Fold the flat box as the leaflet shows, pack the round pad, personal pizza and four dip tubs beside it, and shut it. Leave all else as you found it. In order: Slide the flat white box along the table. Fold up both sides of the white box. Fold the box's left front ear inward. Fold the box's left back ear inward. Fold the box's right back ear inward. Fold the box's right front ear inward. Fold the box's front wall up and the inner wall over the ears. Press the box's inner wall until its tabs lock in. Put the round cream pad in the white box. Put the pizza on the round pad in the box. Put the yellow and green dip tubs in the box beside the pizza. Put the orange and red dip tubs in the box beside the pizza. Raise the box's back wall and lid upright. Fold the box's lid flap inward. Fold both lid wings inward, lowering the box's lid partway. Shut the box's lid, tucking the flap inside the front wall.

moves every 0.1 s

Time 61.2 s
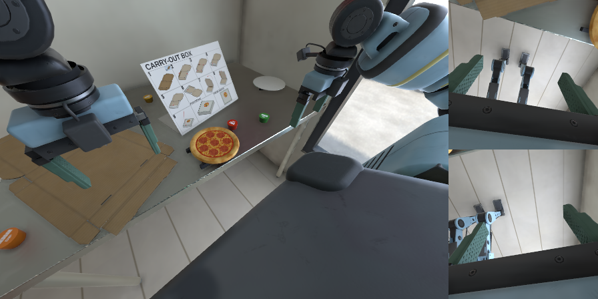C547 R563568345501600500578499562110e626540313 L456557293500600500578500562110e405514236 E462548

hold
R500497500 L500497500e499505502
R501489500e499495501 L500489500e499509506
R501480500501500500500e499491503 L501480500501500500500e501509508
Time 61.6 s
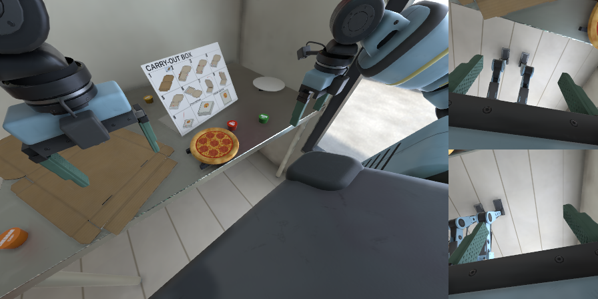C547 R563567345501600500578500562110e626542314 L455556294500600501578500563110e404518238 E462548

R500476500e498488503 L501477500e502505508
R500481500e499487501 L500482499500500501500e503500506
R500486500e500486499 L500486500e503497504
R501487500e501486499 L500487500e504498502
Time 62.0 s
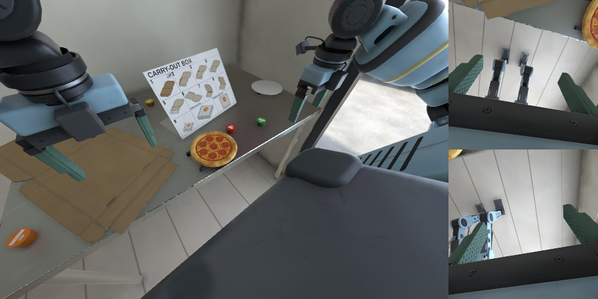C547 R561566347500600501578499562110e624542316 L454555295499600501578500563110e404526242 E462548

R501487500e501486499 L500487500e503499501
R501488500e501486499 L500489501e504502502
R500493501e501486498 L500494501499500499500e504506503
R500499501500501499500e501491499 L499501500e502508501
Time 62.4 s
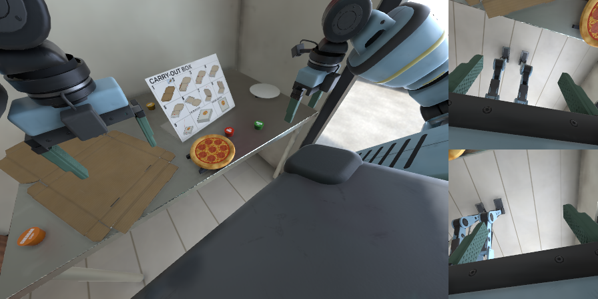C547 R560568349501600500578499562110e622543318 L452558298500600500578500563110e404533245 E462548

Re501499499
R500500500500500500500e500501500 L500501500
Re500501500
hold
R500500500 L500499500
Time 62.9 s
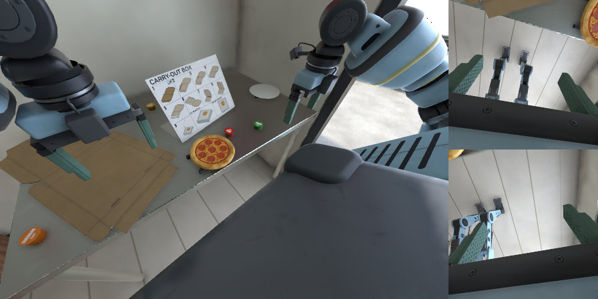C547 R560569349501600500579499562110e622543318 L452559298500600500578500563110e404535246 E462548

L500499500500500500465
L494510499500497500500e493498493
L483527498500493500500e483496483
L476537498500490500500e478494476
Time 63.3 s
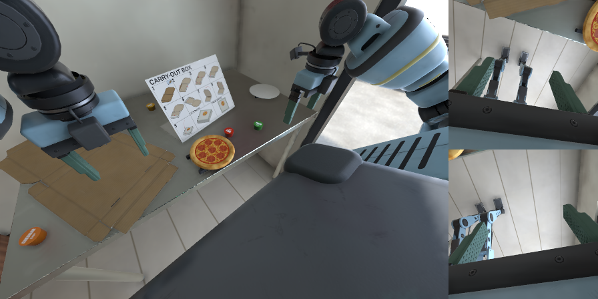C547 R560569349501600500579499562110e622543318 L449564297499600500575500566075e401534242 E462548

L474539497500489499500e480498477
L474539497500489499500
L475540497500490500500
L482529498500493500500
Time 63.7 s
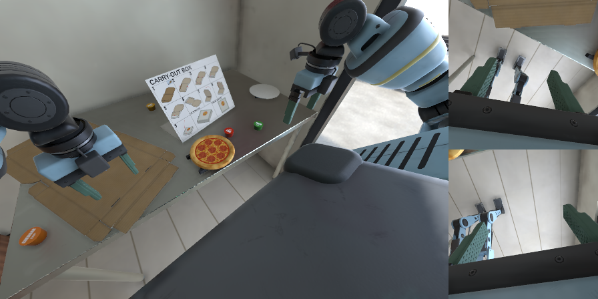C547 R559569349501600500579499562110e622543318 L439580296500600500565500576075e393538234 E462548

L492512499
L499502500500499500500
hold
hold
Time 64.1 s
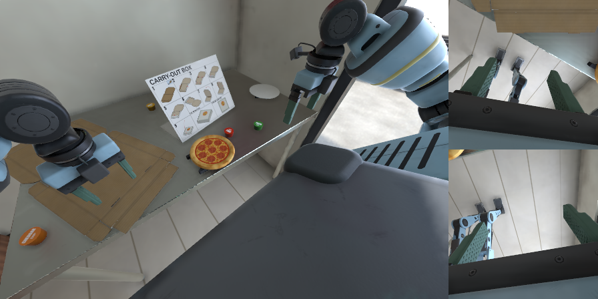C547 R560569349501600500579499562110e622543318 L435585296500600500561500579075e392540233 E462548

hold
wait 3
R501501500499501500500
R501502500499502501500
R502503501
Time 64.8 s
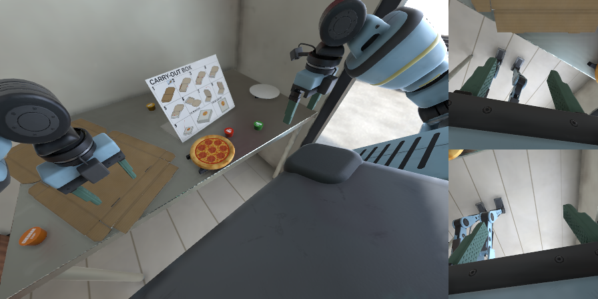C547 R560570349501600499580500561110e623543318 L436585296500600500561500579075e392540233 E462548

R502504501499502501500
R502505501499503501500
R502506501499503502500
R503506501499503502500e502509497 Le500501500
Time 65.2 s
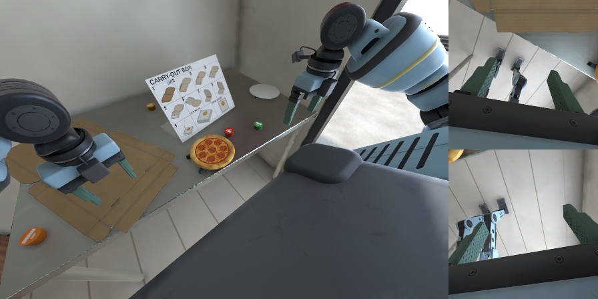C547 R561572350499600498582502558110e624544316 L436585296500600500561500579075e392540233 E462548

R502507500498504502500e502509497
R501508500498504502500e502509496
R501509501498504503500e502510496
R500510501498504503500e501512497
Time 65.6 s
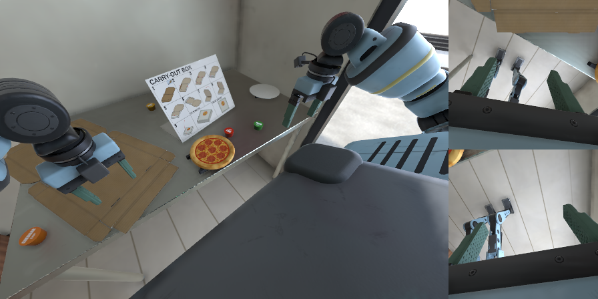C547 R561575350495600495585507553110e625549315 L436585296500600500561500579075e392540233 E462548

R499511500497504503500e500512498
R498512500497504504500e501512497
R497513500497504504500e499513498
R495515499496504504500e498516499
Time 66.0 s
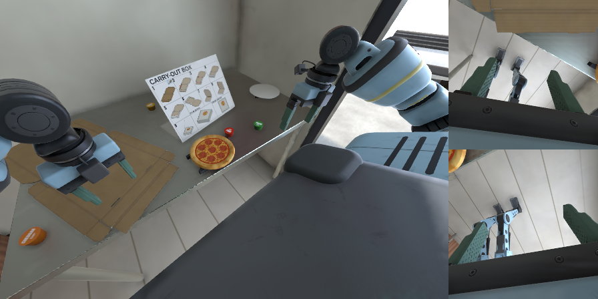C547 R560581350489599491587514547110e625554314 L436585296500600500561500579075e392540233 E462548

R492514500497503505500e498514499
R490516499496502505500e497516500
R487515499496502505500e494517502
R484516498496502505500e493517503
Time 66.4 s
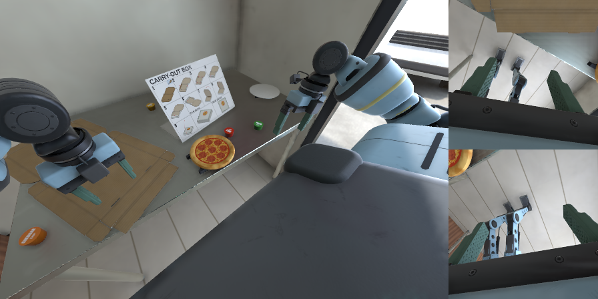C547 R557587349482597486588522543110e623561314 L436584296500600500561500579075e392539233 E462548

R482515497496502505500e491518504
R480515497496501505500e488519506
R477514497496500505500e487518507
R474514496496499505500e484517509
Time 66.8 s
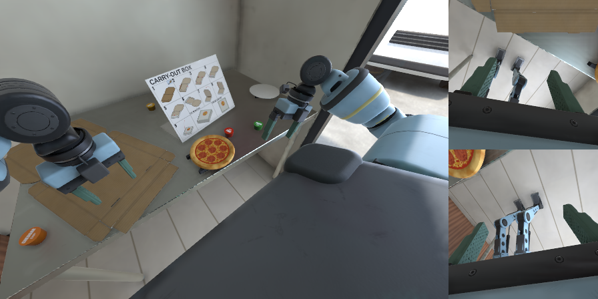C547 R546594348474595480586532540110e619569317 L436584296500600500561500579075e392540233 E462548

R471512495496498504500e483516510
R469511494496497504500e482514511
R468510494497497504500e481513512
R467508493497496504500e479512513
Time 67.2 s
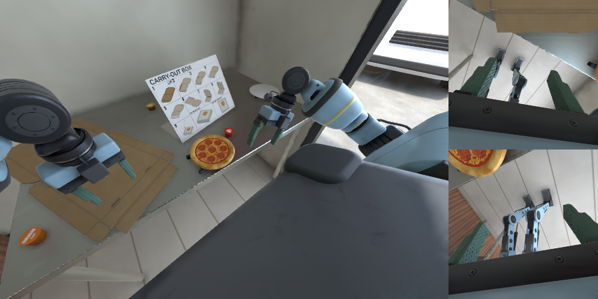C547 R535599346470592474583538541110e611575321 L436585296500600500561500579075e392540233 E462548

R465506492498495503500e477509514
R464505491499495502500e476506515
R465503490499495502500e476504515
R466502489499494502500e475502515
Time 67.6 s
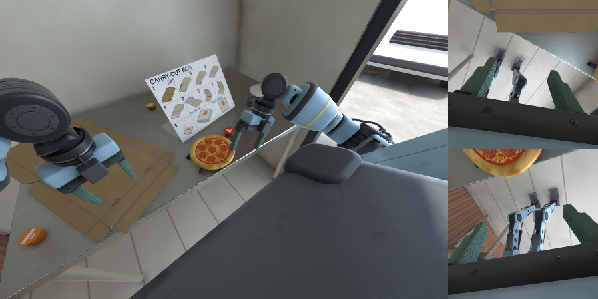C547 R519601342469590469578542546110e600578328 L436584296500600500561500579075e392540233 E462548

R467501489500493501500e475498515
R468500489501494500500e474495515
R469499489502494499500e474493515
R471499489503493499500e475491515
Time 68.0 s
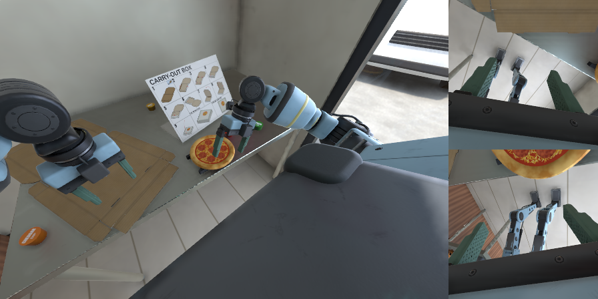C547 R503601336473590467572542555110e588577335 L436585296500600500561500579075e392540233 E462548

R473498489503493499500e475489514
R476498490504494498500e476488513
R478498491505495497500e477485512
R480499492505495497500e478484511
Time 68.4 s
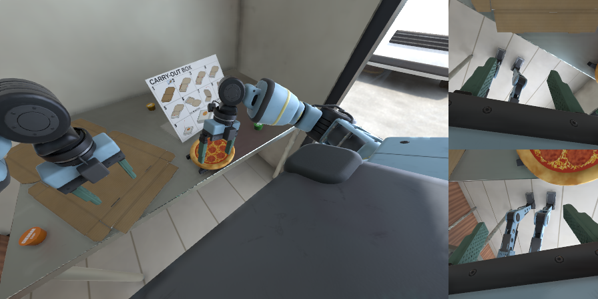C547 R492601331480593470568535564110e578571340 L436585296500600500561500579075e392540233 E462548

R483498494505495497500e480483510
R485499495505495497500e481482509
R487498496506496497500e482481508
R489498497506496496500e483481507
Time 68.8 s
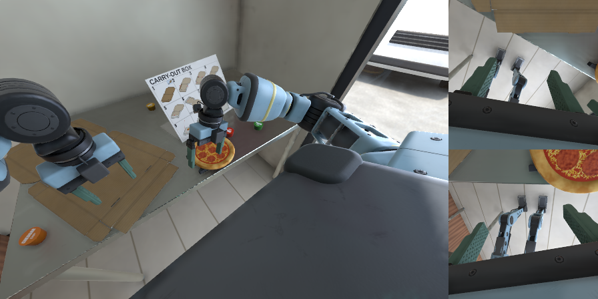C547 R485600329486596477565526572110e569563344 L436584296500600500561500579075e392540233 E462548

R491499499506497496500e484482505
R492499500506497497500e487482504
R494499501506498497500e488482504
R496499502506498496500e488484503
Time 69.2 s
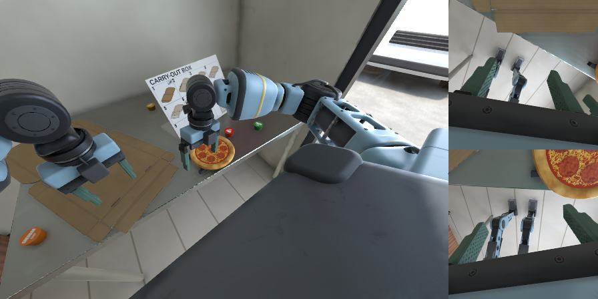C547 R482600329492599486562516577110e563555346 L436585296500600500561500579075e392540233 E462548

R496498503506498497500e490484502
R497498503506499498500e493483502
R498500503505499497500
R499499503504499497500e494489501
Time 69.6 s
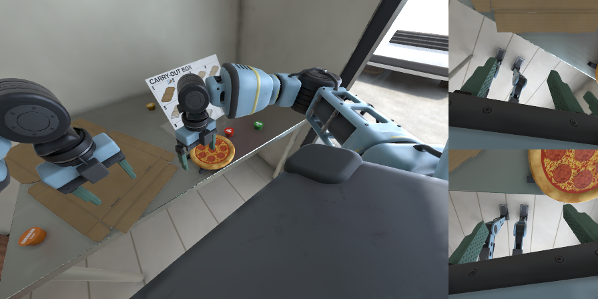C547 R481599330497600494561506579110e559549347 L436584296500600500561500579075e392540233 E462548

R499498503503500498500
R499499503503500499500e497490500
R500500502503499499500e497492500
R500499502e498494500
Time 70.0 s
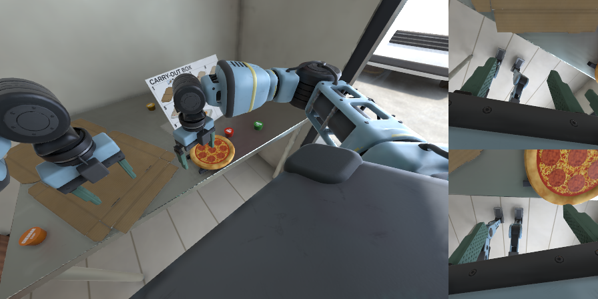C547 R480598331499600499561501580110e557545347 L436584296500600500561500579075e392540233 E462548

R500500501
hold
hold
hold
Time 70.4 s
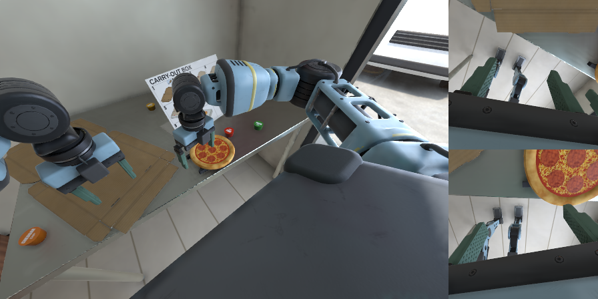C547 R480598332500600500560501580110e557544347 L436584296500600500561500579075e392540233 E462548

B506497508
B519491523
R499501502500500499500 B533484539
B543480550
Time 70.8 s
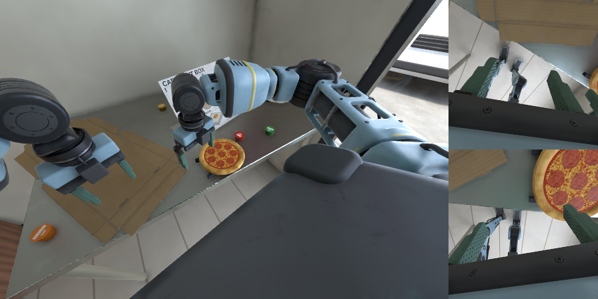C547 R480598332500600500560500580110e560544344 L435584296500600500561500579075e393540233 E462548

B546478554
B543480551
B533484541
B519491524
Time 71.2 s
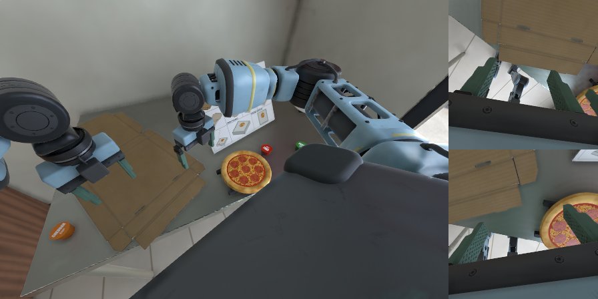C547 R481599331501600499561500580110e559544344 L436585295500600500561500579075e393539232 E462548

hold
hold
hold
hold
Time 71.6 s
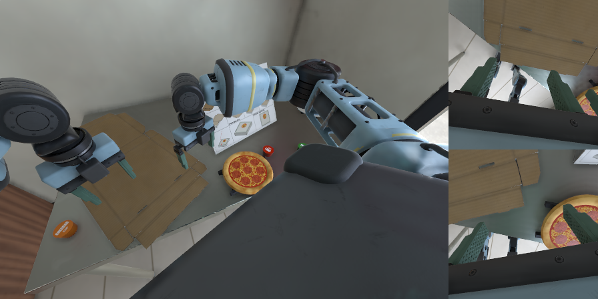C547 R480598332500600500560500580110e556544348 L436584296500600500561500579075e392540233 E462548

hold
hold
hold
hold
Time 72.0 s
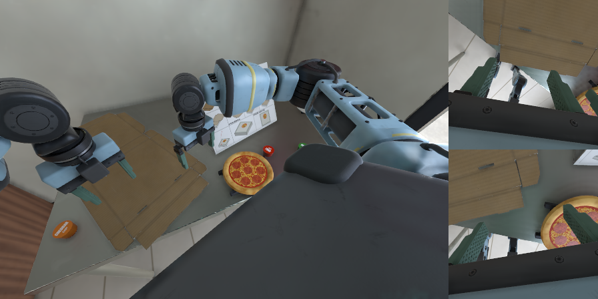C547 R480598332500600500560500580110e557544347 L436584296500600500561500579075e392540233 E462548

hold
hold
R485509510500500500465 L488518498
R471518520 L476536496
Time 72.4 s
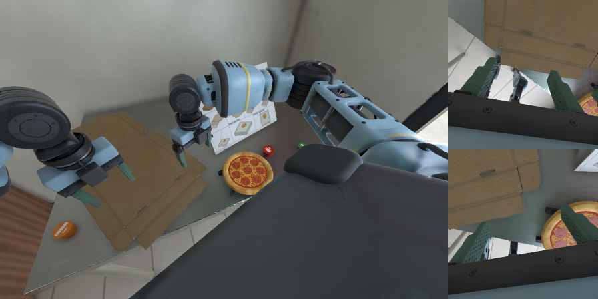C547 R476601334500600500561500580096e554545347 L432590295500600500561500579075e391541232 E462548

R464523523 L469544496
R465522524 L470543497
R466522524 L472542496
R468520522501500500500e467507492 L474540496e494516486
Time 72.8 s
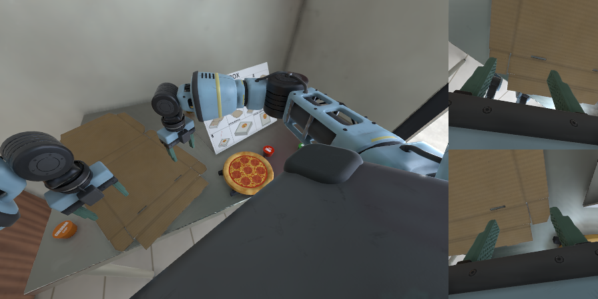C547 R461611344501600499561500580075e540550345 L420608293500600500561500579075e387551224 E462548

R480513513 L483525498
R493504505 L494508499
R500500501
hold
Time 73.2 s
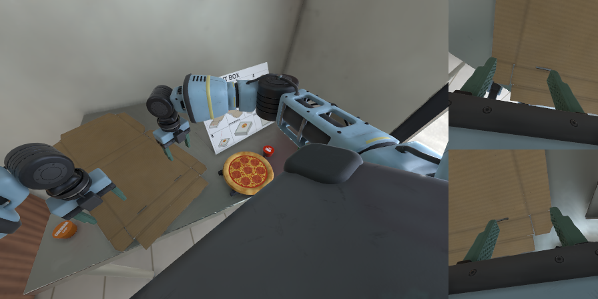C547 R458613347501600500560499580075e535551343 L417612293500600500561500579075e386554222 E462548

hold
hold
R499500500
hold
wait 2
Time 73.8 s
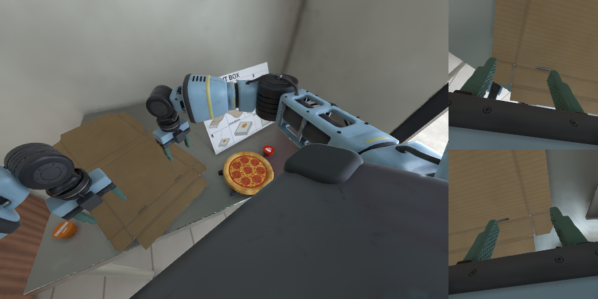C547 R458613346501600500560499580075e535551343 L417612293500600500561500579075e387553222 E462548

E508499
E532496
E565492
E597489
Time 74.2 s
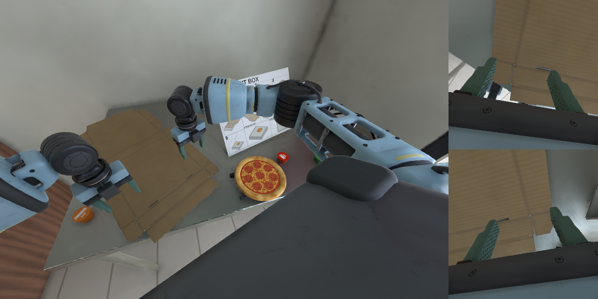C546 R477613352501600500573499569075e552551336 L428613306500600500573500568075e386554241 E471547

E616486
E618486
E601488
E568492
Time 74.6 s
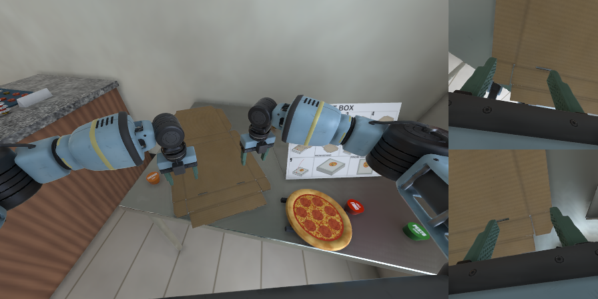C543 R529614351501600500595499532075e591552305 L465613330500600500595500531075e401555289 E496544

hold
hold
hold
hold
hold
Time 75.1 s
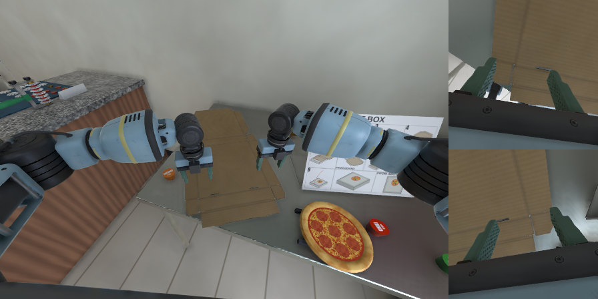C542 R544614347501600500598499520075e599552293 L478614334500600500598500519075e408555301 E503543

hold
R496510511 L498509517500499500500
R491519522 L497519533
R489523526 L496524539
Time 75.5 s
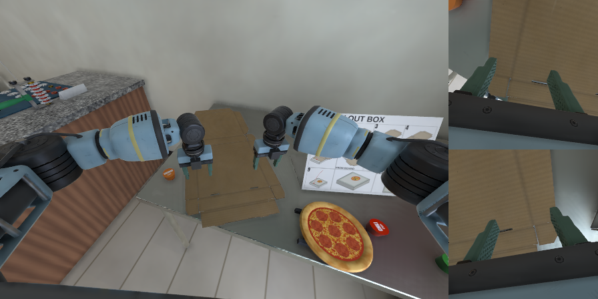C542 R541619353501600499598499520075e594555295 L477619343500600499598500520075e411557301 E503543

R490522526 L496523539
R491522525 L497521538501500500500
R491520524 L497521536e525506505
R493517517 L498518526
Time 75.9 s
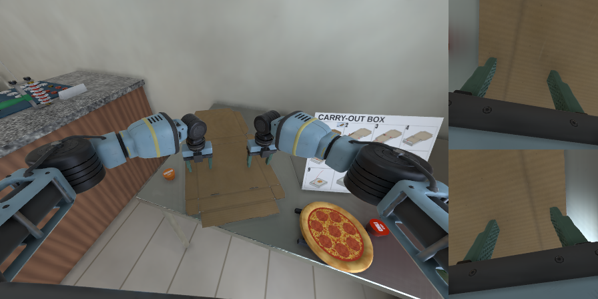C542 R537628363501600499598500520075e579560299 L475628358500600499598500520075e421561304 E503543

R496513509 L499513515
R499511504 L500510505
R500509502 L500509501
R500509500 L500509500
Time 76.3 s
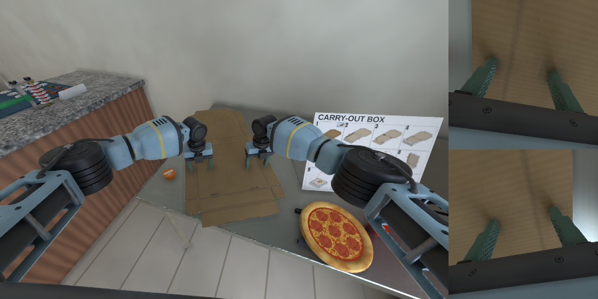C542 R536633365501600499598500520075e573563299 L475633361500600500598500520075e425563304 E503543

R500508500 L500508500
R500506501 L500508500
R500506501500500500500
hold
hold
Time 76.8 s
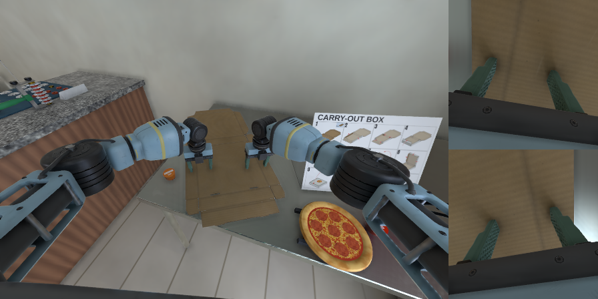C542 R536634365501600500598500520075e573563299 L475633361500600500598500520075e425564305 E503543

R499507494500501500500 L500508497499501500500
R498508488500502500500 L499508493499502500500
R496509480499503500500e520501497 L498508488499504500500
R495509475498504500500 L497508485499505499500
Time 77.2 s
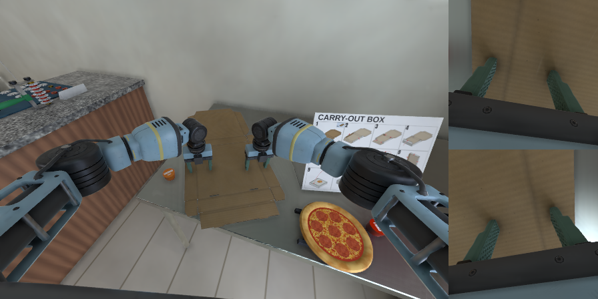C542 R536634362500600501599499517075e579563298 L474633359499600501598500518075e423564304 E503543

R494509473498505500500 L497508484499505499500
R494509474498505500500 L497508484499505500500
R495509473498505500500 L497508485499504500500
R495509473498505500500 L497508484499504499500
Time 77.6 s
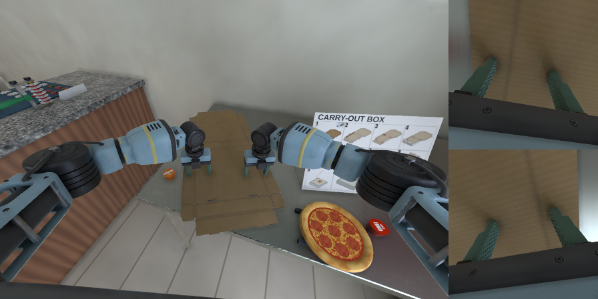C542 R534633352500600501599499510075e587563297 L473633354500600501599500511075e418564302 E503543

R495509473498505500500 L496508484499505499500
R494509473498505500500 L496508484499505500500
R495509473498505500500e510502496 L497508484499505500500
R495509472497504500500 L497508483499505499500
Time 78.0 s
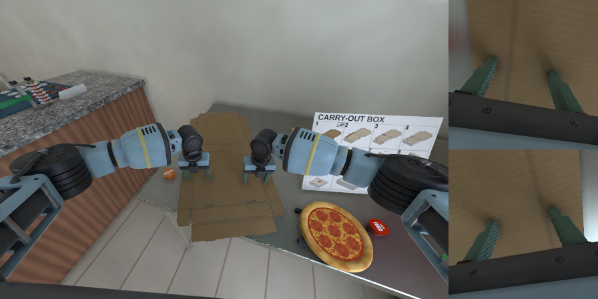C542 R532633343501600502600499503075e592563295 L472633348500600501600500504075e413564301 E503543

R495509472498504500500 L496508484499505500500
R495509472498505500500 L496508484498504500500e491500497
R495509473498505500500 L496508485498504499500
R495509472497505500500 L496508484499504500500
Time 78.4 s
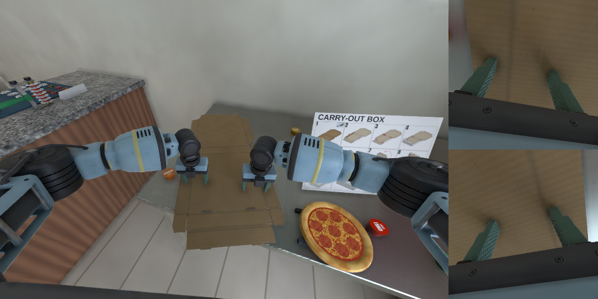C542 R530633333501600502600499496075e596563293 L471633343500600501600500497075e409563300 E503543

R495509472498504500500 L497508484499504500500
R495509472498504500500 L497508484499505500500
R495509473498505501500 L496508484499505500500
R495509473498505501500e504504497 L496508484499505500500
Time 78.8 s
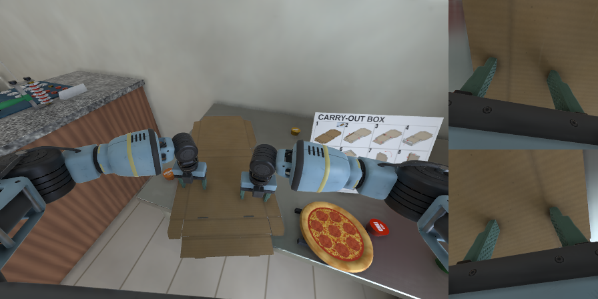C542 R529633324501600502599500490075e598564292 L471633337500600501600500490075e406563298 E503543

R495509472497505500500 L496508484499505500500
R496509472498505501500 L496508484499504500500
R496509472498505501500 L496508484498504500500
R496509472498505500500 L496508484498505500500
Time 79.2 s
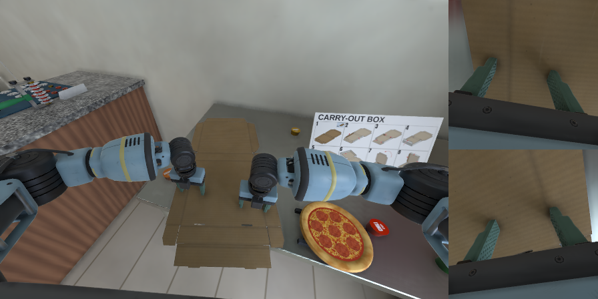C542 R527633314501600502599500483075e600565291 L470633332500600501599500483075e403563297 E503543

R495509472498505501500 L496508484499505500500
R495509472498505501500 L496507484499504500500
R495510472498505500500 L496507484499504500500
R495510472498505501500 L496507484499505500500
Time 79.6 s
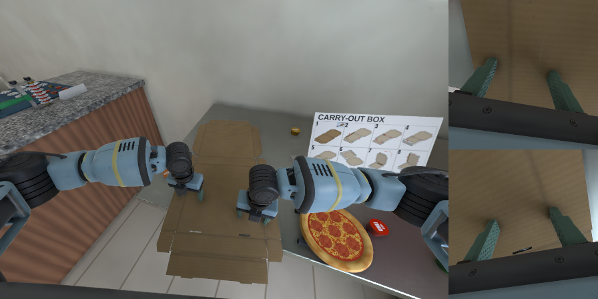C542 R525633305501600502597500476075e600567290 L469633326500600501597501477075e399563295 E503543

R496510473498505501500e500507498 L496507485498505500500
R497510475498504501500 L496507486498504500500e494500497
R498510481498503501500 L497507489
R499509489
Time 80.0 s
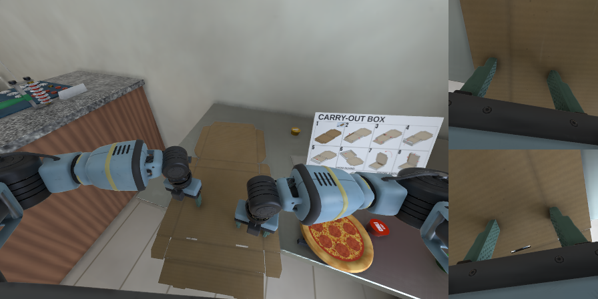C542 R524633297501600501596500471075e600567290 L468633322500600501596501471075e398562294 E503543

hold
hold
R501500497499499500500 L499498498499499500500
R503492502499498500500 L499490500499497500500
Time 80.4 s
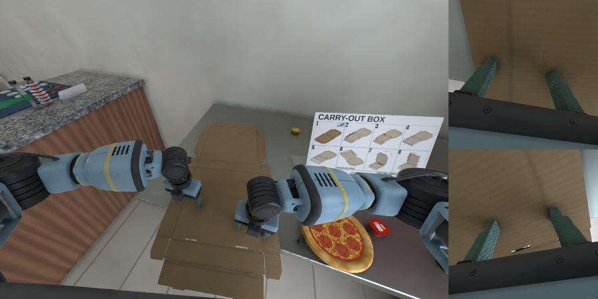C542 R524633296501600500596499472075e600567290 L468632321499600500596501471075e397562294 E503543

R507491515499495501500 L501489505500494499500
R511496525500492501500 L503496508500491500500
R513501529500490500500 L504502510499489500500
R512502528500490500500 L503503510500490500500
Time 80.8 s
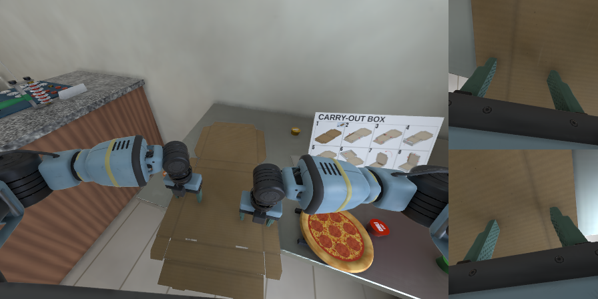C542 R527631305500600500598500482075e603564289 L468630324500600500599500483075e399562295 E503543

R507505519500493500500 L501505506500494500500
R503508508 L501508502500497500500
R501510502 L500510500
R500510499 L500510500
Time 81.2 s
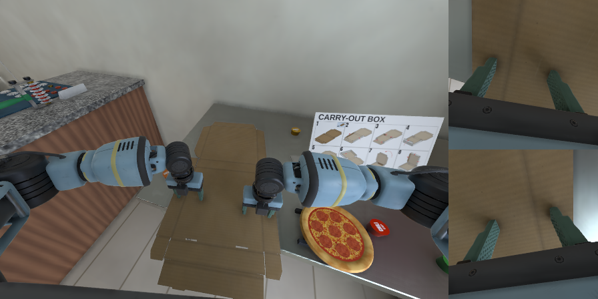C542 R529633310500600500599500488075e603565289 L469632326500600500599500489075e400563295 E503543

R497509494500502500500e498502500 L499507500500503500500
R494509489499505500500 L498507499500505500500
R492509485499506500500 L497507499499506500500
R491509483499506500500 L496507499499507500500
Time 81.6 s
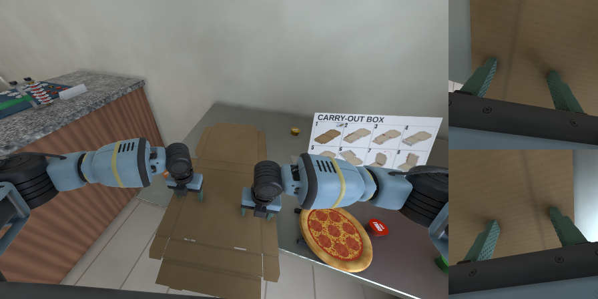C542 R528634308501600501599500483075e602565290 L468633326500600500599501484075e399563295 E503543

R490509482498506500500 L495507499500507499500
R491509482498506501500 L495507499500506499500
R494509487 L497507500499504500500
R496509492
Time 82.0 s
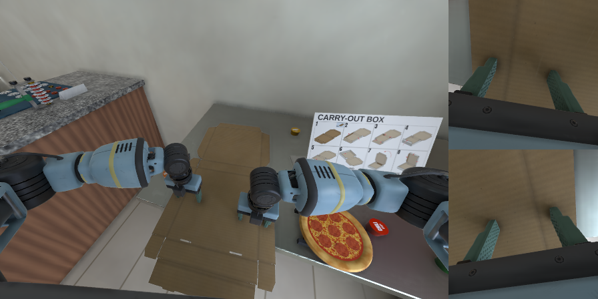C542 R526633304501600501597500476075e601567290 L467633326500600500597501477075e399563295 E503543

hold
hold
R497499495 L498497500
R498490493 L497488498e494491499
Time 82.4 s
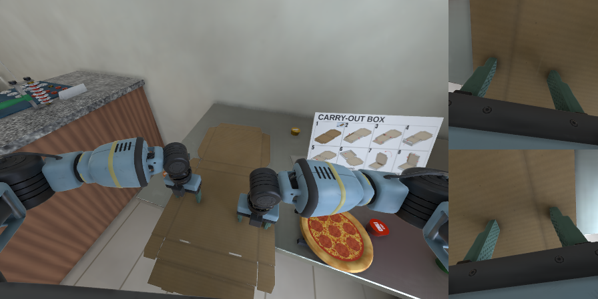C542 R525633302500600500597500476075e601567290 L467632325500600500597500477075e398563294 E503543

R502486489500500503500 L492485489500500497500e484490493
R507490479501500505500 L486490476499499495500e473494484
R509495473501499505500 L481495469498499494500
R509496472501498506500 L480496467498499494500
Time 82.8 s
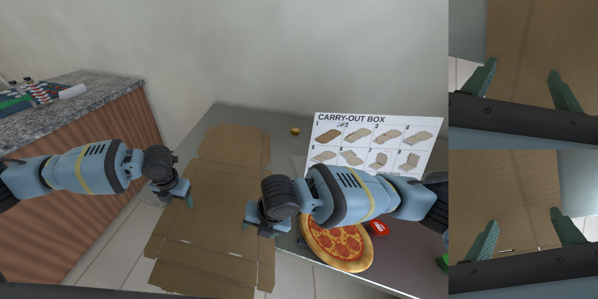C542 R528628293493600502597507478075e608566287 L461627315507600499597493478075e388560288 E503543

R509498472501498506500e523500484 L479498466498498494500
R509498472501499506500 L480498467498498494500
R509498471501499506500 L480498467498499494500
R509499473501498506500 L481499468498499493500
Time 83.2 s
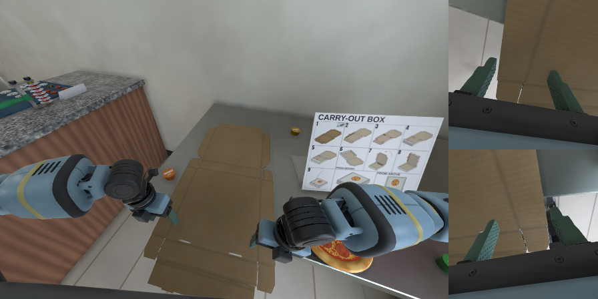C542 R532627281484599503597516480075e618566279 L452626300516599497597483480075e375559275 E503543

R505506482502499508500 L489506477498499492500
R500515492502500510500 L497515489498499491500
R497522498502500510500 L502521496497500490500
R495522501502500510500 L504521499497500490500
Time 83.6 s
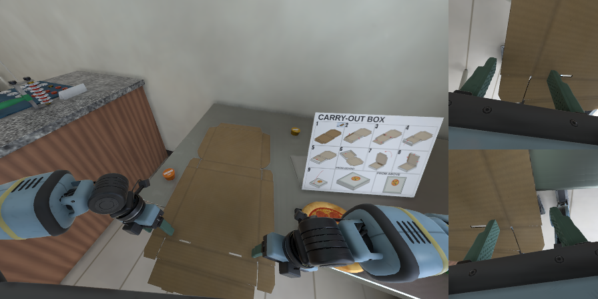C542 R532634277470595506593531481075e625571270 L451633295530595494593469482075e368561265 E503543

R493514501 L507514499499500493500
R492505502501500502500 L509505497
R490500502e492501509 L510501498
R490500502 L509500498
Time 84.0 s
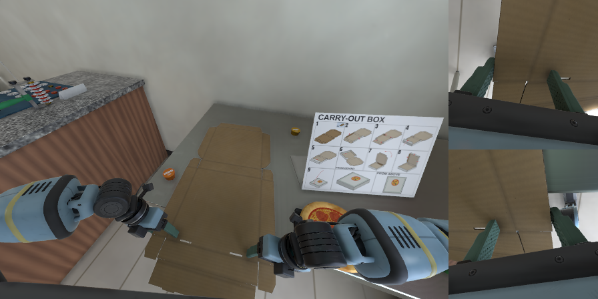C542 R528636278466594507592534482076e624574269 L454635295534594494592465482076e369563265 E503543

L506500499
R496500501
hold
hold
R496499501500500500500 L505499498500500500500
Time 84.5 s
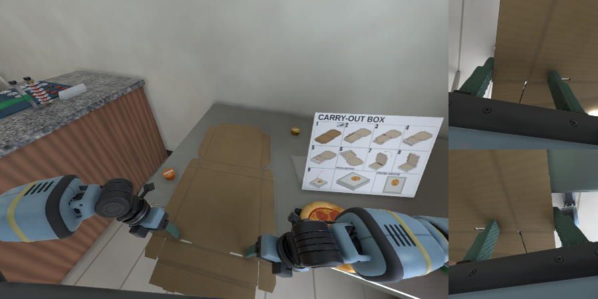C542 R528636278467594507592533481076e623574270 L455635295533594494592466482077e369563266 E503543

R495499501499500498500 L506499498500500502500e504498508
R495498501498500493500 L505498498501500507500
R495496502497500488500 L506496498502501512500
R495496502497500486500 L506495498503501514500
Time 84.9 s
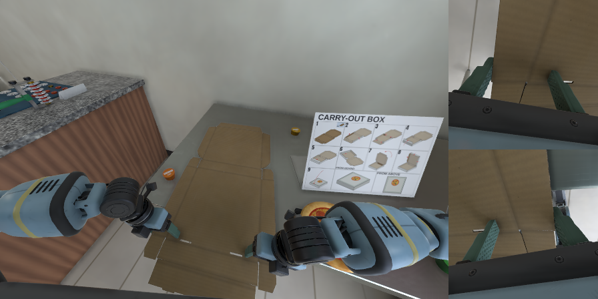C542 R528635278479598504596522481076e617573276 L454635295521598496596479481077e373563271 E503543

R494495502497500485500 L507494498503500514500
R493495501496500484500 L508493498503500515500
R492495502496500484500 L508493498503500515500
R492495502496500485500e461493524 L509493498503501515500
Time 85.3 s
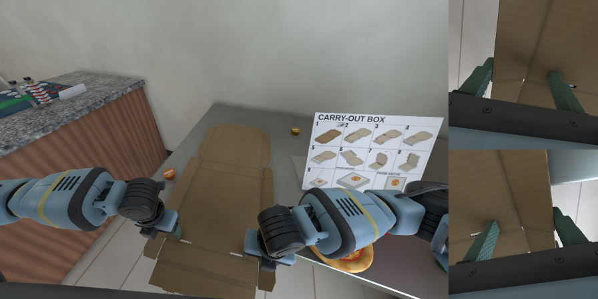C542 R528633278500600500598500480076e604572287 L455632295500600500598500481078e382563282 E503543

R492495503497500486500 L509493499503501514500
R492495508498499490500 L510494504502500510500
R492496513499499495500 L511496510
R492495517500500500500 L512495514500501499500e511496508
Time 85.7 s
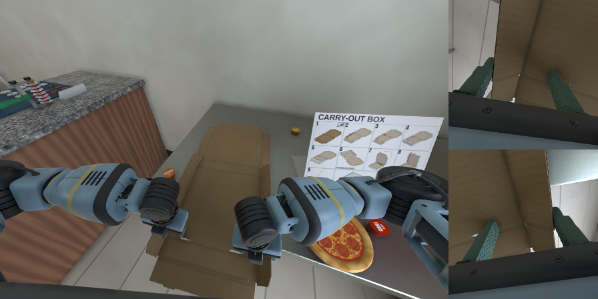C542 R526631281518598496596481481076e593569293 L458630297481598504596519482077e392563290 E503543

R491494520501501504500 L514495515499501496500e506493506
R489494521501501507500 L516494515498501493500
R488494520502500509500 L518494515498501490500
R487495519502500510500 L517495513498500490500
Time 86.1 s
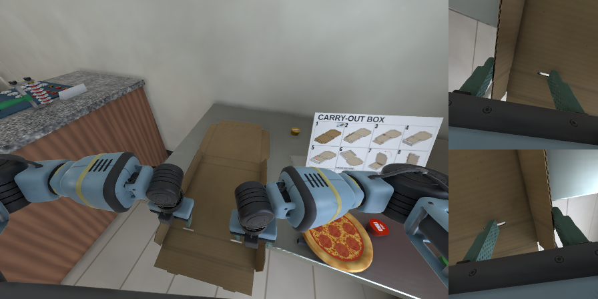C542 R522628289510599498597489480076e594567293 L463627303490599502597511480076e393561292 E503543

R487495516502501509497 L516496510498500490497
R489496510502500507500 L513497506499501493500
R492497505501500504487 L509497502500501496486
R496499502 L506498499500500498500
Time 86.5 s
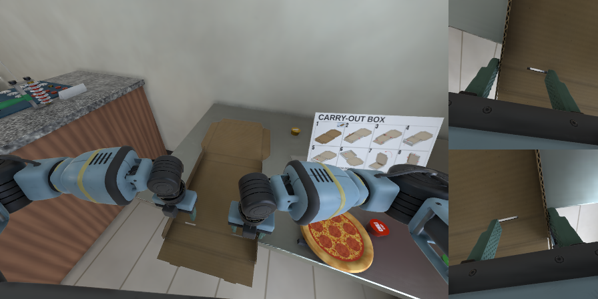C542 R519626293502600499598498479062e596567292 L467626306498600500598502480062e393561291 E503543

R495500501501500502473 L505500498500500498474
R496502501 L504502499
R495504501 L505504499
R493507502 L507507498
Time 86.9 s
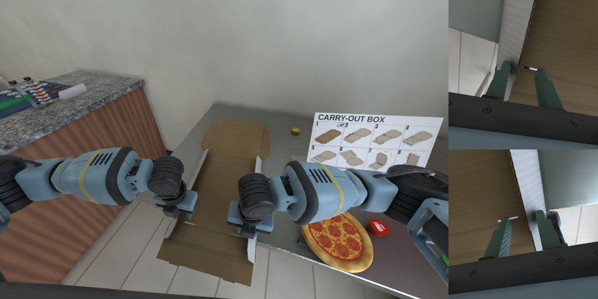C542 R518627293501600500598499479036e595568292 L468626306499600501598501480036e393562292 E503543

R492510502 L509510498
R494509502 L507509498
hold
L506508498
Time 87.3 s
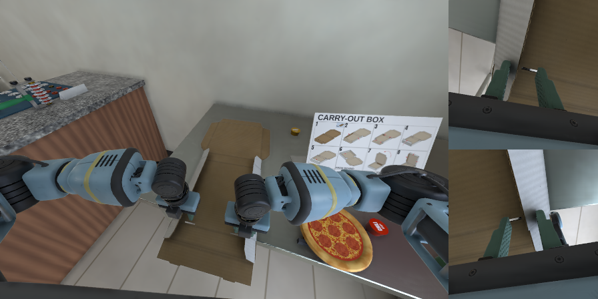C542 R517628294502600500598498479037e593568293 L469627306497600501598503480038e395563293 E503543

R497506501 L505507499
R502501500 L501502500
R507496499 L495497501
R513494497 L489494502
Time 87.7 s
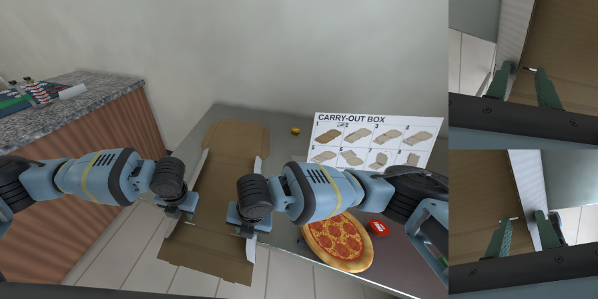C542 R518628293501600500598499480035e596568292 L468626306498600501598502480036e393562291 E503543

R517493496 L484493503
R517490495 L483490503
R515485495e516488495 L483486502
R514481494 L484482501
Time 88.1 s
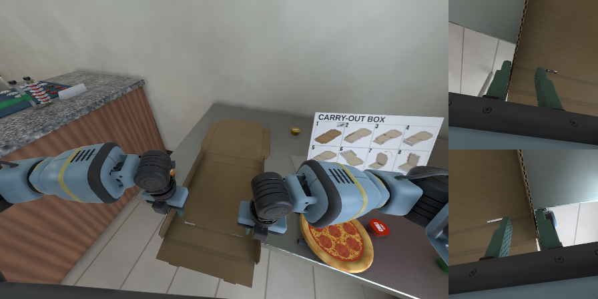C542 R525622291500600500598500479035e603565289 L461621307500600500598500480036e387559287 E503543

R512481495500499500540 L486482499500500500465
R505487503502493500540 L489488496
R497495512504487500540 L491495495
R493499516505485501540 L491499493e492495493
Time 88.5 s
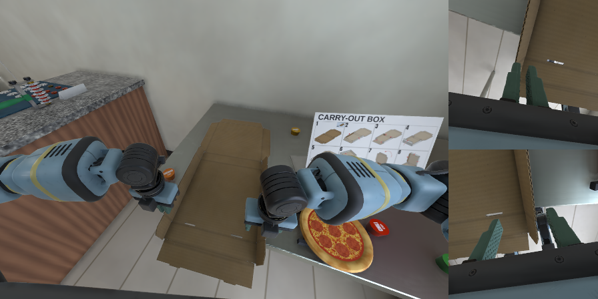C542 R527617292500600503599501489072e605561289 L455616305500600500598500480003e382556283 E503543

R493499516505484501538 L491500493
R493499516505484501500 L492499493
R493499516506484501500 L492499492
R493499516506484501500 L491499492
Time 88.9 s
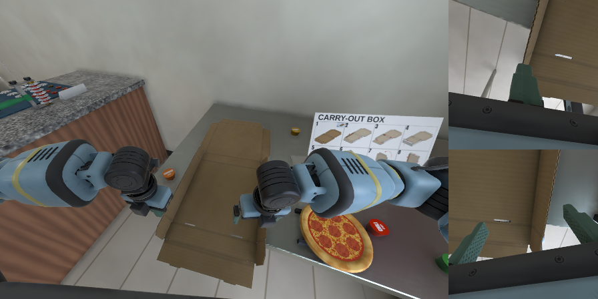C542 R525617299497599509599502511110e604559290 L452616303500600500598500480000e378555280 E503543

R493499516505484501500 L491500493
R493499516505484501500 L492500493
R493499516506484501500e499494502 L492499493
R493499516506485501500 L492499493
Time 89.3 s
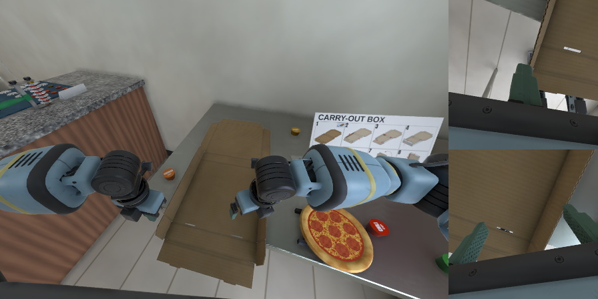C542 R521616306491598517593502538110e603558291 L448615299500600500598500480000e375554276 E503543

R492500517505486501500 L492499493
R491504522504488501500 L494500495
R490508529503492501500 L496500496
R489513536502496501500
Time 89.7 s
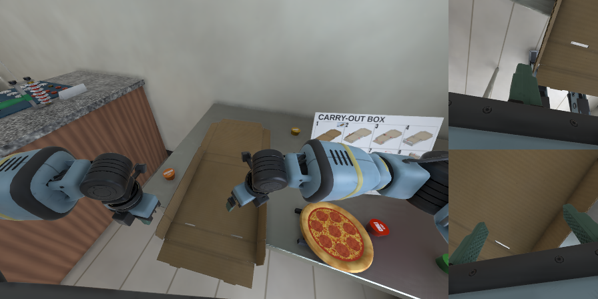C542 R517617316487597521584500554110e601558292 L445615297500600500598500480000e372554273 E503543

R488516541e480505508 L499500500
R488517544500500500500
R489516542
R493511525
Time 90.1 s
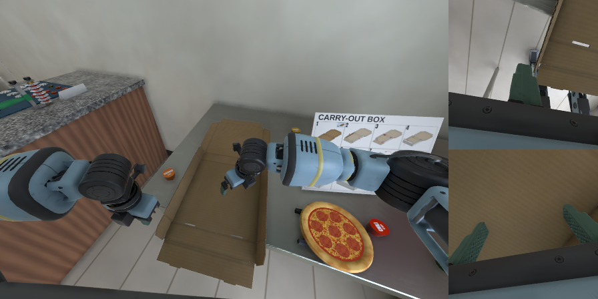C542 R512625334486597521584500555110e592561295 L445615297500600500598500480000e372554273 E503543

hold
hold
hold
hold
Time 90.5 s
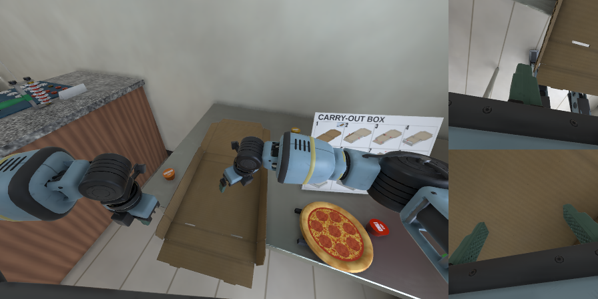C542 R511626336486597521584500555110e590561296 L445615297500600500598500480000e372554273 E503543

hold
R499511499 L498512497
R499521498 L498524495
R499521498 L502526495
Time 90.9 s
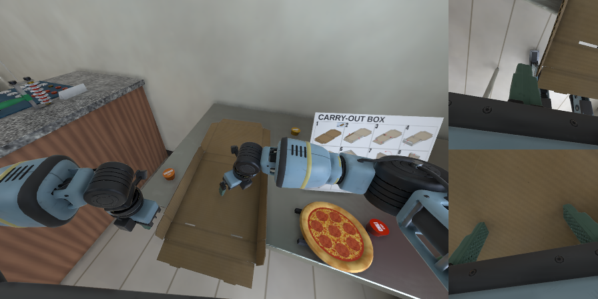C542 R511631336486597521584500555110e590564295 L445622295500600500598500480000e372556272 E503543

R499515500 L509521496
R500512500 L519512495
R500513499500500500500 L526504494e519506521
L529500498e523504524
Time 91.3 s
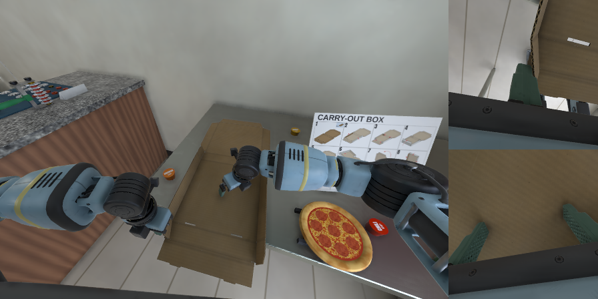C542 R510633337486596523584499554110e589566296 L454626294500600501598500480000e377561278 E503543

L529501504e524505524
L526503513
L521504520
L515505526
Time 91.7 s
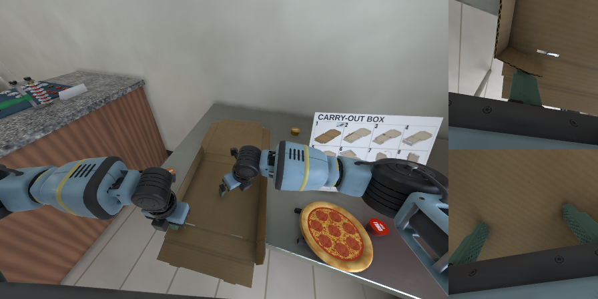C542 R510633336486596523584499554110e589566295 L464627299499600500598501480000e387563287 E503543

R500513499 L508506529
L499505531
L494502528
L499497508
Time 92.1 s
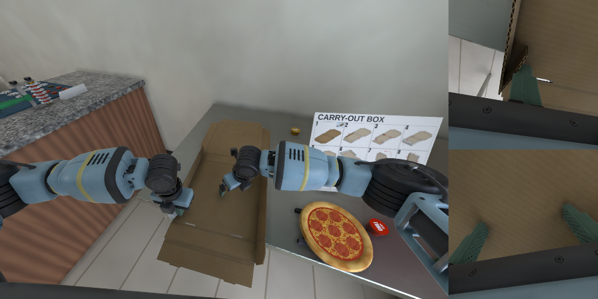C542 R510633336486596523584499554110e589566295 L464628310500600500598500480000e390563290 E503543

L506491487
L506485477e499493501
L502480478
L498475485
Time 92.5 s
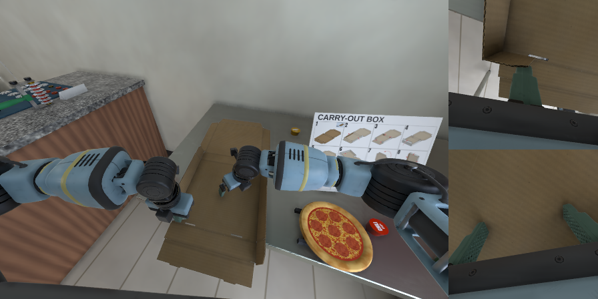C542 R510633336486596523584499554110e589566295 L466622302500600501598500480000e390560290 E503543

L497474494
L498481512501500499500
L499490531502500499500
L499497545503500499500
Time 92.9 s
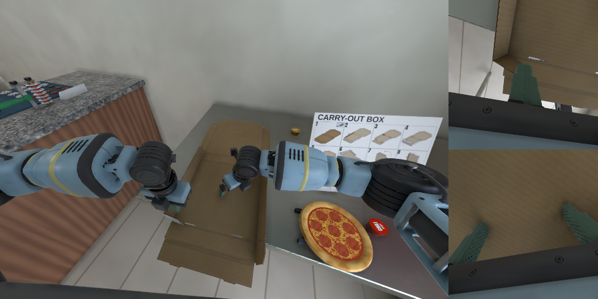C542 R510633336486596523584499554110e589566296 L465613306501600502598500480000e389557290 E503543

L500501551505500499500e507495506
L500502554506500499500e509495507
L500502554506500499500e510498507
L500502554505500499500e512499508
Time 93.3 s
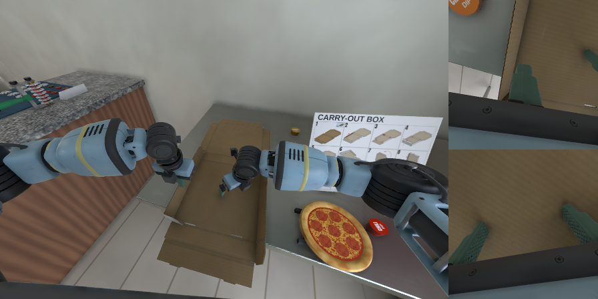C542 R510633336486596523584499554110e589566295 L465614331502599511598500480000e393555293 E503543

L500503554505500499500
L499502554506500499500
L500502554506500498500
L500503554506500498500
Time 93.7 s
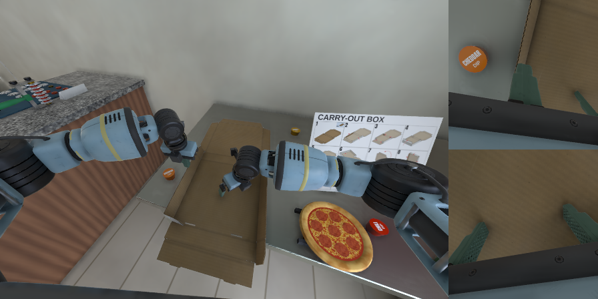C542 R510633336486596523584499554110e589566295 L464614354504598518598499480000e400556297 E503543

L500503554506500499500e523500511
L500503555506500499500e526499511
L500502555506500499500e529501511
L500503553506500499500e533504511
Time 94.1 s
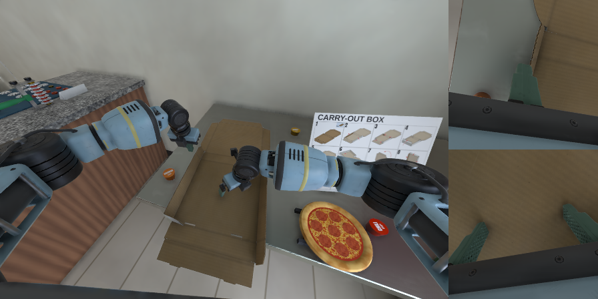C542 R510633336486596523584499554110e589566295 L464615377506596526598500480000e411556302 E503543

L500502550506500499500e535502510
L500502533
hold
hold
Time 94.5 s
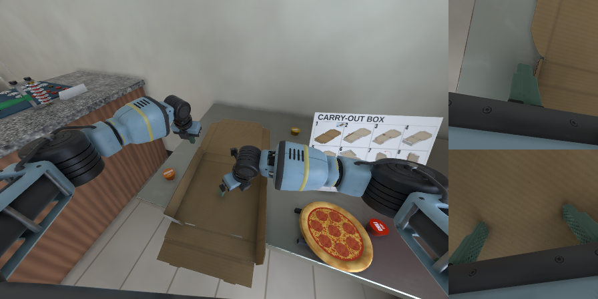C542 R510633336486596523584499554110e589566295 L464615387506595530598500480000e422557305 E503543

hold
hold
hold
L499502502
L499503503
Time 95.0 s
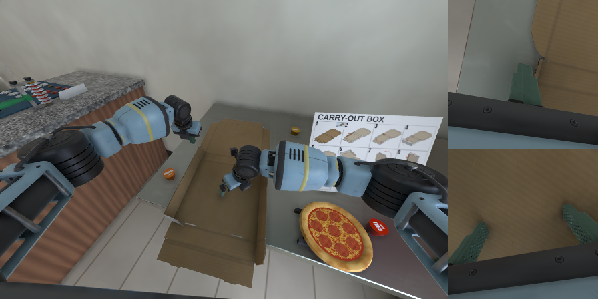C542 R510633336486596523584499554110e589566295 L464615387506595530598500480000e421557305 E503543

hold
hold
hold
L502514500
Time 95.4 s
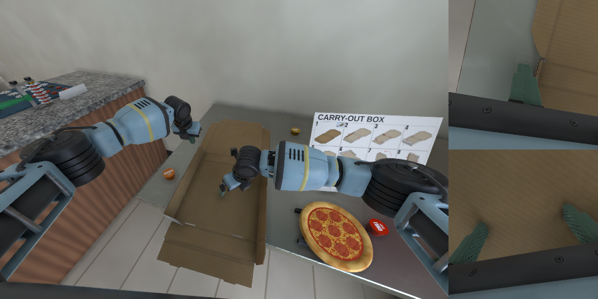C542 R510633336486596523584499554110e589566295 L464616388506595530598500480000e422557305 E503543

L504527499500501500500
L510527498
L516517499501500500510
L520508499500500500508
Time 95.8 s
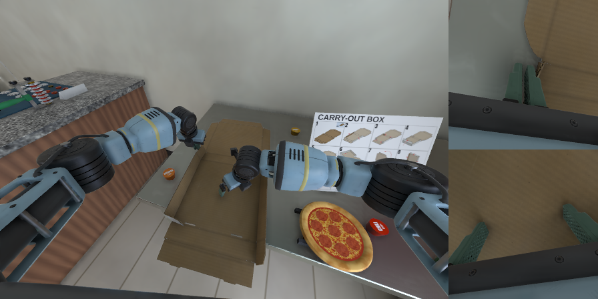C542 R510633336486596523584499554110e589566295 L469625387506595531598500479009e425562305 E503543

L519504497500500500514
L513502496
L506502494500500500527
L501502492
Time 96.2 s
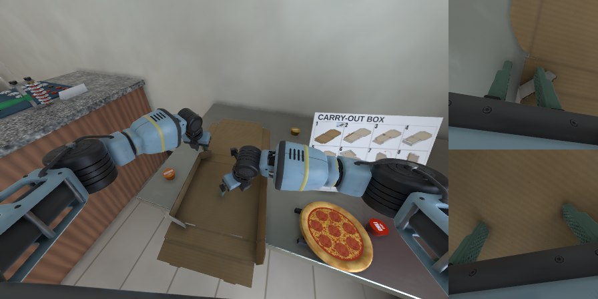C542 R510633336486596523584499554110e589566295 L473625384506595531598500479039e427562305 E503543

L499502488499500499522
L497502485e482497497
L497501483500500500510
L496501481
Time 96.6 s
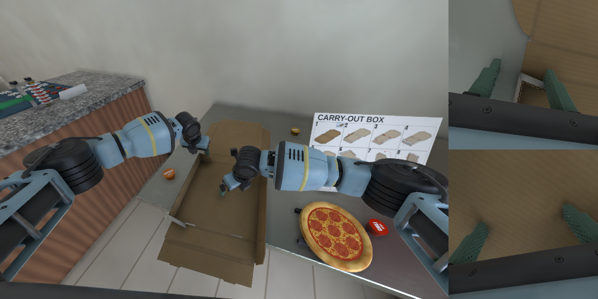C542 R510633336486596523584499554110e589566295 L473625377507595531598500479063e420562304 E503543

L496503479499500500460
L496503479499500500460
L496503480500500500460
L497503488500500500460
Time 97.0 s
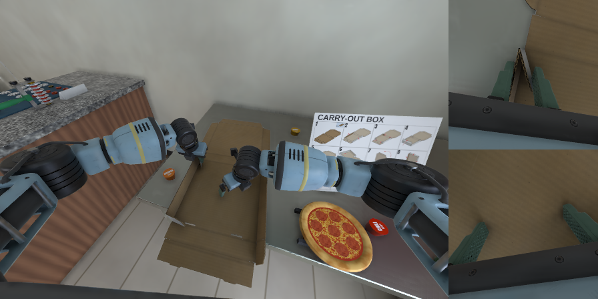C542 R510633336486596523584499554110e589566295 L471626369507595531598500479028e411563301 E503543

L499502496499500500472
hold
L501501501
hold
L501501501
hold
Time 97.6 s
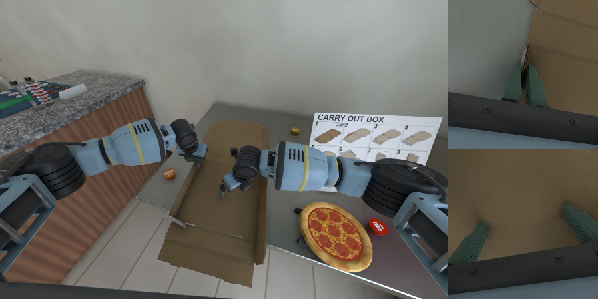C542 R510633336486596523584499554110e589566295 L471626368506595531598500479009e410563301 E503543

L501501501500501500540
L501500501500501500540
L500500503499500500539
L499499504
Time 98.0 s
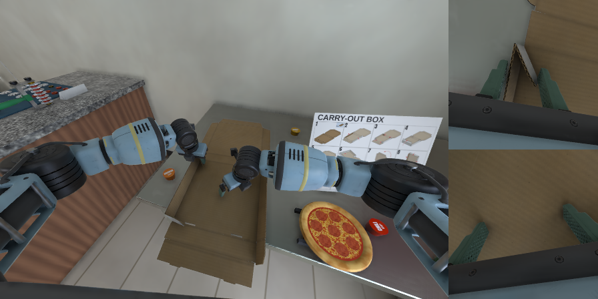C542 R510633336486596523584499554110e589566295 L471626368507595530598500479053e411563301 E503543

L498497503
L499489502
L499480502
L499473502e496484502
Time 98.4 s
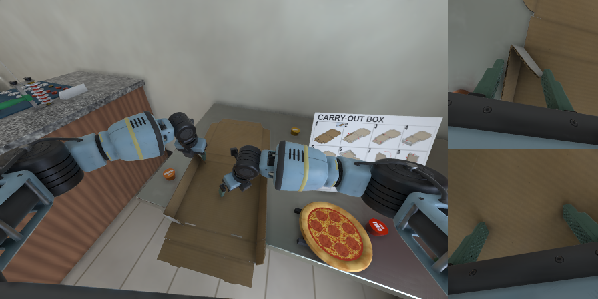C542 R510633336486596523584499554110e589566295 L471619368507595530598500479056e410560301 E503543

R501510499e500501500 L501472500500501500540e497483502
R503492501 L510481494500507501540e500489502
R506471503 L519491489501514502540e504494502
R507454505500501501500 L523496484501517503535
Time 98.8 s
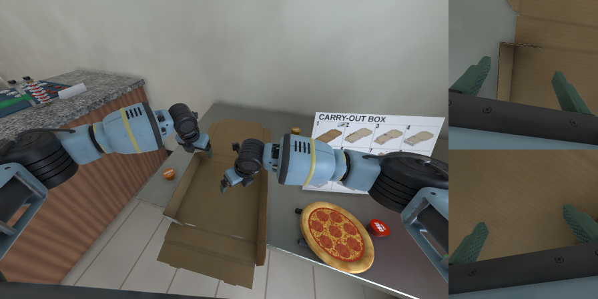C542 R512625337486597522584500554110e591562295 L476612364509595530594502465097e410555301 E503543

R508454505500502501460 L524495483501517503500
R516471510500507500460 L522500483500517503500
R524486517501512500460 L521501483500518503500
R530497521501515500460 L518507481499517502500
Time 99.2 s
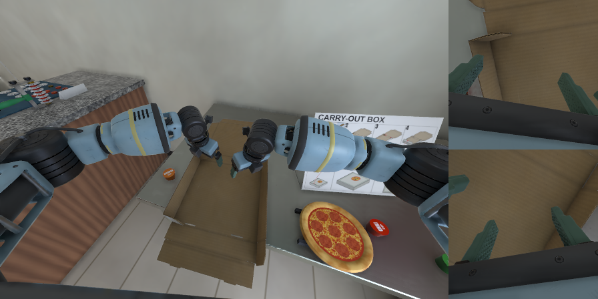C542 R520614342489596524590500543072e595555295 L486611357512595528581507442110e413554302 E503543

R532501522501517500460 L515514477498517500500
R532504522501518500460e510498496 L510522474497517499500
R532503522501518500460 L507525474496517499500
R533502523501518500464 L506528473496517499500e495512496
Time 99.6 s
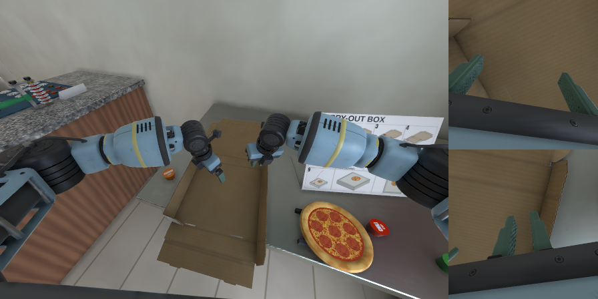C542 R534614352496596528598499517014e600555293 L490620346519596519564503423110e412559301 E503543

R532503522501517500500 L506526474497516499500
R532503521502517500500 L504516484498510499500
R532503521502517500500
R533503522501518500500 L500500500
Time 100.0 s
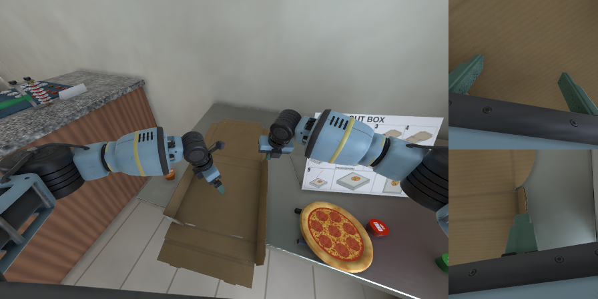C542 R548616362503595530600500491000e602556292 L492626341522596515554500416110e411562300 E503543

R530503520501516500500
R518502512501510500500
hold
hold
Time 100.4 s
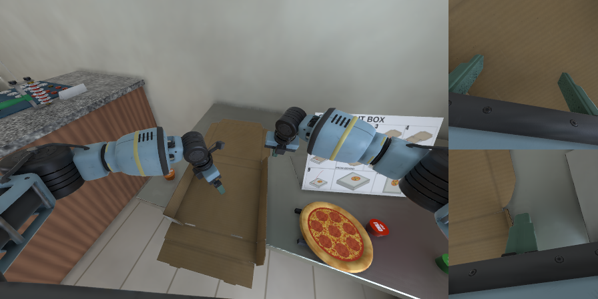C542 R554616367507595530598500479000e602556292 L492626341522596514554500416110e411562300 E503543

R499500500
hold
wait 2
L500499499
hold
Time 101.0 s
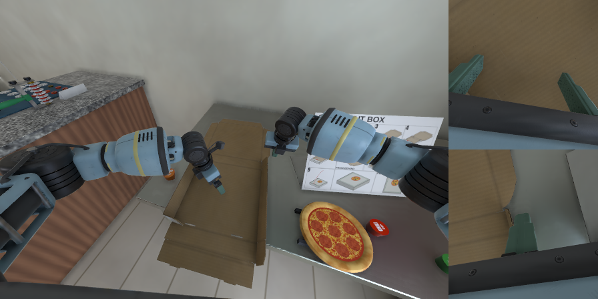C542 R554616367507595530598500479000e602556292 L492626340522596514554500416110e411562300 E503543

hold
hold
R500514499e499504500 L500511500
R498527499e497510500 L499520500499500500500
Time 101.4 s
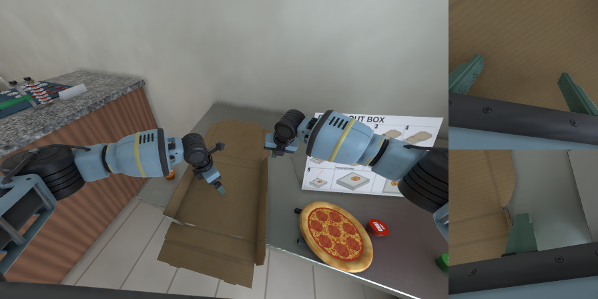C542 R554620366507595530598500479000e602557292 L492629340522597514554500416110e411563300 E503543

R491526502e490512503 L499520500
R484515506500499500510e484508506 L500512501
R481507506500499500508e482504507 L500509500
R482504504500500500518e485502506 L500512499
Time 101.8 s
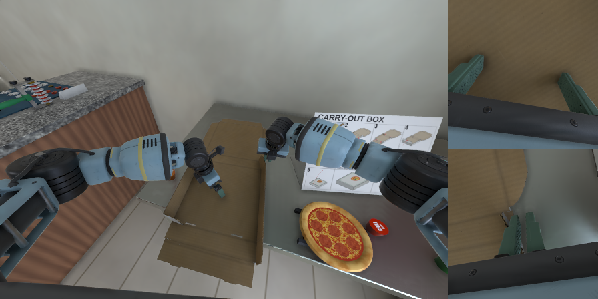C542 R548626369507595531598500480008e596560294 L492632341522596515554501416110e411565300 E503543

R486503501 L500513499
R491502497500500501524
R495501493
R496501489500500500521
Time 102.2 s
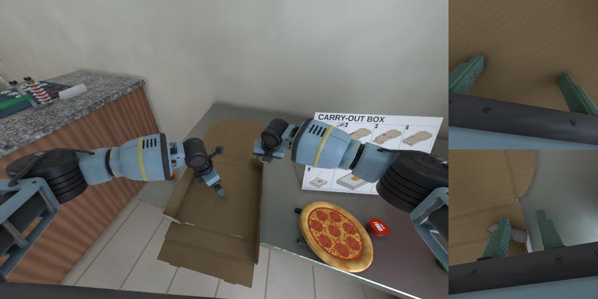C542 R544626366506595531598501479046e594560295 L492632341522596515554501416110e411565300 E503543

R495501486
R494501484499500500510
R494502482
R494502481500500500460
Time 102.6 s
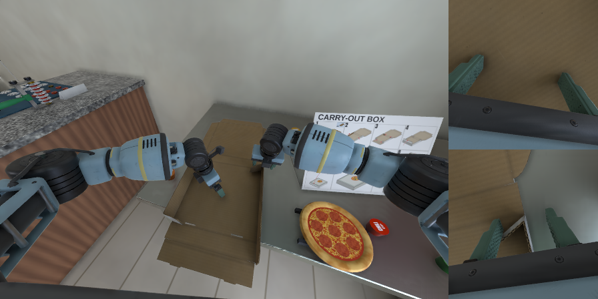C542 R542626359506595530598500479063e598561293 L492632341522596515554501416110e411565300 E503543

R494502480500500500460
R495503481499500500460e507498497
R497502489499500500460
R498501497500500500470
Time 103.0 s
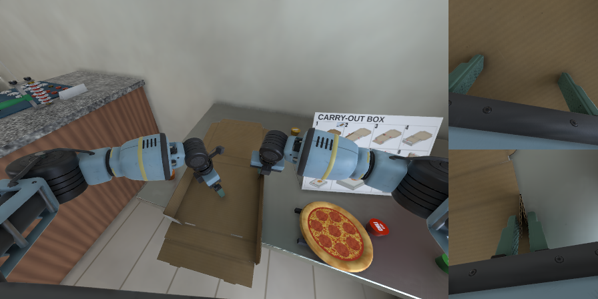C542 R540626351506595530598500479010e600561292 L492632341522596515554501416110e411565300 E503543

hold
R499501501
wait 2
R499501501
R499501501499500500540
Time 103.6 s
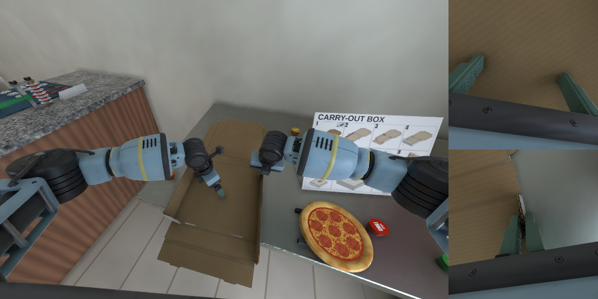C542 R540626351506595531598500479011e600561292 L492632341522596515554501416110e411565300 E503543

R500500501499500500540
R501499503500500500538
R502496504
R502492503
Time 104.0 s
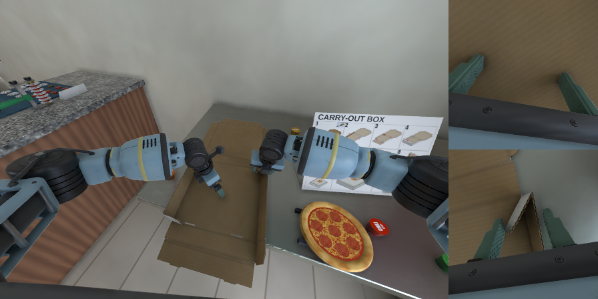C542 R540625352506595531598500479056e601561292 L492632341522596515554501416110e411565300 E503543

R502480502
R501470499499500500460
R499474487498500500460
R497486471496500501460
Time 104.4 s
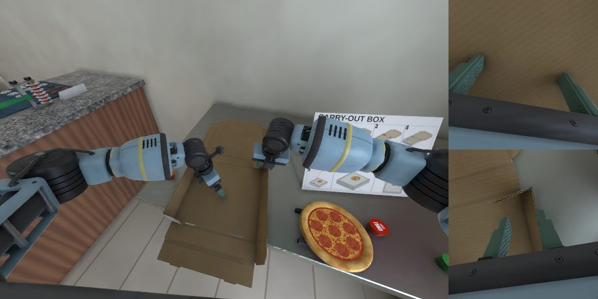C542 R540615349506595529598500479038e603556292 L492632341522596515554501416110e411565300 E503543

R496495459495500501462e514495493
R496501452494500501500e514497492
R495503449493500501500e513501492
R495504448493500501500e511504492
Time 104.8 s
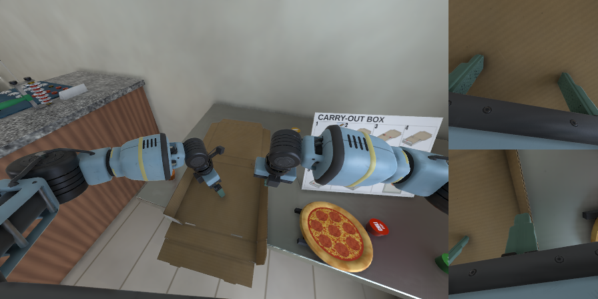C542 R539614329504597522598500479000e609555289 L492632341522596515554501416110e411565300 E503543

R495503448493500501500e510505493
R495503448493500502500e507505494
R495504447493500502500e505505495
R495503449493500501500
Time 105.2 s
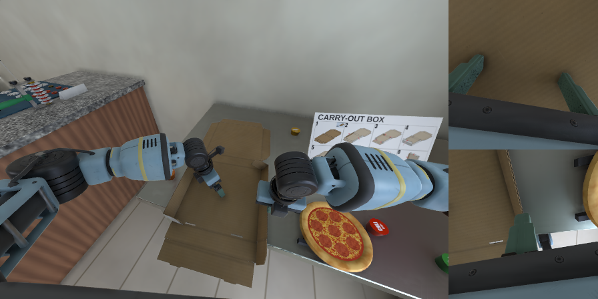C542 R537615305502599513598501480000e613557286 L492632341522596515554501416110e411565300 E503543

R495503449493500501500
R495503448493500501500
R495503448493500501500
R495503452494500501500e496507502
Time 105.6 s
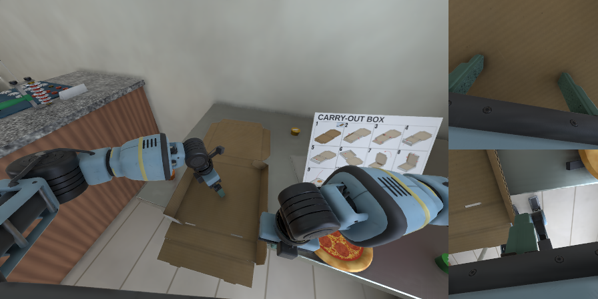C542 R535616282501600504598500480000e613561285 L492632341522596515554501416110e411565300 E503543

R497502471496500501500
hold
R500501501
R500501502499500500500
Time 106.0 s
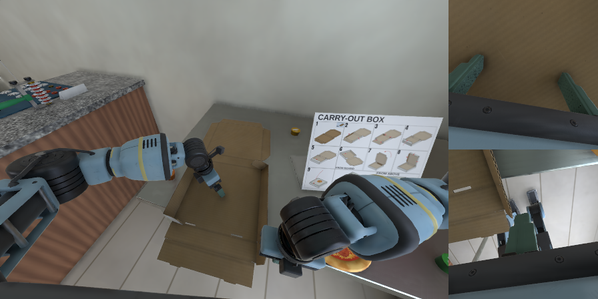C542 R535616274500600501598500479000e612562285 L492632341522596515554501416110e411565300 E503543

R500502501
R501513502
R501525503
R496526504
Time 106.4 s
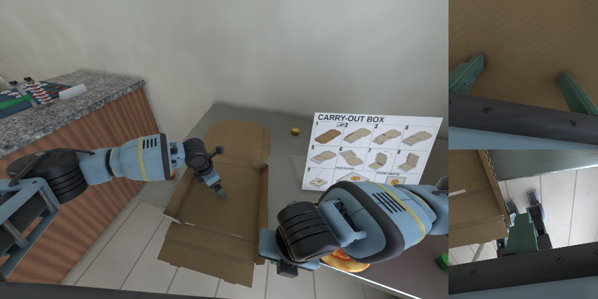C542 R535623275500600500598500479000e612565284 L492632341522596515554501416110e411565300 E503543

R489520504
R480511505
R474504507
R472501512
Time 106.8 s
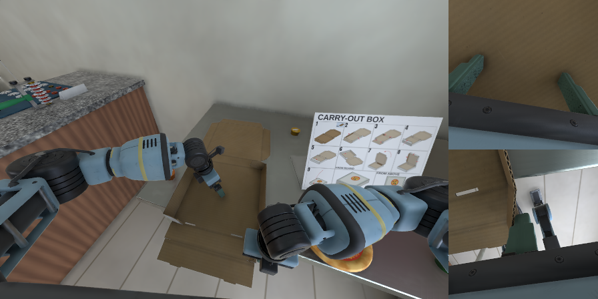C542 R525627277500600500598500480000e604570288 L492632341522596515554501416110e411565300 E503543

R475501517
R482503523e484497509
R490505528
R499506530
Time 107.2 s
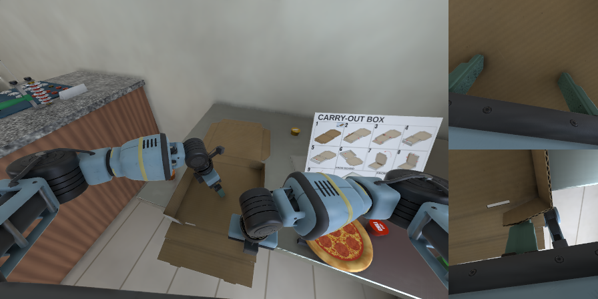C542 R519628286500600500598500480000e596570292 L492632341522596515554501416110e412565300 E503543

R506506530
R513504528
R515502522
R505497508
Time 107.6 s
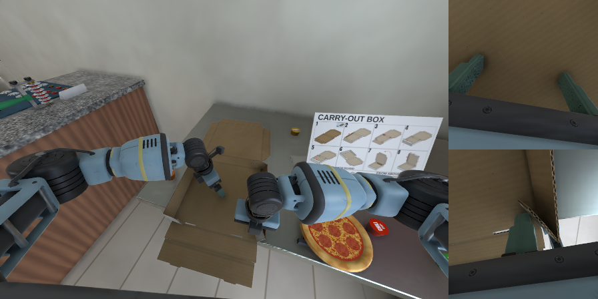C542 R523629296500600500598500479000e600569290 L492632341522596515554501416110e411565300 E503543

R490493493
R485489485
R488486484e489494507
R493483486e493491506
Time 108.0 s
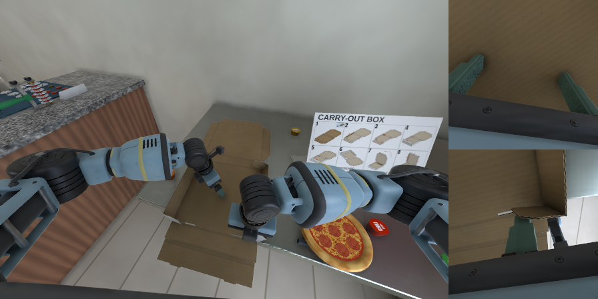C542 R519624291500600500598500479000e597567292 L492632341522596515554501416110e412565300 E503543

R495481489499500500500e495491505
R497478492
R500478493500500500540 L500513500
R503486486500500500540 L501513506
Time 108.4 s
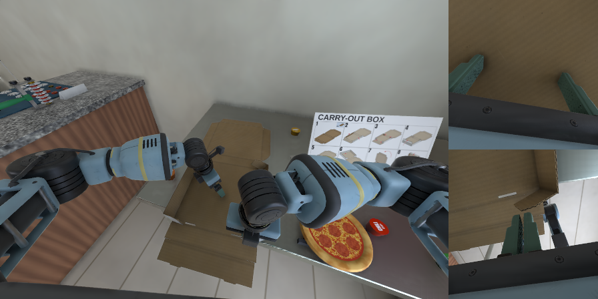C542 R518614285500600500598500479012e595563294 L492632341522596515554501416110e412565300 E503543

R505496477499500500540 L502513514
R505502473499500500540 L503513518
R506503473500500500540 L502513518499499500500
R505505475501500500540 L502513518
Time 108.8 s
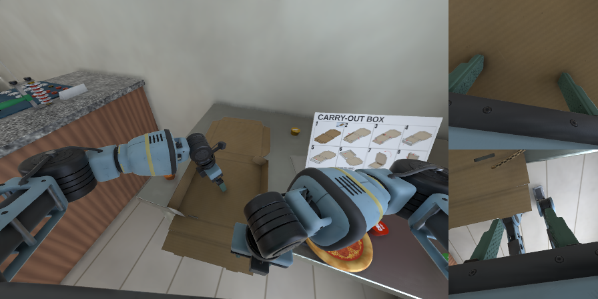C542 R520614273500600501598500479069e595564294 L493632348522597515555501416110e415566302 E503543

R504509479501500499540 L501513519
R502516487503500499534 L502513519
R500522495505500499500e493510500 L501513517
R500526498506500498500e492511499 L500513511
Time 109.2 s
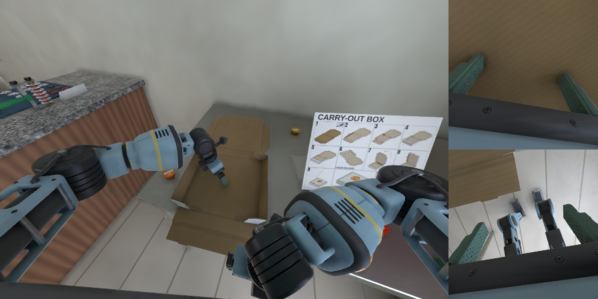C542 R521620268501600505598500479110e593569293 L494632355522597515555501416110e420566303 E503543

R500525500506500498500e492512498
R500515501e496508499 L498513500
R500505501501500500500 L497509496
L496492492e490492500
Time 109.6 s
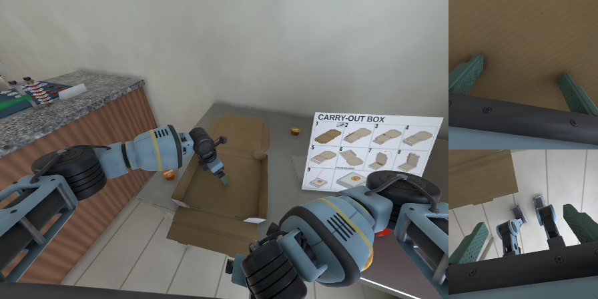C542 R521627267502599511598500479110e591572292 L494632354522597515555501416110e420566302 E503543

R500500501 L494472488e486481501
L494456489499499500500
L492459490499498501500
L487474491498493504500
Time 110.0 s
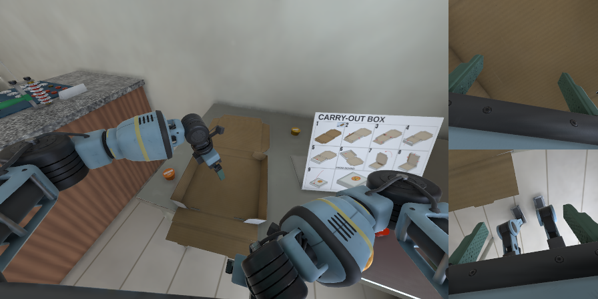C542 R521627267502599511598500479110e591572293 L490615349520597515557501418110e414557302 E503543

L482490492497488506500
L480498492496486508500
L479500491496485508500
L479500491496485508500
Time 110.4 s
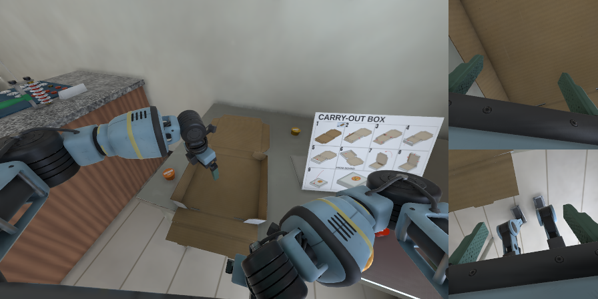C542 R521627267502599511598500479110e591572292 L482614345506599512574504432110e411554302 E503543

L479500491496485508500
L479500491496485508500
L479500491497485508500e497493499
L479499491497485508500e497493499
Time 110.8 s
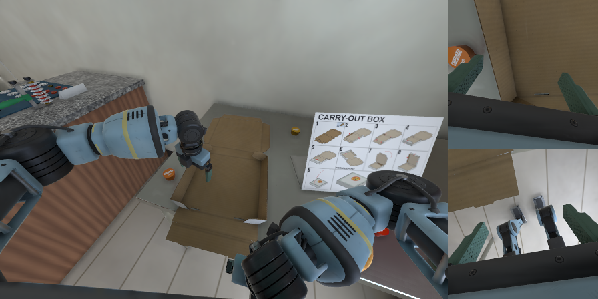C542 R521627267502599511598500479110e591572292 L474614342494600507585509448110e410552301 E503543

L481499492496486507500e497495499
L488501494497491505500
hold
hold
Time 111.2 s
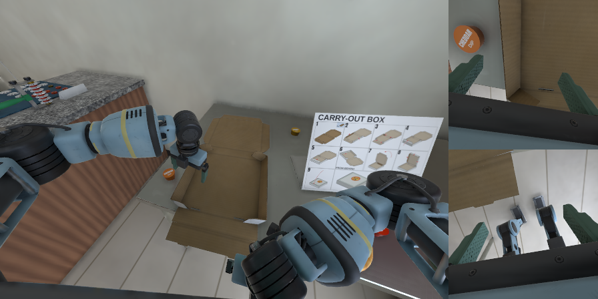C542 R521627267502599511598500479110e591572292 L468614340486599503591514460110e409551301 E503543

hold
R500508502503500499500 L499514500
R501515504505500499500 L497528499
R501518505506500498500 L497535499
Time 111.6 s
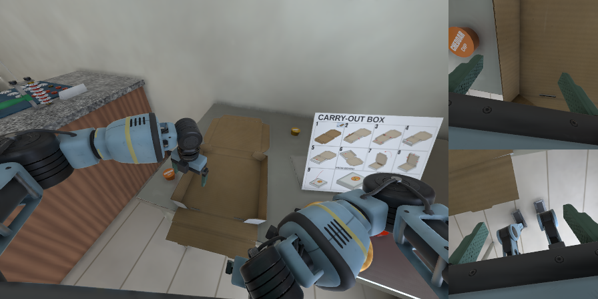C542 R521631268503599516598500479110e590574292 L468622339486599502591514460110e409554301 E503543

R501517505507500498500 L499532500
R501517504507500499500 L501525499
R501517504506500499500 L501517500
R501517504506500498500 L500512500
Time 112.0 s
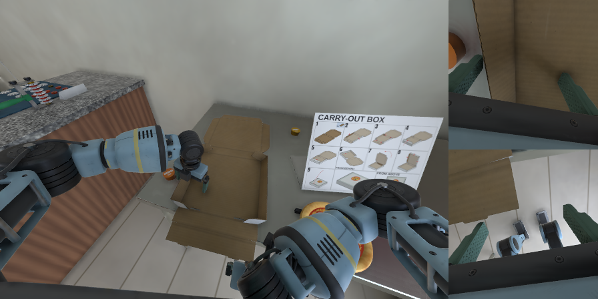C542 R521638270505597525598500479110e588578291 L468631339486599503590514460110e410560301 E503543

R501517505507500498500e493507500 L500510501500502500500
R501517505507499499500e493506500 L501510503499507500500
R502517506506500499500 L503510506498513501500
R502512506504500499500 L504510507498517503500e511499504
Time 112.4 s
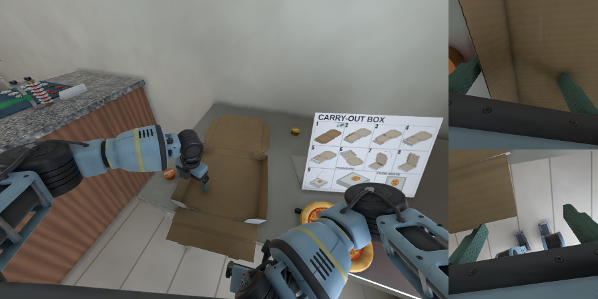C542 R522646272507593535598500479110e585581291 L469631342489599502584510447109e411560301 E503543

R501507507502500499500 L505510508499518503500
R501503507501500500500 L505509507499517503500
R502501507 L505509507499517503500
L506509507499518503500
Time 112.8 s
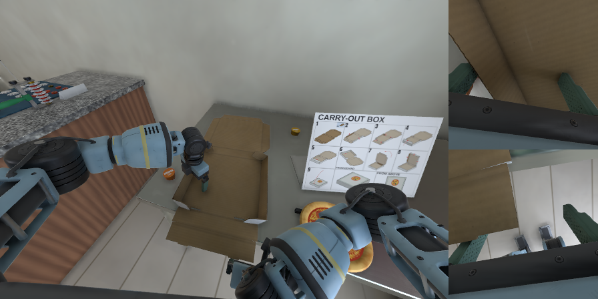C542 R522647275508593537598500479110e586581290 L471631345489599502568509428110e414559302 E503543

R500498502 L505509507499517503500
R500490501 L503509504500511503500
R500482502
R500478504499499501500e504486505
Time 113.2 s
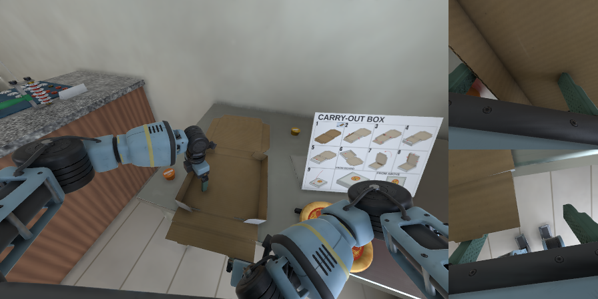C542 R522642275507593536598500480110e586579291 L472632347489599501559508419110e417560303 E503543

R500477506498499503500e510482505
R499476509496499507500e520480501
R499476511493498510500e530479497
R499476513491498513500e539478491
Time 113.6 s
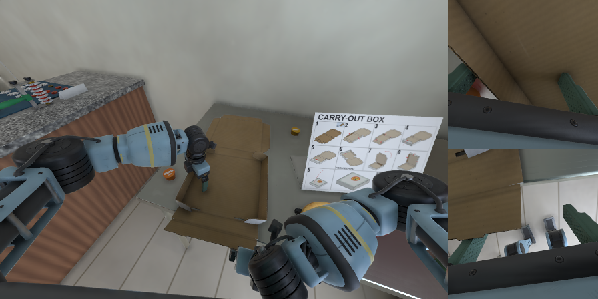C542 R522632278496596528598509483110e594571292 L472631347489599501559508419110e417559303 E503543

R499476515490498515500e543478486
R500476518490498516500
R501479519491498517500 L499509500
R502483520494496515500
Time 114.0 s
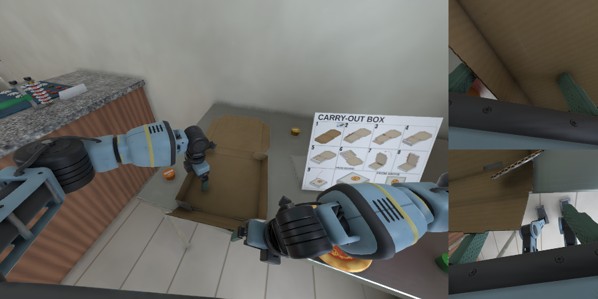C542 R522623284476596515595526484110e612563285 L472632347489599501559508419110e417560303 E503543

R504488520498493512500
R506493519503489510500
R508497518507487508500
R509499518508486507500
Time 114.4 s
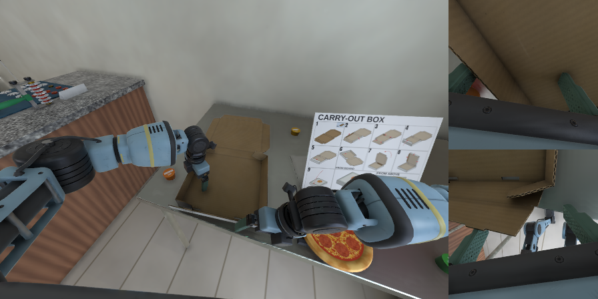C542 R524619292459590512591541503110e623560277 L472632347489599501559507419110e417560303 E503543

R509500518509485506500
R509500518509485506500e514493486
R508500518508485506500
R506499516507487506500
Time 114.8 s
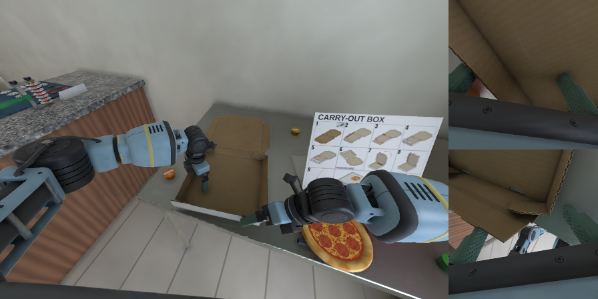C542 R527619299448584512583547529110e629558271 L472632347489599501559507419110e417560303 E503543

R503499515506491504500
R496500513502496502500
R489501511499501501500
R484501509497504500500
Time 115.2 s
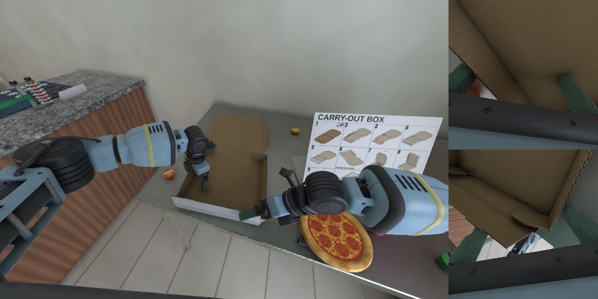C542 R524619303445582511580549534110e628558272 L472632347489599501559507419110e417560303 E503543

R484501507496505499500
R489501506
hold
R498501502500501501500
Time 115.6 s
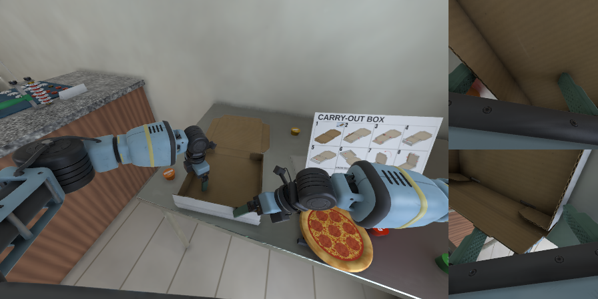C542 R521619304446584511582549530110e624558276 L472632347489599501559507419110e417560303 E503543

hold
hold
R497501504497504500500
R497501506495508499500
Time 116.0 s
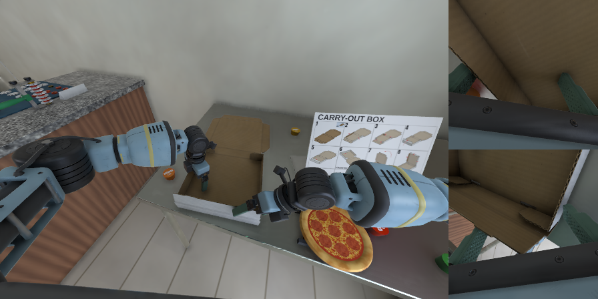C542 R521619304447584511583549527110e623559276 L472632347489599501559507419110e417560303 E503543

R496501507494509499500
R497502508493509499500
R497502508493509498500e491496509
R497502508494509497500
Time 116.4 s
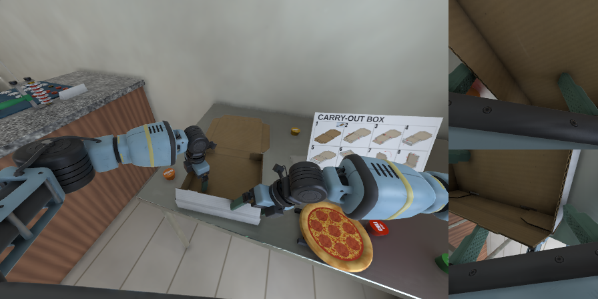C542 R520619307451587509587548509110e620558279 L472632347489599501559507419110e417560303 E503543

R497503508495510497500
R497503508495510497500
R497504508494510496500
R497504508494510495500
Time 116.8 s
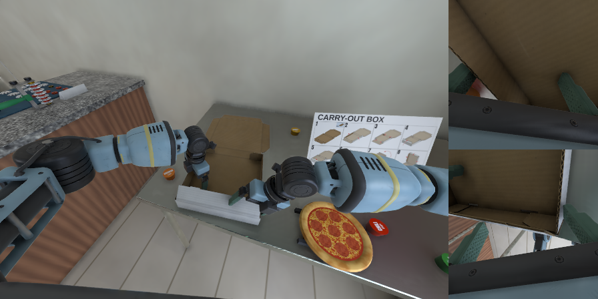C542 R519619309458590508590543494110e617557283 L472632347489599501559507419110e417560303 E503543

R497505508495509494500
R497506507495508493500
R497506507496507492500
R497507506496506491500
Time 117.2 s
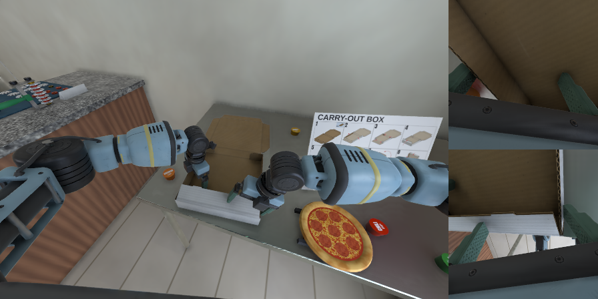C542 R518621311469595506593532482110e611556287 L472632347489599501559507419110e417560303 E503543

R497507506497505491500
R497508505497504490500
R497508504497503489500
R497508504497502489500
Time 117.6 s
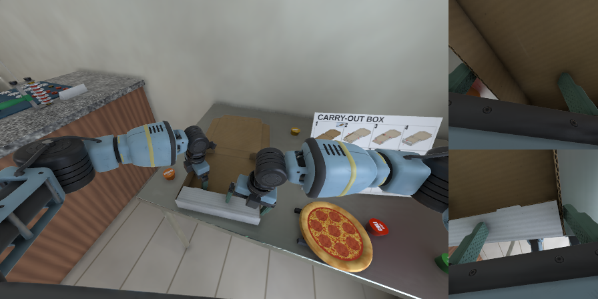C542 R518623311484599503596516476110e602555292 L472632347489599501558508419110e417560303 E503543

R498508503498500490500
R498508502498499489500e477495511
R499510501498499488500e475495511
R500511500497498488500
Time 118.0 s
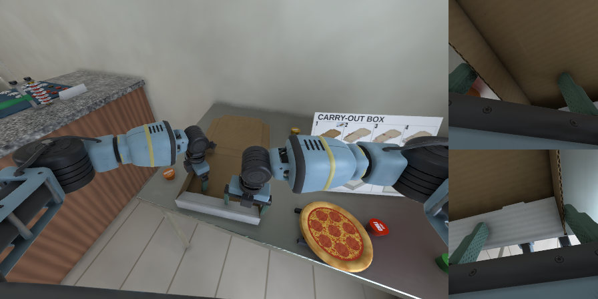C542 R518624312498600500597502478110e594552296 L472631347489599501558508419110e417560303 E503543

R502512499497498488500
R505515498497498487500
R509518497497498487500
R509516494496497488500
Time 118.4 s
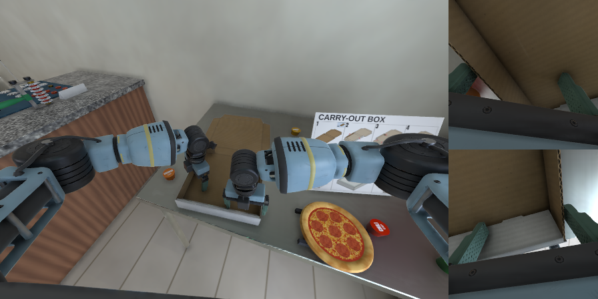C542 R520628311513599497597486480110e587552298 L472631346489599501558507419110e417559303 E503543

R508513494497497490500
R506511495497497492500
R503508495497498495500
hold
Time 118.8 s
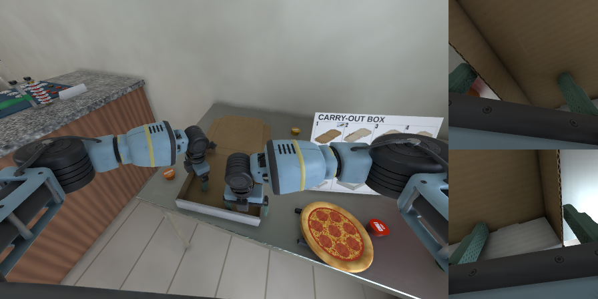C542 R522630311521598497596479481110e584553299 L472632346489599501558507419110e417560303 E503543

hold
L499501500503497503500
L500491499503496503500
L502476500e500484502
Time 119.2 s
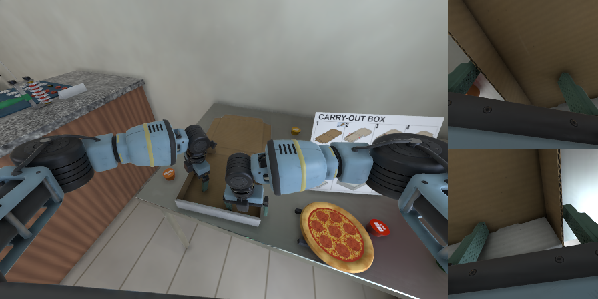C542 R522630311520598496596480481110e584553298 L472630346488599502560509421110e417559303 E503543

L503464500501501501460e499478502
R503507496 L502464498500505500460e496480501
L501471493499508500460e494485500
L501483485499511499471e490491498
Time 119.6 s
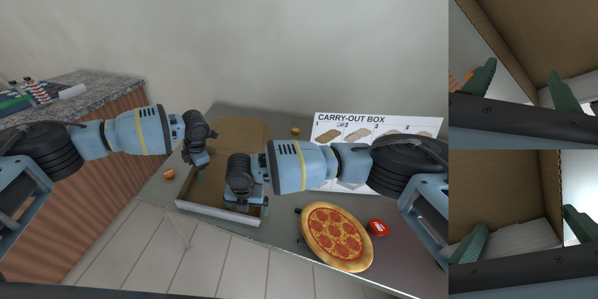C542 R522630311520598496596480481110e584553299 L473615344488599503553509416067e415551303 E503543

L502494477498515497500
L502501472498517497500
L501502472498517497500
L501502472498517497500
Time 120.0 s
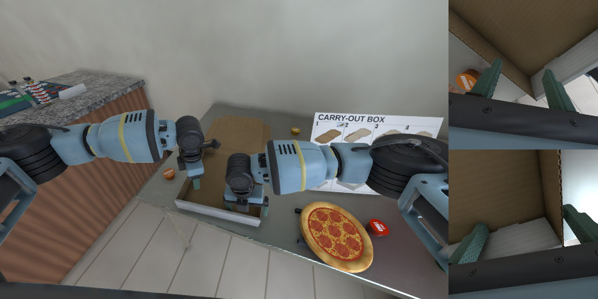C542 R522630311520598496596480481110e584553299 L474614332493600503531505405060e408550301 E503543

L502502471497517497500
L502501471497517497500
L502501472498516497500e489499495
L502504474498516497500
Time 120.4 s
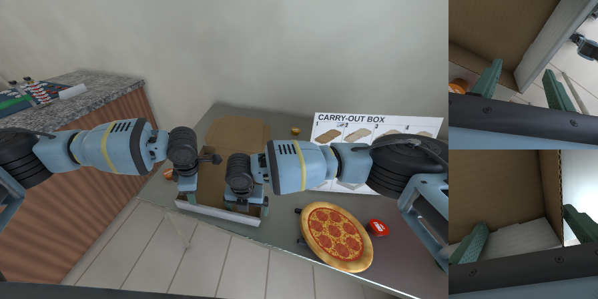C542 R522631311520598496596479481110e584553299 L475615319498600502506502400060e403551299 E503543

L501508478498516497500
L500519486498514498500
L500529494499511499500
L500533498500510500500
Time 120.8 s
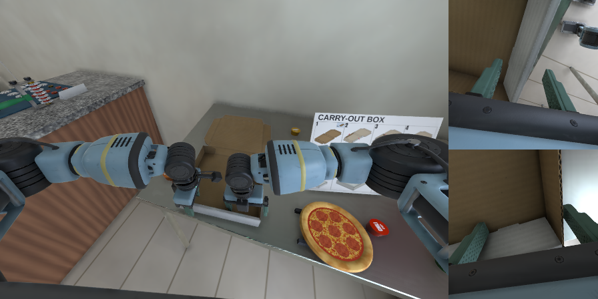C542 R522631311520598496596480481110e584553299 L476623314500600500488500401060e401556297 E503543

L500531499500510500460
L500519499500506500460
L500507499500502500460
L500501499500500500463
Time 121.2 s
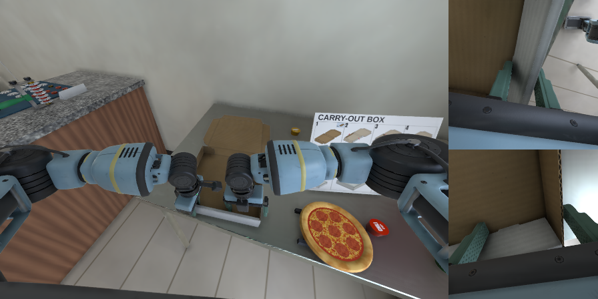C542 R522631310520598496596480482110e584553299 L476631314500600501479501402026e402560297 E503543

hold
L499501496
R503506498499499498500
R503498498500500503500
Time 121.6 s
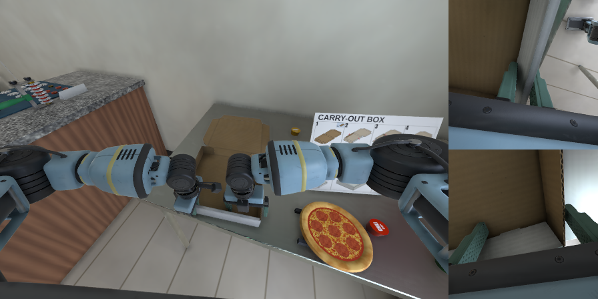C542 R522631310519598496597481482110e584553299 L476631314501600502479503402017e401560297 E503543

R502487498502500509500
R501473498503498512500
R497466497502496511470e523483493
R483474491501499508500e502487500
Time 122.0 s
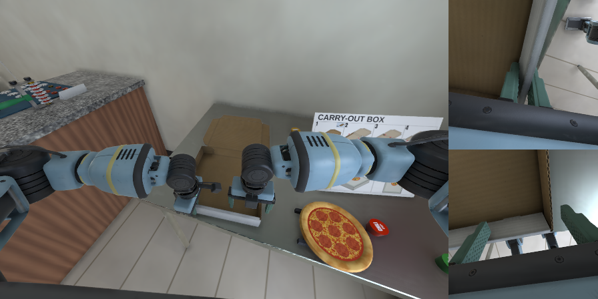C542 R521619309502600500599498484096e594549296 L475631313501600502479502402013e401560297 E503543

R471488487500504504500 Le503497502
R474501489500505501500
R485509495500503500500 L499502500
R495512497 L500503499
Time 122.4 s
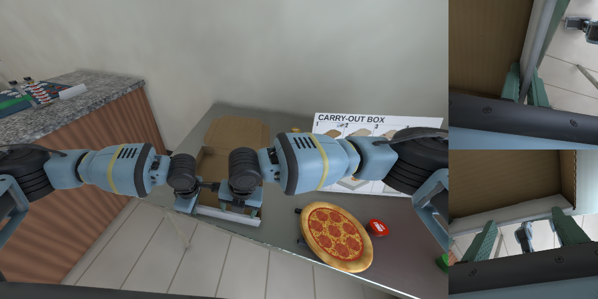C542 R512620305500600500598500479080e588549298 L475631313501600501479501402012e402559297 E503543

R499510499 L500504500499500501504
R500510500 L500505500
R500513500 L500506500
R500517500 L501507500499500501504
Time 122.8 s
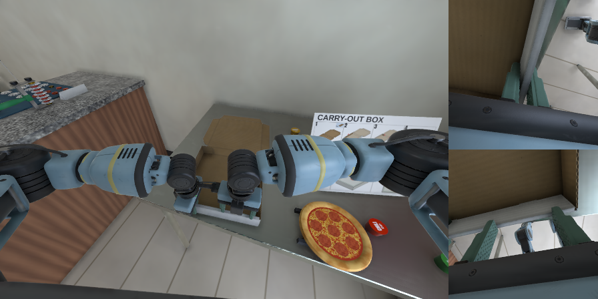C542 R512621305501600501598500479080e587550299 L475631314501600501479501402011e402559298 E503543

R500520500
R500521500
hold
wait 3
L500507500498500500519
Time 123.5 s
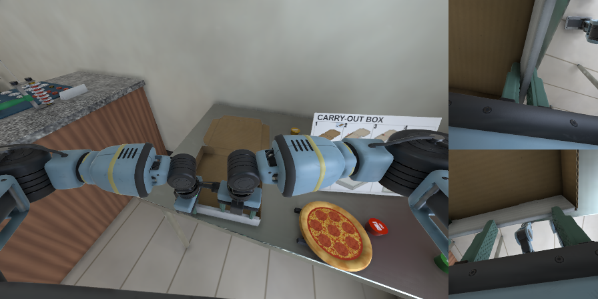C542 R512621305501600501598500479080e587551299 L475631314500600501479501402011e402560298 E503543

L500506500
L500504501
R501519501 L501497503
R501513501 L500486502
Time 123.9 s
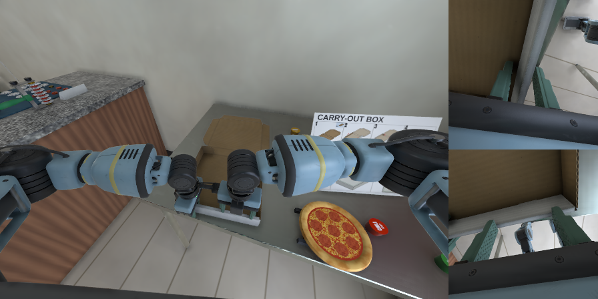C542 R512621305501600500598500479080e587550299 L475631313500600500479500402030e402560298 E503543

R501505501 L500475502
R500497501 L500470502
R500489501 L500470501
R500482500 L500470500
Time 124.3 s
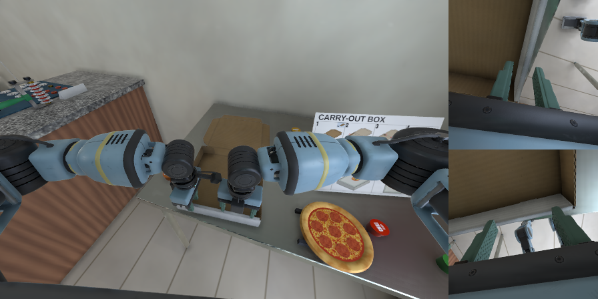C542 R512618304500600500598500479080e588549298 L475620313501600500479500402030e401554297 E503543

R500482499 L499473499e499483501
R500490500e501491500 L500483500
R500497500
hold
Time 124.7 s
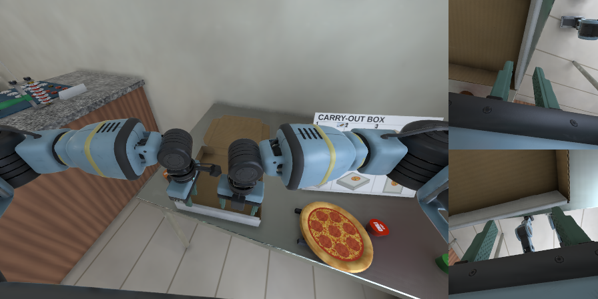C542 R512613304500600500598500479080e588546298 L475612313500600500479500402030e400549297 E503543

hold
hold
hold
R501501500
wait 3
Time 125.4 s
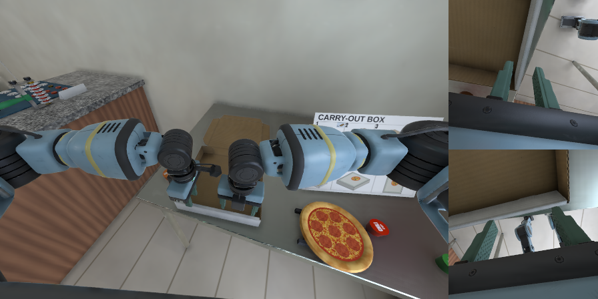C542 R512613304500600500598500479080e588546298 L475612313500600500479500402030e400549297 E503543

R500505501 L499513500
R500508502 L499525499
R500510502 L499530498
R500509502500499500500 L500529499500499500500
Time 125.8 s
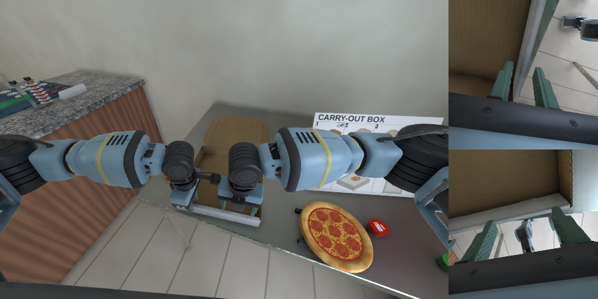C542 R512616305500600500598500479080e588548298 L475622313500600499479500402030e400554297 E503543

R500509502 L500530499
R500508502 L500527499501499500500
R500505501 L499517499
R500502500
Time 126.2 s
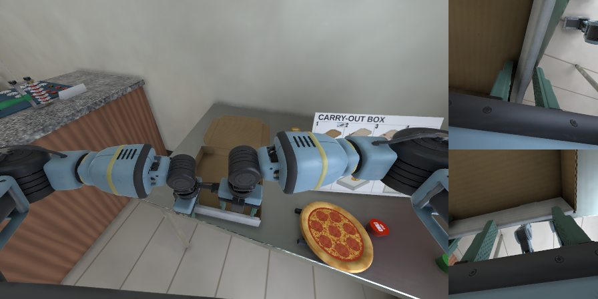C542 R512619306500600500598500480080e588549298 L475631312500600500480500402030e401560297 E503543

hold
L500500500500500500477
hold
hold
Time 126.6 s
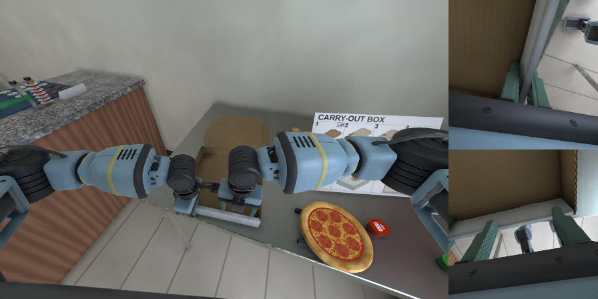C542 R512619306500600500598500480080e588549298 L475631313500600500480500402011e401560297 E503543

hold
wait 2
R500501500 L500500500499500500497
R500503500 L500501500
R500506500 L500502500
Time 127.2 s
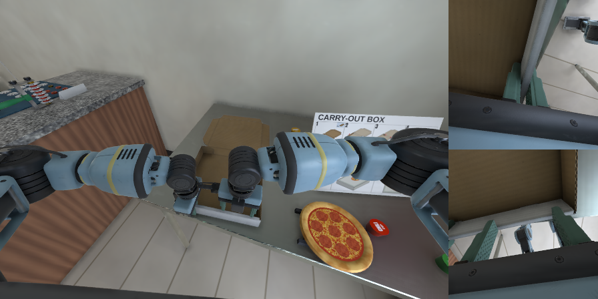C542 R512619306500600500598500480080e588550298 L475631313500600500480500402009e401560297 E503543

R500508500 L500503500500500500500
R500508500
R500511500 L500504500
R500515500 L500505500
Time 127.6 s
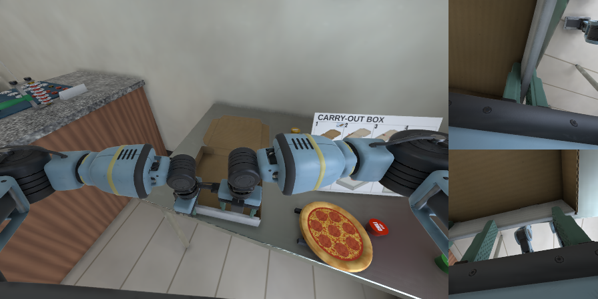C542 R512621306500600500598500480080e588551298 L475632313500600500480500402009e401560297 E503543

R500518500 L500506500
R500520500 L500506500500500500504
hold
hold
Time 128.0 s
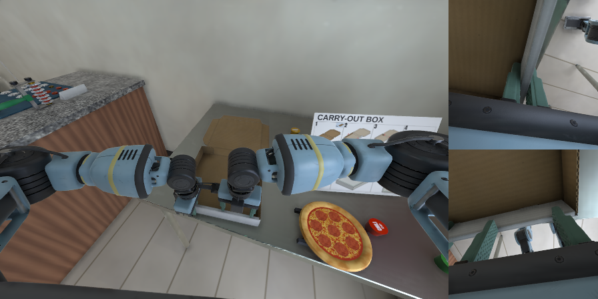C542 R512621307500600500598500480080e587551299 L475632313500600500480500402009e401560297 E503543

hold
hold
hold
hold
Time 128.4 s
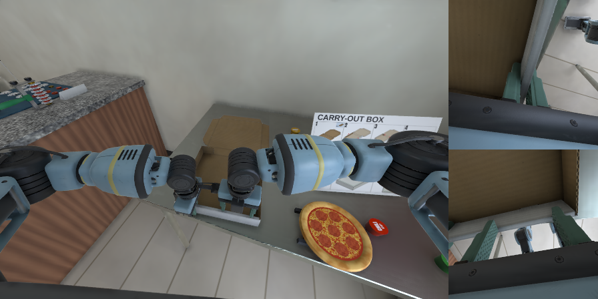C542 R512621307500600500598500480080e588551299 L475632313500600500480500402009e401560297 E503543

hold
L500504500500500500521
R500519500 L500503500
L500500501
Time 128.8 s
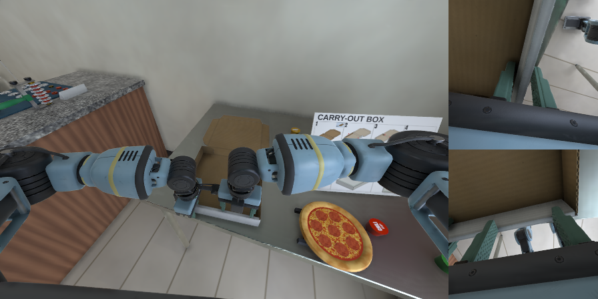C542 R512621307500600500598500480080e588551298 L475633313500600500480500402025e401561297 E503543

R500518500 L500496502
R500511499 L500486502
R499503497 L500476502e498484502
R499495496 L500470501
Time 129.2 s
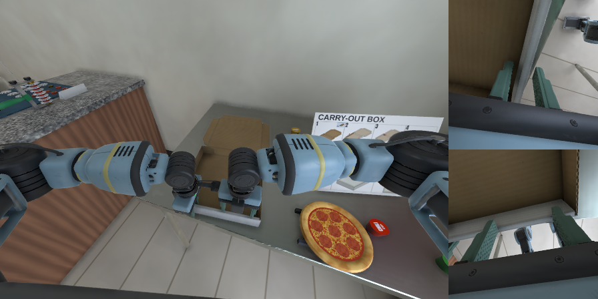C542 R512621306500600499598499480080e588551298 L475627312500600501480501402030e401557297 E503543

R499487496e501490500 L499469500
R499481497e501486500 L500470499
R499483497e501488500 L500473500
R500491499 L500485500
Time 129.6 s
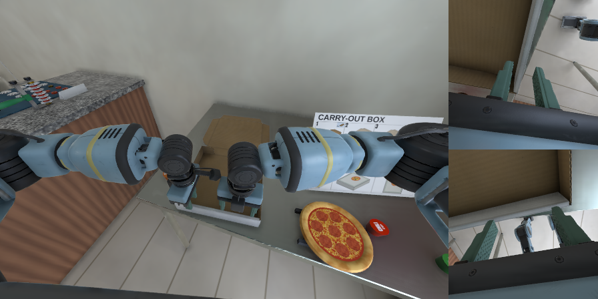C542 R512614304500600500598500480080e588546298 L475614312500600501480501402030e400550297 E503543

R500497500
L500501500
hold
R504500500500499500530
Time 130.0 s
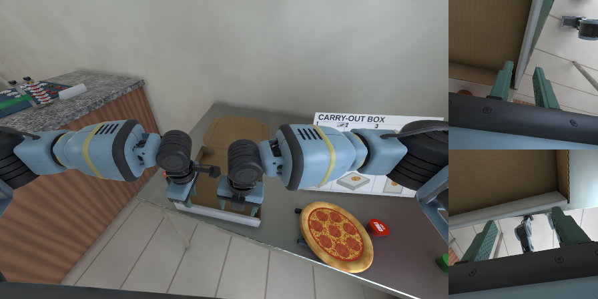C542 R512613304500600500598500480080e588546298 L475612312500600501480501402030e400549297 E503543

R524499500500499496500
R545497499500498492500
R554495498500498490500
R555495498500498490500e532488485
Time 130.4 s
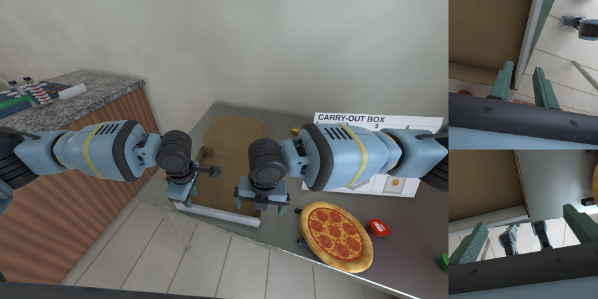C542 R528612304510600500598490483110e598543294 L475612312500600500480501402030e400550297 E503543

R555495498499497490500e532487483
R555495499499497490500e530489482
R555495499499498489500e529492481
R555495498500498489500e529493479
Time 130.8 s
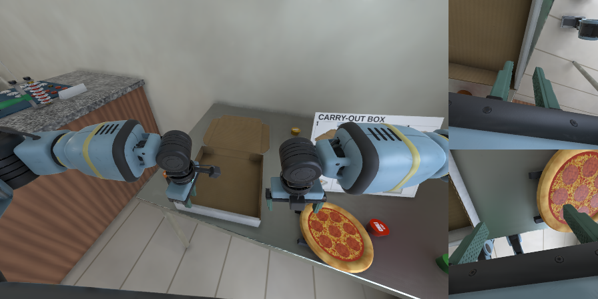C542 R555609304527596501596474487110e612539286 L475612312500600500480501402030e400550297 E503543

R555495499500497490500e528494477
R555496498499497490500e526494476
R555496499500498489500
R555498499500498489500
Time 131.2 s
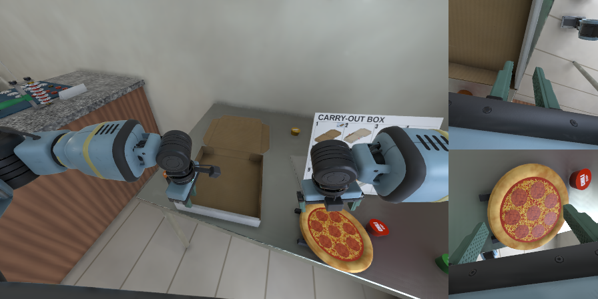C542 R579607304541591502591459491110e625536276 L475612313500600500480501402030e400550297 E503543

R555501498499498490500
R554501499500498490500
R555502499500497489500e519501473
R555503499500497489500e516501474
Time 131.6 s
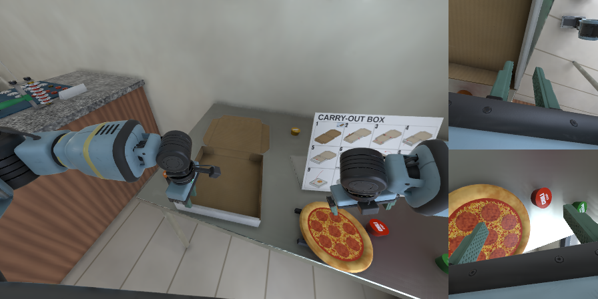C542 R600608304553585503585448494110e635537263 L475612313500600500480501402030e400550297 E503543

R554503499500498490500e517503472
R554503499500498490500e515505472
R555503499500497490500
R555502499500497489500
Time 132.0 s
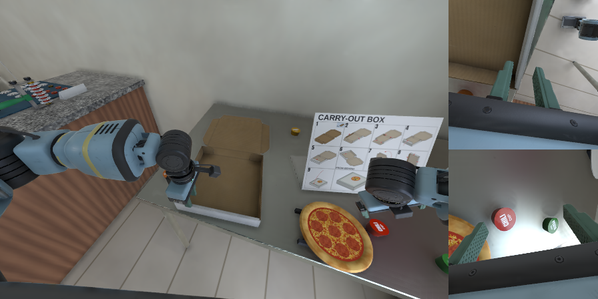C542 R627609304566575506575434497110e642539251 L475612313500600501480501402030e400549297 E503543

R555505498500498489500 L500502499
R554503500500498490500
R554503500500497490500e508513473
R554502499500497489500e507513474
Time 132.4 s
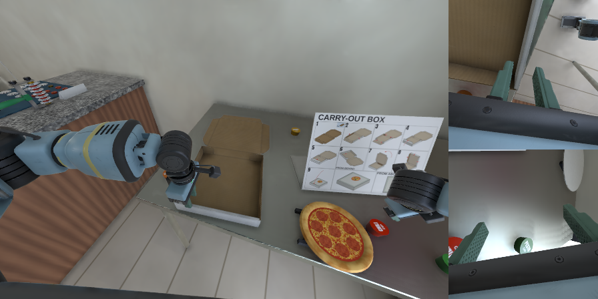C542 R651610303576564508564423500110e646544239 L475612312500600500480500402030e400550297 E503543

R555502498500497489500
R555502500500497490500
R554502500500497490500
R554502500501498490500
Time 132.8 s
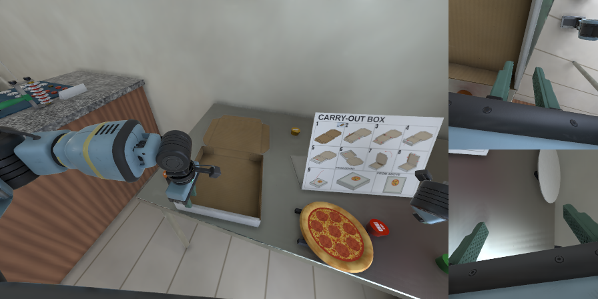C542 R675611303585552511552414503110e648547231 L475612312500600500480501402030e400550297 E503543

R553502500501498490500
R553502500500497490500
R553502500500497490500
R554502500501497490500
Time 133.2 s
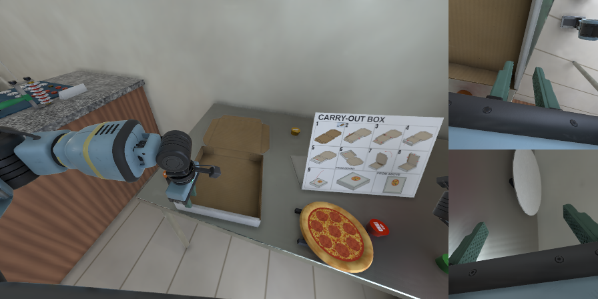C542 R695612303591540513540408504110e648549230 L475612312500600500480501402030e400550297 E503543

R553501500501497490500
R549501501500497490500
R530501502500498494500
hold
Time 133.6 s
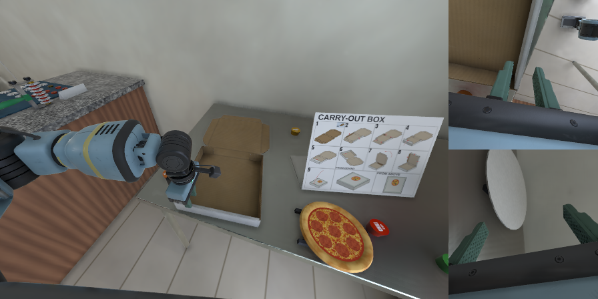C542 R715612303595528517527404506110e647551233 L475612312500600500480500402030e400550297 E503543

hold
hold
hold
hold
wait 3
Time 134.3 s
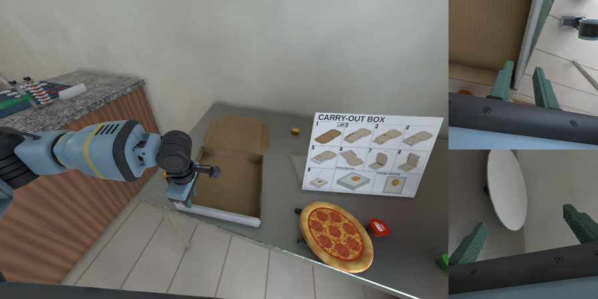C542 R715612304595528517527404505110e647551234 L475612312500600500480500402030e400550297 E503543

R509503494500496500500
R518506489500493499500
R522509491501495499500
R520512500501498499500
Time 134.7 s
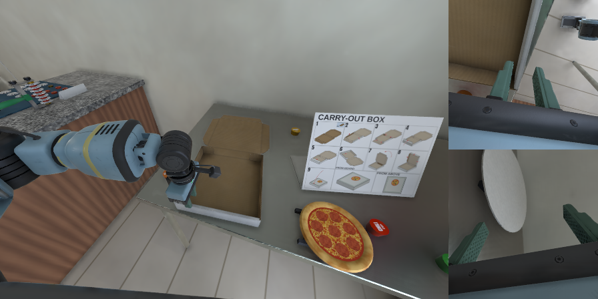C542 R720614301594527523526404507110e647552231 L475612312500600500480500402030e400550297 E503543

R518512505
R517509505
R517504504
R516501503
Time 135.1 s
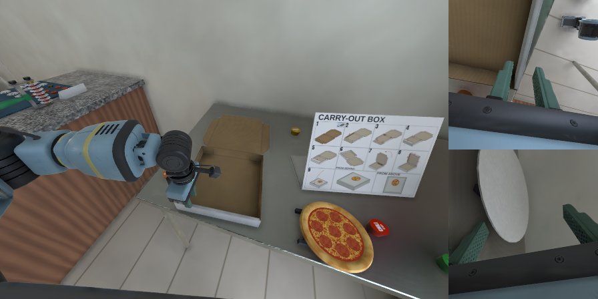C542 R729618303594526524526404506110e646555239 L475612312500600500480501402030e400550297 E503543

R517501504
R515501504500500499460
R510502502497499499460
R502503500495498499460
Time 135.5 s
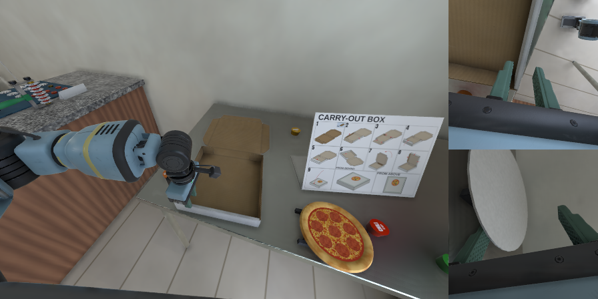C542 R734619304594526524525403507096e644558243 L475612312500600500480500402030e400550297 E503543

R499503500494498499460
R498503500494499499460
R499502500497499500460
R500501500499500500460
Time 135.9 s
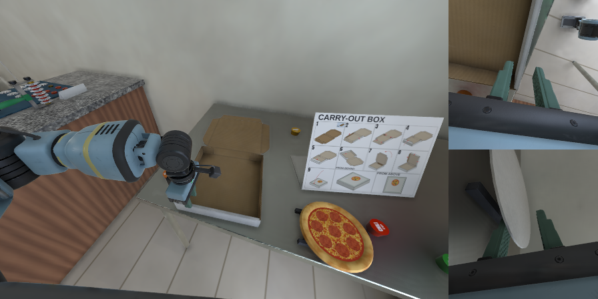C542 R734620304593527524523404515038e643558244 L475612312500600500480500402030e400550297 E503543

R500500500500500500469
R500500500
hold
hold
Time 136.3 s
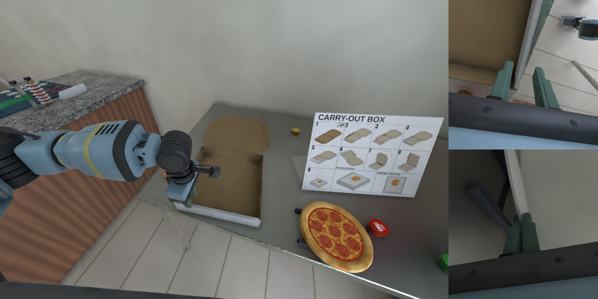C542 R734620304593526524523404515002e643558244 L475612312500600500480500402030e400550297 E503543

hold
hold
hold
R500501499
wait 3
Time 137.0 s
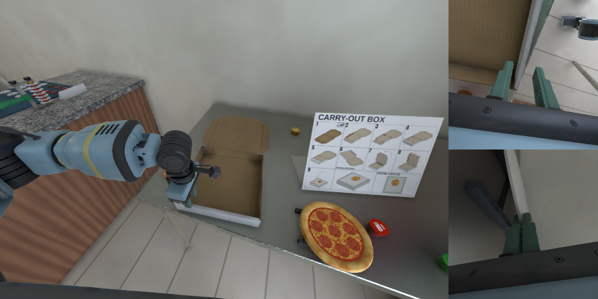C542 R734620304593526524523404515002e643558243 L475612312500600500480500402030e400550297 E503543

R500485499
R498469499 L500500500500499500540
R491462499500498501500 L497499499500498500500
R481464500500494500500 L494499498500496500500
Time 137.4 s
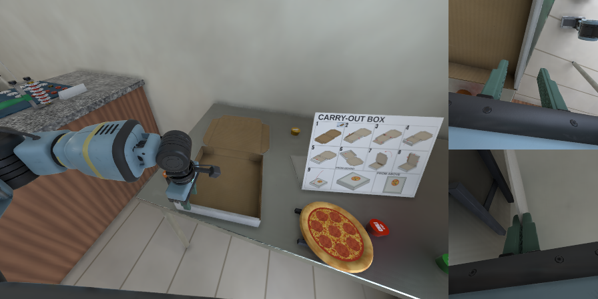C542 R733612304593527524524404516002e646552235 L475612312500600500481500402044e399550297 E503543

R470466501500491500500 L492499497500493500500
R461467501500488500500 L490499496500490500500
R457466501500487500500 L488498496499490500500
R456466501500487500500 L488498496499490500500
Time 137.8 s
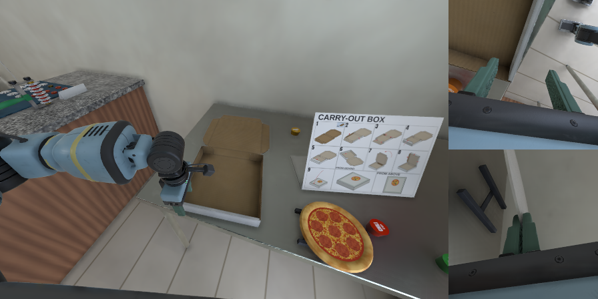C542 R717595303588528539522405520002e648548213 L470612311500600500494500400070e395550295 E503543

R456467501499487500500 L489498496500490501500
R457468501499487500500 L489498496500490501500
R456467501500487501500e493502467 L488498496500490500500
R455467501500487501500e492503471 L488498496500490500500
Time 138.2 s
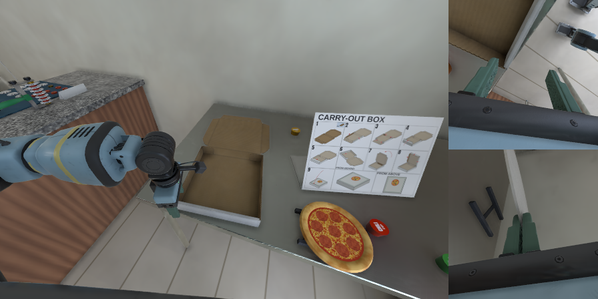C542 R700582303580529553519405525002e646548197 L466611309500600500508500400070e391549291 E503543

R455467501500487501500e492500475 L489498496500490500500
R456468501499486501500e492497477 L489499496500490500500
R456468501499486500500e493496482 L488499496500490500500
R455468501500487500500e494497486 L488498496500490500500
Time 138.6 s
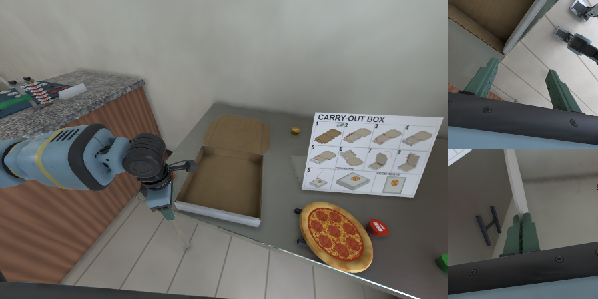C542 R681568303567531567515405529002e643548187 L461611307500600500523500403070e386549288 E503543

R454470503500488501500e496497490 L489497497500490500500
R454475507499487501500e498497496 L489499496499490501500
R452478512499487501500e502499503 L489498496500490500500
R451481515500488501500 L489497497500490500500
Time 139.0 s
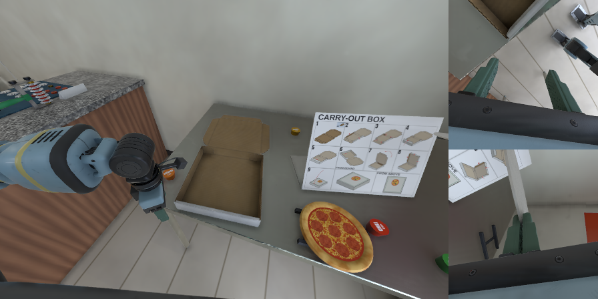C542 R658555305551533579509406533002e642547186 L455610305500600500539500408070e382549284 E503543

R450484518500488501500 L489498497500491500500
R449487519499488501500 L489500495500491500500
R448485519499488501500e509500527 L489498496500490500500
R448486519500488501500 L489498496500490500500
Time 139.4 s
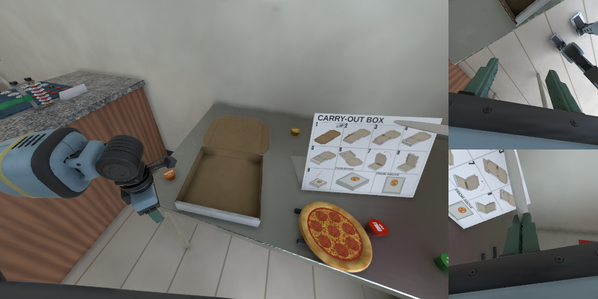C542 R638549312538534586505406534002e646546195 L451609304500600500550500414070e377549280 E503543

R449486519500488501500 L489498496500491501500
R449485519500488500500 L490498497500491500500
R449487519499488500500 L490499497500491500500
R448487519499488501500 L489499497500491500500
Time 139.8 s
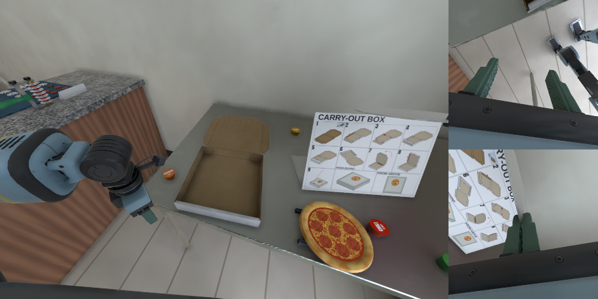C542 R613541320520535592499407536002e648543211 L446608302500600500564500423070e374548275 E503543

R448486518500488501500 L489498496500490500500e493495490
R449485518500488501500 L489498496499490500500
R449487517500488501500 L489498497500491500500
R450490517500488501500e493490542 L490499497500492500500
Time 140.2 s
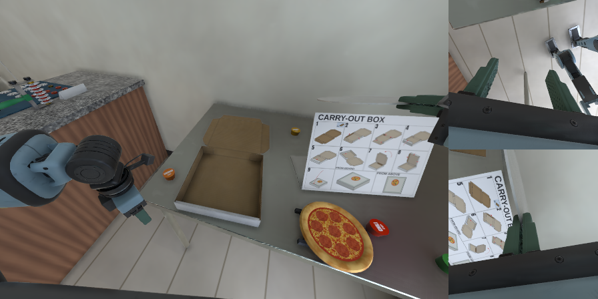C542 R590536328502536593494407536002e647541232 L441607300500600500574500433070e370547271 E503543

R452499514499488501500 L492499497500493500500
R455510511499487501500 L494499497500494500500
R458525507500487501500 L497500498
R461532504500488501500 L499499500500499500500
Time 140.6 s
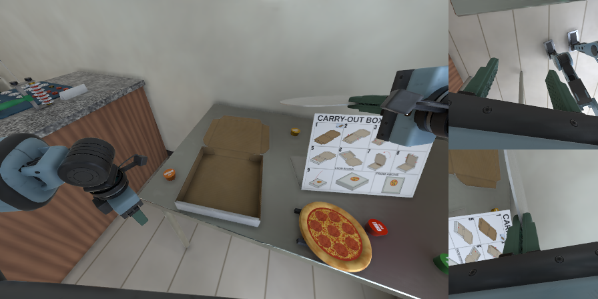C542 R572539333487537592489407535002e644541245 L439608300500600500579500439070e369547268 E503543

R462538503499488501500e495509516
R463541502499487500500 L499500500
R464541501500487500500
R463541501500487501500
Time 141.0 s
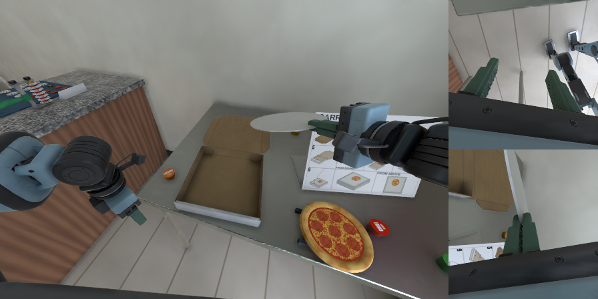C542 R556554333469537588483407534002e641545252 L438606299500600500580500440070e368547267 E503543

R463542501499488501500
R464541502499488501500
R464541501499487501500
R464542501500487501500
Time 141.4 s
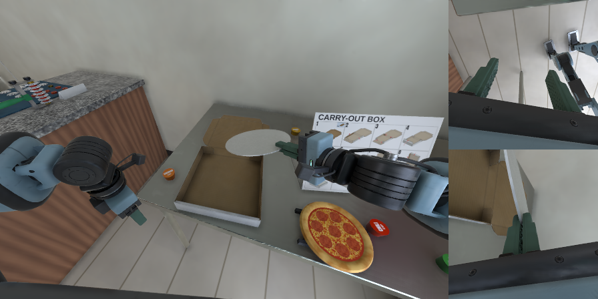C542 R537575333451538579478407531002e636555260 L438606299500600500580500440070e368547267 E503543

R464542501500488501500e484522519
R464542500499488500500
R464540500499488500500
R466538500499489501500
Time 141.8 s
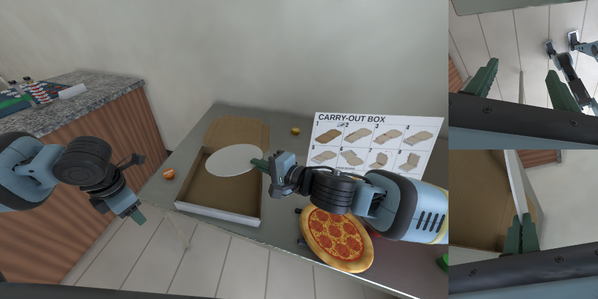C542 R521593333437538568474407527002e628565268 L438606299500600500580500440070e368547267 E503543

R479524500500493501500
R494508500
hold
hold
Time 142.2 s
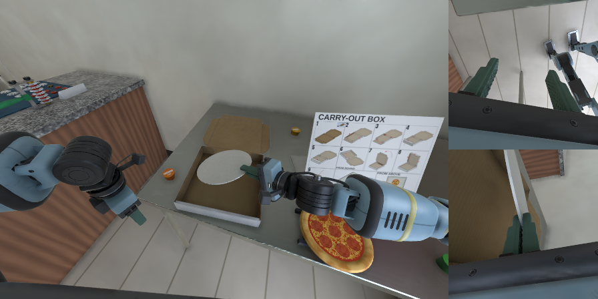C542 R516599333432537564473407525002e625569270 L438606299500600500580500440070e368547267 E503543

hold
hold
R500499500
R500498501
hold
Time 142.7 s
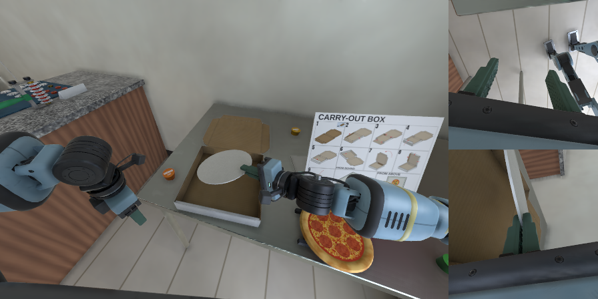C542 R516599333433537564473407525002e625569271 L438606299500600500580500440070e368547267 E503543

hold
hold
R498511503497500498500
R497522505495500495500
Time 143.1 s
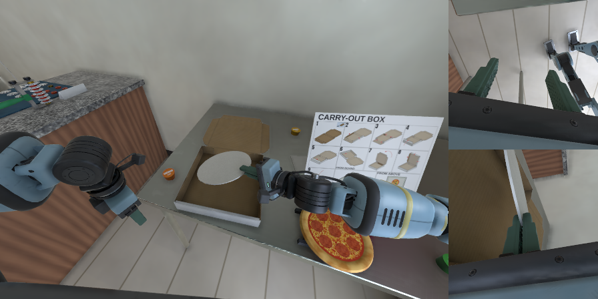C542 R515602334433540563471408528002e624569272 L438606299500600500580500440070e368547267 E503543

R497524506495500495500
R497521505496501496500
R498517502
R500513500499500499500
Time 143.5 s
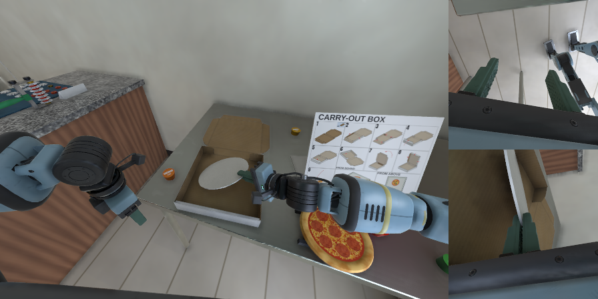C542 R514610336436546561466411532002e621570274 L438606299500600500580500440070e368547267 E503543

R500506500
R500502501500500500517
R500501501
R500502500499500499526
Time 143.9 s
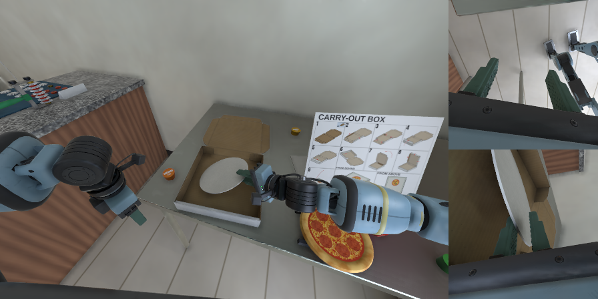C542 R514612336436547561466412532019e621571274 L438606299500600500580500440070e368547267 E503543

R500502500498500498500
R499502501498500498521
R499503501498500498500
R499504501498500497530
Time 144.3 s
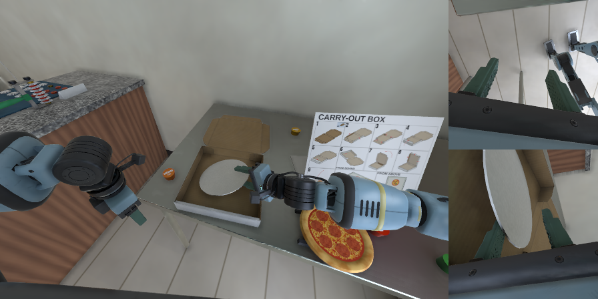C542 R514613336438551559463414535060e620569276 L438606299500600500580500440070e368547267 E503543

R499505501496500495500
R499508501493500494500
R499511501491500492500
R499514500489500489500
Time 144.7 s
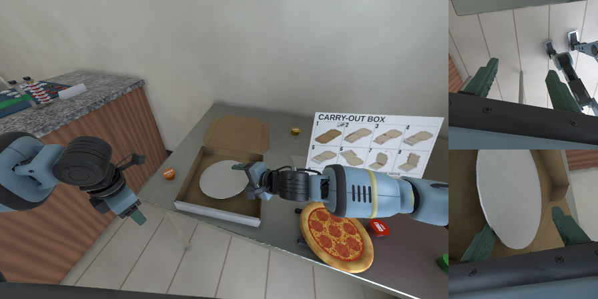C542 R514617337444563553454423544080e616564281 L438606299500600500580500440070e368547267 E503543

R499515500488500488500
R500515500488500487500
R501515500488500487500e477477518
R501514499488500488500e477480516
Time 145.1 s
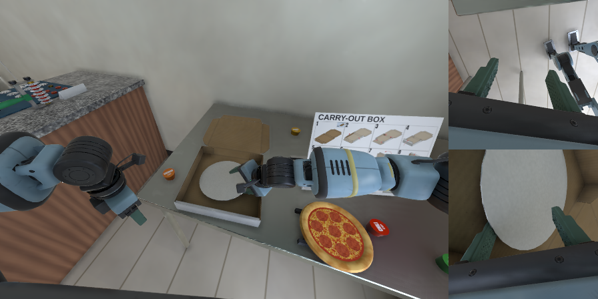C542 R514624337458581540441442556080e607554289 L438606299500600500580500440070e368547267 E503543

R502510498491500492500e485488510
R504506495495500495500
R506502494
R506500495
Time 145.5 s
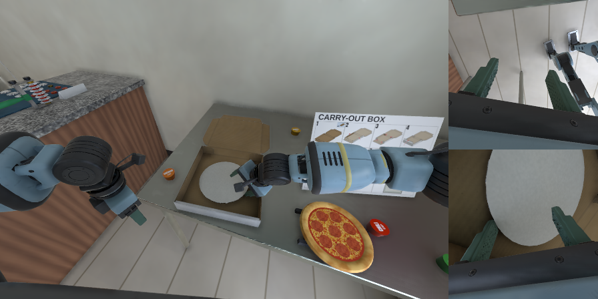C542 R516626335464586535437450559080e604551291 L438606299500600500580500440070e368547267 E503543

R503500497
hold
R500500500
R500500500
R500498500
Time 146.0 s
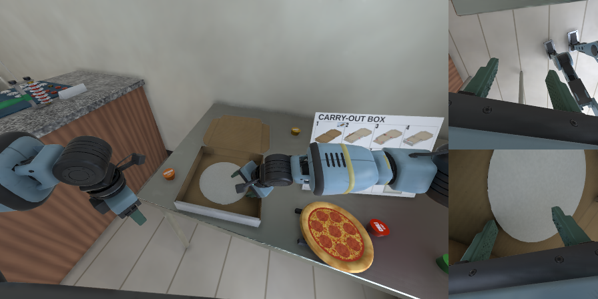C542 R516626334464586535437450559080e605551291 L438606299500600500580500440070e368547267 E503543

R500486500
R500472500500501500500
R501467499
R504470498501502501530
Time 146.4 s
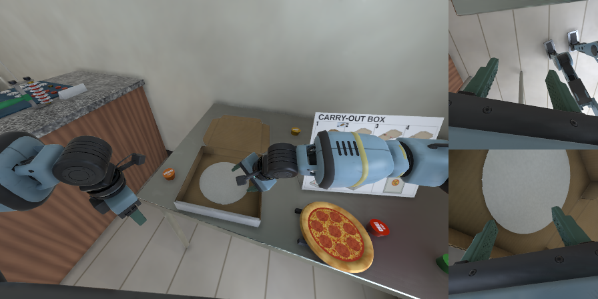C542 R516616334464586535438450560080e607545290 L438606299500600500580500440070e368547267 E503543

R511476496504504503500
R517482494507506504500
R522486493510508505500e528501480
R525488492512510506500
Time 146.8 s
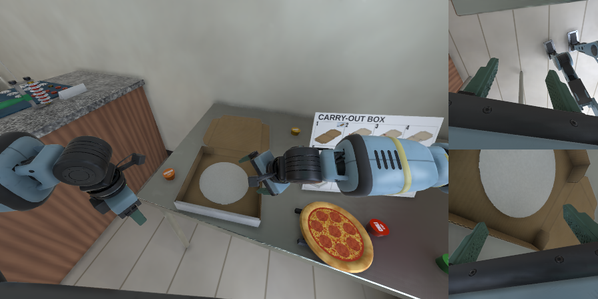C542 R525607332463578549448438559110e616544284 L438606299500600500580500440070e368547267 E503543

R526489491512510506500
R524490492510509506500
R515494495506506503500
R505498499503502501500
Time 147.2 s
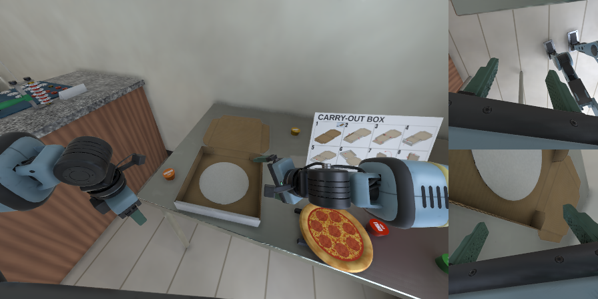C542 R533603329464569563459428556110e626549275 L438607299500600500580500440070e368547268 E503543

hold
hold
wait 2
R500501499
hold
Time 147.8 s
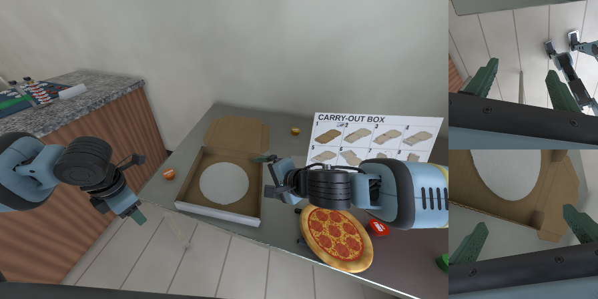C542 R533603329463568563459427555110e626549274 L438607299500600500580500440070e368547267 E503543

hold
R501501500
hold
hold
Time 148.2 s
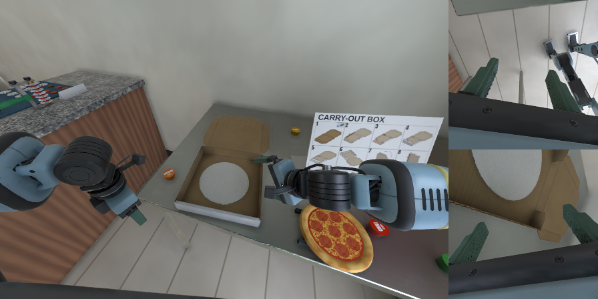C542 R533604329463569563459427555110e626549274 L438607299500600500580500440070e368547267 E503543

B498501496
B495505485
B490510470
B484515456
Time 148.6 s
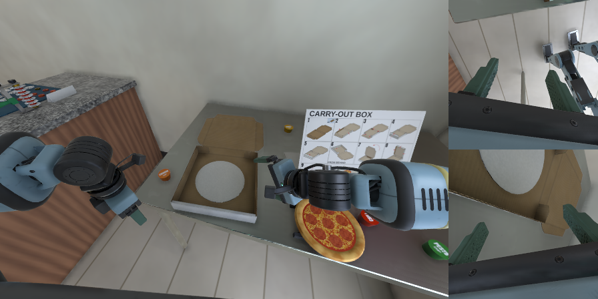C542 R533604329463569563459427555110e626549277 L438607299500600500580500440070e368547266 E503543

B480519444
B478522435
B476524430
B476523431
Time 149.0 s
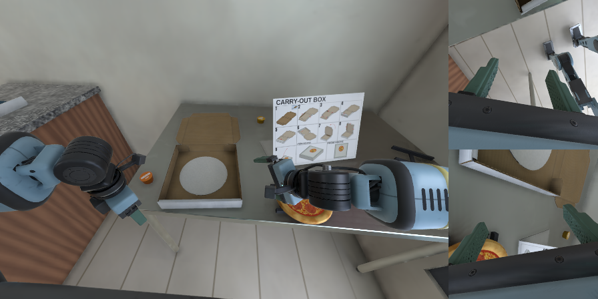C542 R533604329463569563459427555110e626549279 L438607299500600500580500440070e368547265 E503543

B478522434
B481520441
B484516453
B489511467
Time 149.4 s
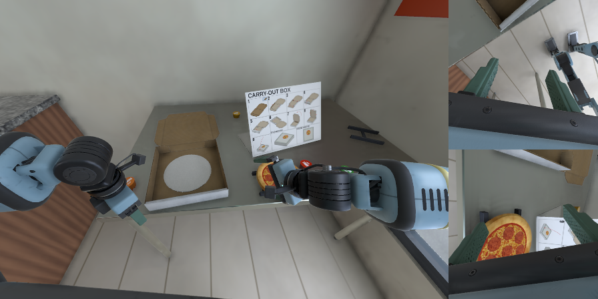C542 R533604329463568563459427555110e627549277 L438607299500600500580500440070e368547267 E503543

B494505482
hold
hold
hold
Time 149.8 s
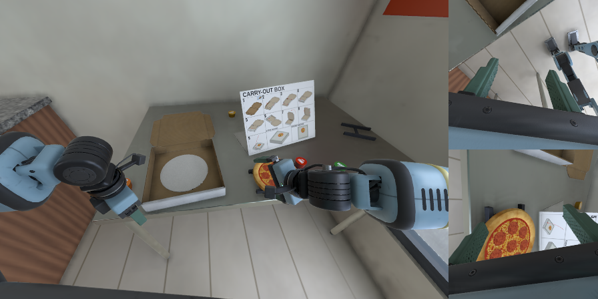C542 R533604329463569563459427555110e626549274 L438607299500600500580500440070e368547267 E503543

hold
hold
hold
hold
R511504495505504502500
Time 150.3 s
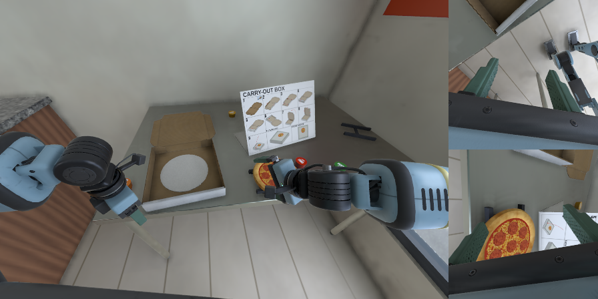C542 R533604329463569563459427555110e626549274 L438607299500600500580500440070e368547267 E503543

R522507490510508505500
R527508488511509506500
R527508488511509506500
R526508488512509506500
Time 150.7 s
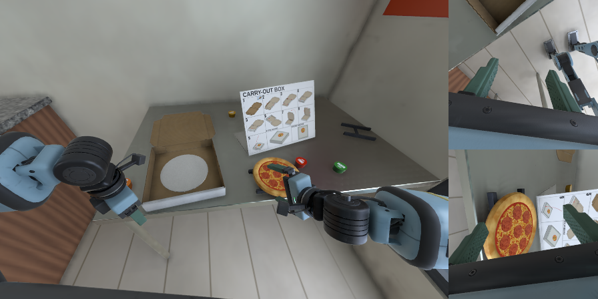C542 R543607324467555577472417548110e634559262 L438606299500600500580500440070e368547267 E503543

R527508488512509506500
R528507488511509506500
R527507488511509506500
R527507488512510505500e507509477
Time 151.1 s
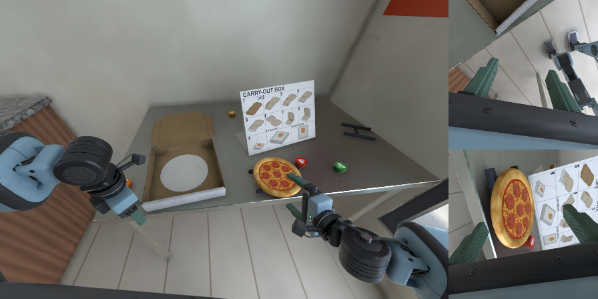C542 R555610319474538589487408536110e640565248 L438607299500600500580500440070e368547267 E503543

R525507489511509505500
R515504493507505503500
R505502498
hold
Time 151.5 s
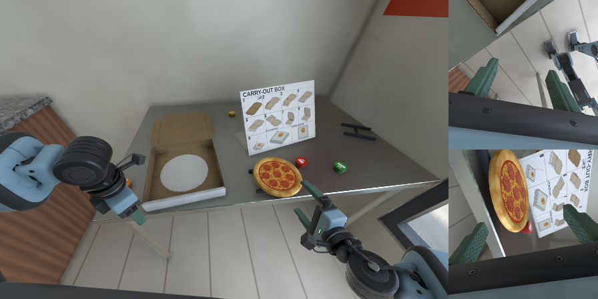C542 R562612316480527594494404527110e642567243 L438606299500600500580500440070e368547267 E503543

hold
R500499500
hold
R499503505
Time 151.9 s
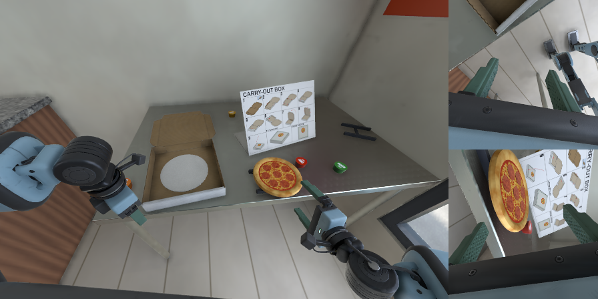C542 R562612316480527594494404527110e642567243 L438606299500600500580500440070e368547267 E503543

R498510514
R498515521501500501500
R497514522
R497510520
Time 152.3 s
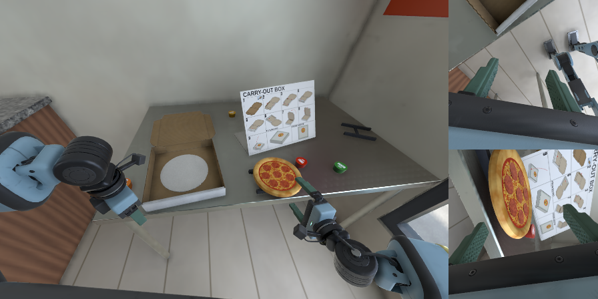C542 R562617323480526594495404526110e639571247 L438606299500600500580500440070e368547267 E503543

R497505519
R497501518
R496499518e494499513
R497500515501500500460
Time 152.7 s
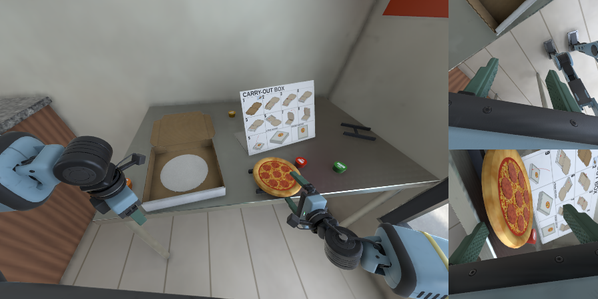C542 R560619330480528594495404528110e637571253 L438606299500600500580500440070e368547268 E503543

R498501514502499500460
R498502513503499501460
R498497514505500501460
R497491515508500501460
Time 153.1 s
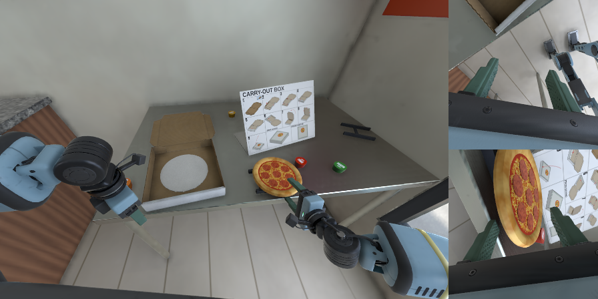C542 R560623330480534592494406533076e636571253 L438606299500600500580500440070e368547268 E503543

R497494511506499501460
R500500501502500500460
R501499498502500500473
hold
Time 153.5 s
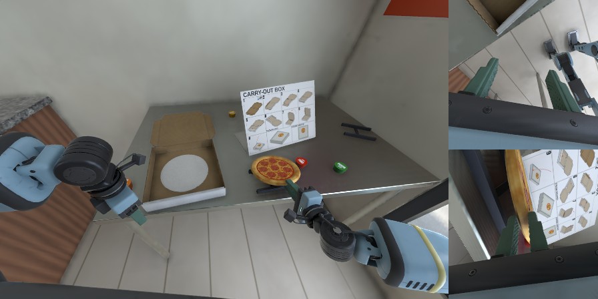C542 R559620334480528594495404527016e635572254 L438607299500600500580500440070e368547267 E503543

hold
hold
R500500500
hold
R500493500
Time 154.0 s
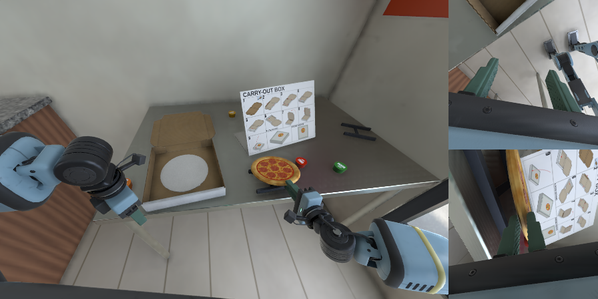C542 R559620333480526594494404526012e635573254 L438607299500600500580500440070e368547267 E503543

R500481500
R500472500
R500470500
R495471501e504486503
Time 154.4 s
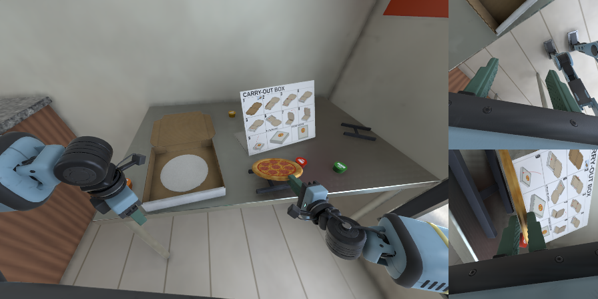C542 R559610333480527594494404527013e637568252 L438607299500600500580500440070e368547267 E503543

R487474502500498500500
R476479503500495500500
R465484505500493500500
R457486506500492500500
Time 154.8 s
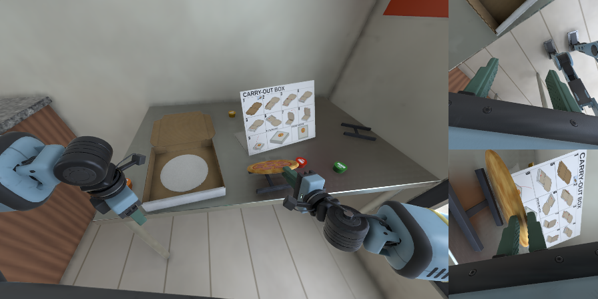C542 R550601335474528592492404527013e635565259 L438607299500600500580500440070e368547267 E503543

R455487506499492500500e479499532
R456487506499492500500e478496532
R456489506498492499500e477496530
R464491504498493499500e479496524
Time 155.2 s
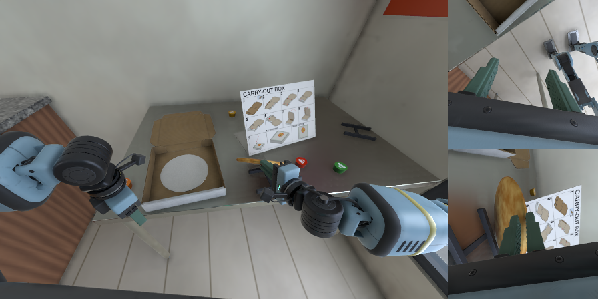C542 R533596336465530589489404528010e625564272 L438606299500600500580500440070e368547267 E503543

R483495502
hold
hold
R502505490501507500540
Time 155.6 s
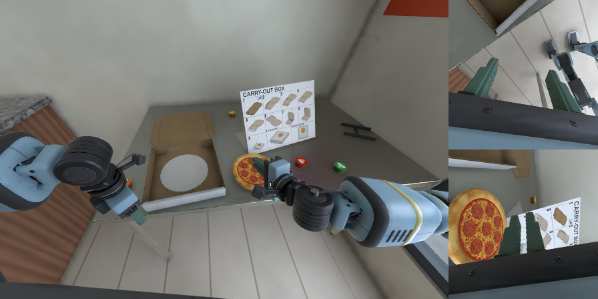C542 R526594337461531587487405528010e623564275 L438607299500600500580500440070e368547267 E503543

R504510479501514500540
R505511475502518500540
R507512477502518500540
R506517480502517500540
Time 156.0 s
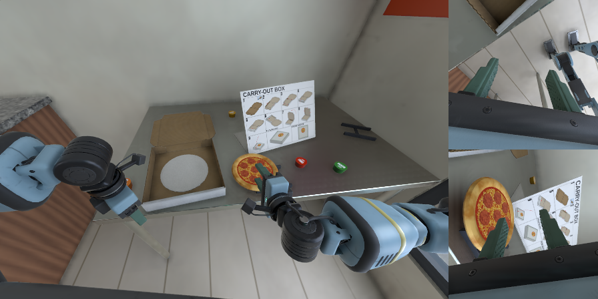C542 R528599328482529594494404528054e616574278 L438607299500600500580500440070e368547267 E503543

R505522484502517500540e473529506
R504527489502517500540e471529504
R503528492502516501527e474528500
R502518495501510501500
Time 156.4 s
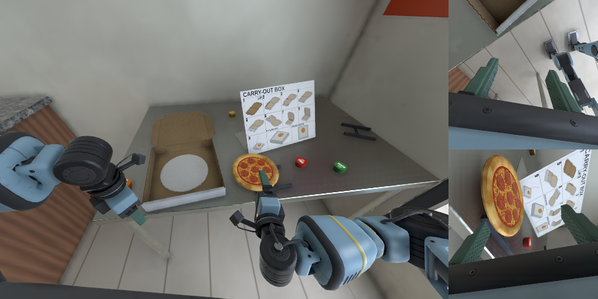C542 R530609322506526596502403526110e604587278 L438606299500600500580500440070e368547267 E503543

R501506498
hold
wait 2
R500500500
R498503503501502499494
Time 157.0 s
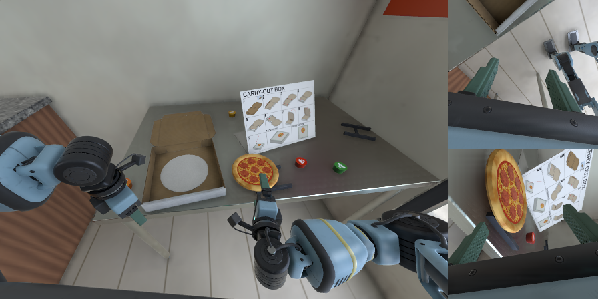C542 R531611322509526596503403526110e603589278 L438607299500600500580500440070e368547267 E503543

R495508508503504499500
R493512512504506499500
R493513513505507499500
R494511512505507499500e482516496
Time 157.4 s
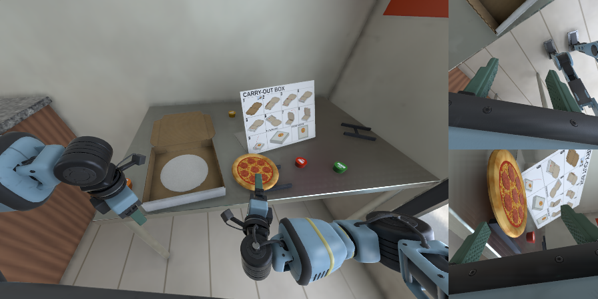C542 R528615326516521596503402521104e595593279 L438607299500600500580500440070e368547267 E503543

R496510512503506499500e487519491
R499508512502504500500e492516491
R501505513501502500500e496509494
R503502514501501500500e499503498
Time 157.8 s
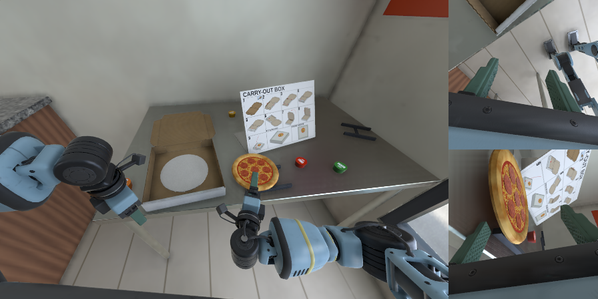C542 R527618331524517596504401516103e591599276 L438607299500600500580500440070e368547267 E503543

R504502516
R505502516
R506502518
R505502517
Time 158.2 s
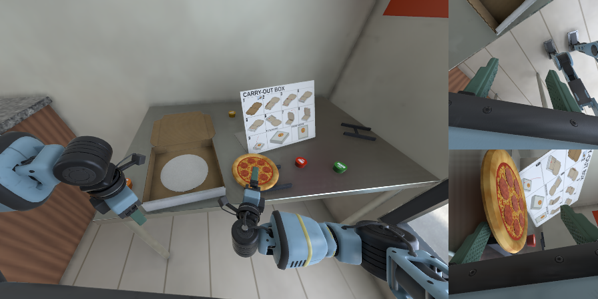C542 R528618337524517596504401516103e592598277 L438606299500600500580500440070e368547268 E503543

R505502516
R505502514
hold
hold
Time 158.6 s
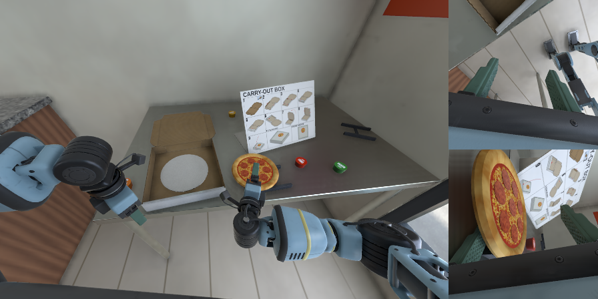C542 R529618342524517596504401516103e592597277 L438606299500600500580500440070e368547268 E503543

hold
R502501504499500499460
R502501505498500499460
R501502504497499498460
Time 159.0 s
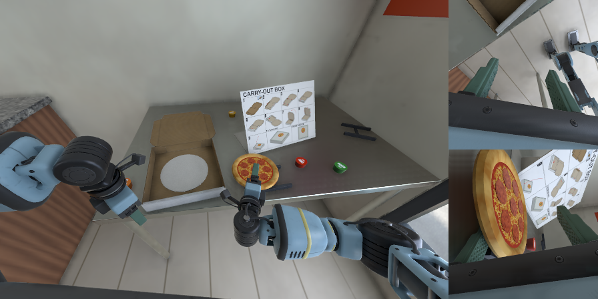C542 R530619342525519595503402518086e592597277 L438606299500600500580500440070e368547267 E503543

R499503499495499497460
R499503497493499497460
R499504497493499498460
R499502499496499499466
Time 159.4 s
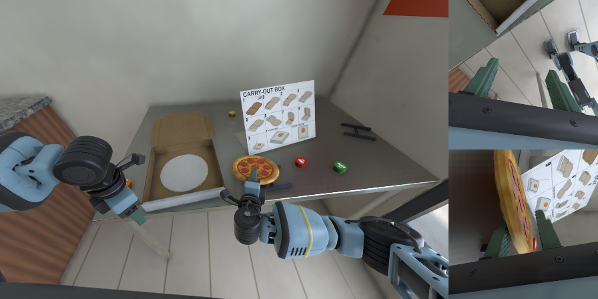C542 R529620342524526593499404527029e593596278 L438606299500600500580500440070e368547267 E503543

hold
hold
hold
hold
hold
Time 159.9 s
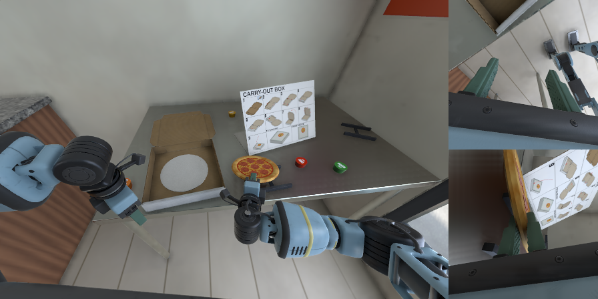C542 R529621342523528593499404529011e593596278 L438606299500600500580500440070e368547267 E503543

hold
R500498500501500500496
R500498500501500500508
hold
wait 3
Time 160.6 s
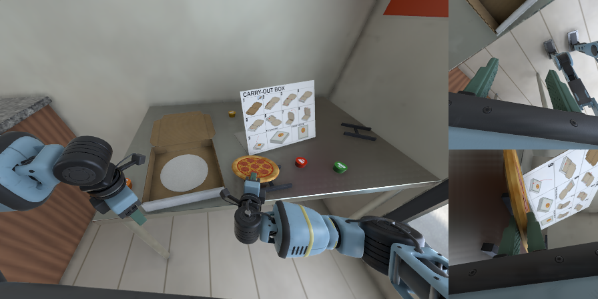C542 R529620342523528593499404529011e593596278 L438606299500600500580500440070e368547267 E503543

R500496498503500500500
R500493497506501500500
R500492496507501501500
R500492496507500501500e500498501
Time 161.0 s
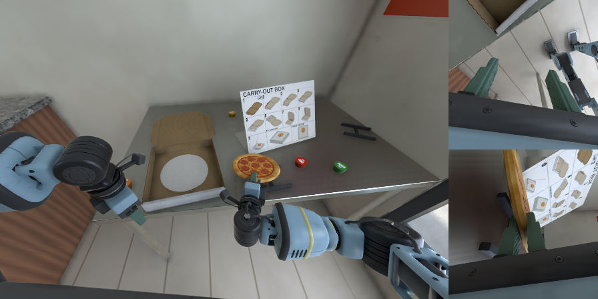C542 R529618341524522595500403523011e593596278 L438606299500600500580500440070e368547267 E503543

R500491496508500501500
R500491497508500500500
R499492496507501500500
R499492496507501501500
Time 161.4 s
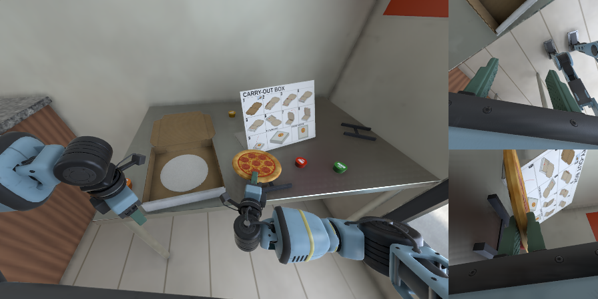C542 R529615339524512596501401512011e592596278 L438607299500600500580500440070e368547267 E503543

R499495498505500501500
hold
R501499500
hold
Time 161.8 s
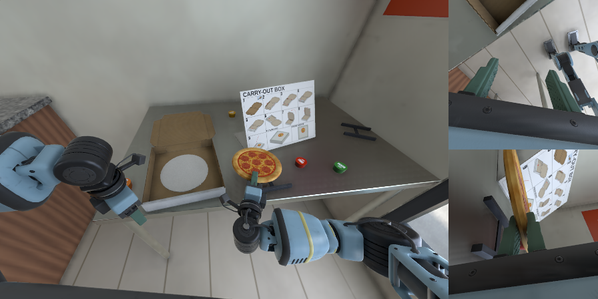C542 R529614339524509597502400509011e592597277 L438607299500600500580500440070e368547267 E503543

R499497500
R494488498501497499500
R488477496500493499500
R485474495500492500500
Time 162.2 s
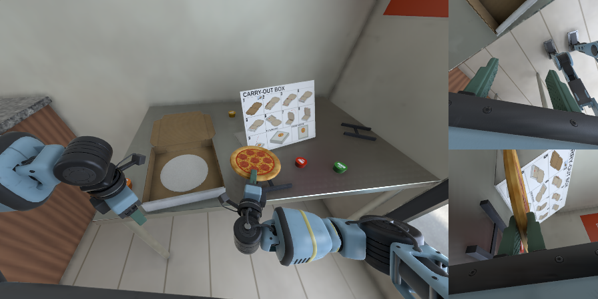C542 R527609338519509598501400509011e593595278 L438607299500600500580500440070e368547267 E503543

R483475496500492500500e501488509
R481481497500491500500
R478485499500489500500
R476492500500488500500
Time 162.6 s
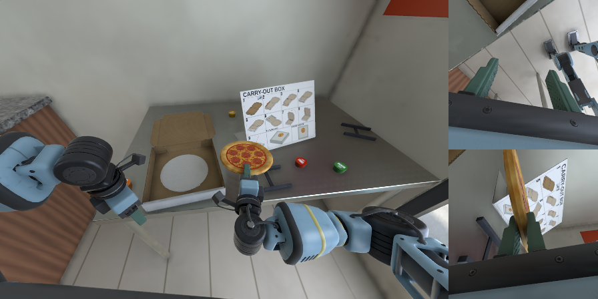C542 R518600336505511599500401511011e593591282 L438607299500600500580500440070e368547267 E503543

R475495502501488500500
R474498502500488500500e497493506
R473498503500488500500e497492507
R473497503500487500500e497492506
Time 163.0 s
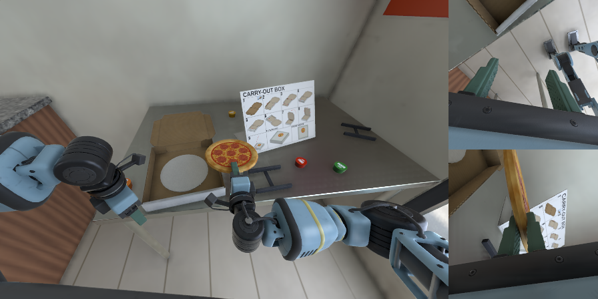C542 R509599337489511599498401511011e592588284 L438607299500600500580500440070e368547267 E503543

R473498502500487500500e497493505
R474498502500488500500e497493506
R475500503500488499500
R476501504499488499500
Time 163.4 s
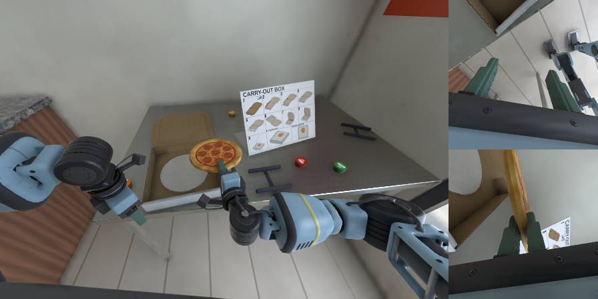C542 R495599338468513594495401512011e591585287 L438607299500600500580500440070e368547267 E503543

R476500505499488500500
R476501505499488499500
R476502505499488499500
R477503506498488499500e495487508
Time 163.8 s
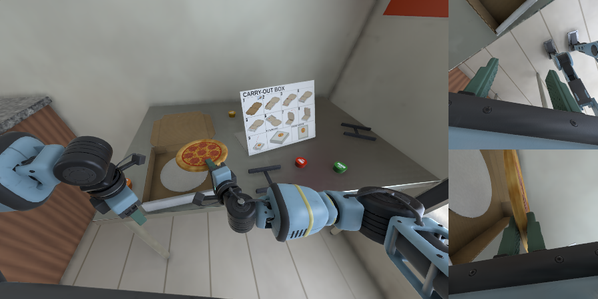C542 R485600340452516586491401513011e589582289 L438606299500600500580500440070e368547267 E503543

R478503506497488499500e495486508
R479502507497488498500
R478504506498488498500
R479503506498488499500
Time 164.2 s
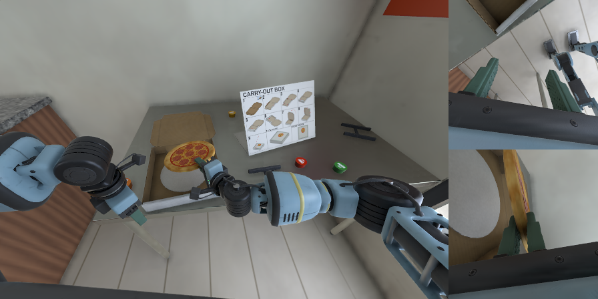C542 R475602343437521575485402516011e586576292 L438607299500600500580500440070e368547267 E503543

R481503505498489499500
R488501503499494499500
hold
R500499500
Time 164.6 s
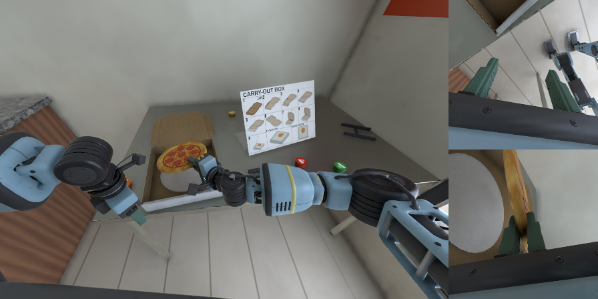C542 R469603344430525567482403516011e583573294 L438607299500600500580500440070e368547267 E503543

hold
R500500500500500501500
R498503501498500499500
R496505503496500496500
R495506503495500495500
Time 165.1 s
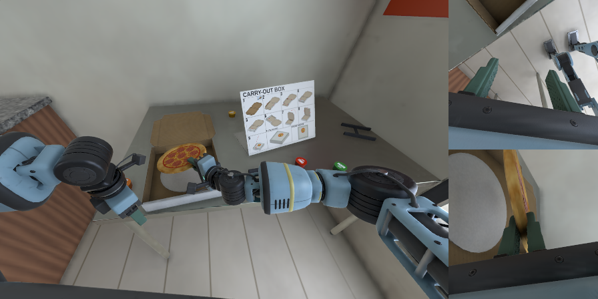C542 R469604345431528567480404519011e581571296 L438607299500600500580500440070e368547267 E503543

R496507503494500494500
R497507502494500494500
R497506503495500495500
R497508502495501496500
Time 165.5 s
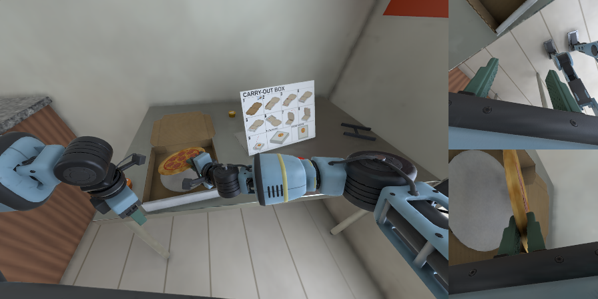C542 R467608346434542563470409528011e577563298 L438607299500600500580500440070e368547267 E503543

R497507502496501496500
R499509501
R499508500
R500506500
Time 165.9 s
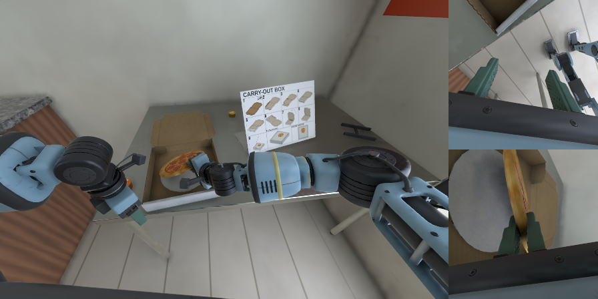C542 R466612347437547562466412532011e574562299 L438607299500600500580500440070e368547267 E503543

R500502500499500500517
R500501500499500499500
R500501501500500499534
R500502501499500499500
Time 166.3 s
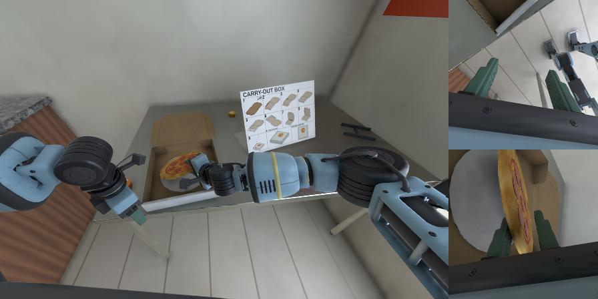C542 R466613347437548561465412533040e573562299 L438607299500600500580500440070e368547268 E503543

R499502501498500498520
R499502501498500498500e494488503
R499502501497500497521e493487503
R499505500495500495500
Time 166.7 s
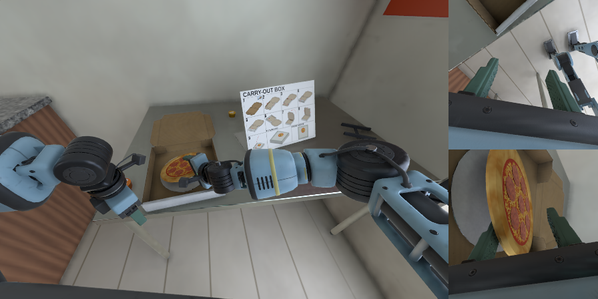C542 R466614347439552560462415536074e571558300 L438607299500600500580500440070e368547267 E503543

R499508500492500493500
R500512500490500490500
R500513499488500488500
R500514499487500487500
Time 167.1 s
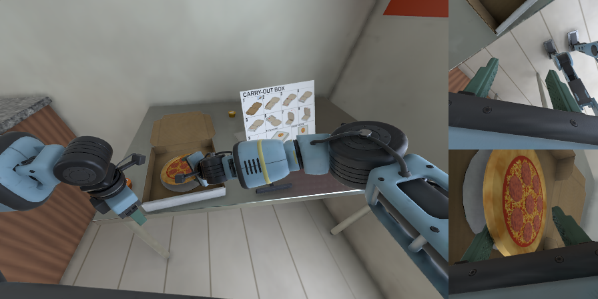C542 R466619347448568551451427547080e562547301 L438607299500600500580500440070e368547267 E503543

R501514500488500487500e471481498
R502513499488500488500e479496498
R503513497488500489500e484504498
R503508495492500493500e490503499
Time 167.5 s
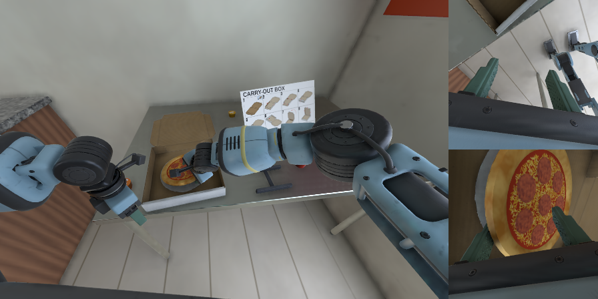C542 R467625347462584538439446558080e552543300 L438606299500600500580500440070e368547267 E503543

R504503493496500497500e499499500
R506501492
R507500493
R507499494
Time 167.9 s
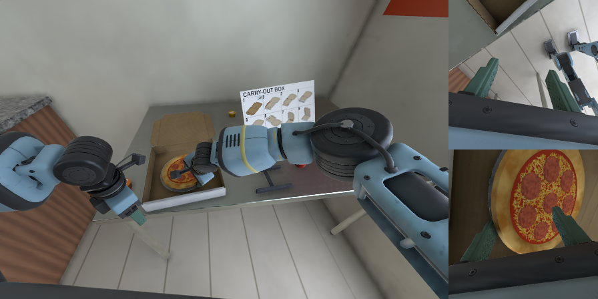C542 R469626344464587535438450560080e553542300 L438606299500600500580500440070e368547267 E503543

R506500495
R503500497
hold
hold
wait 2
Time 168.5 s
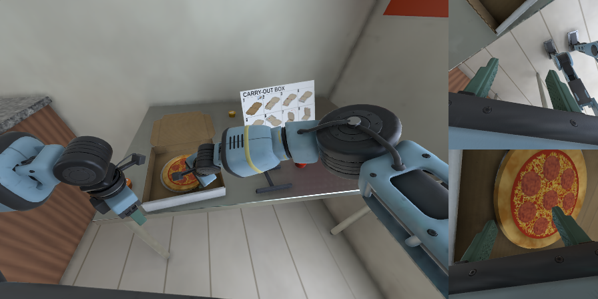C542 R470625343464587535438450560080e555541300 L438606299500600500580500440070e368547267 E503543

R500501499
hold
hold
hold
R500484500
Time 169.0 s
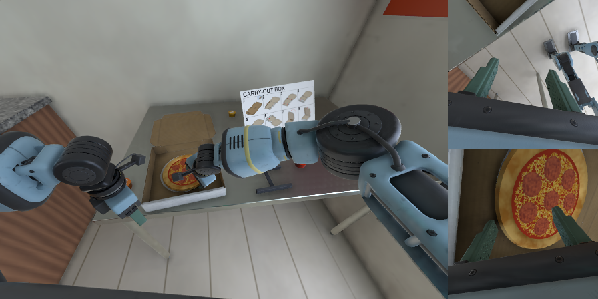C542 R470626342464587535438450560080e555541300 L438606299500600500580500440070e368547267 E503543

R500468500500500500490
R502464501500502500500e505475498 L498500503501499500500
R505470501499504500500 L494500508502498500500
R512479502497509500500 L487499518504496499500
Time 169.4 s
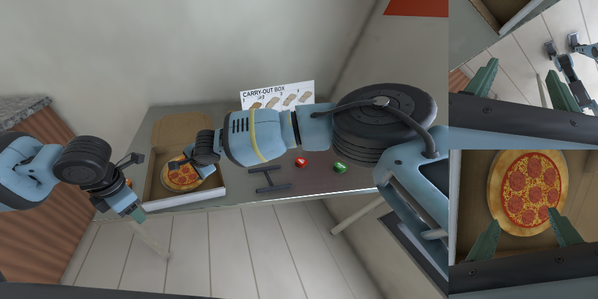C542 R471614343465587536439450561070e557532300 L438606300500600501580500440070e368547267 E503543

R518489503494513501500 L480498527506493498500
R522495504494516501500 L476498533507492498500
R522497504494517500500 L475498534507492498500
R523497505493517500500e507493499 L474497535508491498500
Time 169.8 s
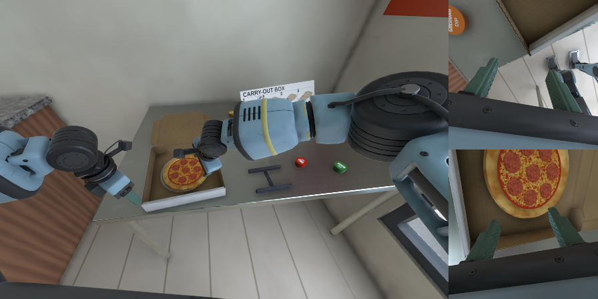C542 R480609344473590535456456578070e562529299 L427606314502599511587503450070e365547261 E503543

R523496504493517500500 L474497535508491498500
R523496504494518500500 L474497535508492499500
R523497504494517500500 L475498534508492499500
R523497504493517500500 L474498535508491498500
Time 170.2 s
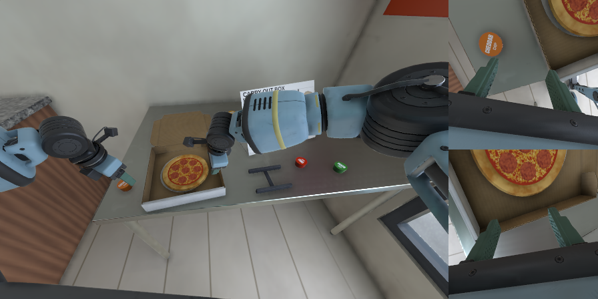C542 R490607346482593532479464591070e566527299 L416604329503597523592506462070e363547259 E503543

R523496504493517500500 L474497535508491498500e500497500
R522496503493517500500 L474497535508491498500
R522497503494517500500 L475497535508492498500
R523497503494517500500e508495498 L474498534508492499500
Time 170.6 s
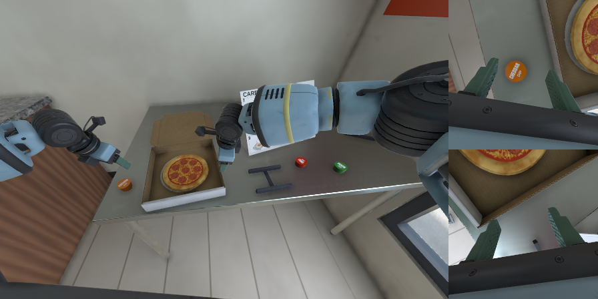C542 R500605348489596527503473596070e571526299 L404603344502594534597507476070e364547259 E503543

R523497503494517500500e506495498 L474497534508491499500
R523496504493518500500 L474496535508491498500
R522497503493518501500 L474497535508491498500
R521496503494517501500 L474496534508491498500
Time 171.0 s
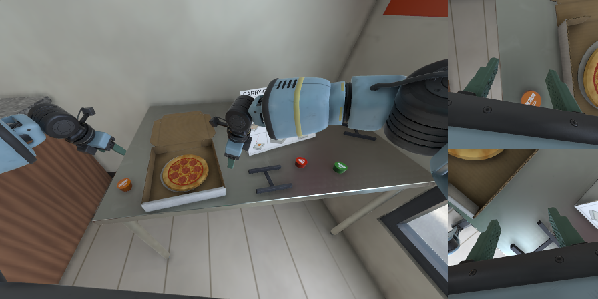C542 R510604349495598519529483594070e574524298 L392602359499590544599506490070e365548262 E503543

R522496503494517500500 L474497534508492498500
R522496503493517500500 L473497534508492499500
R522497503493517500500e506498499 L474497534508491499500
R522497503493517500500 L474497534508491498500
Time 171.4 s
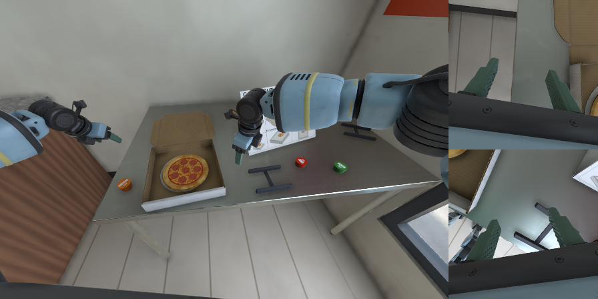C542 R520602351499599510553492585070e578524297 L380600373495584554600504503070e369549268 E503543

R521496503494517500500 L473496535508491498500e513501518
R521496502494517500500 L473496534508491499500e515501520
R520496502494516501500 L476496532507492499500e517503520
R513498502496510500500 L486499519505495499500e510503512
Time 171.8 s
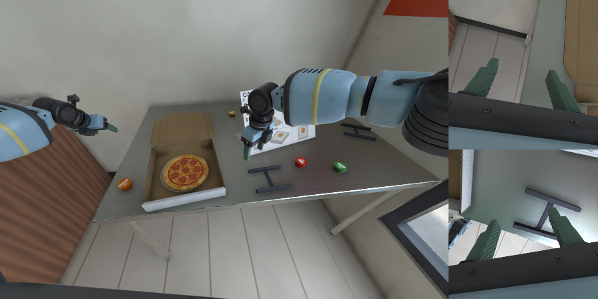C542 R528601352500600503571498571070e581525297 L370599386490578561599501515070e375551277 E503543

L495500507
R500500499500500500500
hold
R500500500
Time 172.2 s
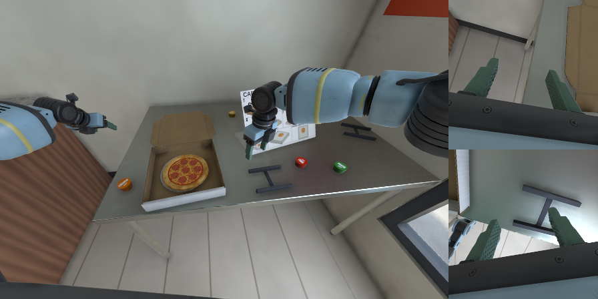C542 R530600352500600500575500566070e581525297 L367599390489577563598500518070e376551278 E503543

hold
L500500500
B502500497
B508498487
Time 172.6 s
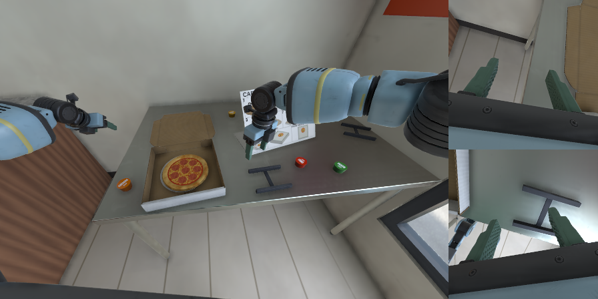C542 R530600352500600500575500567070e581525297 L367599390489576563598500518070e376551278 E503543

B517496473
B527494459
B535492448
B540491439
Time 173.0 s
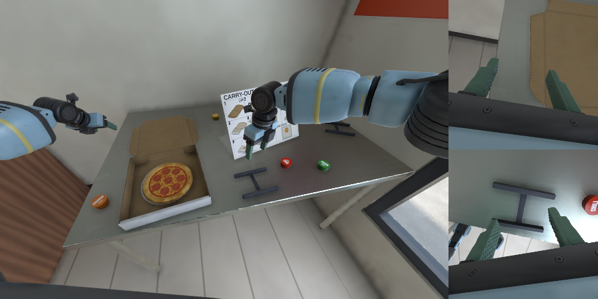C542 R530600352500600500575500567070e584525298 L368599390489576564598500517070e378551283 E503543

B544489432
B546488427
B547488426
B546488427
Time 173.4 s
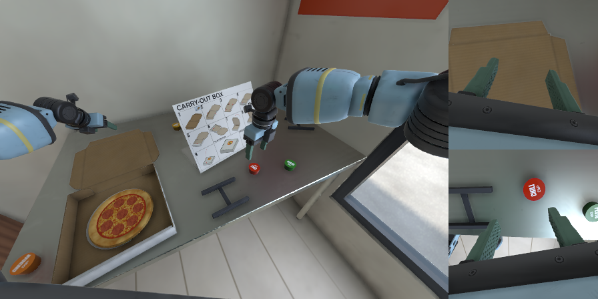C542 R530600352500600500575500567070e585525297 L368599390489577563598500517070e379550284 E503543

R500500500 B543489432
B539490440
B533492450
B525494461
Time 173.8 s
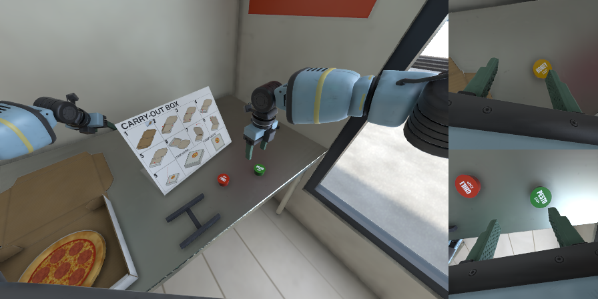C542 R530600352500600500575500567070e583525297 L367599389489577563598500518070e378550281 E503543

B516496474
B507499488
hold
hold
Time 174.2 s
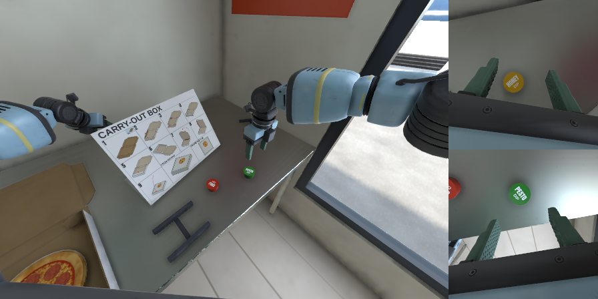C542 R530600352500600500575500567070e581525297 L367599389488577563598500518070e376550278 E503543

hold
hold
hold
hold
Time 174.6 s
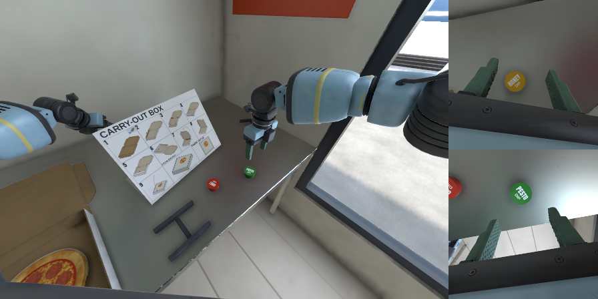C542 R530600352500600500575500567070e581525297 L367599389489577563598500518070e376550278 E503543

hold
hold
hold
R499517501 L499517499
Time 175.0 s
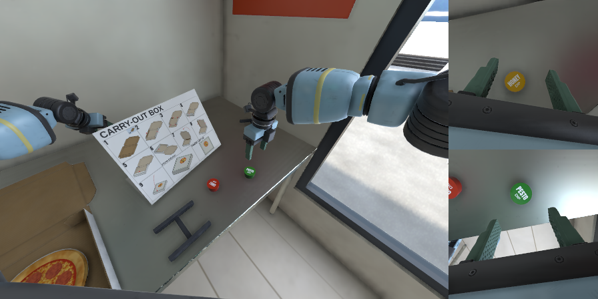C542 R530600352500600500575500567070e581525297 L367599389489577563598500518070e376551278 E503543

R498534501 L497534499
R497543501 L496542499
R497537502e492519505 L497536499
R499523501 L499522498
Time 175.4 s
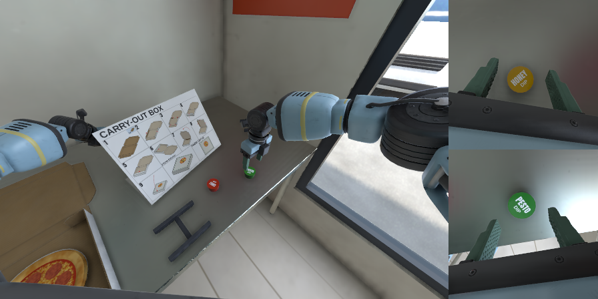C542 R529616353500600500575500567070e579534299 L366614389489577563598500518070e378557278 E503543

L500508499
L500500500
hold
R500502500 L500502500
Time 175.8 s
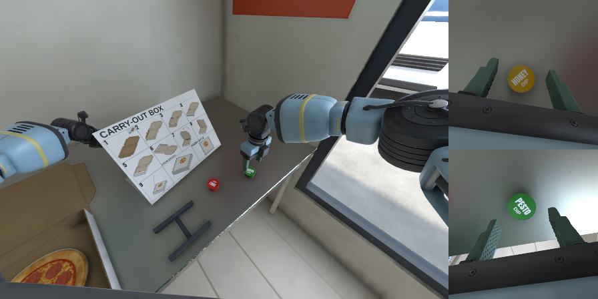C542 R529618353500600500575500567070e578535299 L366616389489576563598500518070e378558279 E503543

R498512500 L502512500
R498522500 L503522501
R498525500 L503525502
R498523501500499500500 L502522501
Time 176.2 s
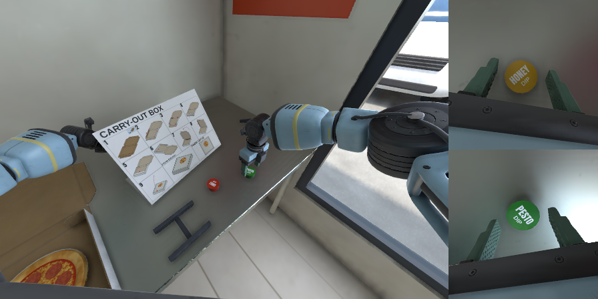C542 R528627353500600500574500567070e577540300 L367625389489577563598500517070e380562280 E503543

R499519500 L501518500
R500515499 L501515500
R500509500 L500509500
hold
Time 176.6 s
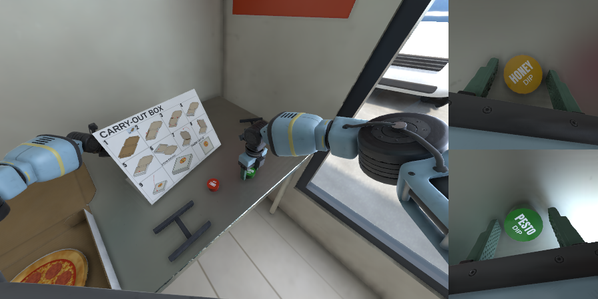C542 R528632353500600500574500567070e575544300 L367630389489577563598500518070e382565281 E503543

L500500500
R500499500500500500475 L500499500500500500476
hold
hold
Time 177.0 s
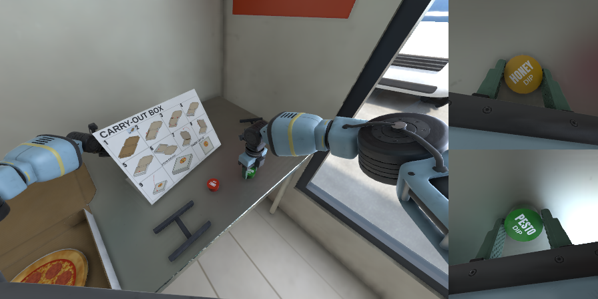C542 R528632353500600500574500567049e575544300 L367630389489577563598500518049e382565281 E503543

hold
hold
hold
R500485500e501487499 L500485500e495489499
R500470500e503478499 L500470500
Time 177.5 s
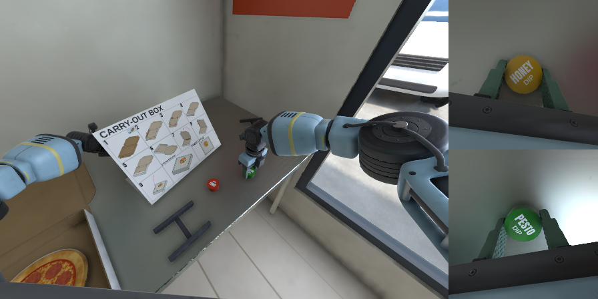C542 R528632352500600500574500567047e576542300 L367630389489577563598500518048e381563281 E503543

R500462500e505477498 L500462500
R500467498e505480497 L503466499
R500475500 L515469497
R500487500 L525476494
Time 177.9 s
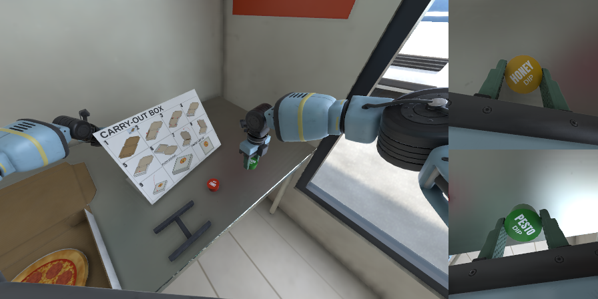C542 R528616353500600500574500567047e578534299 L370613389489576563598500518048e377556278 E503543

R500495500 L519487496
L507495499
hold
hold
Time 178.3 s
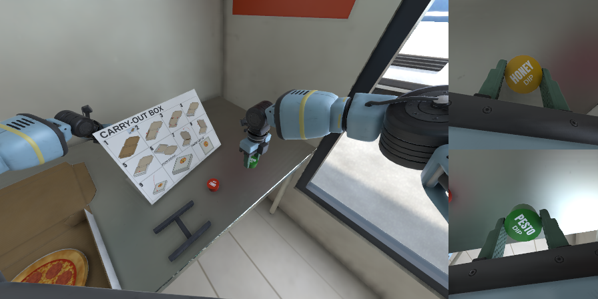C542 R528615353500600500574500567047e578533299 L375610388488577563598500518048e376554277 E503543

B499500501
L500500500 B496502508
B489505521
B481507536
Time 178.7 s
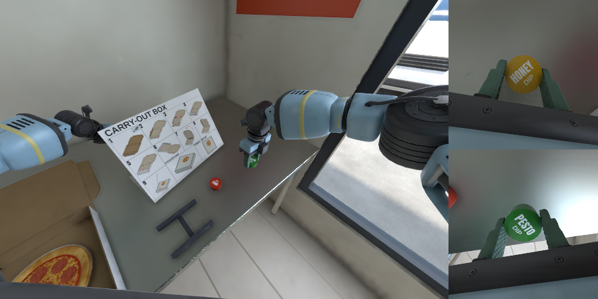C542 R528615352500600500574500567047e577533298 L375610387488577563598500518048e375554276 E503543

B474510549
B468512559
B465513566
R500499500 B462513571
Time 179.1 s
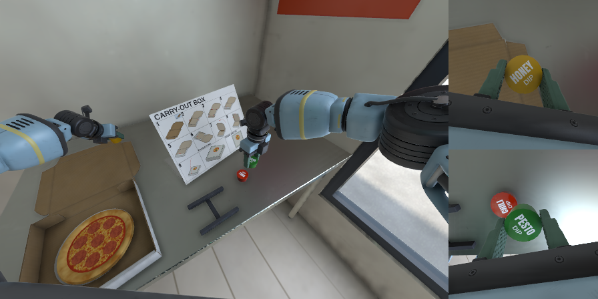C542 R528615353500600500574500567047e578533299 L375610388489577563598500518048e376554277 E503543

B462513571
B463513569
B467512562
B472510554
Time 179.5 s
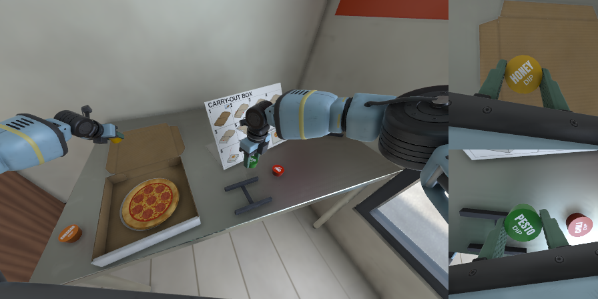C542 R528614353500600500574500567047e575533300 L375610388489576564598500518048e374554273 E503543

B478508543
B485506529
B493503514
hold
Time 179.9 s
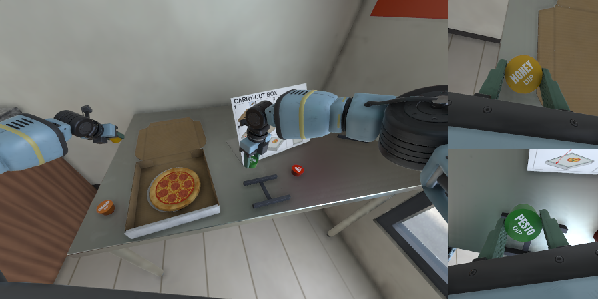C542 R528614353500600500574500567047e578533300 L375609388489576564598500517048e376554277 E503543

hold
hold
hold
hold
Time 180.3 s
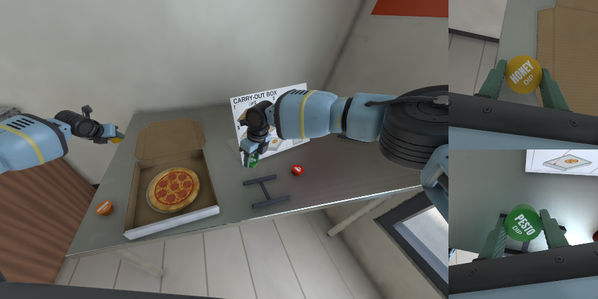C542 R528615353500600500574500567047e577533299 L375610388489577563598500518048e376554277 E503543

hold
hold
hold
hold
R485499487500497500500 L512495494500493500500
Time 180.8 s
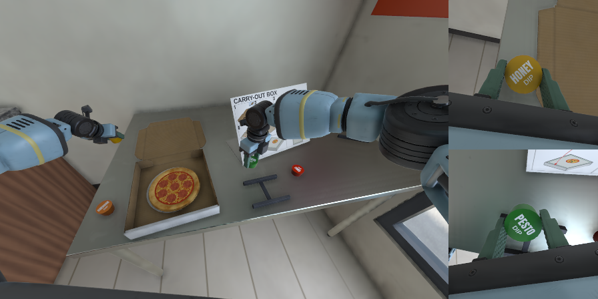C542 R528615353500600500574500567047e578533299 L375610388489577563598500518048e376554277 E503543

R470498474500494500500 L523490488500486500500
R464497468500493500500 L528486485500483500500
R465496469500493500500e486490500 L527486485500482500500
R465497470500493500500e482489500 L527488486500482500500
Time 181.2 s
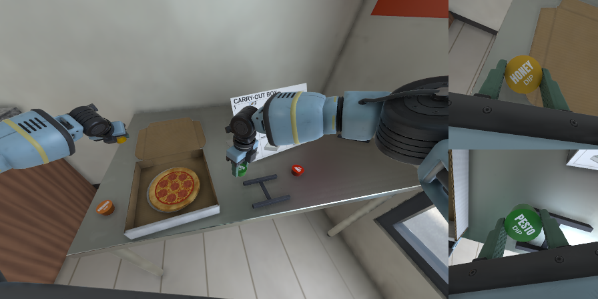C542 R516614342500600500568500573047e573530299 L384605383476576560593500537048e376552277 E503543

R466498471500493500500 L527490485500482500500
R468500474500493500500 L527496481499483500500
R469499477500493500500 L529500478500483500500
R471501481499493500500 L529508473500482500500e511502511
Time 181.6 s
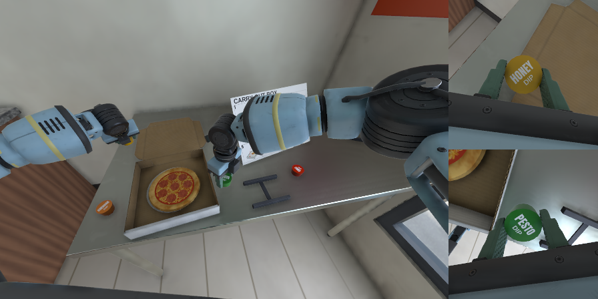C542 R500613329501600500559499581047e565527299 L398602374459576550578500563048e379552282 E503543

R472501484499493501500 L529513471499482500500e513503512
R473502487500493501500 L529515469499483500500
R474502488500493500500e478500498 L530517468500483500500
R474503488500493500500 L530518467500482500500
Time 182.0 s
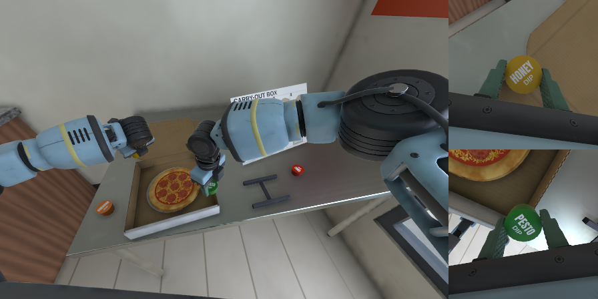C542 R488614322500600500550500587047e556529299 L411609361448576538559500581048e385555287 E503543

R476502489500494500500 L528516470499484500500
R485502492500496500500 L518511481499490500500
hold
L500500499
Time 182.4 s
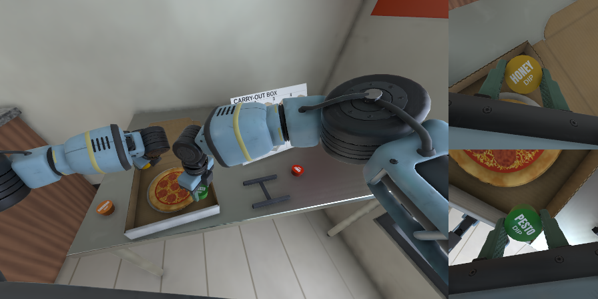C542 R482615319500600500544500590047e550530298 L419613353442576529545500589048e390559290 E503543

hold
hold
hold
R500512498 L501512501
R499524497 L503524501
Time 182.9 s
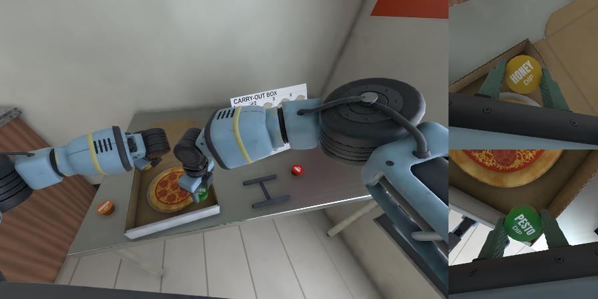C542 R482619319500600500545500590047e550531299 L419617353443576529546500589048e391560290 E503543

R499532498 L502532500
R500532500e493517501 L501532501e505512501
R500526500 L500526500e504508501
R500516500500500500510 L500516500500500500509
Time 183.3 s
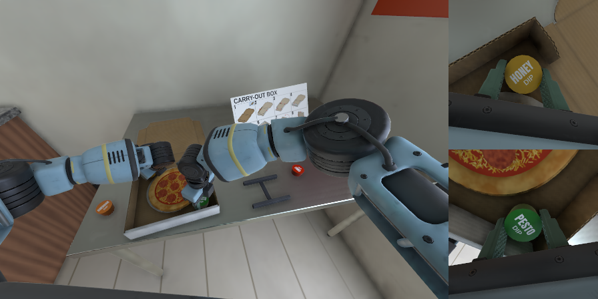C542 R481630318500600500545500590048e548538299 L420628353442576529546500589048e393565291 E503543

R501507500 L500507500
hold
hold
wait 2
R499484500 L500484500
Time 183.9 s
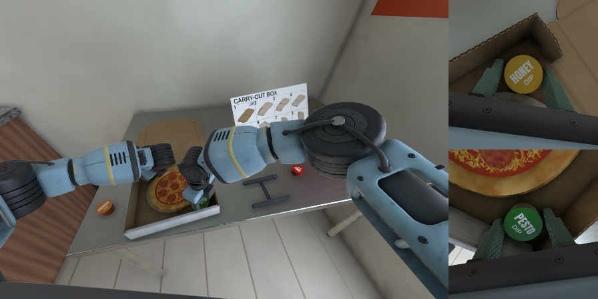C542 R482631318500600500544500590057e548540299 L420630353442576529546500589057e394566291 E503543

R500468501500500500513 L500468500500500499513
R503463501500501500500 L500463500
R508469500500502500500e511476498 L501469498499502499500
R523479500500506500500 L505479497497506499500
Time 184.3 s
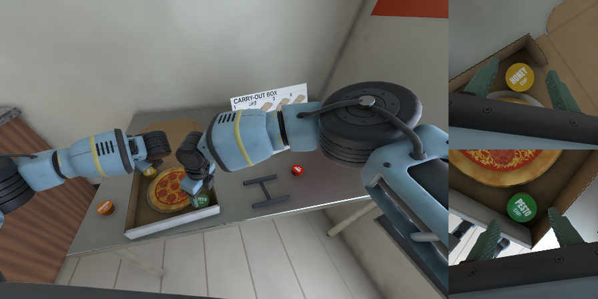C542 R483618318500600500546500589070e551531299 L420616353444577530547500588070e391560290 E503543

R540490500500510500500 L509490495495509498500
R550496499500512500500 L511496494494511498500e496493499
R553497499500512500500 L512498494494511497500
R552497499500512500500e543486493 L511498493494511497500
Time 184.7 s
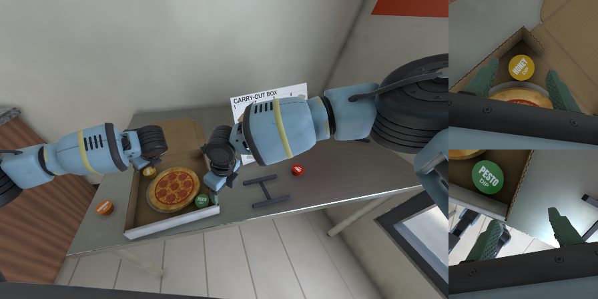C542 R500614318500600501558500581070e569524298 L423613350450581531558505581070e388557289 E503543

R552497500499512500500e541488491 L511498493494512497500
R552498499499513500500e542491489 L512498493494512497500
R553499499499513500500e542494487 L512500493493512497500
R552496500500512500500e542494484 L512497494494512497500
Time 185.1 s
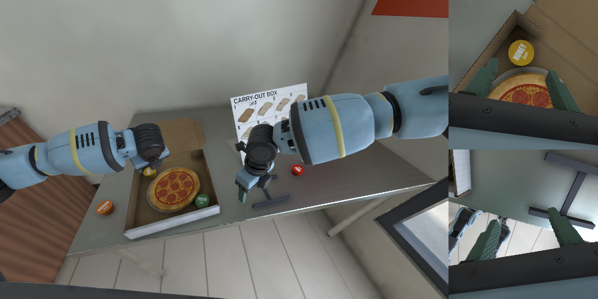C542 R526613319499600500574500567070e589519293 L429612347461587531574509567070e387556288 E503543

R552499499500512499500e547507483 L511499492493511497500
R552498499500512499500e552514479 L511497493494511497500
R553498499500512500500e550514475 L511498493494512497500
R553498499500512500500e543510473 L511498492493512497500
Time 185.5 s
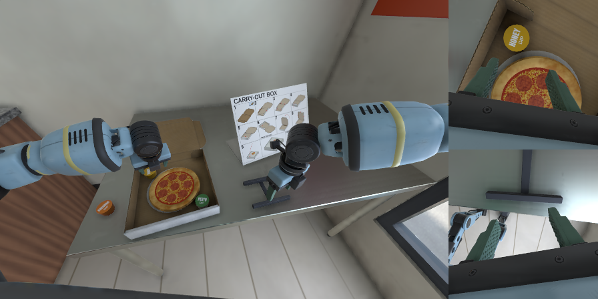C542 R546612319500600500584500554070e610523284 L434611345469590529583511554070e386555287 E503543

R552498500500512499500e540514472 L511498492493511497500
R552498500499512499500 L511498492494511497500
R553498500499513500500 L512497493494512497500
R552498499500512500500e531515468 L511498492494512497500
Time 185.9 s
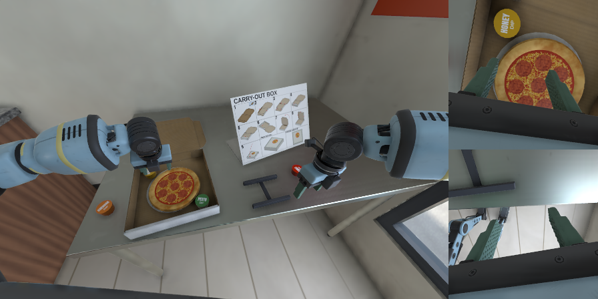C542 R572611319500600500594500535070e627528271 L439610341479595524593511535070e385554287 E503543

R552498499500512500500e528515467 L511498492494512497500
R552498499500512500500e522510468 L511498492493511497500
R552497500500513499500e518505471 L511498492493511497500
R552498500500513499500e514505474 L511498492494512497500
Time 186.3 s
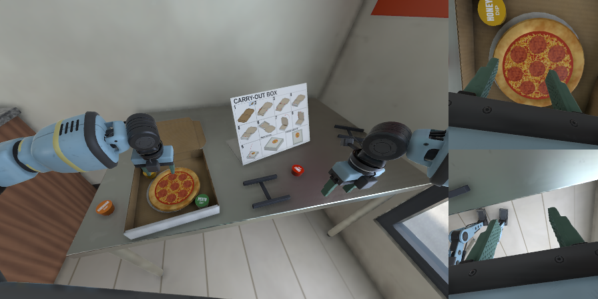C542 R595610319500600500599500517070e637533257 L444609337487598518598510517070e386553287 E503543

R552498500500512500500e513505475 L511497492494512497500
R553498499500512500500e513509476 L511498492494512497500
R552497499500512500500e510511479 L511497492494511497500
R552499499500512499500 L511498491493511497500
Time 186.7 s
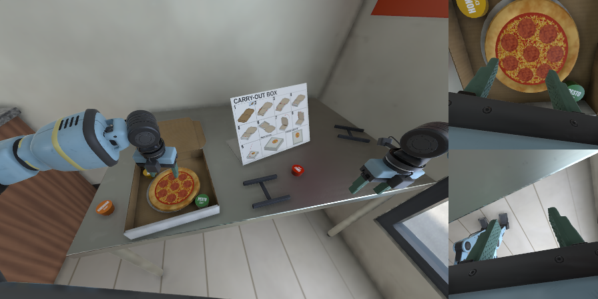C542 R615609319499600500600501501070e643537247 L449608334494599512600506500070e386553288 E503543

R553498500500512499500 L511497492493512497500
R553497500500513500500 L511497492494512497500
R548498500500512500500 L510498492494511498500
R530499499500507499500 L506499495496507499500
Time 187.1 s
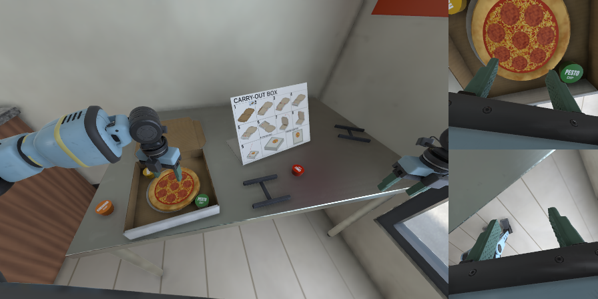C542 R638608319499600500598501482070e645539242 L453607330499600503598501482070e388553289 E503543

hold
hold
hold
R500500501
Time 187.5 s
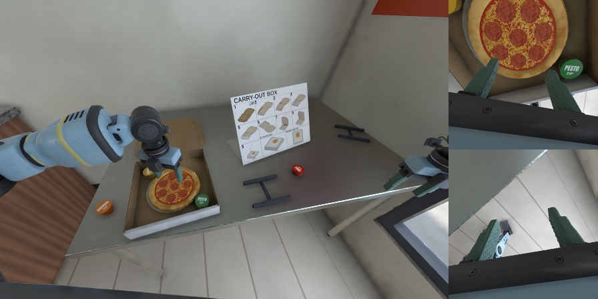C542 R643607319500600500598500478070e645539242 L454607330500600500598500478070e389553289 E503543

hold
R500497500e500503499 L500496500e500503498
R502491497499500499500e501508496 L500487501501500500500e503512495
R504482497499500498500e500506496 L501480501e507515493
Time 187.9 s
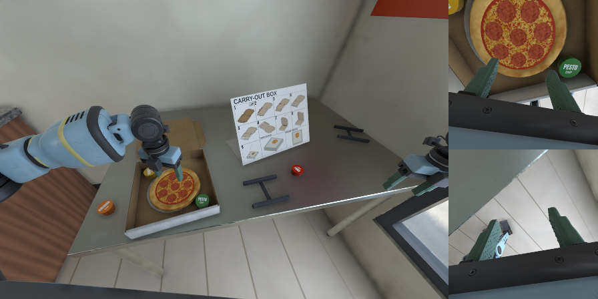C542 R643608320501600500598499478070e645543243 L455606331500600501598500478070e389558290 E503543

R502479499e498506498 L500482500e509514492
R499486502500500500500e496512500 L500489500e511515492
R498497502501500501500e496520501 L500500499499500500500e510521494
R499503501e498516500 L500504499e506516497
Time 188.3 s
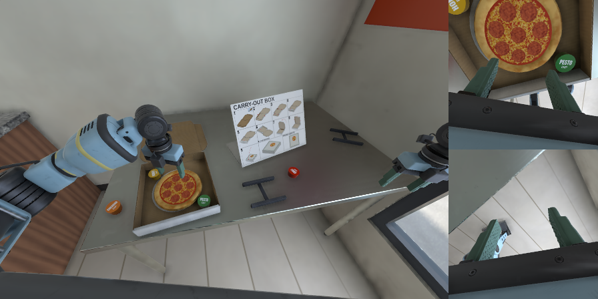C542 R643609324501600500598499478070e644556246 L455609335500600501598500478070e394572291 E503543

hold
R500497501
hold
hold
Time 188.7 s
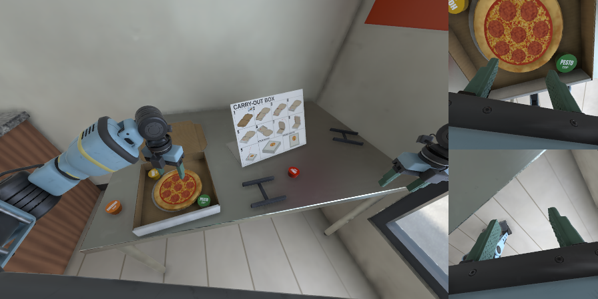C542 R643610324501600500598500478070e644557246 L455609335500600500598500478070e394574290 E503543

B501504507
B501511518
B502519530
B503526539
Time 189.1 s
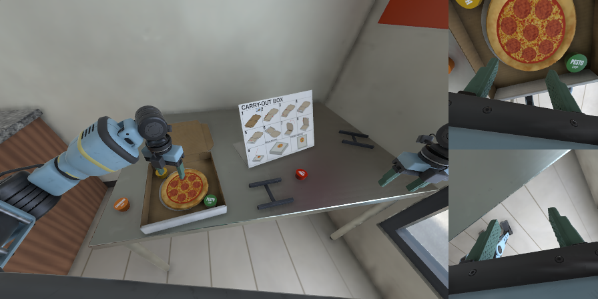C542 R643610324500600500598500478070e641557248 L454609334500600500598500478070e391574289 E503543

B503530546
B503532550
B503531549
B502529545
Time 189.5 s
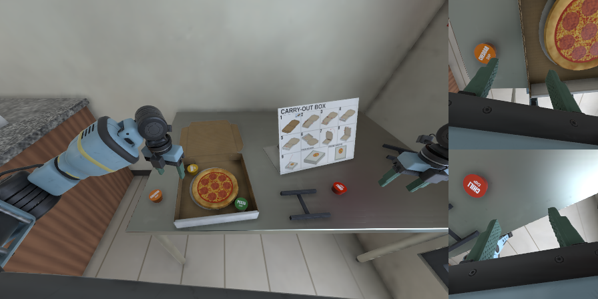C542 R643610324500600500598500478070e641557249 L455609335500600500598500478070e391574289 E503543

B502524537
B502517527
B501509515
R502501500500500501500
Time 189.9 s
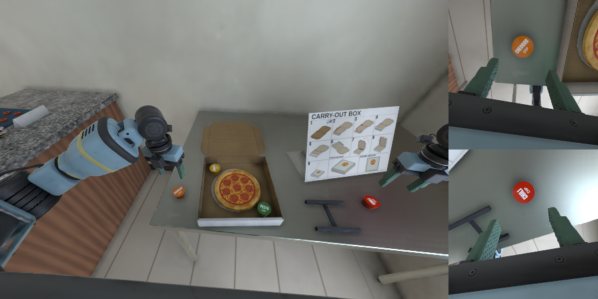C542 R643609324501600500598499478070e644557246 L455609335501600500598499478070e395574290 E503543

R502501499
hold
hold
hold
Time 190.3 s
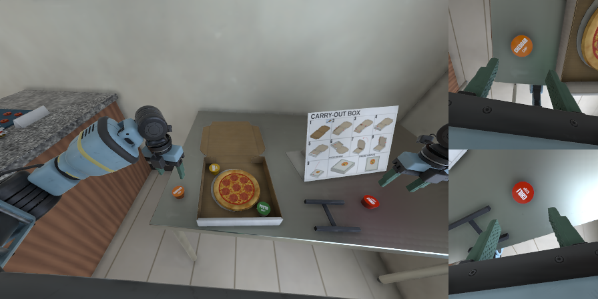C542 R643610324500600500598500478070e644557246 L455609335500600500598500478070e394574290 E503543

hold
hold
R500517500 L500517500e496499498
R500534500 L499534500e495502495
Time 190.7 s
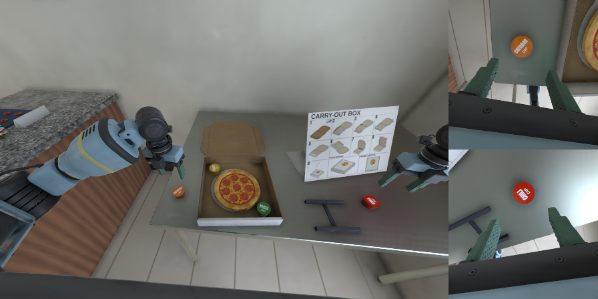C542 R643612324500600500598500478070e644557246 L455612335500600500598500478070e394573290 E503543

R499541500 L499541500e497510494
R500537501500501500500 L499536500500500500500
R500524500 L499524499
hold
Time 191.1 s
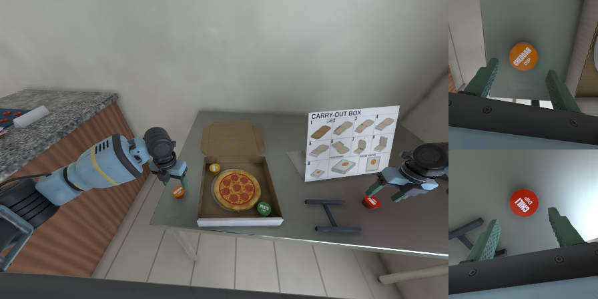C542 R643627324500600500597500478070e643562247 L454626334500600500598500478070e393577288 E503543

hold
hold
R501512502 L500512500
R502523504 L501523500
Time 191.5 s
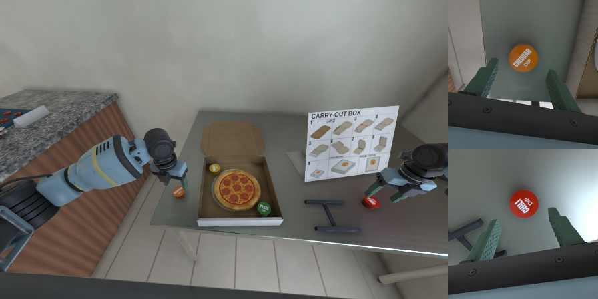C542 R643629324500600500597500477070e642562247 L454628335500600500598500478070e393578288 E503543

R501526504500499500500 L501526500
R502522503 L500522500500500500500
R501519501 L500519499
R500516500 L501515499
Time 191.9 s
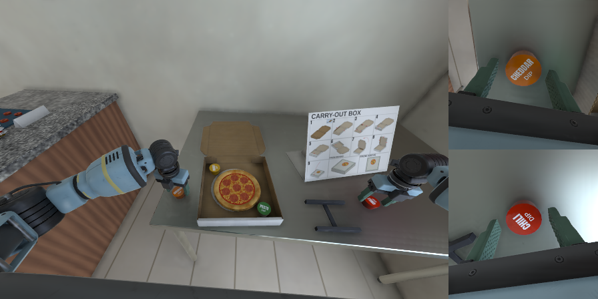C542 R644639325500600500598500478070e640567249 L454638334500600500598500478070e394582286 E503543

R500509500 L501509500
hold
hold
R500500500500500500475 L500499500500500500476
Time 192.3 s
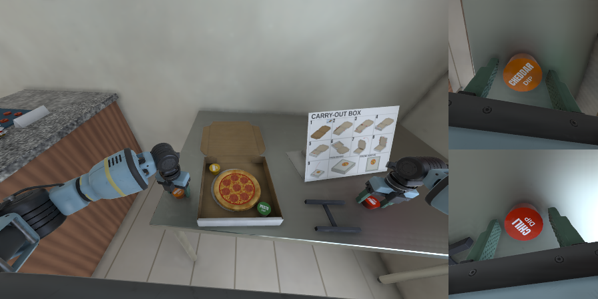C542 R643641325500600500598500478070e640568250 L455641334500600500598500478070e395583286 E503543

hold
hold
L500500500
hold
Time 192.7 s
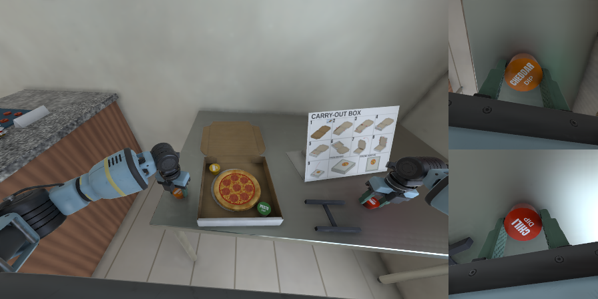C542 R643641325500600500598500478047e640568250 L454640334500600500598500478048e395583286 E503543

hold
R500483500 L500484500
R499467500 L500468500
R499461500 L500461500
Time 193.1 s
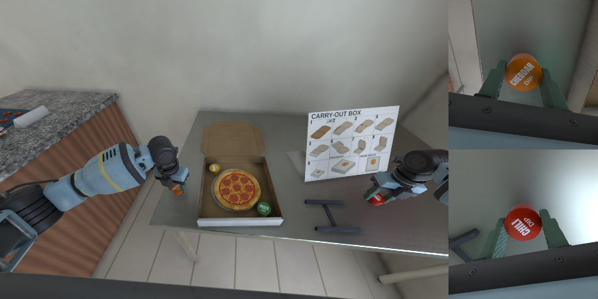C542 R643632325500600500598500478047e641565249 L455631334500600500598500478048e394581287 E503543

R495466501500501500500 L501466499500501500500
R481474508500503500500 L506474497500503500500e501488507
R465484513499505501500e495498514 L511483495499505500500
R455490517499506501500e492501519 L515490493499506500500
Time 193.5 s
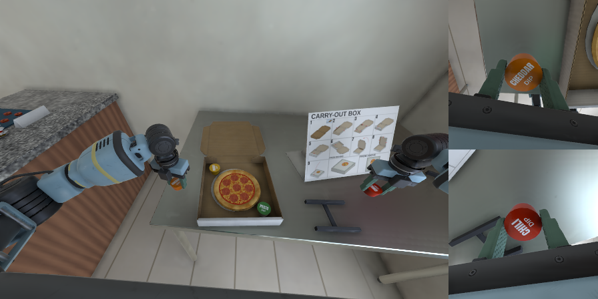C542 R635623328499600500597501474047e641562251 L457622333500600500597500474048e394576289 E503543

R452492519500507500500 L516492493500507500500
R450493519500507500500 L517493492500507500500
R450492519500507500500 L516493492500507500500
R450493519500507500500 L516493491500507500500
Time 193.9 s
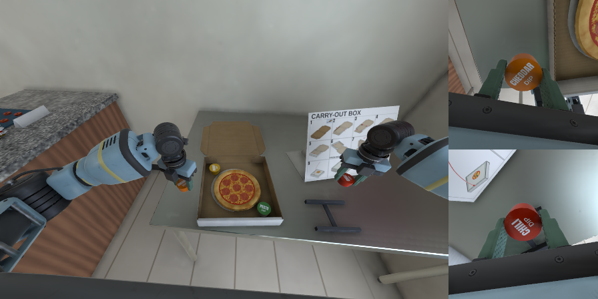C542 R614619336500600500593500464047e635565261 L464619330500600500593500464048e398576292 E503543

R451493519500507500500 L516493492500507500500
R450494519500507501500 L517494492500508500500
R451496519500507501500e475502529 L516496492500507500500
R451500518500507500500 L517499492500507500500
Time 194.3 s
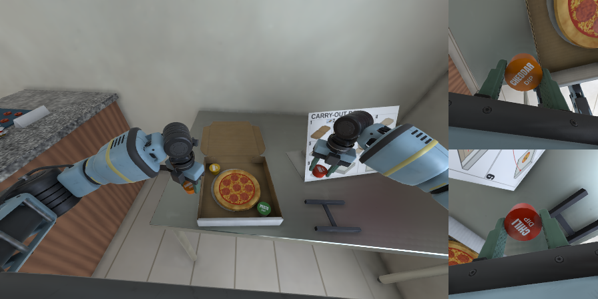C542 R589617345500600500588500453047e625568274 L472616326500600500588500453048e403576295 E503543

R450502519500507500500 L517502492500507500500e509495506
R451505519500507500500 L516506492500507500500e507493507
R451506519500507500500 L516505492500507499500e508496506
R450507518500507500500 L517507491499507499500e511502504
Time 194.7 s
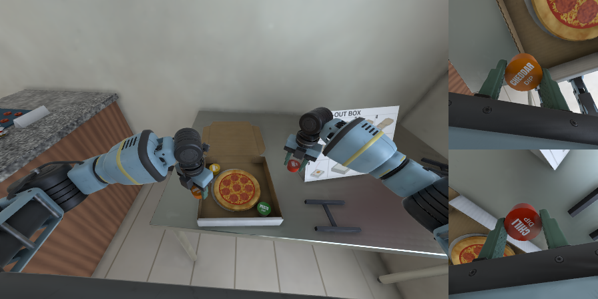C542 R567619353500600500583500444047e610570286 L480618322500600500582500443048e407574297 E503543

R450506519500507501500 L516506492500507500500
R450507519500507501500 L516507492500508500500
R451508519500507500500 L517507492500508500500
R451507519501507500500 L516507492500507500500
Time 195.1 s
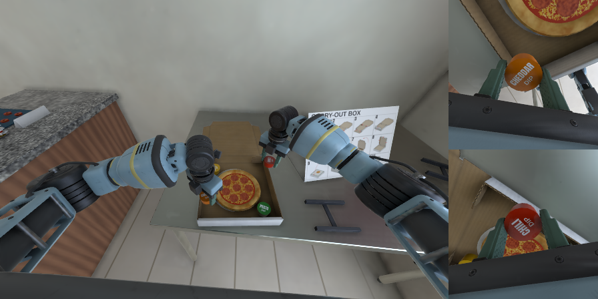C542 R548622360499600499577500436047e591571295 L486621319500600500576500435048e413576299 E503543

R454506518501507500500 L515507492500506500500
R471504511 L510504495500504499500
hold
hold
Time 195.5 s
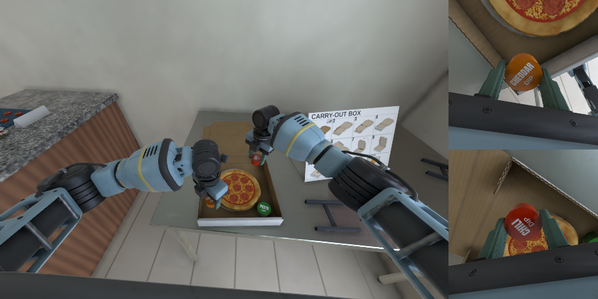C542 R535624365500600500573500431047e577570299 L491623317500600500572500431048e416577300 E503543

hold
hold
L499500500
R501506500 L500506499
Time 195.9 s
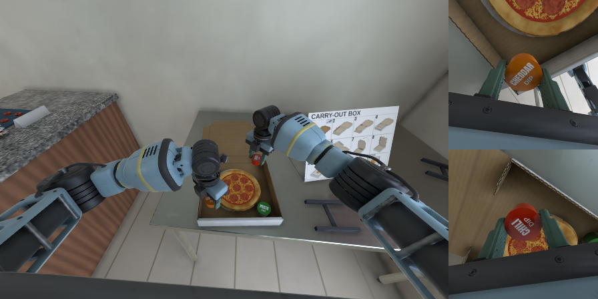C542 R535624365499600500573501431047e577570299 L490623317501600500572499431048e416577299 E503543

R504516501 L502517498
R505527502e497507499 L503527498
R503533502 L502532499
R501529501 L500530500
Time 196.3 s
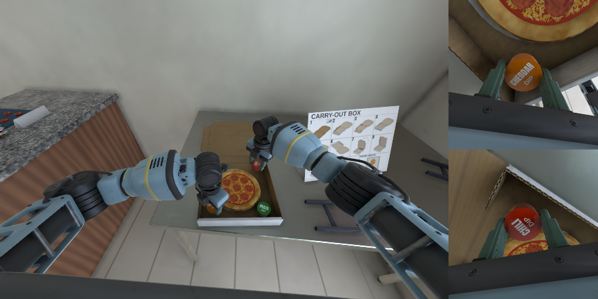C542 R537636365499600500573500431047e576573298 L491635317500600500572500431048e416582297 E503543

R500521500 L499522500
R500512500500500500510 L500511500500499500510
L500504499
R500501500
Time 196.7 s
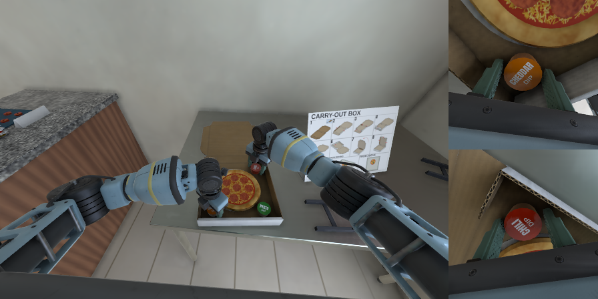C542 R537640365499600500573500431057e573575297 L491640317500600499573499431058e417585296 E503543

L500500500
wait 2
L500500500
R500497500 L500497500
R500484500 L500484500
R500469500501500500478 L500469501501500500540e498484508
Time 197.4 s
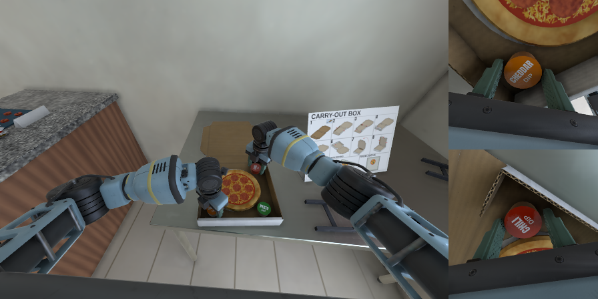C542 R537639365499600500573500431057e574575298 L491638317500600499573499431058e417584297 E503543

R499464499501500499500 L497463502501500499540
R496468498501498499500 L492467504500498498540
R490478498502496499500 L480476511499493493533
R484487496503493499500 L469483517498490489500
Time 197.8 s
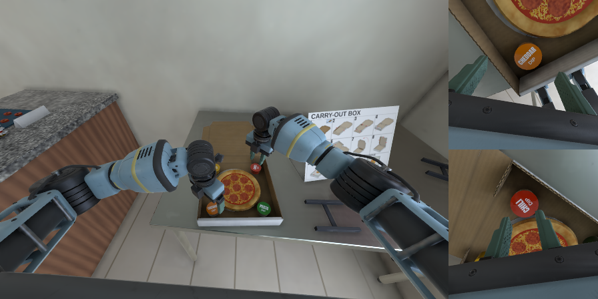C542 R535624365500600502575501434035e577570299 L487623319505600500576496435106e410578298 E503543

R480492495503492498500 L463487519498488486500
R480492496503492498500 L463487520499487486500
R481493496504492499500e497495502 L463487521499487486500
R482493495504491499500 L464488522498488486500
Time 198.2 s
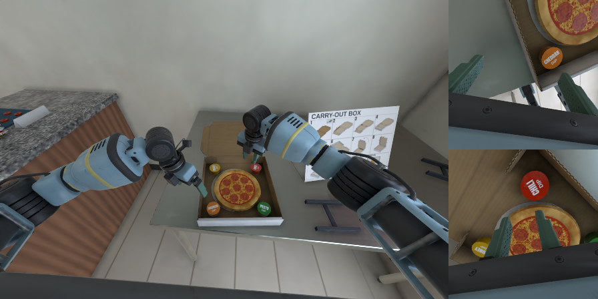C542 R527621362502600508582503443035e576569299 L471617327526597501584478450110e392576287 E503543

R482492493504491499500 L467489524499488486500
R481493491504492499500 L472490526499487486500
R482492489504492498500 L478491529498487486500
R483492487504492498500 L484492532498487486500
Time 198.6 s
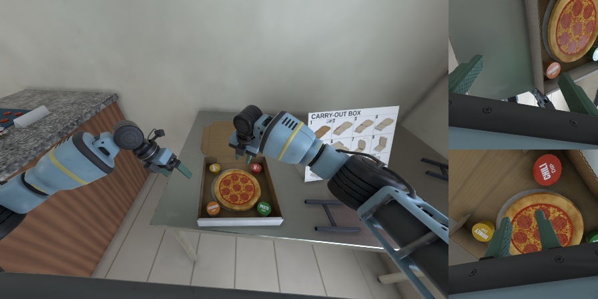C542 R520618359502599514588504453035e576569299 L459613337543590505585461465110e382575279 E503543

R483491484504492499500 L489494535499488486500e498501498
R483491483503491499500 L493494536499488486500
R483491483503491498500 L494494537499487486500
R482492483504492498500 L495495537499487486500
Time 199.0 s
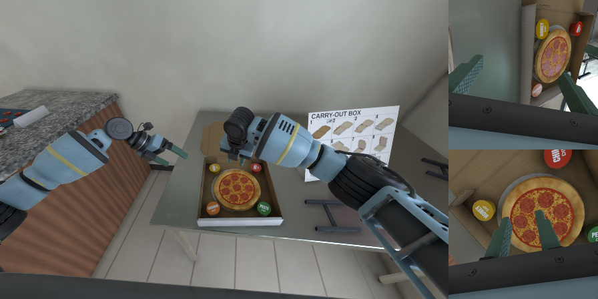C542 R511613351502598521594505467035e576568299 L454609354562577514578440483110e383576279 E503543

R481496484504492499500 L498497536499487487500
R479499486504492499500 L502498536499487487500
R476503489504491499500 L507499535499487486500
R474506491503491498500e484499501 L510501534499487486500
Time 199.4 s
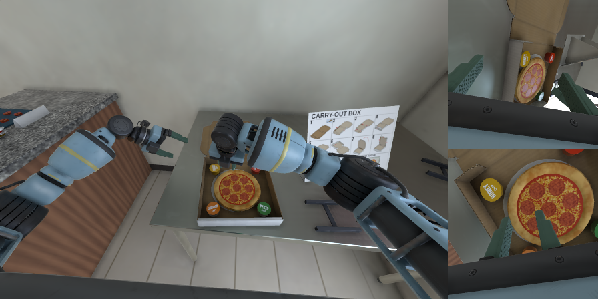C542 R502612345501596527598505480035e572569300 L454608370573563526566425499110e389581283 E503543

R472510493503492498500e481500501 L514503533499487486500
R470512495504492499500e480503500 L518504532499487486500
R470516495504492499500e479506499 L520506531499487486500
R470515496504491499500 L520504532499487486500
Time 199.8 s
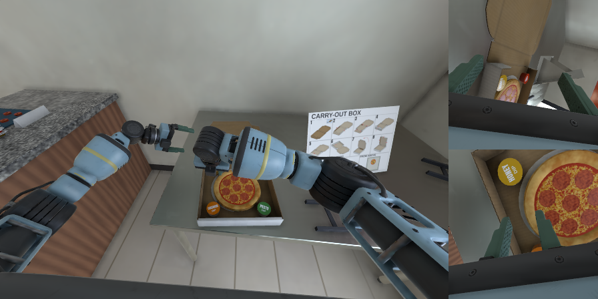C542 R489617342500594533600503492035e563570300 L461610384579548540547413511110e399586287 E503543

R470515495504491499500 L520505531499487486500
R471513495504492499500 L518504529499488487500
R482508497 L511503518499493492500
R494502500501499500500 L504501507
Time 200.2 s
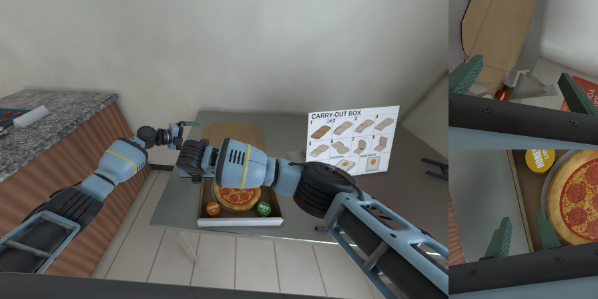C542 R478622340497593537600502503035e555572298 L468612395579534551529406519110e411589291 E503543

L501500501501499500500
hold
hold
R500506499 L501513500
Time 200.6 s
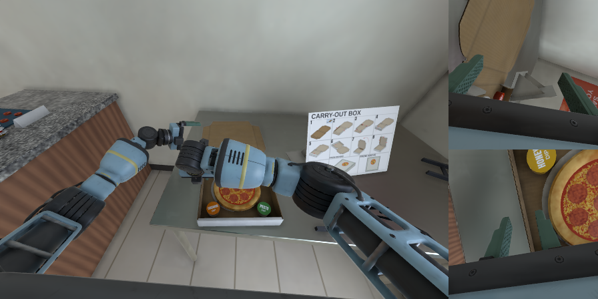C542 R478623340497593538600502503035e555572298 L468612396578534552528406518110e411590291 E503543

R499512498 L503525499
R499517498 L505528499499500500500
R499519499 L504521500
R500523499 L504516500
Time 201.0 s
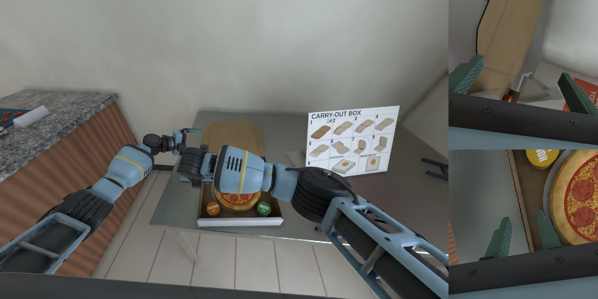C542 R478628339497593537600502503035e554576297 L470621395579534552529406519110e416592291 E503543

R500523499e498507496 L504513500
R500514500 L503507500
R500505500
R500501499500499500500
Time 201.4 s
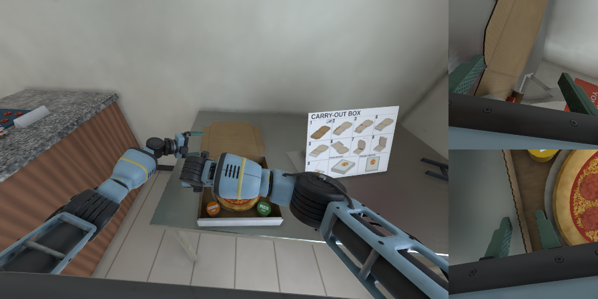C542 R478636340497593537600502503035e553578296 L471626396579534552528406519110e419593292 E503543

R500499500500499500465
hold
hold
R500500500
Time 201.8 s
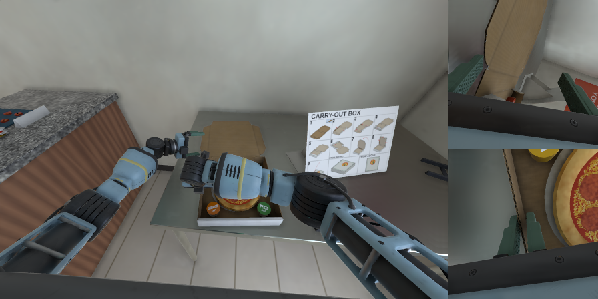C542 R478636339497593537600502504011e554578296 L471626395579534552528406519110e419593292 E503543

hold
hold
R499500500500500500500
hold
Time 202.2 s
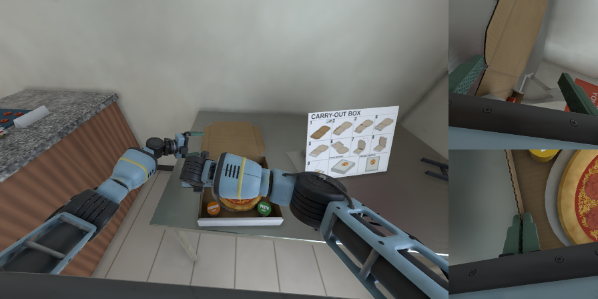C542 R478636340497593537600501504002e553578296 L471626396579534552529406519110e419593292 E503543

hold
hold
R500499500500500501500
R501492500500500504500
R502484500500500507500
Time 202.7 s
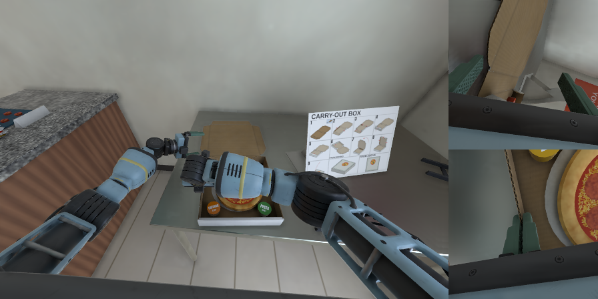C542 R478634339495593537600504504002e555578296 L471626395579534552528406519110e419593292 E503543

R502481500500500508500 L503500500
R502483500500500507500 L507500500
R501490500 L516500500
L523500500e507500502
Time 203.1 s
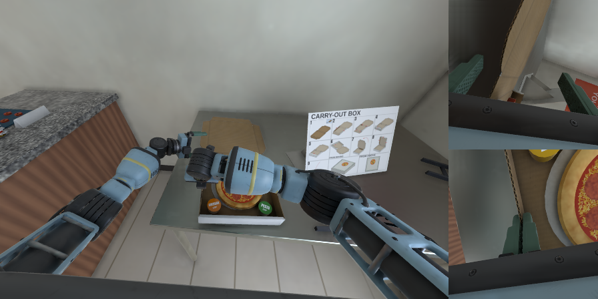C542 R479628339488592537599512504002e560577297 L476626396579534552529406519110e421593292 E503543

L527500500e509499503
R500500500 L525499500501500500500
R499506500500500498500 L516497497506502500500
R498515500500500496500 L506497494511505501500
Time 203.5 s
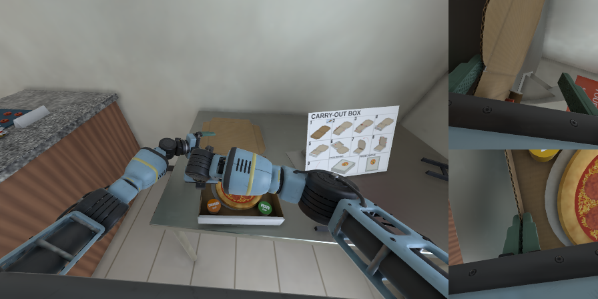C542 R478630339490592537600509504002e559577297 L484625395579532552529405513110e424594293 E503543

R498519500500500495500 L500497493513506501500
R498519500500500495500 L501493492513507500500
R499516499499500496500 L502492490513508500500
R500513499 L502491489513509501500
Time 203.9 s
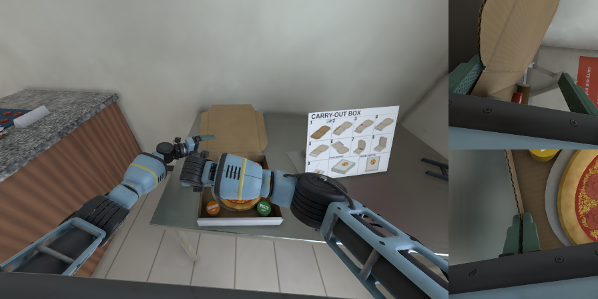C542 R477635340496592539600502504002e554579296 L485624391585523548531405490110e425597290 E503543

R500511499498500500500 L503491487513510502500
L503491486513510502500
L502493486513510503500
L502495486513511504497
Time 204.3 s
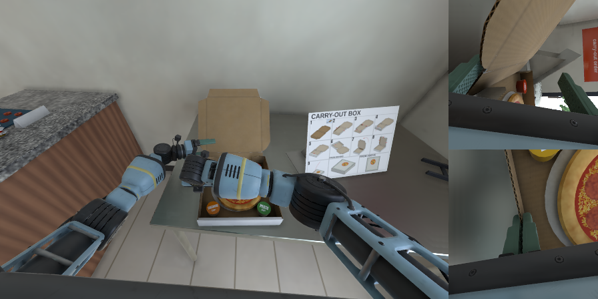C542 R478636340497593538600502504002e553579296 L486622386590518540532410470110e424599288 E503543

R500508499500500500500 L501497486513511504500
L501498485512510504494
L501501485512510505500
L501502486513510506492
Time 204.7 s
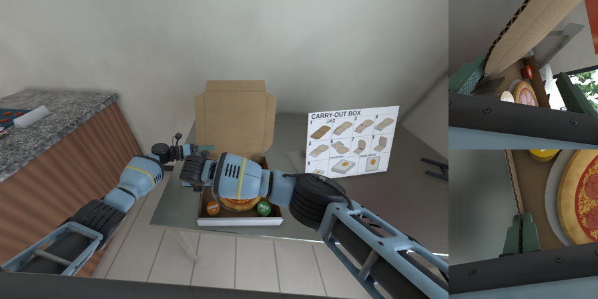C542 R478636340497593537600502504002e553579296 L486622379594519528532422445097e423599288 E503543

R500506499 L501505486513509506500
R500505499 L501506486512509506489
L501507483511509506500
L501504482511508506500
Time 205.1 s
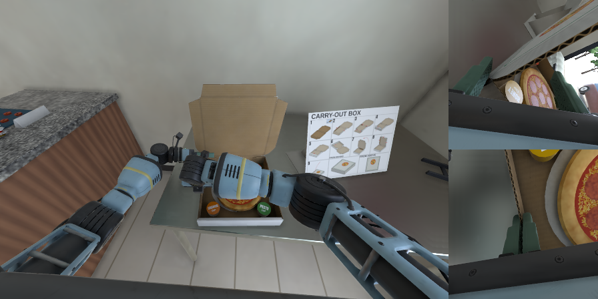C542 R478636340497593537600502503002e553579295 L486623373595523520530438428086e421600287 E503543

R498504501 L497496485511508507500
R498504504 L494485489512510507500e485492501
R498504508 L493477491513511506500e485488505
R499507509499501500500 L492475493513510506500
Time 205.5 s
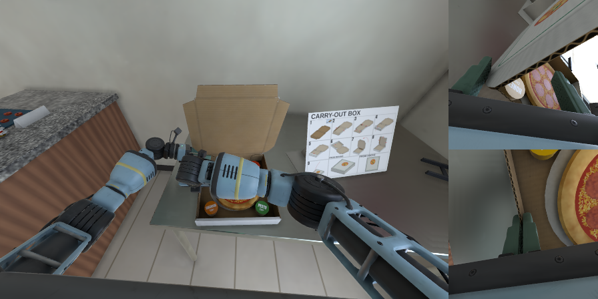C542 R475634339496592539600502505003e552578296 L483618370595530512525456414088e416597287 E503543

R501511510 L492474493513510506500
R501512511 L492473493514510506500
R498504510 L489480495513509507500
R497501510503502500500 L490478495514509508500
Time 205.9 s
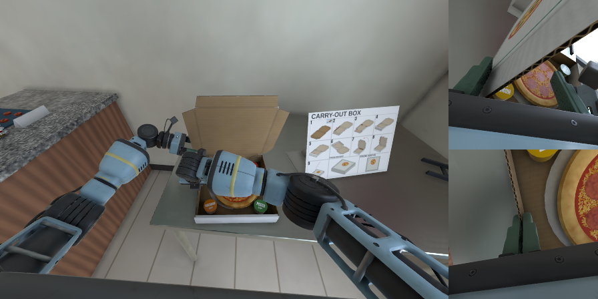C542 R475636342497593536600502504002e549578295 L480608367593536506516474405086e411593289 E503543

R496501510 L490479496514507508500
R495501510 L490478497514506508492
R494501510e490495499 L490477498514506508500
R494501511502501501500e488495500 L490476498515505508487
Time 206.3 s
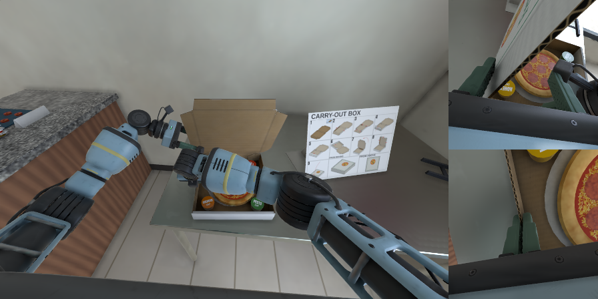C542 R472636346498593536600501502002e545577295 L476597366588547506507500400072e406588290 E503543

R493501511 L491476499515504509500
R493502511502501500533 L491476498515504509469
R494501509 L495474497513503510500
R496501506501501500500 L499472495511501512500
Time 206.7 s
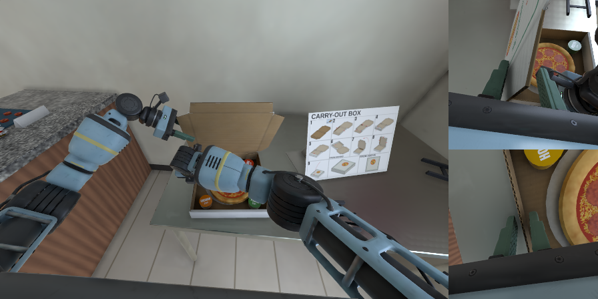C542 R470636350499593537600501501026e539575293 L473585365580558513501522402040e401582291 E503543

L504470491509498514500
R499499500 L507469489507496514490e493475507
R500496500 L509469489505497512500
R500492500 L508471490504498509500
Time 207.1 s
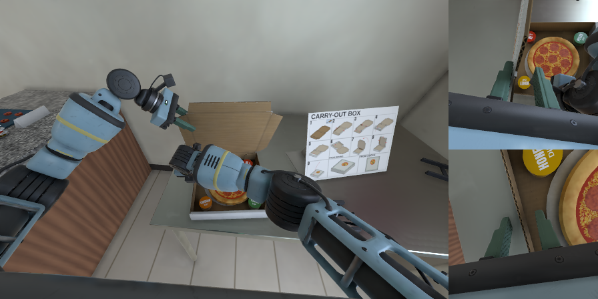C542 R469636350499593537600501500035e538575293 L475574361568570523500531405030e398572294 E503543

R500486500 L507474490503499505500
R500482500 L506475491
R500481500 L506476492
R500483500 L506478492501500500500
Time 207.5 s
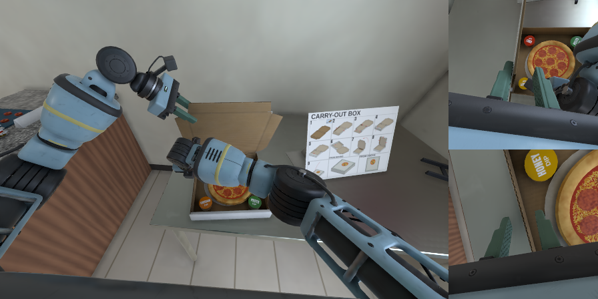C542 R469628350499593537600501500035e539572295 L479561357565572525500534406030e399566296 E503543

R500489500 L504486494
hold
L500500500
hold
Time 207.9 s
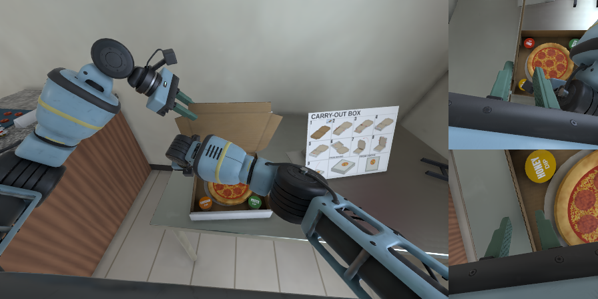C542 R469626350499593537600501500035e540571295 L479559356565572526500534406030e400564297 E503543

R500497498 L500500500500500500470
R502481490500497500500 L500499501
R507465481501493500500e526487511 L500499502500499500500
R519462479502490499500e537486513 L501498502500498500500
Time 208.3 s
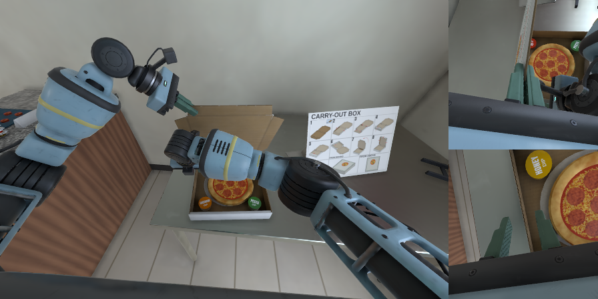C542 R471616345496592538600501507035e545568298 L479559357565571527501534406003e400564297 E503543

R532467481502489497500e544488511 L501499501500498500500
R539471483502488496500 L501498501500498500500
R541471484502488496500 L501498502501498501500
R541472483502488496500 L501499503507499501500
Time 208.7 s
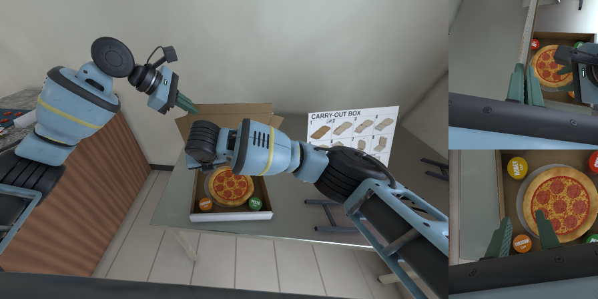C542 R488603338494591541597496525035e565563301 L480558358564571530504536407002e400564297 E503543

R541471483502487496500 L500501504515500501500
R541471484502487496500e545483497 L500501505518500501500
R542472484503487496500e545482494 L500501506519499501500
R540474487503487496500e543484491 L500501506519499501500
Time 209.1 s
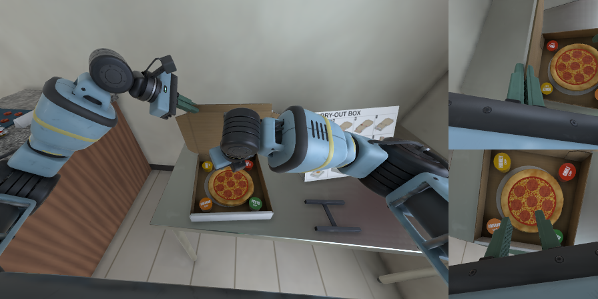C542 R506591331490589544590489543035e585557300 L480557359563561548504559419002e396568294 E503543

R538475491502487496515 L500502506519499501500
R535478496502486496500 L500502507519499501500
R531482501503485497500 L500502507519499501500
R528485508503484498500 L500502507519500501500
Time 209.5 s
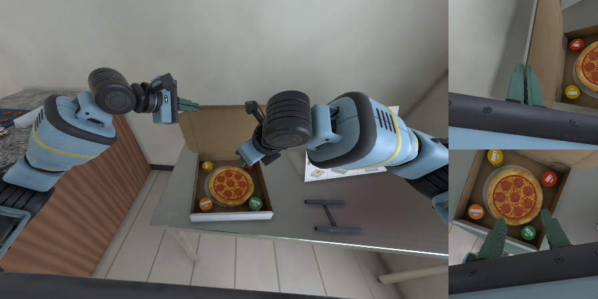C542 R520582330485588545578483560050e602552295 L479557362562546563503579439002e392573290 E503543

R525487513503483498500 L500502507519500501500
R524489515503482499500 L500502507519499501500
R523489515503482499500 L500503506519499501500
R523489515503482499500 L500503506519499501500
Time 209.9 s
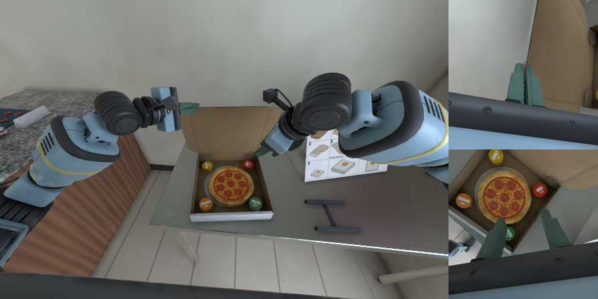C542 R531577337474586543558478578050e614551288 L479558364562527574502593464002e390579285 E503543

R523489516504482498500 L500503506519500501500
R524490516504483498500 L499503507519500501500
R524490515503483499500 L500503506518500501500
R523490515503482499500 L500503506518500500500
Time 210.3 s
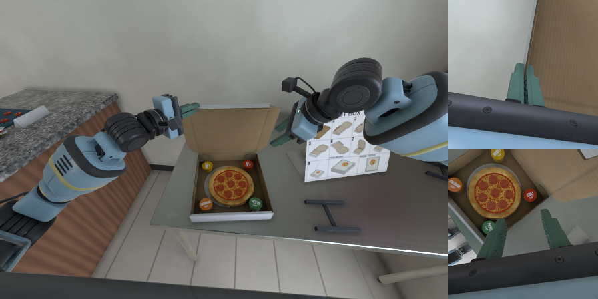C542 R541572343465585539536474590050e621550282 L479558366561507579500600491002e390586280 E503543

R523489515504482499500e510495491 L500503506519500500500
R523489515504482498500 L500503507519500500500
R523489515504482498500 L499503507518500500500
R523490515503483498500 L499503508518500500500
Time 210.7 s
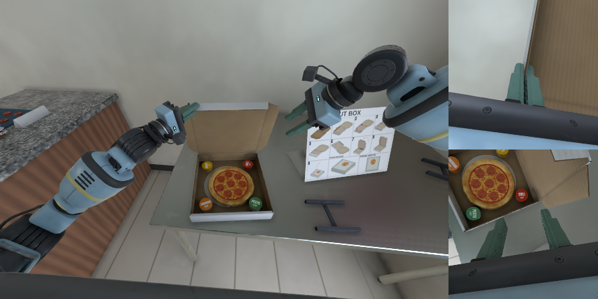C542 R551567350457584533510468594050e624549279 L479559368562485577499598519002e393594276 E503543

R520491517503484499500 L499503508518500500500
R508492527502488499500 L499503508518500500500
R496494534501494499500 L499502508518499500500
R493498524501498499500 L499502508519499500500
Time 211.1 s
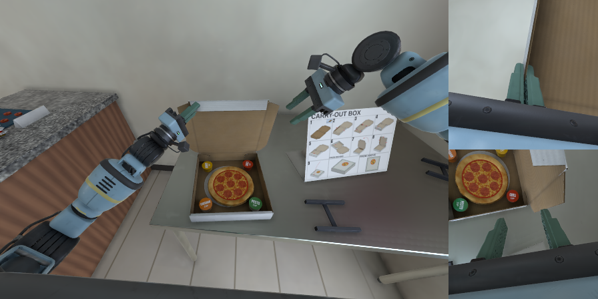C542 R553564360453584528496466594050e618547284 L479560371562468571498590543002e399601274 E503543

R497500509 L499503508519499500500
L499503506518499500500
L499503505515499500500
R499500500500500500500 L499501502503499499500
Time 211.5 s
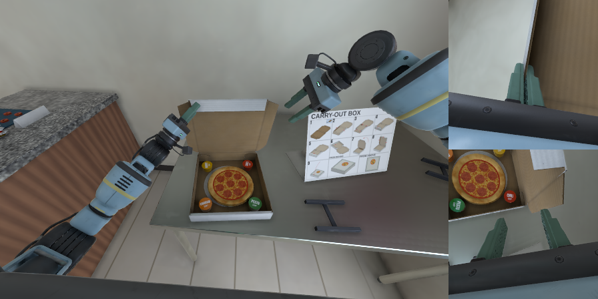C542 R553564362453584528495466594050e616547286 L479561374563451560496576565002e406605275 E503543

L500499498490499499500
L500499495483499498500
L500498494482500498500
L500498494482500499500
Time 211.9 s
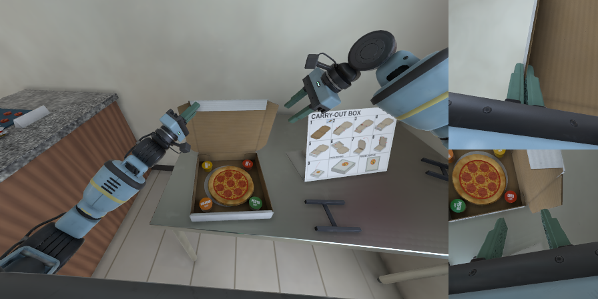C542 R553564362453584528495466594050e616547286 L479560372562467572497590544002e401602274 E503543

L500498494483501499500
L500499494483501499500
L501499493483501499500
L501500490483501499500
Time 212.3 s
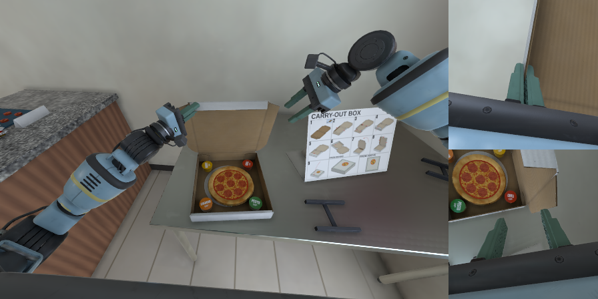C542 R553564362453584528495466594050e617547286 L479559368561486578499598519002e394595276 E503543

L501501485484501499500
L501505471487501499500
L502508459490501500500
L501507471494501500500
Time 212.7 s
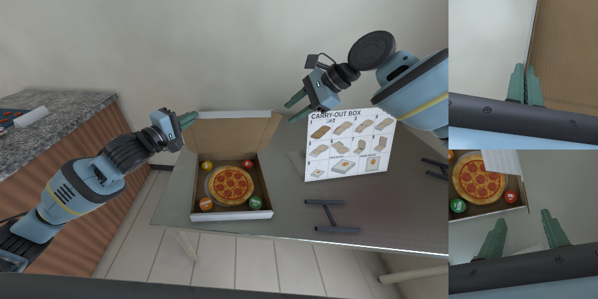C542 R553564362453584528495466594050e616547286 L480561355560500580500600501002e389593273 E503543

L500503490
hold
hold
R496507502
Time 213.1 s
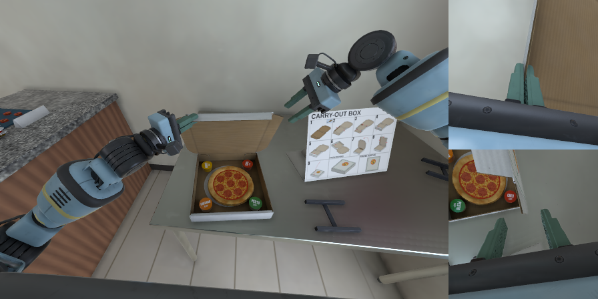C542 R552564362453584528495466594050e616547286 L479561354561500579500600500002e388594271 E503543

R493514505
R491517507
R491516506
R491516505
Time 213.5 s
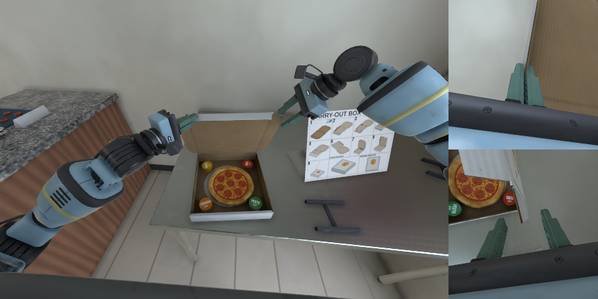C542 R549572365453584528495466594050e614550287 L480561354561500579500600500002e388594271 E503543

R491515505
R495510503
hold
hold
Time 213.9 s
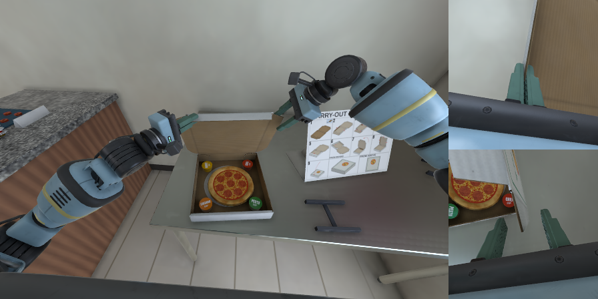C542 R547575366453584528495466594050e613552288 L479561354561500579500600500002e388594271 E503543

R500499500500500500460
R499500500500500500460
R499500500500500500460e501497499
R500500500500500500467 Le501502499
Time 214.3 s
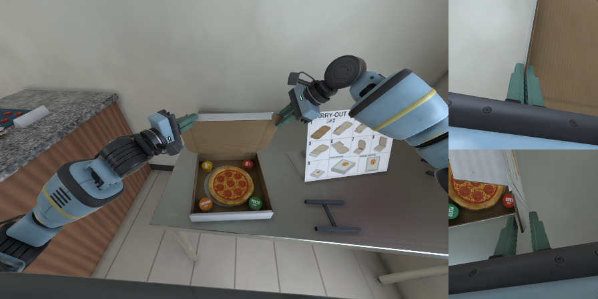C542 R547575366453584528495466594012e613552288 L480561355561500579500600500002e388594271 E503543

hold
hold
hold
hold
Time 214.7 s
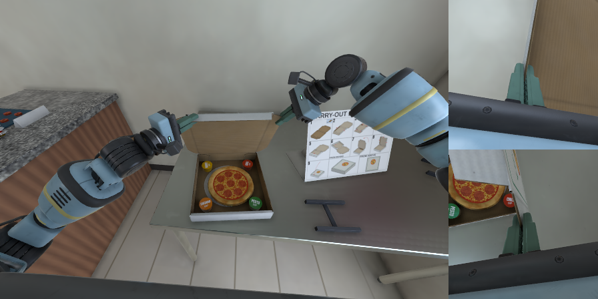C542 R547575366453584527495466594002e613551288 L480561354561500579500600500002e389594271 E503543

hold
hold
L500500500500501500528
hold
hold
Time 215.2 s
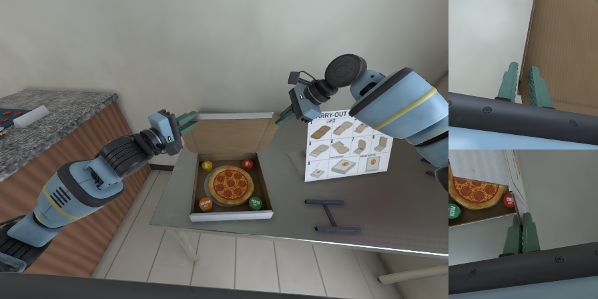C542 R547575366453584527495467594002e613551288 L480561354561500579500600500018e388594271 E503543

R500500501
hold
hold
L499500499499500500500
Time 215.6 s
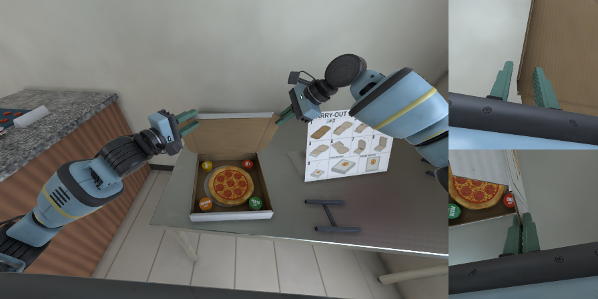C542 R547575366453584527495467594002e613551288 L480561354561500579500600500030e388594271 E503543

L491498496492499500500
L482496492485498499510
L479495491483497500500
L480497492482497501500
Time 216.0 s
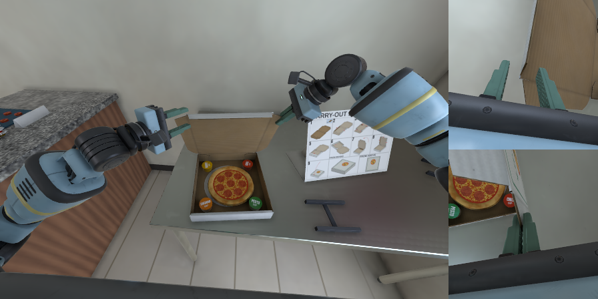C542 R547575366453584527495467594002e613551288 L473560352559514579501598482040e382587271 E503543

L485499498482498501500
L489502503482498501500
L492504506482497502500
L493504507482497503500
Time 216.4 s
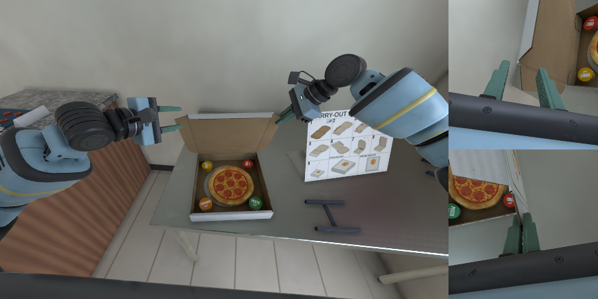C542 R547575366453584527495467594002e613551288 L468560352556536575501590456040e380578275 E503543

L493504507482497502500
L493504506482497502500
L493504506482497502500
L493504506483497502500
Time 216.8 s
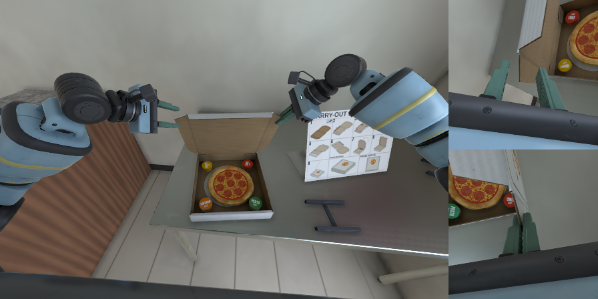C542 R547575366453584527495467594002e613551288 L464562355551559563501573431040e383572281 E503543

L493504506483498502500
L492503506482498502500
L493502506482497503500
L493503506483497503500
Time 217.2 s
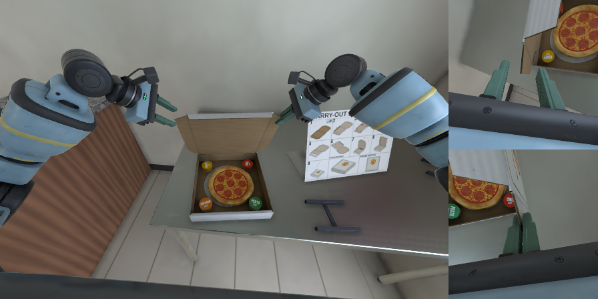C542 R547575366453584527495467594002e613551288 L461564357547575547502552414040e387566288 E503543

L494503505483497502500
L495505505484497502500
L501511506490498501500
L507517508496499500500
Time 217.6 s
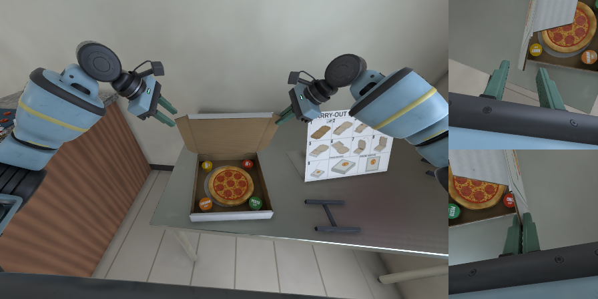C542 R547575366453584527495467594002e613551288 L460567360544583533505535406040e393563293 E503543

L510520508499500500500
L510519508
L506513505
hold
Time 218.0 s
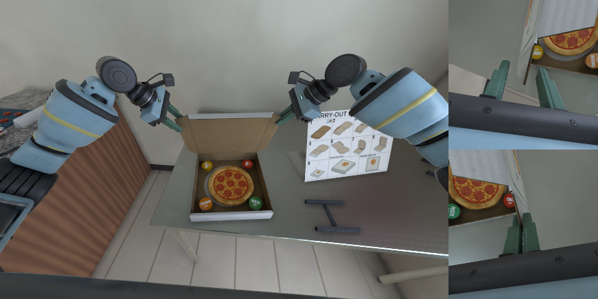C542 R547575366453584527495467594002e613551288 L464574362544584532504534406040e396566294 E503543

L501500500
L500500500500500500460
L500500500
hold
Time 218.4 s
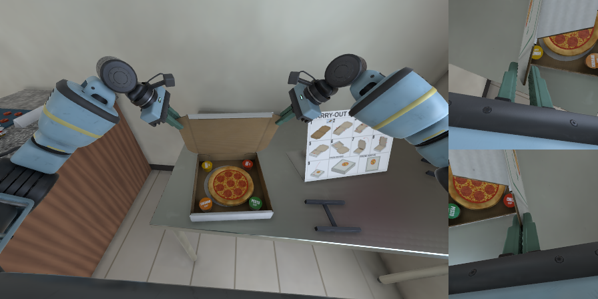C542 R547575366453584527495467594002e613551288 L464574362544584532504534406010e396567294 E503543

hold
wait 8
L501499500
hold
hold
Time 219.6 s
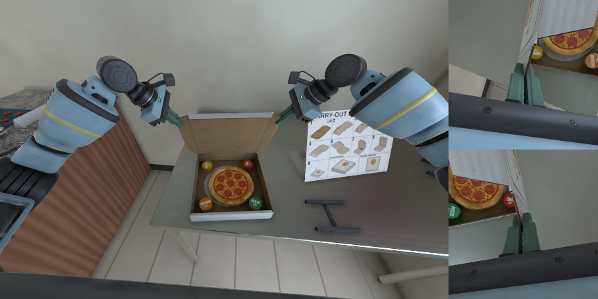C542 R547575366453584527495467594002e613551288 L464574362544584532504534406002e396566294 E503543

R499501499501507503500 L501500498501493498500
R499502497501515505500 L502500496501486495500
R498502495502517506500 L503501495501483494500
R498502495502517506500 L503501495501482493500
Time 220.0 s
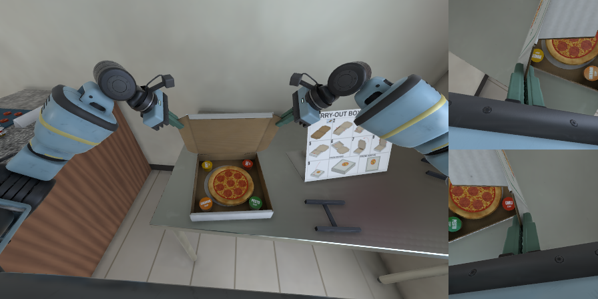C542 R547575364453580537516466593002e617553285 L464574361542581541525534409002e394569292 E503543

R497502495501518507500 L503502495501482493500
R497502495501518507500 L503502495501483493500
R496502496501518507500 L503502495501482493500
R496502496501518507500e507501493 L503501495501482493500
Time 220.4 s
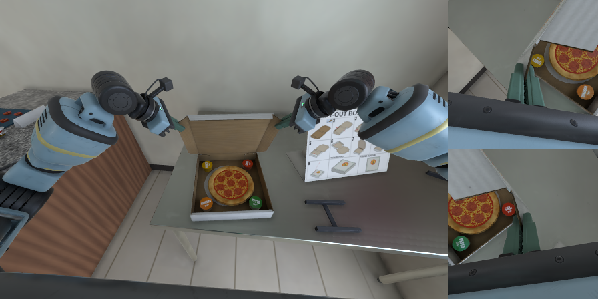C542 R546576362457576549542469585002e621556281 L465575359538576553550532419002e392573289 E503543

R496502496501518507500 L504501496501482493500
R496501496501517507500 L504501496501482493500
R496502496501517507500 L504502496501482493500
R496502496501518507500 L505501496501483493500
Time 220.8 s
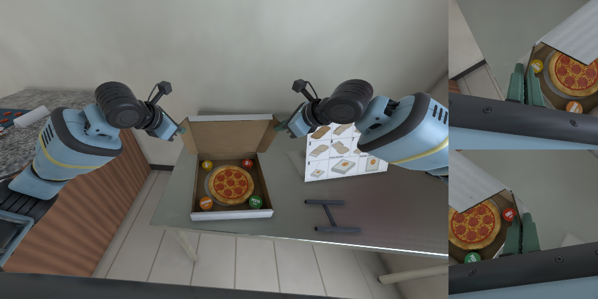C542 R545577360464572559565474571002e623557279 L466576357530572563572527436002e393576288 E503543

R496502496501518507500 L505501496500483493500
R495502496501517507500 L505501496500482492500
R495502497501517507500 L505501496500482492500
R495502497501517507500 L505501497501483493500
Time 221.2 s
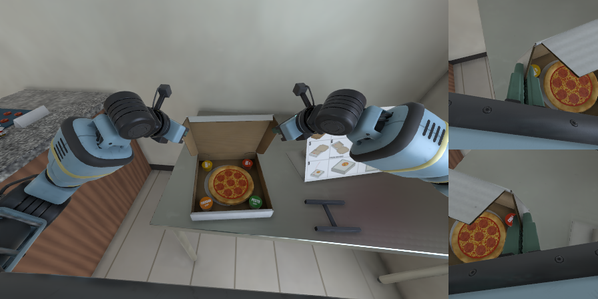C542 R544578359473568568583481552002e622560280 L467577356520568570588520457002e397580289 E503543

R495501497501517507500 L505501497501483493500
R495501497501517507500 L505501497500483492500
R495501498501517507500 L505501498500483492500
R495501498501517507500e488504509 L505501498500483492500
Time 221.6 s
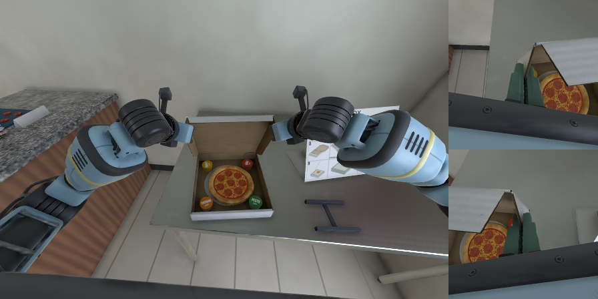C542 R542578358484566573595490529002e618563282 L469577355508566575597511480002e403583291 E503543

R495502498501517507500 L505501498500483492500
R496502498501517507500 L505501498501483493500
R496502498501518507500 L505501498501483493500e519503506
R496503496501517507500 L505502496501484493500e517503505
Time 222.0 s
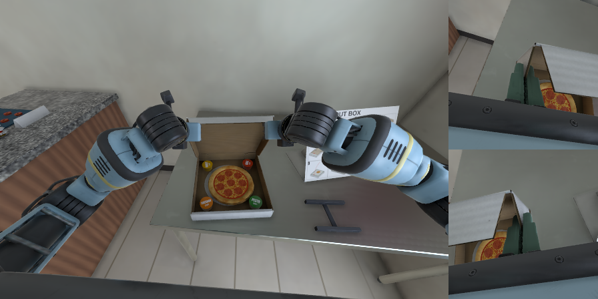C542 R540579357496564576600500505002e612565286 L471578354496564577600501505002e411586294 E503543

R498509488505510505500 L504507487504490495500
R500515479509503502500 L502513478508496497500
R501520474510501501500 L502518473510500499500
R501522474509501500500 L502519474509500499500
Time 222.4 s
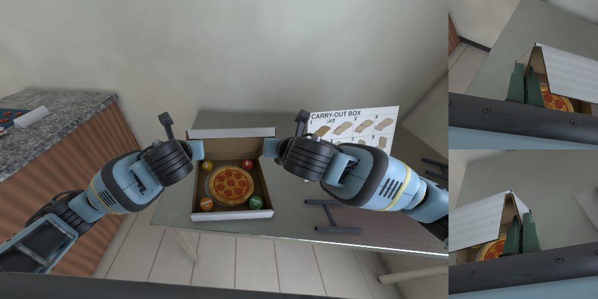C542 R540584348498551586600504500002e614572283 L472583345492551586599497510002e410591289 E503543

R501524477509501500500e509517485 L501521476508500499500
R501526478508500500500 L501523477508500499500
R501527479508500500500 L501525478508500499500
R501529480507501500500 L501526479508500499500e489514480
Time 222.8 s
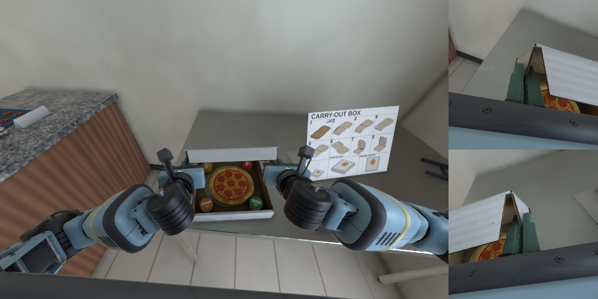C542 R541593339498534594600505501002e618580275 L472592336492535593599496510003e405599281 E503543

R500530482507501500500 L501527481508501498500e489512480
R500531483508500500500 L501528483508501498500e490513479
R500532485508500500500 L500530484507500499500e492513479
R500530487506500500500 L500528486506501499500e494510482
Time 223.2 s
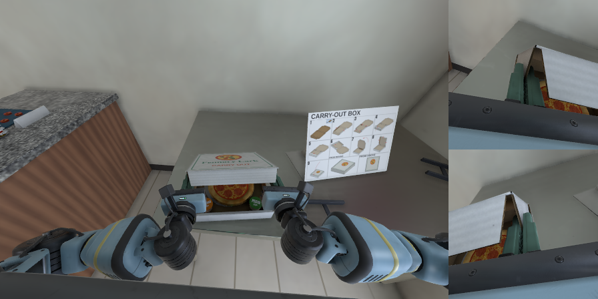C542 R541602332497519598600506502002e619589267 L473602329492520598599495509003e401604272 E503543

R500521492502500500500 L500519492503501499500
R500511497 L500509497
hold
hold
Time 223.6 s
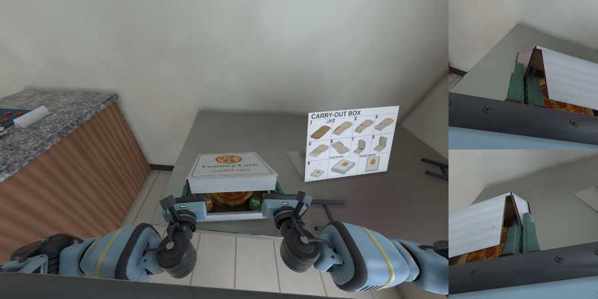C542 R541607330497515599600506502002e620592264 L473606327492515599600496508002e400606269 E503543

R500504500497500498518 L499502499497501500518
R501504499497499496500 L499502498496502501500
R501502499497498496500 L499500498497503502500
R501502497497498496500 L499501497498503503500
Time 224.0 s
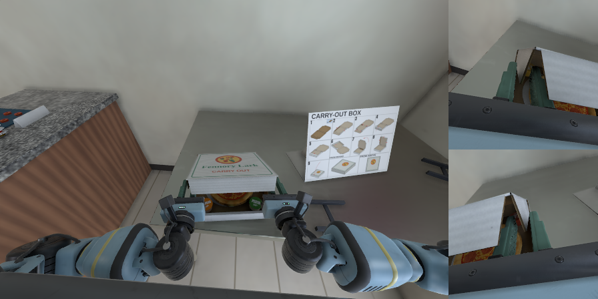C542 R542608329495517598600502504020e621591263 L472607326495518598600499506020e399605269 E503543

R501510487496499497500 L500509488496502502500
R503518478495500499500e504503491 L499517479495500500500
R510519478495500500500e510499487 L493518477494500500500
R520515487495500500500e517491483 L484515482493500500500
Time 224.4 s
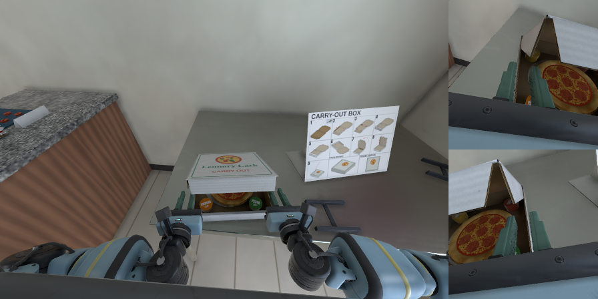C542 R544613322495523597600500505020e623591260 L471612319496524597600500505020e397607265 E503543

R534511500496500500500e526480480 L469510492492500500500
R543504511496500499500e530469480 L458505502491500499480
R534490516493499497500 L463503514490503498500
R520476518489497495500 L476502524489506496500
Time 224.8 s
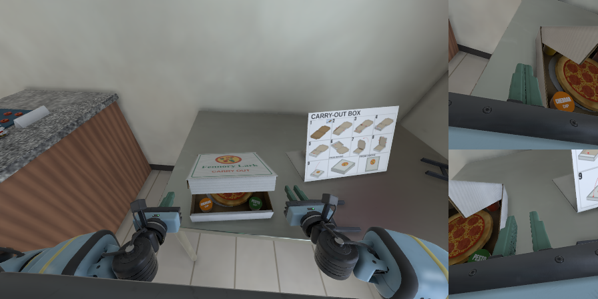C542 R559613327495533594600497507020e634580253 L455615321499539592600498501000e381596259 E503543

R508468519486495494500 L488504532489509494500
R503463519484495493500 L495503536489511492500e480465506
R500461518483495492500 L497502538488511492500
R500461517483495492500e498464521 L497502538488511492500
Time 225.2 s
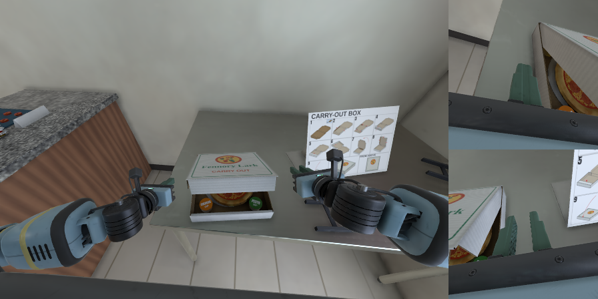C542 R561597335493554584598488516020e637565258 L453616336518553583598486487000e372581261 E503543

R501462517484495493500e495464521 L498502537488512492500
R501461517484495493500 L498502538489511492500
R500462517483494493500 L500504538488510492500
R499462516483494493540 L502504539488510492500
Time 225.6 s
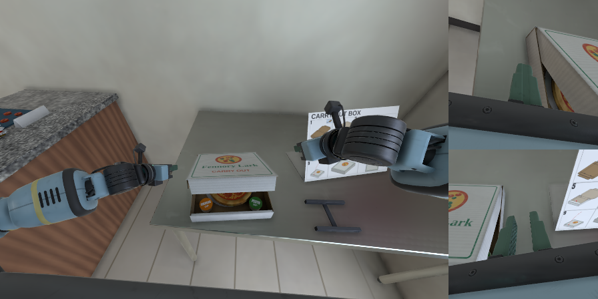C542 R561580342494573568594482528021e634550268 L452618353537563569593471476000e372573266 E503543

R495469511485493493540 L504507539488508493500
R490475506487491493540 L506511540488506493500
R482484500489489493534 L509514541488505494500
R475492495491488494500 L510515543487504495500
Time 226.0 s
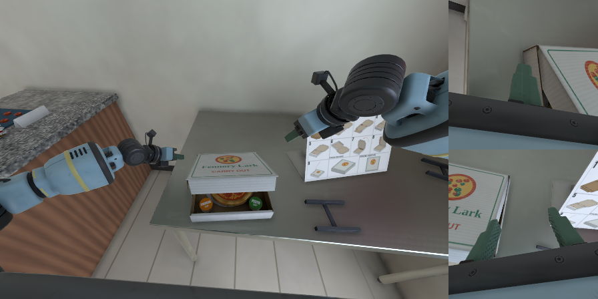C542 R555570344494585552587478545075e626542277 L455623371549569553587458474000e380570279 E503543

R472500492493487494500e482491517 L511515540488503495500
R472504490494487495500e484493514 L510514536489502496500
R471506488494487496500e482496515 L511514531491502497500
R467507486494486495500e481498516 L516513524493502497500
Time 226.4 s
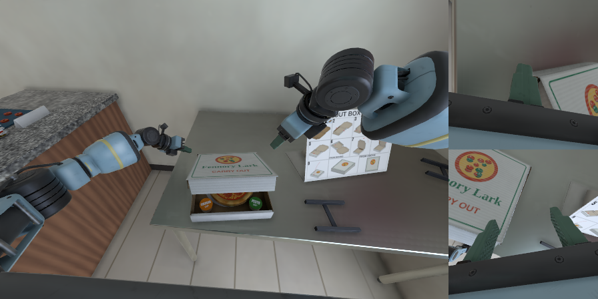C542 R543572339492590542574477563075e618539284 L460629386556573539583448478000e398574293 E503543

R464507485494484495500e476498518 L521514516495501498500
R463505485493483495500e475496517 L525510509
R463507484493484495500 L527511502
R463507484494484495500 L527511501
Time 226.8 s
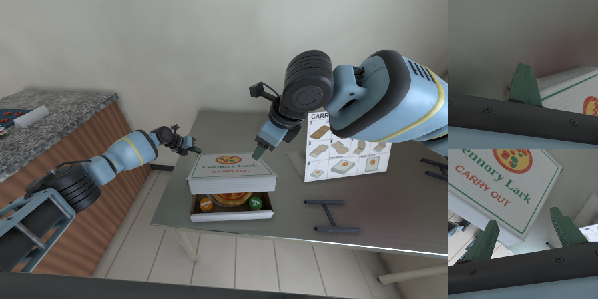C542 R527575332490595531554479581075e607538292 L471634390557573537582447479000e412577299 E503543

R463507485493484495500 L523509501
R464507485493483495500 L513505500
R464507485494483495500 L503501500
R464506485494484494500
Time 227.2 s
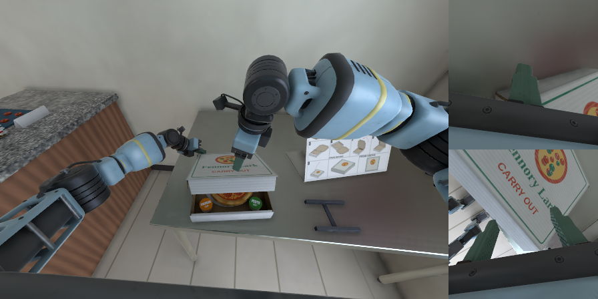C542 R511578325492598519530484594075e593538298 L476636390557573537582447479000e417578300 E503543

R464506485493484494500
R464506485493484495500e462497509
R464507485493484495500e461497507
R465506485494483495500
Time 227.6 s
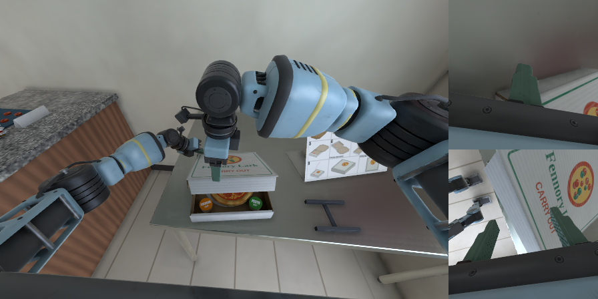C542 R495580318498600507505493600075e575537302 L476635390557573537582447479000e416578299 E503543

R470505487495486496500
R484503493497493498500
hold
hold
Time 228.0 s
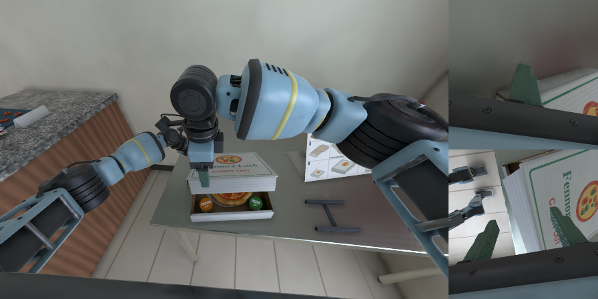C542 R490582315500600503495497600075e566537303 L476635390557573537582447479000e416578299 E503543

hold
hold
R499512499502500500500 L500500499
R500525498503499500500 L501500498
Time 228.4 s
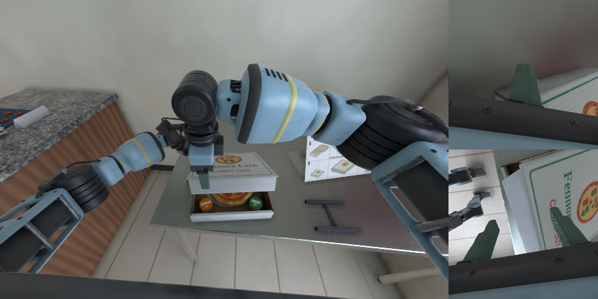C542 R489585315500600505495495600075e566538303 L476635390557573537582447479000e416578299 E503543

R501531497503499500500 L501501497
R500530497504500500500 L501500497
R499530496504500500500 L501500498500499500500
R499529496503500500500e502512500 L501500498e498496501
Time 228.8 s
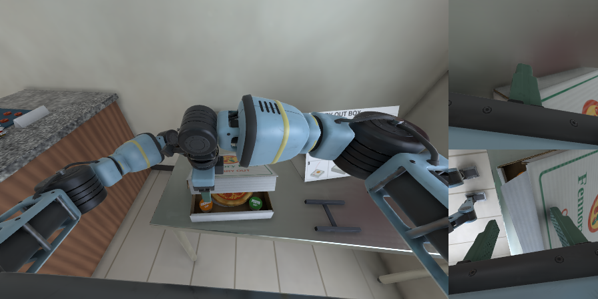C542 R489597314500599510494490599075e567545303 L476635389557573538582447479000e415578299 E503543

R500529497503500500500e502511500 L501500498
R501529497503500500500 L501499498
R501529496
R500526496
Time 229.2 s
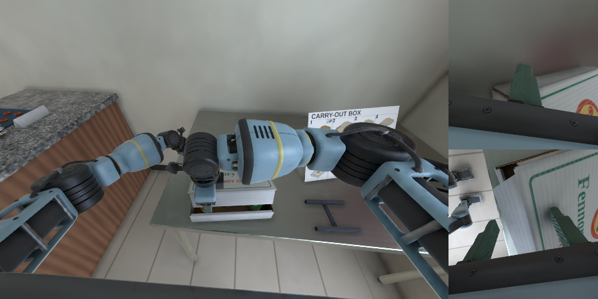C542 R489610312499599514494486599075e568550303 L477635388557573538582447480000e414577299 E503543

R500524498
R500520502
R500513509
R499507515
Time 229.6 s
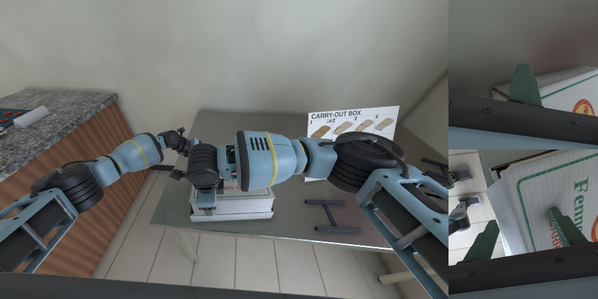C542 R489617314499599514494486599075e567555303 L477635388557573538582447480000e414577299 E503543

R499504517
R499503517
R499503518
R500504518 L501501499
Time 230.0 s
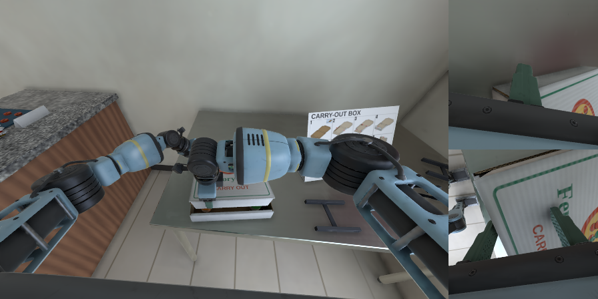C542 R489619321500599513494487599076e566556303 L477635388557573538582447480000e414577299 E503543

R500508511
R500512506e499502499 L501501499499500500500
R501515504
R501516503
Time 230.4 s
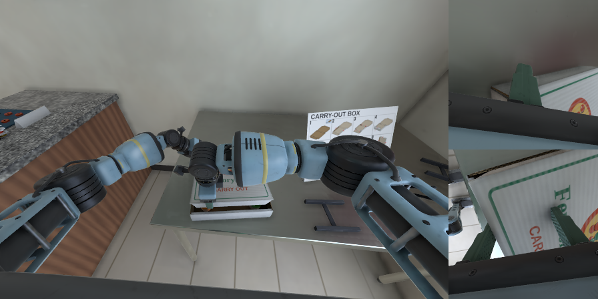C542 R489623322499599515494485599078e565557303 L477635389557573538582447480000e415577300 E503543

R501517501
R501515499496501500500 L501503497
R501512495492501500500
R501510492489501500506
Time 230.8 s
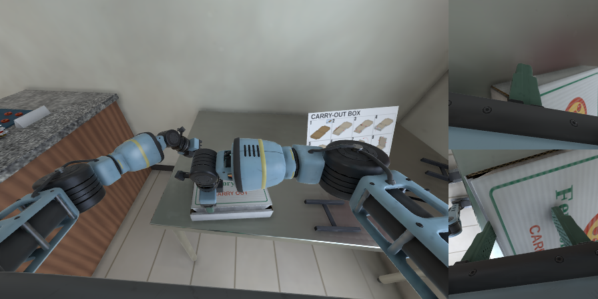C542 R489628320500599514494487599079e565560302 L477635388557573538582447480000e414577300 E503543

R501510492484501500500
R501511493482500500500
R501510497490500500510
R500509499501500500500
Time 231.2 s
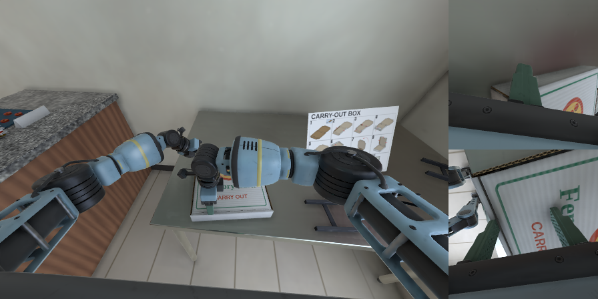C542 R489630319500600497493503600075e564564301 L477635388557573538582447480000e414577299 E503543

R500511499506501500500
R501512497507501500490 L499499501
R501505498 L492492504
R502495497 L484484506
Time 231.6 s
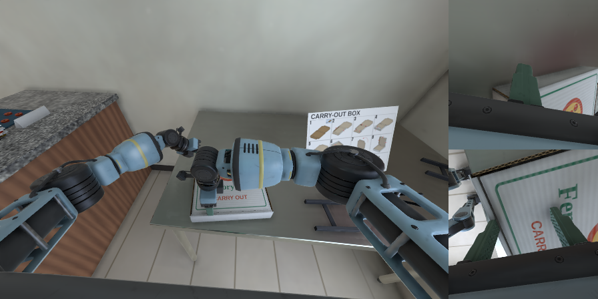C542 R489630318500600502494498600075e565563302 L475633388557573537582447480000e414577299 E503543

R507482500e510486503 L480474503
R514470497 L479467497500500501540
R524466492 L478463488499499503540
R532467489 L478463482498498505540
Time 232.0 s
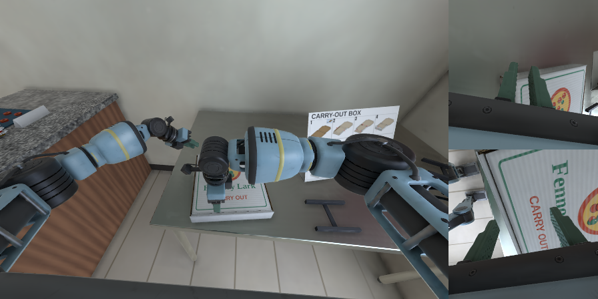C542 R497617316500600505494495600075e572556302 L465619385554575538584449482025e403570297 E503543

R538471486 L479469476496496510540
R542474483 L480475472495495514538e476468493
R545476482 L480476470494494516500
R542478483e542485486 L481478472494494515500
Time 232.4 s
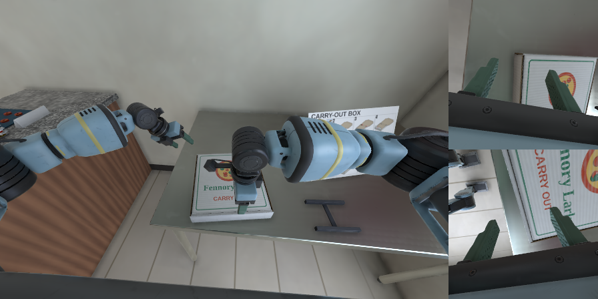C542 R515606309499600505494495600075e591550299 L456607374535587536594466492070e391557293 E503543

R526487489 L488487482496496509500
hold
L499503500499500501500
R499500501 L500501501
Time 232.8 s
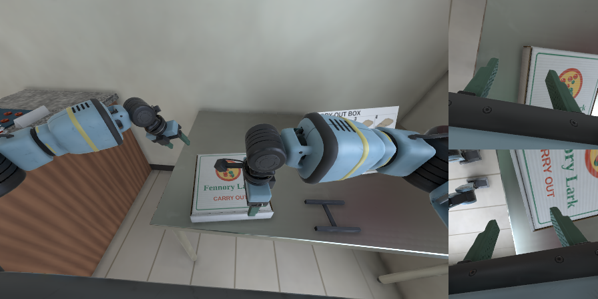C542 R520604308500600505494495600075e598548297 L455605371529589534596471495070e390553292 E503543

hold
hold
hold
R501500500 L501501500
hold
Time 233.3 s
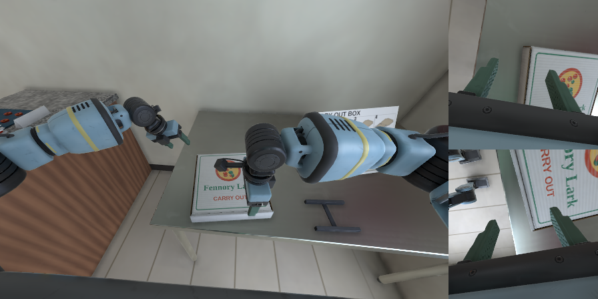C542 R520604308500600505494495600075e598548297 L455605371529589534596471495070e390553293 E503543

hold
hold
hold
hold
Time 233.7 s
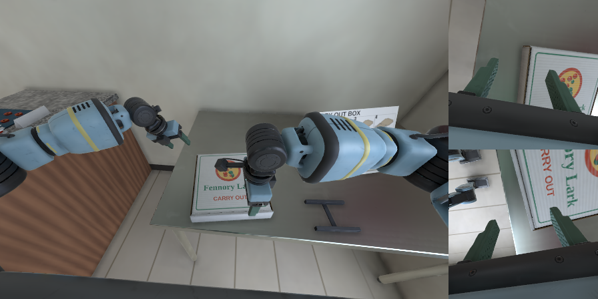C542 R520604308500600505494495600075e598548297 L455605371529589534596471495070e390553293 E503543

hold
hold
hold
hold
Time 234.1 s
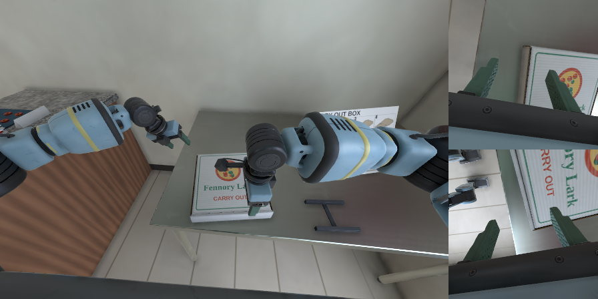C542 R520604308500600505494495600075e598548297 L455605371529589534596471495070e390553293 E503543

done
